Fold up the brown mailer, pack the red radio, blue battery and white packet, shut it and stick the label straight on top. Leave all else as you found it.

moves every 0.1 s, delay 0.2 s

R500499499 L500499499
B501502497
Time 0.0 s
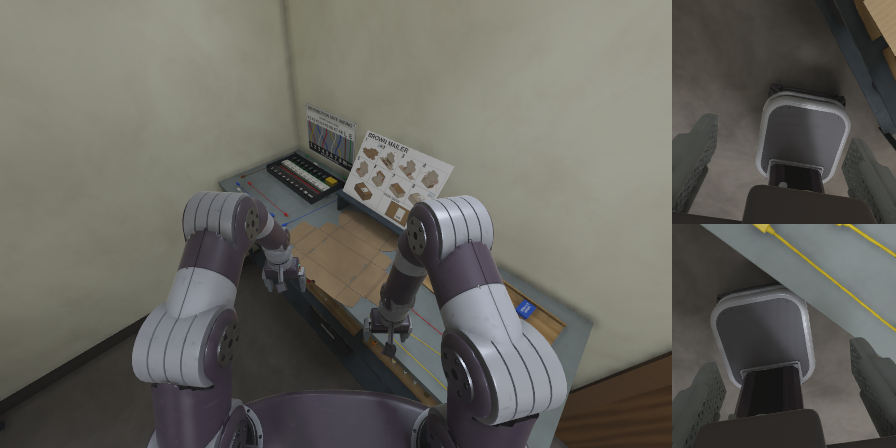C544 R535686324500600499600500500094e538560311 L461677362500600500600500500094e458565319

B505509490
B510518480
B515527470
B520536460
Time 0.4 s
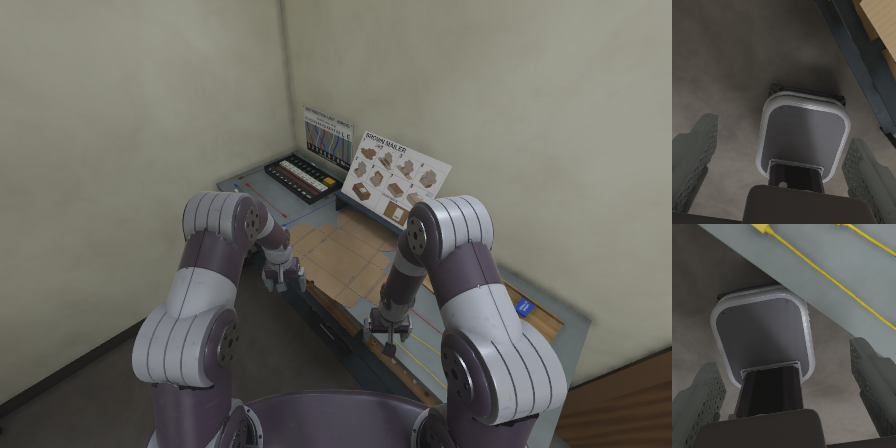C544 R535686325500600499600500500094e537560311 L460677362500600500600500500094e457565320

B525543451
B528549444
B531553438
B534558434
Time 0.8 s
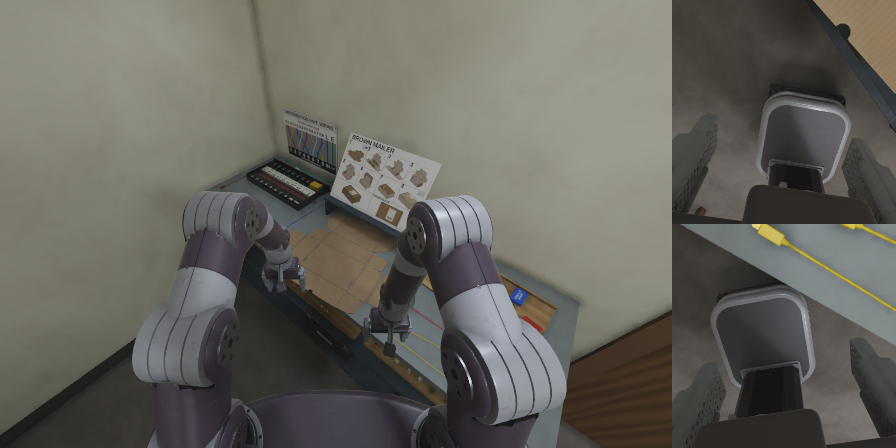C544 R535686325500600499600500500094e539560311 L461677362500600500600500500094e459565318

B536560431
B537561429
B537560429
B536559432
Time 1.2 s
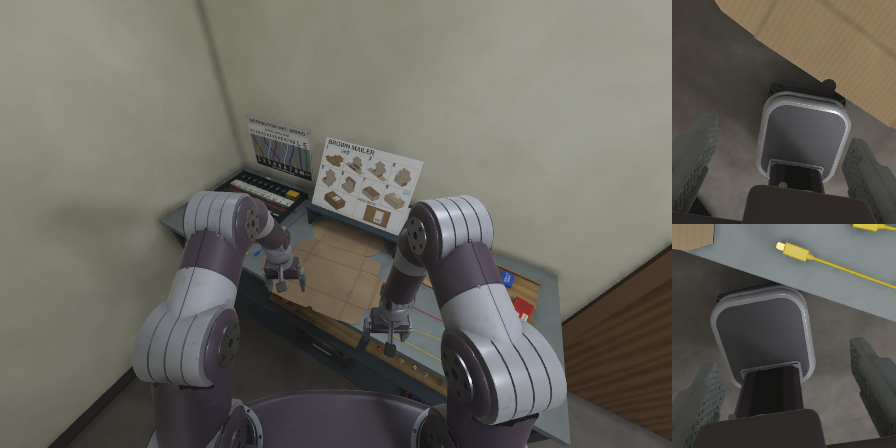C544 R536686325500600499600500500094e540560311 L461677362500600500600500500094e460565317

B533556436
B530552440
B527546446
B523540455
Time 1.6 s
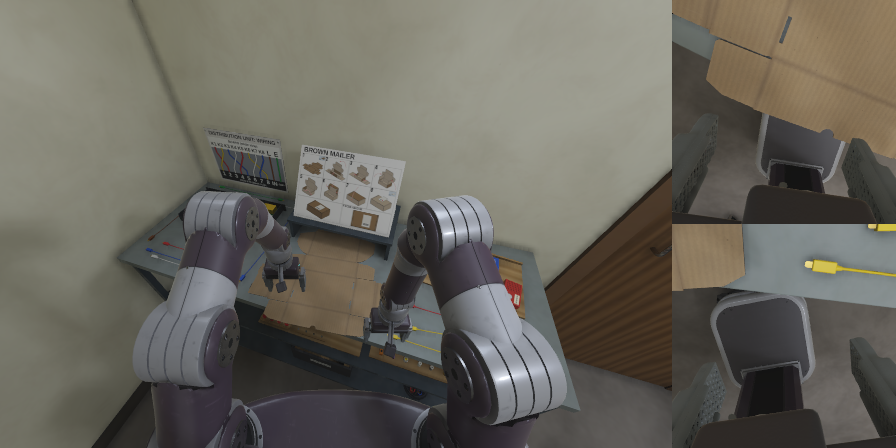C544 R536686324500600499600500500094e540560310 L461678361500600500600500500094e460565317

B518532464
B513524473
B508515483
hold
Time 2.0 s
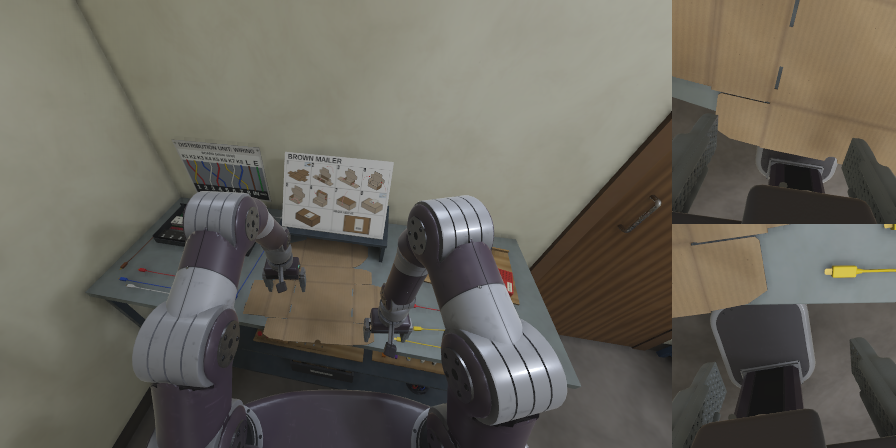C544 R536686324500600499600500500094e539560310 L461678361500600500600500500094e459565319

hold
R503499500 L499499497 B500500500
R506500510 L485503494
R509500520 L468507491
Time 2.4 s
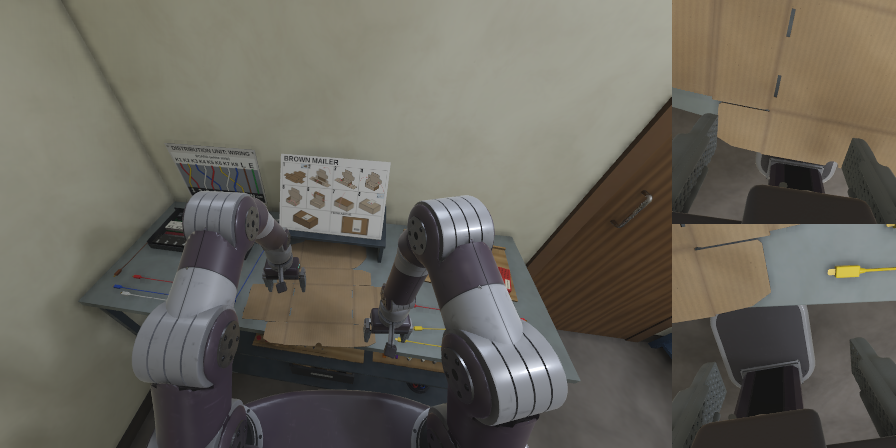C544 R536686324500600499600500500094e538560311 L461677361500600500600500500094e458564319

R511500526501501500500 L459508488
R513499525 L459507486500501500500
R514499524 L461507485
R513499524 L461508485
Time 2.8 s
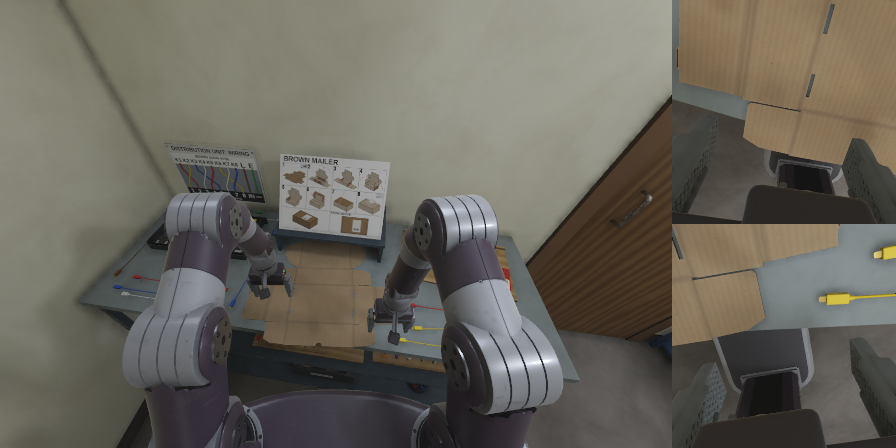C544 R540686332500600499600500499094e542561313 L448680357500600500600500499094e452565319

R513500524501501500500 L460508486
R512499524 L462507487
R508499515 L476504491
L491501496
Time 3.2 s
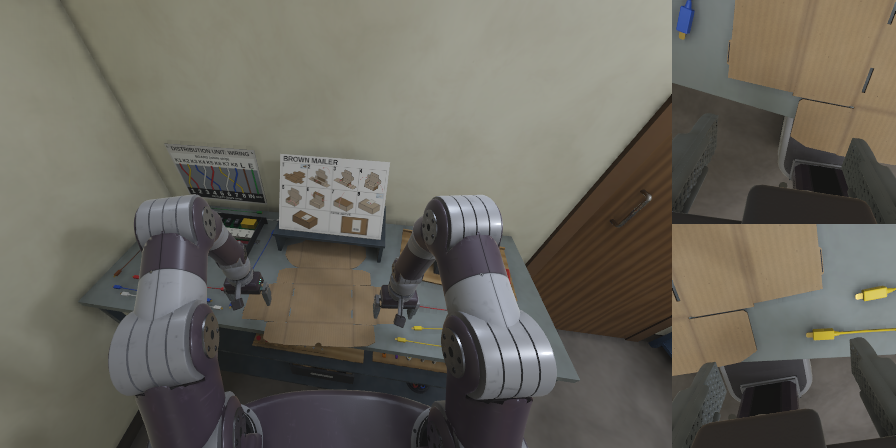C544 R544686342499600500600501499094e545564317 L434683353501600500600499499094e441566318

hold
hold
hold
L500499499
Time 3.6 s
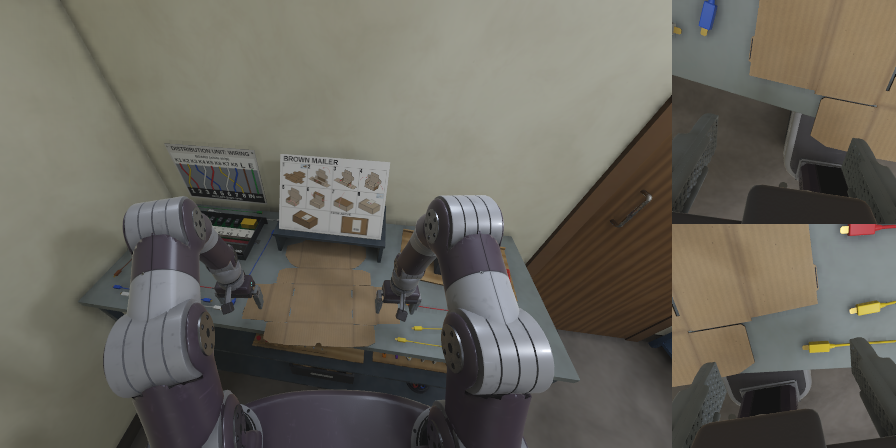C544 R546686346500600500600500498094e547565318 L428685350500600500600500499094e437567317

hold
R500499498 L500498498
hold
hold
hold
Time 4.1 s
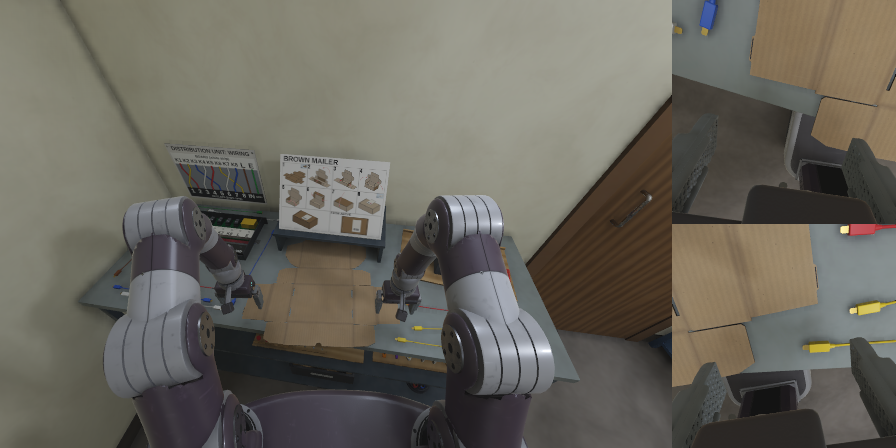C544 R546686346500600500600500498094e547565318 L428684350500600500600500499094e437566317

R508511509500500499477 L493511509500501501477
R515523518500500499460 L486523519500501501460
R519529523500500499460 L483529525500500501461
R519528523500500499462 L483529525500500501468
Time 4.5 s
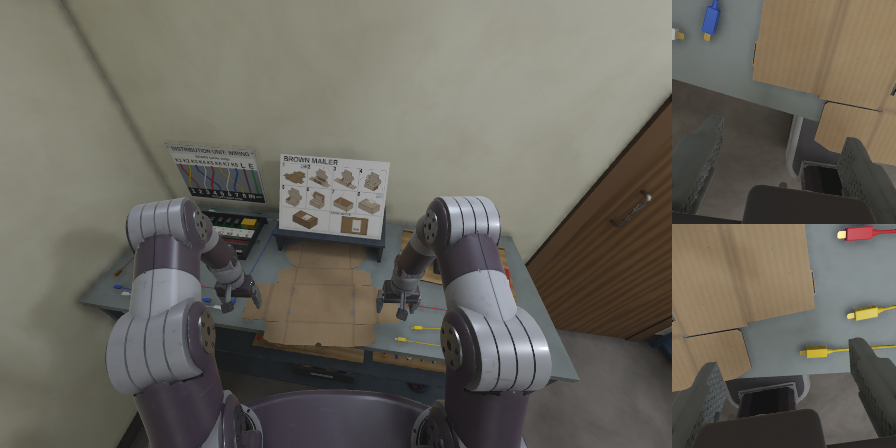C544 R548689349500600500600500498076e547566320 L426687353499600500600501498071e437568319

R519528522 L482528523
R519528521501501499476 L482527522501500501476
R520527521 L483527523
R518527521501500499500 L484527522501500502500
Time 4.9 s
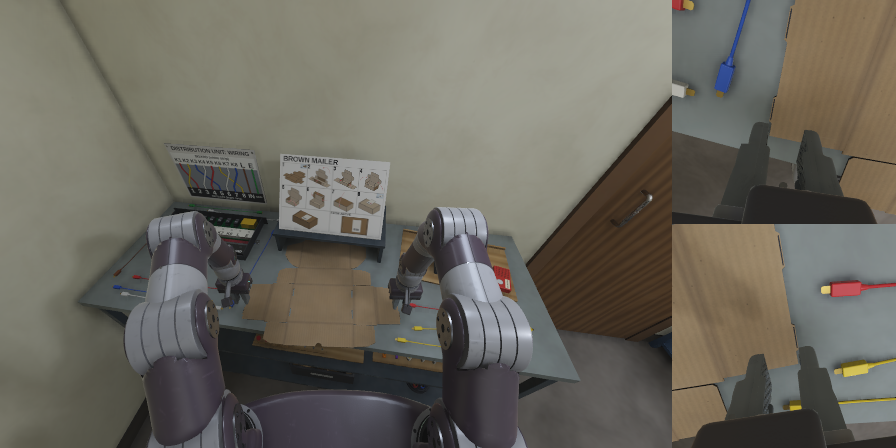C544 R555701357501600499600499498009e552579327 L418700363499600499600501498009e432582326

R512524513 L489524514
R505518505 L496519505
R501512500 L499512500
R500509499 L500508498
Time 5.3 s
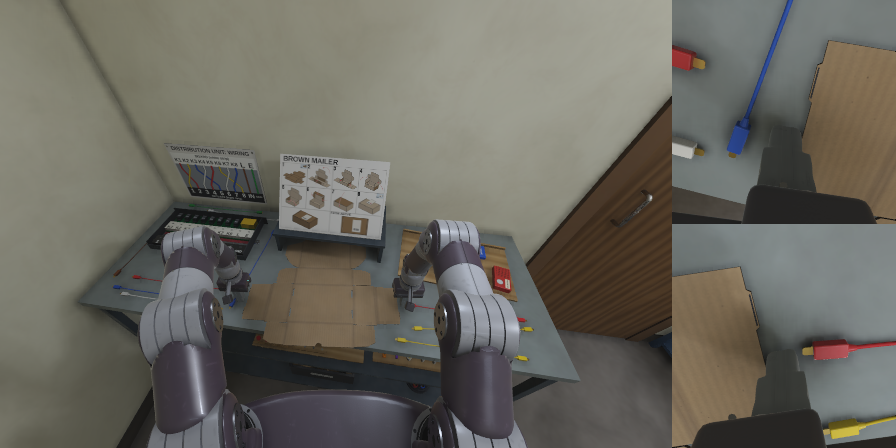C544 R561712364502600499600498498000e556592332 L413710370497600499600503498000e429596330

R500506499 L500505499
R501504499 L500504500
R501504499
hold
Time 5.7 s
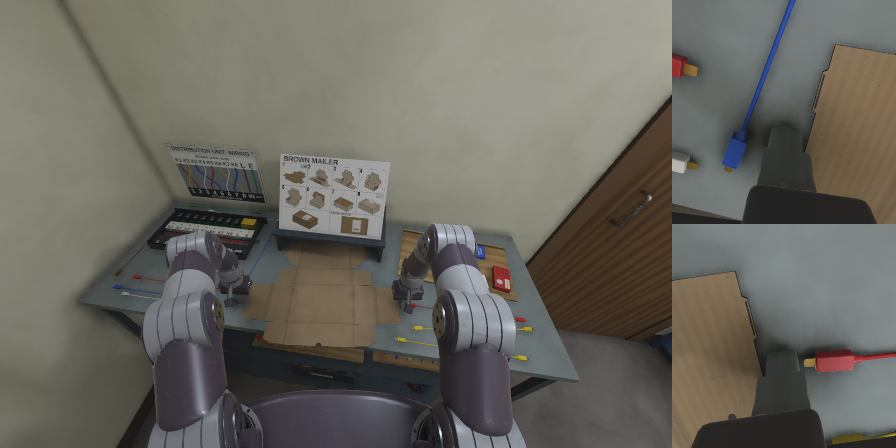C544 R561715365502600500600498498000e557595334 L413714370497600500600503498000e429600332

hold
R500503500 L502501500
R498502500 L504501500
R497502500 L507501500
R495502500 L508501500
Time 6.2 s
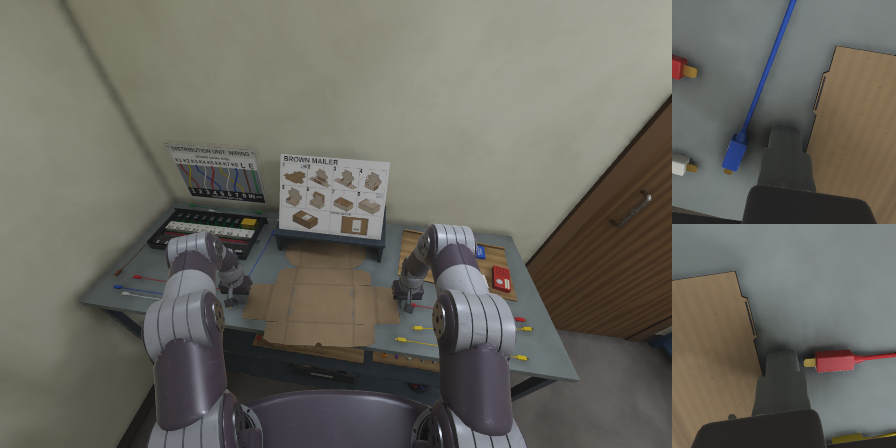C544 R561715365502600500600498498000e557596334 L413714371497600500600503498000e429601332

R493502500 L507501499
R492501500 L506500499
R494498499 L504497499
R496495499 L503494499
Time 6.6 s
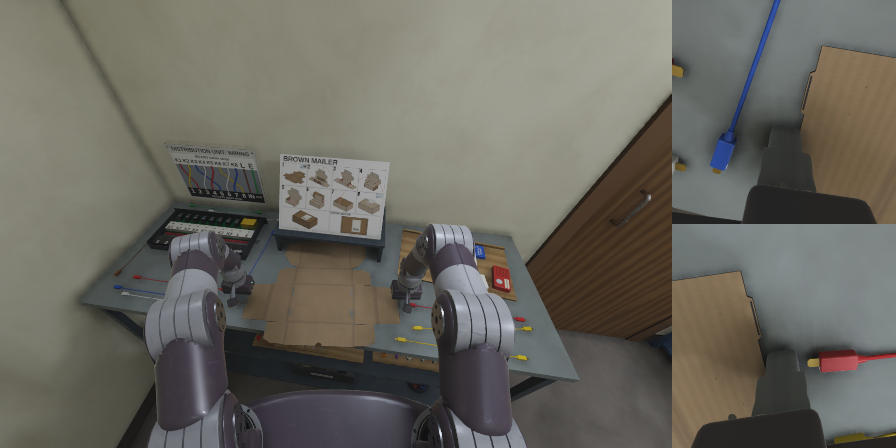C544 R560715365503600500600497498000e555595334 L415714371496600500600504498000e430600333

R497495499 L503494498
hold
hold
hold
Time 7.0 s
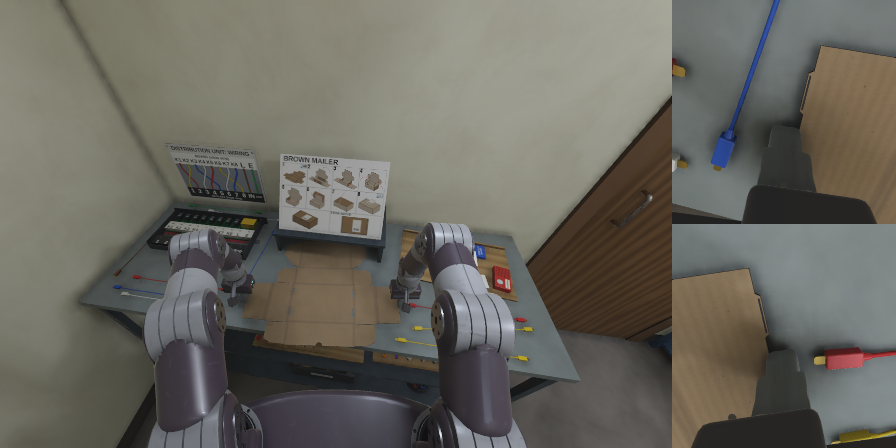C544 R560714365503600500600497498000e555594333 L415713371496600500600504498000e430599332

R497490499 L505491498
R495481499 L506482498
R491475500 L510475498
R486473500 L514474498
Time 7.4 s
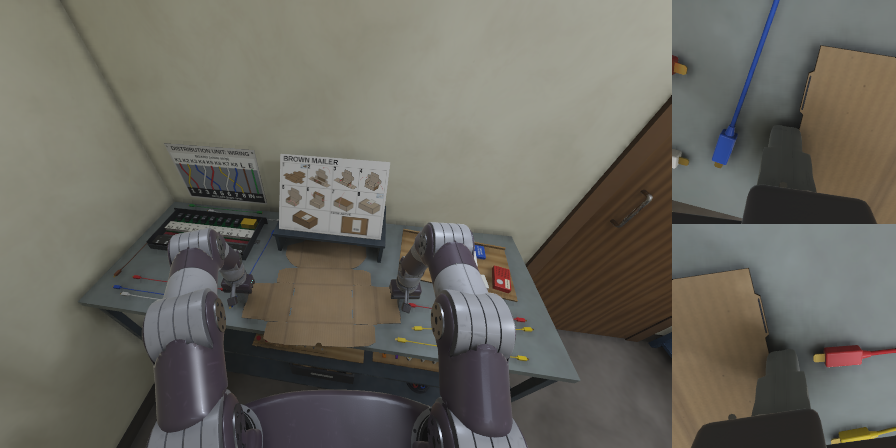C544 R559713365503600500600497498000e555593333 L415711370496600500600504498000e431597331

R481474500 L520475498
R477477500 L524478498
R473482500 L527482498
R474487499 L525487498
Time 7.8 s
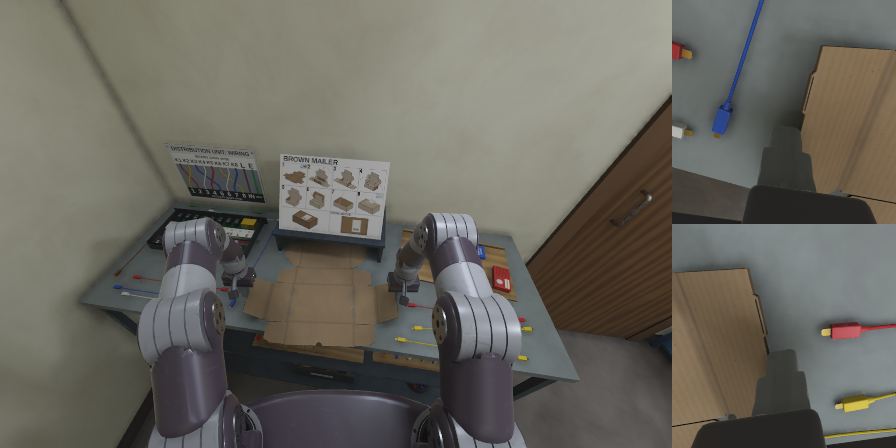C544 R555702365503600500600497498000e551584331 L420701371496600500600504498000e434588330

R490494499 L510494498
R509499499 L491499499
R522503498 L478503499
R526504500 L474504502
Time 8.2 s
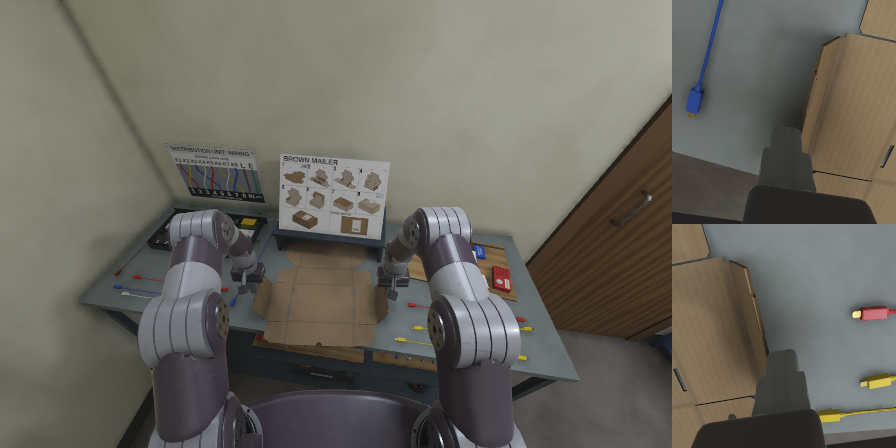C544 R547696366503600500600497498000e546580329 L428695371496600500600504498000e439583329

R525505509 L477504510
R520504522 L483503522
R507503536 L496503537501500500500
R495503546 L508504547
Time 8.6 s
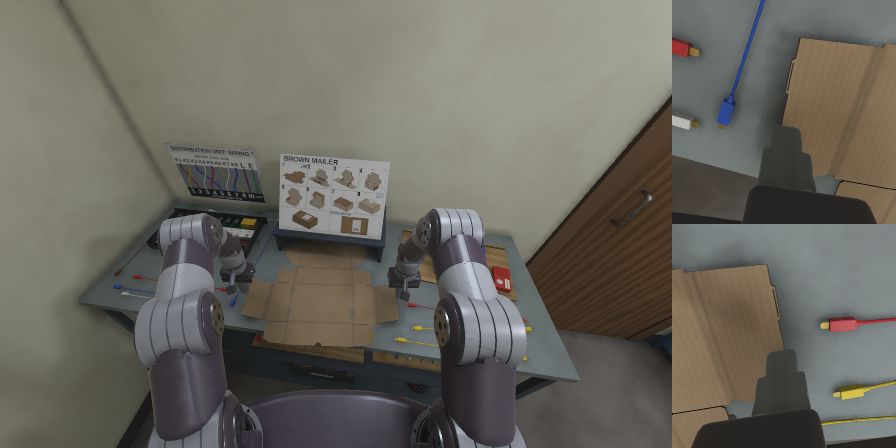C544 R557698367502600500600498498000e553582330 L418697372497600500600503498000e433587330

R487504548 L516505548
R483506542 L520506542
R476510527 L526510526
R469515513 L532515511
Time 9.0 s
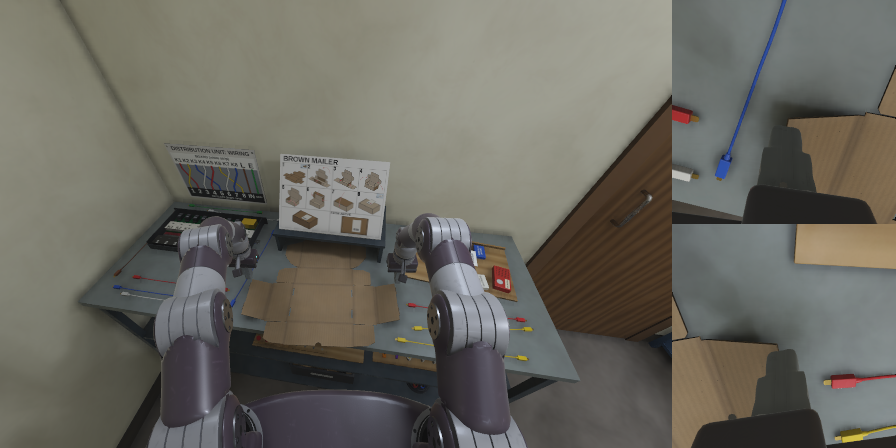C544 R556700384502600499600498498000e552593335 L419699389497600500600503498000e435600335

R464518504 L536518502
R465518501 L535517500
R478512500 L522511499
R491504500 L509504499
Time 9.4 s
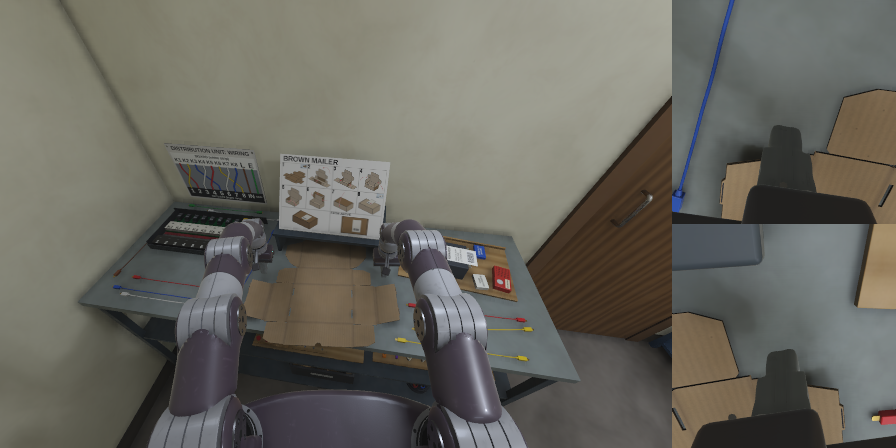C544 R547705392503600499600497498000e545605338 L429704397497600500600503498000e442611338

R499499499
hold
hold
hold
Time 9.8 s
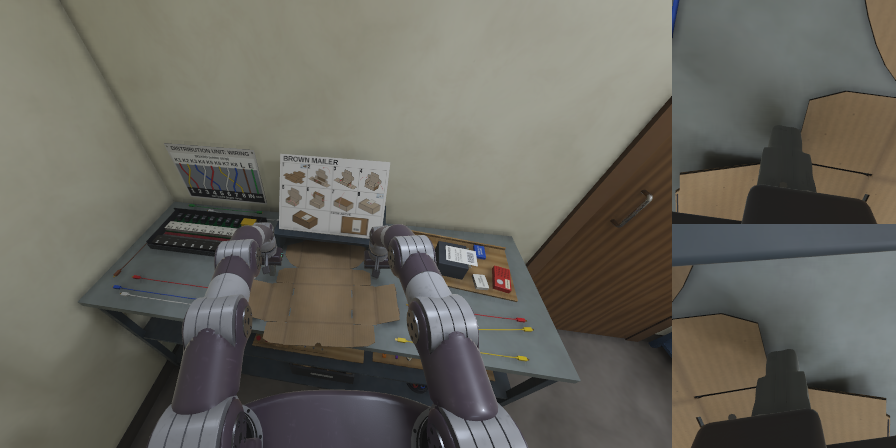C544 R539709392503600500600497498000e542608338 L437708397497600501600503498000e445613338

hold
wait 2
R501505498 L501505498
R502511498 L501511498
R502513499 L501513498
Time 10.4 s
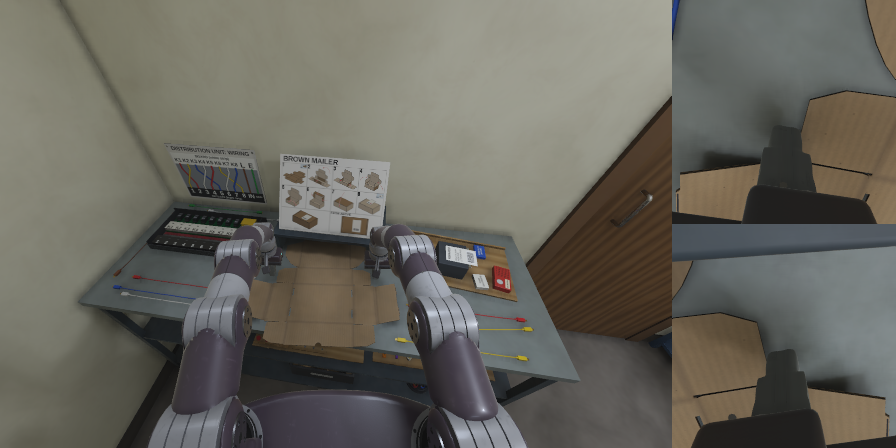C544 R539709392502600500600498498000e542608338 L437708397497600501600503498000e445613339

R501510500 L501511499
R499507498 L501507499500500500500
R498504499 L502504498
R496502499 L504501499
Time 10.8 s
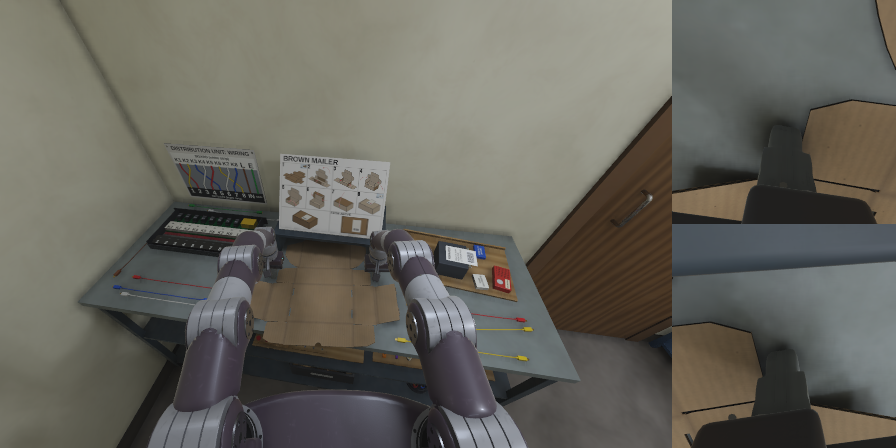C544 R539715392502600500600498498000e542613338 L437714397497600500600503498000e445618338

R494501499 L507501498
R493501499 L508501499
R493500499 L507500498
R495497499 L505498498
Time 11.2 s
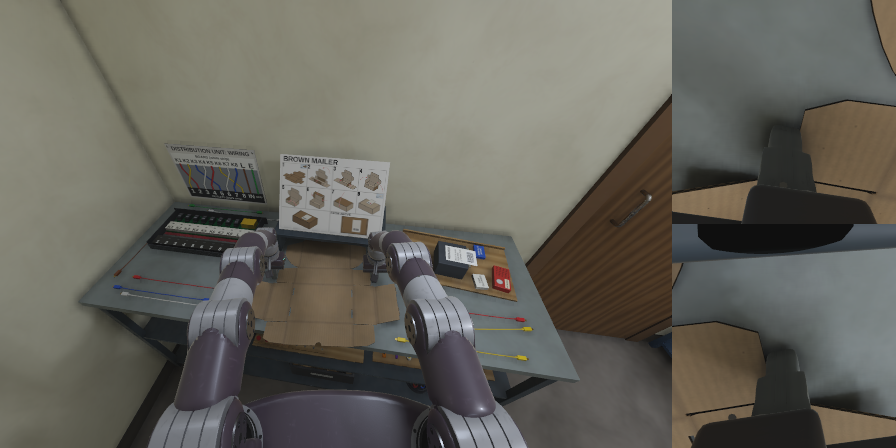C544 R538715393503600500600497498000e541614339 L439714397497600500600503498000e446619339

R495494499 L505495498
R496494500 L505494498
hold
hold
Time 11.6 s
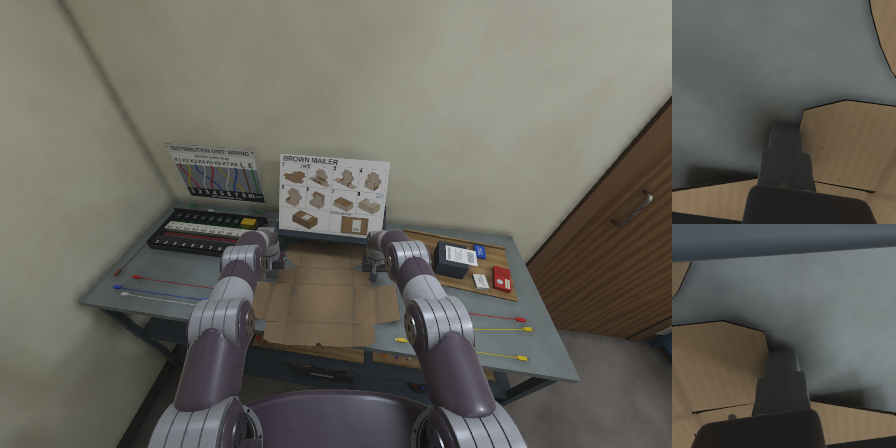C544 R538714392504600500600496498000e541613338 L439713397496600500600504498000e447618338

hold
R496492499 L505492499
R495484499 L506485499
R492479499 L508479498
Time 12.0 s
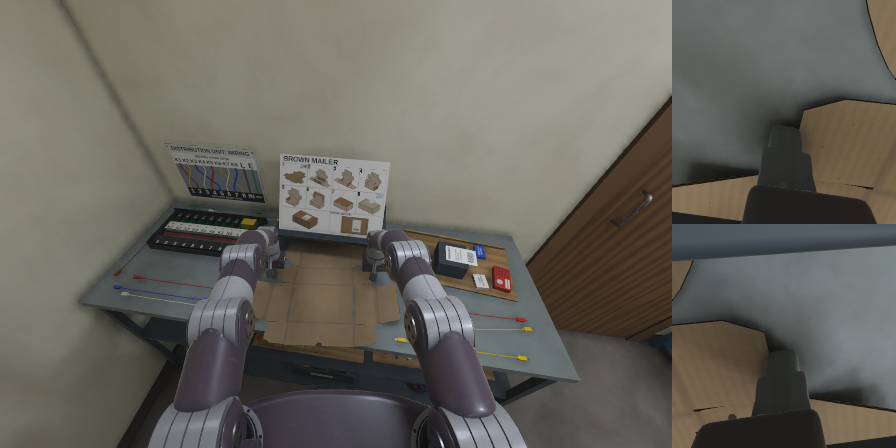C544 R538714392504600500600496498000e541613338 L439713397496600500600504498000e447617339

R490478499 L511479497
R487479499 L514480498
R487483499 L514483498
R501492499 L500491499
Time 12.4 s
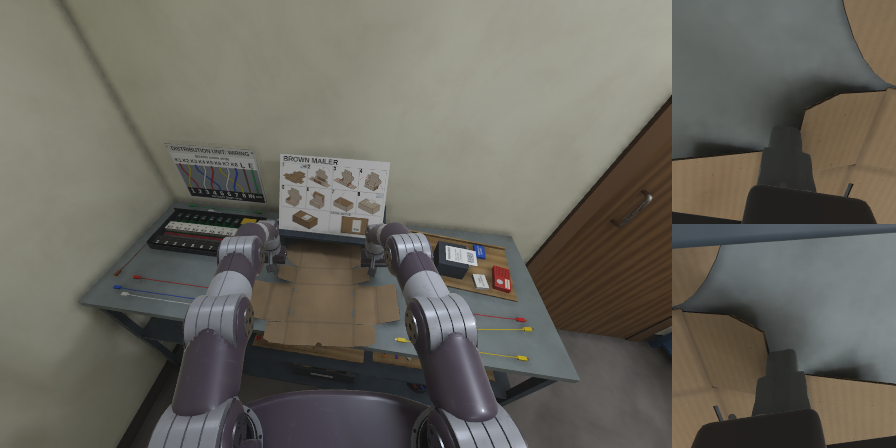C544 R535705393503600500600497498000e540607338 L441705397496600501600504498000e448610339

R516502499 L485501499
R518513499 L483513499
R510521498 L491521499
R501521498 L500521498
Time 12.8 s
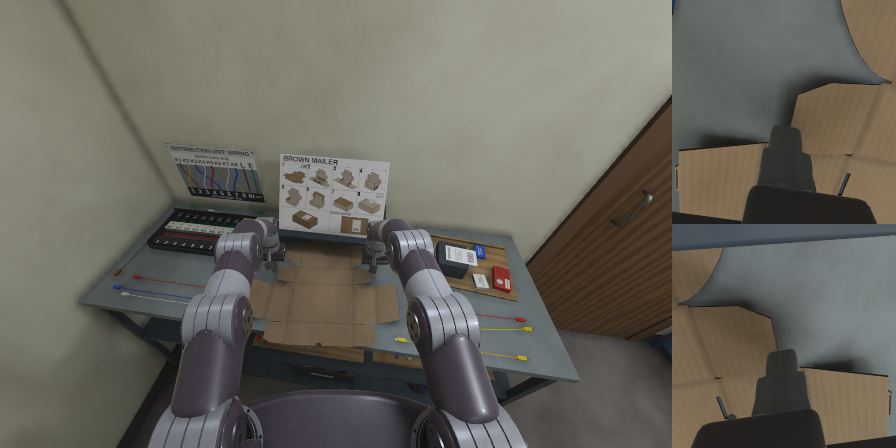C544 R537704393503600500600497498000e540604337 L440703397497600500600503498000e447607338

R495514499 L506514498
R491503499 L509503498
R491494499 L510494498
R487486499 L513486498
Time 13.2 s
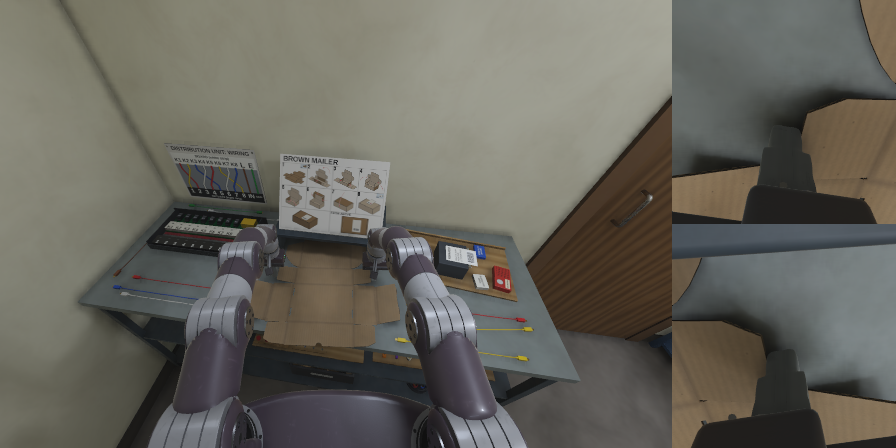C544 R537711392503600500600497498000e541610338 L440710397497600500600503498000e447615338

R485484499 L517483498
R487488499 L522482498
R491496499 L527484498500500498500
R495501498 L529491498499499497500
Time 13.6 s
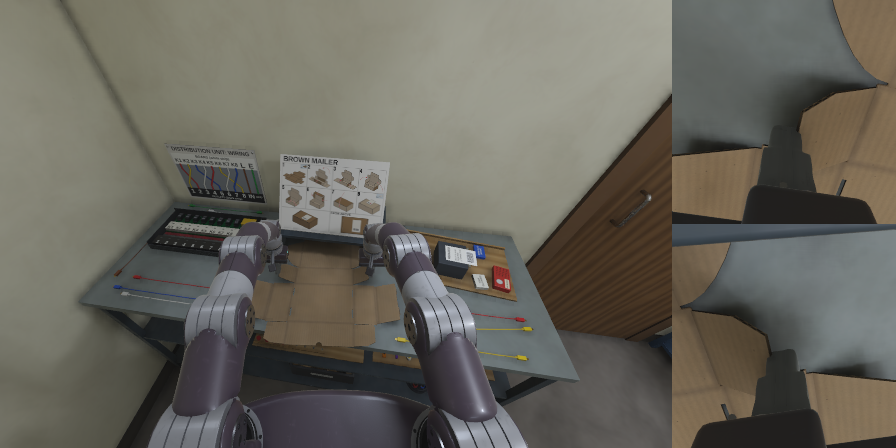C544 R533705393503600501600497497000e539607338 L444704398496600501600504498000e449610339

R497501499 L529497499
R497496499501500501500 L528499499500500498500
R497494498 L529503497
R496494498 L527510496501500499500
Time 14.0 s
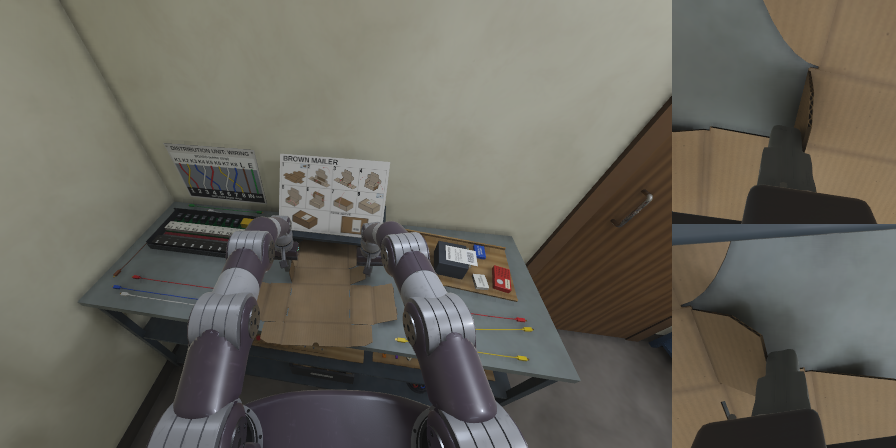C544 R531705392503600500600497498000e537606337 L455700397498600499600502498000e454605338

R495494499 L524515498
R491493499501499501500 L518520498
R486492499502499501500 L512520499
R480493499503500501500 L506517499
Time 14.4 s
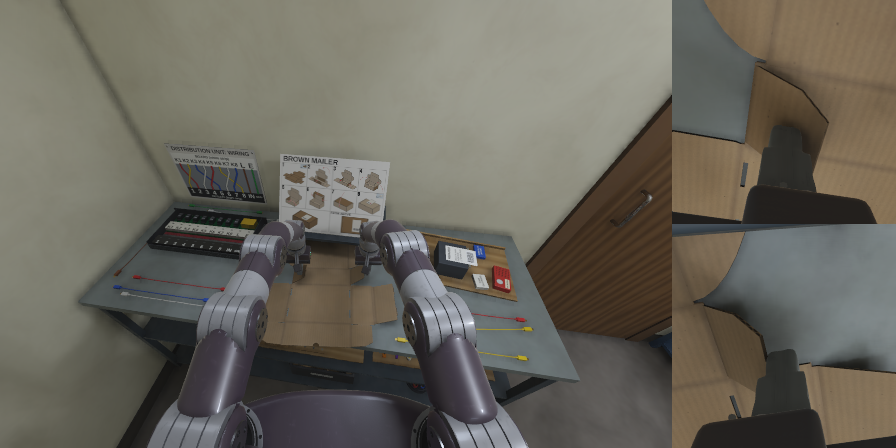C544 R530703393502600501600498497000e537604337 L464705396499600500600501498000e460609339

R475495499503500502500 L502511499
R469500499503500502500 L500505499
R467506500
R470513500
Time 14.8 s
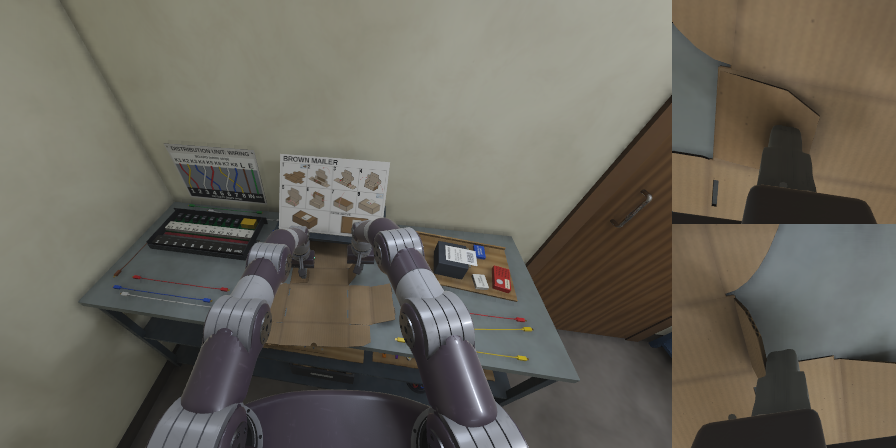C544 R521701393500600505600500498000e533601336 L468712397500600500600500498000e462616339

R475517500
R482520500 L500503498
R488521500
R494517500
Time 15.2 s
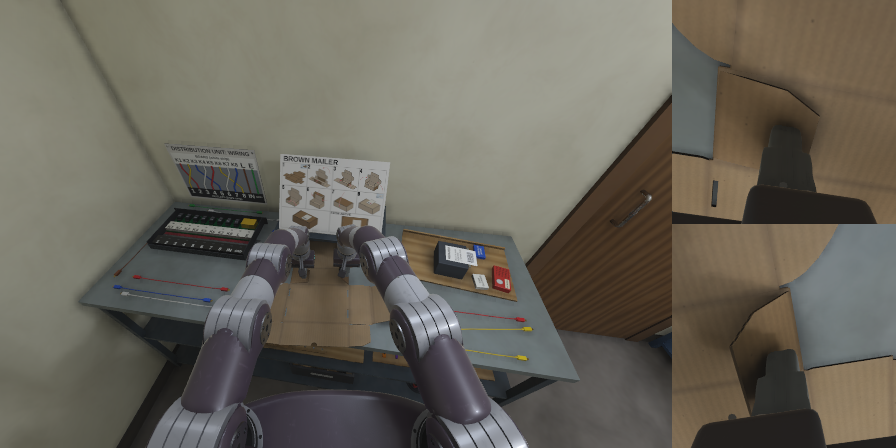C544 R510705393500600506600500498000e526608336 L468712397500600500600500498000e462616339

R498512499
R500506499
R501499499 L500500498
R501483500 L500486498
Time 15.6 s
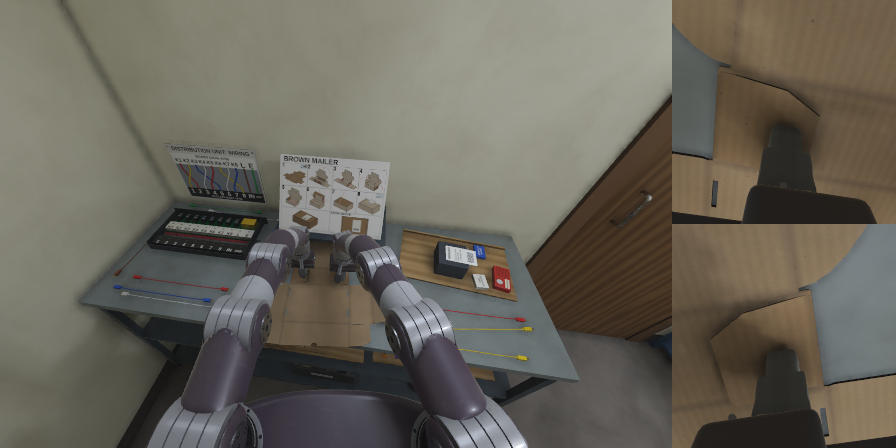C544 R507713393500600506600500498000e524616335 L468712397500600500600500498000e462616339

R500467500 L500470498
R499457498 L501457499
R500458494 L500457494
R507471481 L494470477
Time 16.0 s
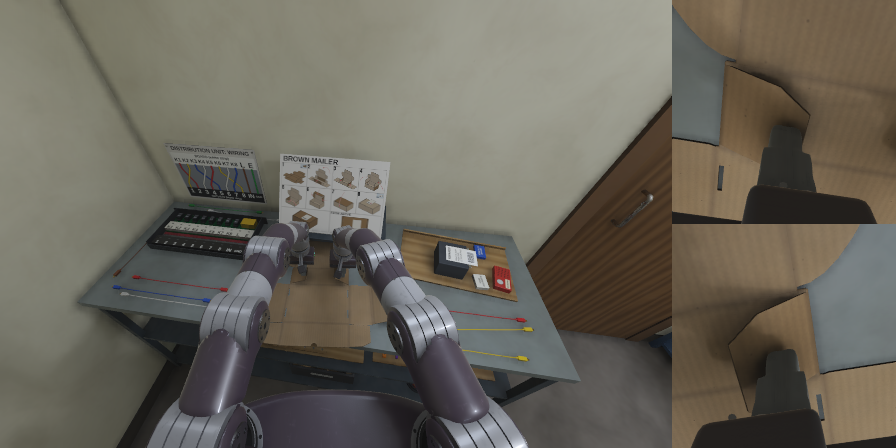C544 R507705393500600506600500498000e524610334 L468704396500600500600500498000e462610338

R516487464 L484487457499500500500
R523499453498500499500 L474501444498500501500
R527505450497500499500 L466507442497500501500
R529509450496500499500 L462511442497500501500
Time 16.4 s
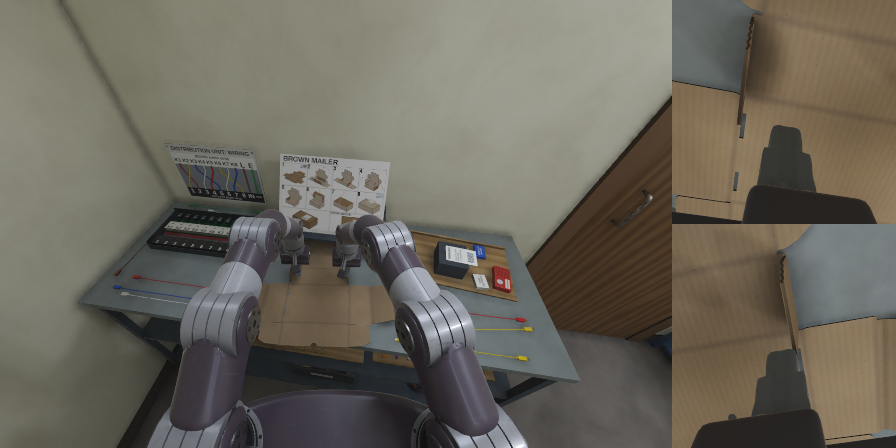C544 R509695386500600507600501498000e525593331 L465695388500600501600500498000e461592334

R531511450495500499500 L461513443497500501500
R531512449495500499500 L461514443496500502500
R531511449495501499500 L462514445
R531511450495500499500 L468518453497500501500
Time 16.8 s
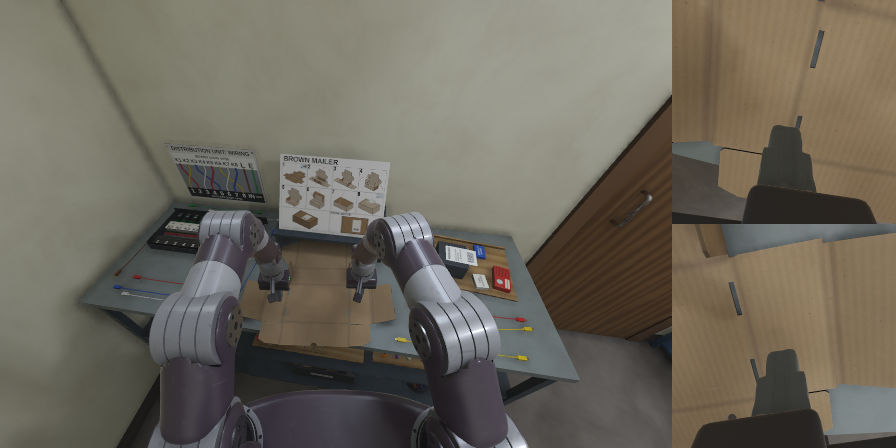C544 R523699363501600501600499498000e530583327 L449700362499600497600501498000e453583329

R531512452495500499500 L476521465
R525517460496500499500e512506505 L487515480498500501500e490510500
R517520472497500499500
R509514485
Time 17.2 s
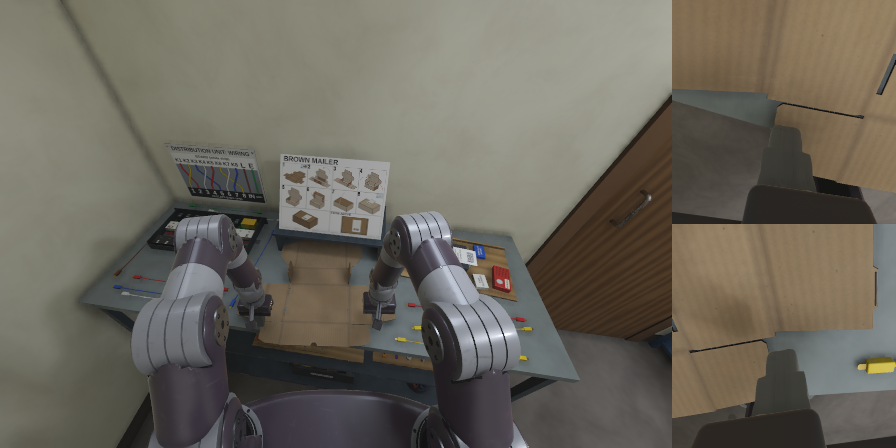C544 R535704344502600495600498498000e537580325 L437707345498600494600502498000e443584327

L500500499
hold
hold
R493506501501500500500 L490505500501500500500
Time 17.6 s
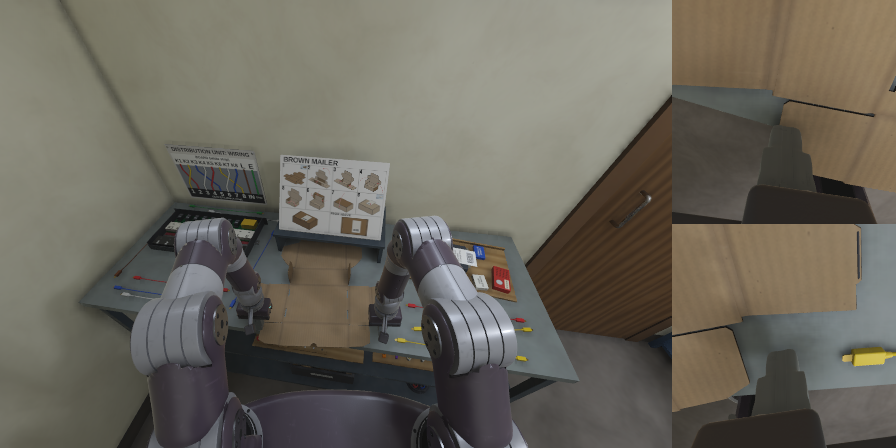C544 R538710338502600493600498498000e539584327 L436709344497600493600503498000e442586326

R487512504502500500500 L482512501501499500500
R489514503 L485514500
R495511501 L494511499
R499507500 L501507499
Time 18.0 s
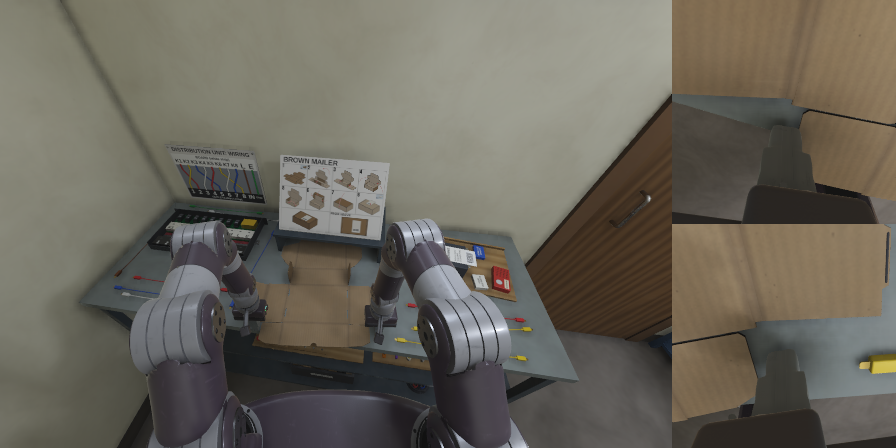C544 R535713339502600495600497498000e536587328 L431712345497600494600502499000e439588327

R500504499 L503503499
R497502499 L507501499
R494502499 L510500499
R492502499 L510500500
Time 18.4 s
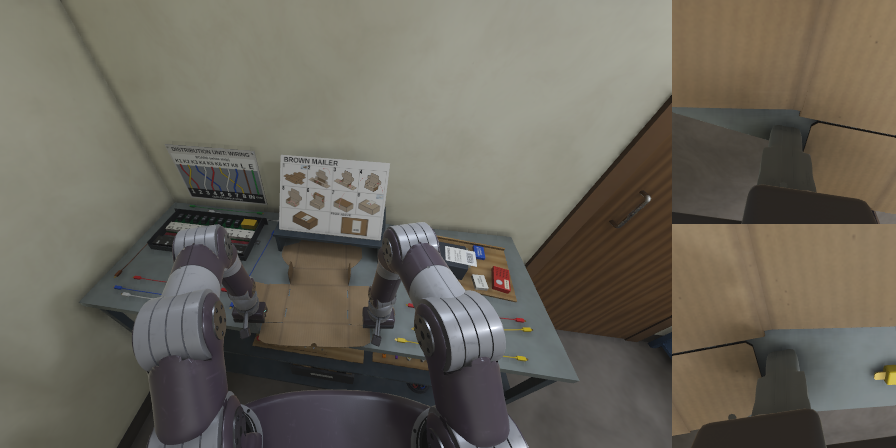C544 R534715340502600495600498498000e535590329 L431715345497600494600503499000e438591328

R493501499 L507499500
R495499499 L504497499
R495496499500499501500 L503494499
hold
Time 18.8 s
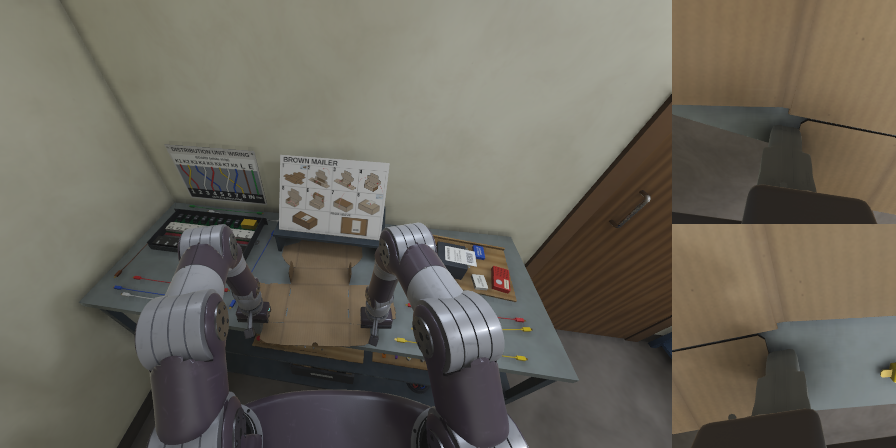C544 R533715340503600495600497498000e533590328 L434715345496600494600503499000e440591328

L504497498
R497498500
hold
R497498500 L504499498
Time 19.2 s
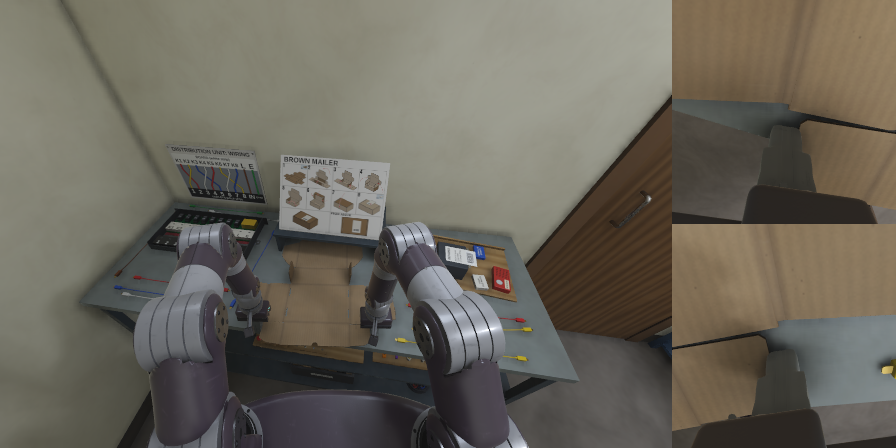C544 R532715339504600495600496498000e533589328 L434713345496600494600504499000e441590328

R497492500 L504493498
R496485500 L505486498
R494480500 L508480498
R491479499 L510479498
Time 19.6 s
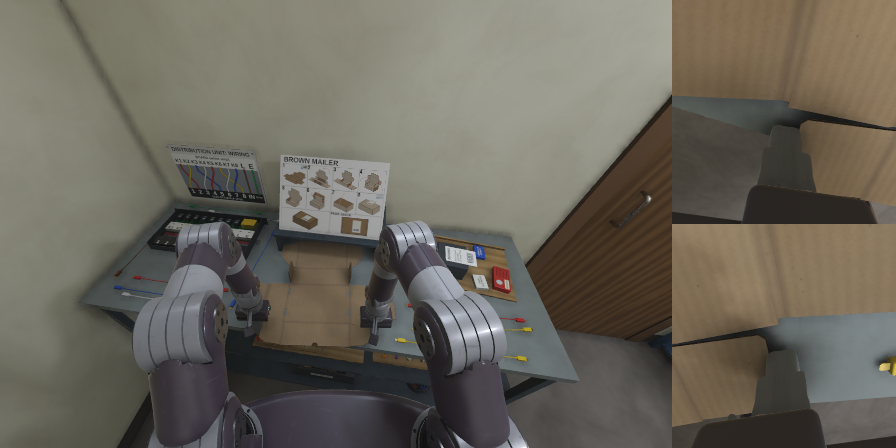C544 R532713339503600495600496499000e533588327 L434712345496600494600504499000e441589327

R487479500 L513480498
R488482500 L512483498
R501491500 L499491498
R516501500 L485501499
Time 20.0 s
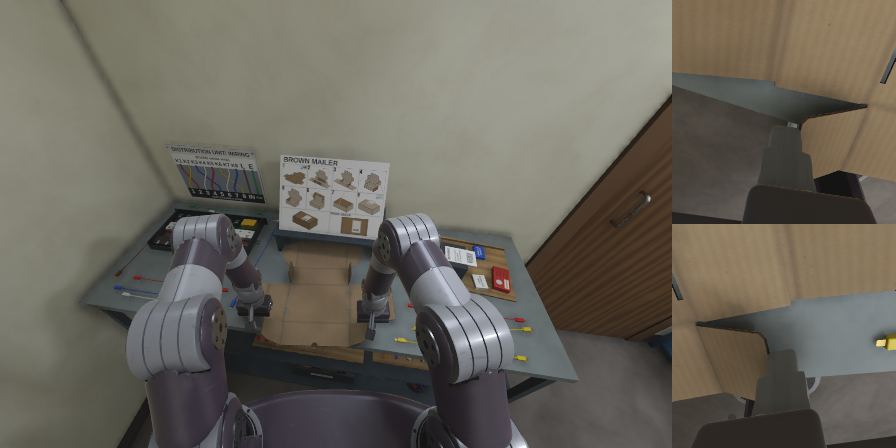C544 R529705340503600495600497498000e532581325 L437704345496600494600504499000e443582325

R518513499 L484514500
R510522499 L491522499
R500522499 L500521499
R495515499 L506515499
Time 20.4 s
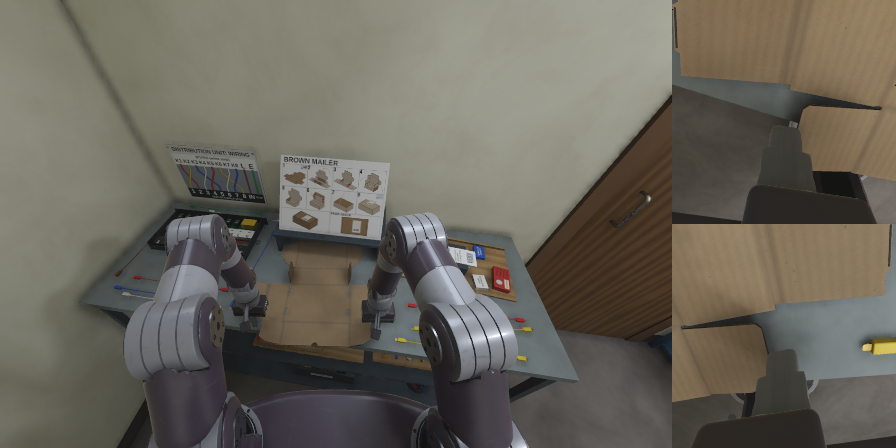C544 R533705340502600495600498498000e535581325 L434705345497600494600503499000e441582325

R492504498 L509504498
R491494499 L509494498
R488486499 L513486498
R485483500 L517482498501500499500
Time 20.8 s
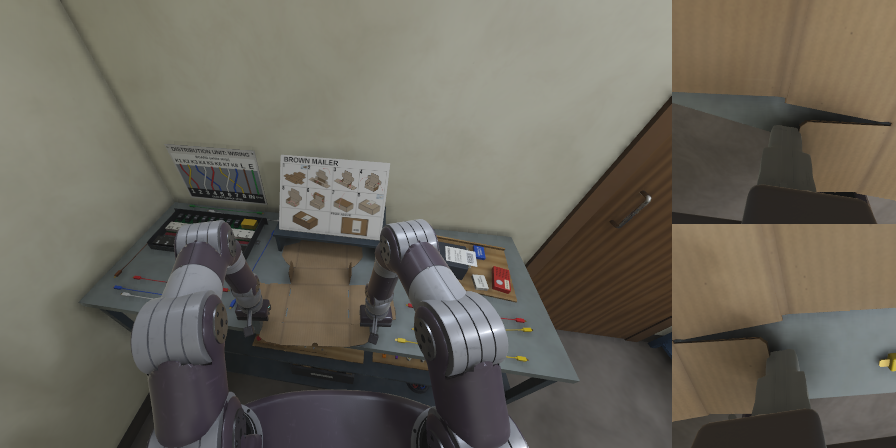C544 R532712339503600495600497498000e534587327 L435711344497600494600503499000e441588327

R487488500 L522482498502500498500
R491495500 L526484498503499498500
R494500500 L529490498503499497500
R496500500 L529497498503499497500
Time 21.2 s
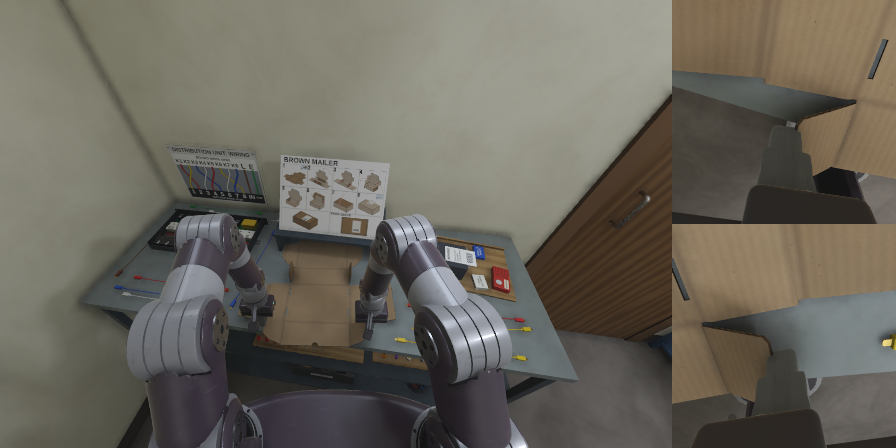C544 R528706340504600495600496498000e531582325 L441703345497600496600503498000e445581326

R497497500 L528500499503500498500
R497495499501500501500 L529504497
R496495499 L527511497501500499500
R495494499501500501500 L524516498
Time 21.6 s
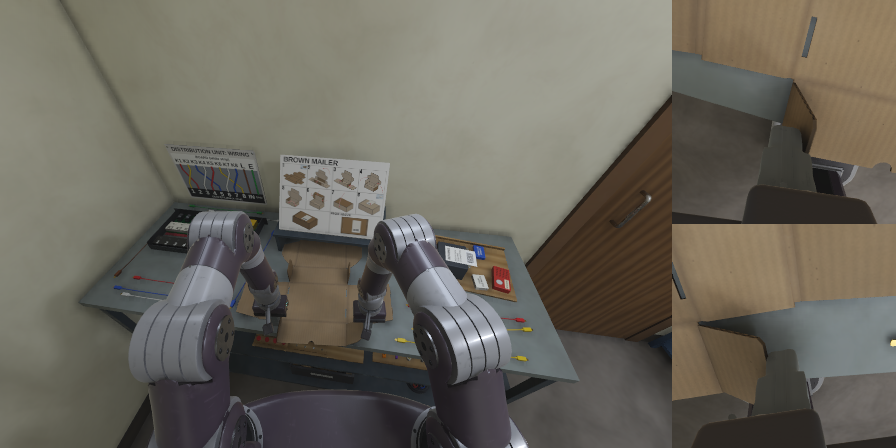C544 R526706339503600495600497498000e530581324 L451701344499600499600501499000e452578323

R491493499501500501500 L518520499
R487492499502500501500 L512520499
R480493499503500501500 L507516499
R474495500503500502500 L503511499
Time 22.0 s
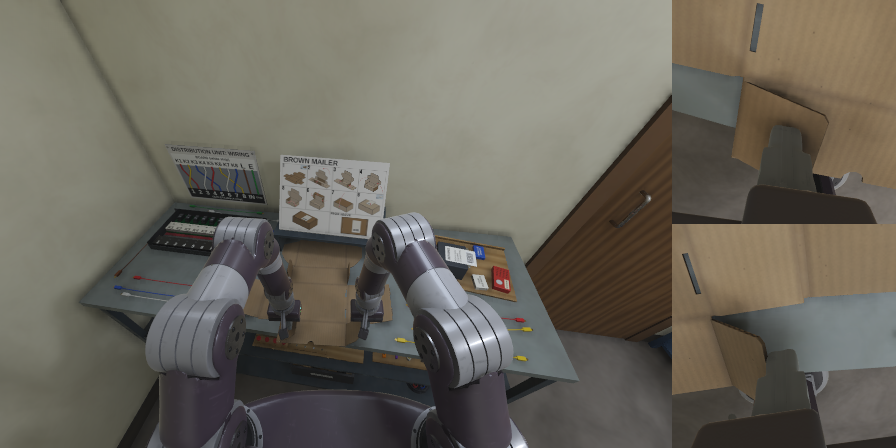C544 R523703340502600496600498498000e528579323 L461709344499600500600501499000e460583325

R469501500 L501506499
R466507500501499501500
R469513500e486508497 Le500501506
R475517499
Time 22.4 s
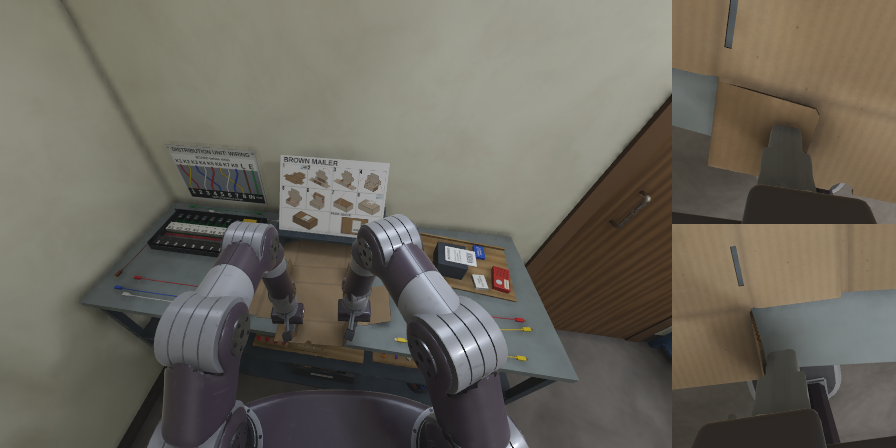C544 R512702340500600500600500498000e522578321 L463713345500600500600500499000e461588328

R483520499
R488521499
R494517499
R498512499
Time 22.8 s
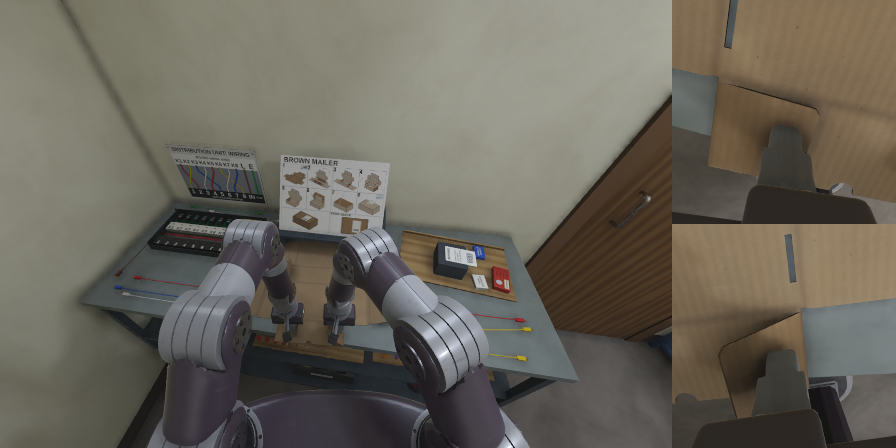C544 R503710340500600500600500499000e515586320 L463713344500600500600500499000e462588329

R500506499
R500499499 L500499499
R501484499 L500485499
R500467499 L500469499
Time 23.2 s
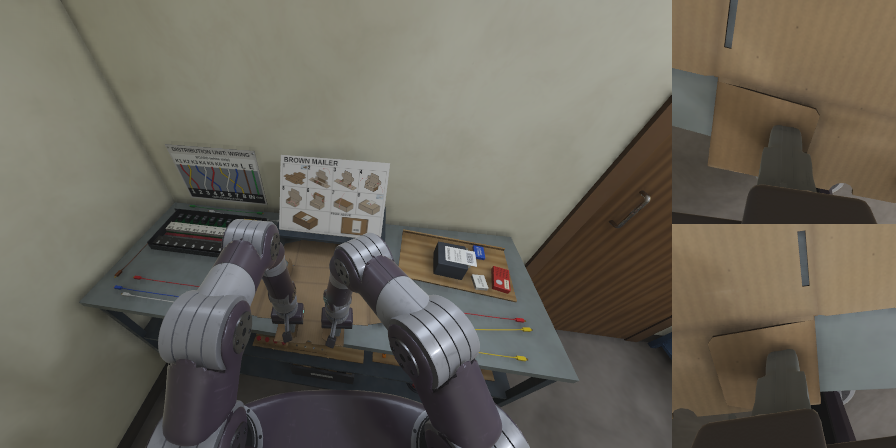C544 R502714340500600500600500499000e513591321 L463713344500600500600500499000e462588329

R499457499 L501458499
R499458501500498500514 L503458497500502500500
R500473517502486502500 L505473491502514500500
R501490534505473504529 L507490484503528500500
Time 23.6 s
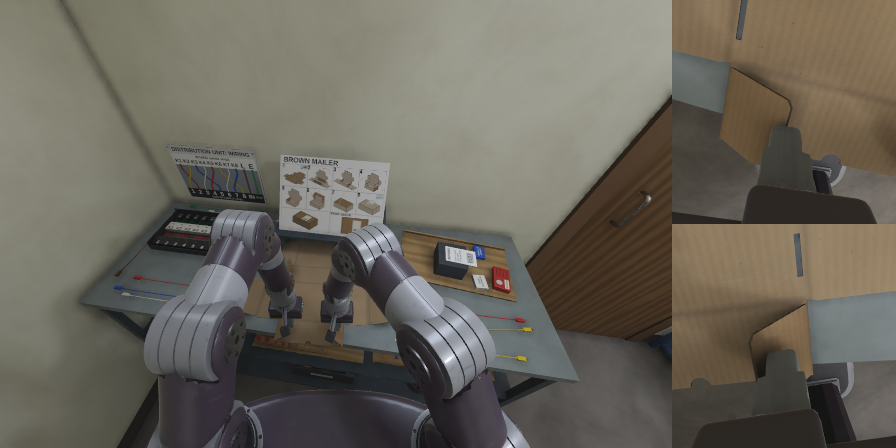C544 R502703340500600500600500499000e515581317 L463703344500600500600500499000e461578324

R502500542506466505500 L508499482504535500500
R501502541506465506516 L509500483505536501510
R499503533506467505500 L510502485505533502509
R497505525506471505500 L512503489505529503500
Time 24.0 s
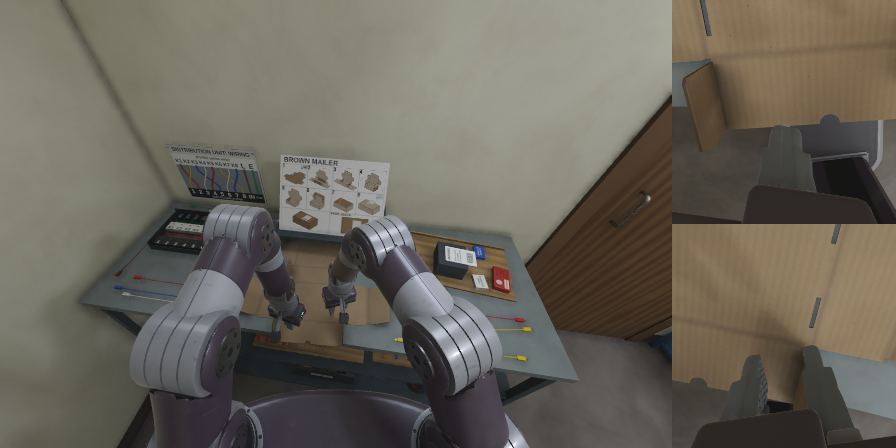C544 R501697353493600505593505536042e519578319 L466696338501600505592501461000e463571319

R496507521506471505516 L514505493506528505529
R494509522506468505500e505511506 L519508497507530509500e511522456
R493511524507466506517 L523512500507533510540
R493513525507464506500 L526514506506535508528
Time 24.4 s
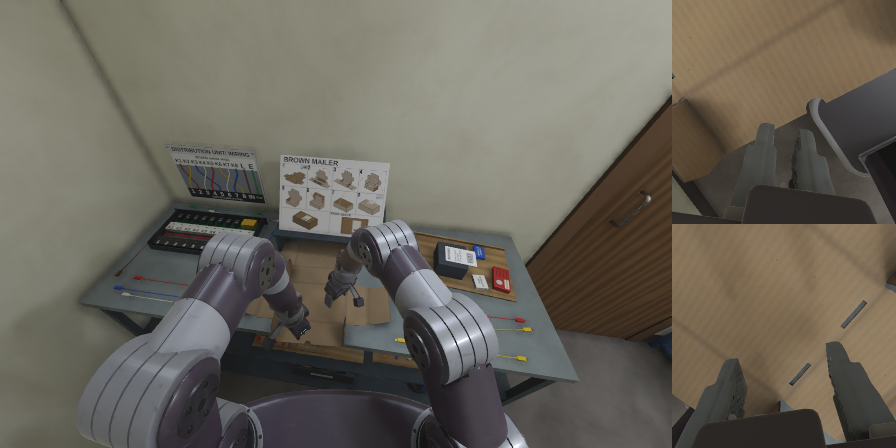C544 R500700364482598506568507573061e524585324 L471698335499599513566511426031e465574307

R493513526507464506516 L527515509505536505538
R493513524507464506500 L527515508505536504500
R494511519506469505500 L523512505504531503500e510514503
R497505510504483503500 L513506502502517502500
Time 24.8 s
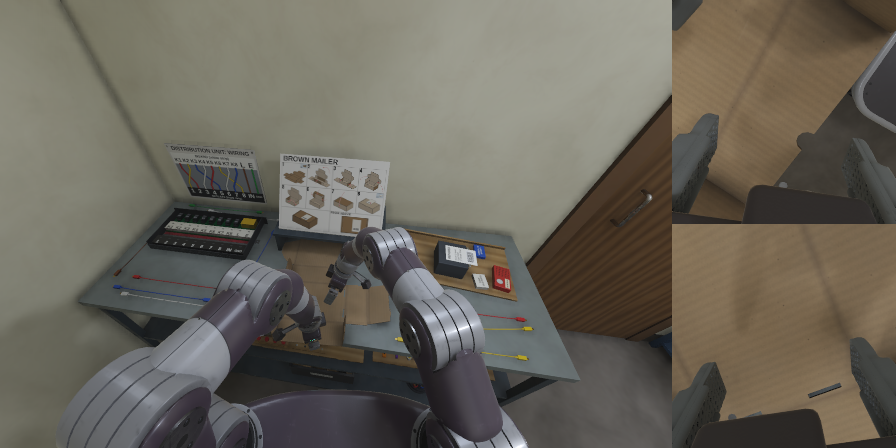C544 R497704374473596504529505595094e526595329 L480702338497597522527522406093e471582299

R499501503 L504502499
hold
R499499498500500500500
hold
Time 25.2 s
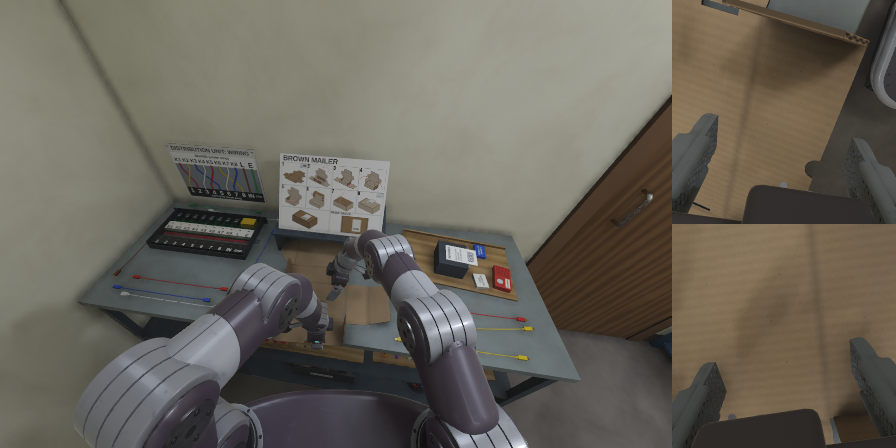C544 R495707379467594500502500600094e528603332 L487705340500597526499526403094e474586299

L500500499500501500500
hold
hold
hold
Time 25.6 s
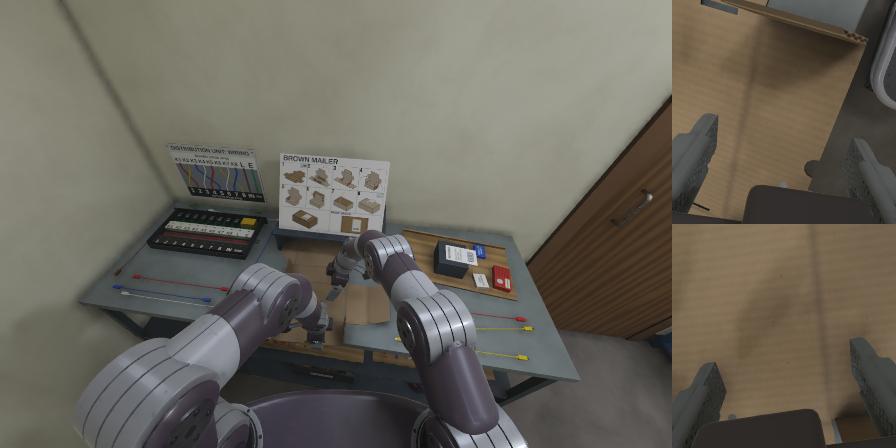C544 R495706379467594500501501600094e528603332 L487705340500597526499526403094e474586299

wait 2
R496507502500503500500 L491509503500503500500
R493514503500506500500 L483519506500506500500
R494516502500505500500 L486521507
R498512501 L494516506501502500500
R500510499 L500508506
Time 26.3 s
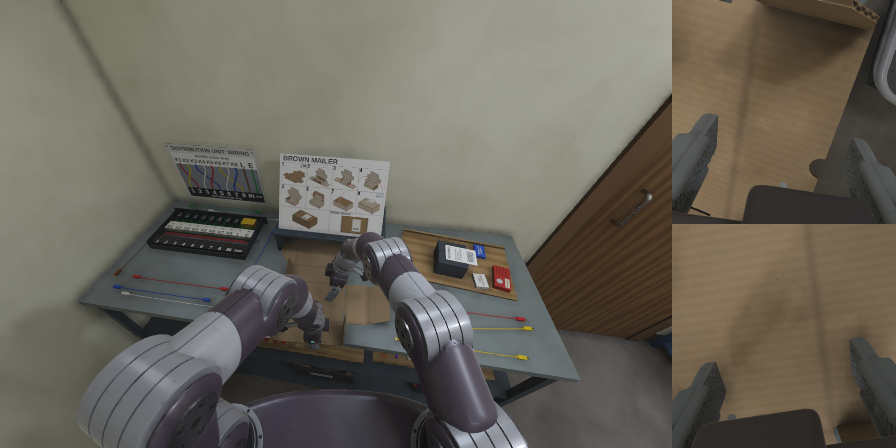C544 R494709380467595501505501600094e526606333 L483709341501597525494526403094e471589301

R501508498 L502500506501500499500
L501494505500500499500
L500492505498500500500
L500489506495500501500
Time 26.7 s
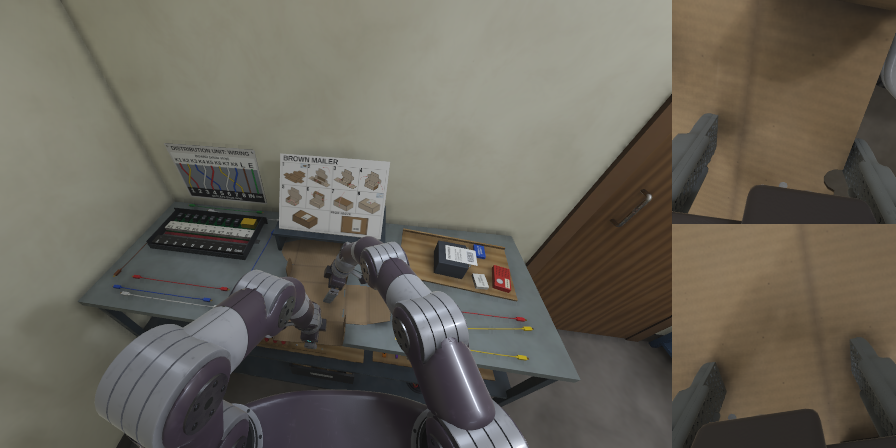C544 R493713381467594502507500600094e526609333 L482713344502596526493526404094e471594303

L501487506491500502500
R501507498500500500500 L502487507491500502500
L502490507493499502500
L502490508495499501500
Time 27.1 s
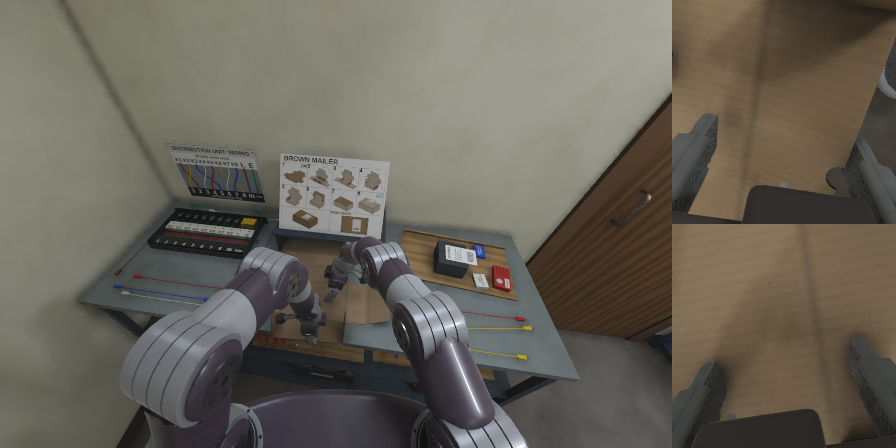C544 R493713382467594502508500600093e527610334 L482709346501598518492518402094e474587314

L502490507495499501500
L501489508496500500500
L501489509497500499500
L501487511497500498496
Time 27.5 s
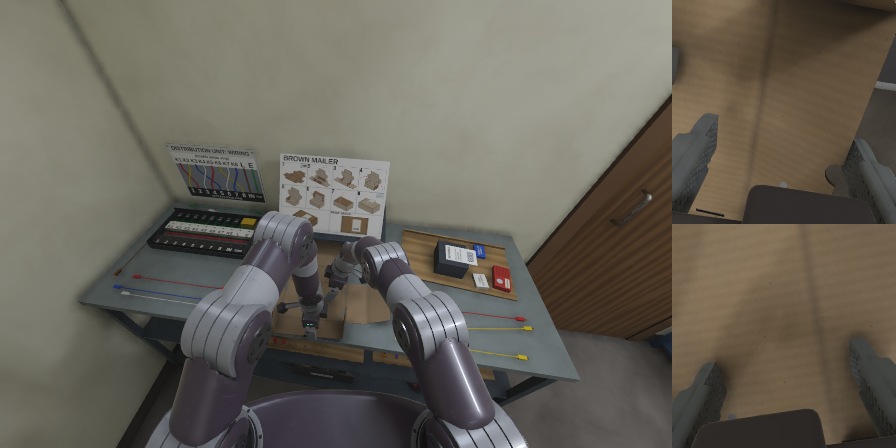C544 R493713382467594502508500600093e527609333 L482706347499600509492509401094e478581328

L502486511497500497500
L503486510498500498473
L502487512
L502492514502499500474
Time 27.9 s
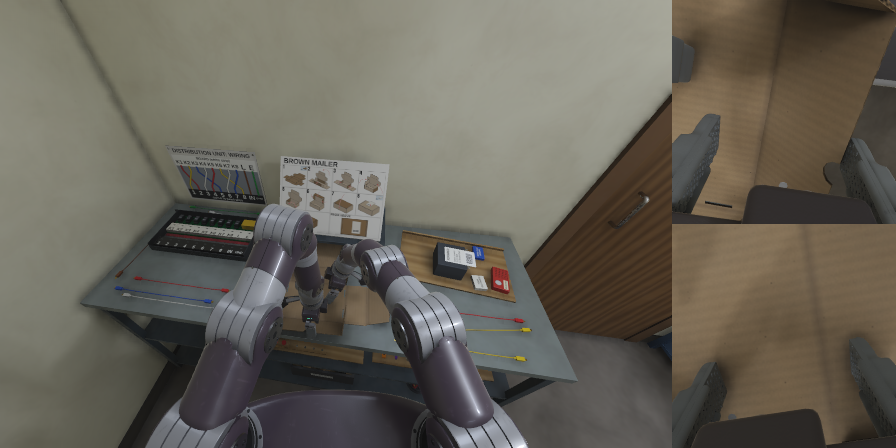C544 R493715382467594502508500600093e526612334 L482705349499600504492504400091e477580330

L502496510500499500500
L501501505498500500479
L500502499498500500500
L499502494
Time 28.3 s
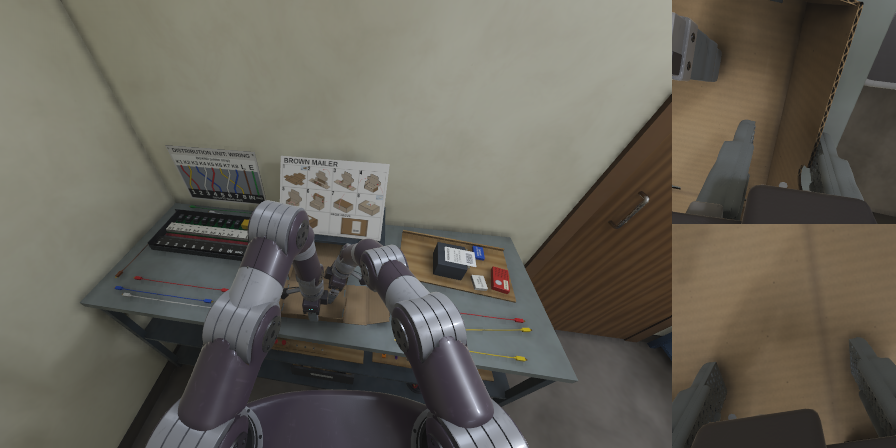C544 R493715382467594502508500600093e526612334 L483700353500600502492502400043e476578329

L500500493
hold
L501499500500500500500
L500499500500500500478
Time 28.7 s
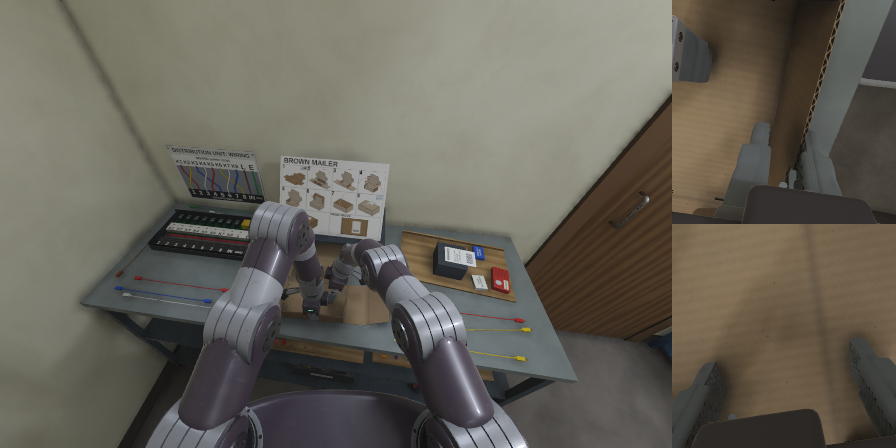C544 R493715382467594502508500600093e526612333 L482701352500600500492500400022e476579330

hold
hold
hold
hold
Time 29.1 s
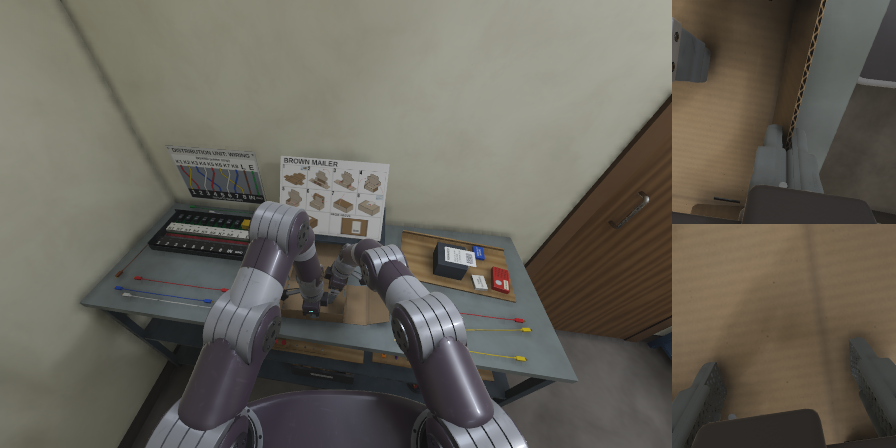C544 R493715381467594502508500600093e526612333 L483701352500600501492501400004e476578329

R500507496
hold
hold
R500498496
R500488496 L500499498
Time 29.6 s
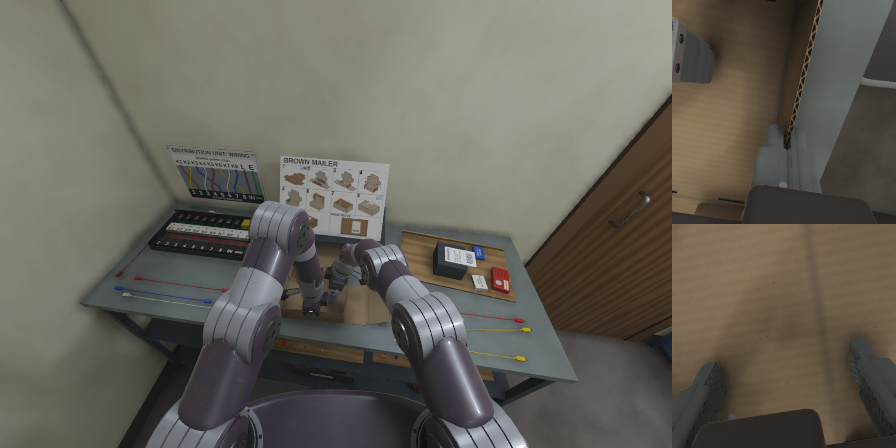C544 R493715381467594502508500600093e526612333 L483701352500600502491502400003e476578329

R499479498 L500497498
R500477499 L500495497
R503486500501500497500 L499495492
R506496501501500494500 L498496485
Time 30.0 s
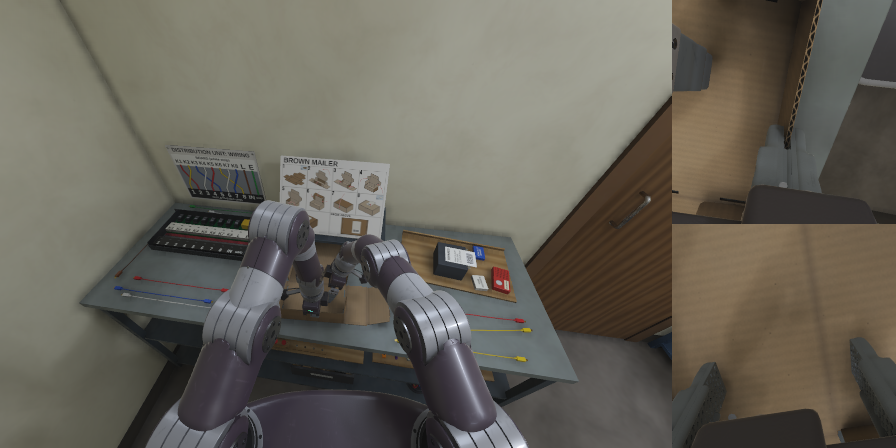C544 R493710380467594502508500600094e526607332 L483701351500600501492501400003e476578328

R506502498501500493500 L497497478
R505502494501500494500 L496499472
R505502487501500494500 L495499467
R505502483501500493500 L495499465
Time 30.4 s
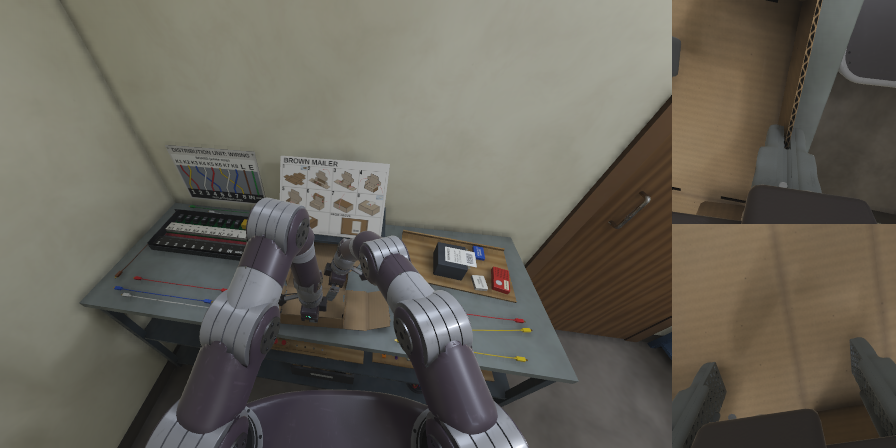C544 R495708380474597504508498600094e525603331 L482699345500600501492501400003e476575327

R505501483501501494500 L496499469
R505501483500500496500 L497500474
R505501484500500497500 L497500477
R506501481500500496500 L497500476
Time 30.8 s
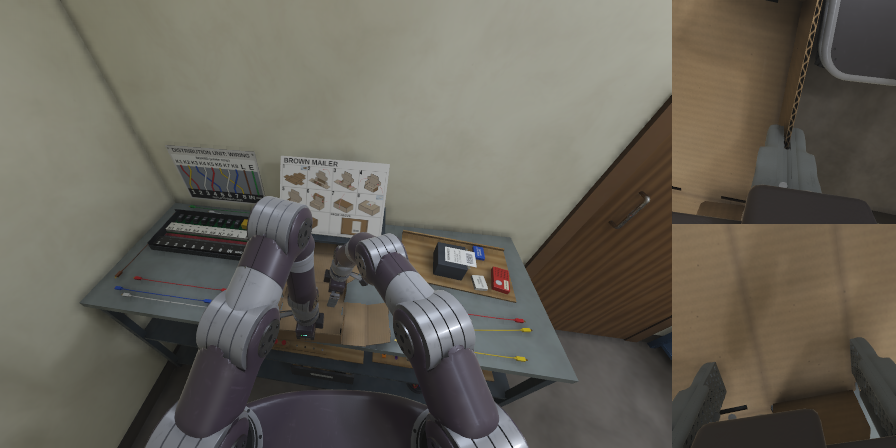C544 R497709374482598505508496600094e523600330 L480699332500600501492501400003e478573325

R508501474500500495500 L496500470
R510501467500500494500 L495500465
R512500466501501494500 L495499466
R514500470501501494500 L497499471
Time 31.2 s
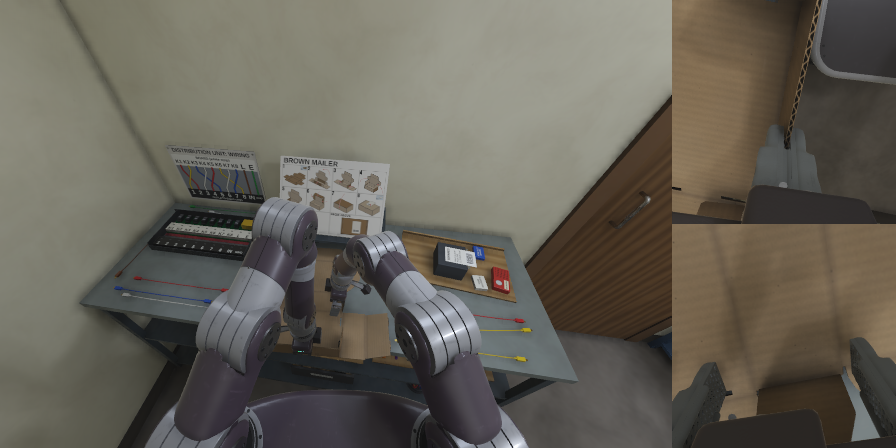C544 R500710367487599505508496600094e522596327 L479699323500600501492501400003e480572324

R515501476500500494500 L497500477
R513501483500500495500 L498500483
R507500491
hold
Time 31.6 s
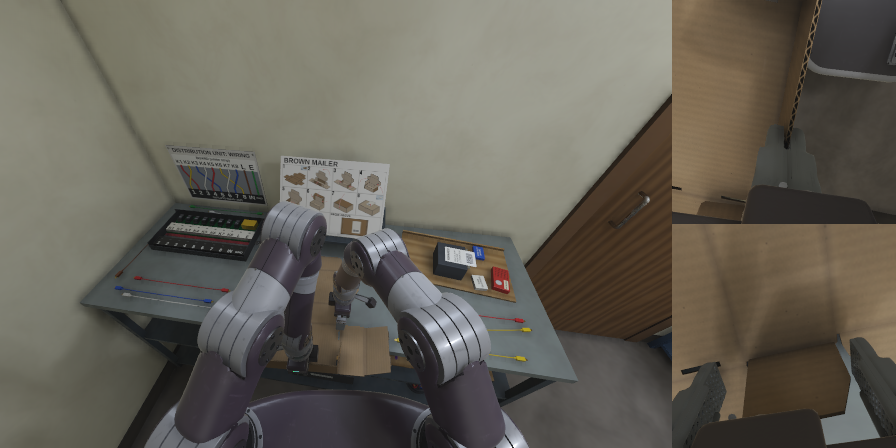C544 R506710354496600507508494600094e520590324 L477699311500600501492501400003e484574323

hold
R500500499
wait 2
R499498496497499499500
R498497493494498498500
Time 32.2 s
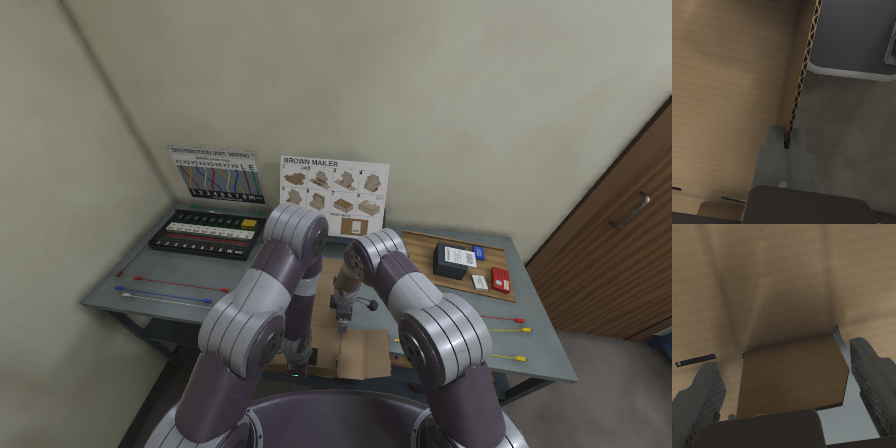C544 R507710353498600507508494599094e520590323 L477699309500600501492501400003e484574323

R499496490494498498500
R502495488
R503492485
R502488485
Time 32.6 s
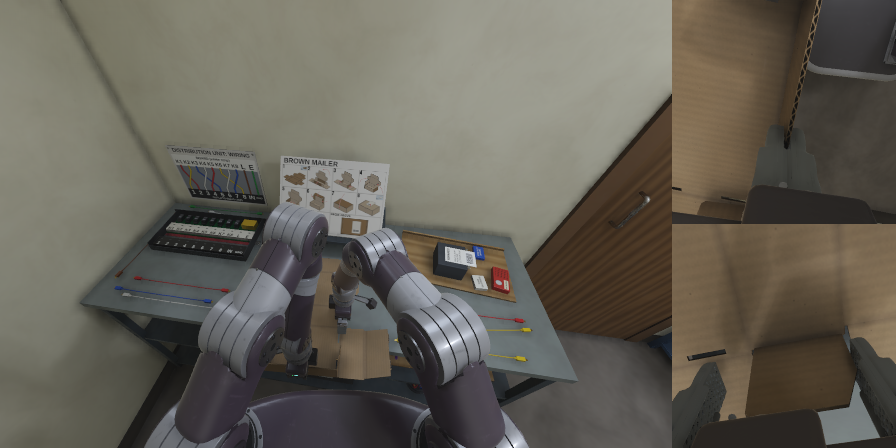C544 R507710351500600501506499600094e519589323 L477699309500600500492500400003e484574323

R501484484
R500483482
R500484480
R500485477
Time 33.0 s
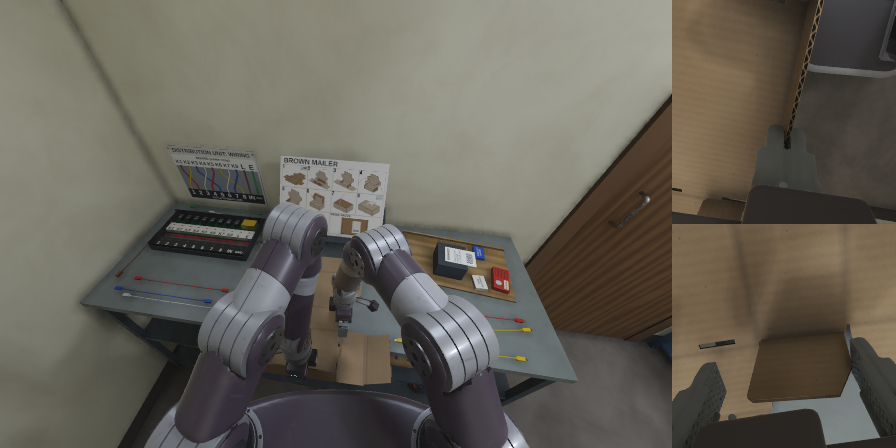C544 R507706347500600501506499600094e519584320 L477699308500600499490499400003e484574323

R499486476
R499488476498500500488
R499492478
R500496480498500500480
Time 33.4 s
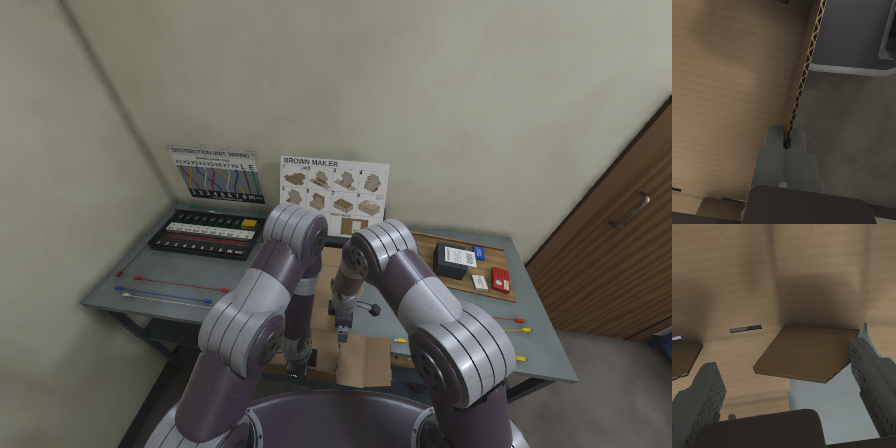C544 R507698339500600502506498600094e519576315 L477700308500600498490498401003e484574323

R499500486
R499504489498500500481
R499506491
R499508494498500500488
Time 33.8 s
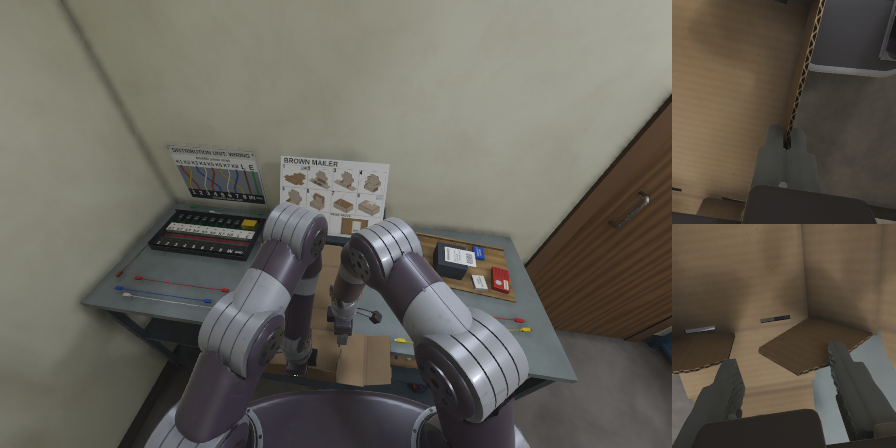C544 R506695333499600502506498600064e518572311 L477700309500600499490499400003e484575324

R500509496
R500508497
R501507506 L501499508
R502504517 L502499515
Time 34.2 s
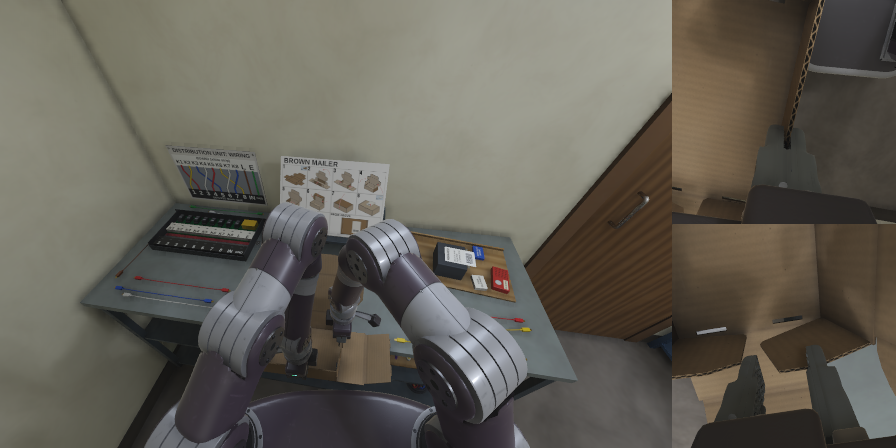C544 R505696332500600501506499600033e518573312 L477699309500600499490499400003e484575324

R503503525 L503500523
R504504527498501500500 L504500529
R505504530 L505499533
R506505532 L506499537
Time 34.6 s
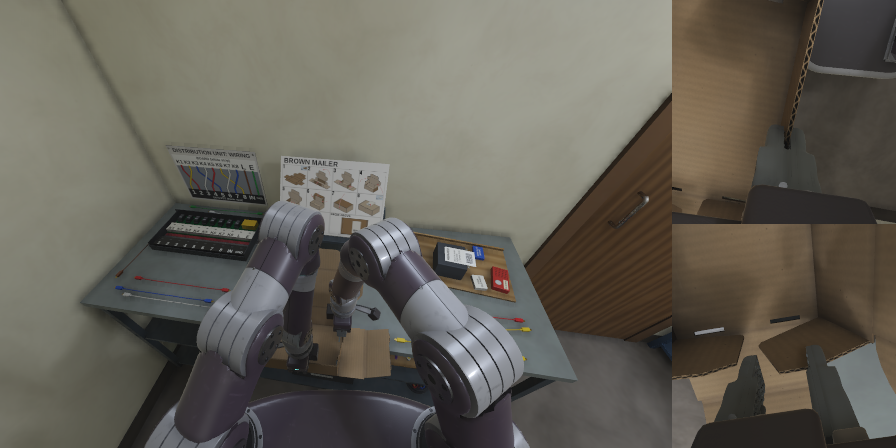C544 R506695338500600501506499600033e519574314 L478699314500600499491499400003e482574324

R507505535 L506499539502499500500
R507505536 L507499542
R506505536499501500500 L507499541
R506504535 L506500540501499499500
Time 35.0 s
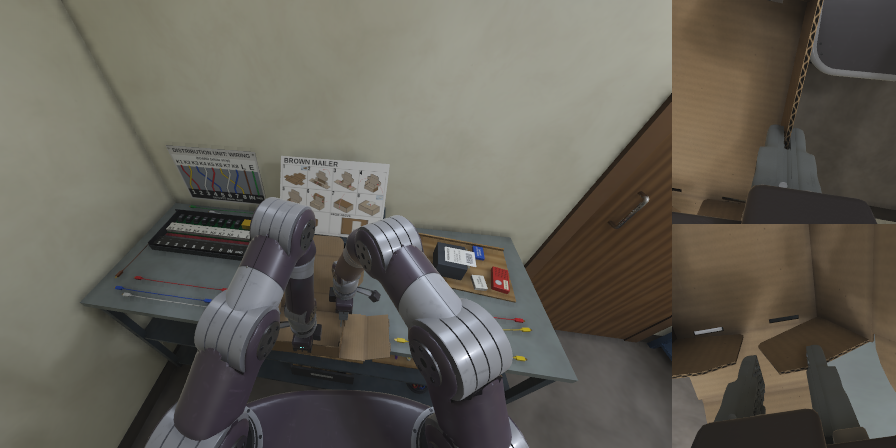C544 R508695351500600500506500600033e522578320 L479699327500600499491499400003e479573325

R506504532 L505500537
R505504528500500500497 L505501533502500500500
R505505522500501500497 L504502527
R504505515500501500505 L503503521
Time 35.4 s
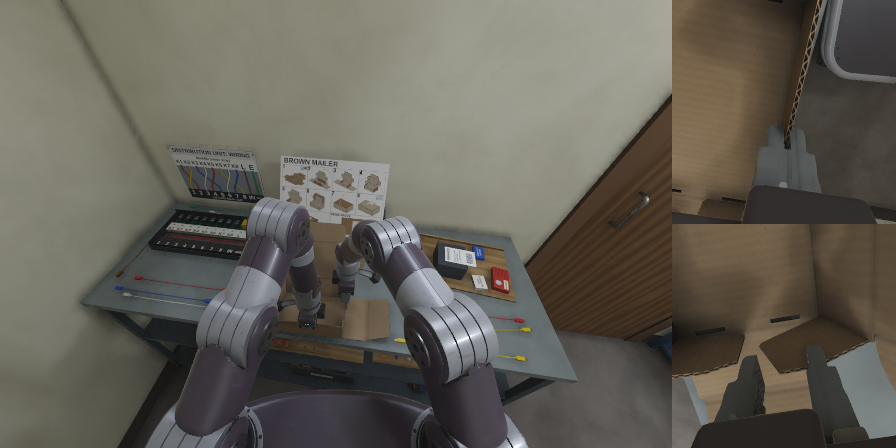C544 R509695366500600500507500600034e524584325 L481700342500600498490498400003e476575327

R502504502 L502502512
R500505490499500500524 L501502505
R499504484 L501501502
R500506483499500500516
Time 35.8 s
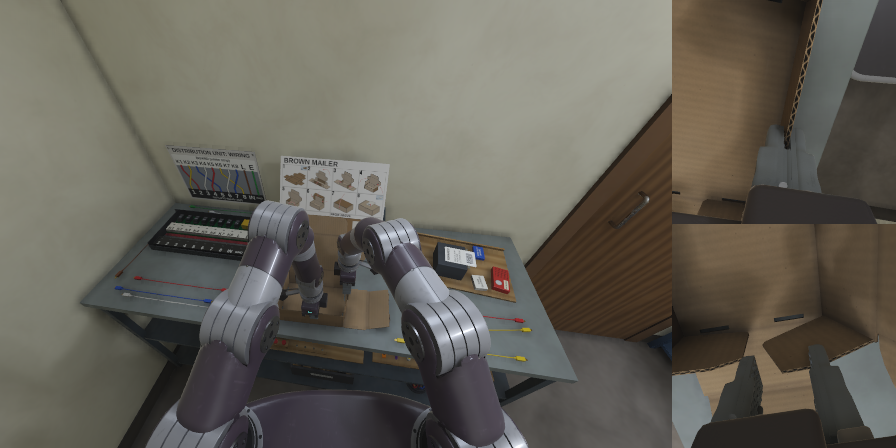C544 R511696372500600501508499600037e526587328 L482701350500600499489499401002e476578329

R500506486 L501502501
R500508489 L501504501
R500509492
R501509496
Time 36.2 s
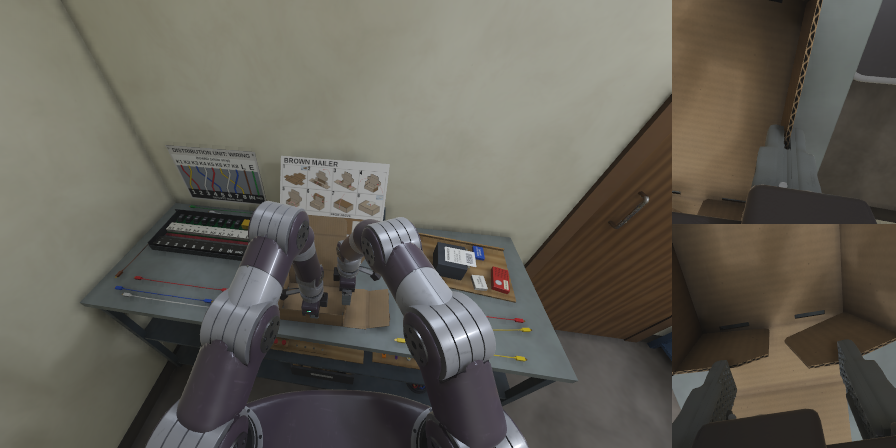C544 R510696368500600502508498600077e525585326 L482701351500600500490500401003e476578330

R501509498
hold
hold
hold
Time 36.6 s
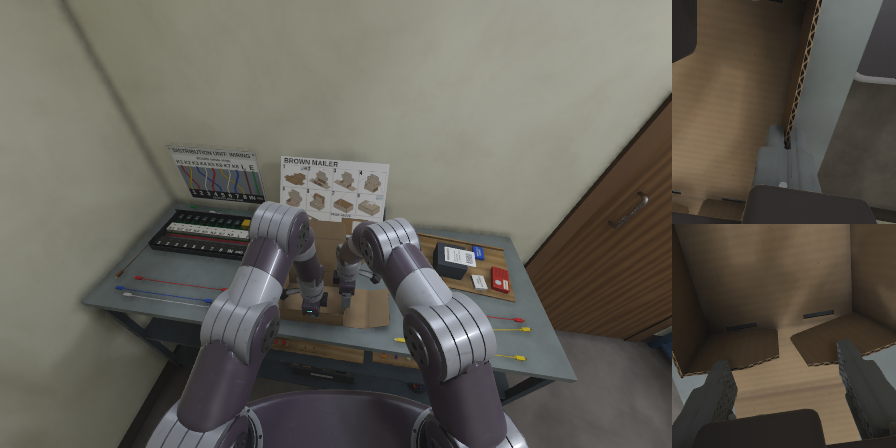C544 R510697366500600502508498600076e524585326 L482701352500600500490500401003e476579331

R501508500 L500501501500499500512
R501509500497500500491 L500498501500499500521
R501510499 L500494501
L498490500
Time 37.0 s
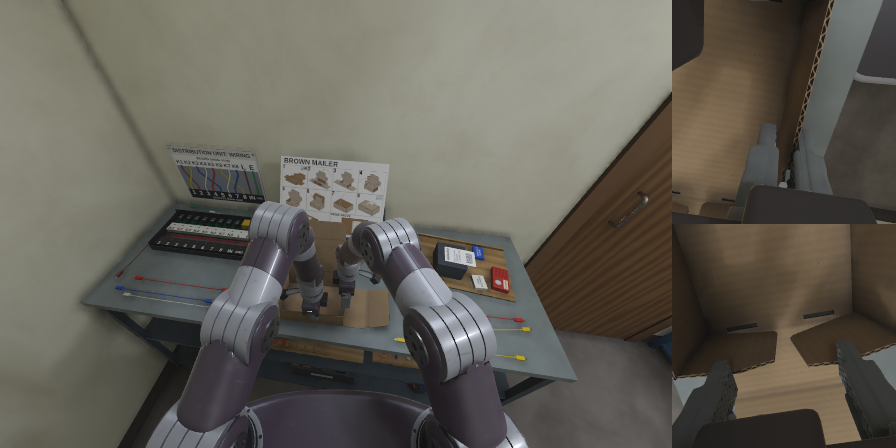C544 R510697366500600503508497600076e524585326 L482701352500600500490500401013e476579330

L483484501
L466479504500498500496
L455482509500488500500
L452488513499477500491
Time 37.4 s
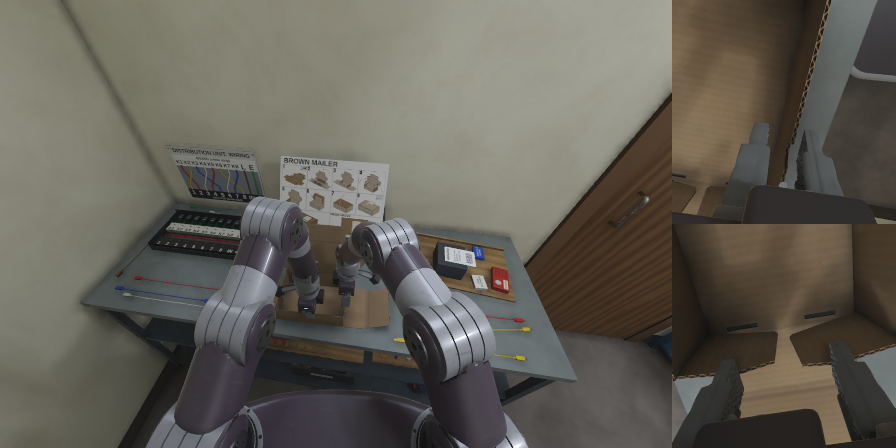C544 R510697366500600502508498600066e524585326 L477696352500600501491501400024e473575329

L450494517499468500500
L449497519500464500496
L448500519499462500500
L449502519498463500500
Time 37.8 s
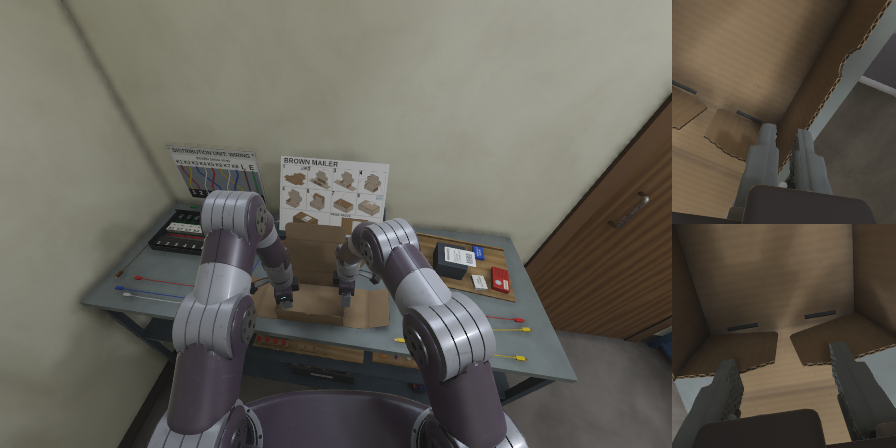C544 R510697366500600502508498600066e524585326 L458691357501600500525500403008e459571329

L449505520498464498500
L450506520498466497500
L450507520498466497500
L451507520497467497492
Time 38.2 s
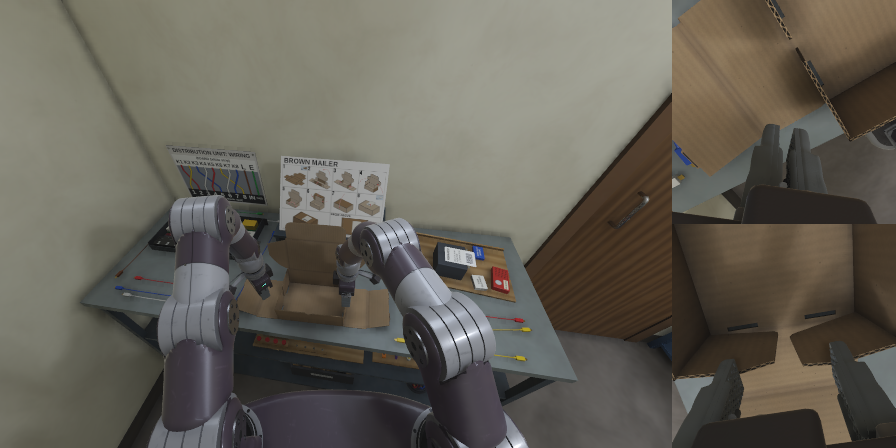C544 R510697366500600502508498600066e524585326 L437693365504600499570496429008e443575331

L451507520497467497500
L452509519498468497500
L461515515498473497500
L472522512499480498500
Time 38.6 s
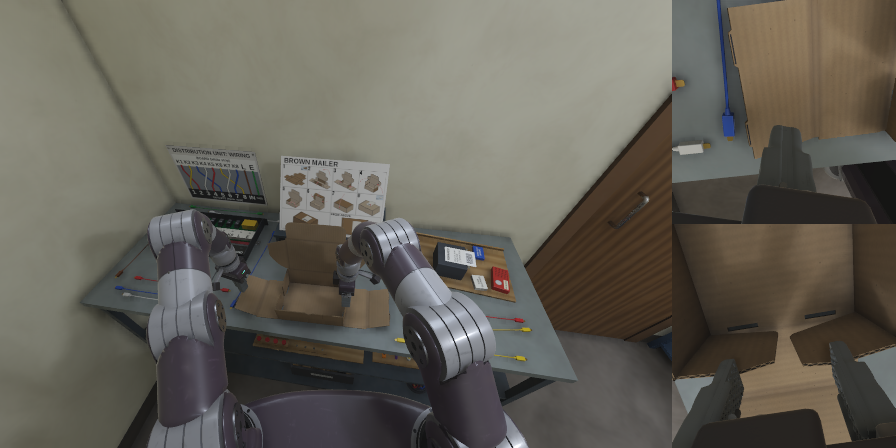C544 R510697366500600502508498600066e524585326 L416695373510599498594489469000e429585332

L485530507500489499500
L495534503
L500524501
hold
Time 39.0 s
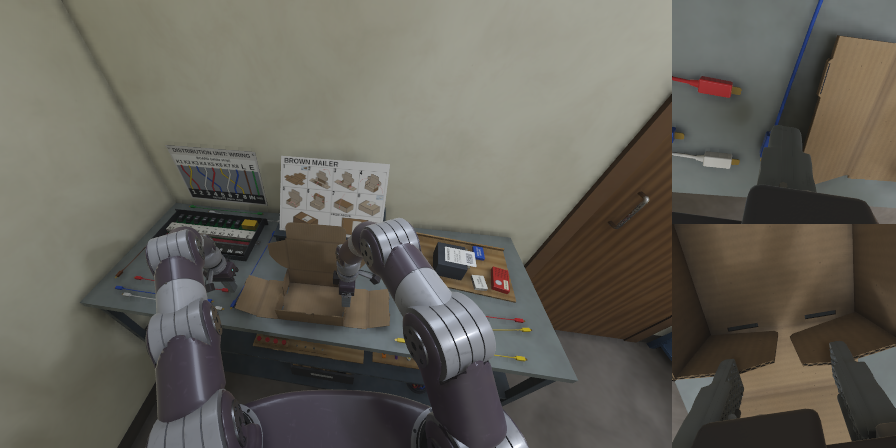C544 R510697366500600501508498600066e525585326 L406704377514599499599486492000e420600332

hold
L501500500
L501500500
hold
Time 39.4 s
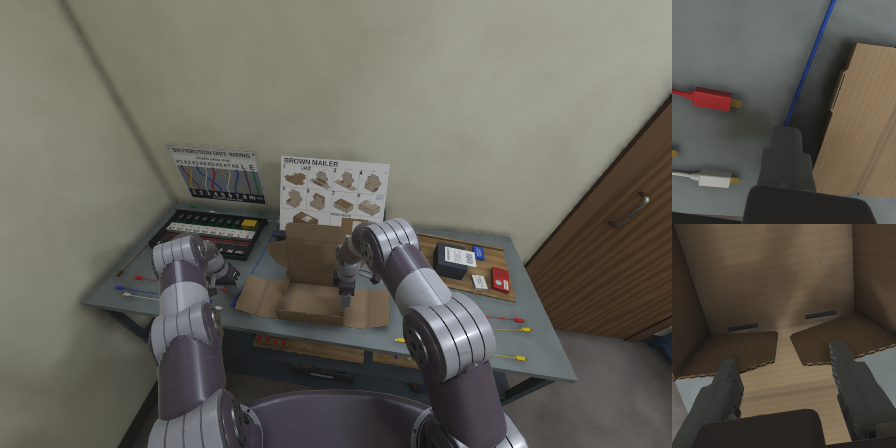C544 R510697366500600501508499600066e525585326 L406710377514599499599486492000e419605333

L502500501
hold
L502500501
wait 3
R502509499498499501497 L509503501500501500500
R502509499498499501493 L517506502500502500500
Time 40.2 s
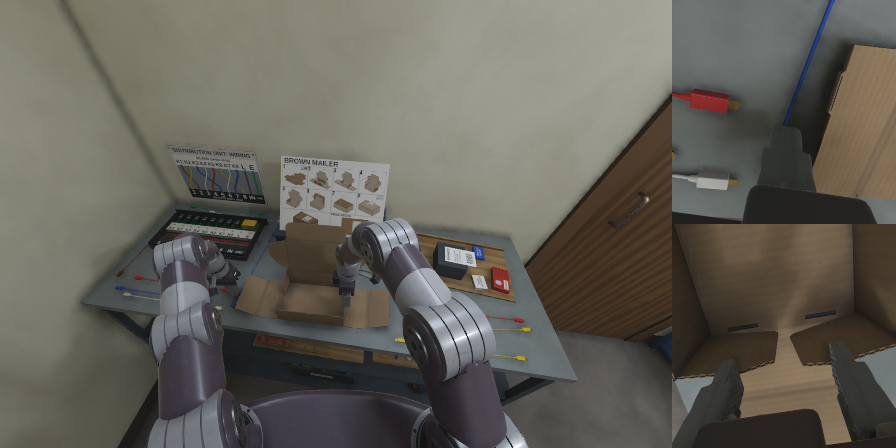C544 R510697366500600501508499600066e525585326 L406710377514599499599486492000e420605333

R502509499 L519502501
L516495499500501500500
R501508499 L519491497499501494500
L525492496498500488500
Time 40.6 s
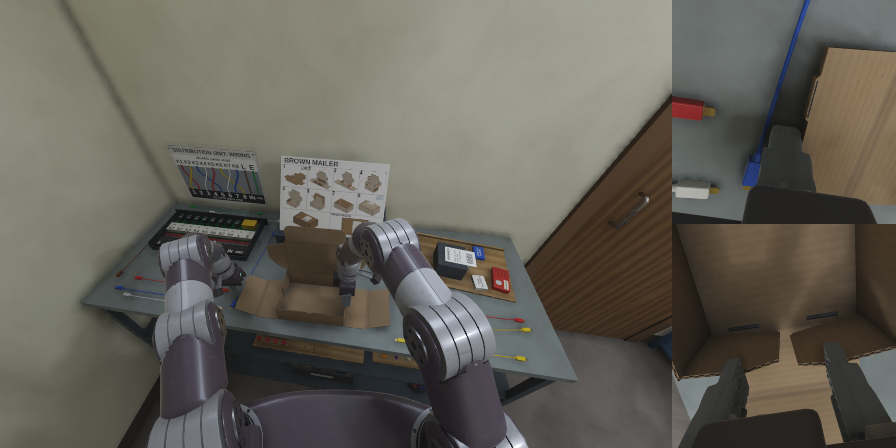C544 R510698366500600501508499600058e525585326 L411711378514599499599486490000e422605334

L529498496498500485500
L531503496498500486500
L529504496499500491500
L525501497
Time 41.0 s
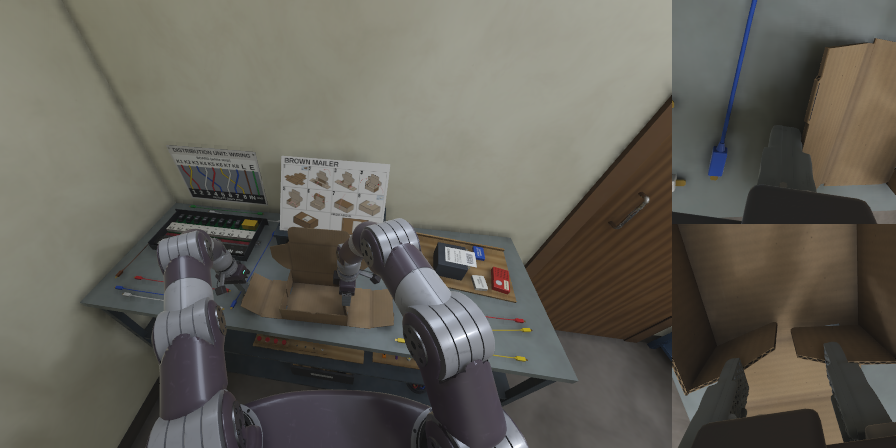C544 R510698366500600500508500600058e525585326 L419708377526597498596474490000e423603334

L520493497
L516485498
L516478498500500501500
L519476498500500502510
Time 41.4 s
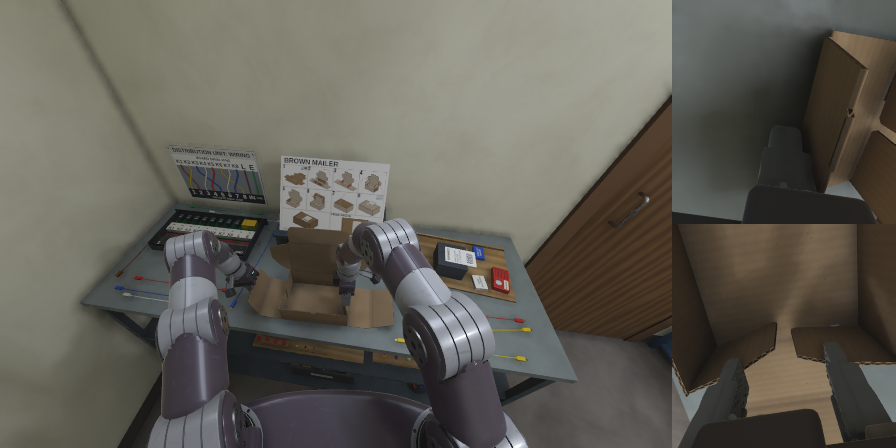C544 R510698366499600500508500600058e525585326 L429708375533594497594466490000e426602335

L522478497500500504507
L521483497500500505520
L520489497500500506500
L519494498500500506535
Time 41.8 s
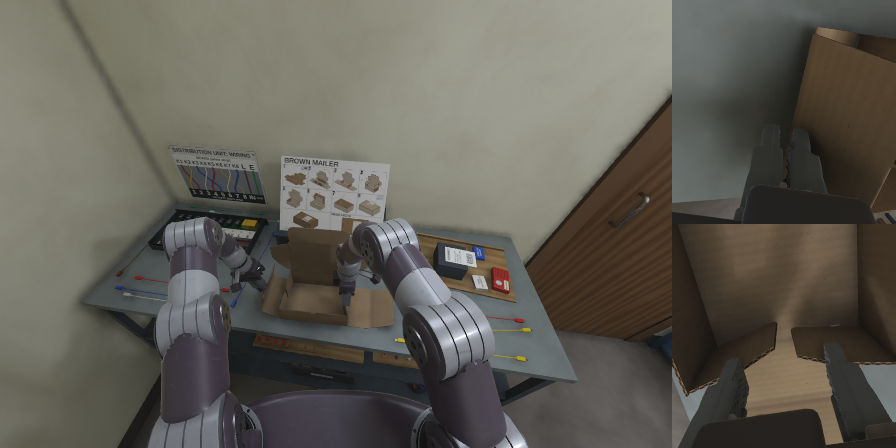C544 R510698366500600500508500600058e525585326 L436699375530595497595470490004e432591334

L518498498500500506500
L519501498501500506520
L523503497501500506500
L527505497500500505503
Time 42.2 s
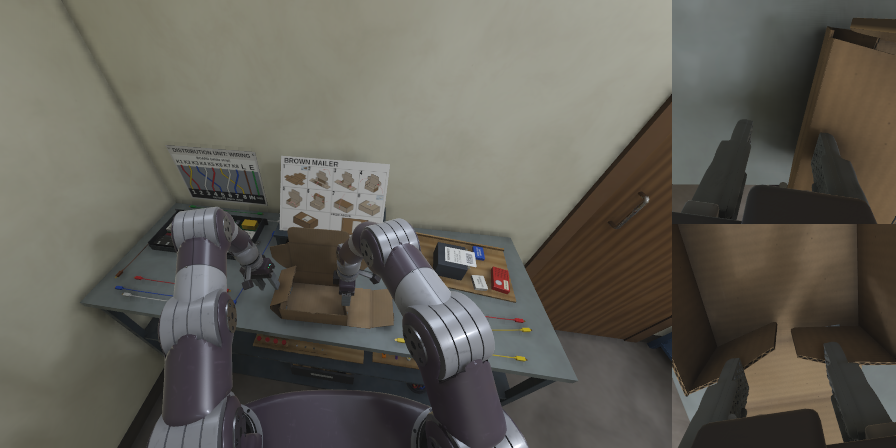C544 R510698366499600500508500600058e525586326 L443695374522597498597478490046e439585334

L528509497500500504500
L528512496
L522511496500500501497
L514509498500500501489
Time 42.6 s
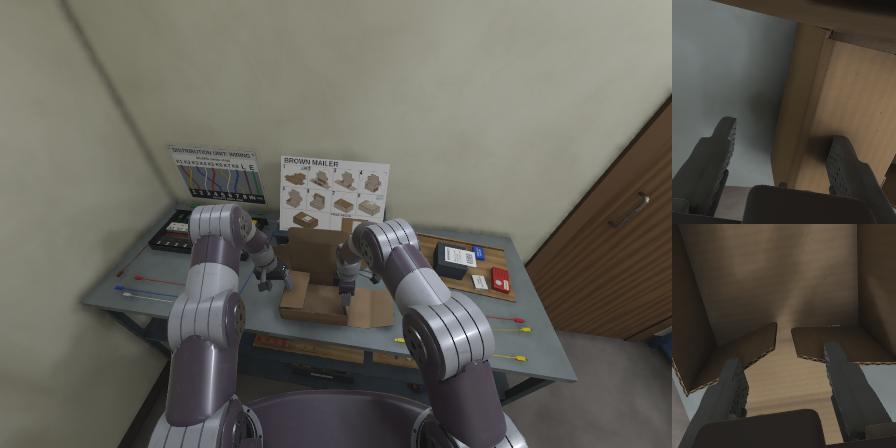C544 R510698366499600500508500600058e525586326 L451696374516599499598483490069e447583335

L505513499499501505500
L498519500501501509488
L493519500507500511500
L490514499515499510489
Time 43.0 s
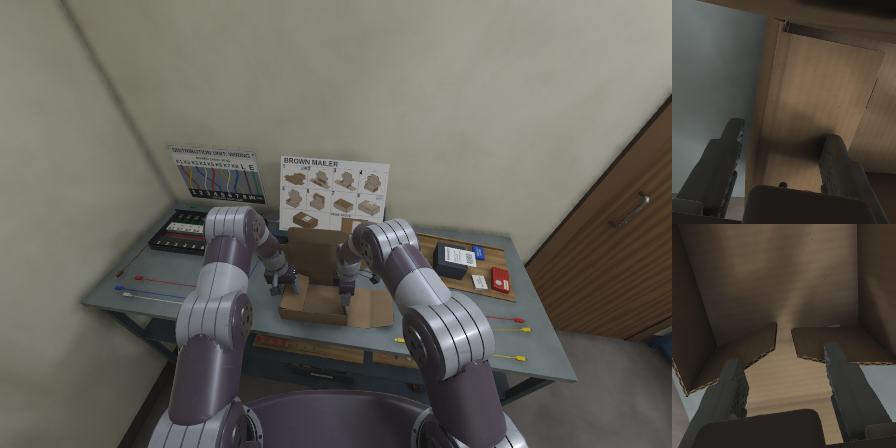C544 R510698366499600500508500600058e525586326 L458701372513599498599487490058e452586336

L491510498518499506500
L492509498519500502490
L492509499519500499500
L492509499517501497493
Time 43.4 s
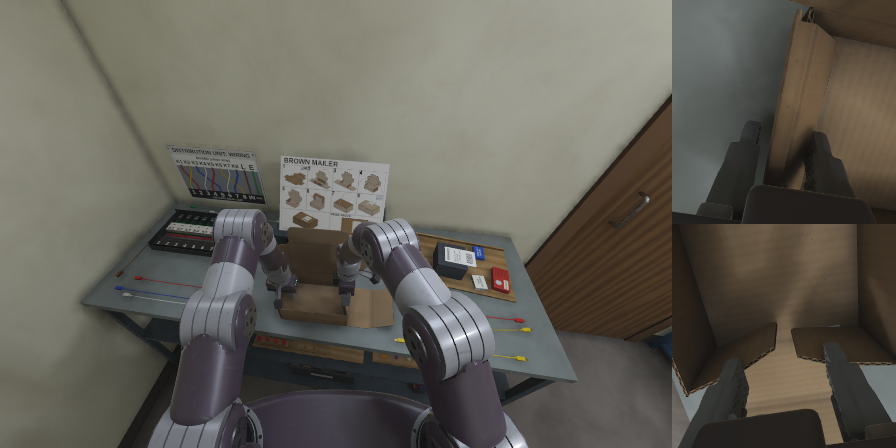C544 R510698366499600500508500600058e524585326 L455708372500599515600501490035e455587336

L493508499510501497500
L494505499504500499490
hold
hold
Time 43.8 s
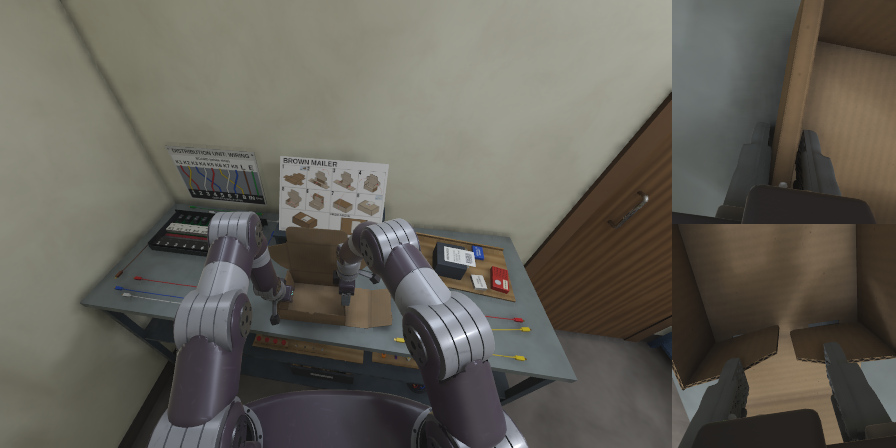C544 R509698366499600501508500600058e524586326 L453710372504593536599500490022e451589337

hold
L500502499499500501492
L502502499499500501495
hold
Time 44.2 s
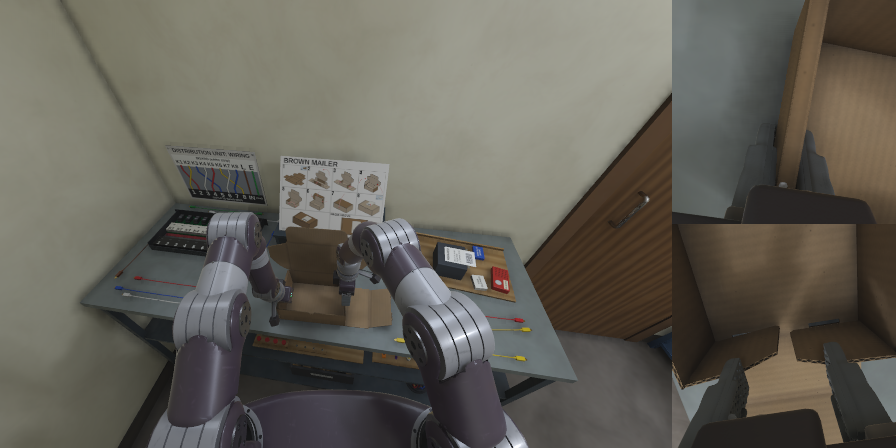C544 R510698366499600500508500600058e524585326 L453711372505592538599499490015e451590337

hold
L502505499
L502509499499500500508
L502513499
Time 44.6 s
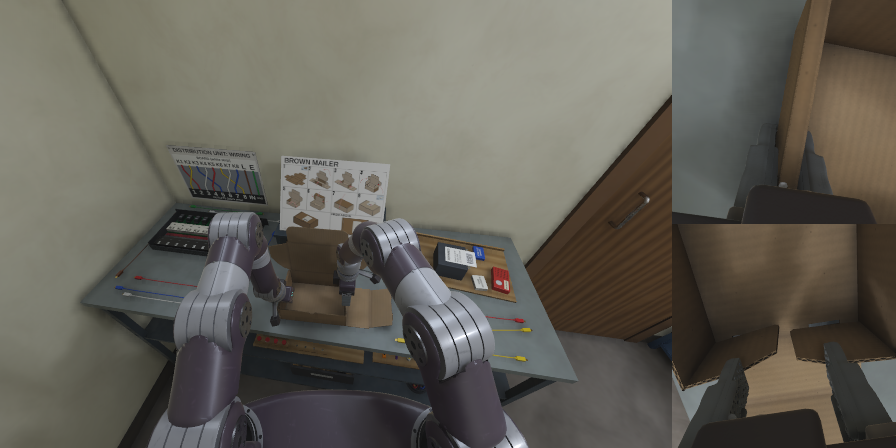C544 R510698366500600500508500600058e525586326 L453711372504592538599500490013e452589337

L502514499
L502513499
L502513499500500500500
L502512499
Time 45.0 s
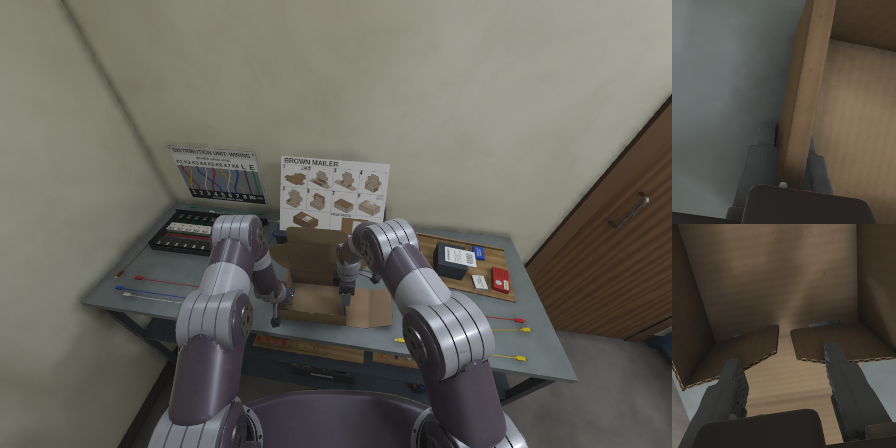C544 R510698366500600500508500600058e525586326 L453713372504593537599500490014e452592338

hold
hold
hold
hold
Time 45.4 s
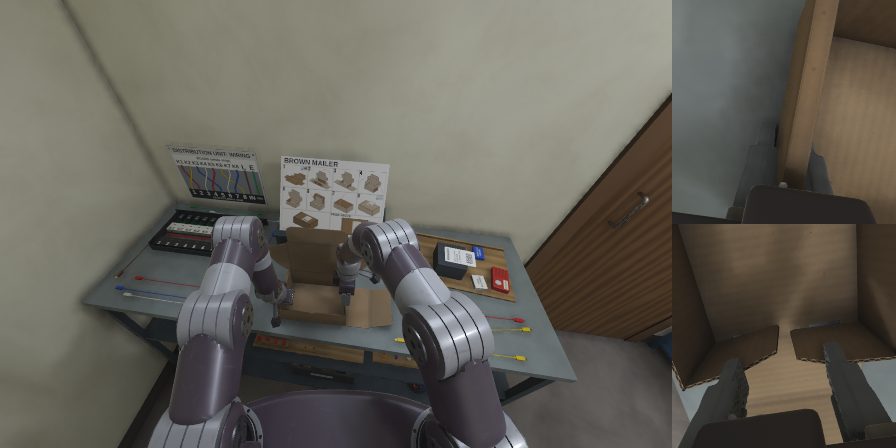C544 R510698366499600500508500600058e525586327 L453714372503593536599500490014e452593338

hold
R503498498 L502507500502500500492
R507489497499502499492 L502504500
R521486496500510500500
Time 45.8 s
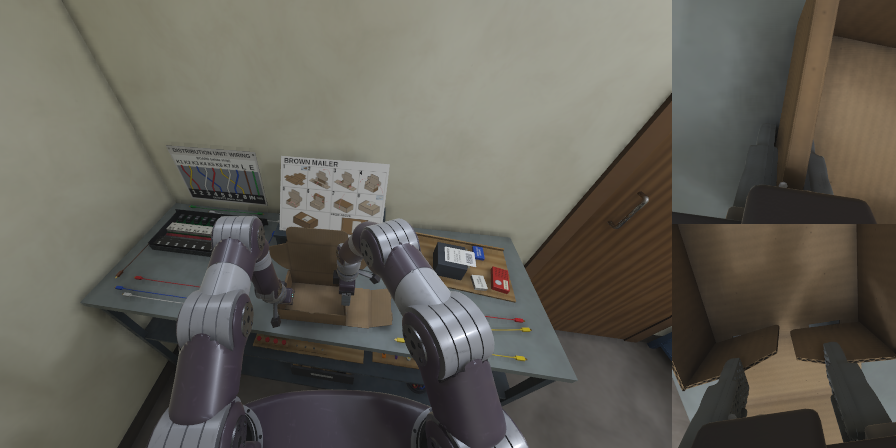C544 R510698366499600500508500600058e525586327 L453714372503593536599500490014e452593338

R537488492501520500482 L502503500502500500504
R547493490500526500500
R549497491499529500491
R544500493499532502500
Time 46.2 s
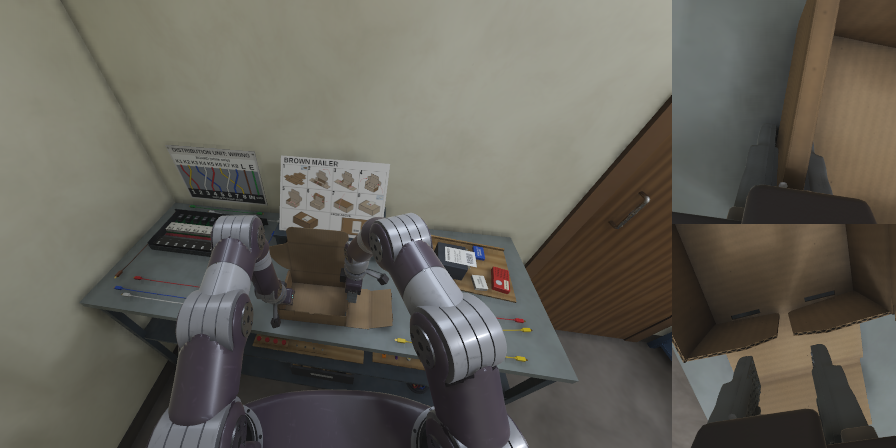C544 R518694363500600500521500598039e530580324 L453714371503593536599500489013e452592337

R536502495498535503491
R531504497498537503500
R530506497497538504491
R530506497497538504500
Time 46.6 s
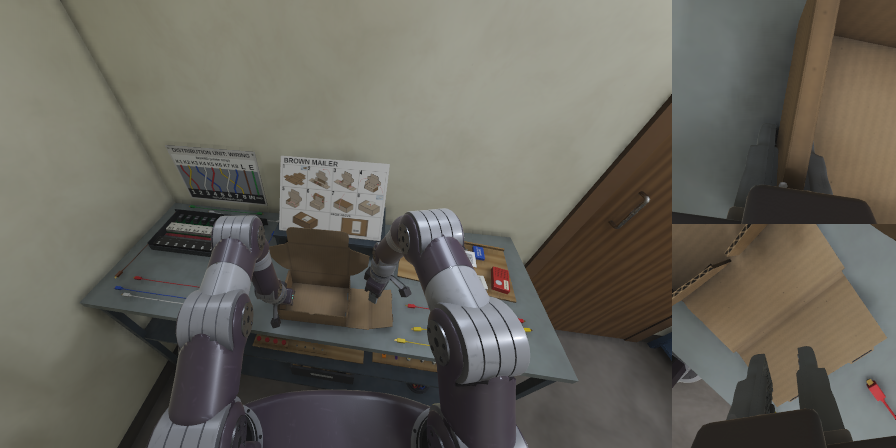C544 R535693361497600499562503578021e541577324 L453714371504593536599500489013e452592337

R530506497498537504494
R529506498498537504500
R527508498498536504495
R523513499498529503500
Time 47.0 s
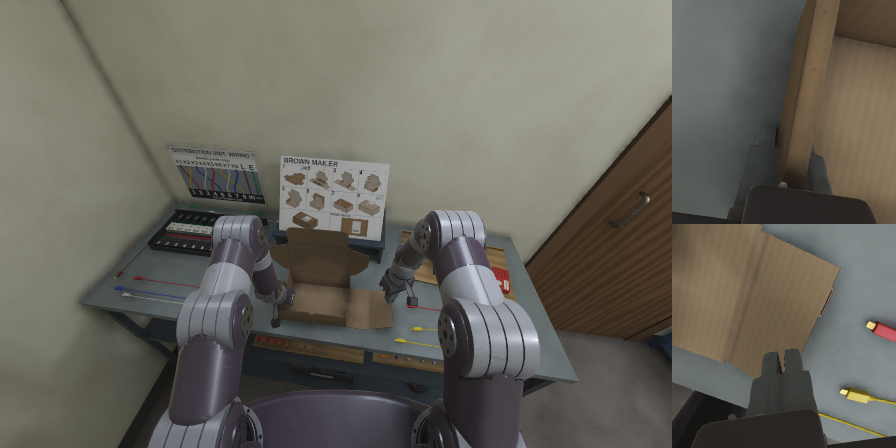C544 R547696360490600499593509534003e551579325 L453714371504593536599500489013e452592337

R518520498499520501500
R510529499500510500500
R503532499500503500500
R500522499
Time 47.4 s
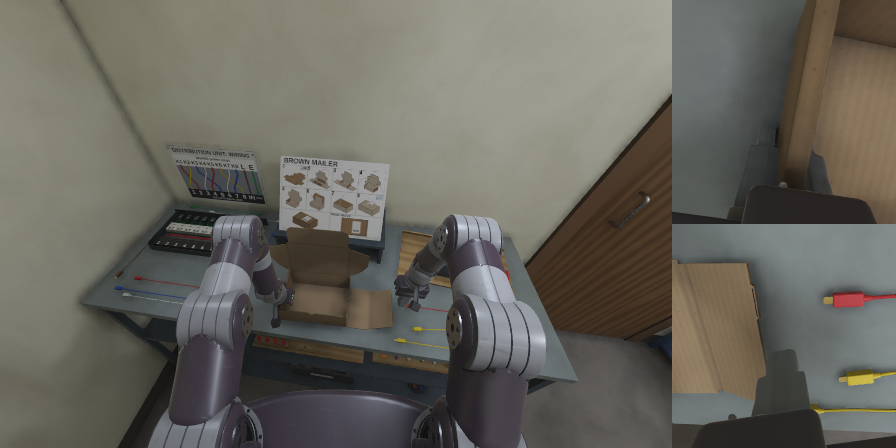C544 R557701359486599501599514492000e559583326 L453714371504593536599500489013e452592337

R500508499
hold
hold
R500500499
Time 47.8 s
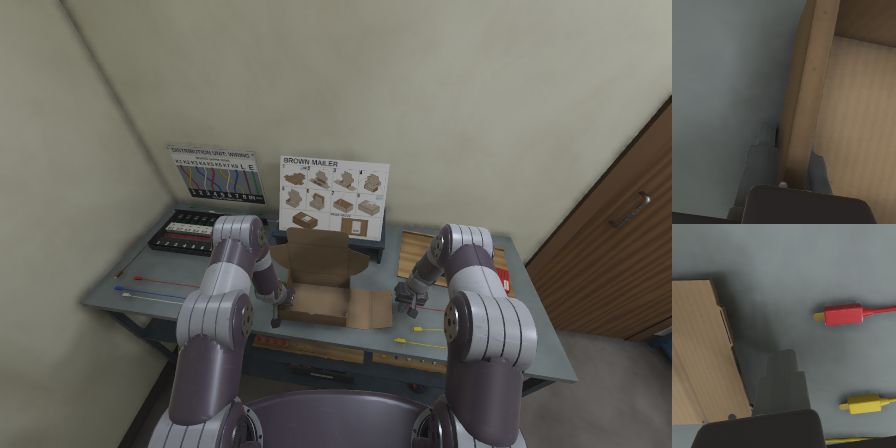C544 R558711359486599501598514489000e561591329 L453714371504593536599500489013e452592337

hold
R496502499
R489505499
R485504499500501500500
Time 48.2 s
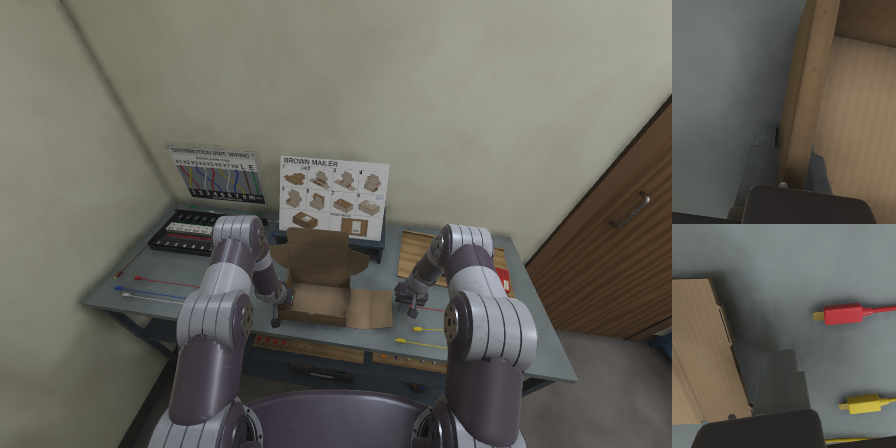C544 R558711359486599501598514490000e561591329 L453714371504593536599500489013e452592337

R486498499
R485492500500500503500
R482489501500499509500
R477492502499499514500
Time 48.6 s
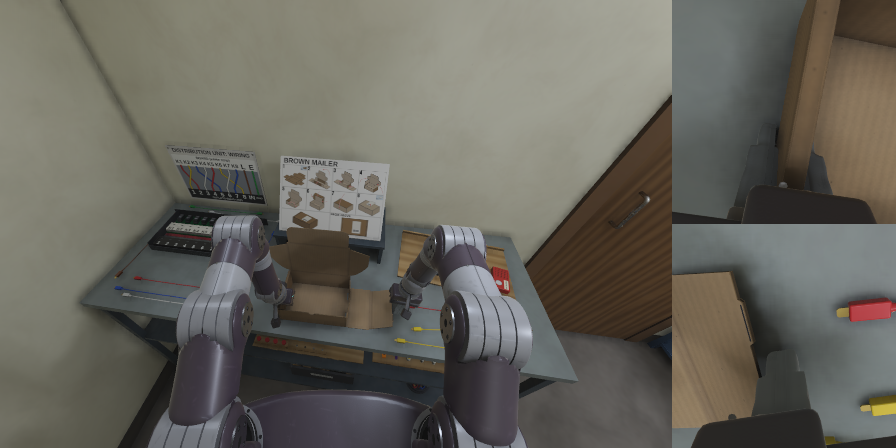C544 R553712359486599501598514489000e557592329 L453714371504593536599500489013e452592337

R471500502498499516500
R500500501500500500510 L499500500500500500500
R502497502501500500505
hold
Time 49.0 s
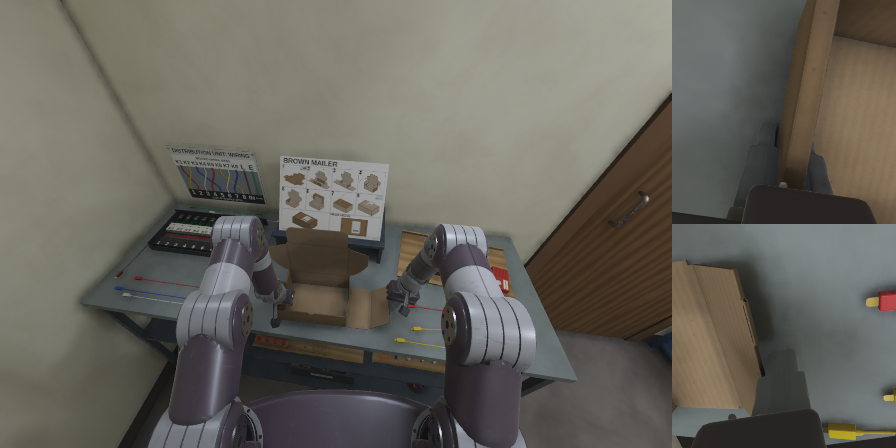C544 R548709360478597501597522489000e557590329 L453714371503593536599501489014e451593337

hold
hold
R508501499500500495500 L500502500
R516503499500500491500 L500504500
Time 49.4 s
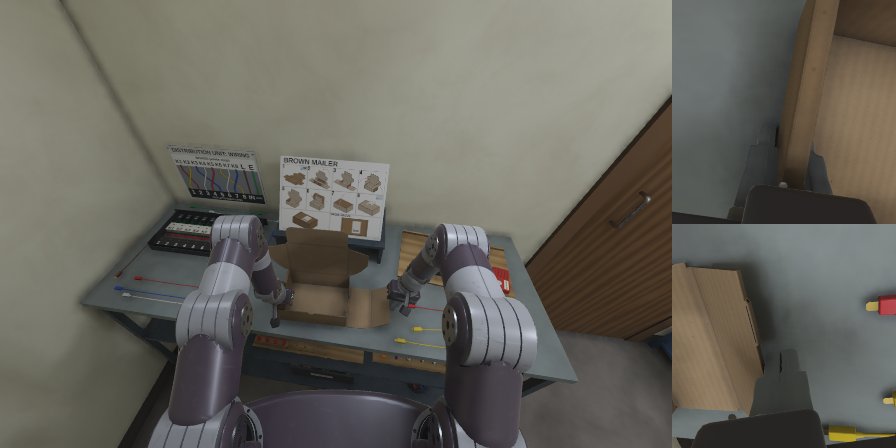C544 R549708360478597502597522489000e558590328 L453714371504593535599500489013e451592337

R518506499500500493500
R515509499
R508511499
R501512499
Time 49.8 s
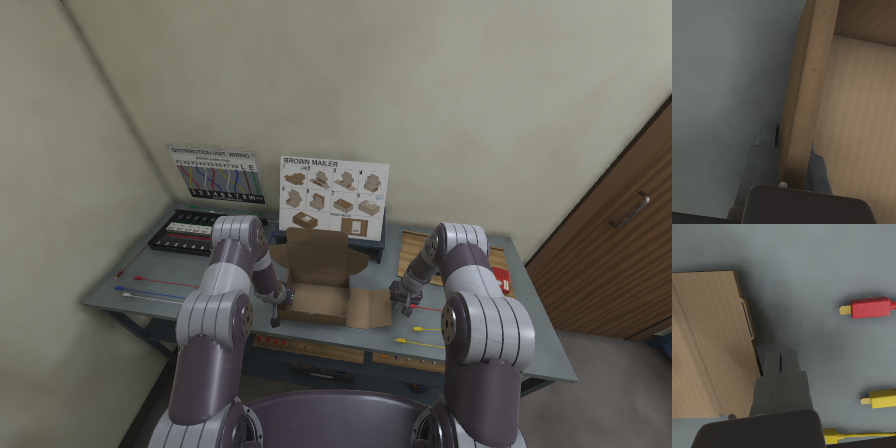C544 R554710360486599502598514489000e558590329 L453714371504594535599500489013e451592337

R496509500
R494506500
hold
hold
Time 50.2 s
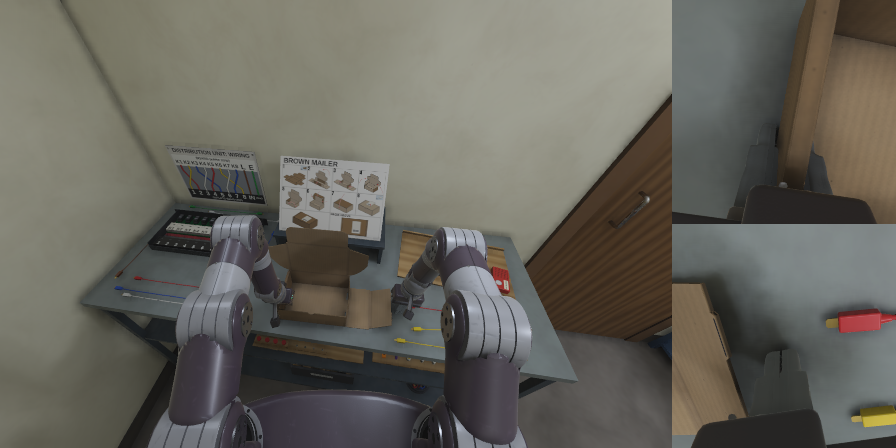C544 R555714360486599501598514490000e559594330 L453714371503594535599500489013e451592337

hold
R495499500
R490497500
R487493500
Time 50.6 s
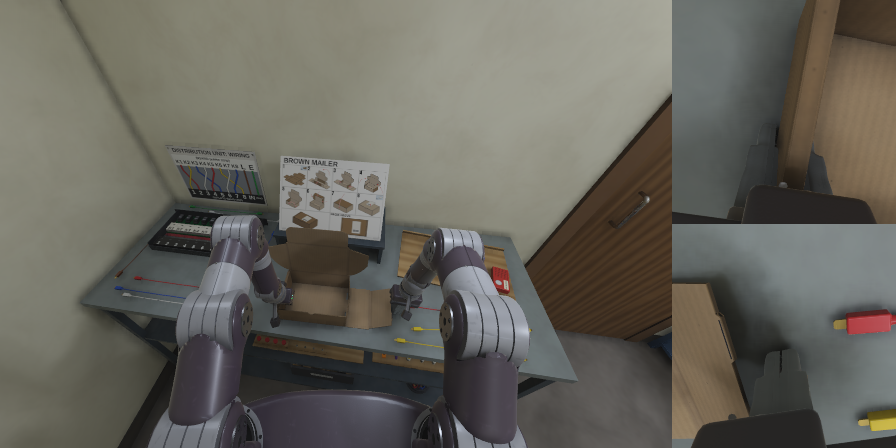C544 R554715360486599502598514489000e558595330 L453714371503594535599500489013e451592337

R487489501500500501500
R486488501499499506500
R482490501498499511500
R476495502498499514500
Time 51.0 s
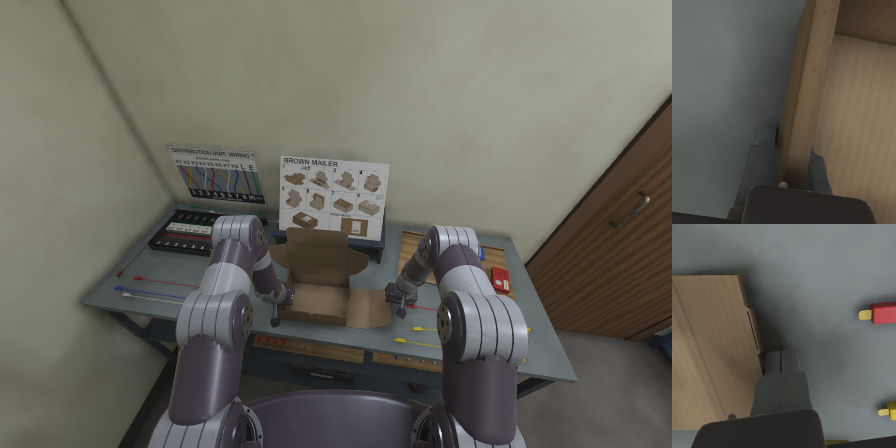C544 R549712361485599502598515489000e555593330 L453714371503594534599500489013e451592337

R472500503499499514500
R473500503500499510500
R475499502
R480492501
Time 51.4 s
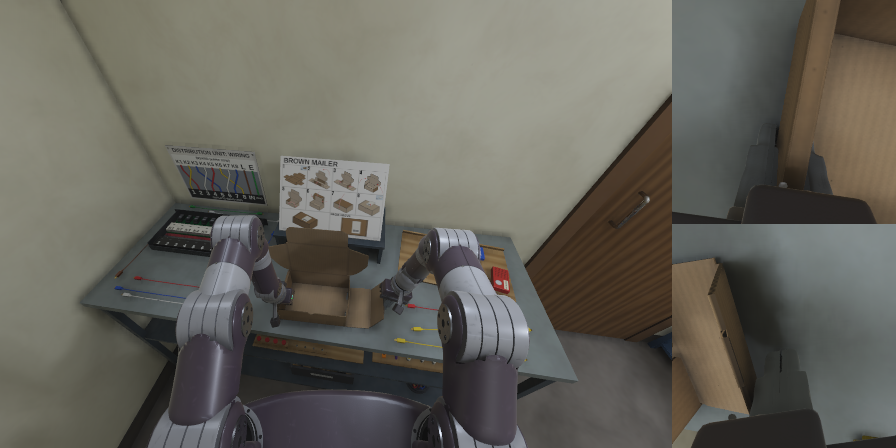C544 R540710362468595499594532490000e556594330 L453714371503594534599500489013e451592337

R485485500
R483479500500500499500
R479477501500500498507
R477479501500500497500
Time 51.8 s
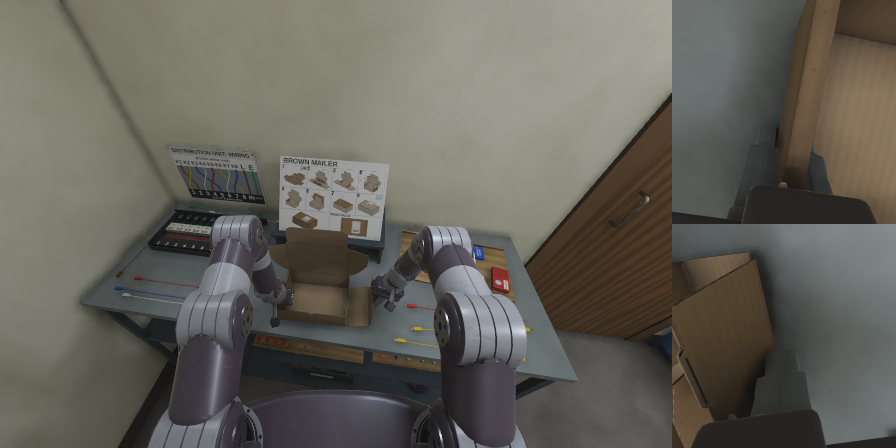C544 R533706362466594500594533490000e551592329 L452714371503594534599501489013e451592337

R478483501500500495517
R480489501501501494500
R482494501501500493527
R483498501501500493500
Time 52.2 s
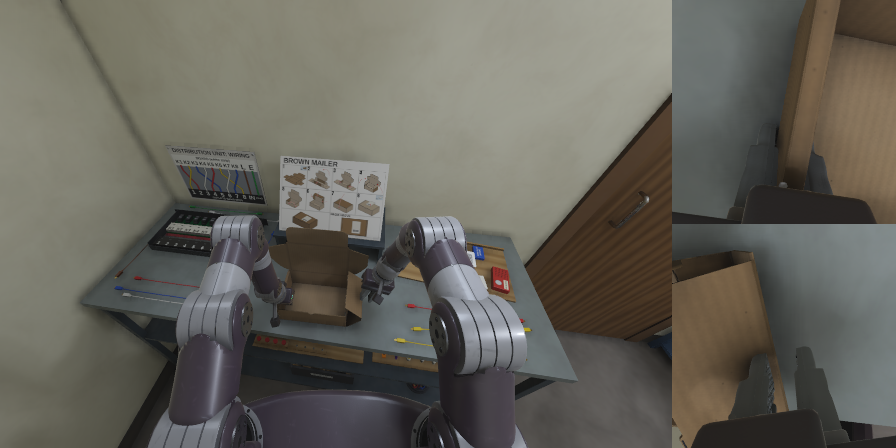C544 R525698363472596500596528490019e544584327 L453714371503594534599501489013e451592337

R482500501500500493520
R478503501500500494500
R474505501500500495503
R471508501
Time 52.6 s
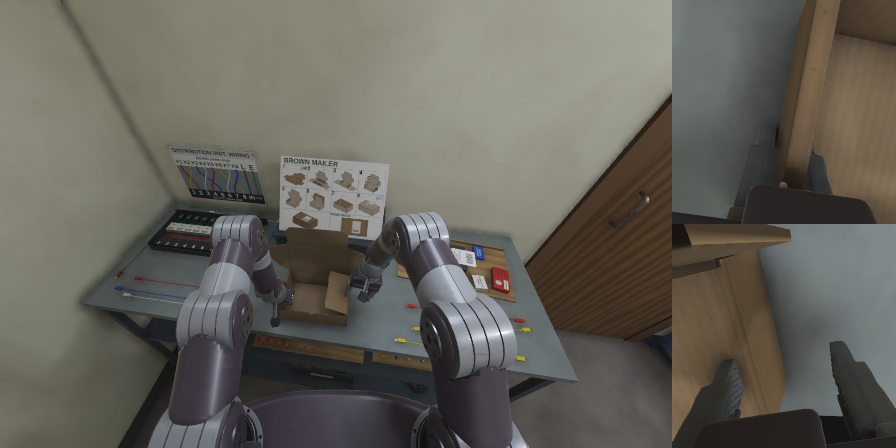C544 R518696364481598501598519489065e537581327 L453714371503594534599500489013e451592337

R473511501500500499497
R480510502
R488509501501500499492
R496513500502500495500
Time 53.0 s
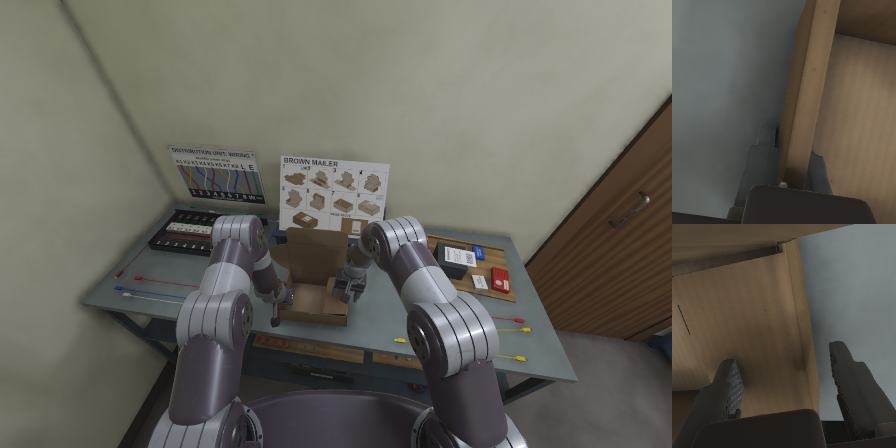C544 R507700365484599501598516489065e528585327 L453714371504594534599500489013e452592337

R503518499504501491489
R506517500507501492500
R505514500511500497490
R506509500513499501490
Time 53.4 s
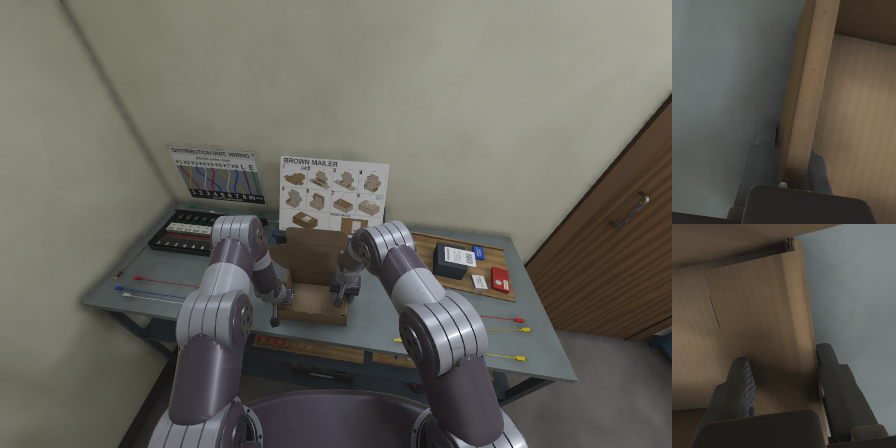C544 R506705365493600505599507489047e524588328 L453714371503594534599500489013e451592337

R505507499513499503490
R506506499513498504490
R504505500513498503490
R503503500512500499500
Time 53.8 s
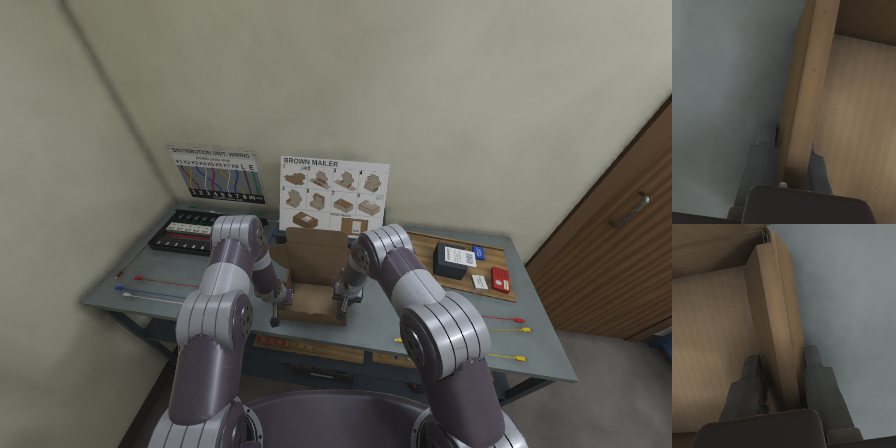C544 R508708365492598520599510491029e523589326 L453714371503594534599500489013e451592337

R503504499510502493500
R505505499509504490500
R506506498509504490500
R506506497507503492492
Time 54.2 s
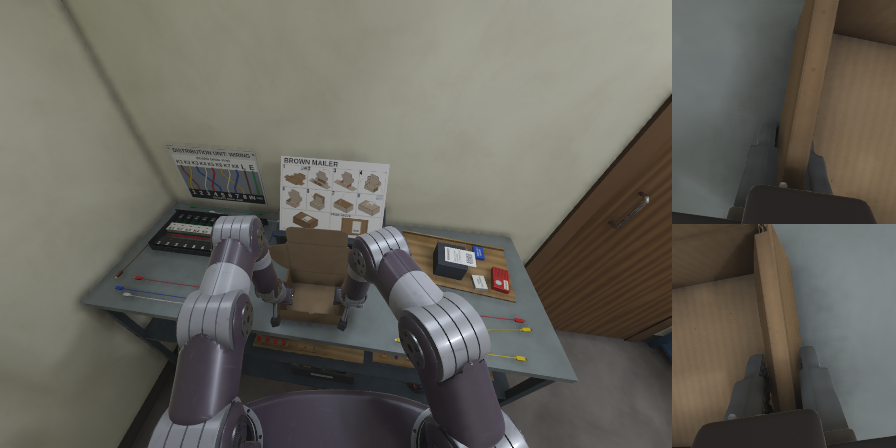C544 R509709366495592539599508492025e521590325 L453714372503594535599500489013e452593338

R506506497504502494500
hold
hold
hold
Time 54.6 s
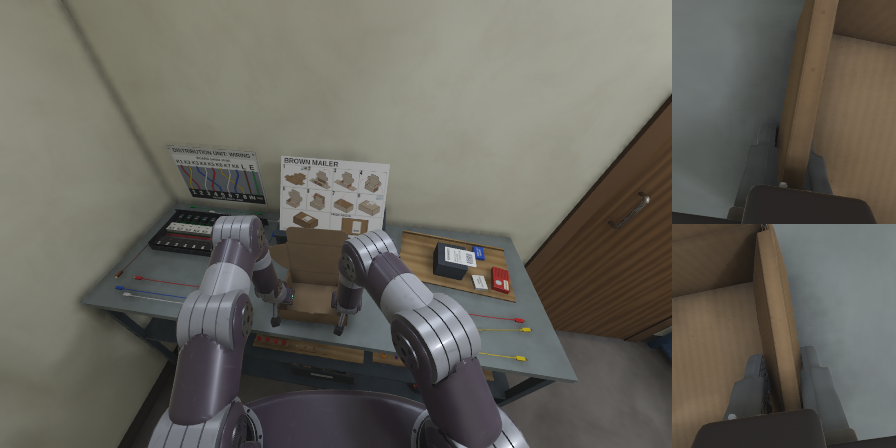C544 R510709366501588547599503491025e516591324 L453714372504594535599500489013e452592338

hold
R506503497
R506500497
R506498498499501496490
R505497498
R504498499499501497490
hold
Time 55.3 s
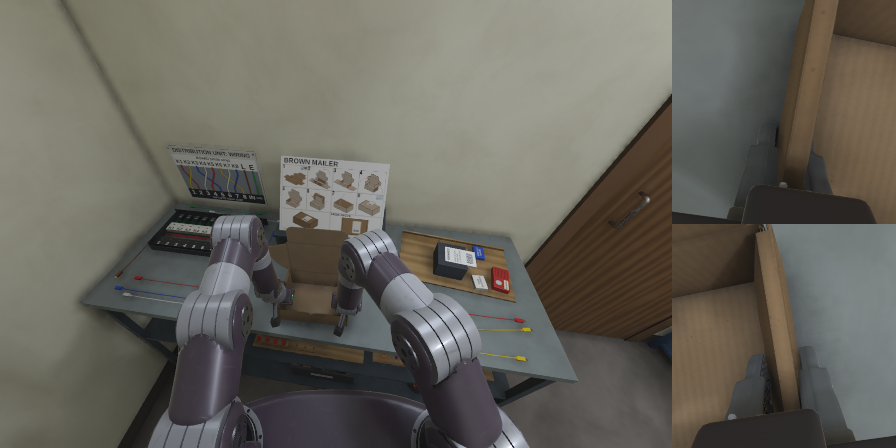C544 R510708365502588547599503490023e516590323 L453714371504594535599500489013e452592337

R503500499
hold
hold
R503500499500500498490
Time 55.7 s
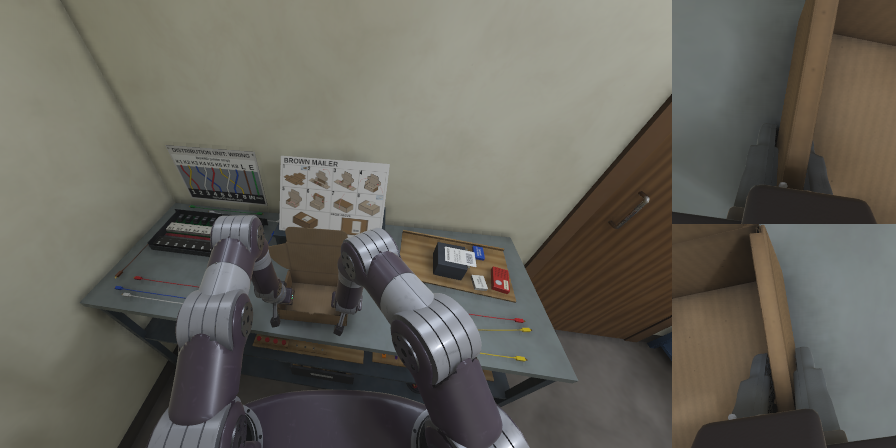C544 R510708365503588547599502489018e516590323 L453714371504594535599500489013e452592337

hold
R502500499500500497494
hold
hold
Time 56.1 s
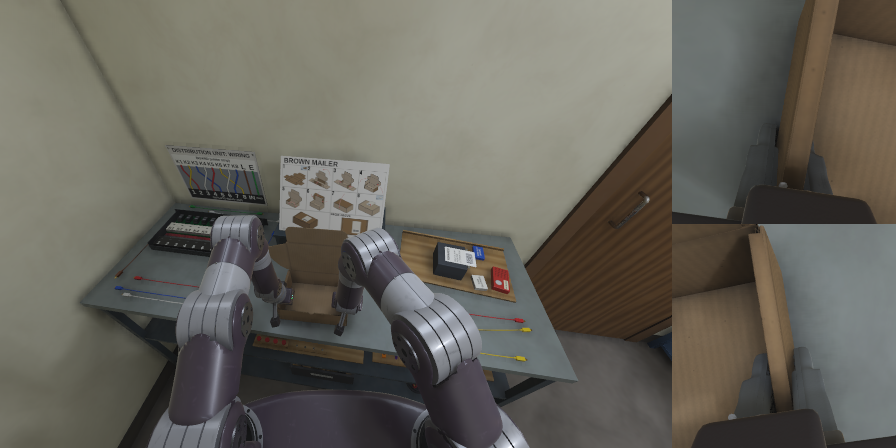C544 R510708365503588547599502490016e516590323 L453714371504594535599500489013e452592337

hold
hold
hold
R502501500
hold
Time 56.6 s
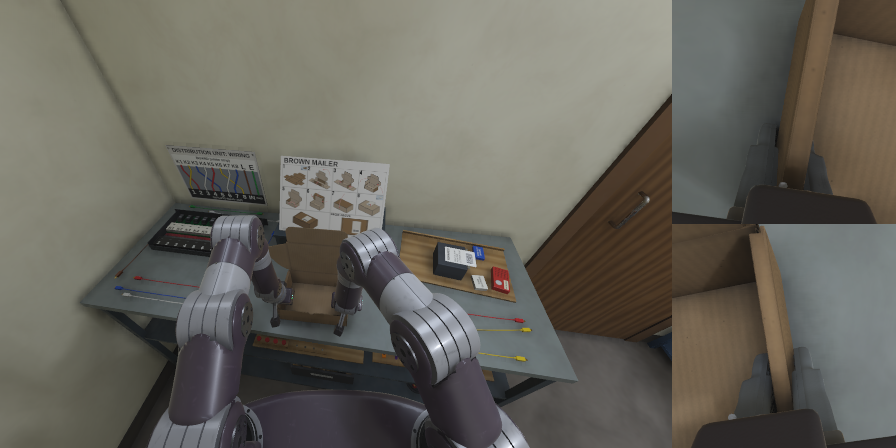C544 R511708365504588547599501490016e515590323 L453714371504594535599500489013e452592337

hold
hold
R502500499500500499490
hold
hold
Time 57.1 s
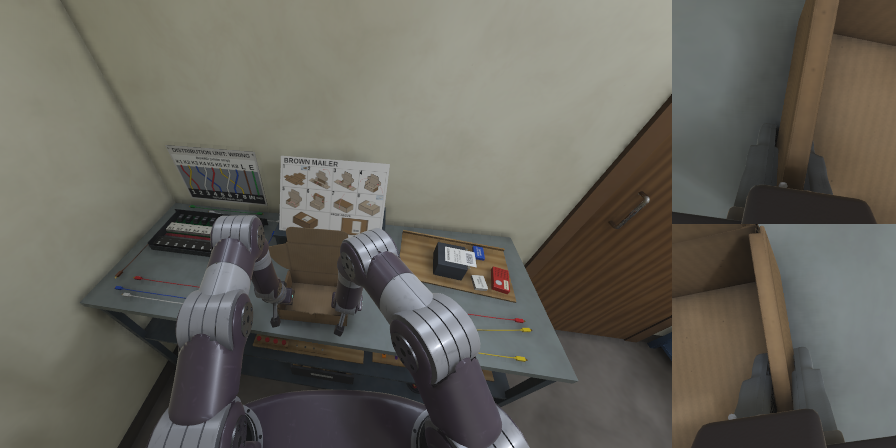C544 R511708365504588547599501490016e516590323 L453714371504594535599500489013e452592337

hold
R501501499500500499506
R501502499
R501505499
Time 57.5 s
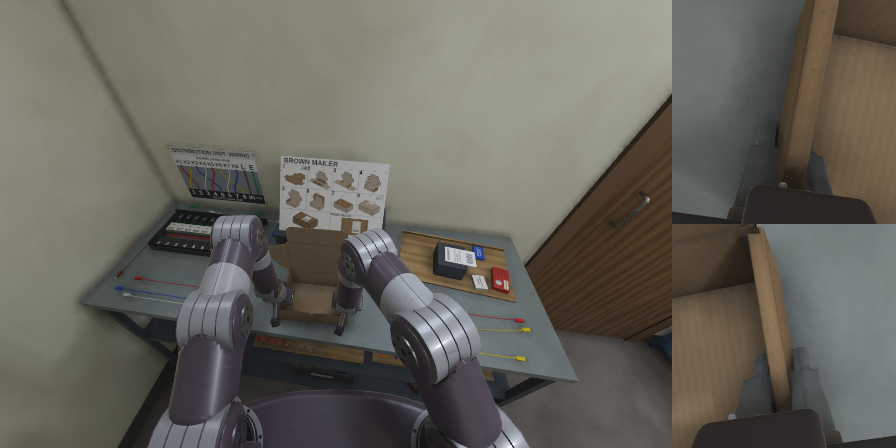C544 R511708365504588547599501490014e516590323 L453714371504594535599500489013e452592337

R501509499
R501512499
R501514499
R501515499
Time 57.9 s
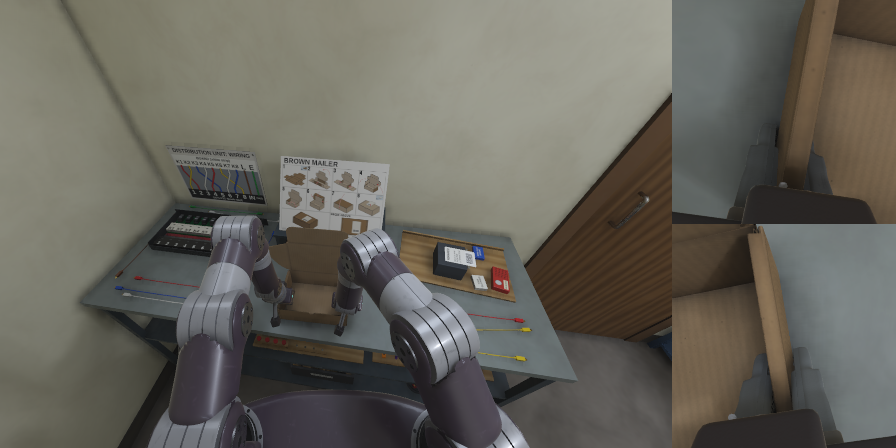C544 R511709366505588547599500489016e515591324 L453714372504594534599500489013e452593338

R501516499
R501517498
R501517498
R501516498
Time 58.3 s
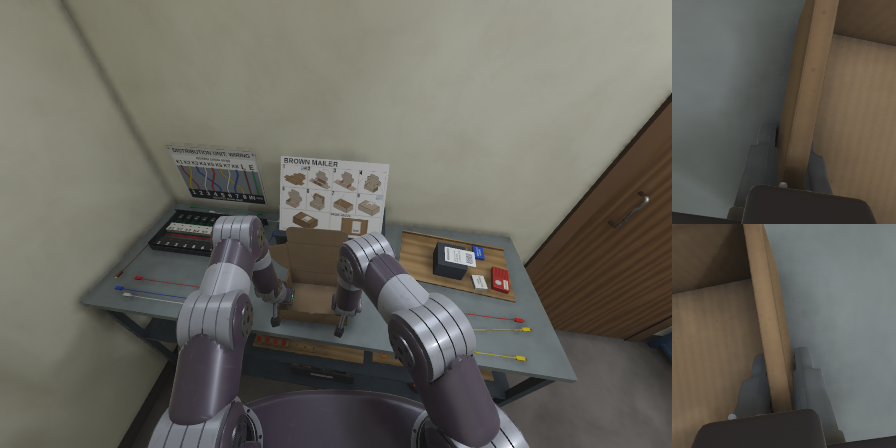C544 R511712366505588547599500490017e515594325 L453714372504594535599500489013e452593338

hold
hold
R502514499
hold
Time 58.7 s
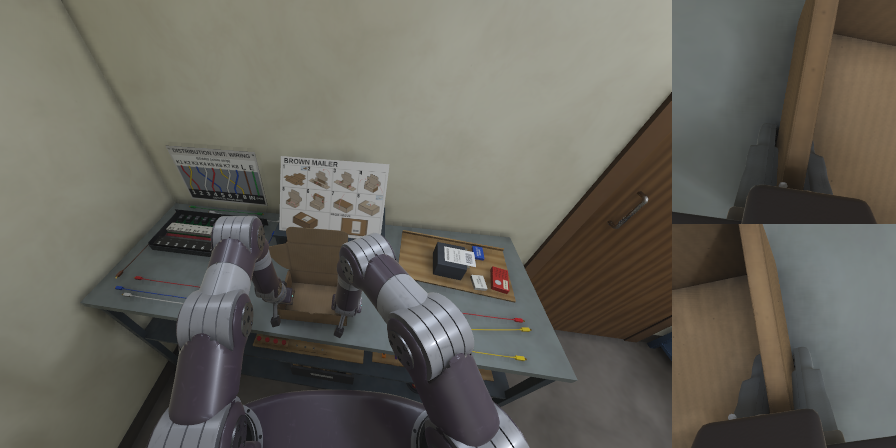C544 R511713366504589546599501489016e515595326 L453714372503594535599500489013e452593338

R501509499
R501499499
R501494499501500499490
R501493500
hold
R500498500502499500495
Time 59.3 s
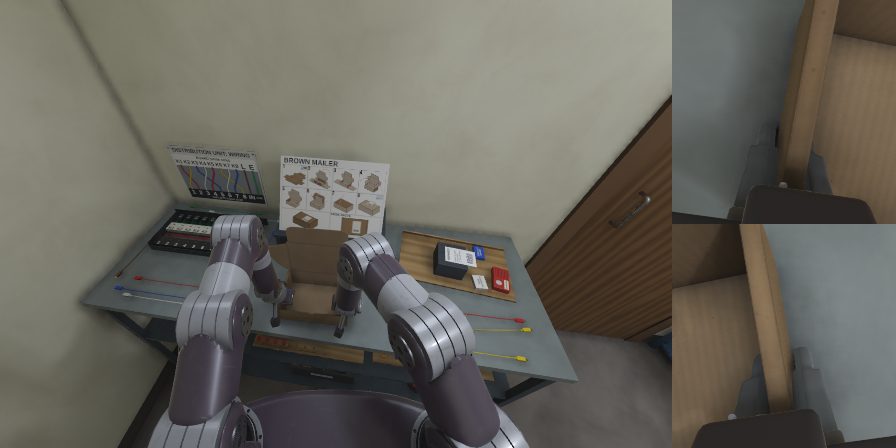C544 R511712365505589545599500489016e515593324 L453714371504594535599500489013e452592337

hold
R500498501502499501495
hold
hold
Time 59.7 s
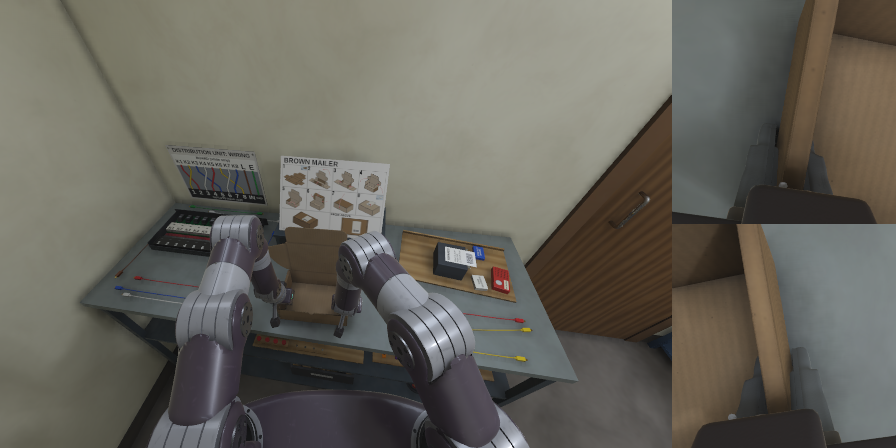C544 R511712365506589545599499489013e515593324 L453714371504594535599500489013e451592337

hold
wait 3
R500503501
R500508501
R500511501
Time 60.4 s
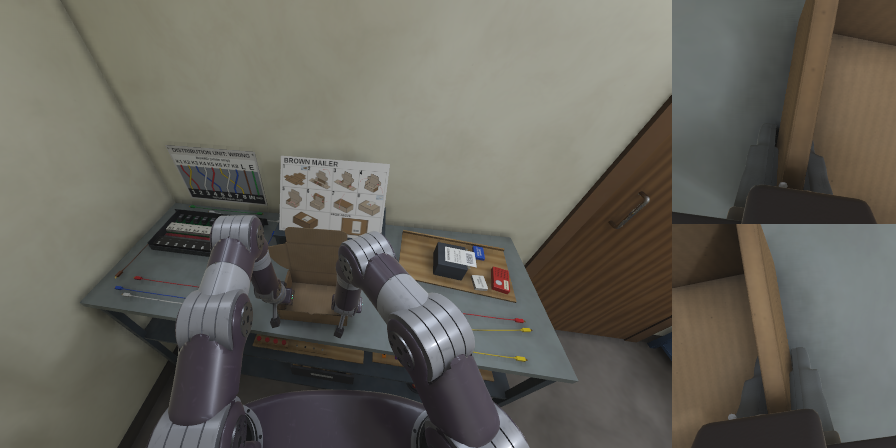C544 R511712365506589545599499489013e515593324 L453714371504593535599500489013e452592337

R500514500
R500514500
hold
hold
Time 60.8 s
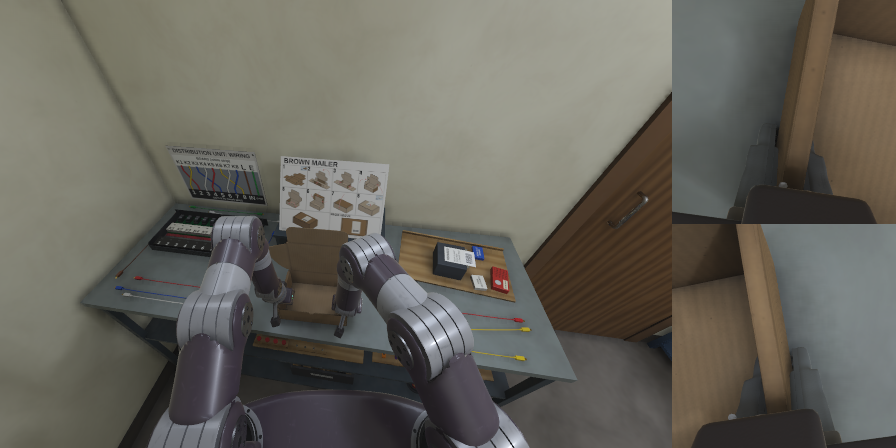C544 R511713366505589545599500489013e515595326 L453714372503594535599500489013e451593338

hold
hold
R500504501498496507518
R500494501495493514527
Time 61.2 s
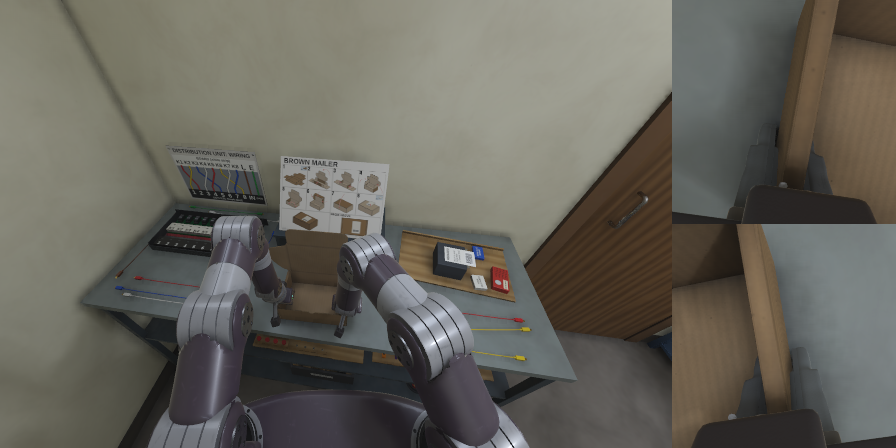C544 R511713366505589545599500489013e515595326 L453714372503594535599500489013e452593338

R502479501496494513500
R502465500497496508500
R499456498494499502500 L499502500
R500454497490500498504 L499499500
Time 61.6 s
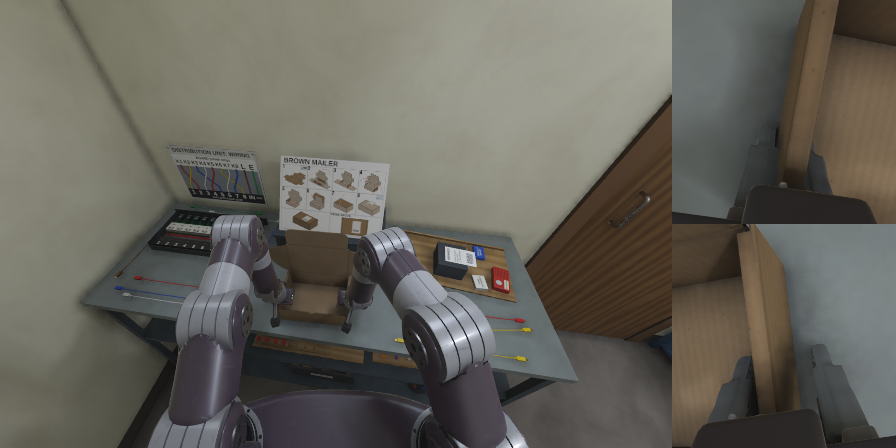C544 R511708365489591539599514495040e523590325 L453714371503594535599500489013e451592337

R510461499488500496500 L499492500
R523471502488499494508e516481494 L501484500501499500500e500494499
R538482505487497492500 L505483500500496500500e506486497
R549490506486495490507 L510488499500493500500e512489497
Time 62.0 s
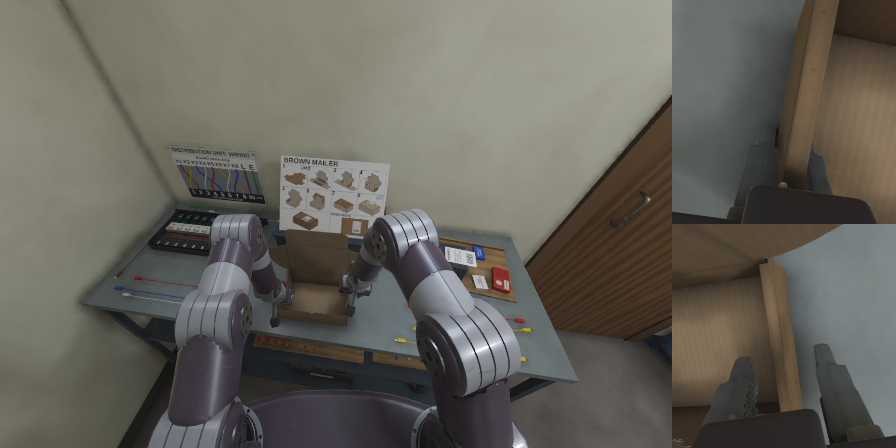C544 R514691364491596526599511494052e528575320 L453712371504593536599500489013e452591336

R553495508485493493500 L514494499500491500500e517496498
R550495508485493497500 L516497499500490500500
R532496505490495500500 L511499499
R513498501496498500500
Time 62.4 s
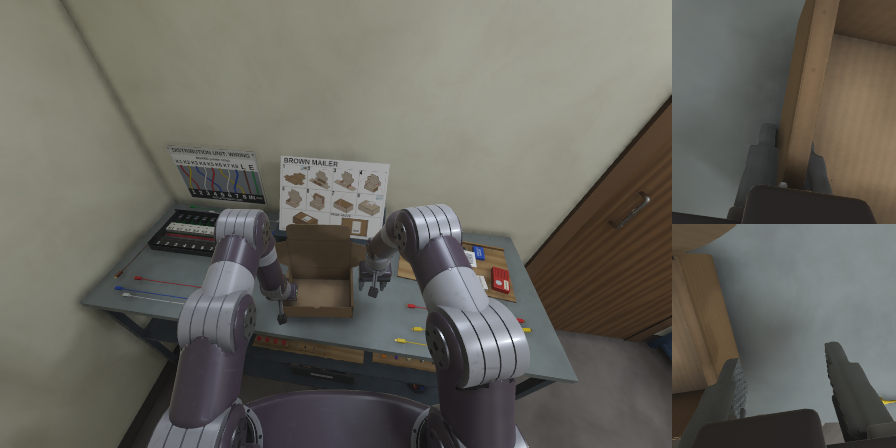C544 R533687368500600506600500501059e537574322 L457708371499593536600500500013e456587335

L500499498500500499500
hold
hold
hold
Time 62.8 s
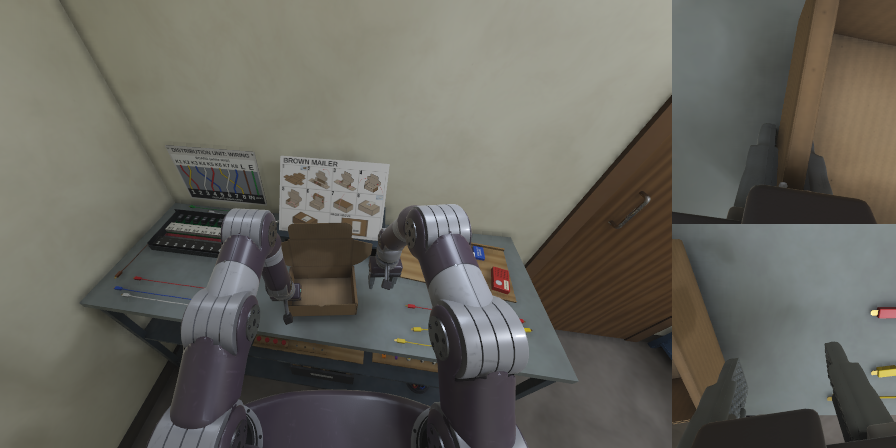C544 R539687368500600500600500504059e543575325 L459708370498594535600500504013e459587335

hold
B500497501
B499489506
B497477514
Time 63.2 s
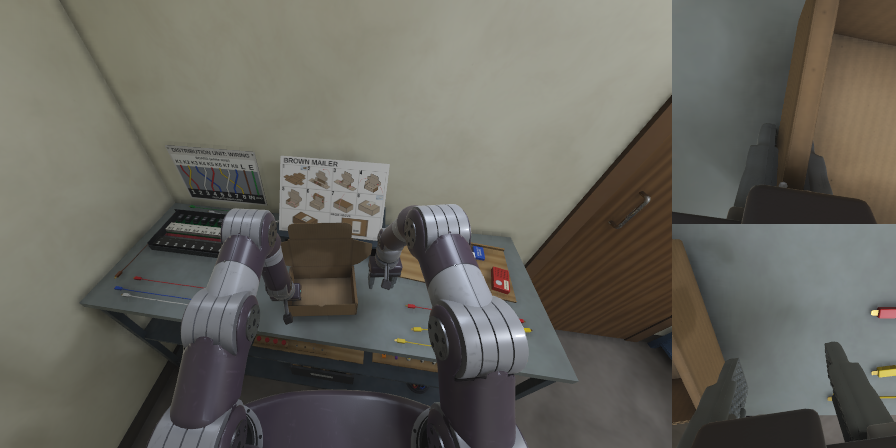C544 R539687368500600500600500504059e542575325 L459708370498594535600500504013e459587335

B496464521
B496453527
B495445532
B495438536
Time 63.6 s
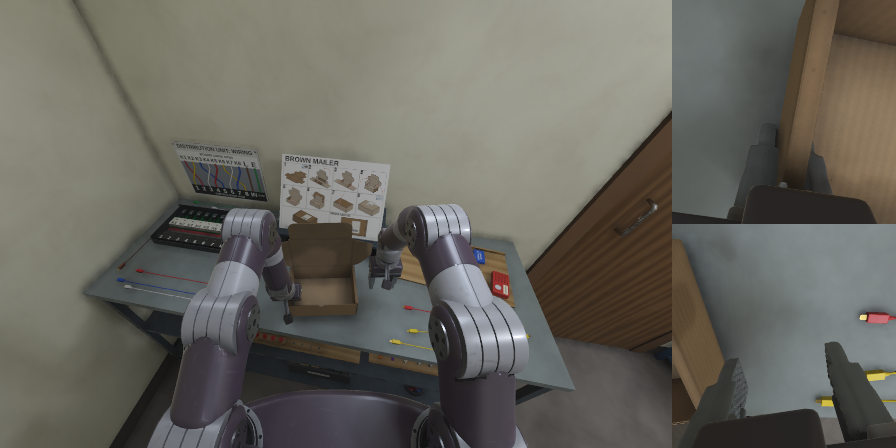C544 R540687368500600500600500504059e543575324 L460708370499594535600500504013e460586335

B495434539
B495433540
B494434540
B495437537
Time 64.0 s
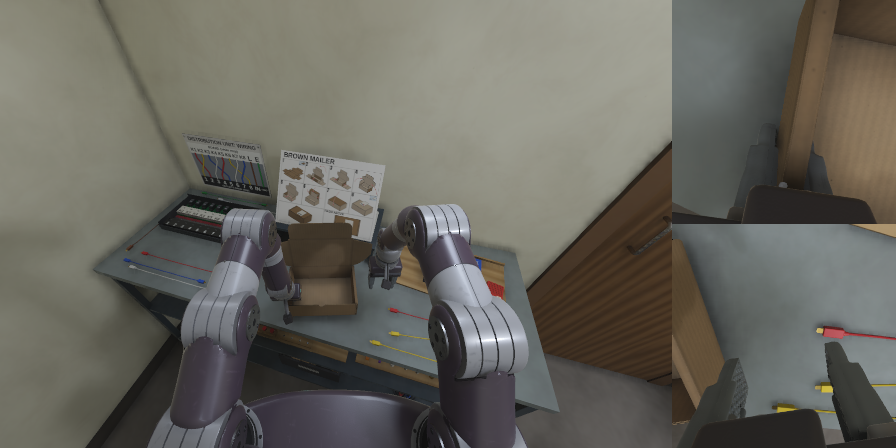C544 R539687369500600500600500504059e543575325 L459708371499594535600500504013e459587335

B495442534
B496451529
B496461523
B497473516
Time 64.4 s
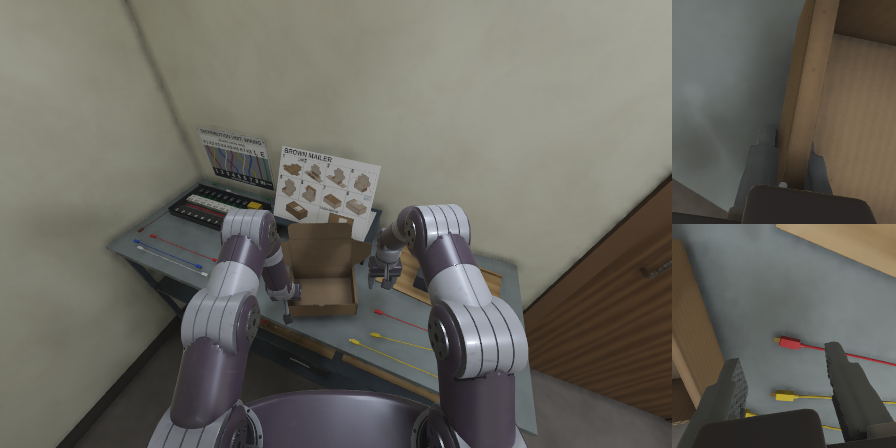C544 R538687369500600500600500504059e540575325 L458708371498594535600500504013e456587336

B498485509
hold
hold
hold
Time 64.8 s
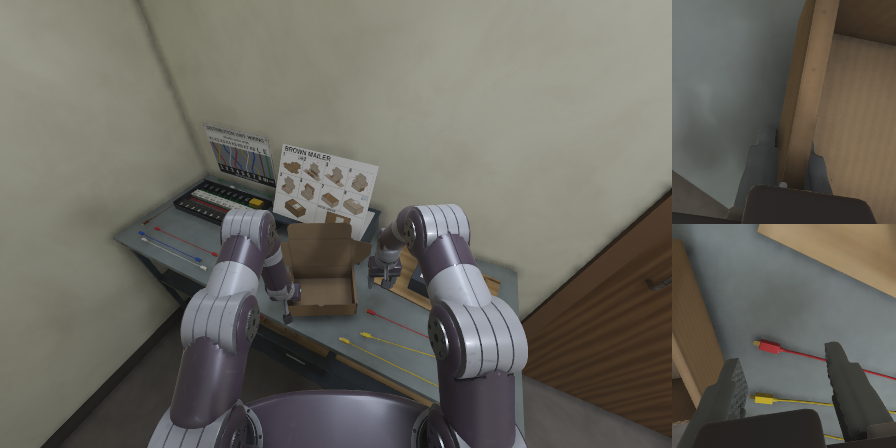C544 R538687369500600500600500504059e541575325 L458708371498594535600501504013e457587335

hold
hold
R525500494500507500503 L501504499
R548501489500514500506 L500510499
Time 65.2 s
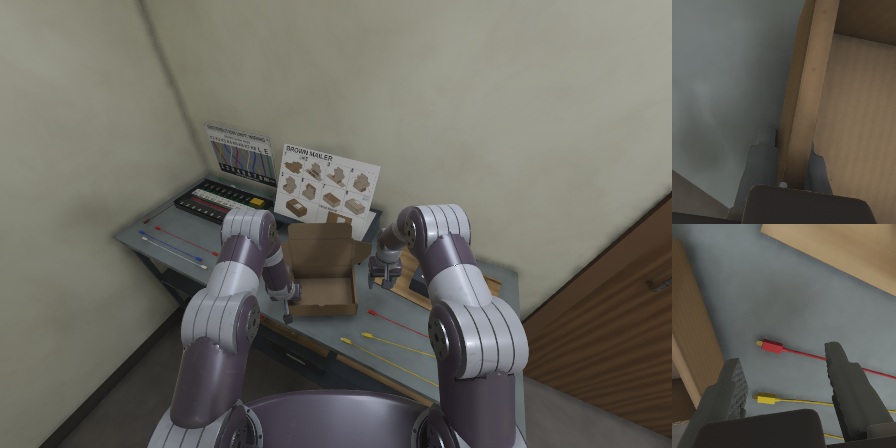C544 R539687368500600500600500504059e543575325 L459708370499594535600500504013e459587335

R560502486500518500500 L500512499
R560502486500518500500 L501509499
R560502486500518500500 L500506499
R560502487500517499505 L500503499500500500519
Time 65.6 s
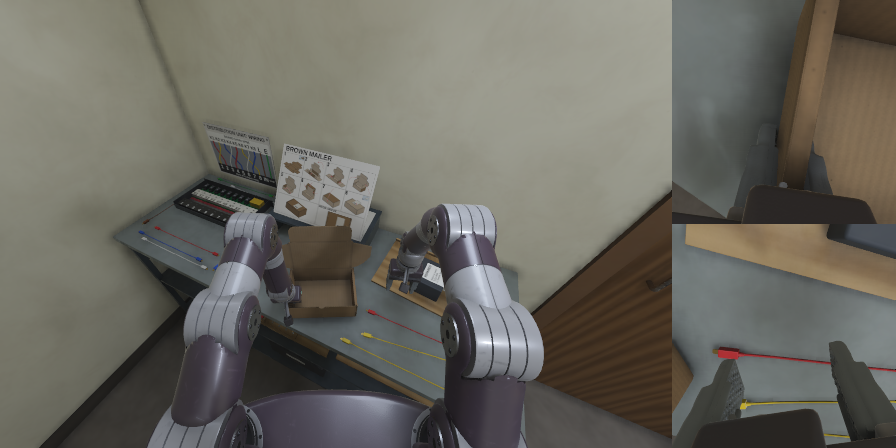C544 R557688364499600500599501485065e552574324 L459712370498594535600500504013e459590336

R560502486500517499500 L500500499
R560502486500518499500 L500495498500500500510
R560502486500518499500 L500480499500500498500
R560502486500518499505 L500465499498501497500
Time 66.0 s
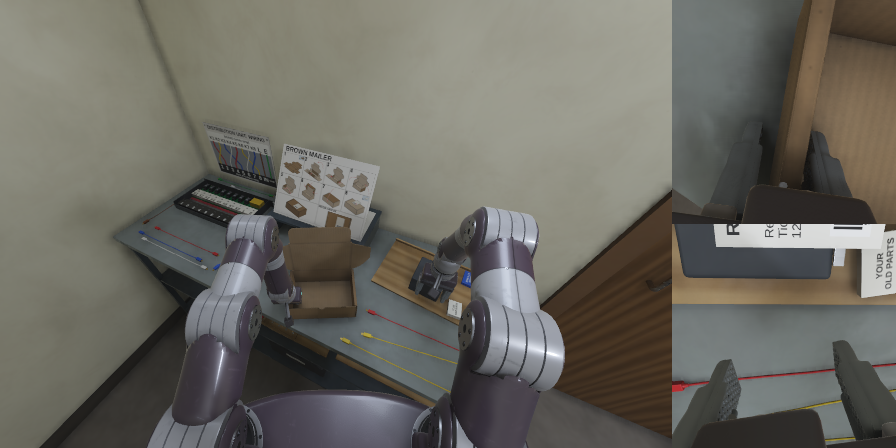C544 R581689360499600500592501461070e567575321 L459714371498594535600500504040e459592336

R559501486500517499500 L499454498494501498500
R556501486500514499500 L498452498491502500500
R555501487500509499500 L493459500490510503500
R551501488 L488469504492520506500
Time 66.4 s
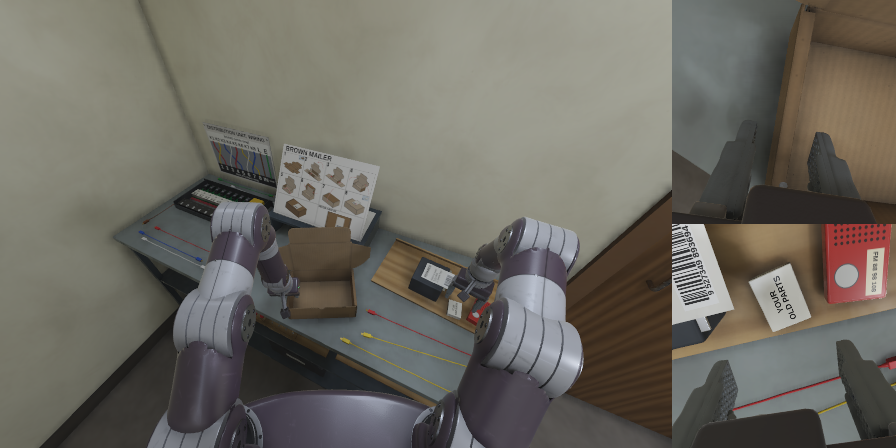C544 R605690354499600500580501440075e581578317 L459699370501595530600498503040e457580332

R532501492 L483478507493530506500
L480482509494536504500
L477485509495538503500
L477485509496538503500
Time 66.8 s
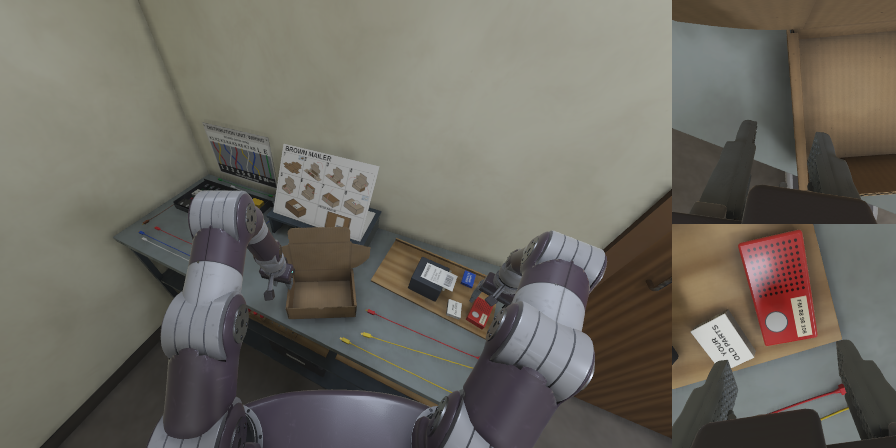C544 R621691351499600500576501435075e591583314 L453687372501598519596504471040e453570327

R500498499 L478485508496538504500
L479485508496538505500
L478485509496538505500
L478485509495538505500
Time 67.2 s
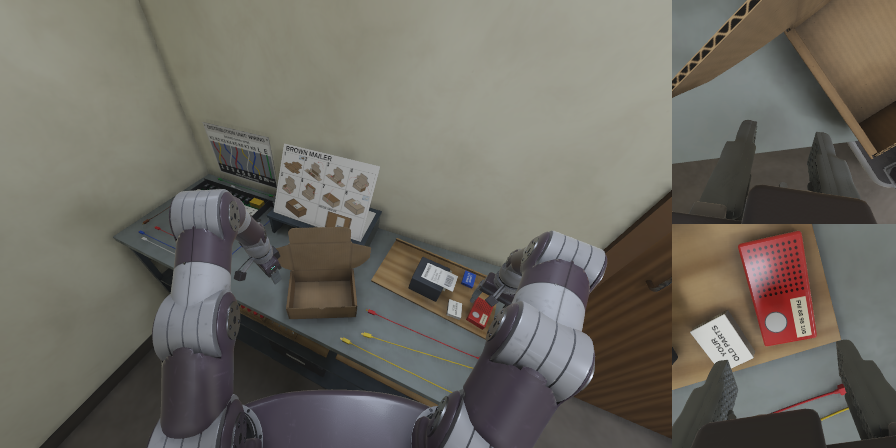C544 R622691351500600500576500436075e592583314 L445681376505599511566505425040e447569327

L477486509495538504500
L478486508496535504500
L486491504498522503500
hold
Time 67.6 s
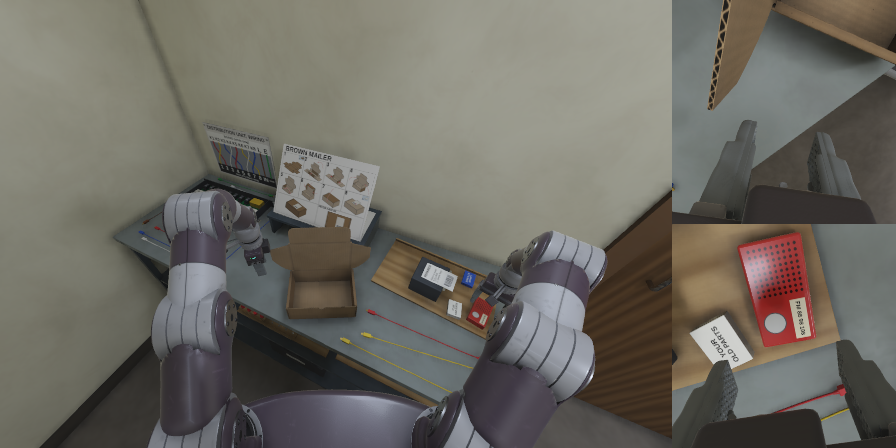C544 R622691351500600500577500436075e592583314 L435675380502600502517501401040e443571327

L499499499500501500500
hold
hold
hold
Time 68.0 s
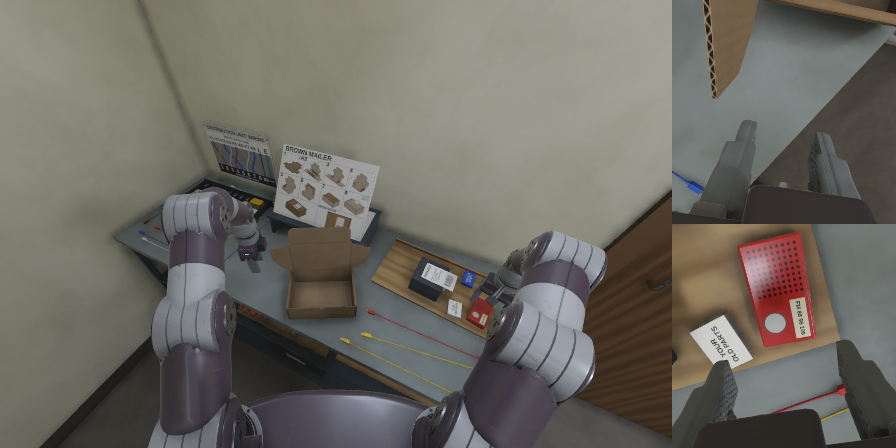C544 R622691351500600500577500436075e592583314 L433673381500600500504500400040e442572328

hold
R498499499
R497498499 L498499498
hold
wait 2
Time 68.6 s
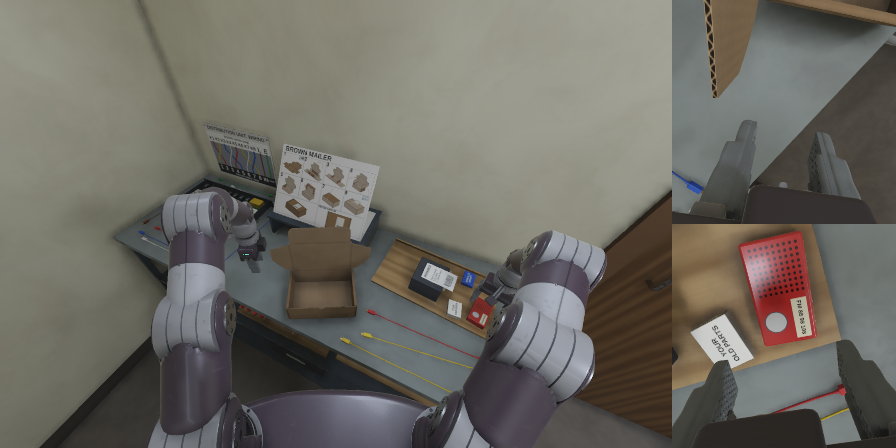C544 R622691351500600500577500436075e592582314 L433673381500600500504500400040e442572328

R505512505500499500503
R511525510500499500506
R514532512500499500500
R513532510
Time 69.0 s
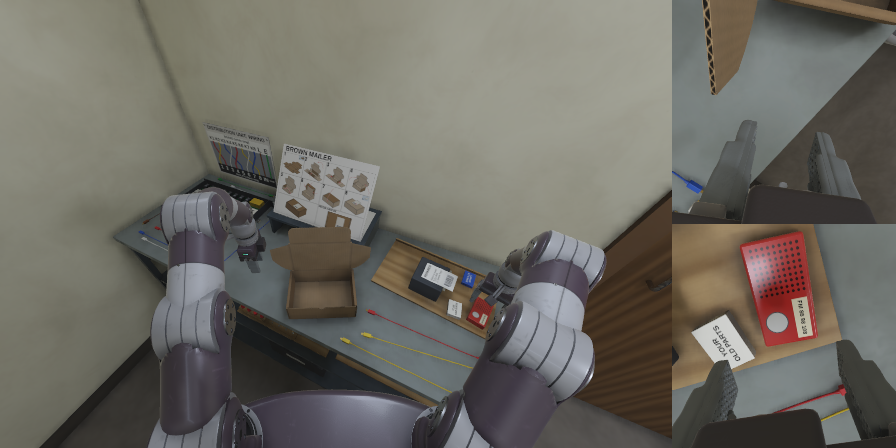C544 R622692352500600500577500436076e593584315 L433673381500600500504500400040e442572328

R509532507501499499500
R505530504
R502524501
R500516500
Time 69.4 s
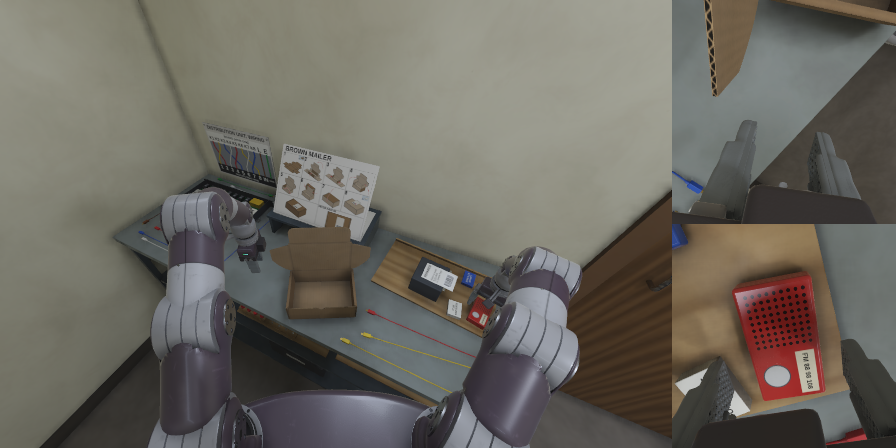C544 R627706356499600499578500437081e596599318 L433673380500600500504500400040e442572327

R499508499
R499502499
hold
hold
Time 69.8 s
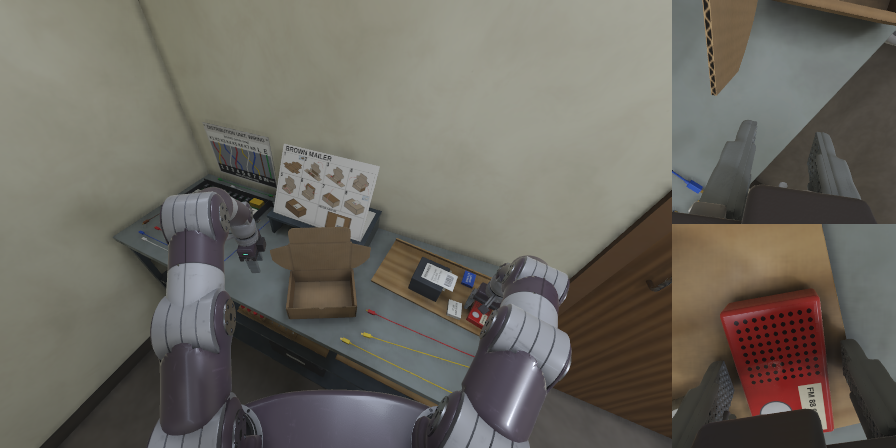C544 R628714357500600500578500437081e597606319 L433673380500600500504500400040e442572328

R500499499500500500472
hold
hold
hold
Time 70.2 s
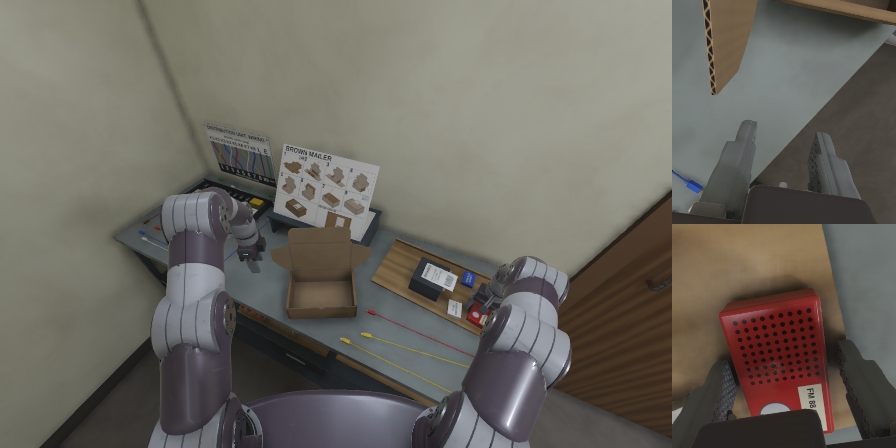C544 R628714357500600500578500437061e597607319 L433673381500600500504500400040e442572328

hold
R499499499500500500494
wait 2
R498480500500499500500
R496461500500498500500
R492447501500496500500
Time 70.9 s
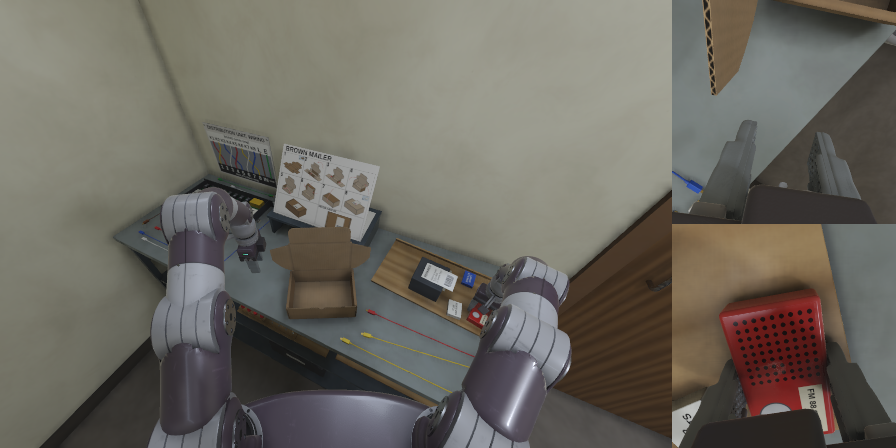C544 R628714357500600500578500437057e597607319 L433673381500600500504500400040e442572328

R484447501500494500500
R469458503500493500500
R453474505500492500500
R440487508499491500500
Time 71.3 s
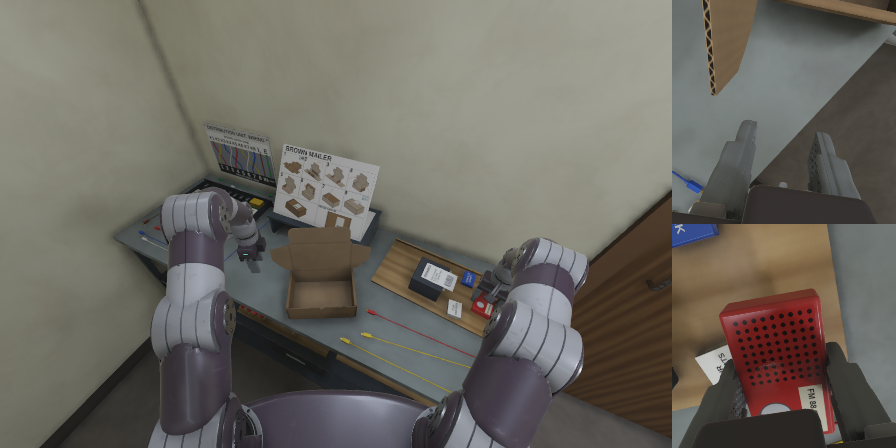C544 R623694357500600501582500442057e593591317 L433673380500600500504500400040e442572328

R432494509499490501500
R428498508500490501500
R428499508501491501500
R428499508500491501500
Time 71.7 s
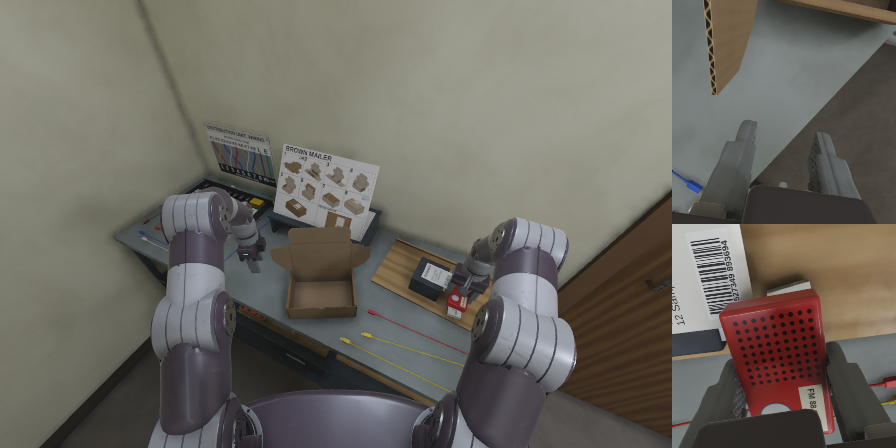C544 R602690360501600500588499452057e580580320 L433673381500600500504500400040e442572328

R428498509500490501500
R428498509500490501500
R428499508501491501500
R428499508501491501500
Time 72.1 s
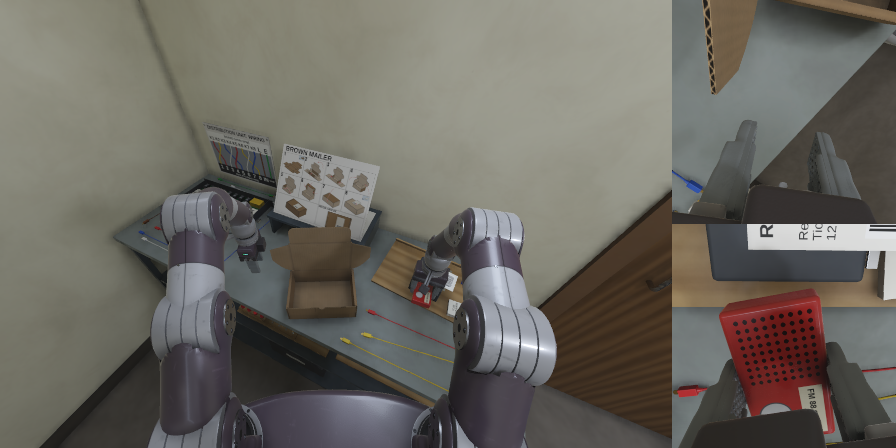C544 R570690364501600500594499466057e563577323 L433673380500600500504500400040e442572328

R428498508500490501500
R428498508500490501500
R428499509500490501500
R428499509501491501500
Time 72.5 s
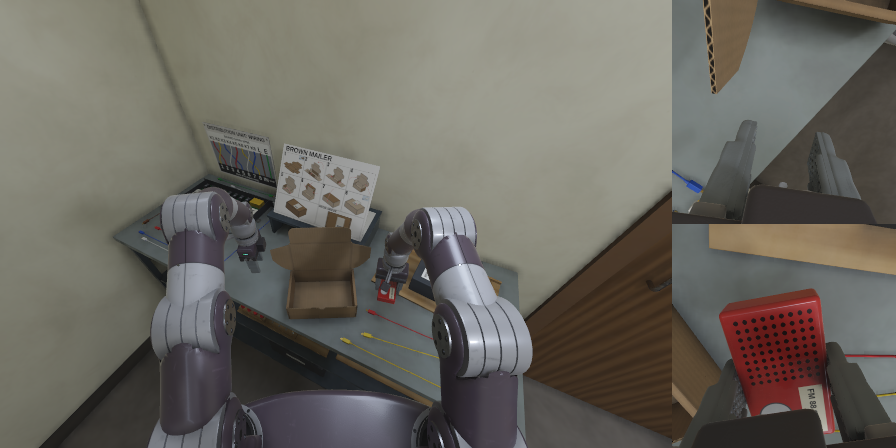C544 R541690367501600500598499479057e546577325 L433673380500600500504500400040e442572328

R429499508500491501500
R429498508500490501500
R429498508501490501500
R430499507501491502500
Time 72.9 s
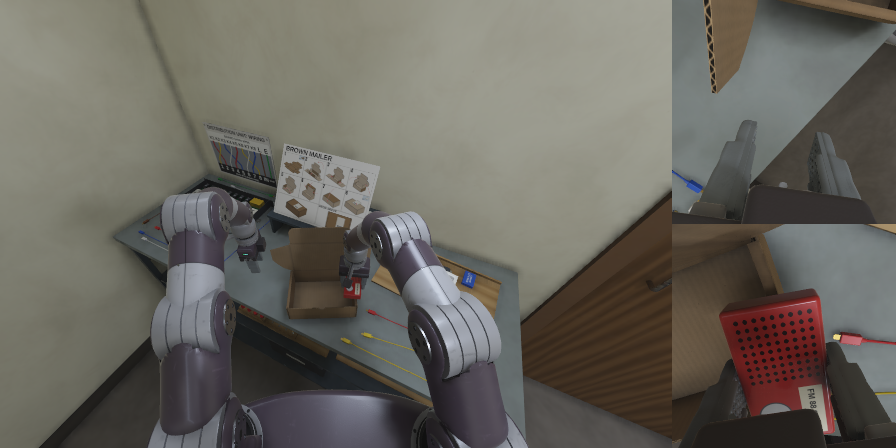C544 R512690371501600499600499491057e529581326 L433673380500600500504500400040e442572327

R432499506501492502500
R441500503501495502500
R453501500
R473501498
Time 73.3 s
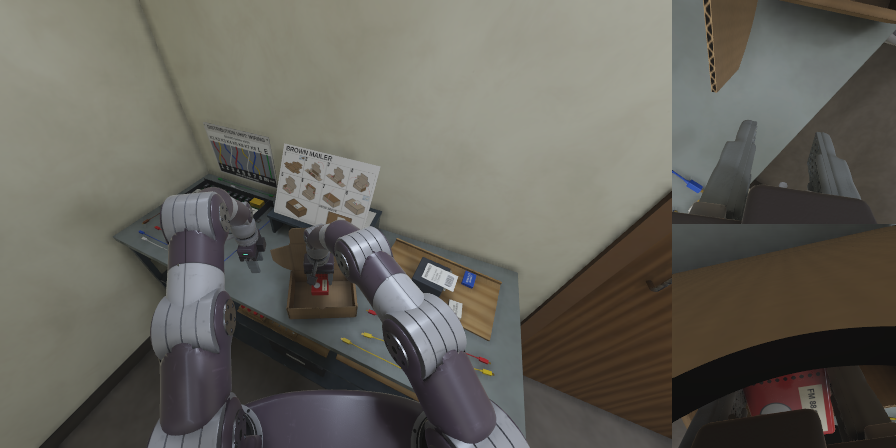C544 R484690374500600500600500504057e513591325 L433673380500600500504500400040e443572327

R490499498
R499498499501500501500
hold
hold
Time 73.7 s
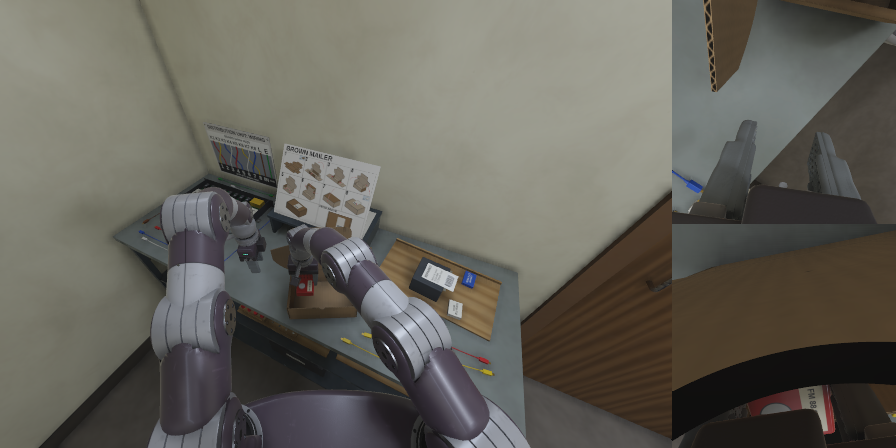C544 R475691374499600501600501504057e507597324 L433673380501600500504500400040e443572327

hold
hold
R502498499
R503498499
hold
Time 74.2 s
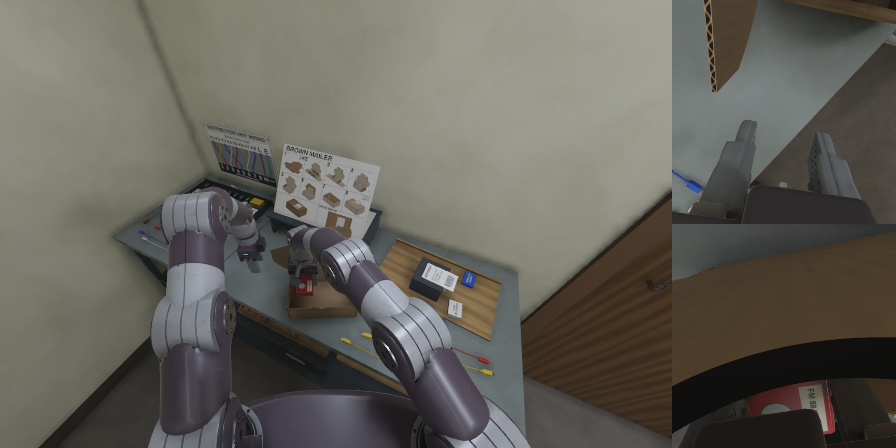C544 R474691374499600501600501504057e507597324 L433674380501600500504500400040e443572327

hold
R501499499
hold
R502508499
R504524499499501500500
R505540499499501499500
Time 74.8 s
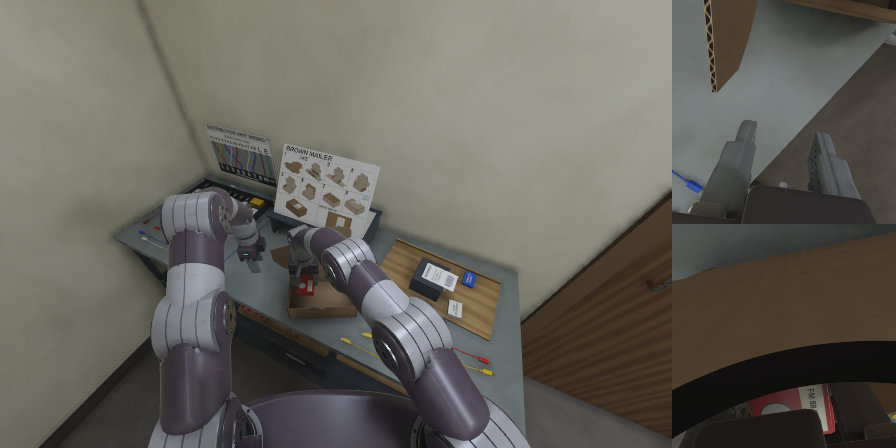C544 R475691374499600501600501504057e507597324 L433673380501600500504500400040e443572327

R504549499
R502544499
R501529498
R500514498
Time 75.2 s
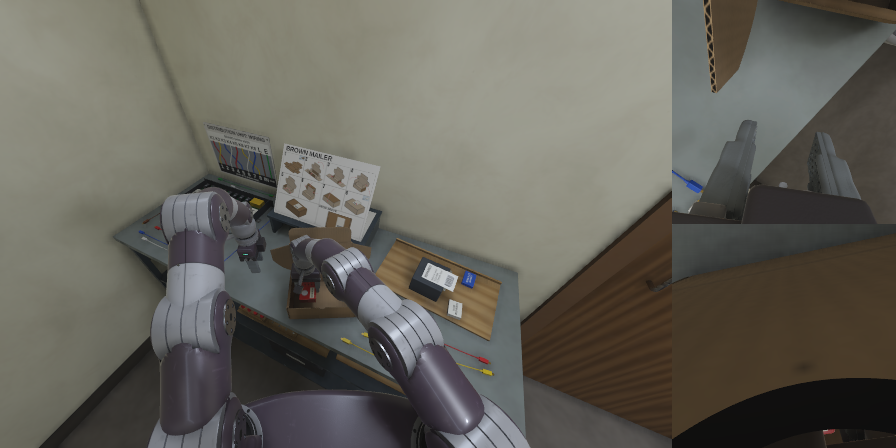C544 R476706374501600500600499503057e507610326 L433673380501600500504500400040e443572327

R501506498
R501502499500500501510
hold
R501499499500500500500
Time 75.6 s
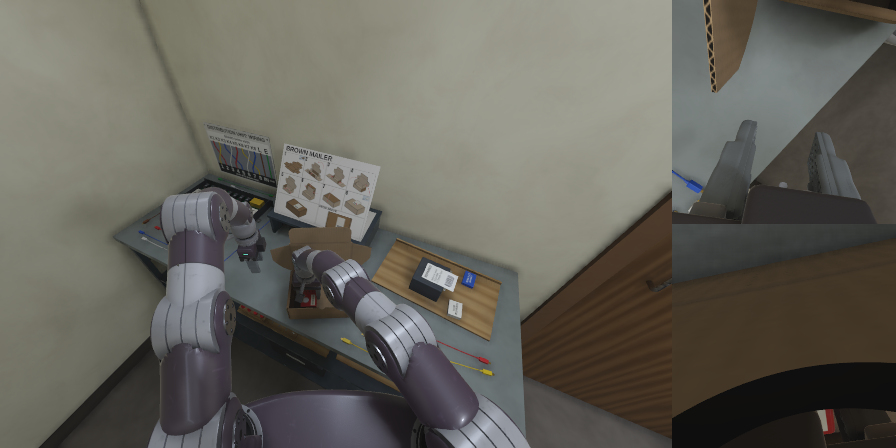C544 R476715374500600500600500503057e506618326 L433673380501600500504500400040e443572327

hold
hold
R501499499
hold
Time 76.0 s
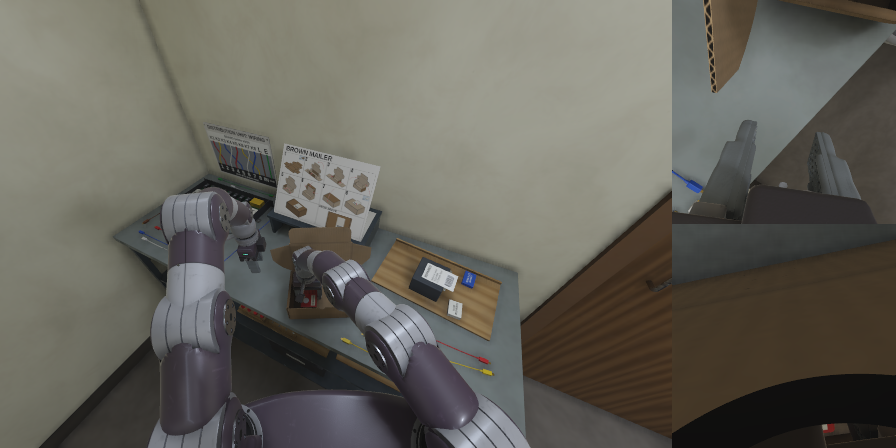C544 R476715374500600500600500503067e507618326 L433673380501600500504500400040e443572327

hold
R501493499
R501485499
R501470499
R501458498
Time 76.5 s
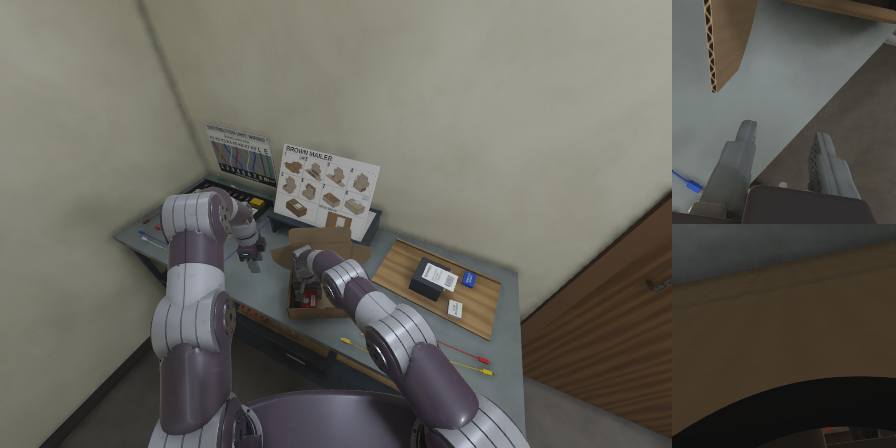C544 R476715374500600500600500503067e507617326 L433674380501600500504500400040e443572327

R501451498
R505454499500500500500
R527469500501502500500
R550486500501503500500
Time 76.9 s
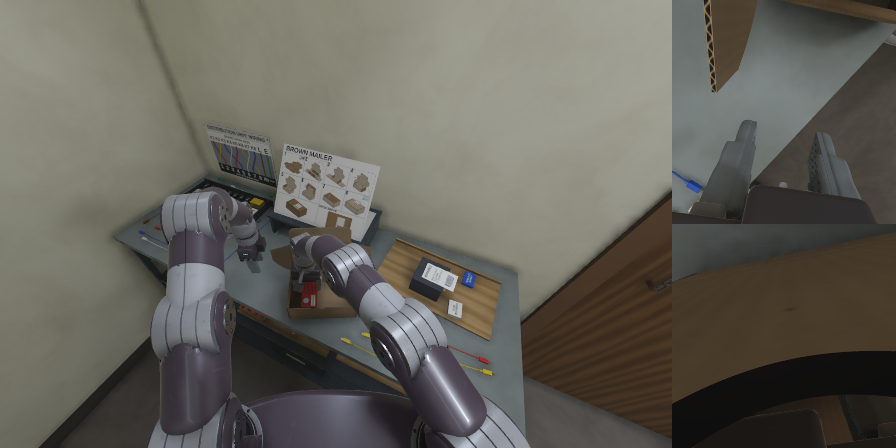C544 R476697374500600501600500503067e507603325 L433673380501600500504500400040e443572328

R563495500501504499500
R566497500501504499500
R566497500501504499500
R565496500501504499500
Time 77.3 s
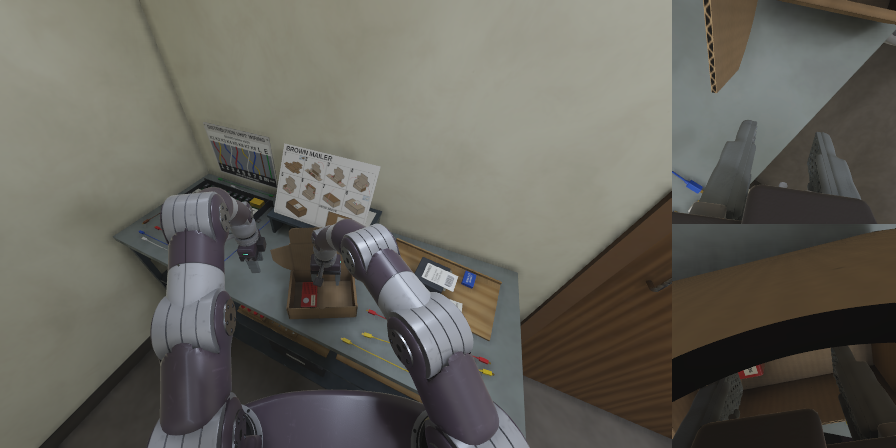C544 R496691375500600502600500499067e516589325 L433673380501600500504500400040e442572328

R565496500501504499500
R565497500501504499500
R566498500501504498500
R566498500502505498500
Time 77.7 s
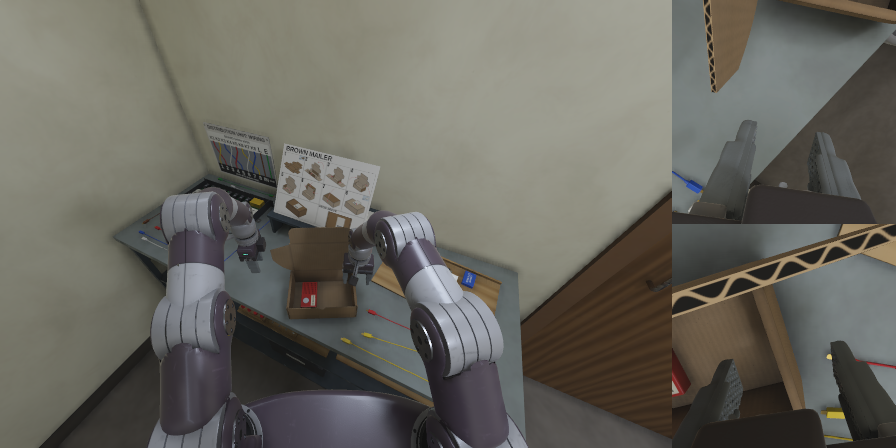C544 R522690375500600504600500493067e531582326 L433673380501600500504500400040e442572328

R566498501503508498500
R567498501503510498500
R568499501504512498500
R568499502505513498500
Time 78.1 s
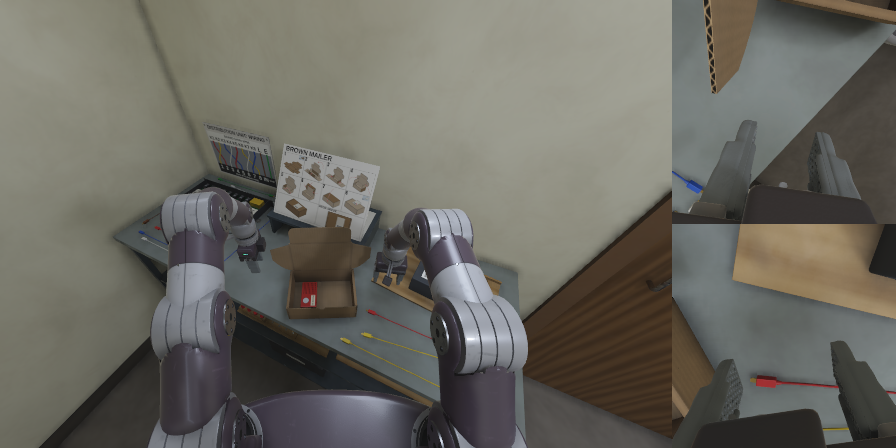C544 R548690376502600507599499484067e546579327 L433673380501600500504500400040e442572328

R568500502505513498500
R568500502504513498500
R569500502504513498500
R568499502505514498500
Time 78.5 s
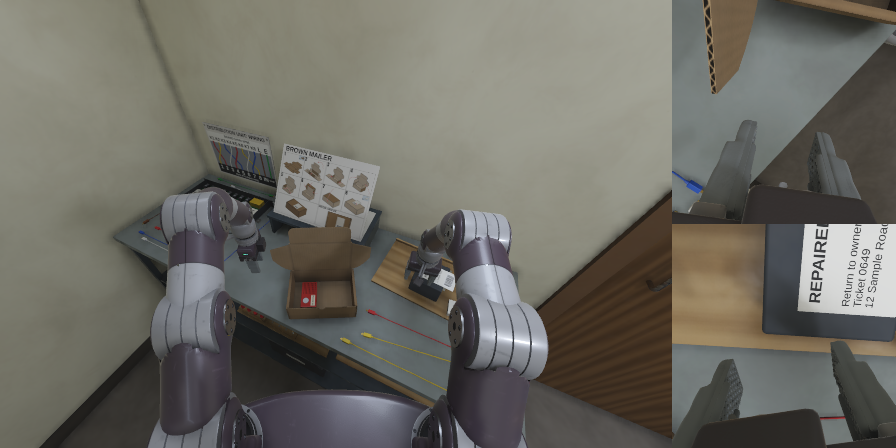C544 R576690377505599512594500467067e561579325 L433673380501600500504500400040e442572328

R566500501505513498500
R565501501504512498500
R563504501503507498500
R557506500
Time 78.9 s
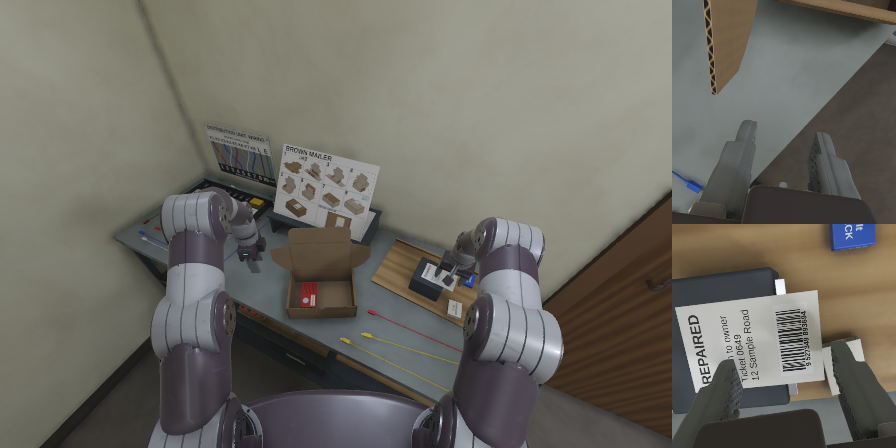C544 R603690378509598517587501450067e576583323 L433673380500600500504500400040e442572328

R536504499
R514501499
hold
R499499499500501499500
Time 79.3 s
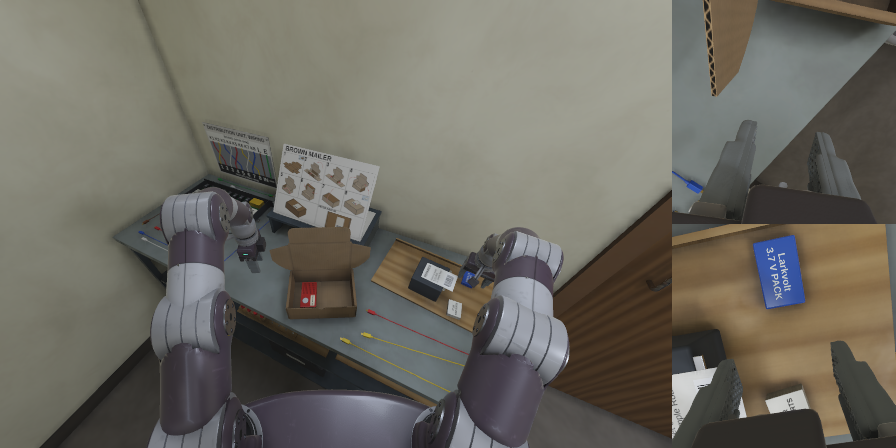C544 R621692378510598518585501447067e586591322 L433673380500600500504500400040e441572327

hold
R500499500
R502499502
R511502513501499499500
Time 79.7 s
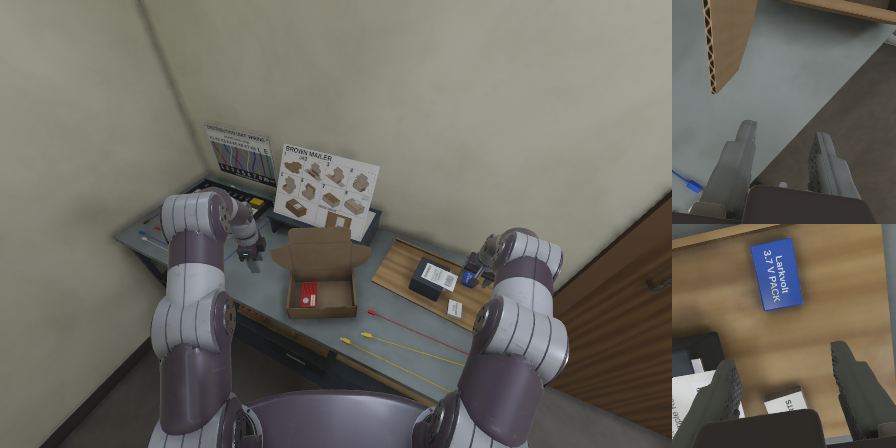C544 R622692378511598518584500446067e587592322 L433673380500600500504500400040e442572328

R520507524501498499500
R518519523501498499500
R511531514
R506538509
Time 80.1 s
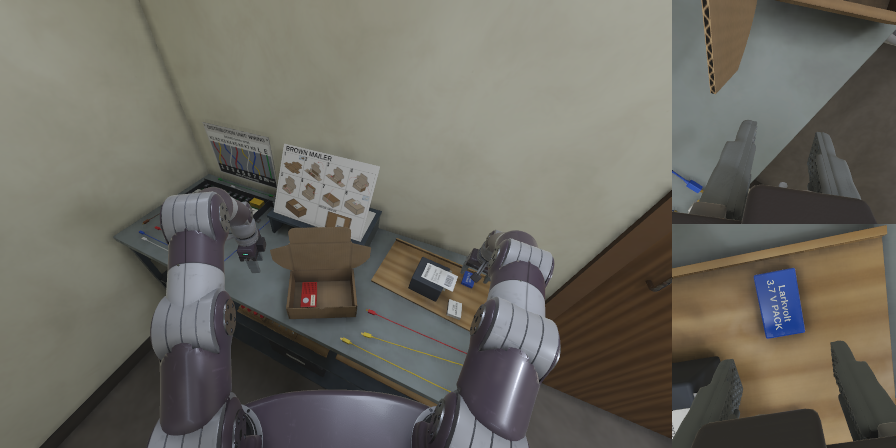C544 R626694384512598519585500447067e589598324 L433673381500600500504500400040e442572328

R504537507
R503529505
R502518502
R500508501
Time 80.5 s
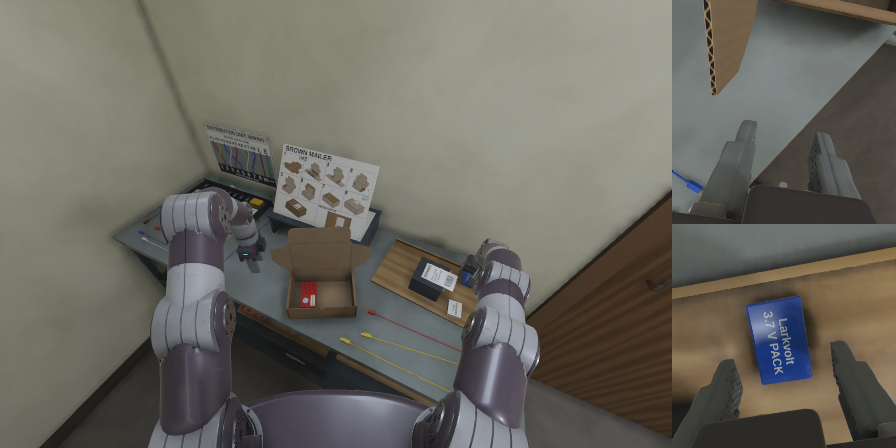C544 R630710389512598519585500448067e590619326 L433673380500600500504500400040e442572327

R499502500
hold
hold
R499499498501500500470
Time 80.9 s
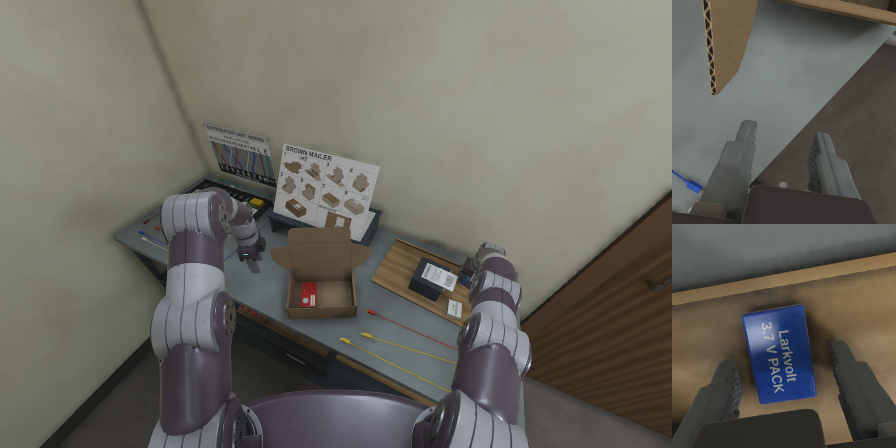C544 R630713390512597519585500448067e590627326 L433673380500600500504500400040e442572327

hold
R499498498500500500500
hold
hold
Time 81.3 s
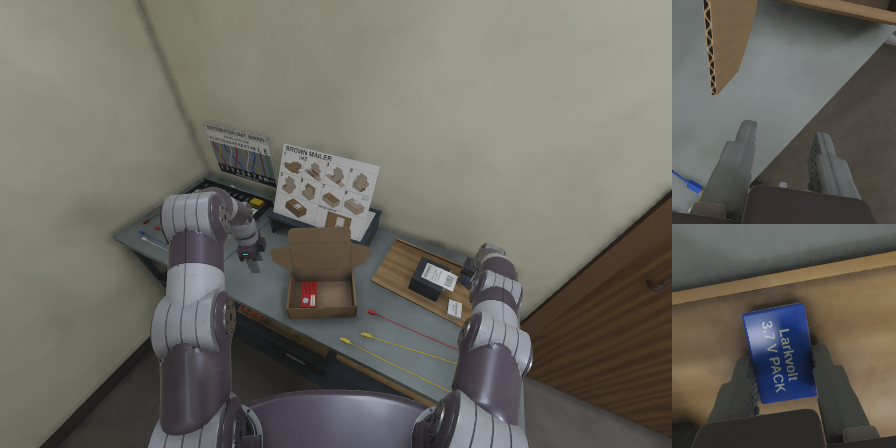C544 R630714390512597520585500448041e590627326 L433673380500600500504500400040e442572327

R499498499500500500494
hold
hold
hold
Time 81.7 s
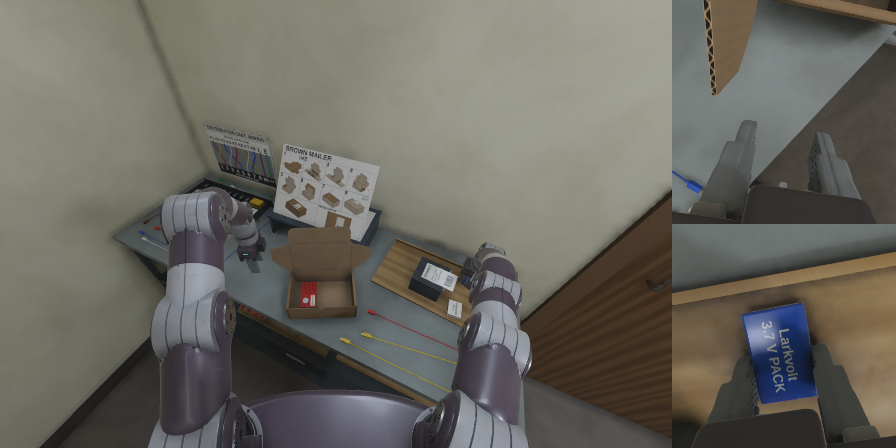C544 R630713390512597519585500448041e590627326 L433673380500600500504500400040e442572327

hold
hold
R498498498
R497498497
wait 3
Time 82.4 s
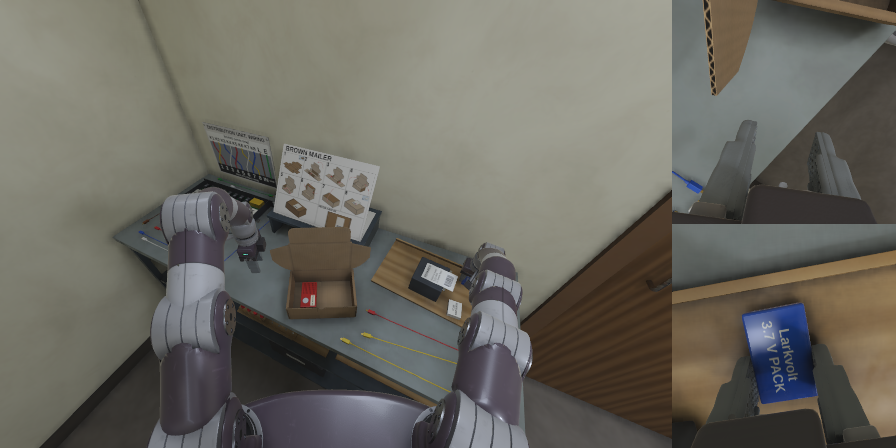C544 R630714390512597519585500448041e590626326 L433673380500600500504500400040e442572327

R499481499
R497464498
R492450497500498500500
R486450495500496500500
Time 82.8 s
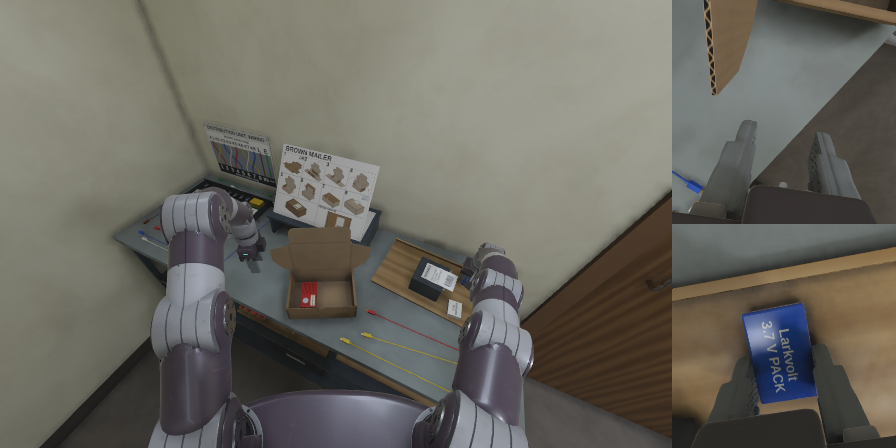C544 R630713389512597519585500448041e590623326 L433673380500600500504500400040e442572327

R474458495500494500500
R461471493499492500500
R447485491499491500500
R438494490499490501500
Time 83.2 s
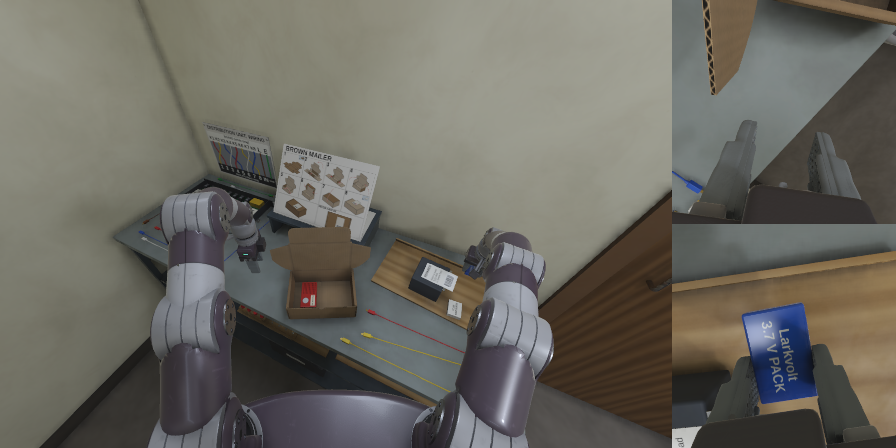C544 R624693389511597521588500452041e587600326 L433673380500600500504500400040e442572328

R433498489500490501500
R432498489500490501500
R433499489500490501500
R433499489499490501500
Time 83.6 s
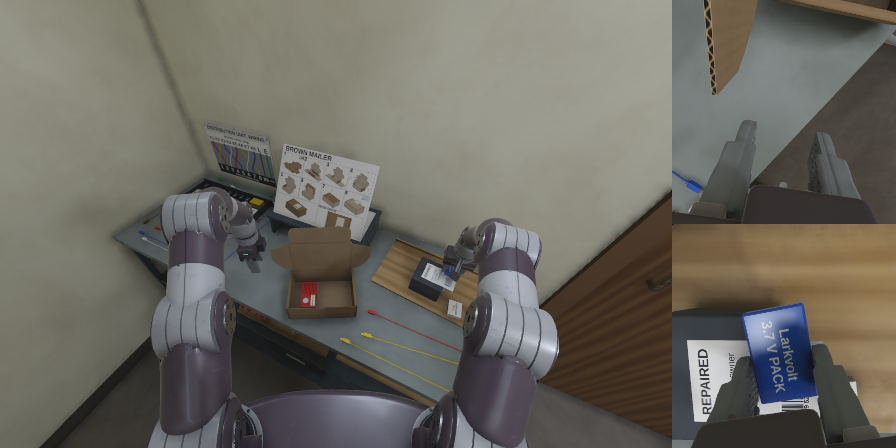C544 R601690385509597522593500464041e576586325 L433673380500600500504500400040e442572327

R433499489499490500500
R433499490500490500500
R433499490500490501500
R433499491500490501500
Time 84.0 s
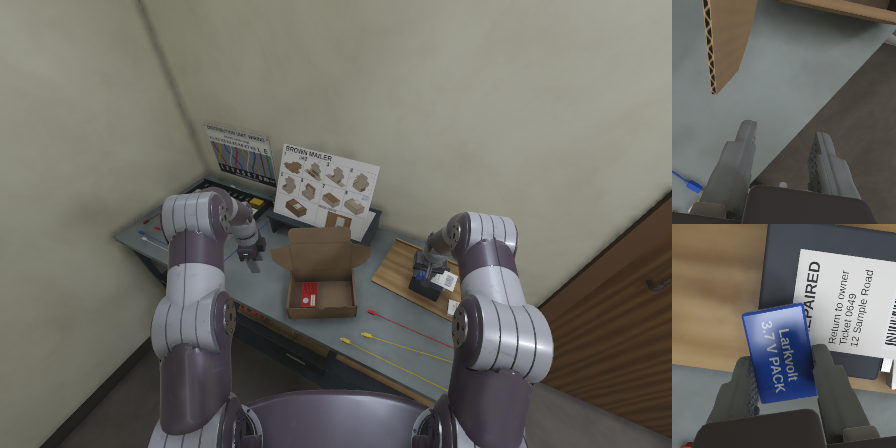C544 R574689381506597522597499478041e562579324 L433673380500600500504500400040e442572328

R433499493500490501500
R433499496500491501500
R432499499500492501500
R433499501500493501500
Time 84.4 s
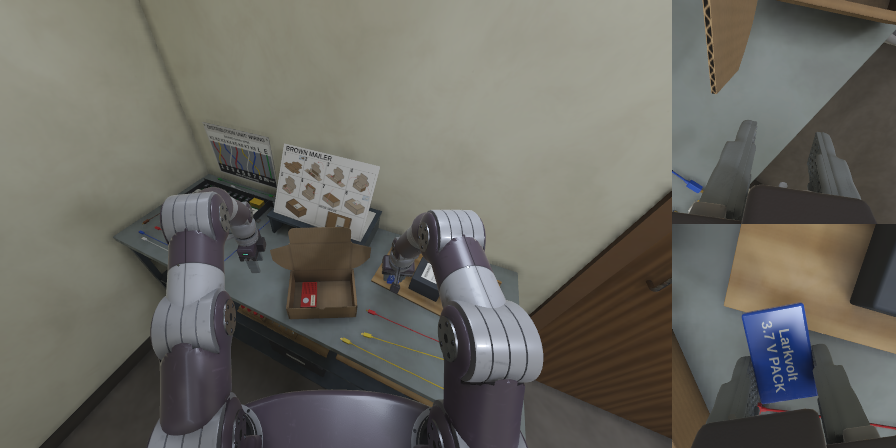C544 R547689377503597523600499491041e547577323 L433673380500600500504500400040e442572328

R434499502500494501500
R438500502500494501500
R446501500
R456502498
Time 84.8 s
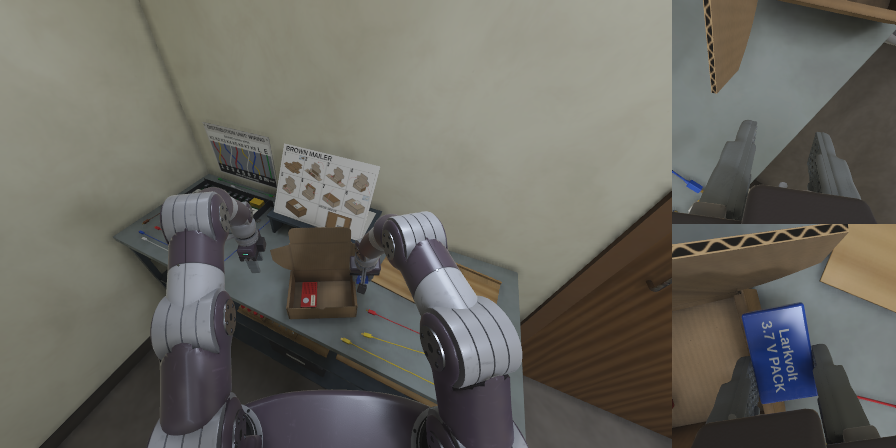C544 R524689378501597523600499500041e531579322 L433673380500600500504500400040e442572328

R474501498
hold
hold
hold
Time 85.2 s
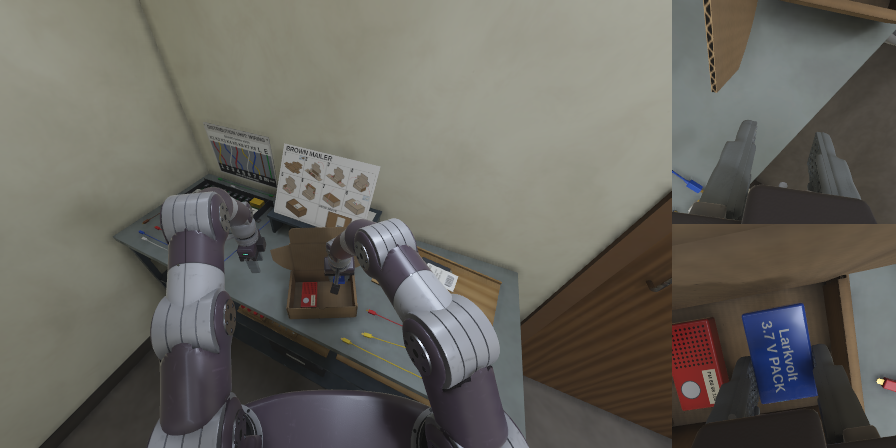C544 R503690378500597523600499504041e522583322 L433673380501600500504500400040e443572328

hold
hold
R502499500
hold
hold
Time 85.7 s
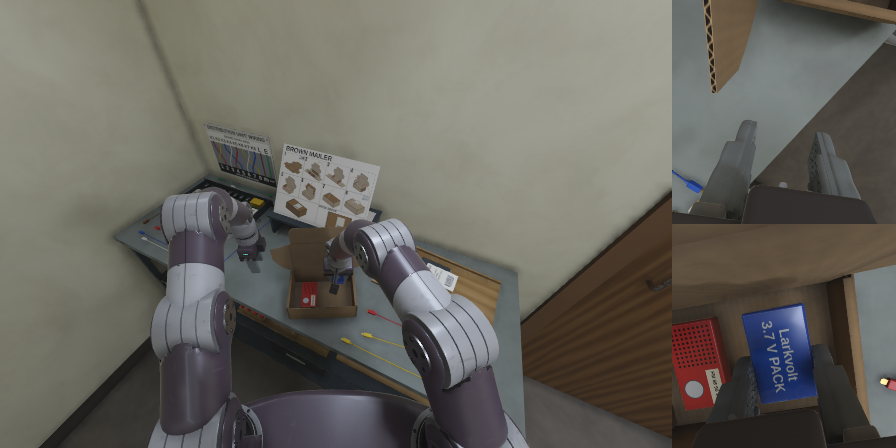C544 R502690378499597523600500504041e521583322 L433673380501600500504500400040e442572328

hold
R502517499
R503535499
R503548499
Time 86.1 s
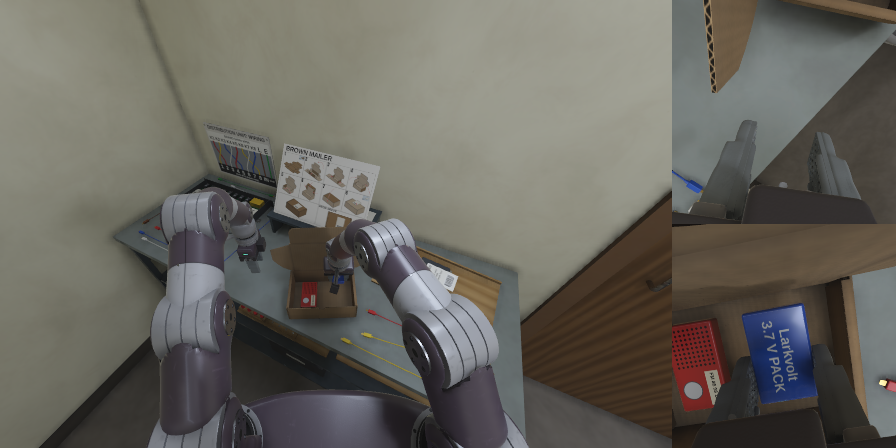C544 R503690378499597523600500504041e522583322 L433673380501600500504500400040e442572327

R501548500
R501537499
R501522498
R501510498
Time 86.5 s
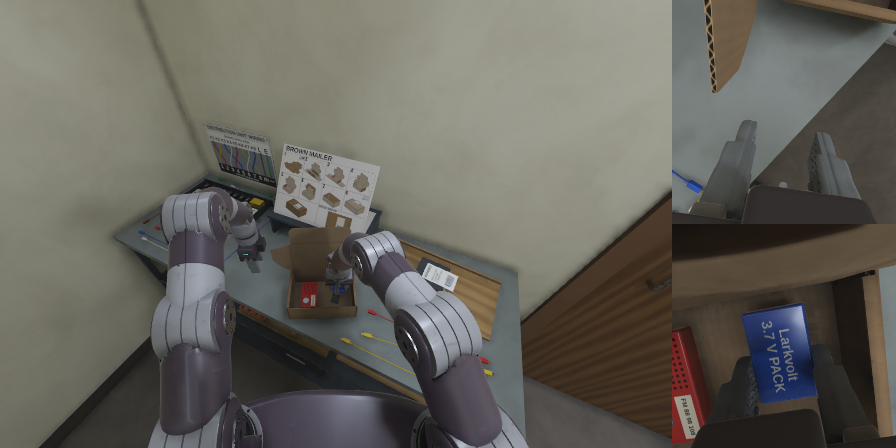C544 R503708379499597522600500504041e520596326 L433674380501600500504500400040e442572327

R500504499500500500510
R500501499
hold
hold
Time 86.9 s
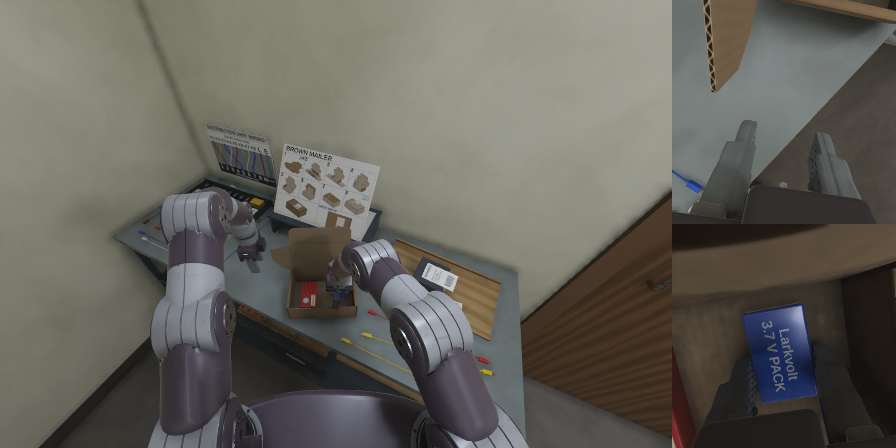C544 R503714379499597523600500504051e520602327 L433673380501600500504500400040e442572328

R501499499
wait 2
R501493499
R501485499
R501471499
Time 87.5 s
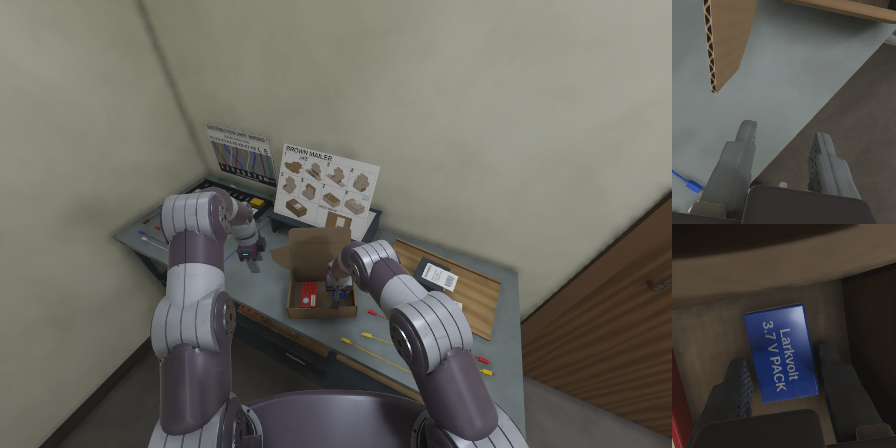C544 R503714378499597523600500504051e520602327 L433673380501600500504500400040e442572328

R500459499
R500452499
R505454498500498500503
R526470495499492499500
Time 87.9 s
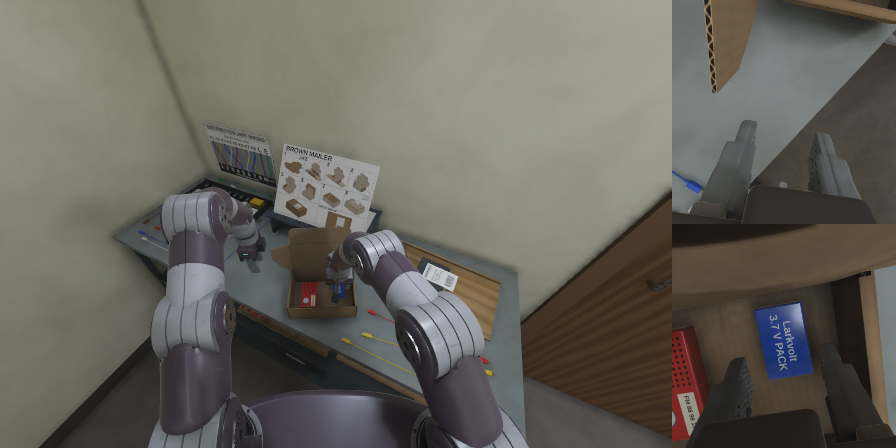C544 R503701378499597523600500504051e521593325 L433674380501600500504500400040e442572327

R548488490497485498503
R562498487496481497500
R564499487496480497503
R564499487496481497500
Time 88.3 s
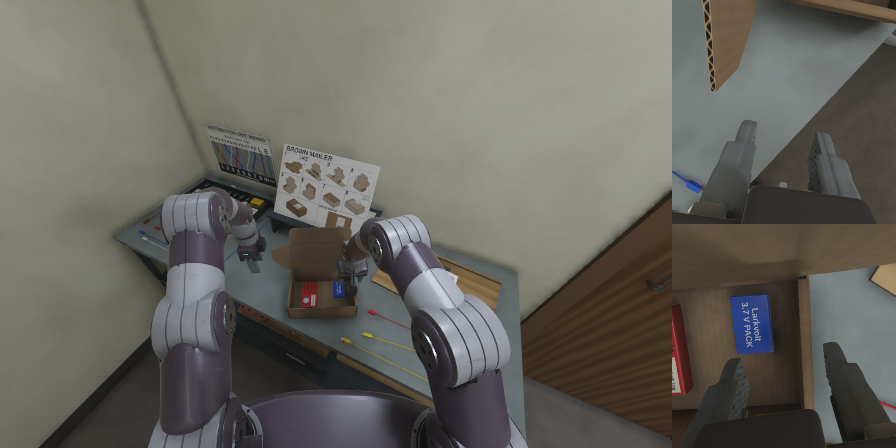C544 R516691376497598521598499519057e528581323 L433673381501600500504500400040e443572328

R563498486496481497504
R563498486496480497500
R564499486496480497503
R564499486496480496500
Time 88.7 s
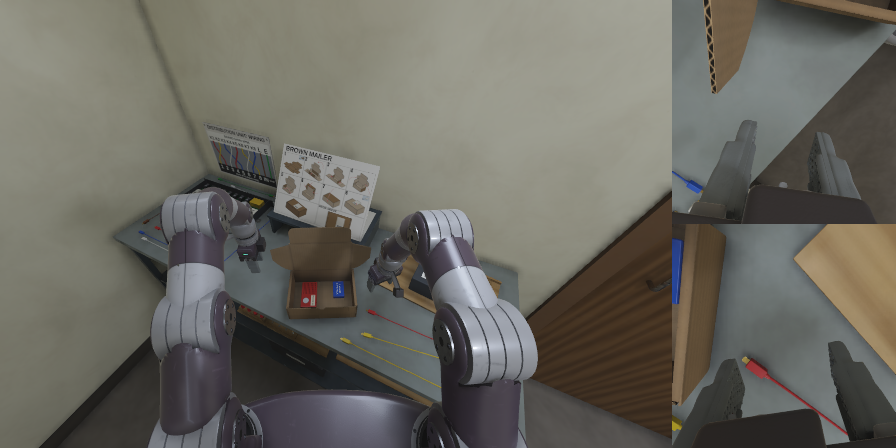C544 R541691371495599514589498546064e544577323 L433673380501600500504500400040e442572328

R564499487497481496503
R564499487497481496500
R564499486496480497504
R564498486496480496500
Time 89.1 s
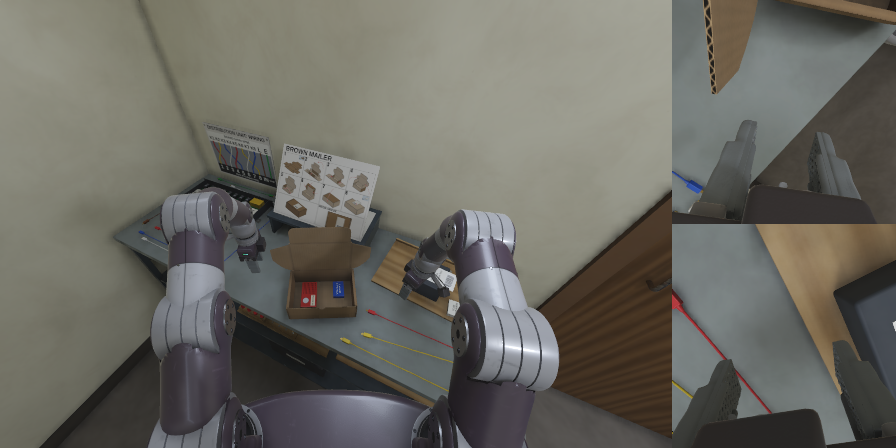C544 R567691366496600508573497569070e559576322 L433673380501600500504500400040e442572328

R563499486496481496500
R562499486497481496500
R560499487497483497500
R559500488498490498500
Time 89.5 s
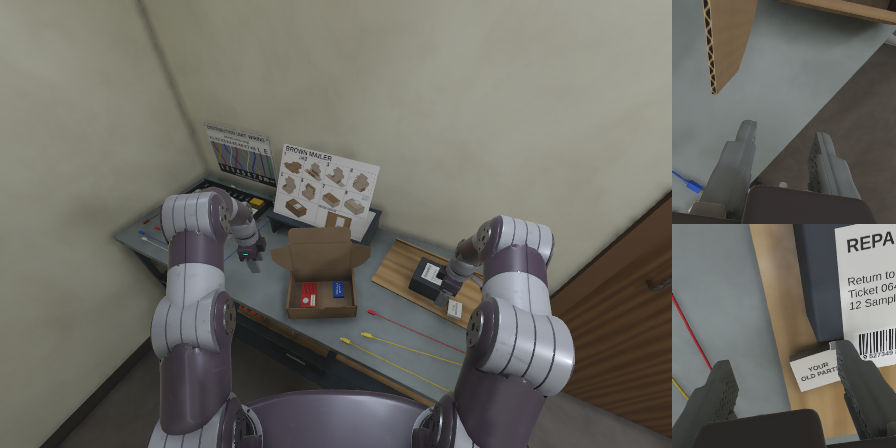C544 R593690361498600502550499586074e574578320 L433673381500600500504500400040e442572328

R554501489499496498503
R535500492
hold
R501499499
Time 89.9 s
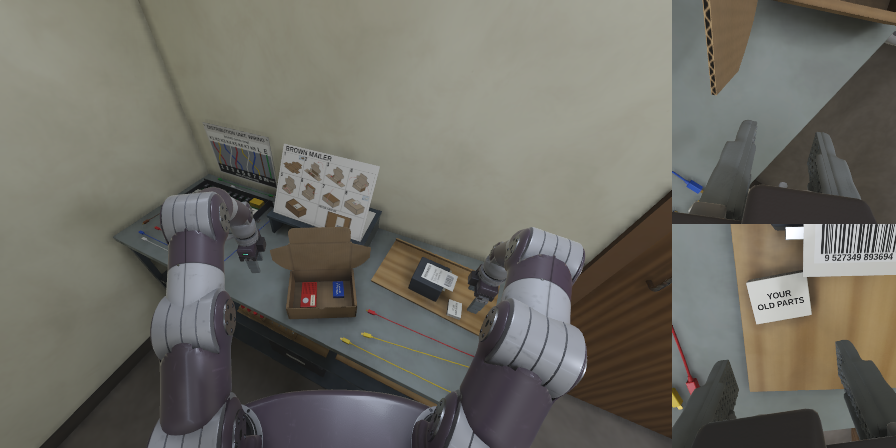C544 R615691357499600500539500592077e586583317 L433673381500600500504500400040e442572328

hold
hold
hold
hold
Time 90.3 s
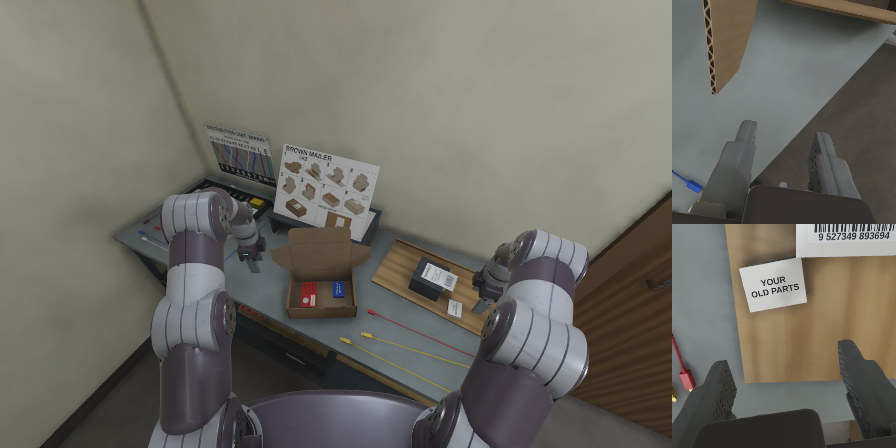C544 R617691356500600500539500592077e588584316 L433673381500600500504500400040e442572328

R500499499
R499499499
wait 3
R491511502
R484524505500500500503
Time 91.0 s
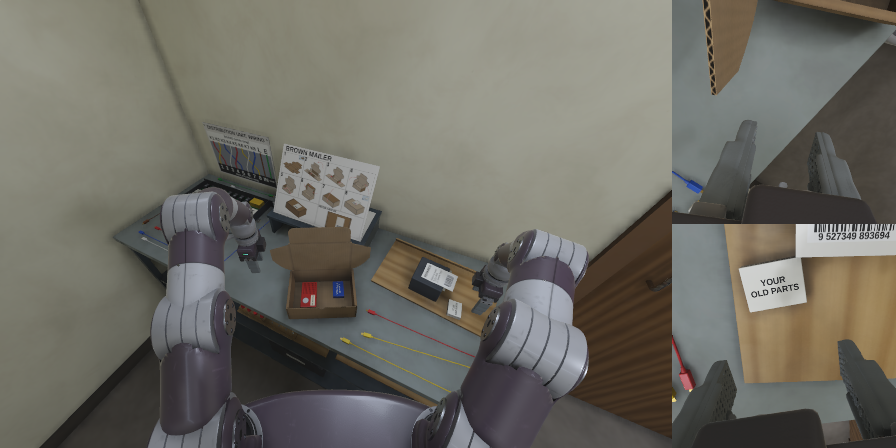C544 R616691356500600500539500592077e588584316 L433673381500600500504500400040e442572328

R480531506
R483530505
R487531503
R492531501
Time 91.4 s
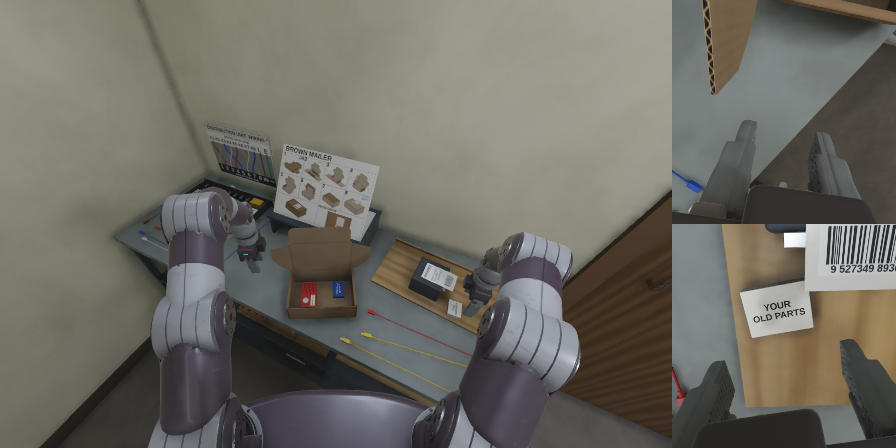C544 R612697358500600500539500592080e586590320 L433673381500600500504500400040e442572328

R496524500
R499515499
R500507499
hold
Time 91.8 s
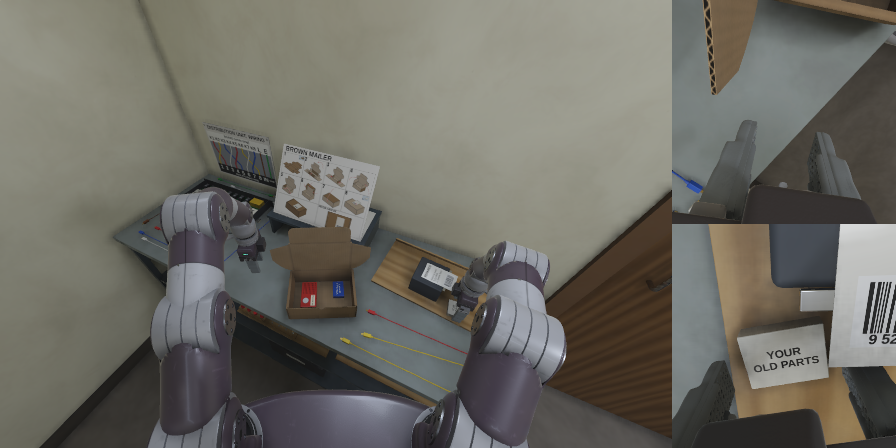C544 R608711359500600499539501592080e586599323 L433673380500600500504500400040e442572328

hold
R499499499500500500475
hold
hold
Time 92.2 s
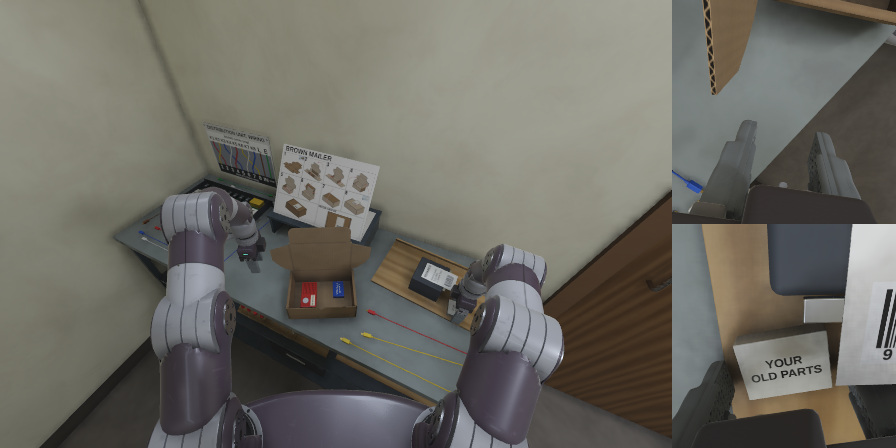C544 R608714359500600500539500592080e586601323 L433673380500600500504500400040e442572328

hold
hold
R500499499500500500496
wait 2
R499482499
R499464499
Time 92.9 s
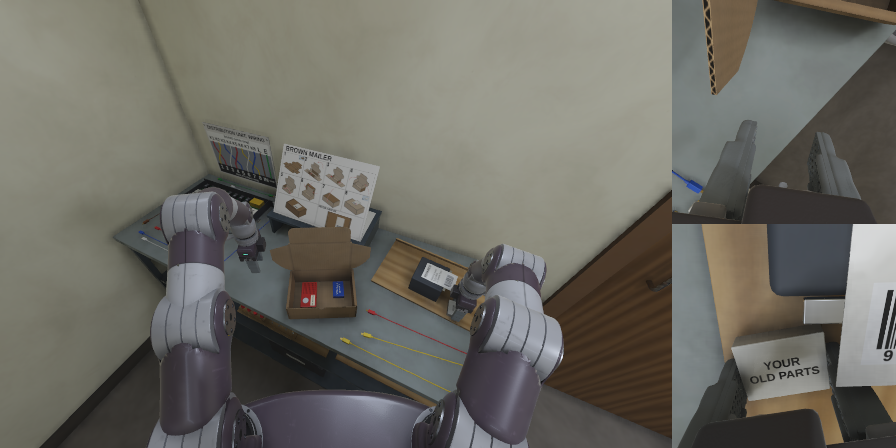C544 R608714359500600500539500592058e586601323 L433673380500600500504500400040e442572328

R499451500
R495450499500501500500
R482459500500505500500
R466473501500511501500
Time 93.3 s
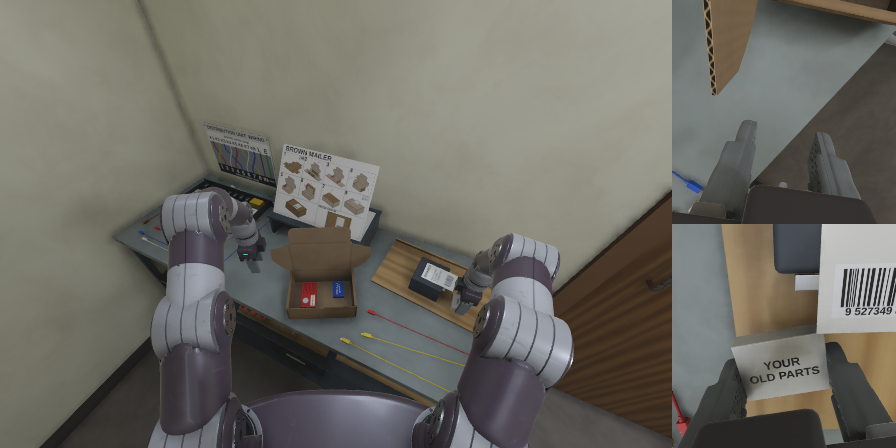C544 R608702359500600500539500592058e585591321 L433673380500600500504500400040e442572327

R450486502499516501500
R439495503499519501500
R434499503500521501500
R433499502500521501500
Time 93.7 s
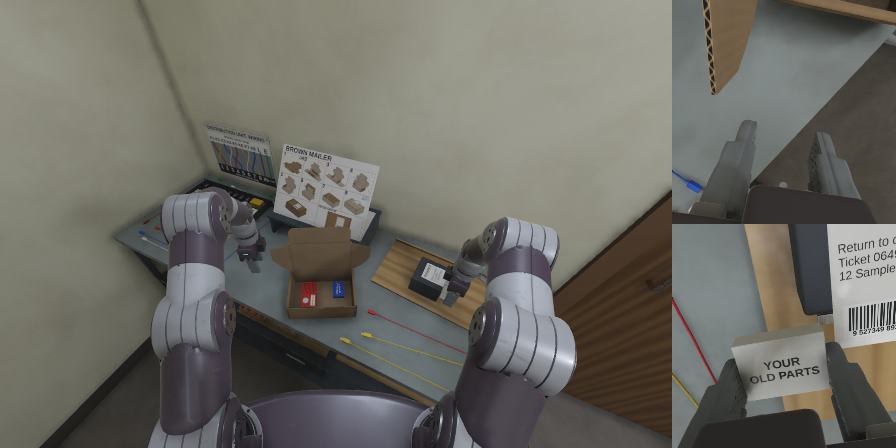C544 R592690360500600500554500584058e576579319 L433673381500600500504500400040e442572328

R433499503501521501500
R433500503500521501500
R434500502500521502500
R434499502500521502500
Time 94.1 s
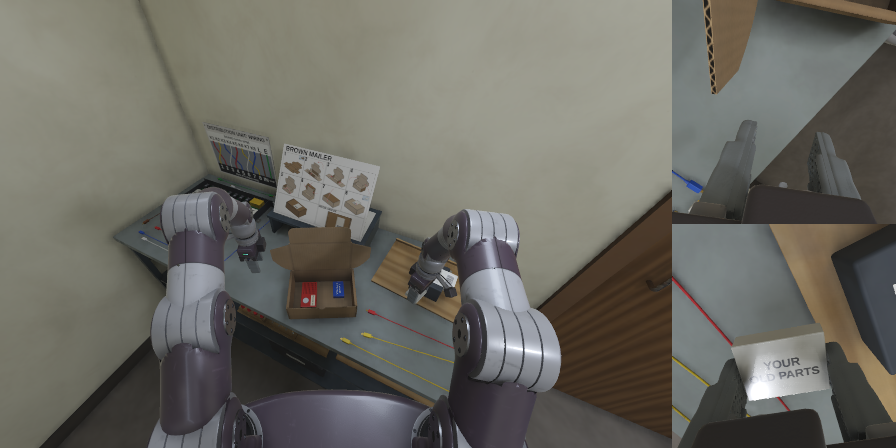C544 R565690362501600500577499564058e560576321 L433673380500600500504500400040e442572328

R434499502500521501500
R433499503500521501500
R433500503501521501500
R434500502501521502500
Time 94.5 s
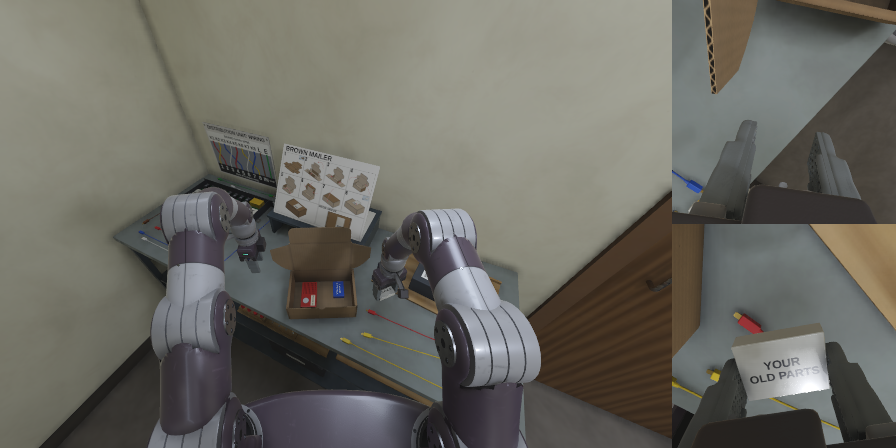C544 R542690363501600500591499542058e544576322 L433673380500600500504500400040e442572328

R436500502500519502500
R439500501500516502500
R447502499500510501500
R457502498
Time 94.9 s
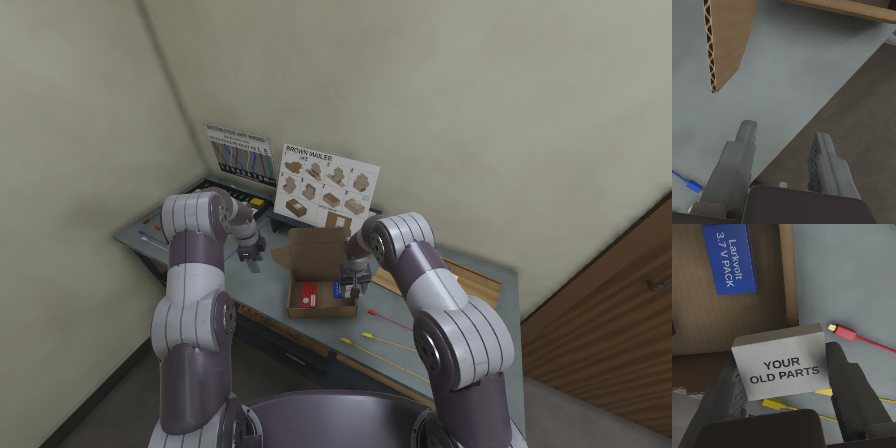C544 R512690364501600500599499511058e528579322 L433673381500600500504500400040e442572328

R475501498
R491500499
hold
hold
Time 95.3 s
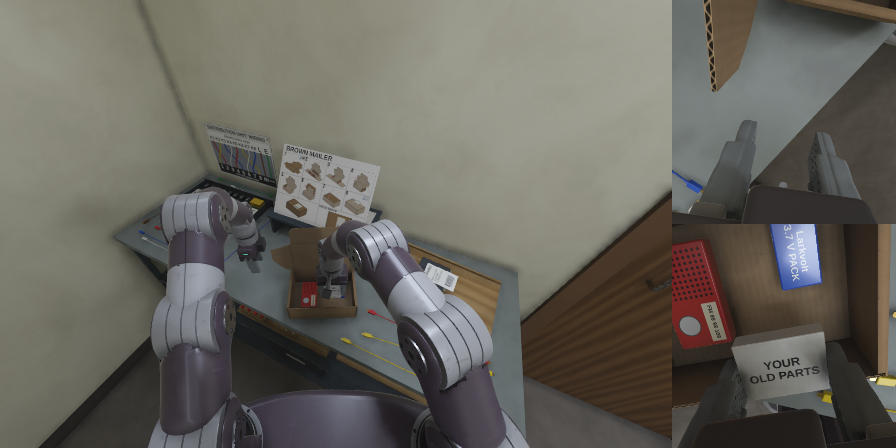C544 R498691364501600500600499505058e519583321 L433674380501600500504500400040e443572328

hold
hold
R501516500
R501535500
R501548499
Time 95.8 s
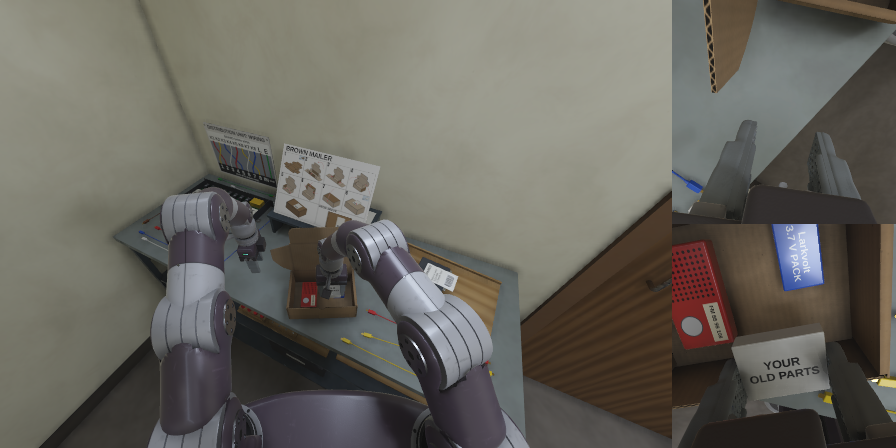C544 R497691364500600500600500505058e518583321 L433673380501600500504500400040e442572328

R501549500
R501538499
R501522498
R501510498
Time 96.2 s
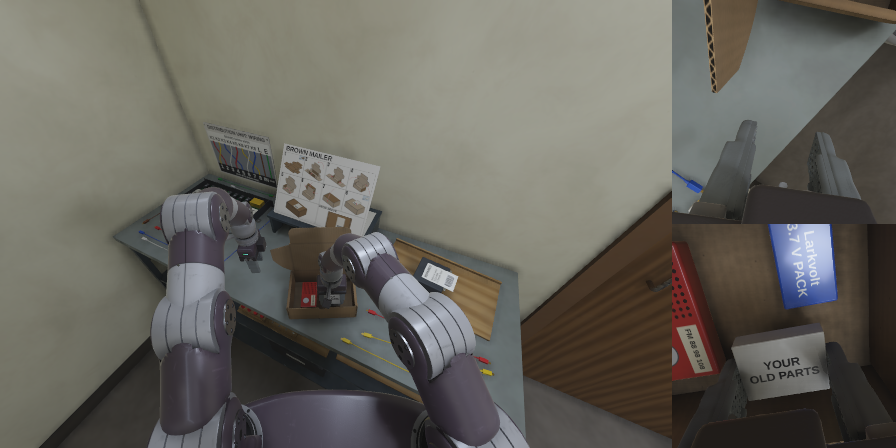C544 R497706364500600499600500505058e516597325 L433674381501600500504500400040e442572328

R501505499500500500511
hold
hold
hold
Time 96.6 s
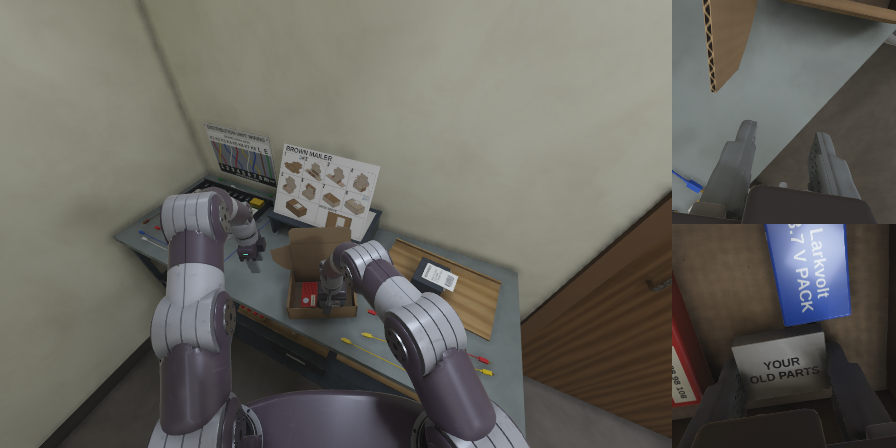C544 R497715364500600500600500505066e516602326 L433673380501600500504500400040e442572328

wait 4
R502499499
hold
hold
hold
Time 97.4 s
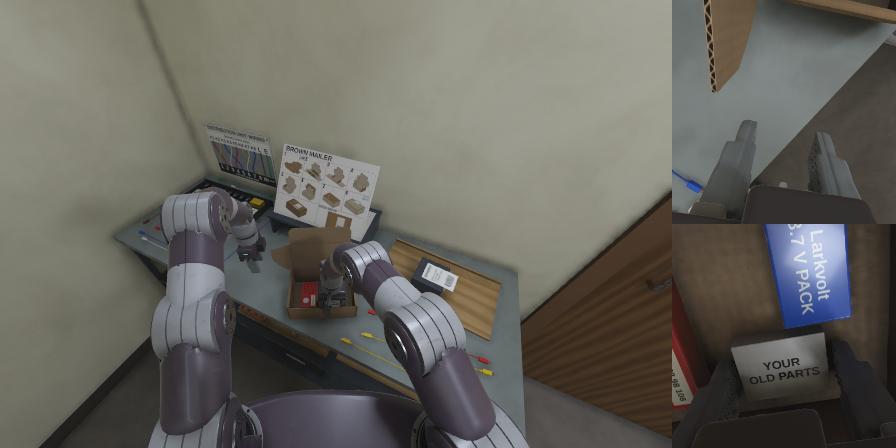C544 R498715364500600500600500505069e516602326 L433673380501600500504500400040e443572328

R501494498
R501485498
R501471499
R500458500 L502497499
R500452500 L509486498
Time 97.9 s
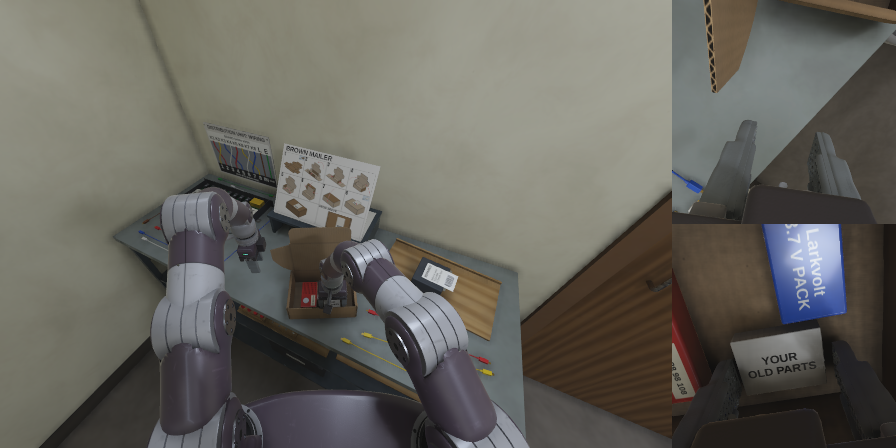C544 R498713364500600500600500505069e516600326 L433674380501600500504500400040e443572327

R503451500500498500493 L517474497500500500503
R514455503500486500500 L521470499
R526459507500472500493 L520473502
R532462510500465500500 L518480511502500500500
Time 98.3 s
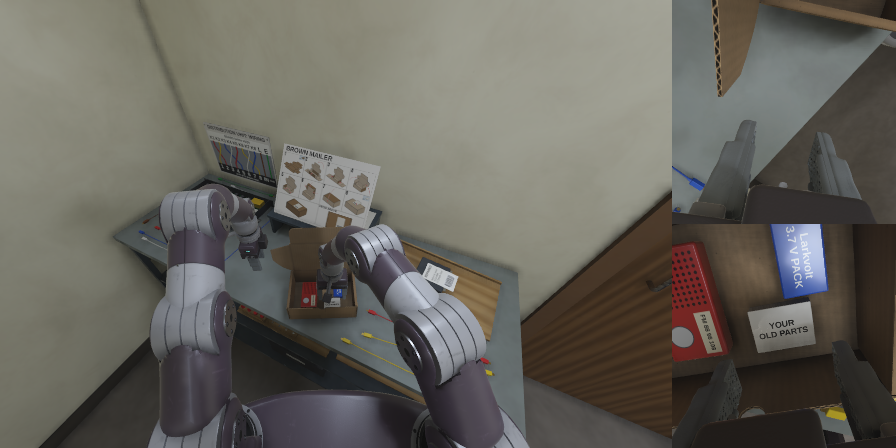C544 R498697364500600500600500505069e518585322 L435670380501600500504500400041e445568325

R533462512500463499493 L515488518503500500500
R533462512500463499500 L513495524504500500500
R532463512500463499495 L511498525504500500500
R530468516501463499500 L508499516503500500500
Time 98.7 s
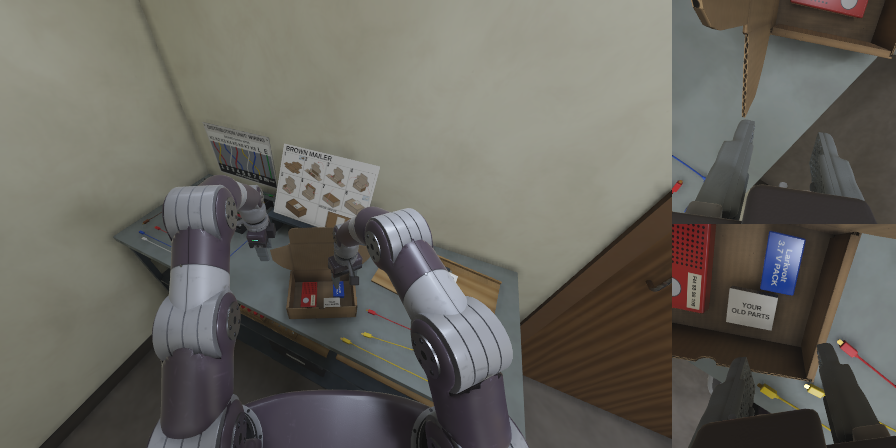C544 R507681368499600500591501542048e527574320 L443660383500600502504502400043e448566325

R527473522502463498500 L504499506502500500500
R522479530504464498500
R518485535505465498500
R515490539506464498500
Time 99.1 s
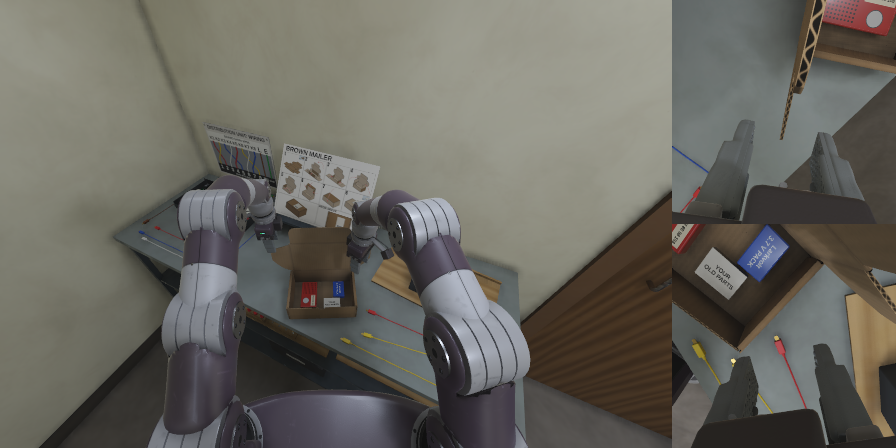C544 R520667374499600501556500583043e534568319 L446660392500600506504506400043e450570327

R513492538507466498500
R508495525505479499500
L500499498
R501499500501499500500
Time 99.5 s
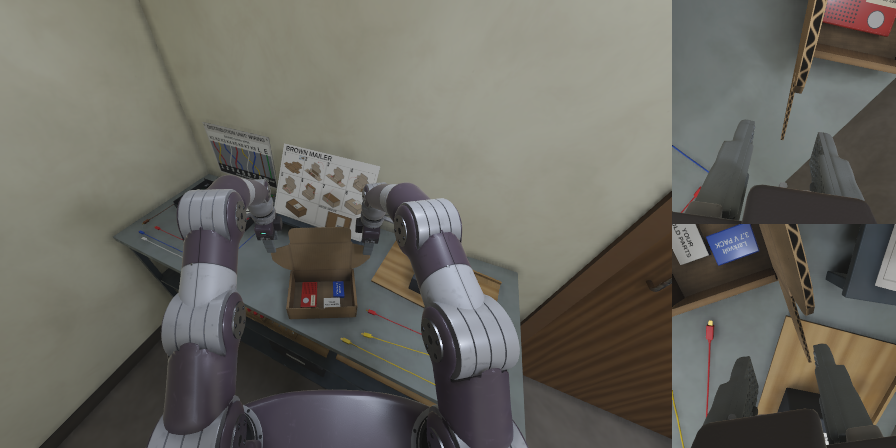C544 R527661391499600508502492600043e538573324 L446660392500600506504506400043e450569327

hold
hold
hold
hold
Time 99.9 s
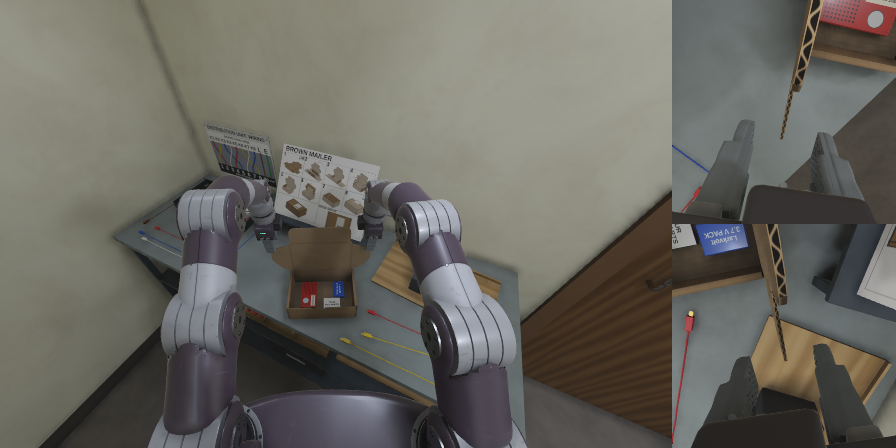C544 R528660393498599510496490599043e538574325 L446660392500600507504507400043e450569327

R499499499
L501498499
hold
hold
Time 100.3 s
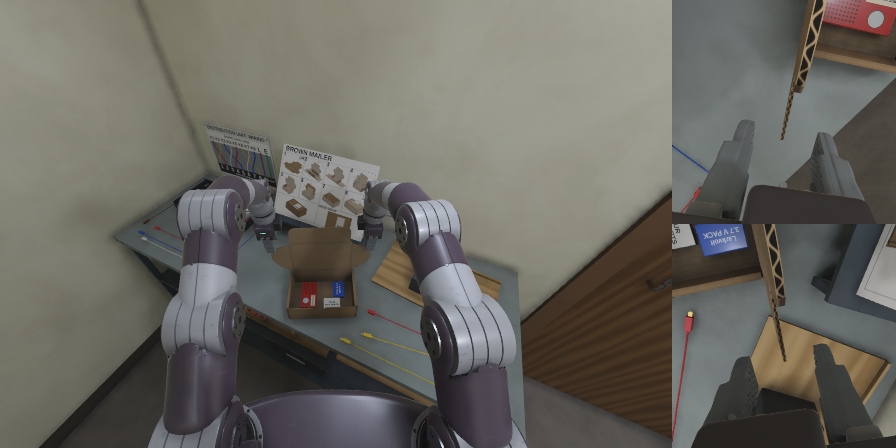C544 R528661394498599510496490599043e538574325 L446660392500600506504506400043e450569327

hold
R500509501 L501509501499500500500
R500518502499499500500 L501518503
R500521501498499500500 L501521502498499500500
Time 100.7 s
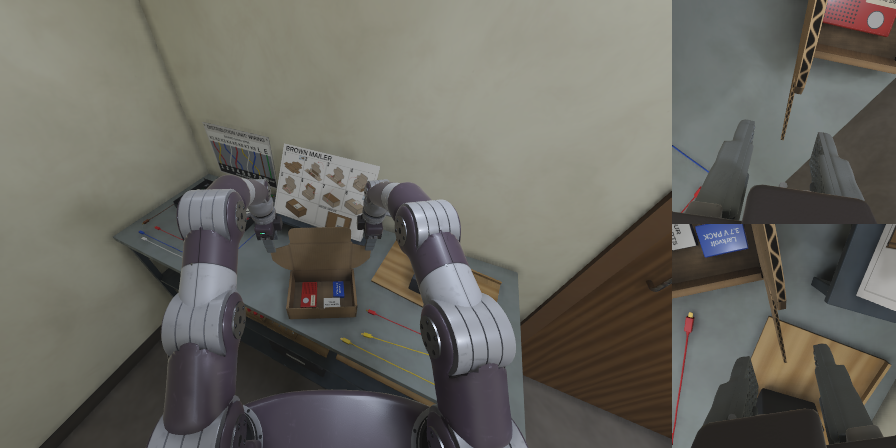C544 R528660394498599510496490599043e538574325 L446660392500600506504506400043e450569327

R501519500498500500497 L500518500498499500497
R501514498 L500513498498500500500
R501508497499500500497 L500509497499500500497
R500503497
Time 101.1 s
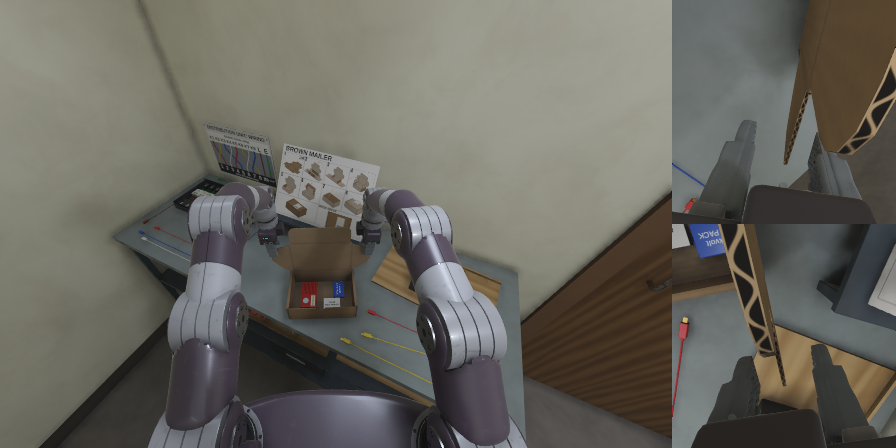C544 R528668394498600508495492600040e538580328 L447668393500600504505504400041e450575330

R500500499500500500497 L501500498500500500497
hold
R500499499500500500497 L500499499500500500497
hold
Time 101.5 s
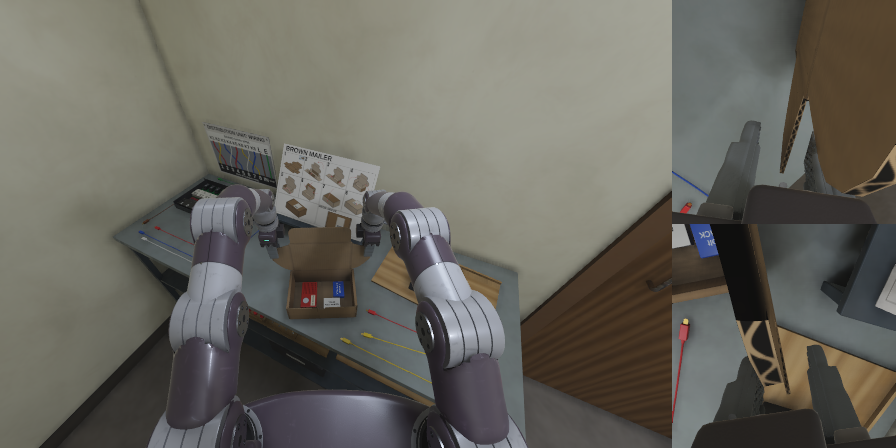C544 R528671394498600507495493600034e538581329 L447670392500600502505502400035e450577331

R500499499500500500497 L500499499500500500497
hold
R501499499501500500497 L501499499500500500497
hold
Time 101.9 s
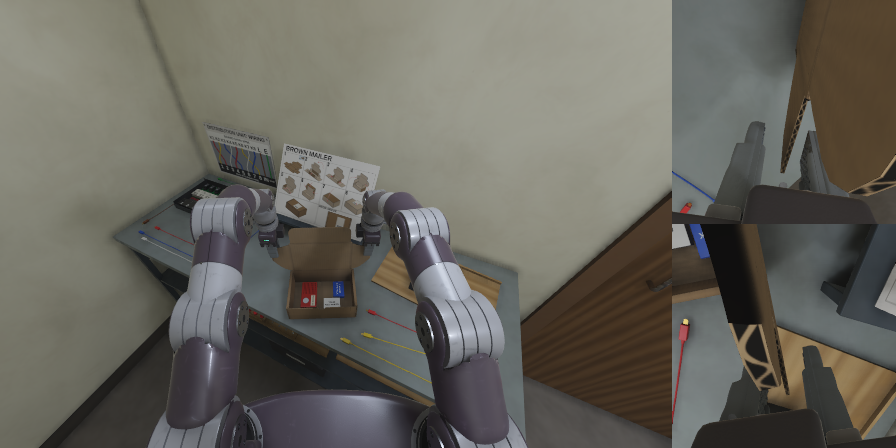C544 R528671394498600507495493600028e538582329 L447670393500600502505502400029e450577331

R501499498500500500497 L500499499500500500497
hold
R500499499500500500497 L500499499501500500497
hold
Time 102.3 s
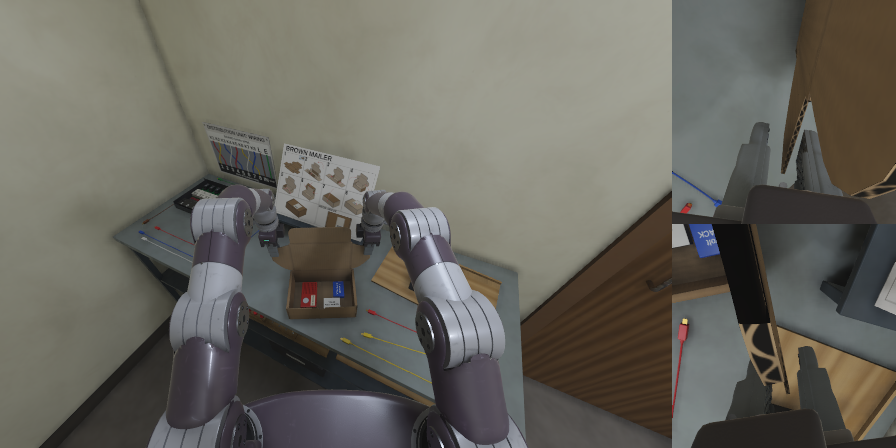C544 R528671394498600507495493600022e538581329 L447670393500600502505502400023e450578332

R500499499500500500497 L501499498500500500497
hold
R500499498500500500497 L500499499500500500497
hold
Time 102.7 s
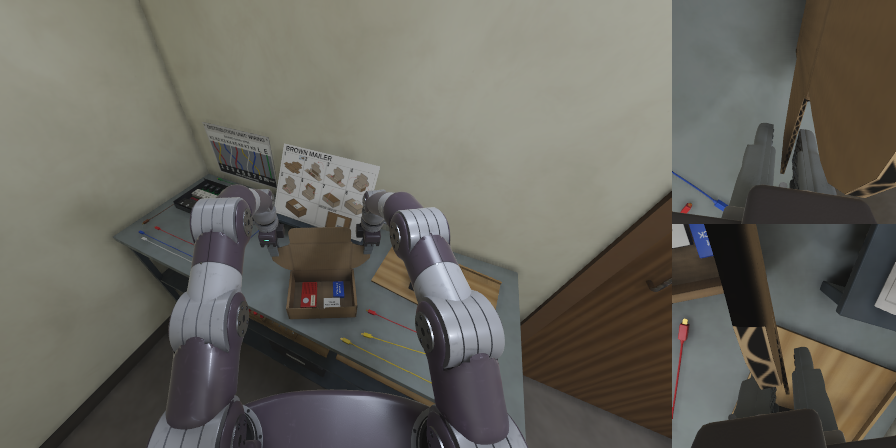C544 R528671394499600507495493600016e538581329 L447670393500600502505502400017e450577331

R501499499500500500496 L500498499500500500497
R501499499
R501499499500501500497 L501499498500499500497
R500499496500505501500 L501499496500495500500
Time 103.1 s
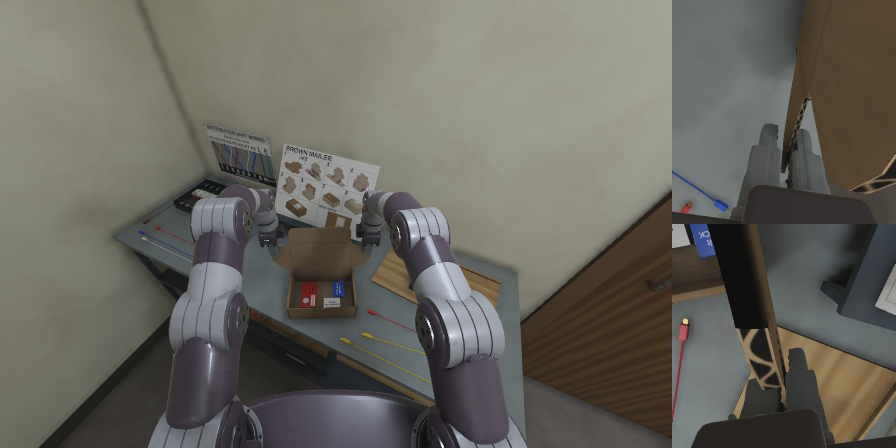C544 R528671394499600507495493600009e538581329 L447670393501600502505502400011e450577331

R500499494499510501500 L501499494499490500500
R499499490498517501500 L502498490498483500500
R499499486497524501500 L503499486497477500500
R497499482497529501500 L505499482500471500500
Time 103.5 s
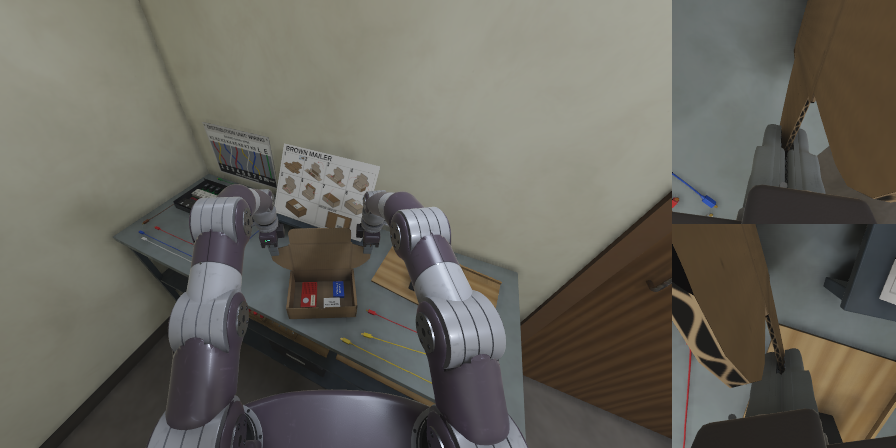C544 R528671393498600506502494600004e538581329 L447670392500600502512502401006e450577331

R496499480497532500500 L506500480502467500497
R493499481498535500500 L509500481502465500500
R492500483499536501496 L510500484500465500500
R489500487500536501497 L512499488500464499504
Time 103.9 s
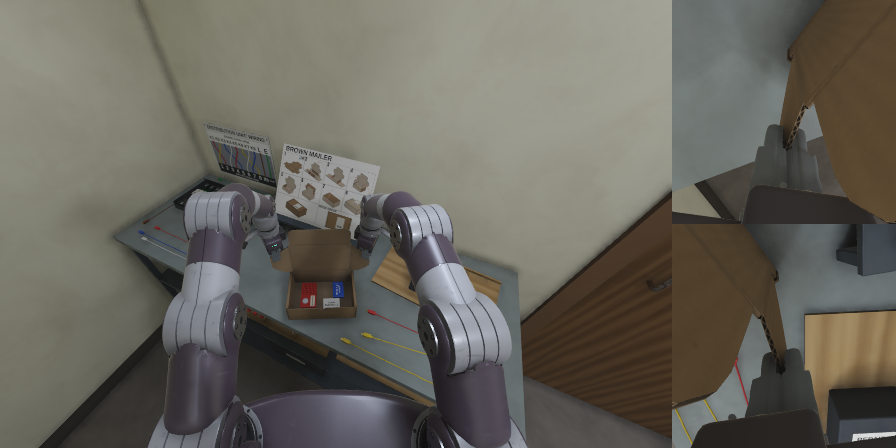C544 R526671386500600502546498589004e537578327 L449670385500600502555502416003e451572328

R488499489500537501504 L513499489500463499500
R490499492499529501500 L511499492499471499500
R495499495499514501500 L507499496
R499499498500504501500 L503499499500497500500
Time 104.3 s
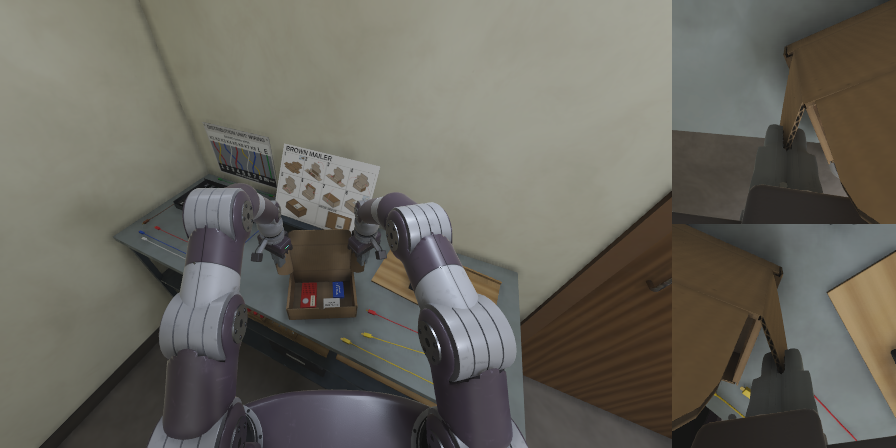C544 R523671381500600502580498560003e534574324 L453670380500600503586502449004e454568326

L501499499
hold
R500499499500501500500 L501499499500499500500
R497499497500509500500 L504499498500491500500
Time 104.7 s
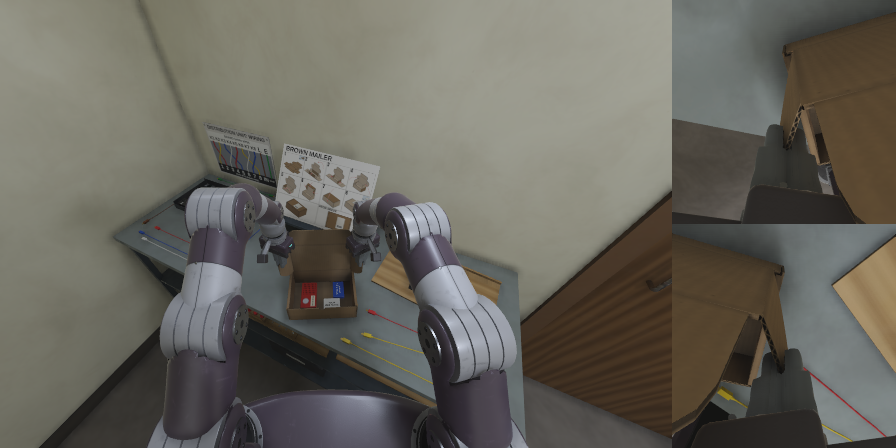C544 R521671380500600502587499549003e534574323 L455670380500600502592501460004e455567326

R492499495500520500500 L509500496500480499500
R488499495500528501500 L513500496500472499500
R486499496500531501500 L515500497500469499500
R487499497501529501500 L514500498500471499500
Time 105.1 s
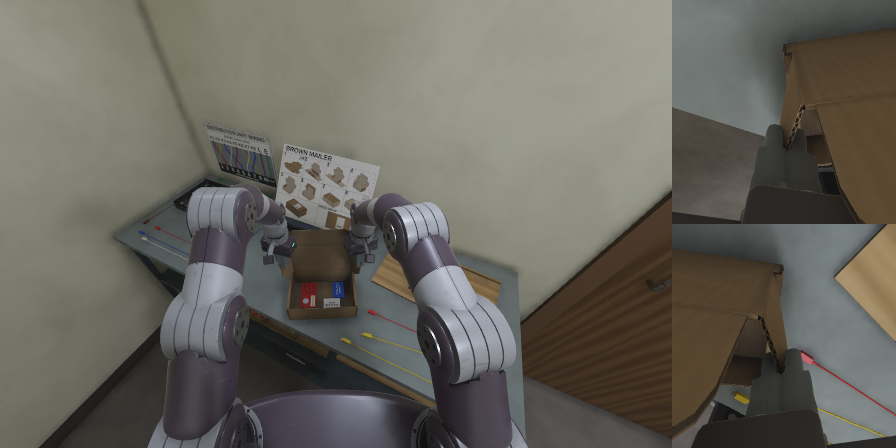C544 R519671379500600502595499532003e533574323 L457670379500600502597501478004e456567325

R489500497502525501497 L512501498502475499497
R492502494505518502500 L509503495505482499500
R497504491509512502500 L506505491509489499500
R499507488513506502500 L503508488513495498500
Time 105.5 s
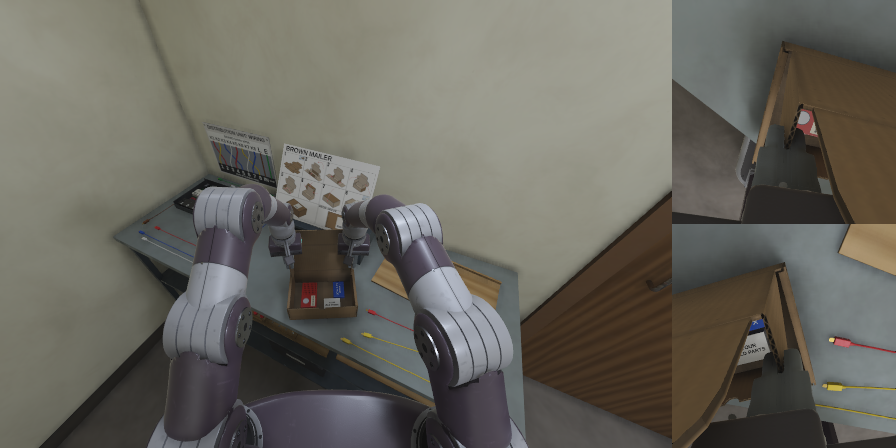C544 R514671378500600504600500493002e530574322 L462671379500600504599500516002e459567325

R501509486515502503500 L502510486515498497500
R501510485514499506507 L500512485516500497507
R501511485513498509500 L499513485516501497500
R502513487514497509500 L499515485516502497500
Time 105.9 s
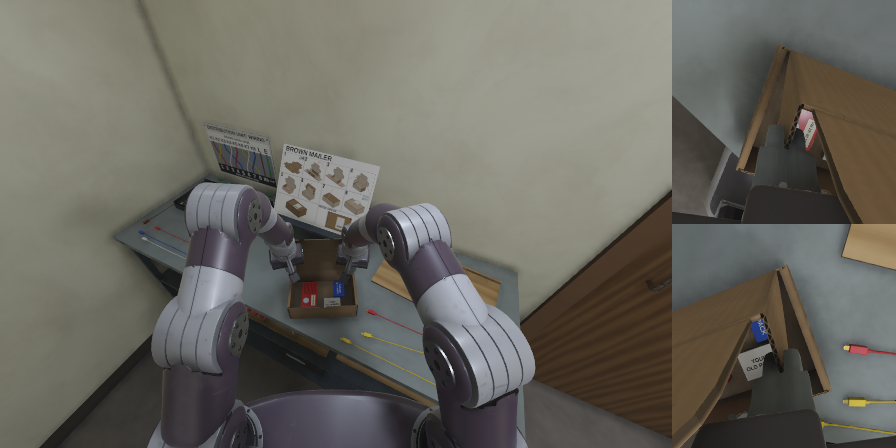C544 R513675374498597524599505487002e529569316 L464674375501597524597494522002e460562321

R503514488516495506507 L499516486516503499507
R503515488518495501500 L501517487517504502507
R502516487520497497507 L498518487518503506500
R503517489522499493507 L496519488519502508500
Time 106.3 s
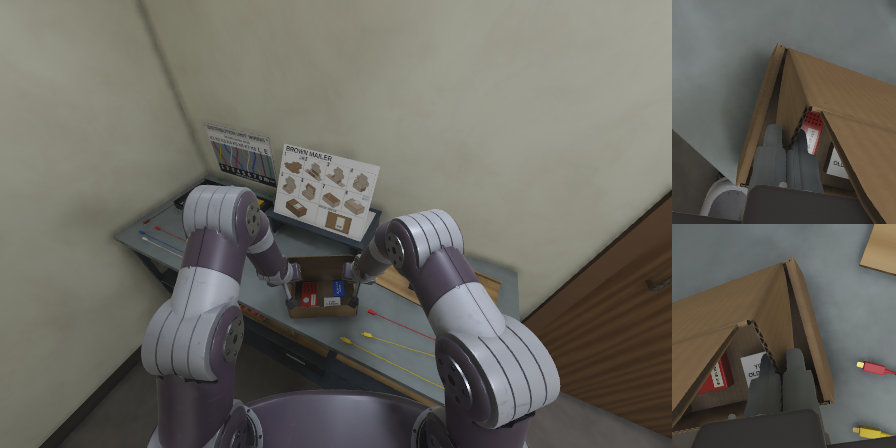C544 R514680370486589544599517497005e532568312 L463679370504588547598488516005e459562320

R503517491523502490500 L496519490520502508507
R504517492521503492500 L497518492519501506500
R503516493519502496507 L498517493517500503507
R501510495513501500500e488526505 L499512495511500501500
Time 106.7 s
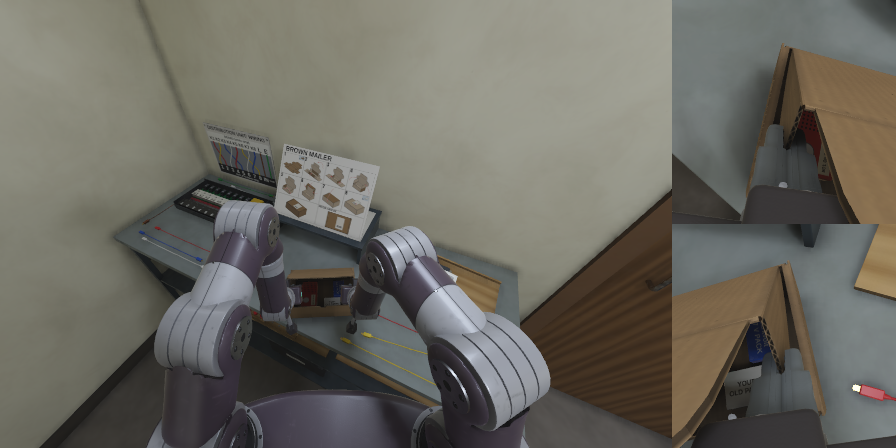C544 R514688366495572569600507501003e525577311 L462687366497572570599495510003e464574325

R501504497505500500507 Le499515494
Le497503491
L500501498500500500500
R501499499500501501500
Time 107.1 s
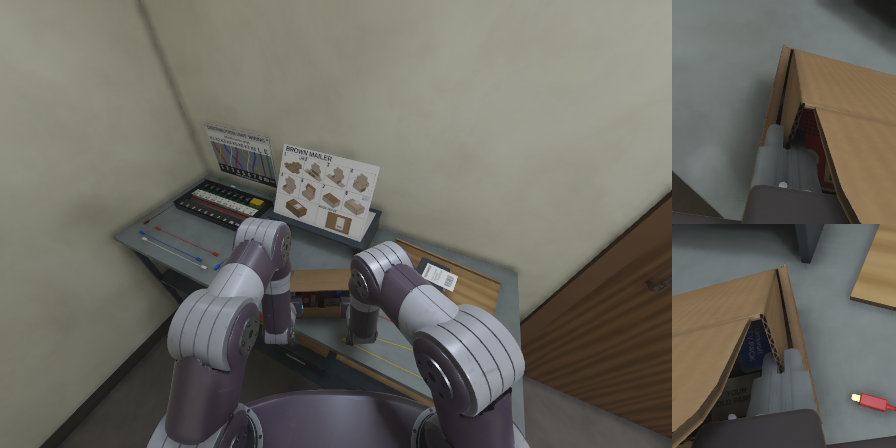C544 R515692364496562579600505501002e520588313 L462691364496562579599495509003e467587328

L499500498500500500507
L499500499
L499500499500500500515
L499499497
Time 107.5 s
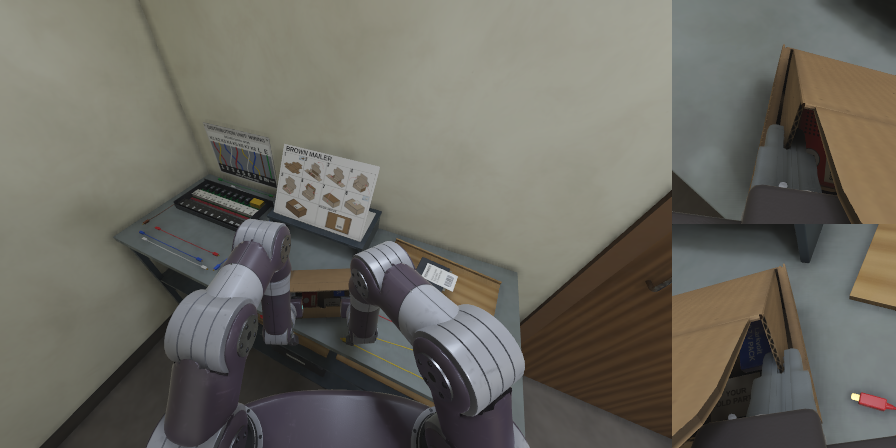C544 R515692364496562579600505501003e520587313 L462691364496561579599495509003e467587328

L499497495500501501516
R500499499500500500507 L497488486500502503500
L492480475500503505500e494482489
L476482476500503504500e473485491
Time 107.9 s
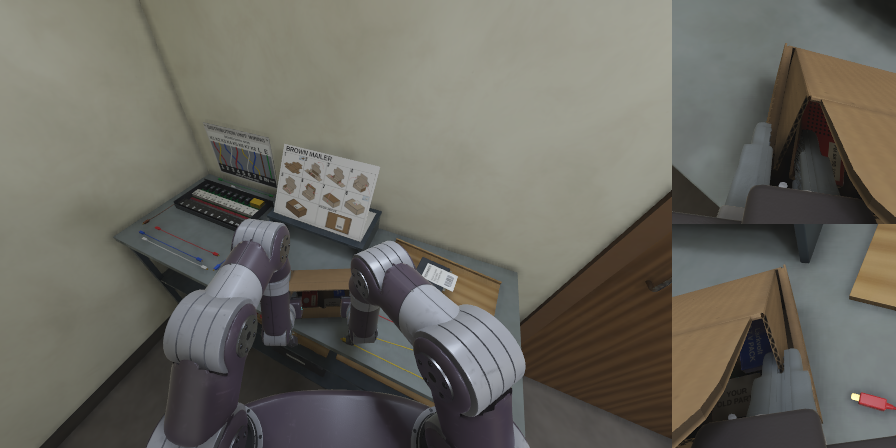C544 R515692364496562579600505500002e520587313 L462690363497561579600496508020e467587328

L459491487
L453497501497502501500
L457500511492505503497
L473500527483508509500
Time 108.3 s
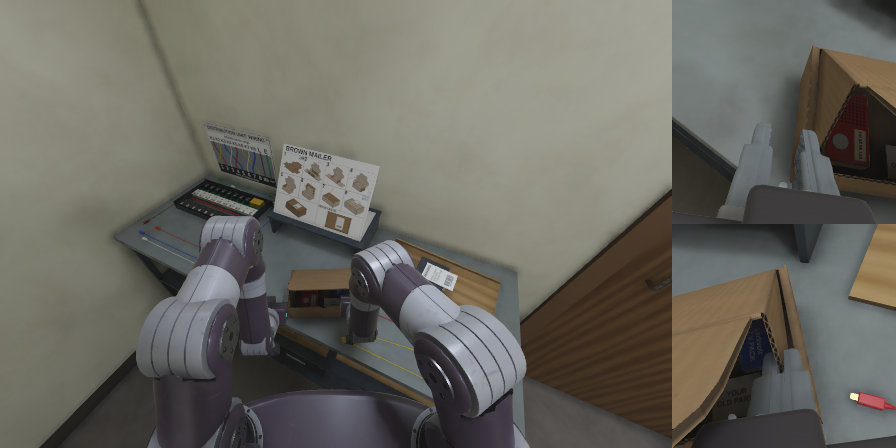C544 R515691364496562578600505501002e520587313 L450684356496562578600500504020e455582325

R501500499 L490500542474511515497
L504498543473512514500
L507497533478512508497
L504497526482511504500
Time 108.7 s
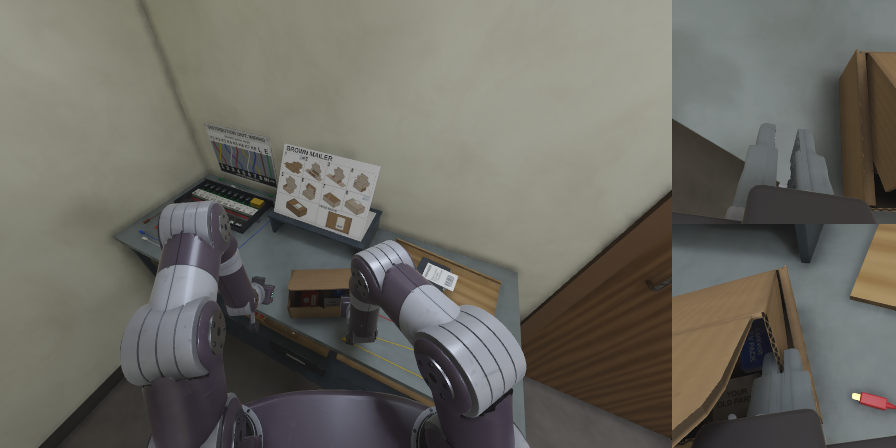C544 R515691364497562579600505501002e521587313 L441685369495580560598514489014e445572322

L501498525483511504497
L507499527482514505500
L515500529480519504497
L528501527484525505500
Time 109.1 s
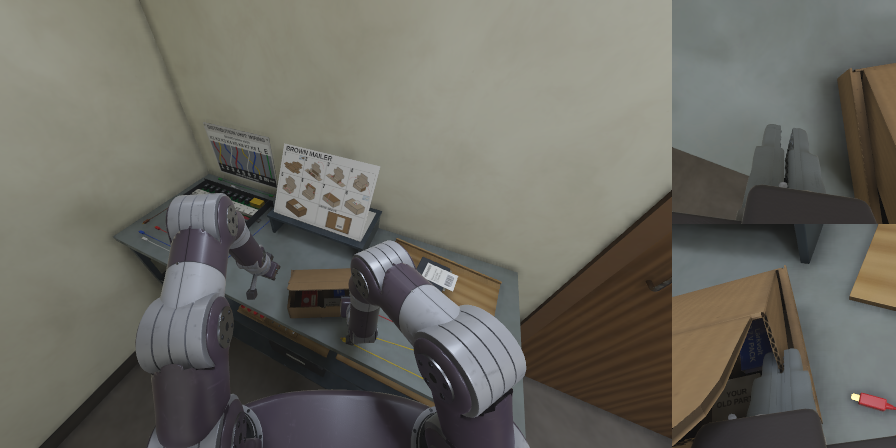C544 R515691364496562579600505500002e520587313 L442684380497591540595516472007e447570325

L540502521493531507500
L550503516499535508500
L556504512501536508500
L559505510501536508500
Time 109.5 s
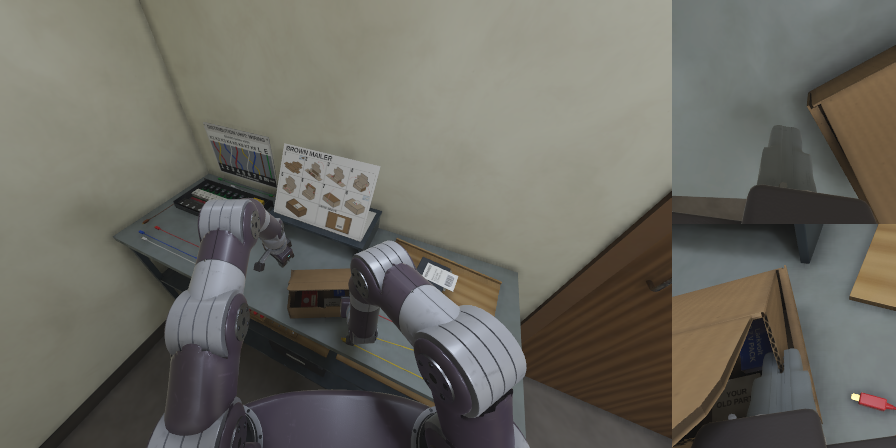C544 R515691364497562579600505501002e520587312 L455685392499598521573515434000e454578331

R501500499500500501515 L560506509502536508500
R501499498500500500500 L556509509501533507500
R501497497500499499506 L549513509501529506500
R501489488500498498500 L533522507501520504500
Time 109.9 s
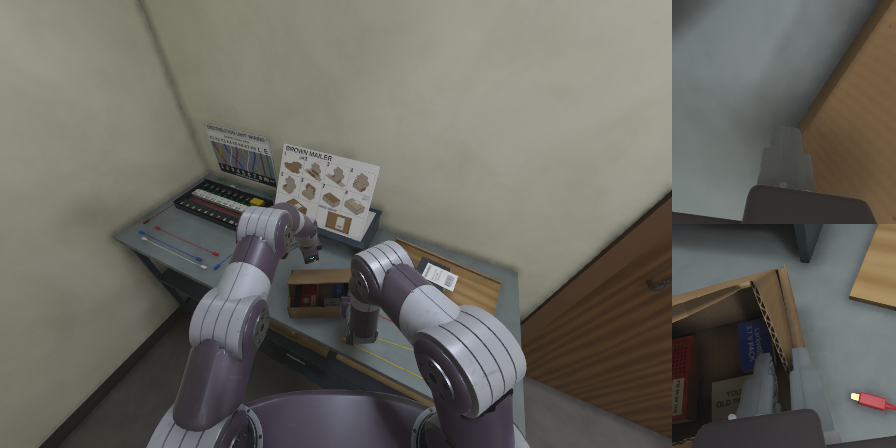C544 R515691364496562579600505501017e520587312 L479687397498597523529523407000e468584333

R502480475500497496497 L515532505501510501500
R499473470503490491500 L504533502
R495473474505480484500 L499526498
R491475480507472479497 L499516496
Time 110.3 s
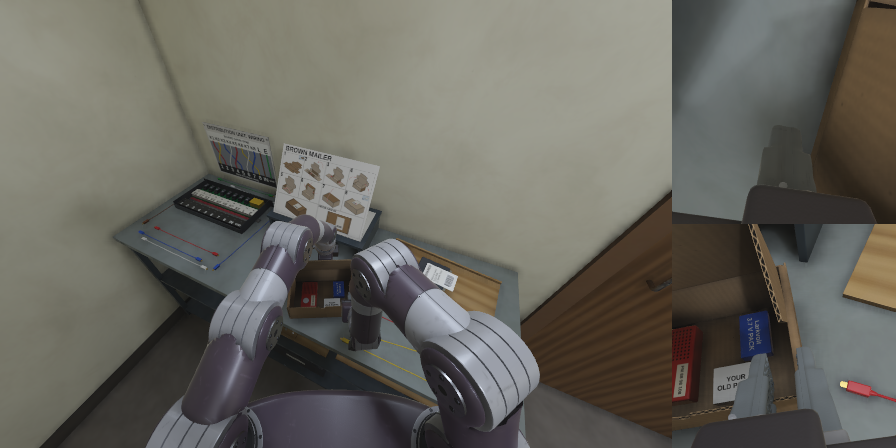C544 R516686357496562579600501505017e519582309 L490698400499597523504523403000e476596335

R488476483508468477500 L498508497501499500500
R486476483508466476497
R486476483508466476500
R485476484508466476497
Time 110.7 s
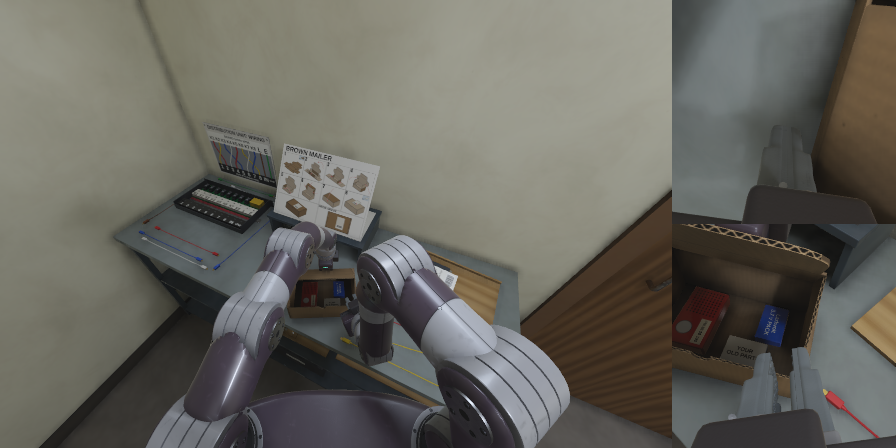C544 R513677350484558580590475537014e522575304 L490703400499597523504523403000e476602336

R483476486508467476500
R478477493507469478497
R472479501506472480500
R468480506506475482500
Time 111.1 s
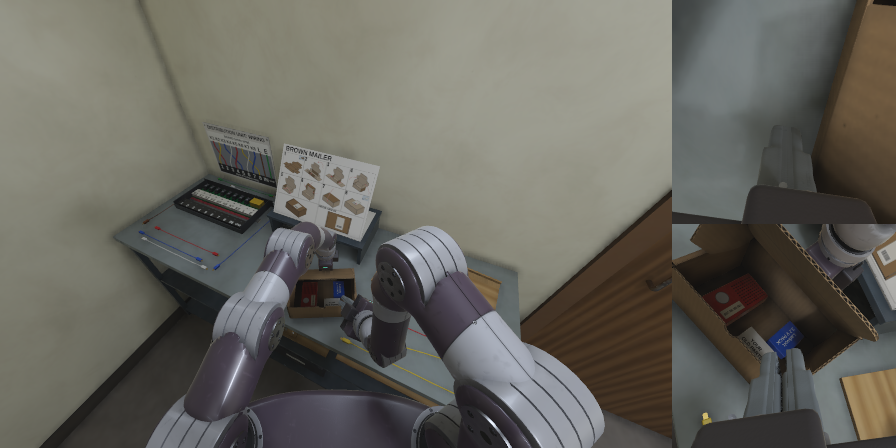C544 R506666343464559573544442569000e527565299 L490703400499597524504524403000e476602336

R467480508506476483500
R476484505504482487500
R488491502502491494500
R497497500501497499500 L499501498
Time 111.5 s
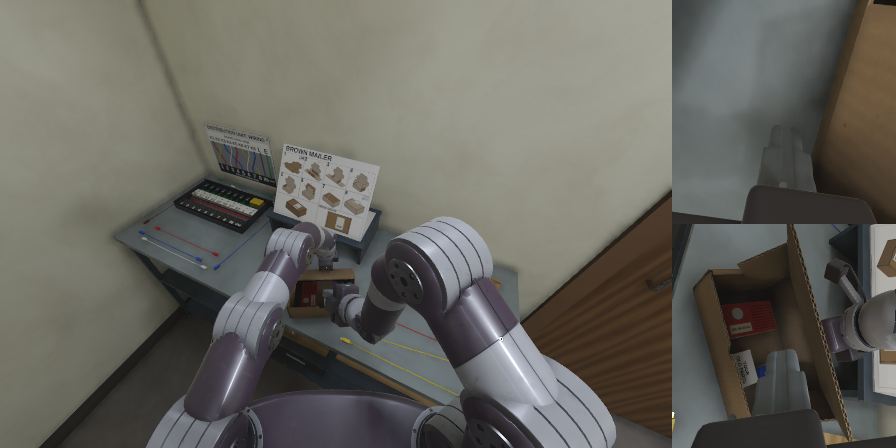C544 R494659345456563564506431572000e528556294 L490703400499597524504524403000e476602336

hold
hold
R500498500
R500493510500501500500
R500489520500502500500
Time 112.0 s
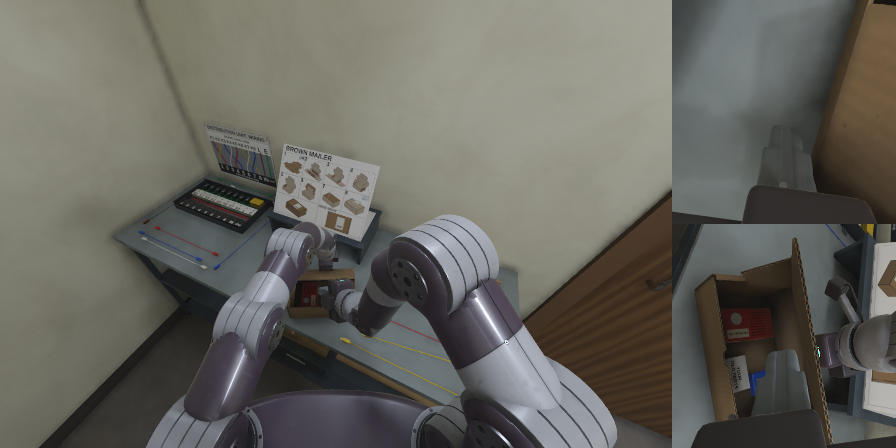C544 R492657346454564562497429571000e528554292 L490703400499597524504524403000e476602336

R500494519
R500502512
R500506505
R500507500
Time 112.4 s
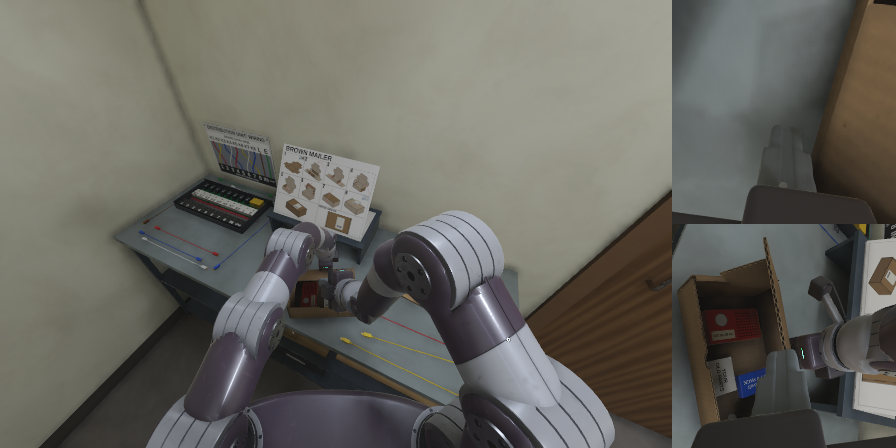C544 R492655352455564562498430571000e529554294 L490703400499597523504524403000e476602336

R500508499
R500509500
R500507501
hold
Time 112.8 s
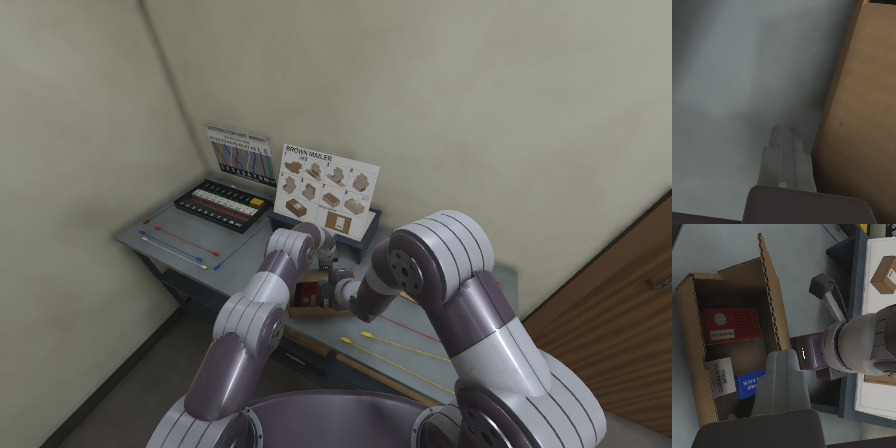C544 R492657353455564563498429571000e529555297 L490703401499597524504524403000e476602337

hold
R499507499 L501496497500500500500
R500511497 L502493496500501500500
R499517495 L502494496
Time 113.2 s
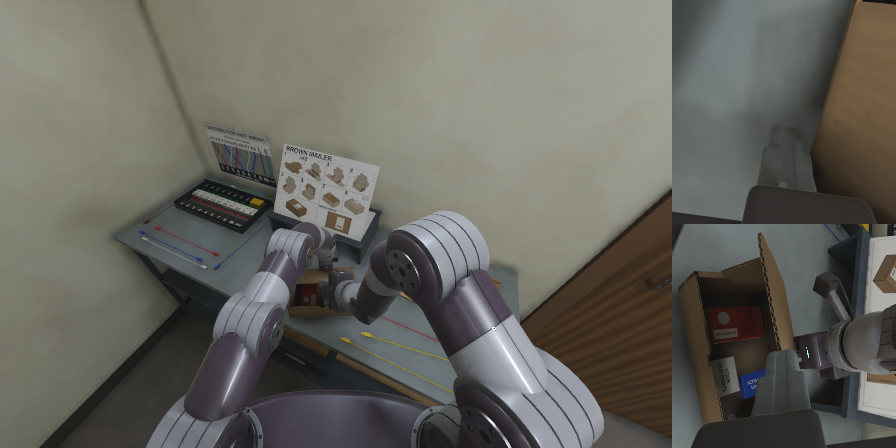C544 R492658353455564563498429571000e528556297 L490703401499597524504524403000e476602337

R500520495
R500523496
R500524499
R500527502 L499503496
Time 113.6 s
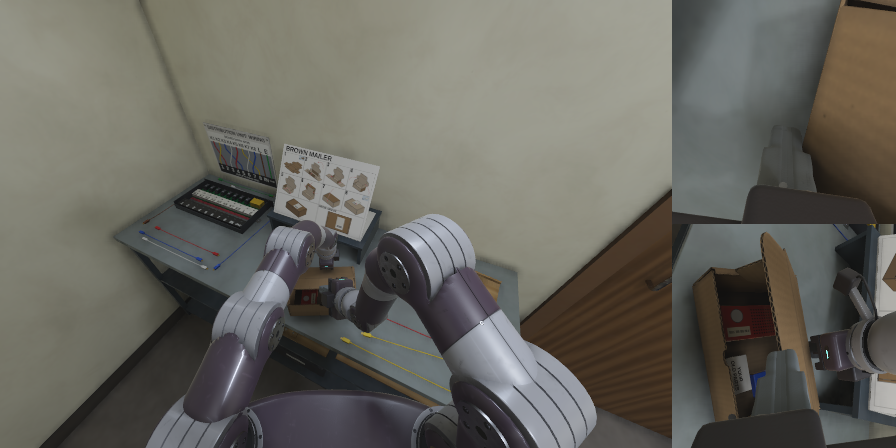C544 R492663350455564562498429571000e526560299 L491701401499597524503524403000e477600336

R500527504 L499504497
R500526505 L499506497
R500524507 L499508497
R500522510 L499510497
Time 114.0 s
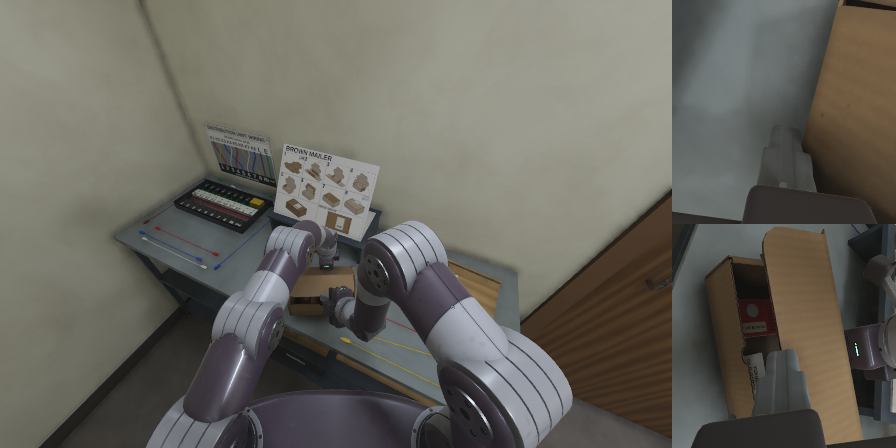C544 R492673350455564562498430571000e523568305 L491701401499597524503524403000e477600336

R500521512 L499511498
R500518514 L498513498
R500516515 L498514498
R500512514 L498516497
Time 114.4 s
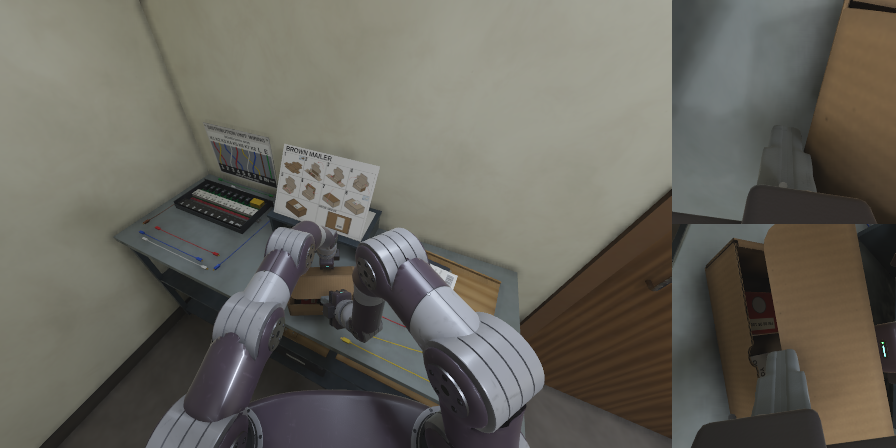C544 R492683354455564562498429571000e521578311 L491701401499597525503525403000e477601336

R500510511 L498516497
R500507507 L498514498
R500505504 L498515498
R500504501 L498516499
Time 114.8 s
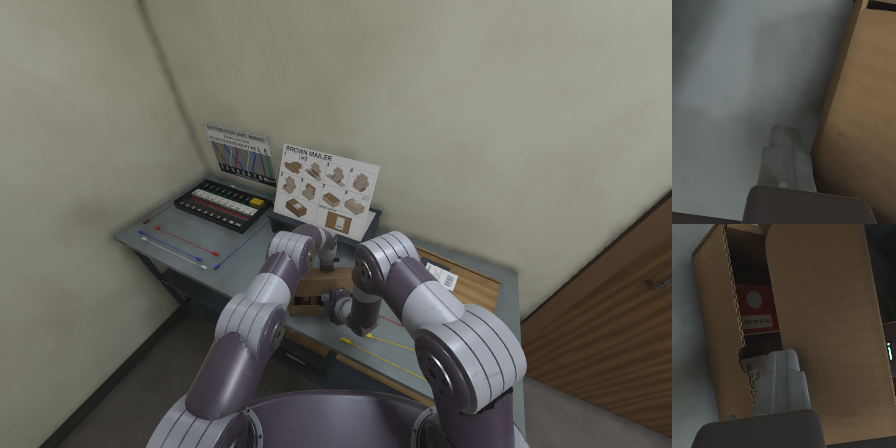C544 R491689359455564562498430571000e521583314 L491705401499597523503523403000e477605336

R500503500 L498517499
R500502498 L498518500
R499501497 L498516500
R499501495 L498516500
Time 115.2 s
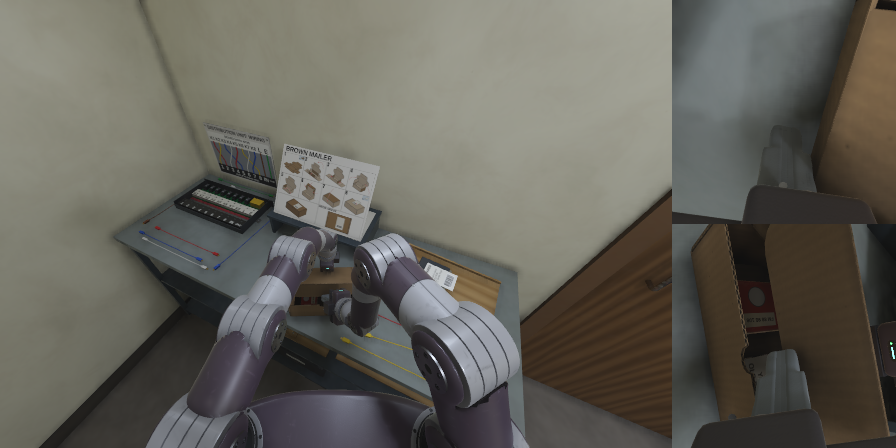C544 R492692360455564562498430571000e521586316 L491707402499598522503522402000e477609337

R499501494 L498515500
R500500490 L497515500
R501497485 L497515500
R504488479 L497514500
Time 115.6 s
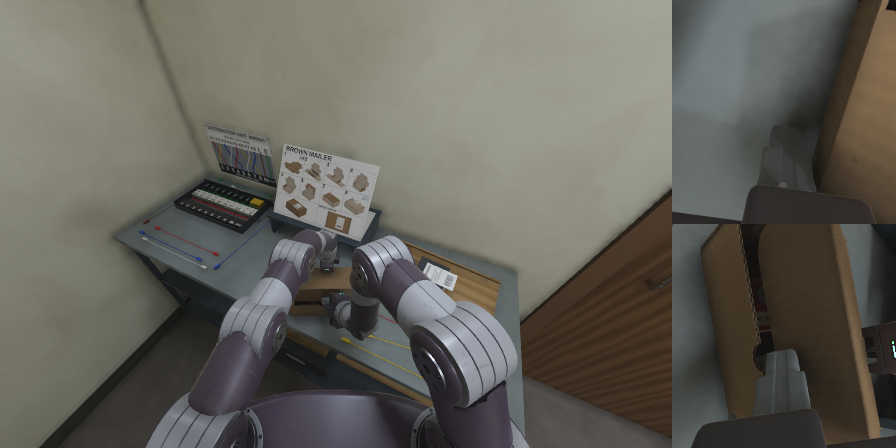C544 R491693358456564562498430571000e520587316 L491710403500598521503521402000e476612338

R508479478 L498512500
R506474489
R502475504
R499485519
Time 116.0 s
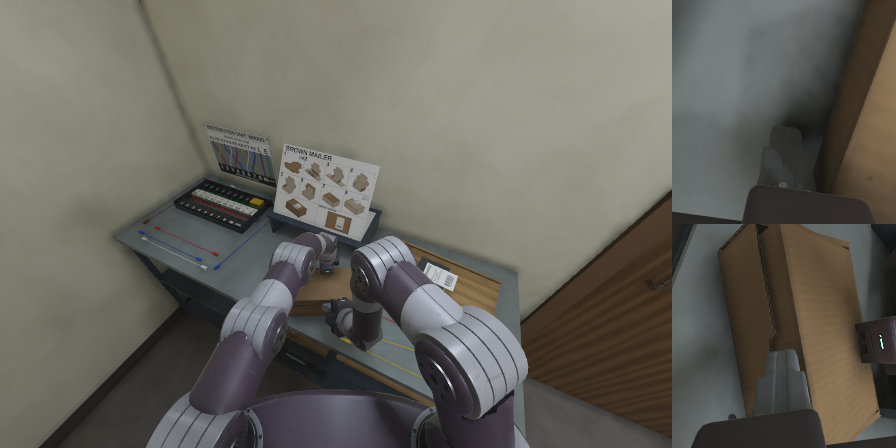C544 R493689350456564562498430571000e520583312 L491712403499598522503522402000e476614337

R499495525
R500500518
hold
R500499500
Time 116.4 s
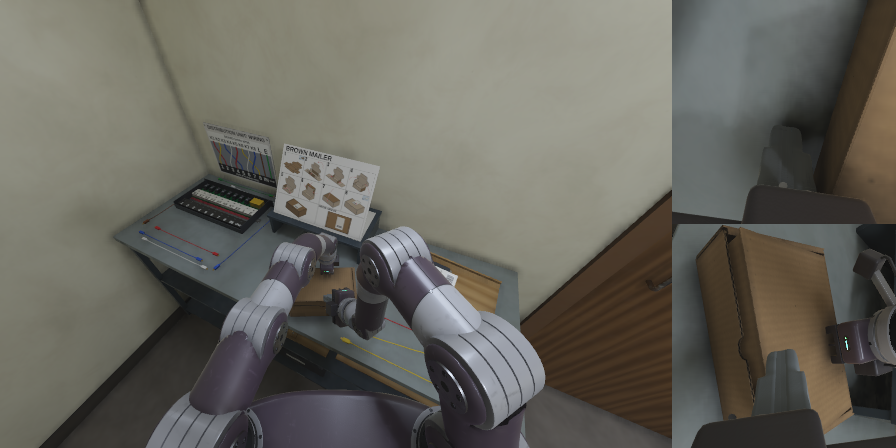C544 R494682356455564562498429571000e523577312 L491713403499597522503523403000e476614337

hold
R500501500
R500509501
R500519502 L499503498
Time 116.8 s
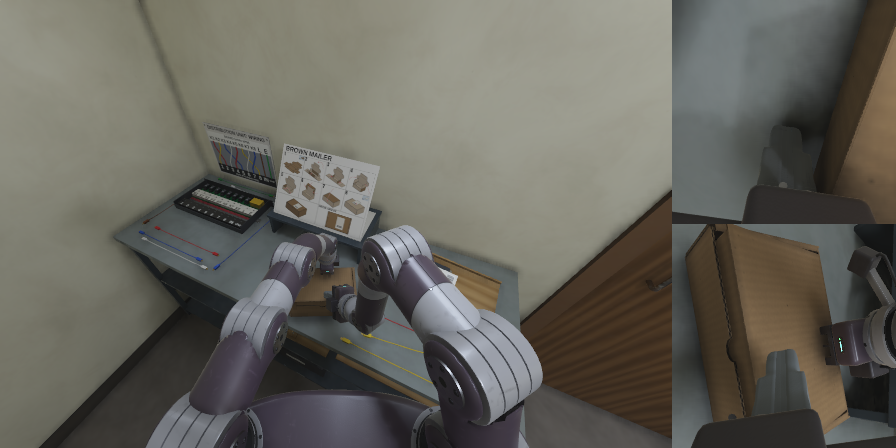C544 R494683358455564562498429571000e524577312 L491713403499597523503523403000e476614337

R500523501 L499498498
R500522500 L498492498
R500519499 L499485499
R500515498 L499482499
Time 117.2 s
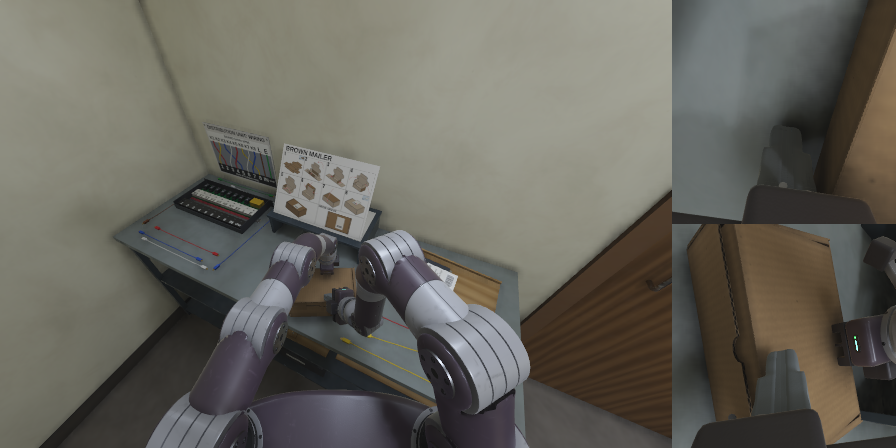C544 R494689359455564562498430571000e523584315 L491713402499597523503523403000e477614337

R500509498 L500487499
hold
hold
hold
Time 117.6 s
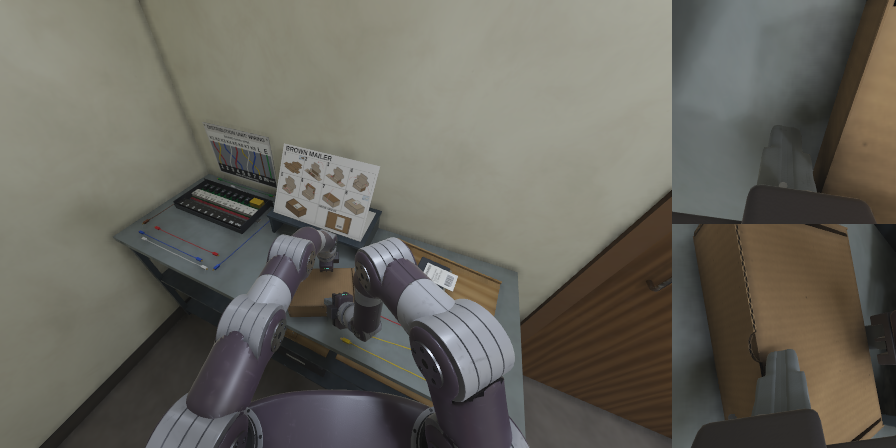C544 R493695359455564563498429570000e522590317 L491707402499597524503524403000e476608336

R500489497 L500482496
R504478497500499499513 L500465493
R520471506505497500500 L498456491
R539473515510494500511 L494460491
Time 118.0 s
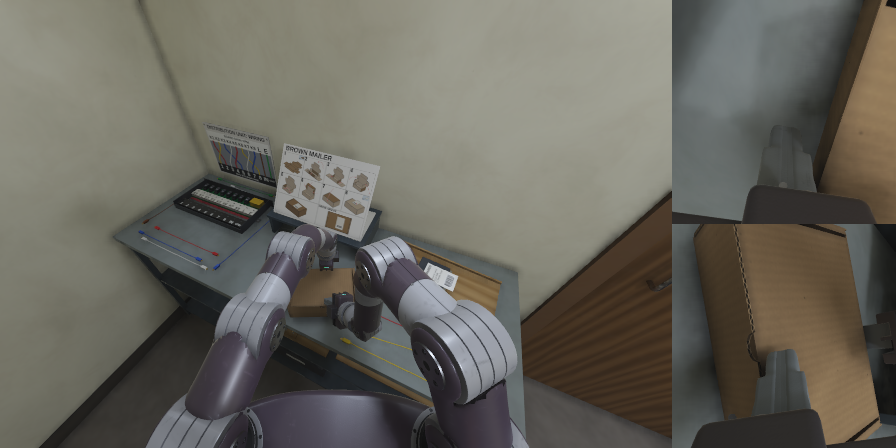C544 R494694358455564563498429571000e522588316 L491705402499597524503524403000e477605336

R550477521512493500500 L485467496499500500500
R552482523512493500500 L474476500497500500500
R552488524513493500500 L463483503
R553493523514492500500 L456488505497500500500
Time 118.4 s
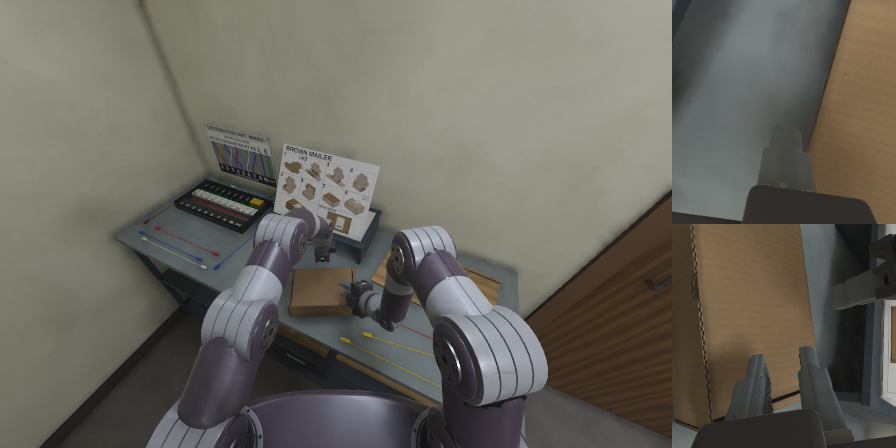C544 R509683365450556566492421560023e536582318 L486688400499597524503524403000e474589334

R554496522513492500500 L453489505497500500500
R554498522513493500500 L453490505496500500500
R553499522513493501500 L453490506497500500500
R553499522513492501500 L453491506497500500500
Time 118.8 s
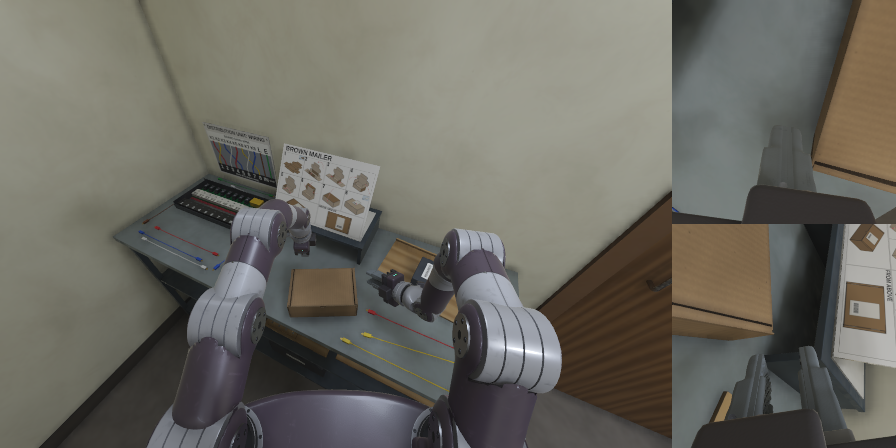C544 R531680375442542569487411544023e560587321 L469683401500598520503520402000e464586334

R553497522513492501500 L453490506497500501500
R553495522513493501500 L457490505497500501500
R552493522513493501500 L472494502
R549492520512493501500 L489497500
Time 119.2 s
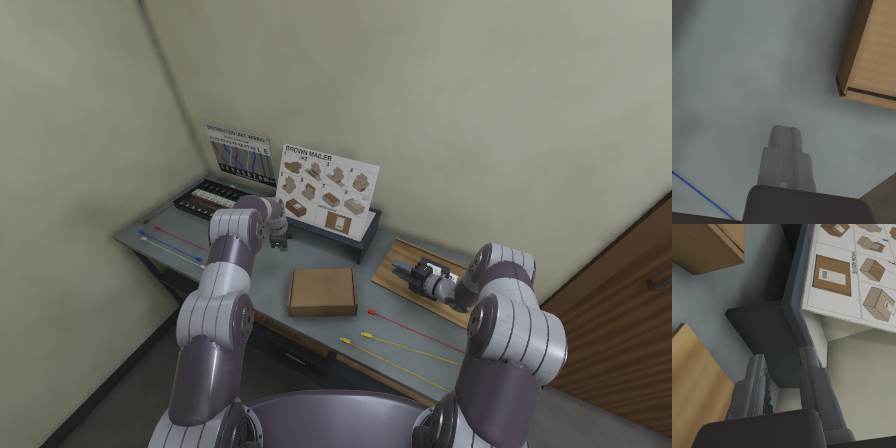C544 R553679385433528569485404524023e579598321 L449679404500599515503515401000e453587335

R531495512508496501500
R511497504 L501499499
R499498500
hold
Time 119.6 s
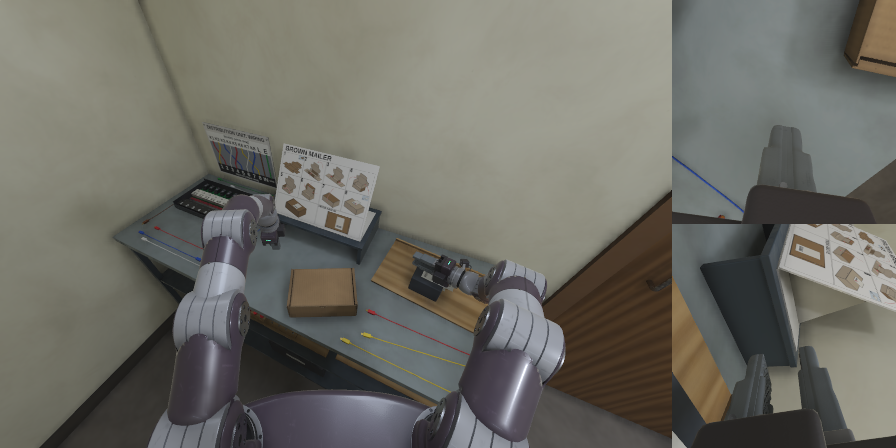C544 R570678391427517566485402510023e590611320 L444678405499599514503514401000e448588335

hold
hold
hold
R498498499
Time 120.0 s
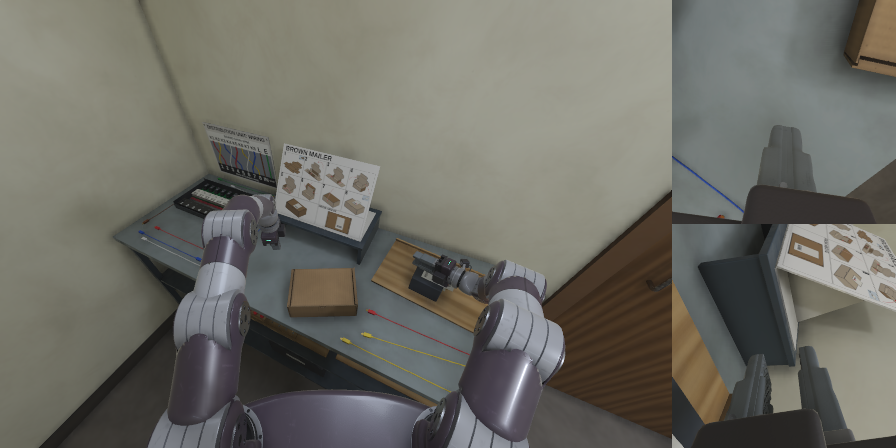C544 R570677392428517567485402510023e590611320 L444678405499599514503514401000e449588336

hold
hold
hold
B500499500
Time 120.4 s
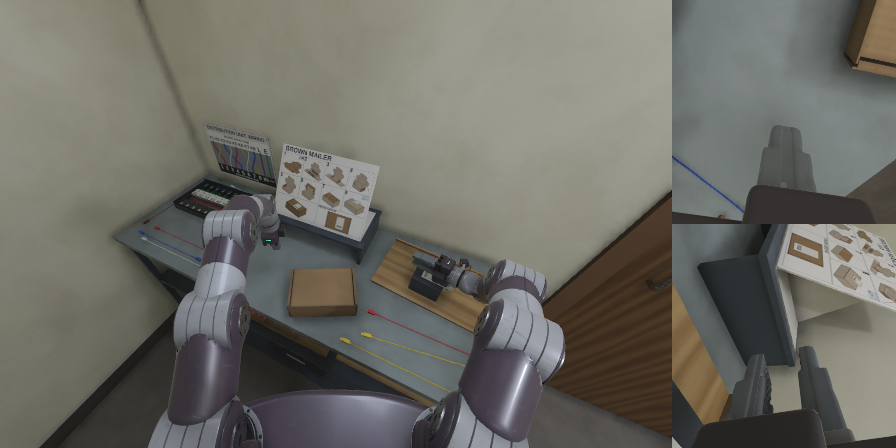C544 R569677392428517567485402510023e590610320 L444678405499599514503514401000e449588336

B497493500
B491481500
B484467500
B478456500
B475448499
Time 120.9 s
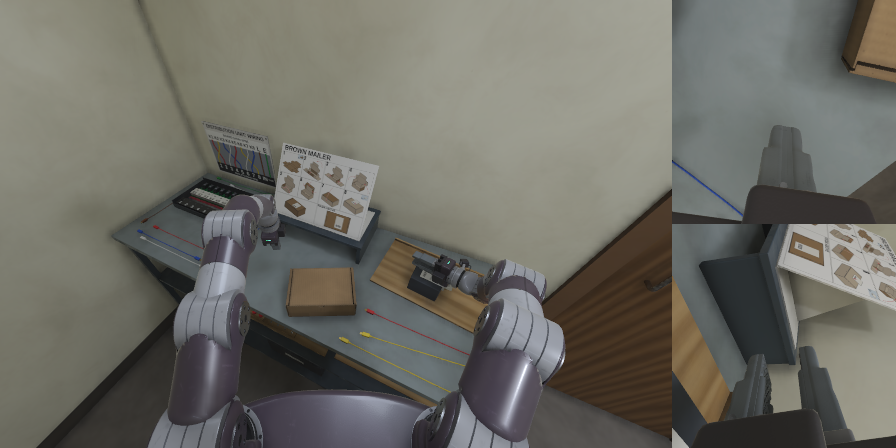C544 R570677391428518567485402510023e593610319 L445679404500599514503514401000e452588334

B474445499
B475446500
B477452500
B481461500
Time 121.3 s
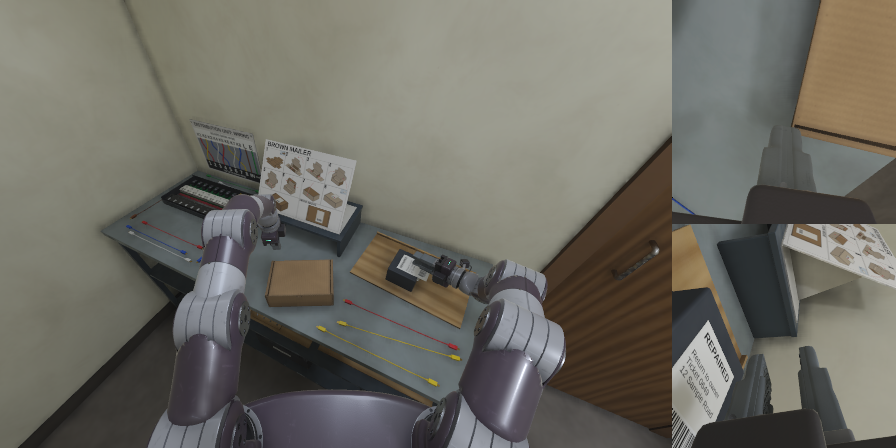C544 R569677392428517567486401509023e590610321 L444678405499599514503514401000e448588336

B487473499
B494487500
hold
hold
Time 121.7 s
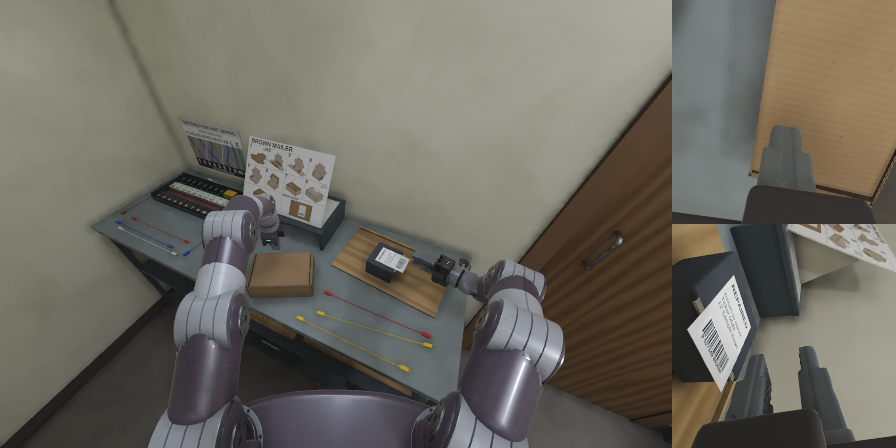C544 R568677392427517567486401509023e588610321 L443678405499599514503514401000e447588337

hold
hold
hold
hold
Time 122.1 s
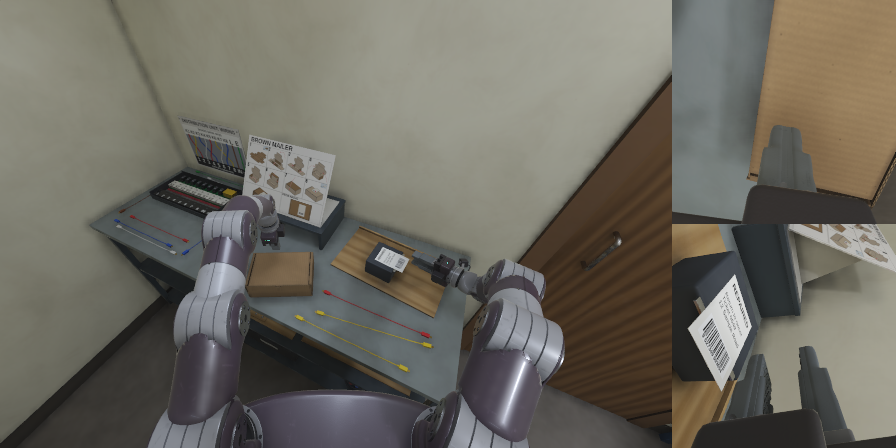C544 R570677392428518567485402510023e591610320 L445679404499599514503514401000e450588335

hold
hold
hold
hold
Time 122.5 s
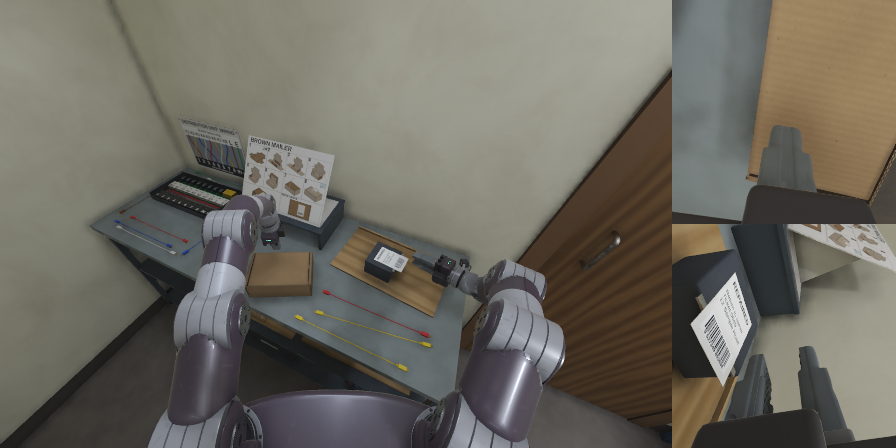C544 R569677392428517567486402510023e590610321 L444678405499599514503514401000e449588336

R500516500
R499534501
R498544502
R498541502
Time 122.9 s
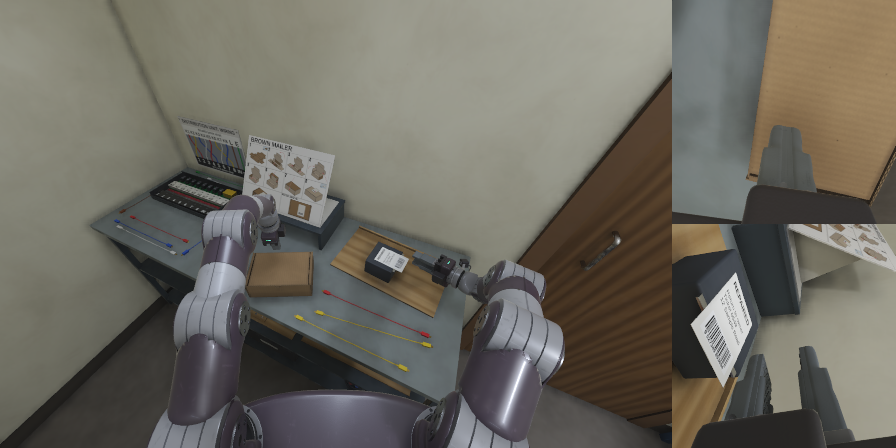C544 R570678392428517567485402509023e590613321 L444678405499599514503514401000e449588336

R499526501
hold
hold
hold
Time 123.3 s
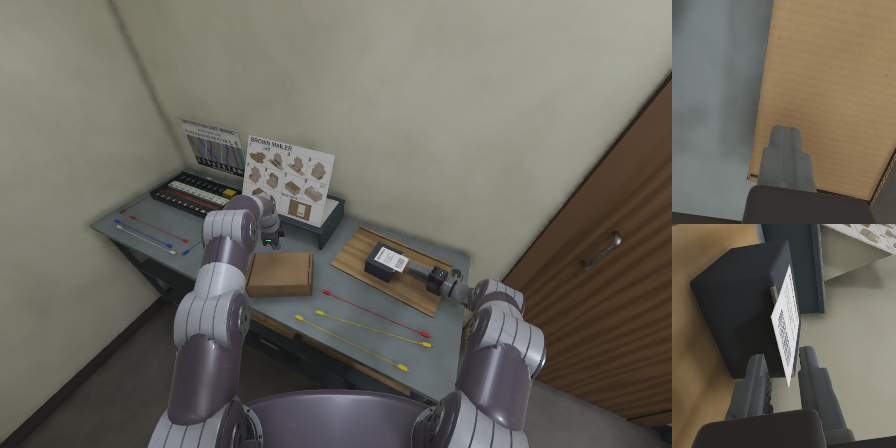C544 R569695393427517566486401509023e589629320 L444678404499599514503514401000e449588335

hold
hold
R500499499
hold
R500499499
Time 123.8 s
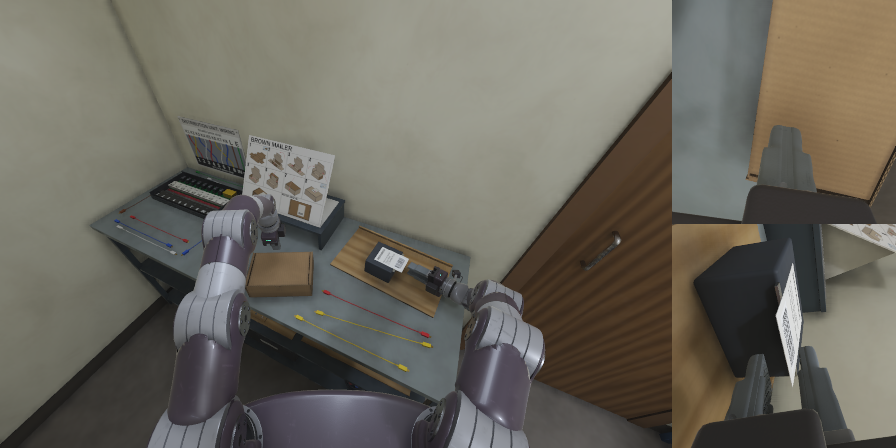C544 R569695393428517567485402510023e589629321 L444678405499599514503514401000e449588336

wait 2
R494500504
R488501509
R486500510
R487499508501500500488
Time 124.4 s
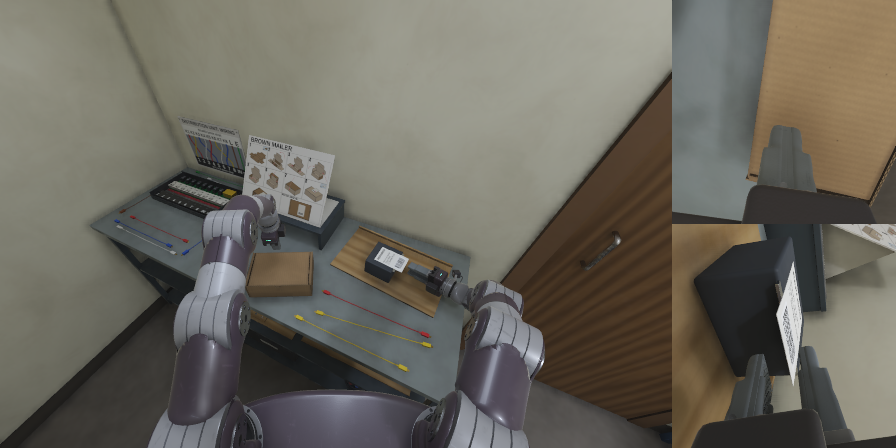C544 R569696394428517567485402510023e589630321 L444678405499599514503514401000e449588336

R492497505
R496496502500500500488
R498495500
hold
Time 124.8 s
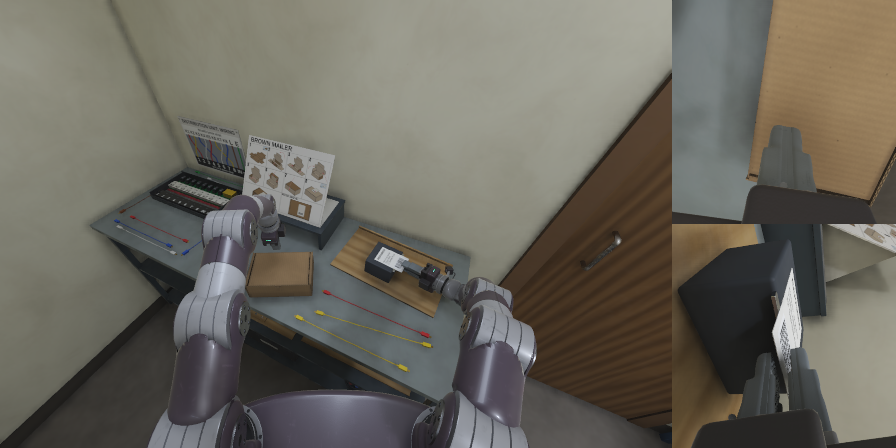C544 R564696398427517567485401509011e586631323 L444678405499599514503514401000e449588335

hold
hold
hold
R501498498
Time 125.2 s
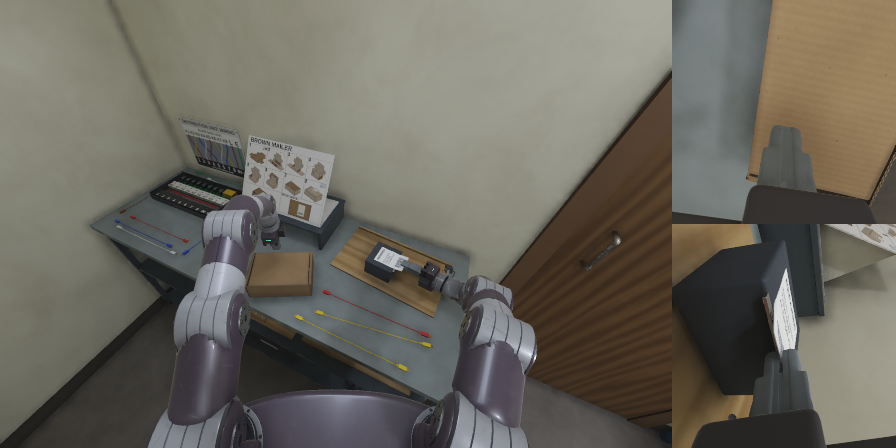C544 R564695398427517567486401509000e585630323 L444678405499599514503514401000e449588336

R503495497
R506490495
R509484493
R507478493
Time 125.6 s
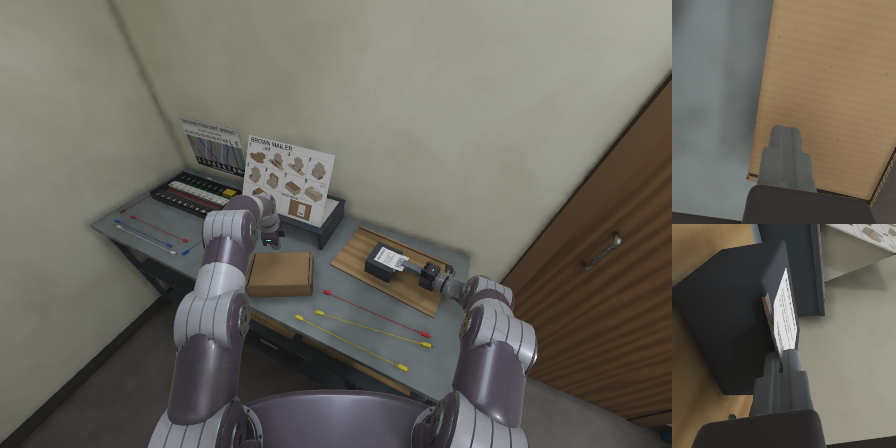C544 R564695398428517567486401510000e586629323 L444678405499599514503514401000e449588335

R502473495
R491472498500502500500
R477474499500504500500
R461482498501508500500
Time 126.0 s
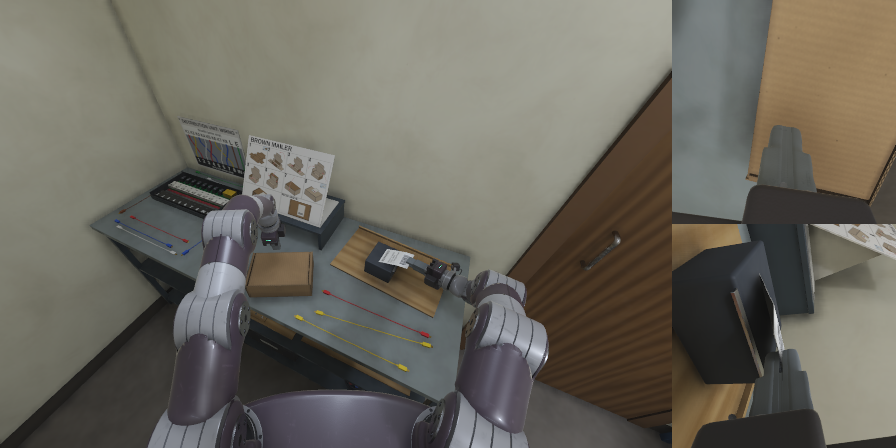C544 R567686396428517567485401509000e588620323 L444678405499599514503514401000e449588336

R448490496501512500500
R442495494500514500500
R442496493500514501500
R442498493500514501500
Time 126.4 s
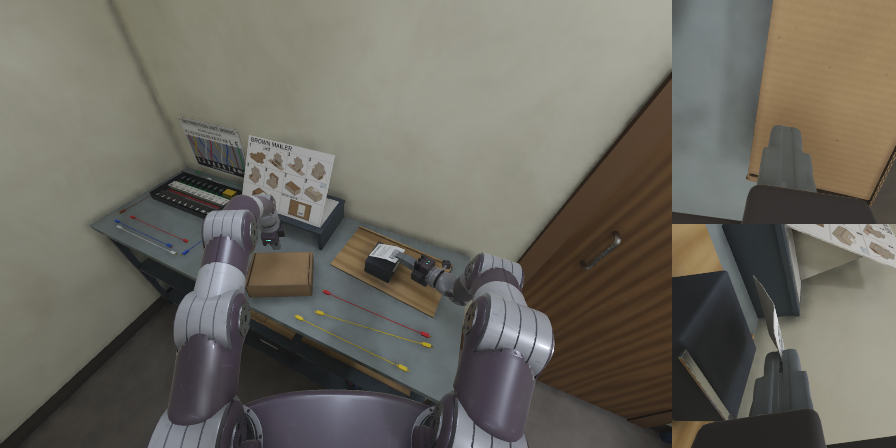C544 R553679395436517575486401510000e578607324 L444678405499599514503514401000e449588336

R443499494500514500500
R443499494500514500500
R443498494500514501500
R443499493500515501500
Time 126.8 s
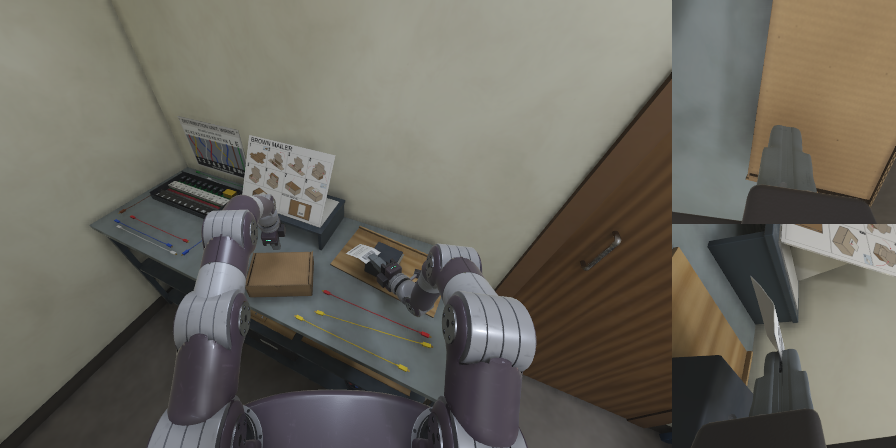C544 R529678393453517586489402514000e555602326 L445678405499599514503514401000e449588336

R444498494501515500500
R444499493500515500500
R444499494500514501500
R445500494500514501500
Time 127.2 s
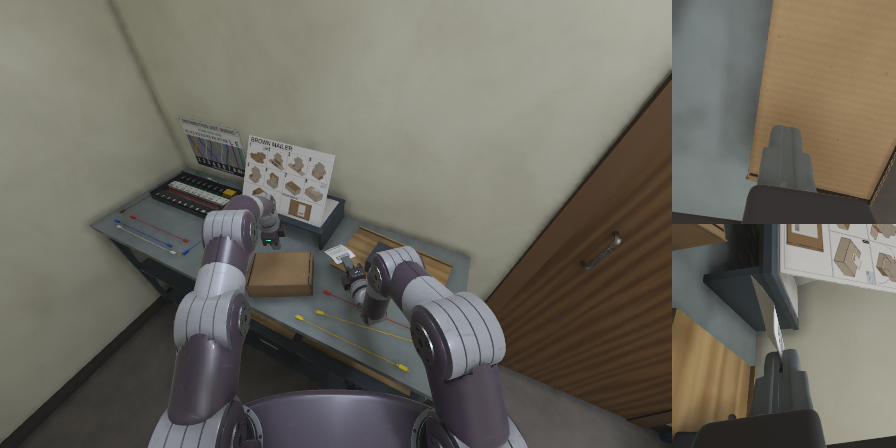C544 R508678391469517593492402515000e527601321 L445678405499599514503514401000e449588336

R447500494500514500500
R452502494500513500500
R457503494500511501500
R460504495499511501500
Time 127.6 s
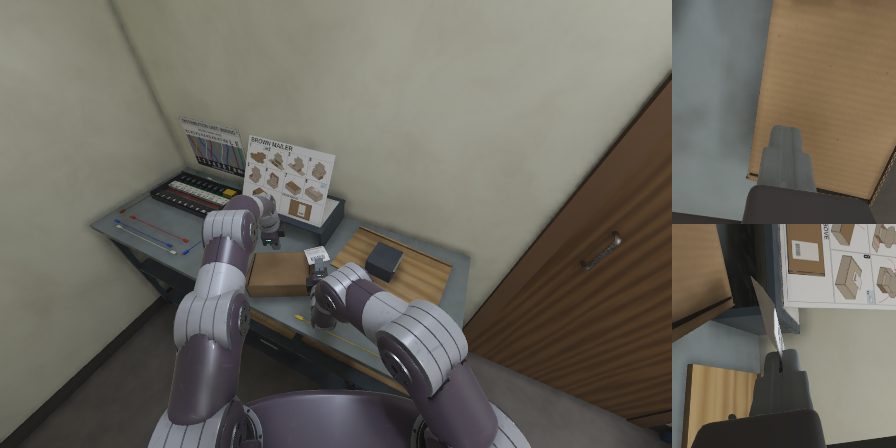C544 R483678389491517598495401516000e504605312 L445678405499599514503514401000e450588336

R460504495499511500500
R460505494500510500500
R463504494500509500500
R477502496500506501500
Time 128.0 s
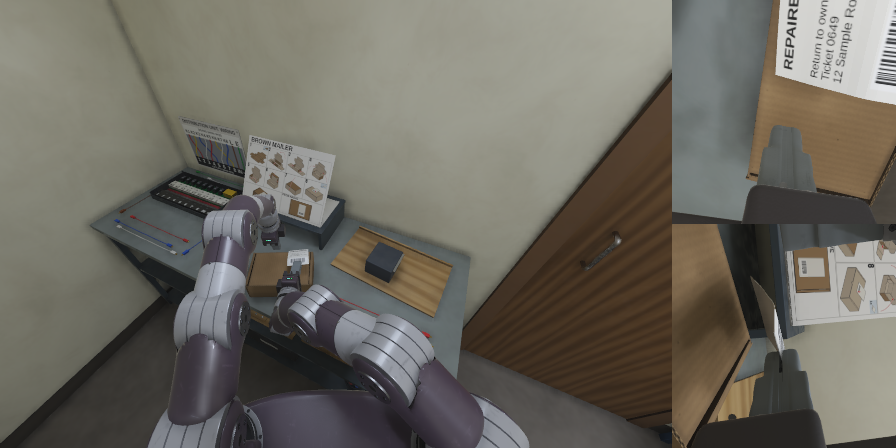C544 R465680387507517598498402517000e491614305 L445678405499599514503514401000e450588336

hold
hold
R503499500500499500500
R501501499 L502499499
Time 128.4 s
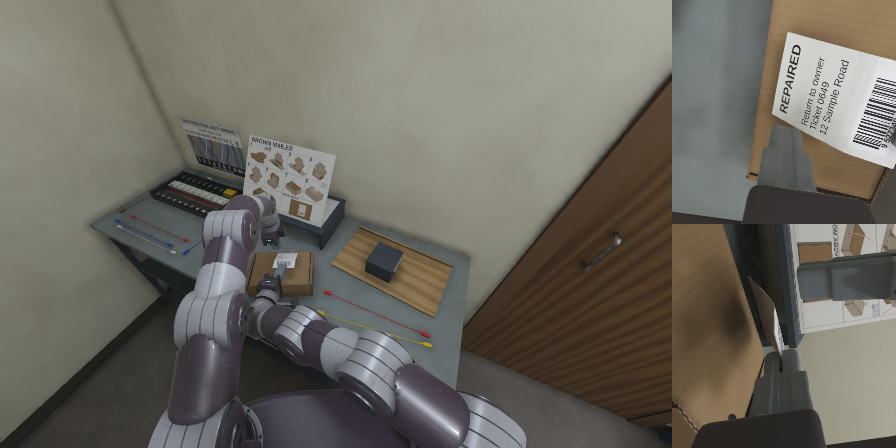C544 R454682386516517597500401517000e486623301 L445678405499599514503514401000e450588336

R501508500500500500500 L506502501499500500500
R501516500500501500500 L511505503
R501520498 L515511502498501500500
R501519494 L516518500498501500500
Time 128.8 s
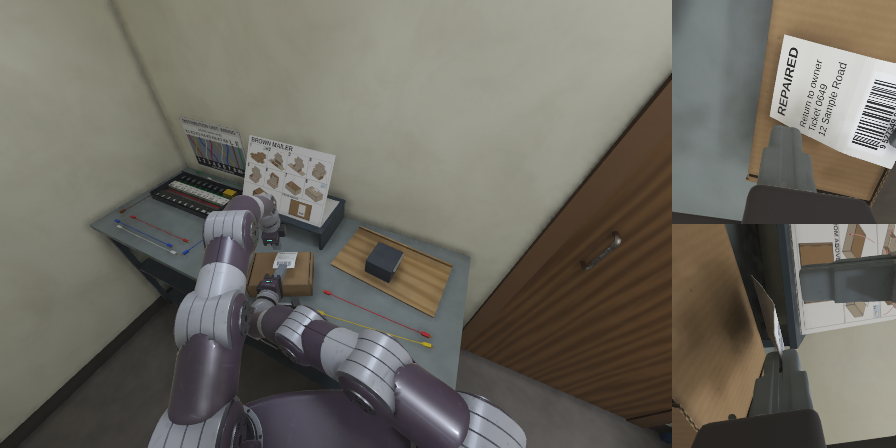C544 R454683386515517597499402517000e485625302 L446679405499599513503513401000e450589336

R501514492 L513523499
R501508493 L509524498
R501503496 L504522498500500499500
L502520499
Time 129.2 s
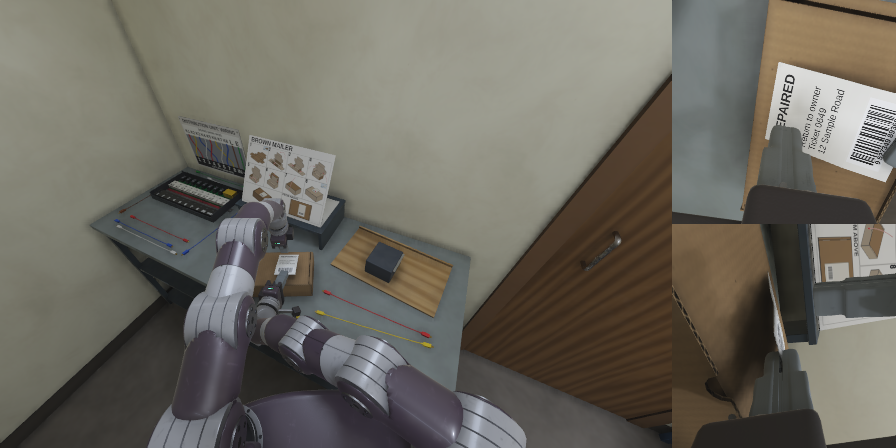C544 R454691384516517597499402517000e486633300 L451686406499599511502511401000e453596338

L501516499499500500500
L501512499
L501506499499500500500
R501498499500501500513 L501504499
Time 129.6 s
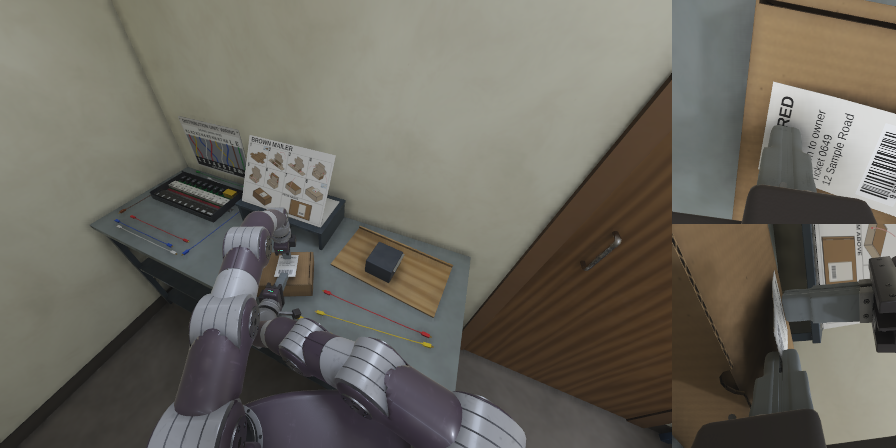C544 R454693384516517597499402517000e486634300 L452695406500600510502510400000e454604339

R501494499
R501490498
R499492491
R498496484 L501502498
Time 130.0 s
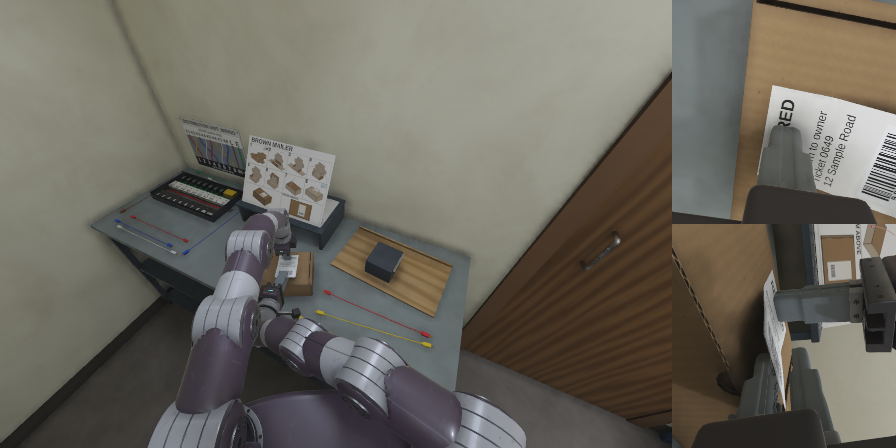C544 R454692384517517597499402517013e486634300 L452696407500600509502509400000e454606340

R496499475 L501497497
R498498470500500500516e489485488 L501492493499500500500
R515493479 L501491480496500500500
R533486492501500500524 L502495467492500500500
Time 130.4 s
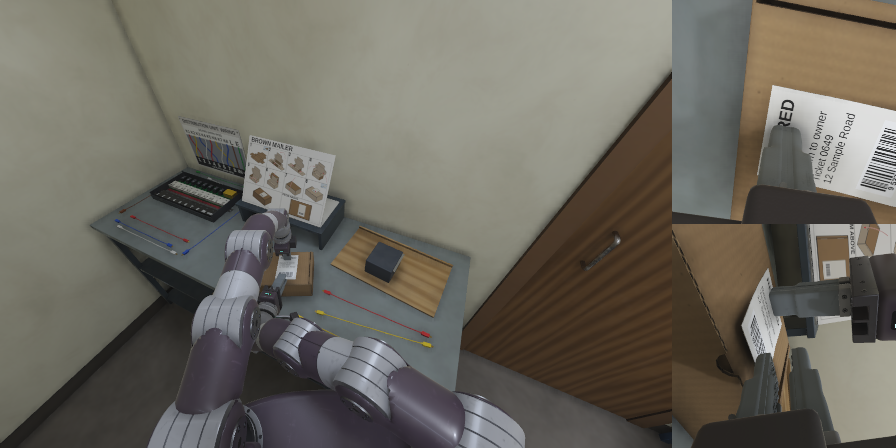C544 R453690378517517597499402517013e483629297 L452696406500600509502509400000e454606340

R544484500 L502505472493500500500
R546484502500501500516 L502511486
R545484502 L501509495
R545484502500501500516 L500502498
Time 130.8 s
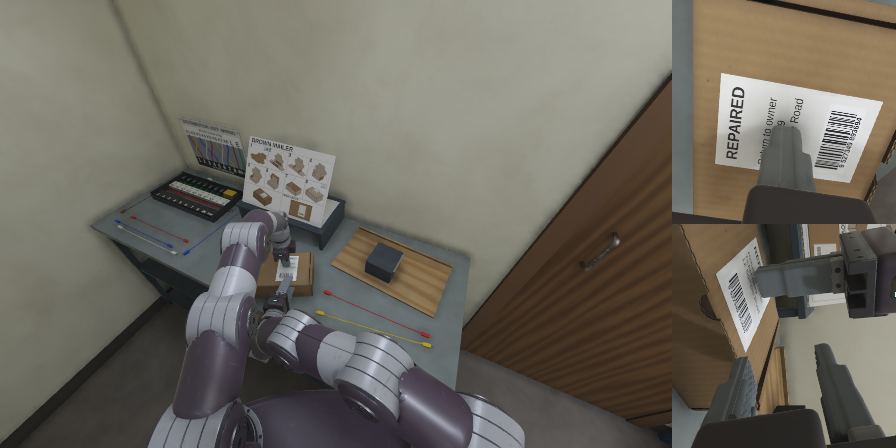C544 R463686373516517597499401517045e484617298 L453695397500600501502501400000e454599339

R545484502 L500497496
R545484502500501500517 L500491493
R545483501 L501491482
R543484501 L502495471
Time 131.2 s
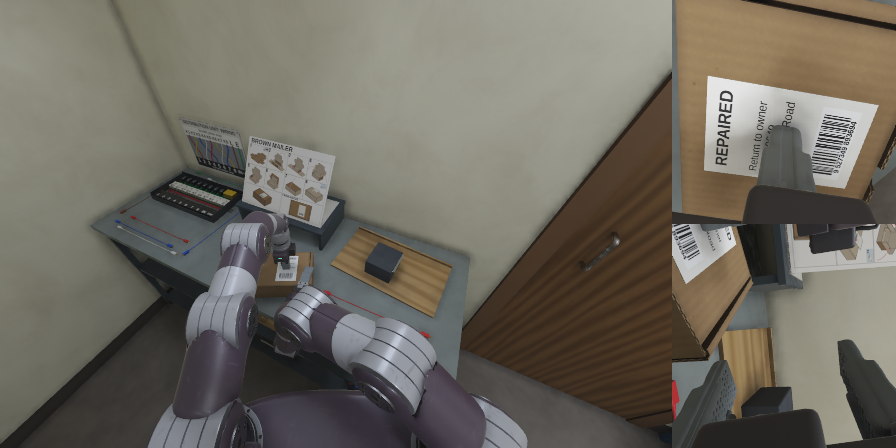C544 R481680374516517597499402518077e490606303 L452697396500600500502500400000e453599339

R529490500 L502504474
L501510487
R502499500 L500509496
hold
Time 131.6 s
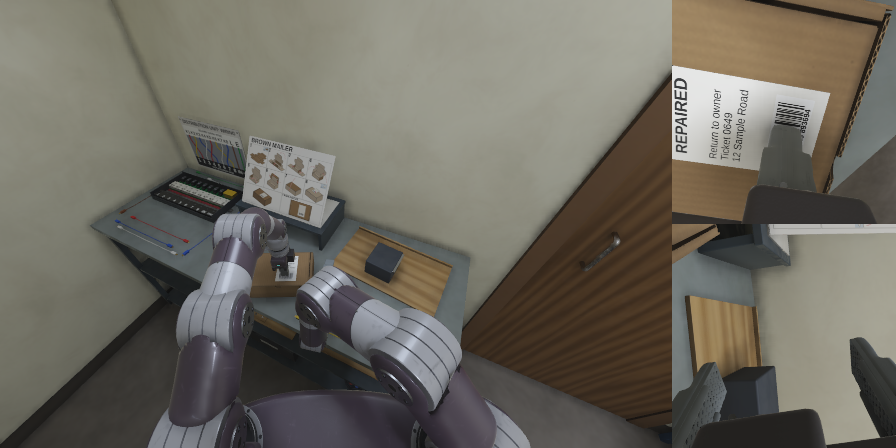C544 R496675374516518597500402518094e498598307 L453696387500600501502501400000e453591336

hold
hold
hold
L499490499
L495478499500498500517
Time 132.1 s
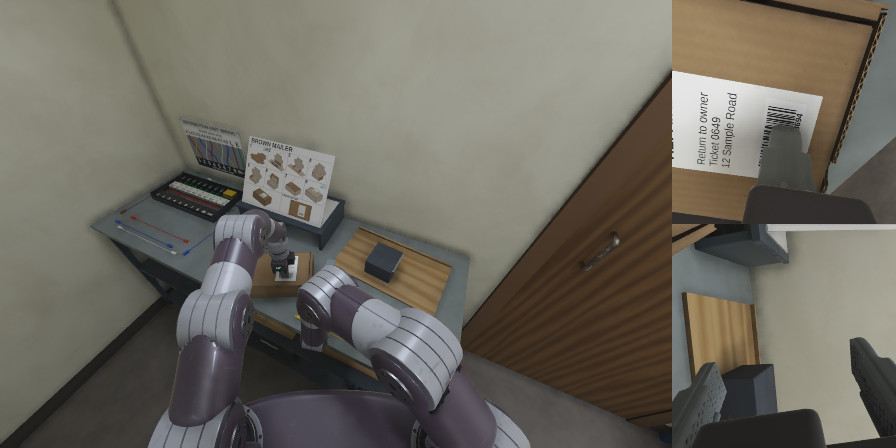C544 R497675375517517597500402518094e498598307 L453697387500600500502500400000e453591337

L484472501500491500500
L473474501500484500527
L464478502500480500500
L460480503500479500519
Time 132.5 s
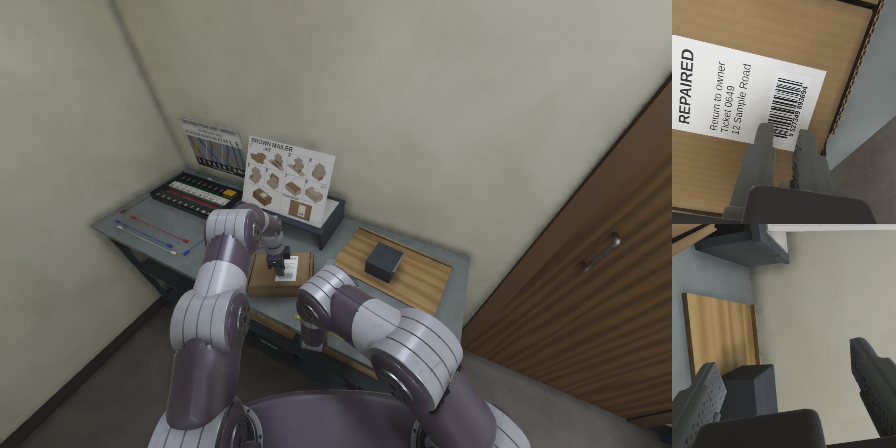C544 R497675374517517597499402518094e498598307 L448689386500600500511500401031e452586334

L459480503500478501500
L459480503500478501520
L460481503500478500500
L460481503501478500519
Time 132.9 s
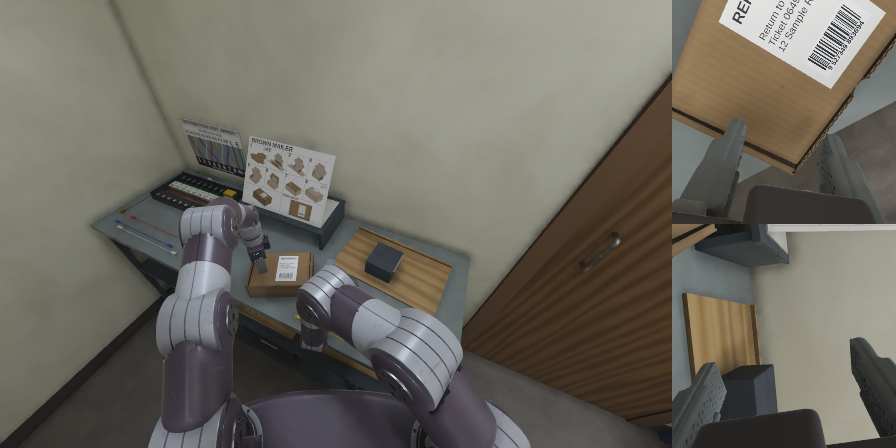C544 R497675374517517597499402518094e498598307 L432681388500600501540501409069e443583332

L459480503502478501500
L462481502504480502500
L476488501503487502500
L492495499
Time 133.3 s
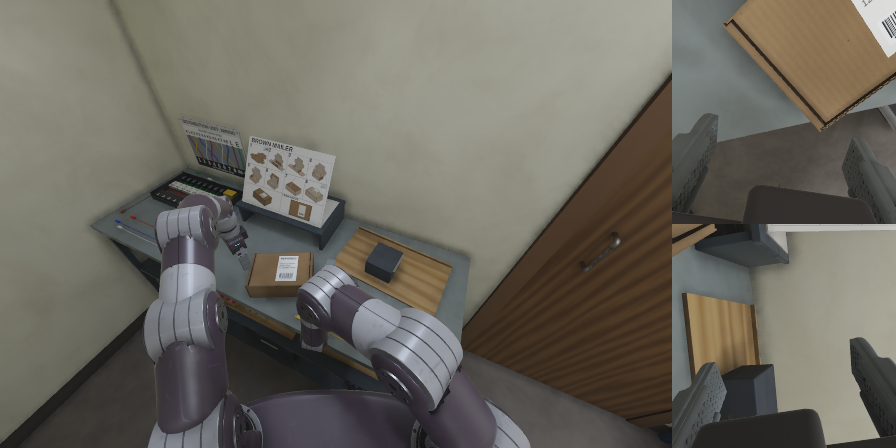C544 R497675374517517597499402518094e498598307 L416674389500600502564501423094e434582330

hold
hold
hold
hold
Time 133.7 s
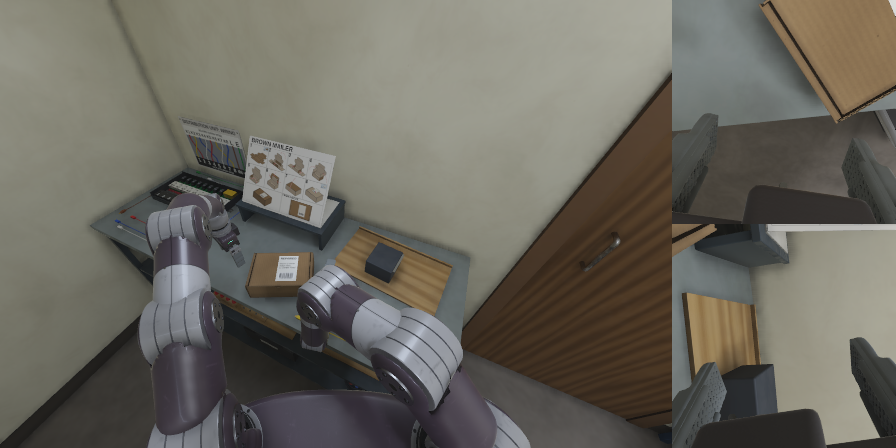C544 R497675374517517597499402518094e498598307 L410672390498600504573504431094e431581329

L502498498
hold
hold
hold
hold
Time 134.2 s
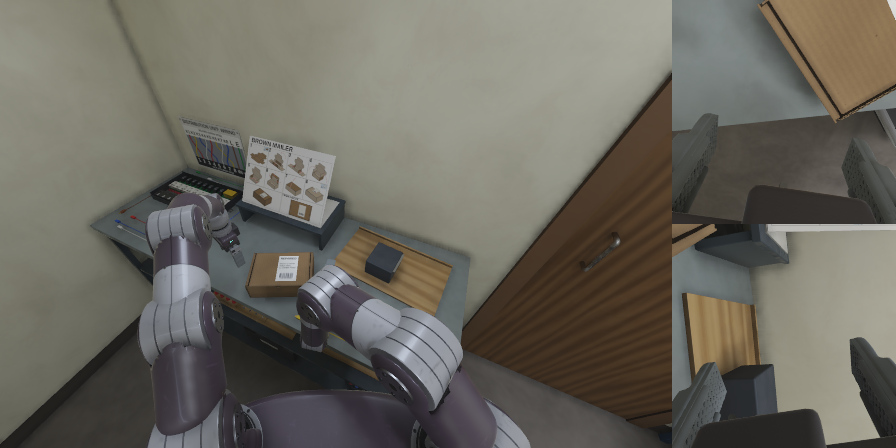C544 R497675374517517597499402518094e498598307 L410671389498600504572504431094e431581329

hold
L501499499
hold
hold
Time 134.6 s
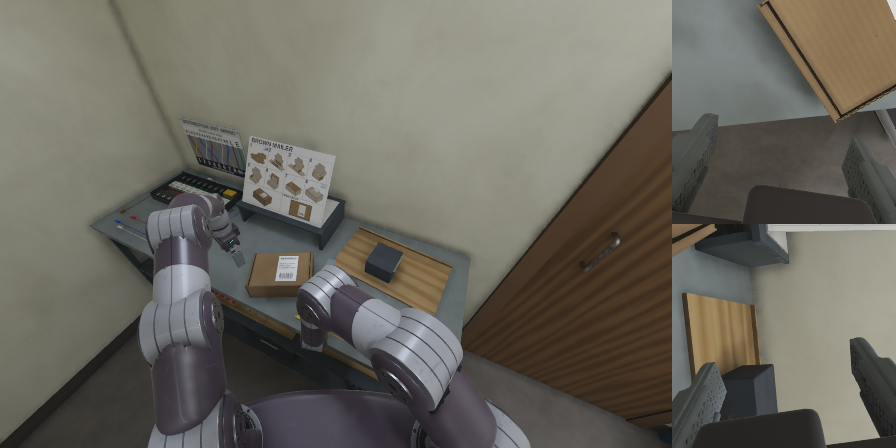C544 R497675374517517597499402518094e498598307 L410672389498600504572504431094e431581329

hold
hold
hold
hold
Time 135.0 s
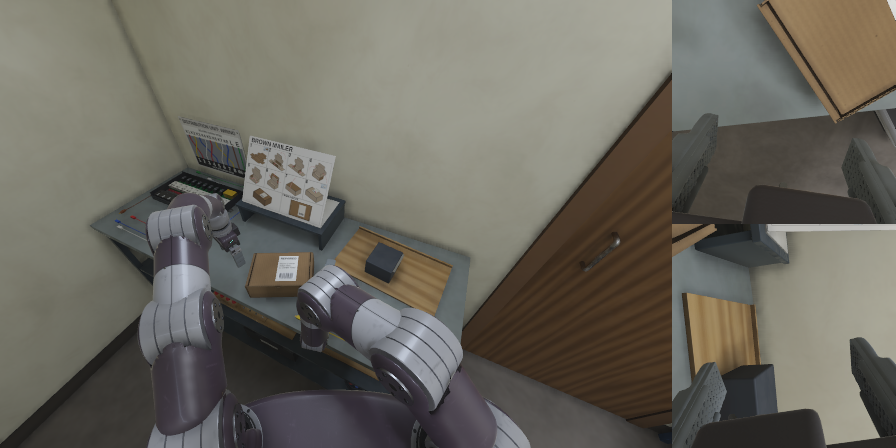C544 R497675374517517597499402518094e498598307 L410672389498600504572504431094e431581329

done
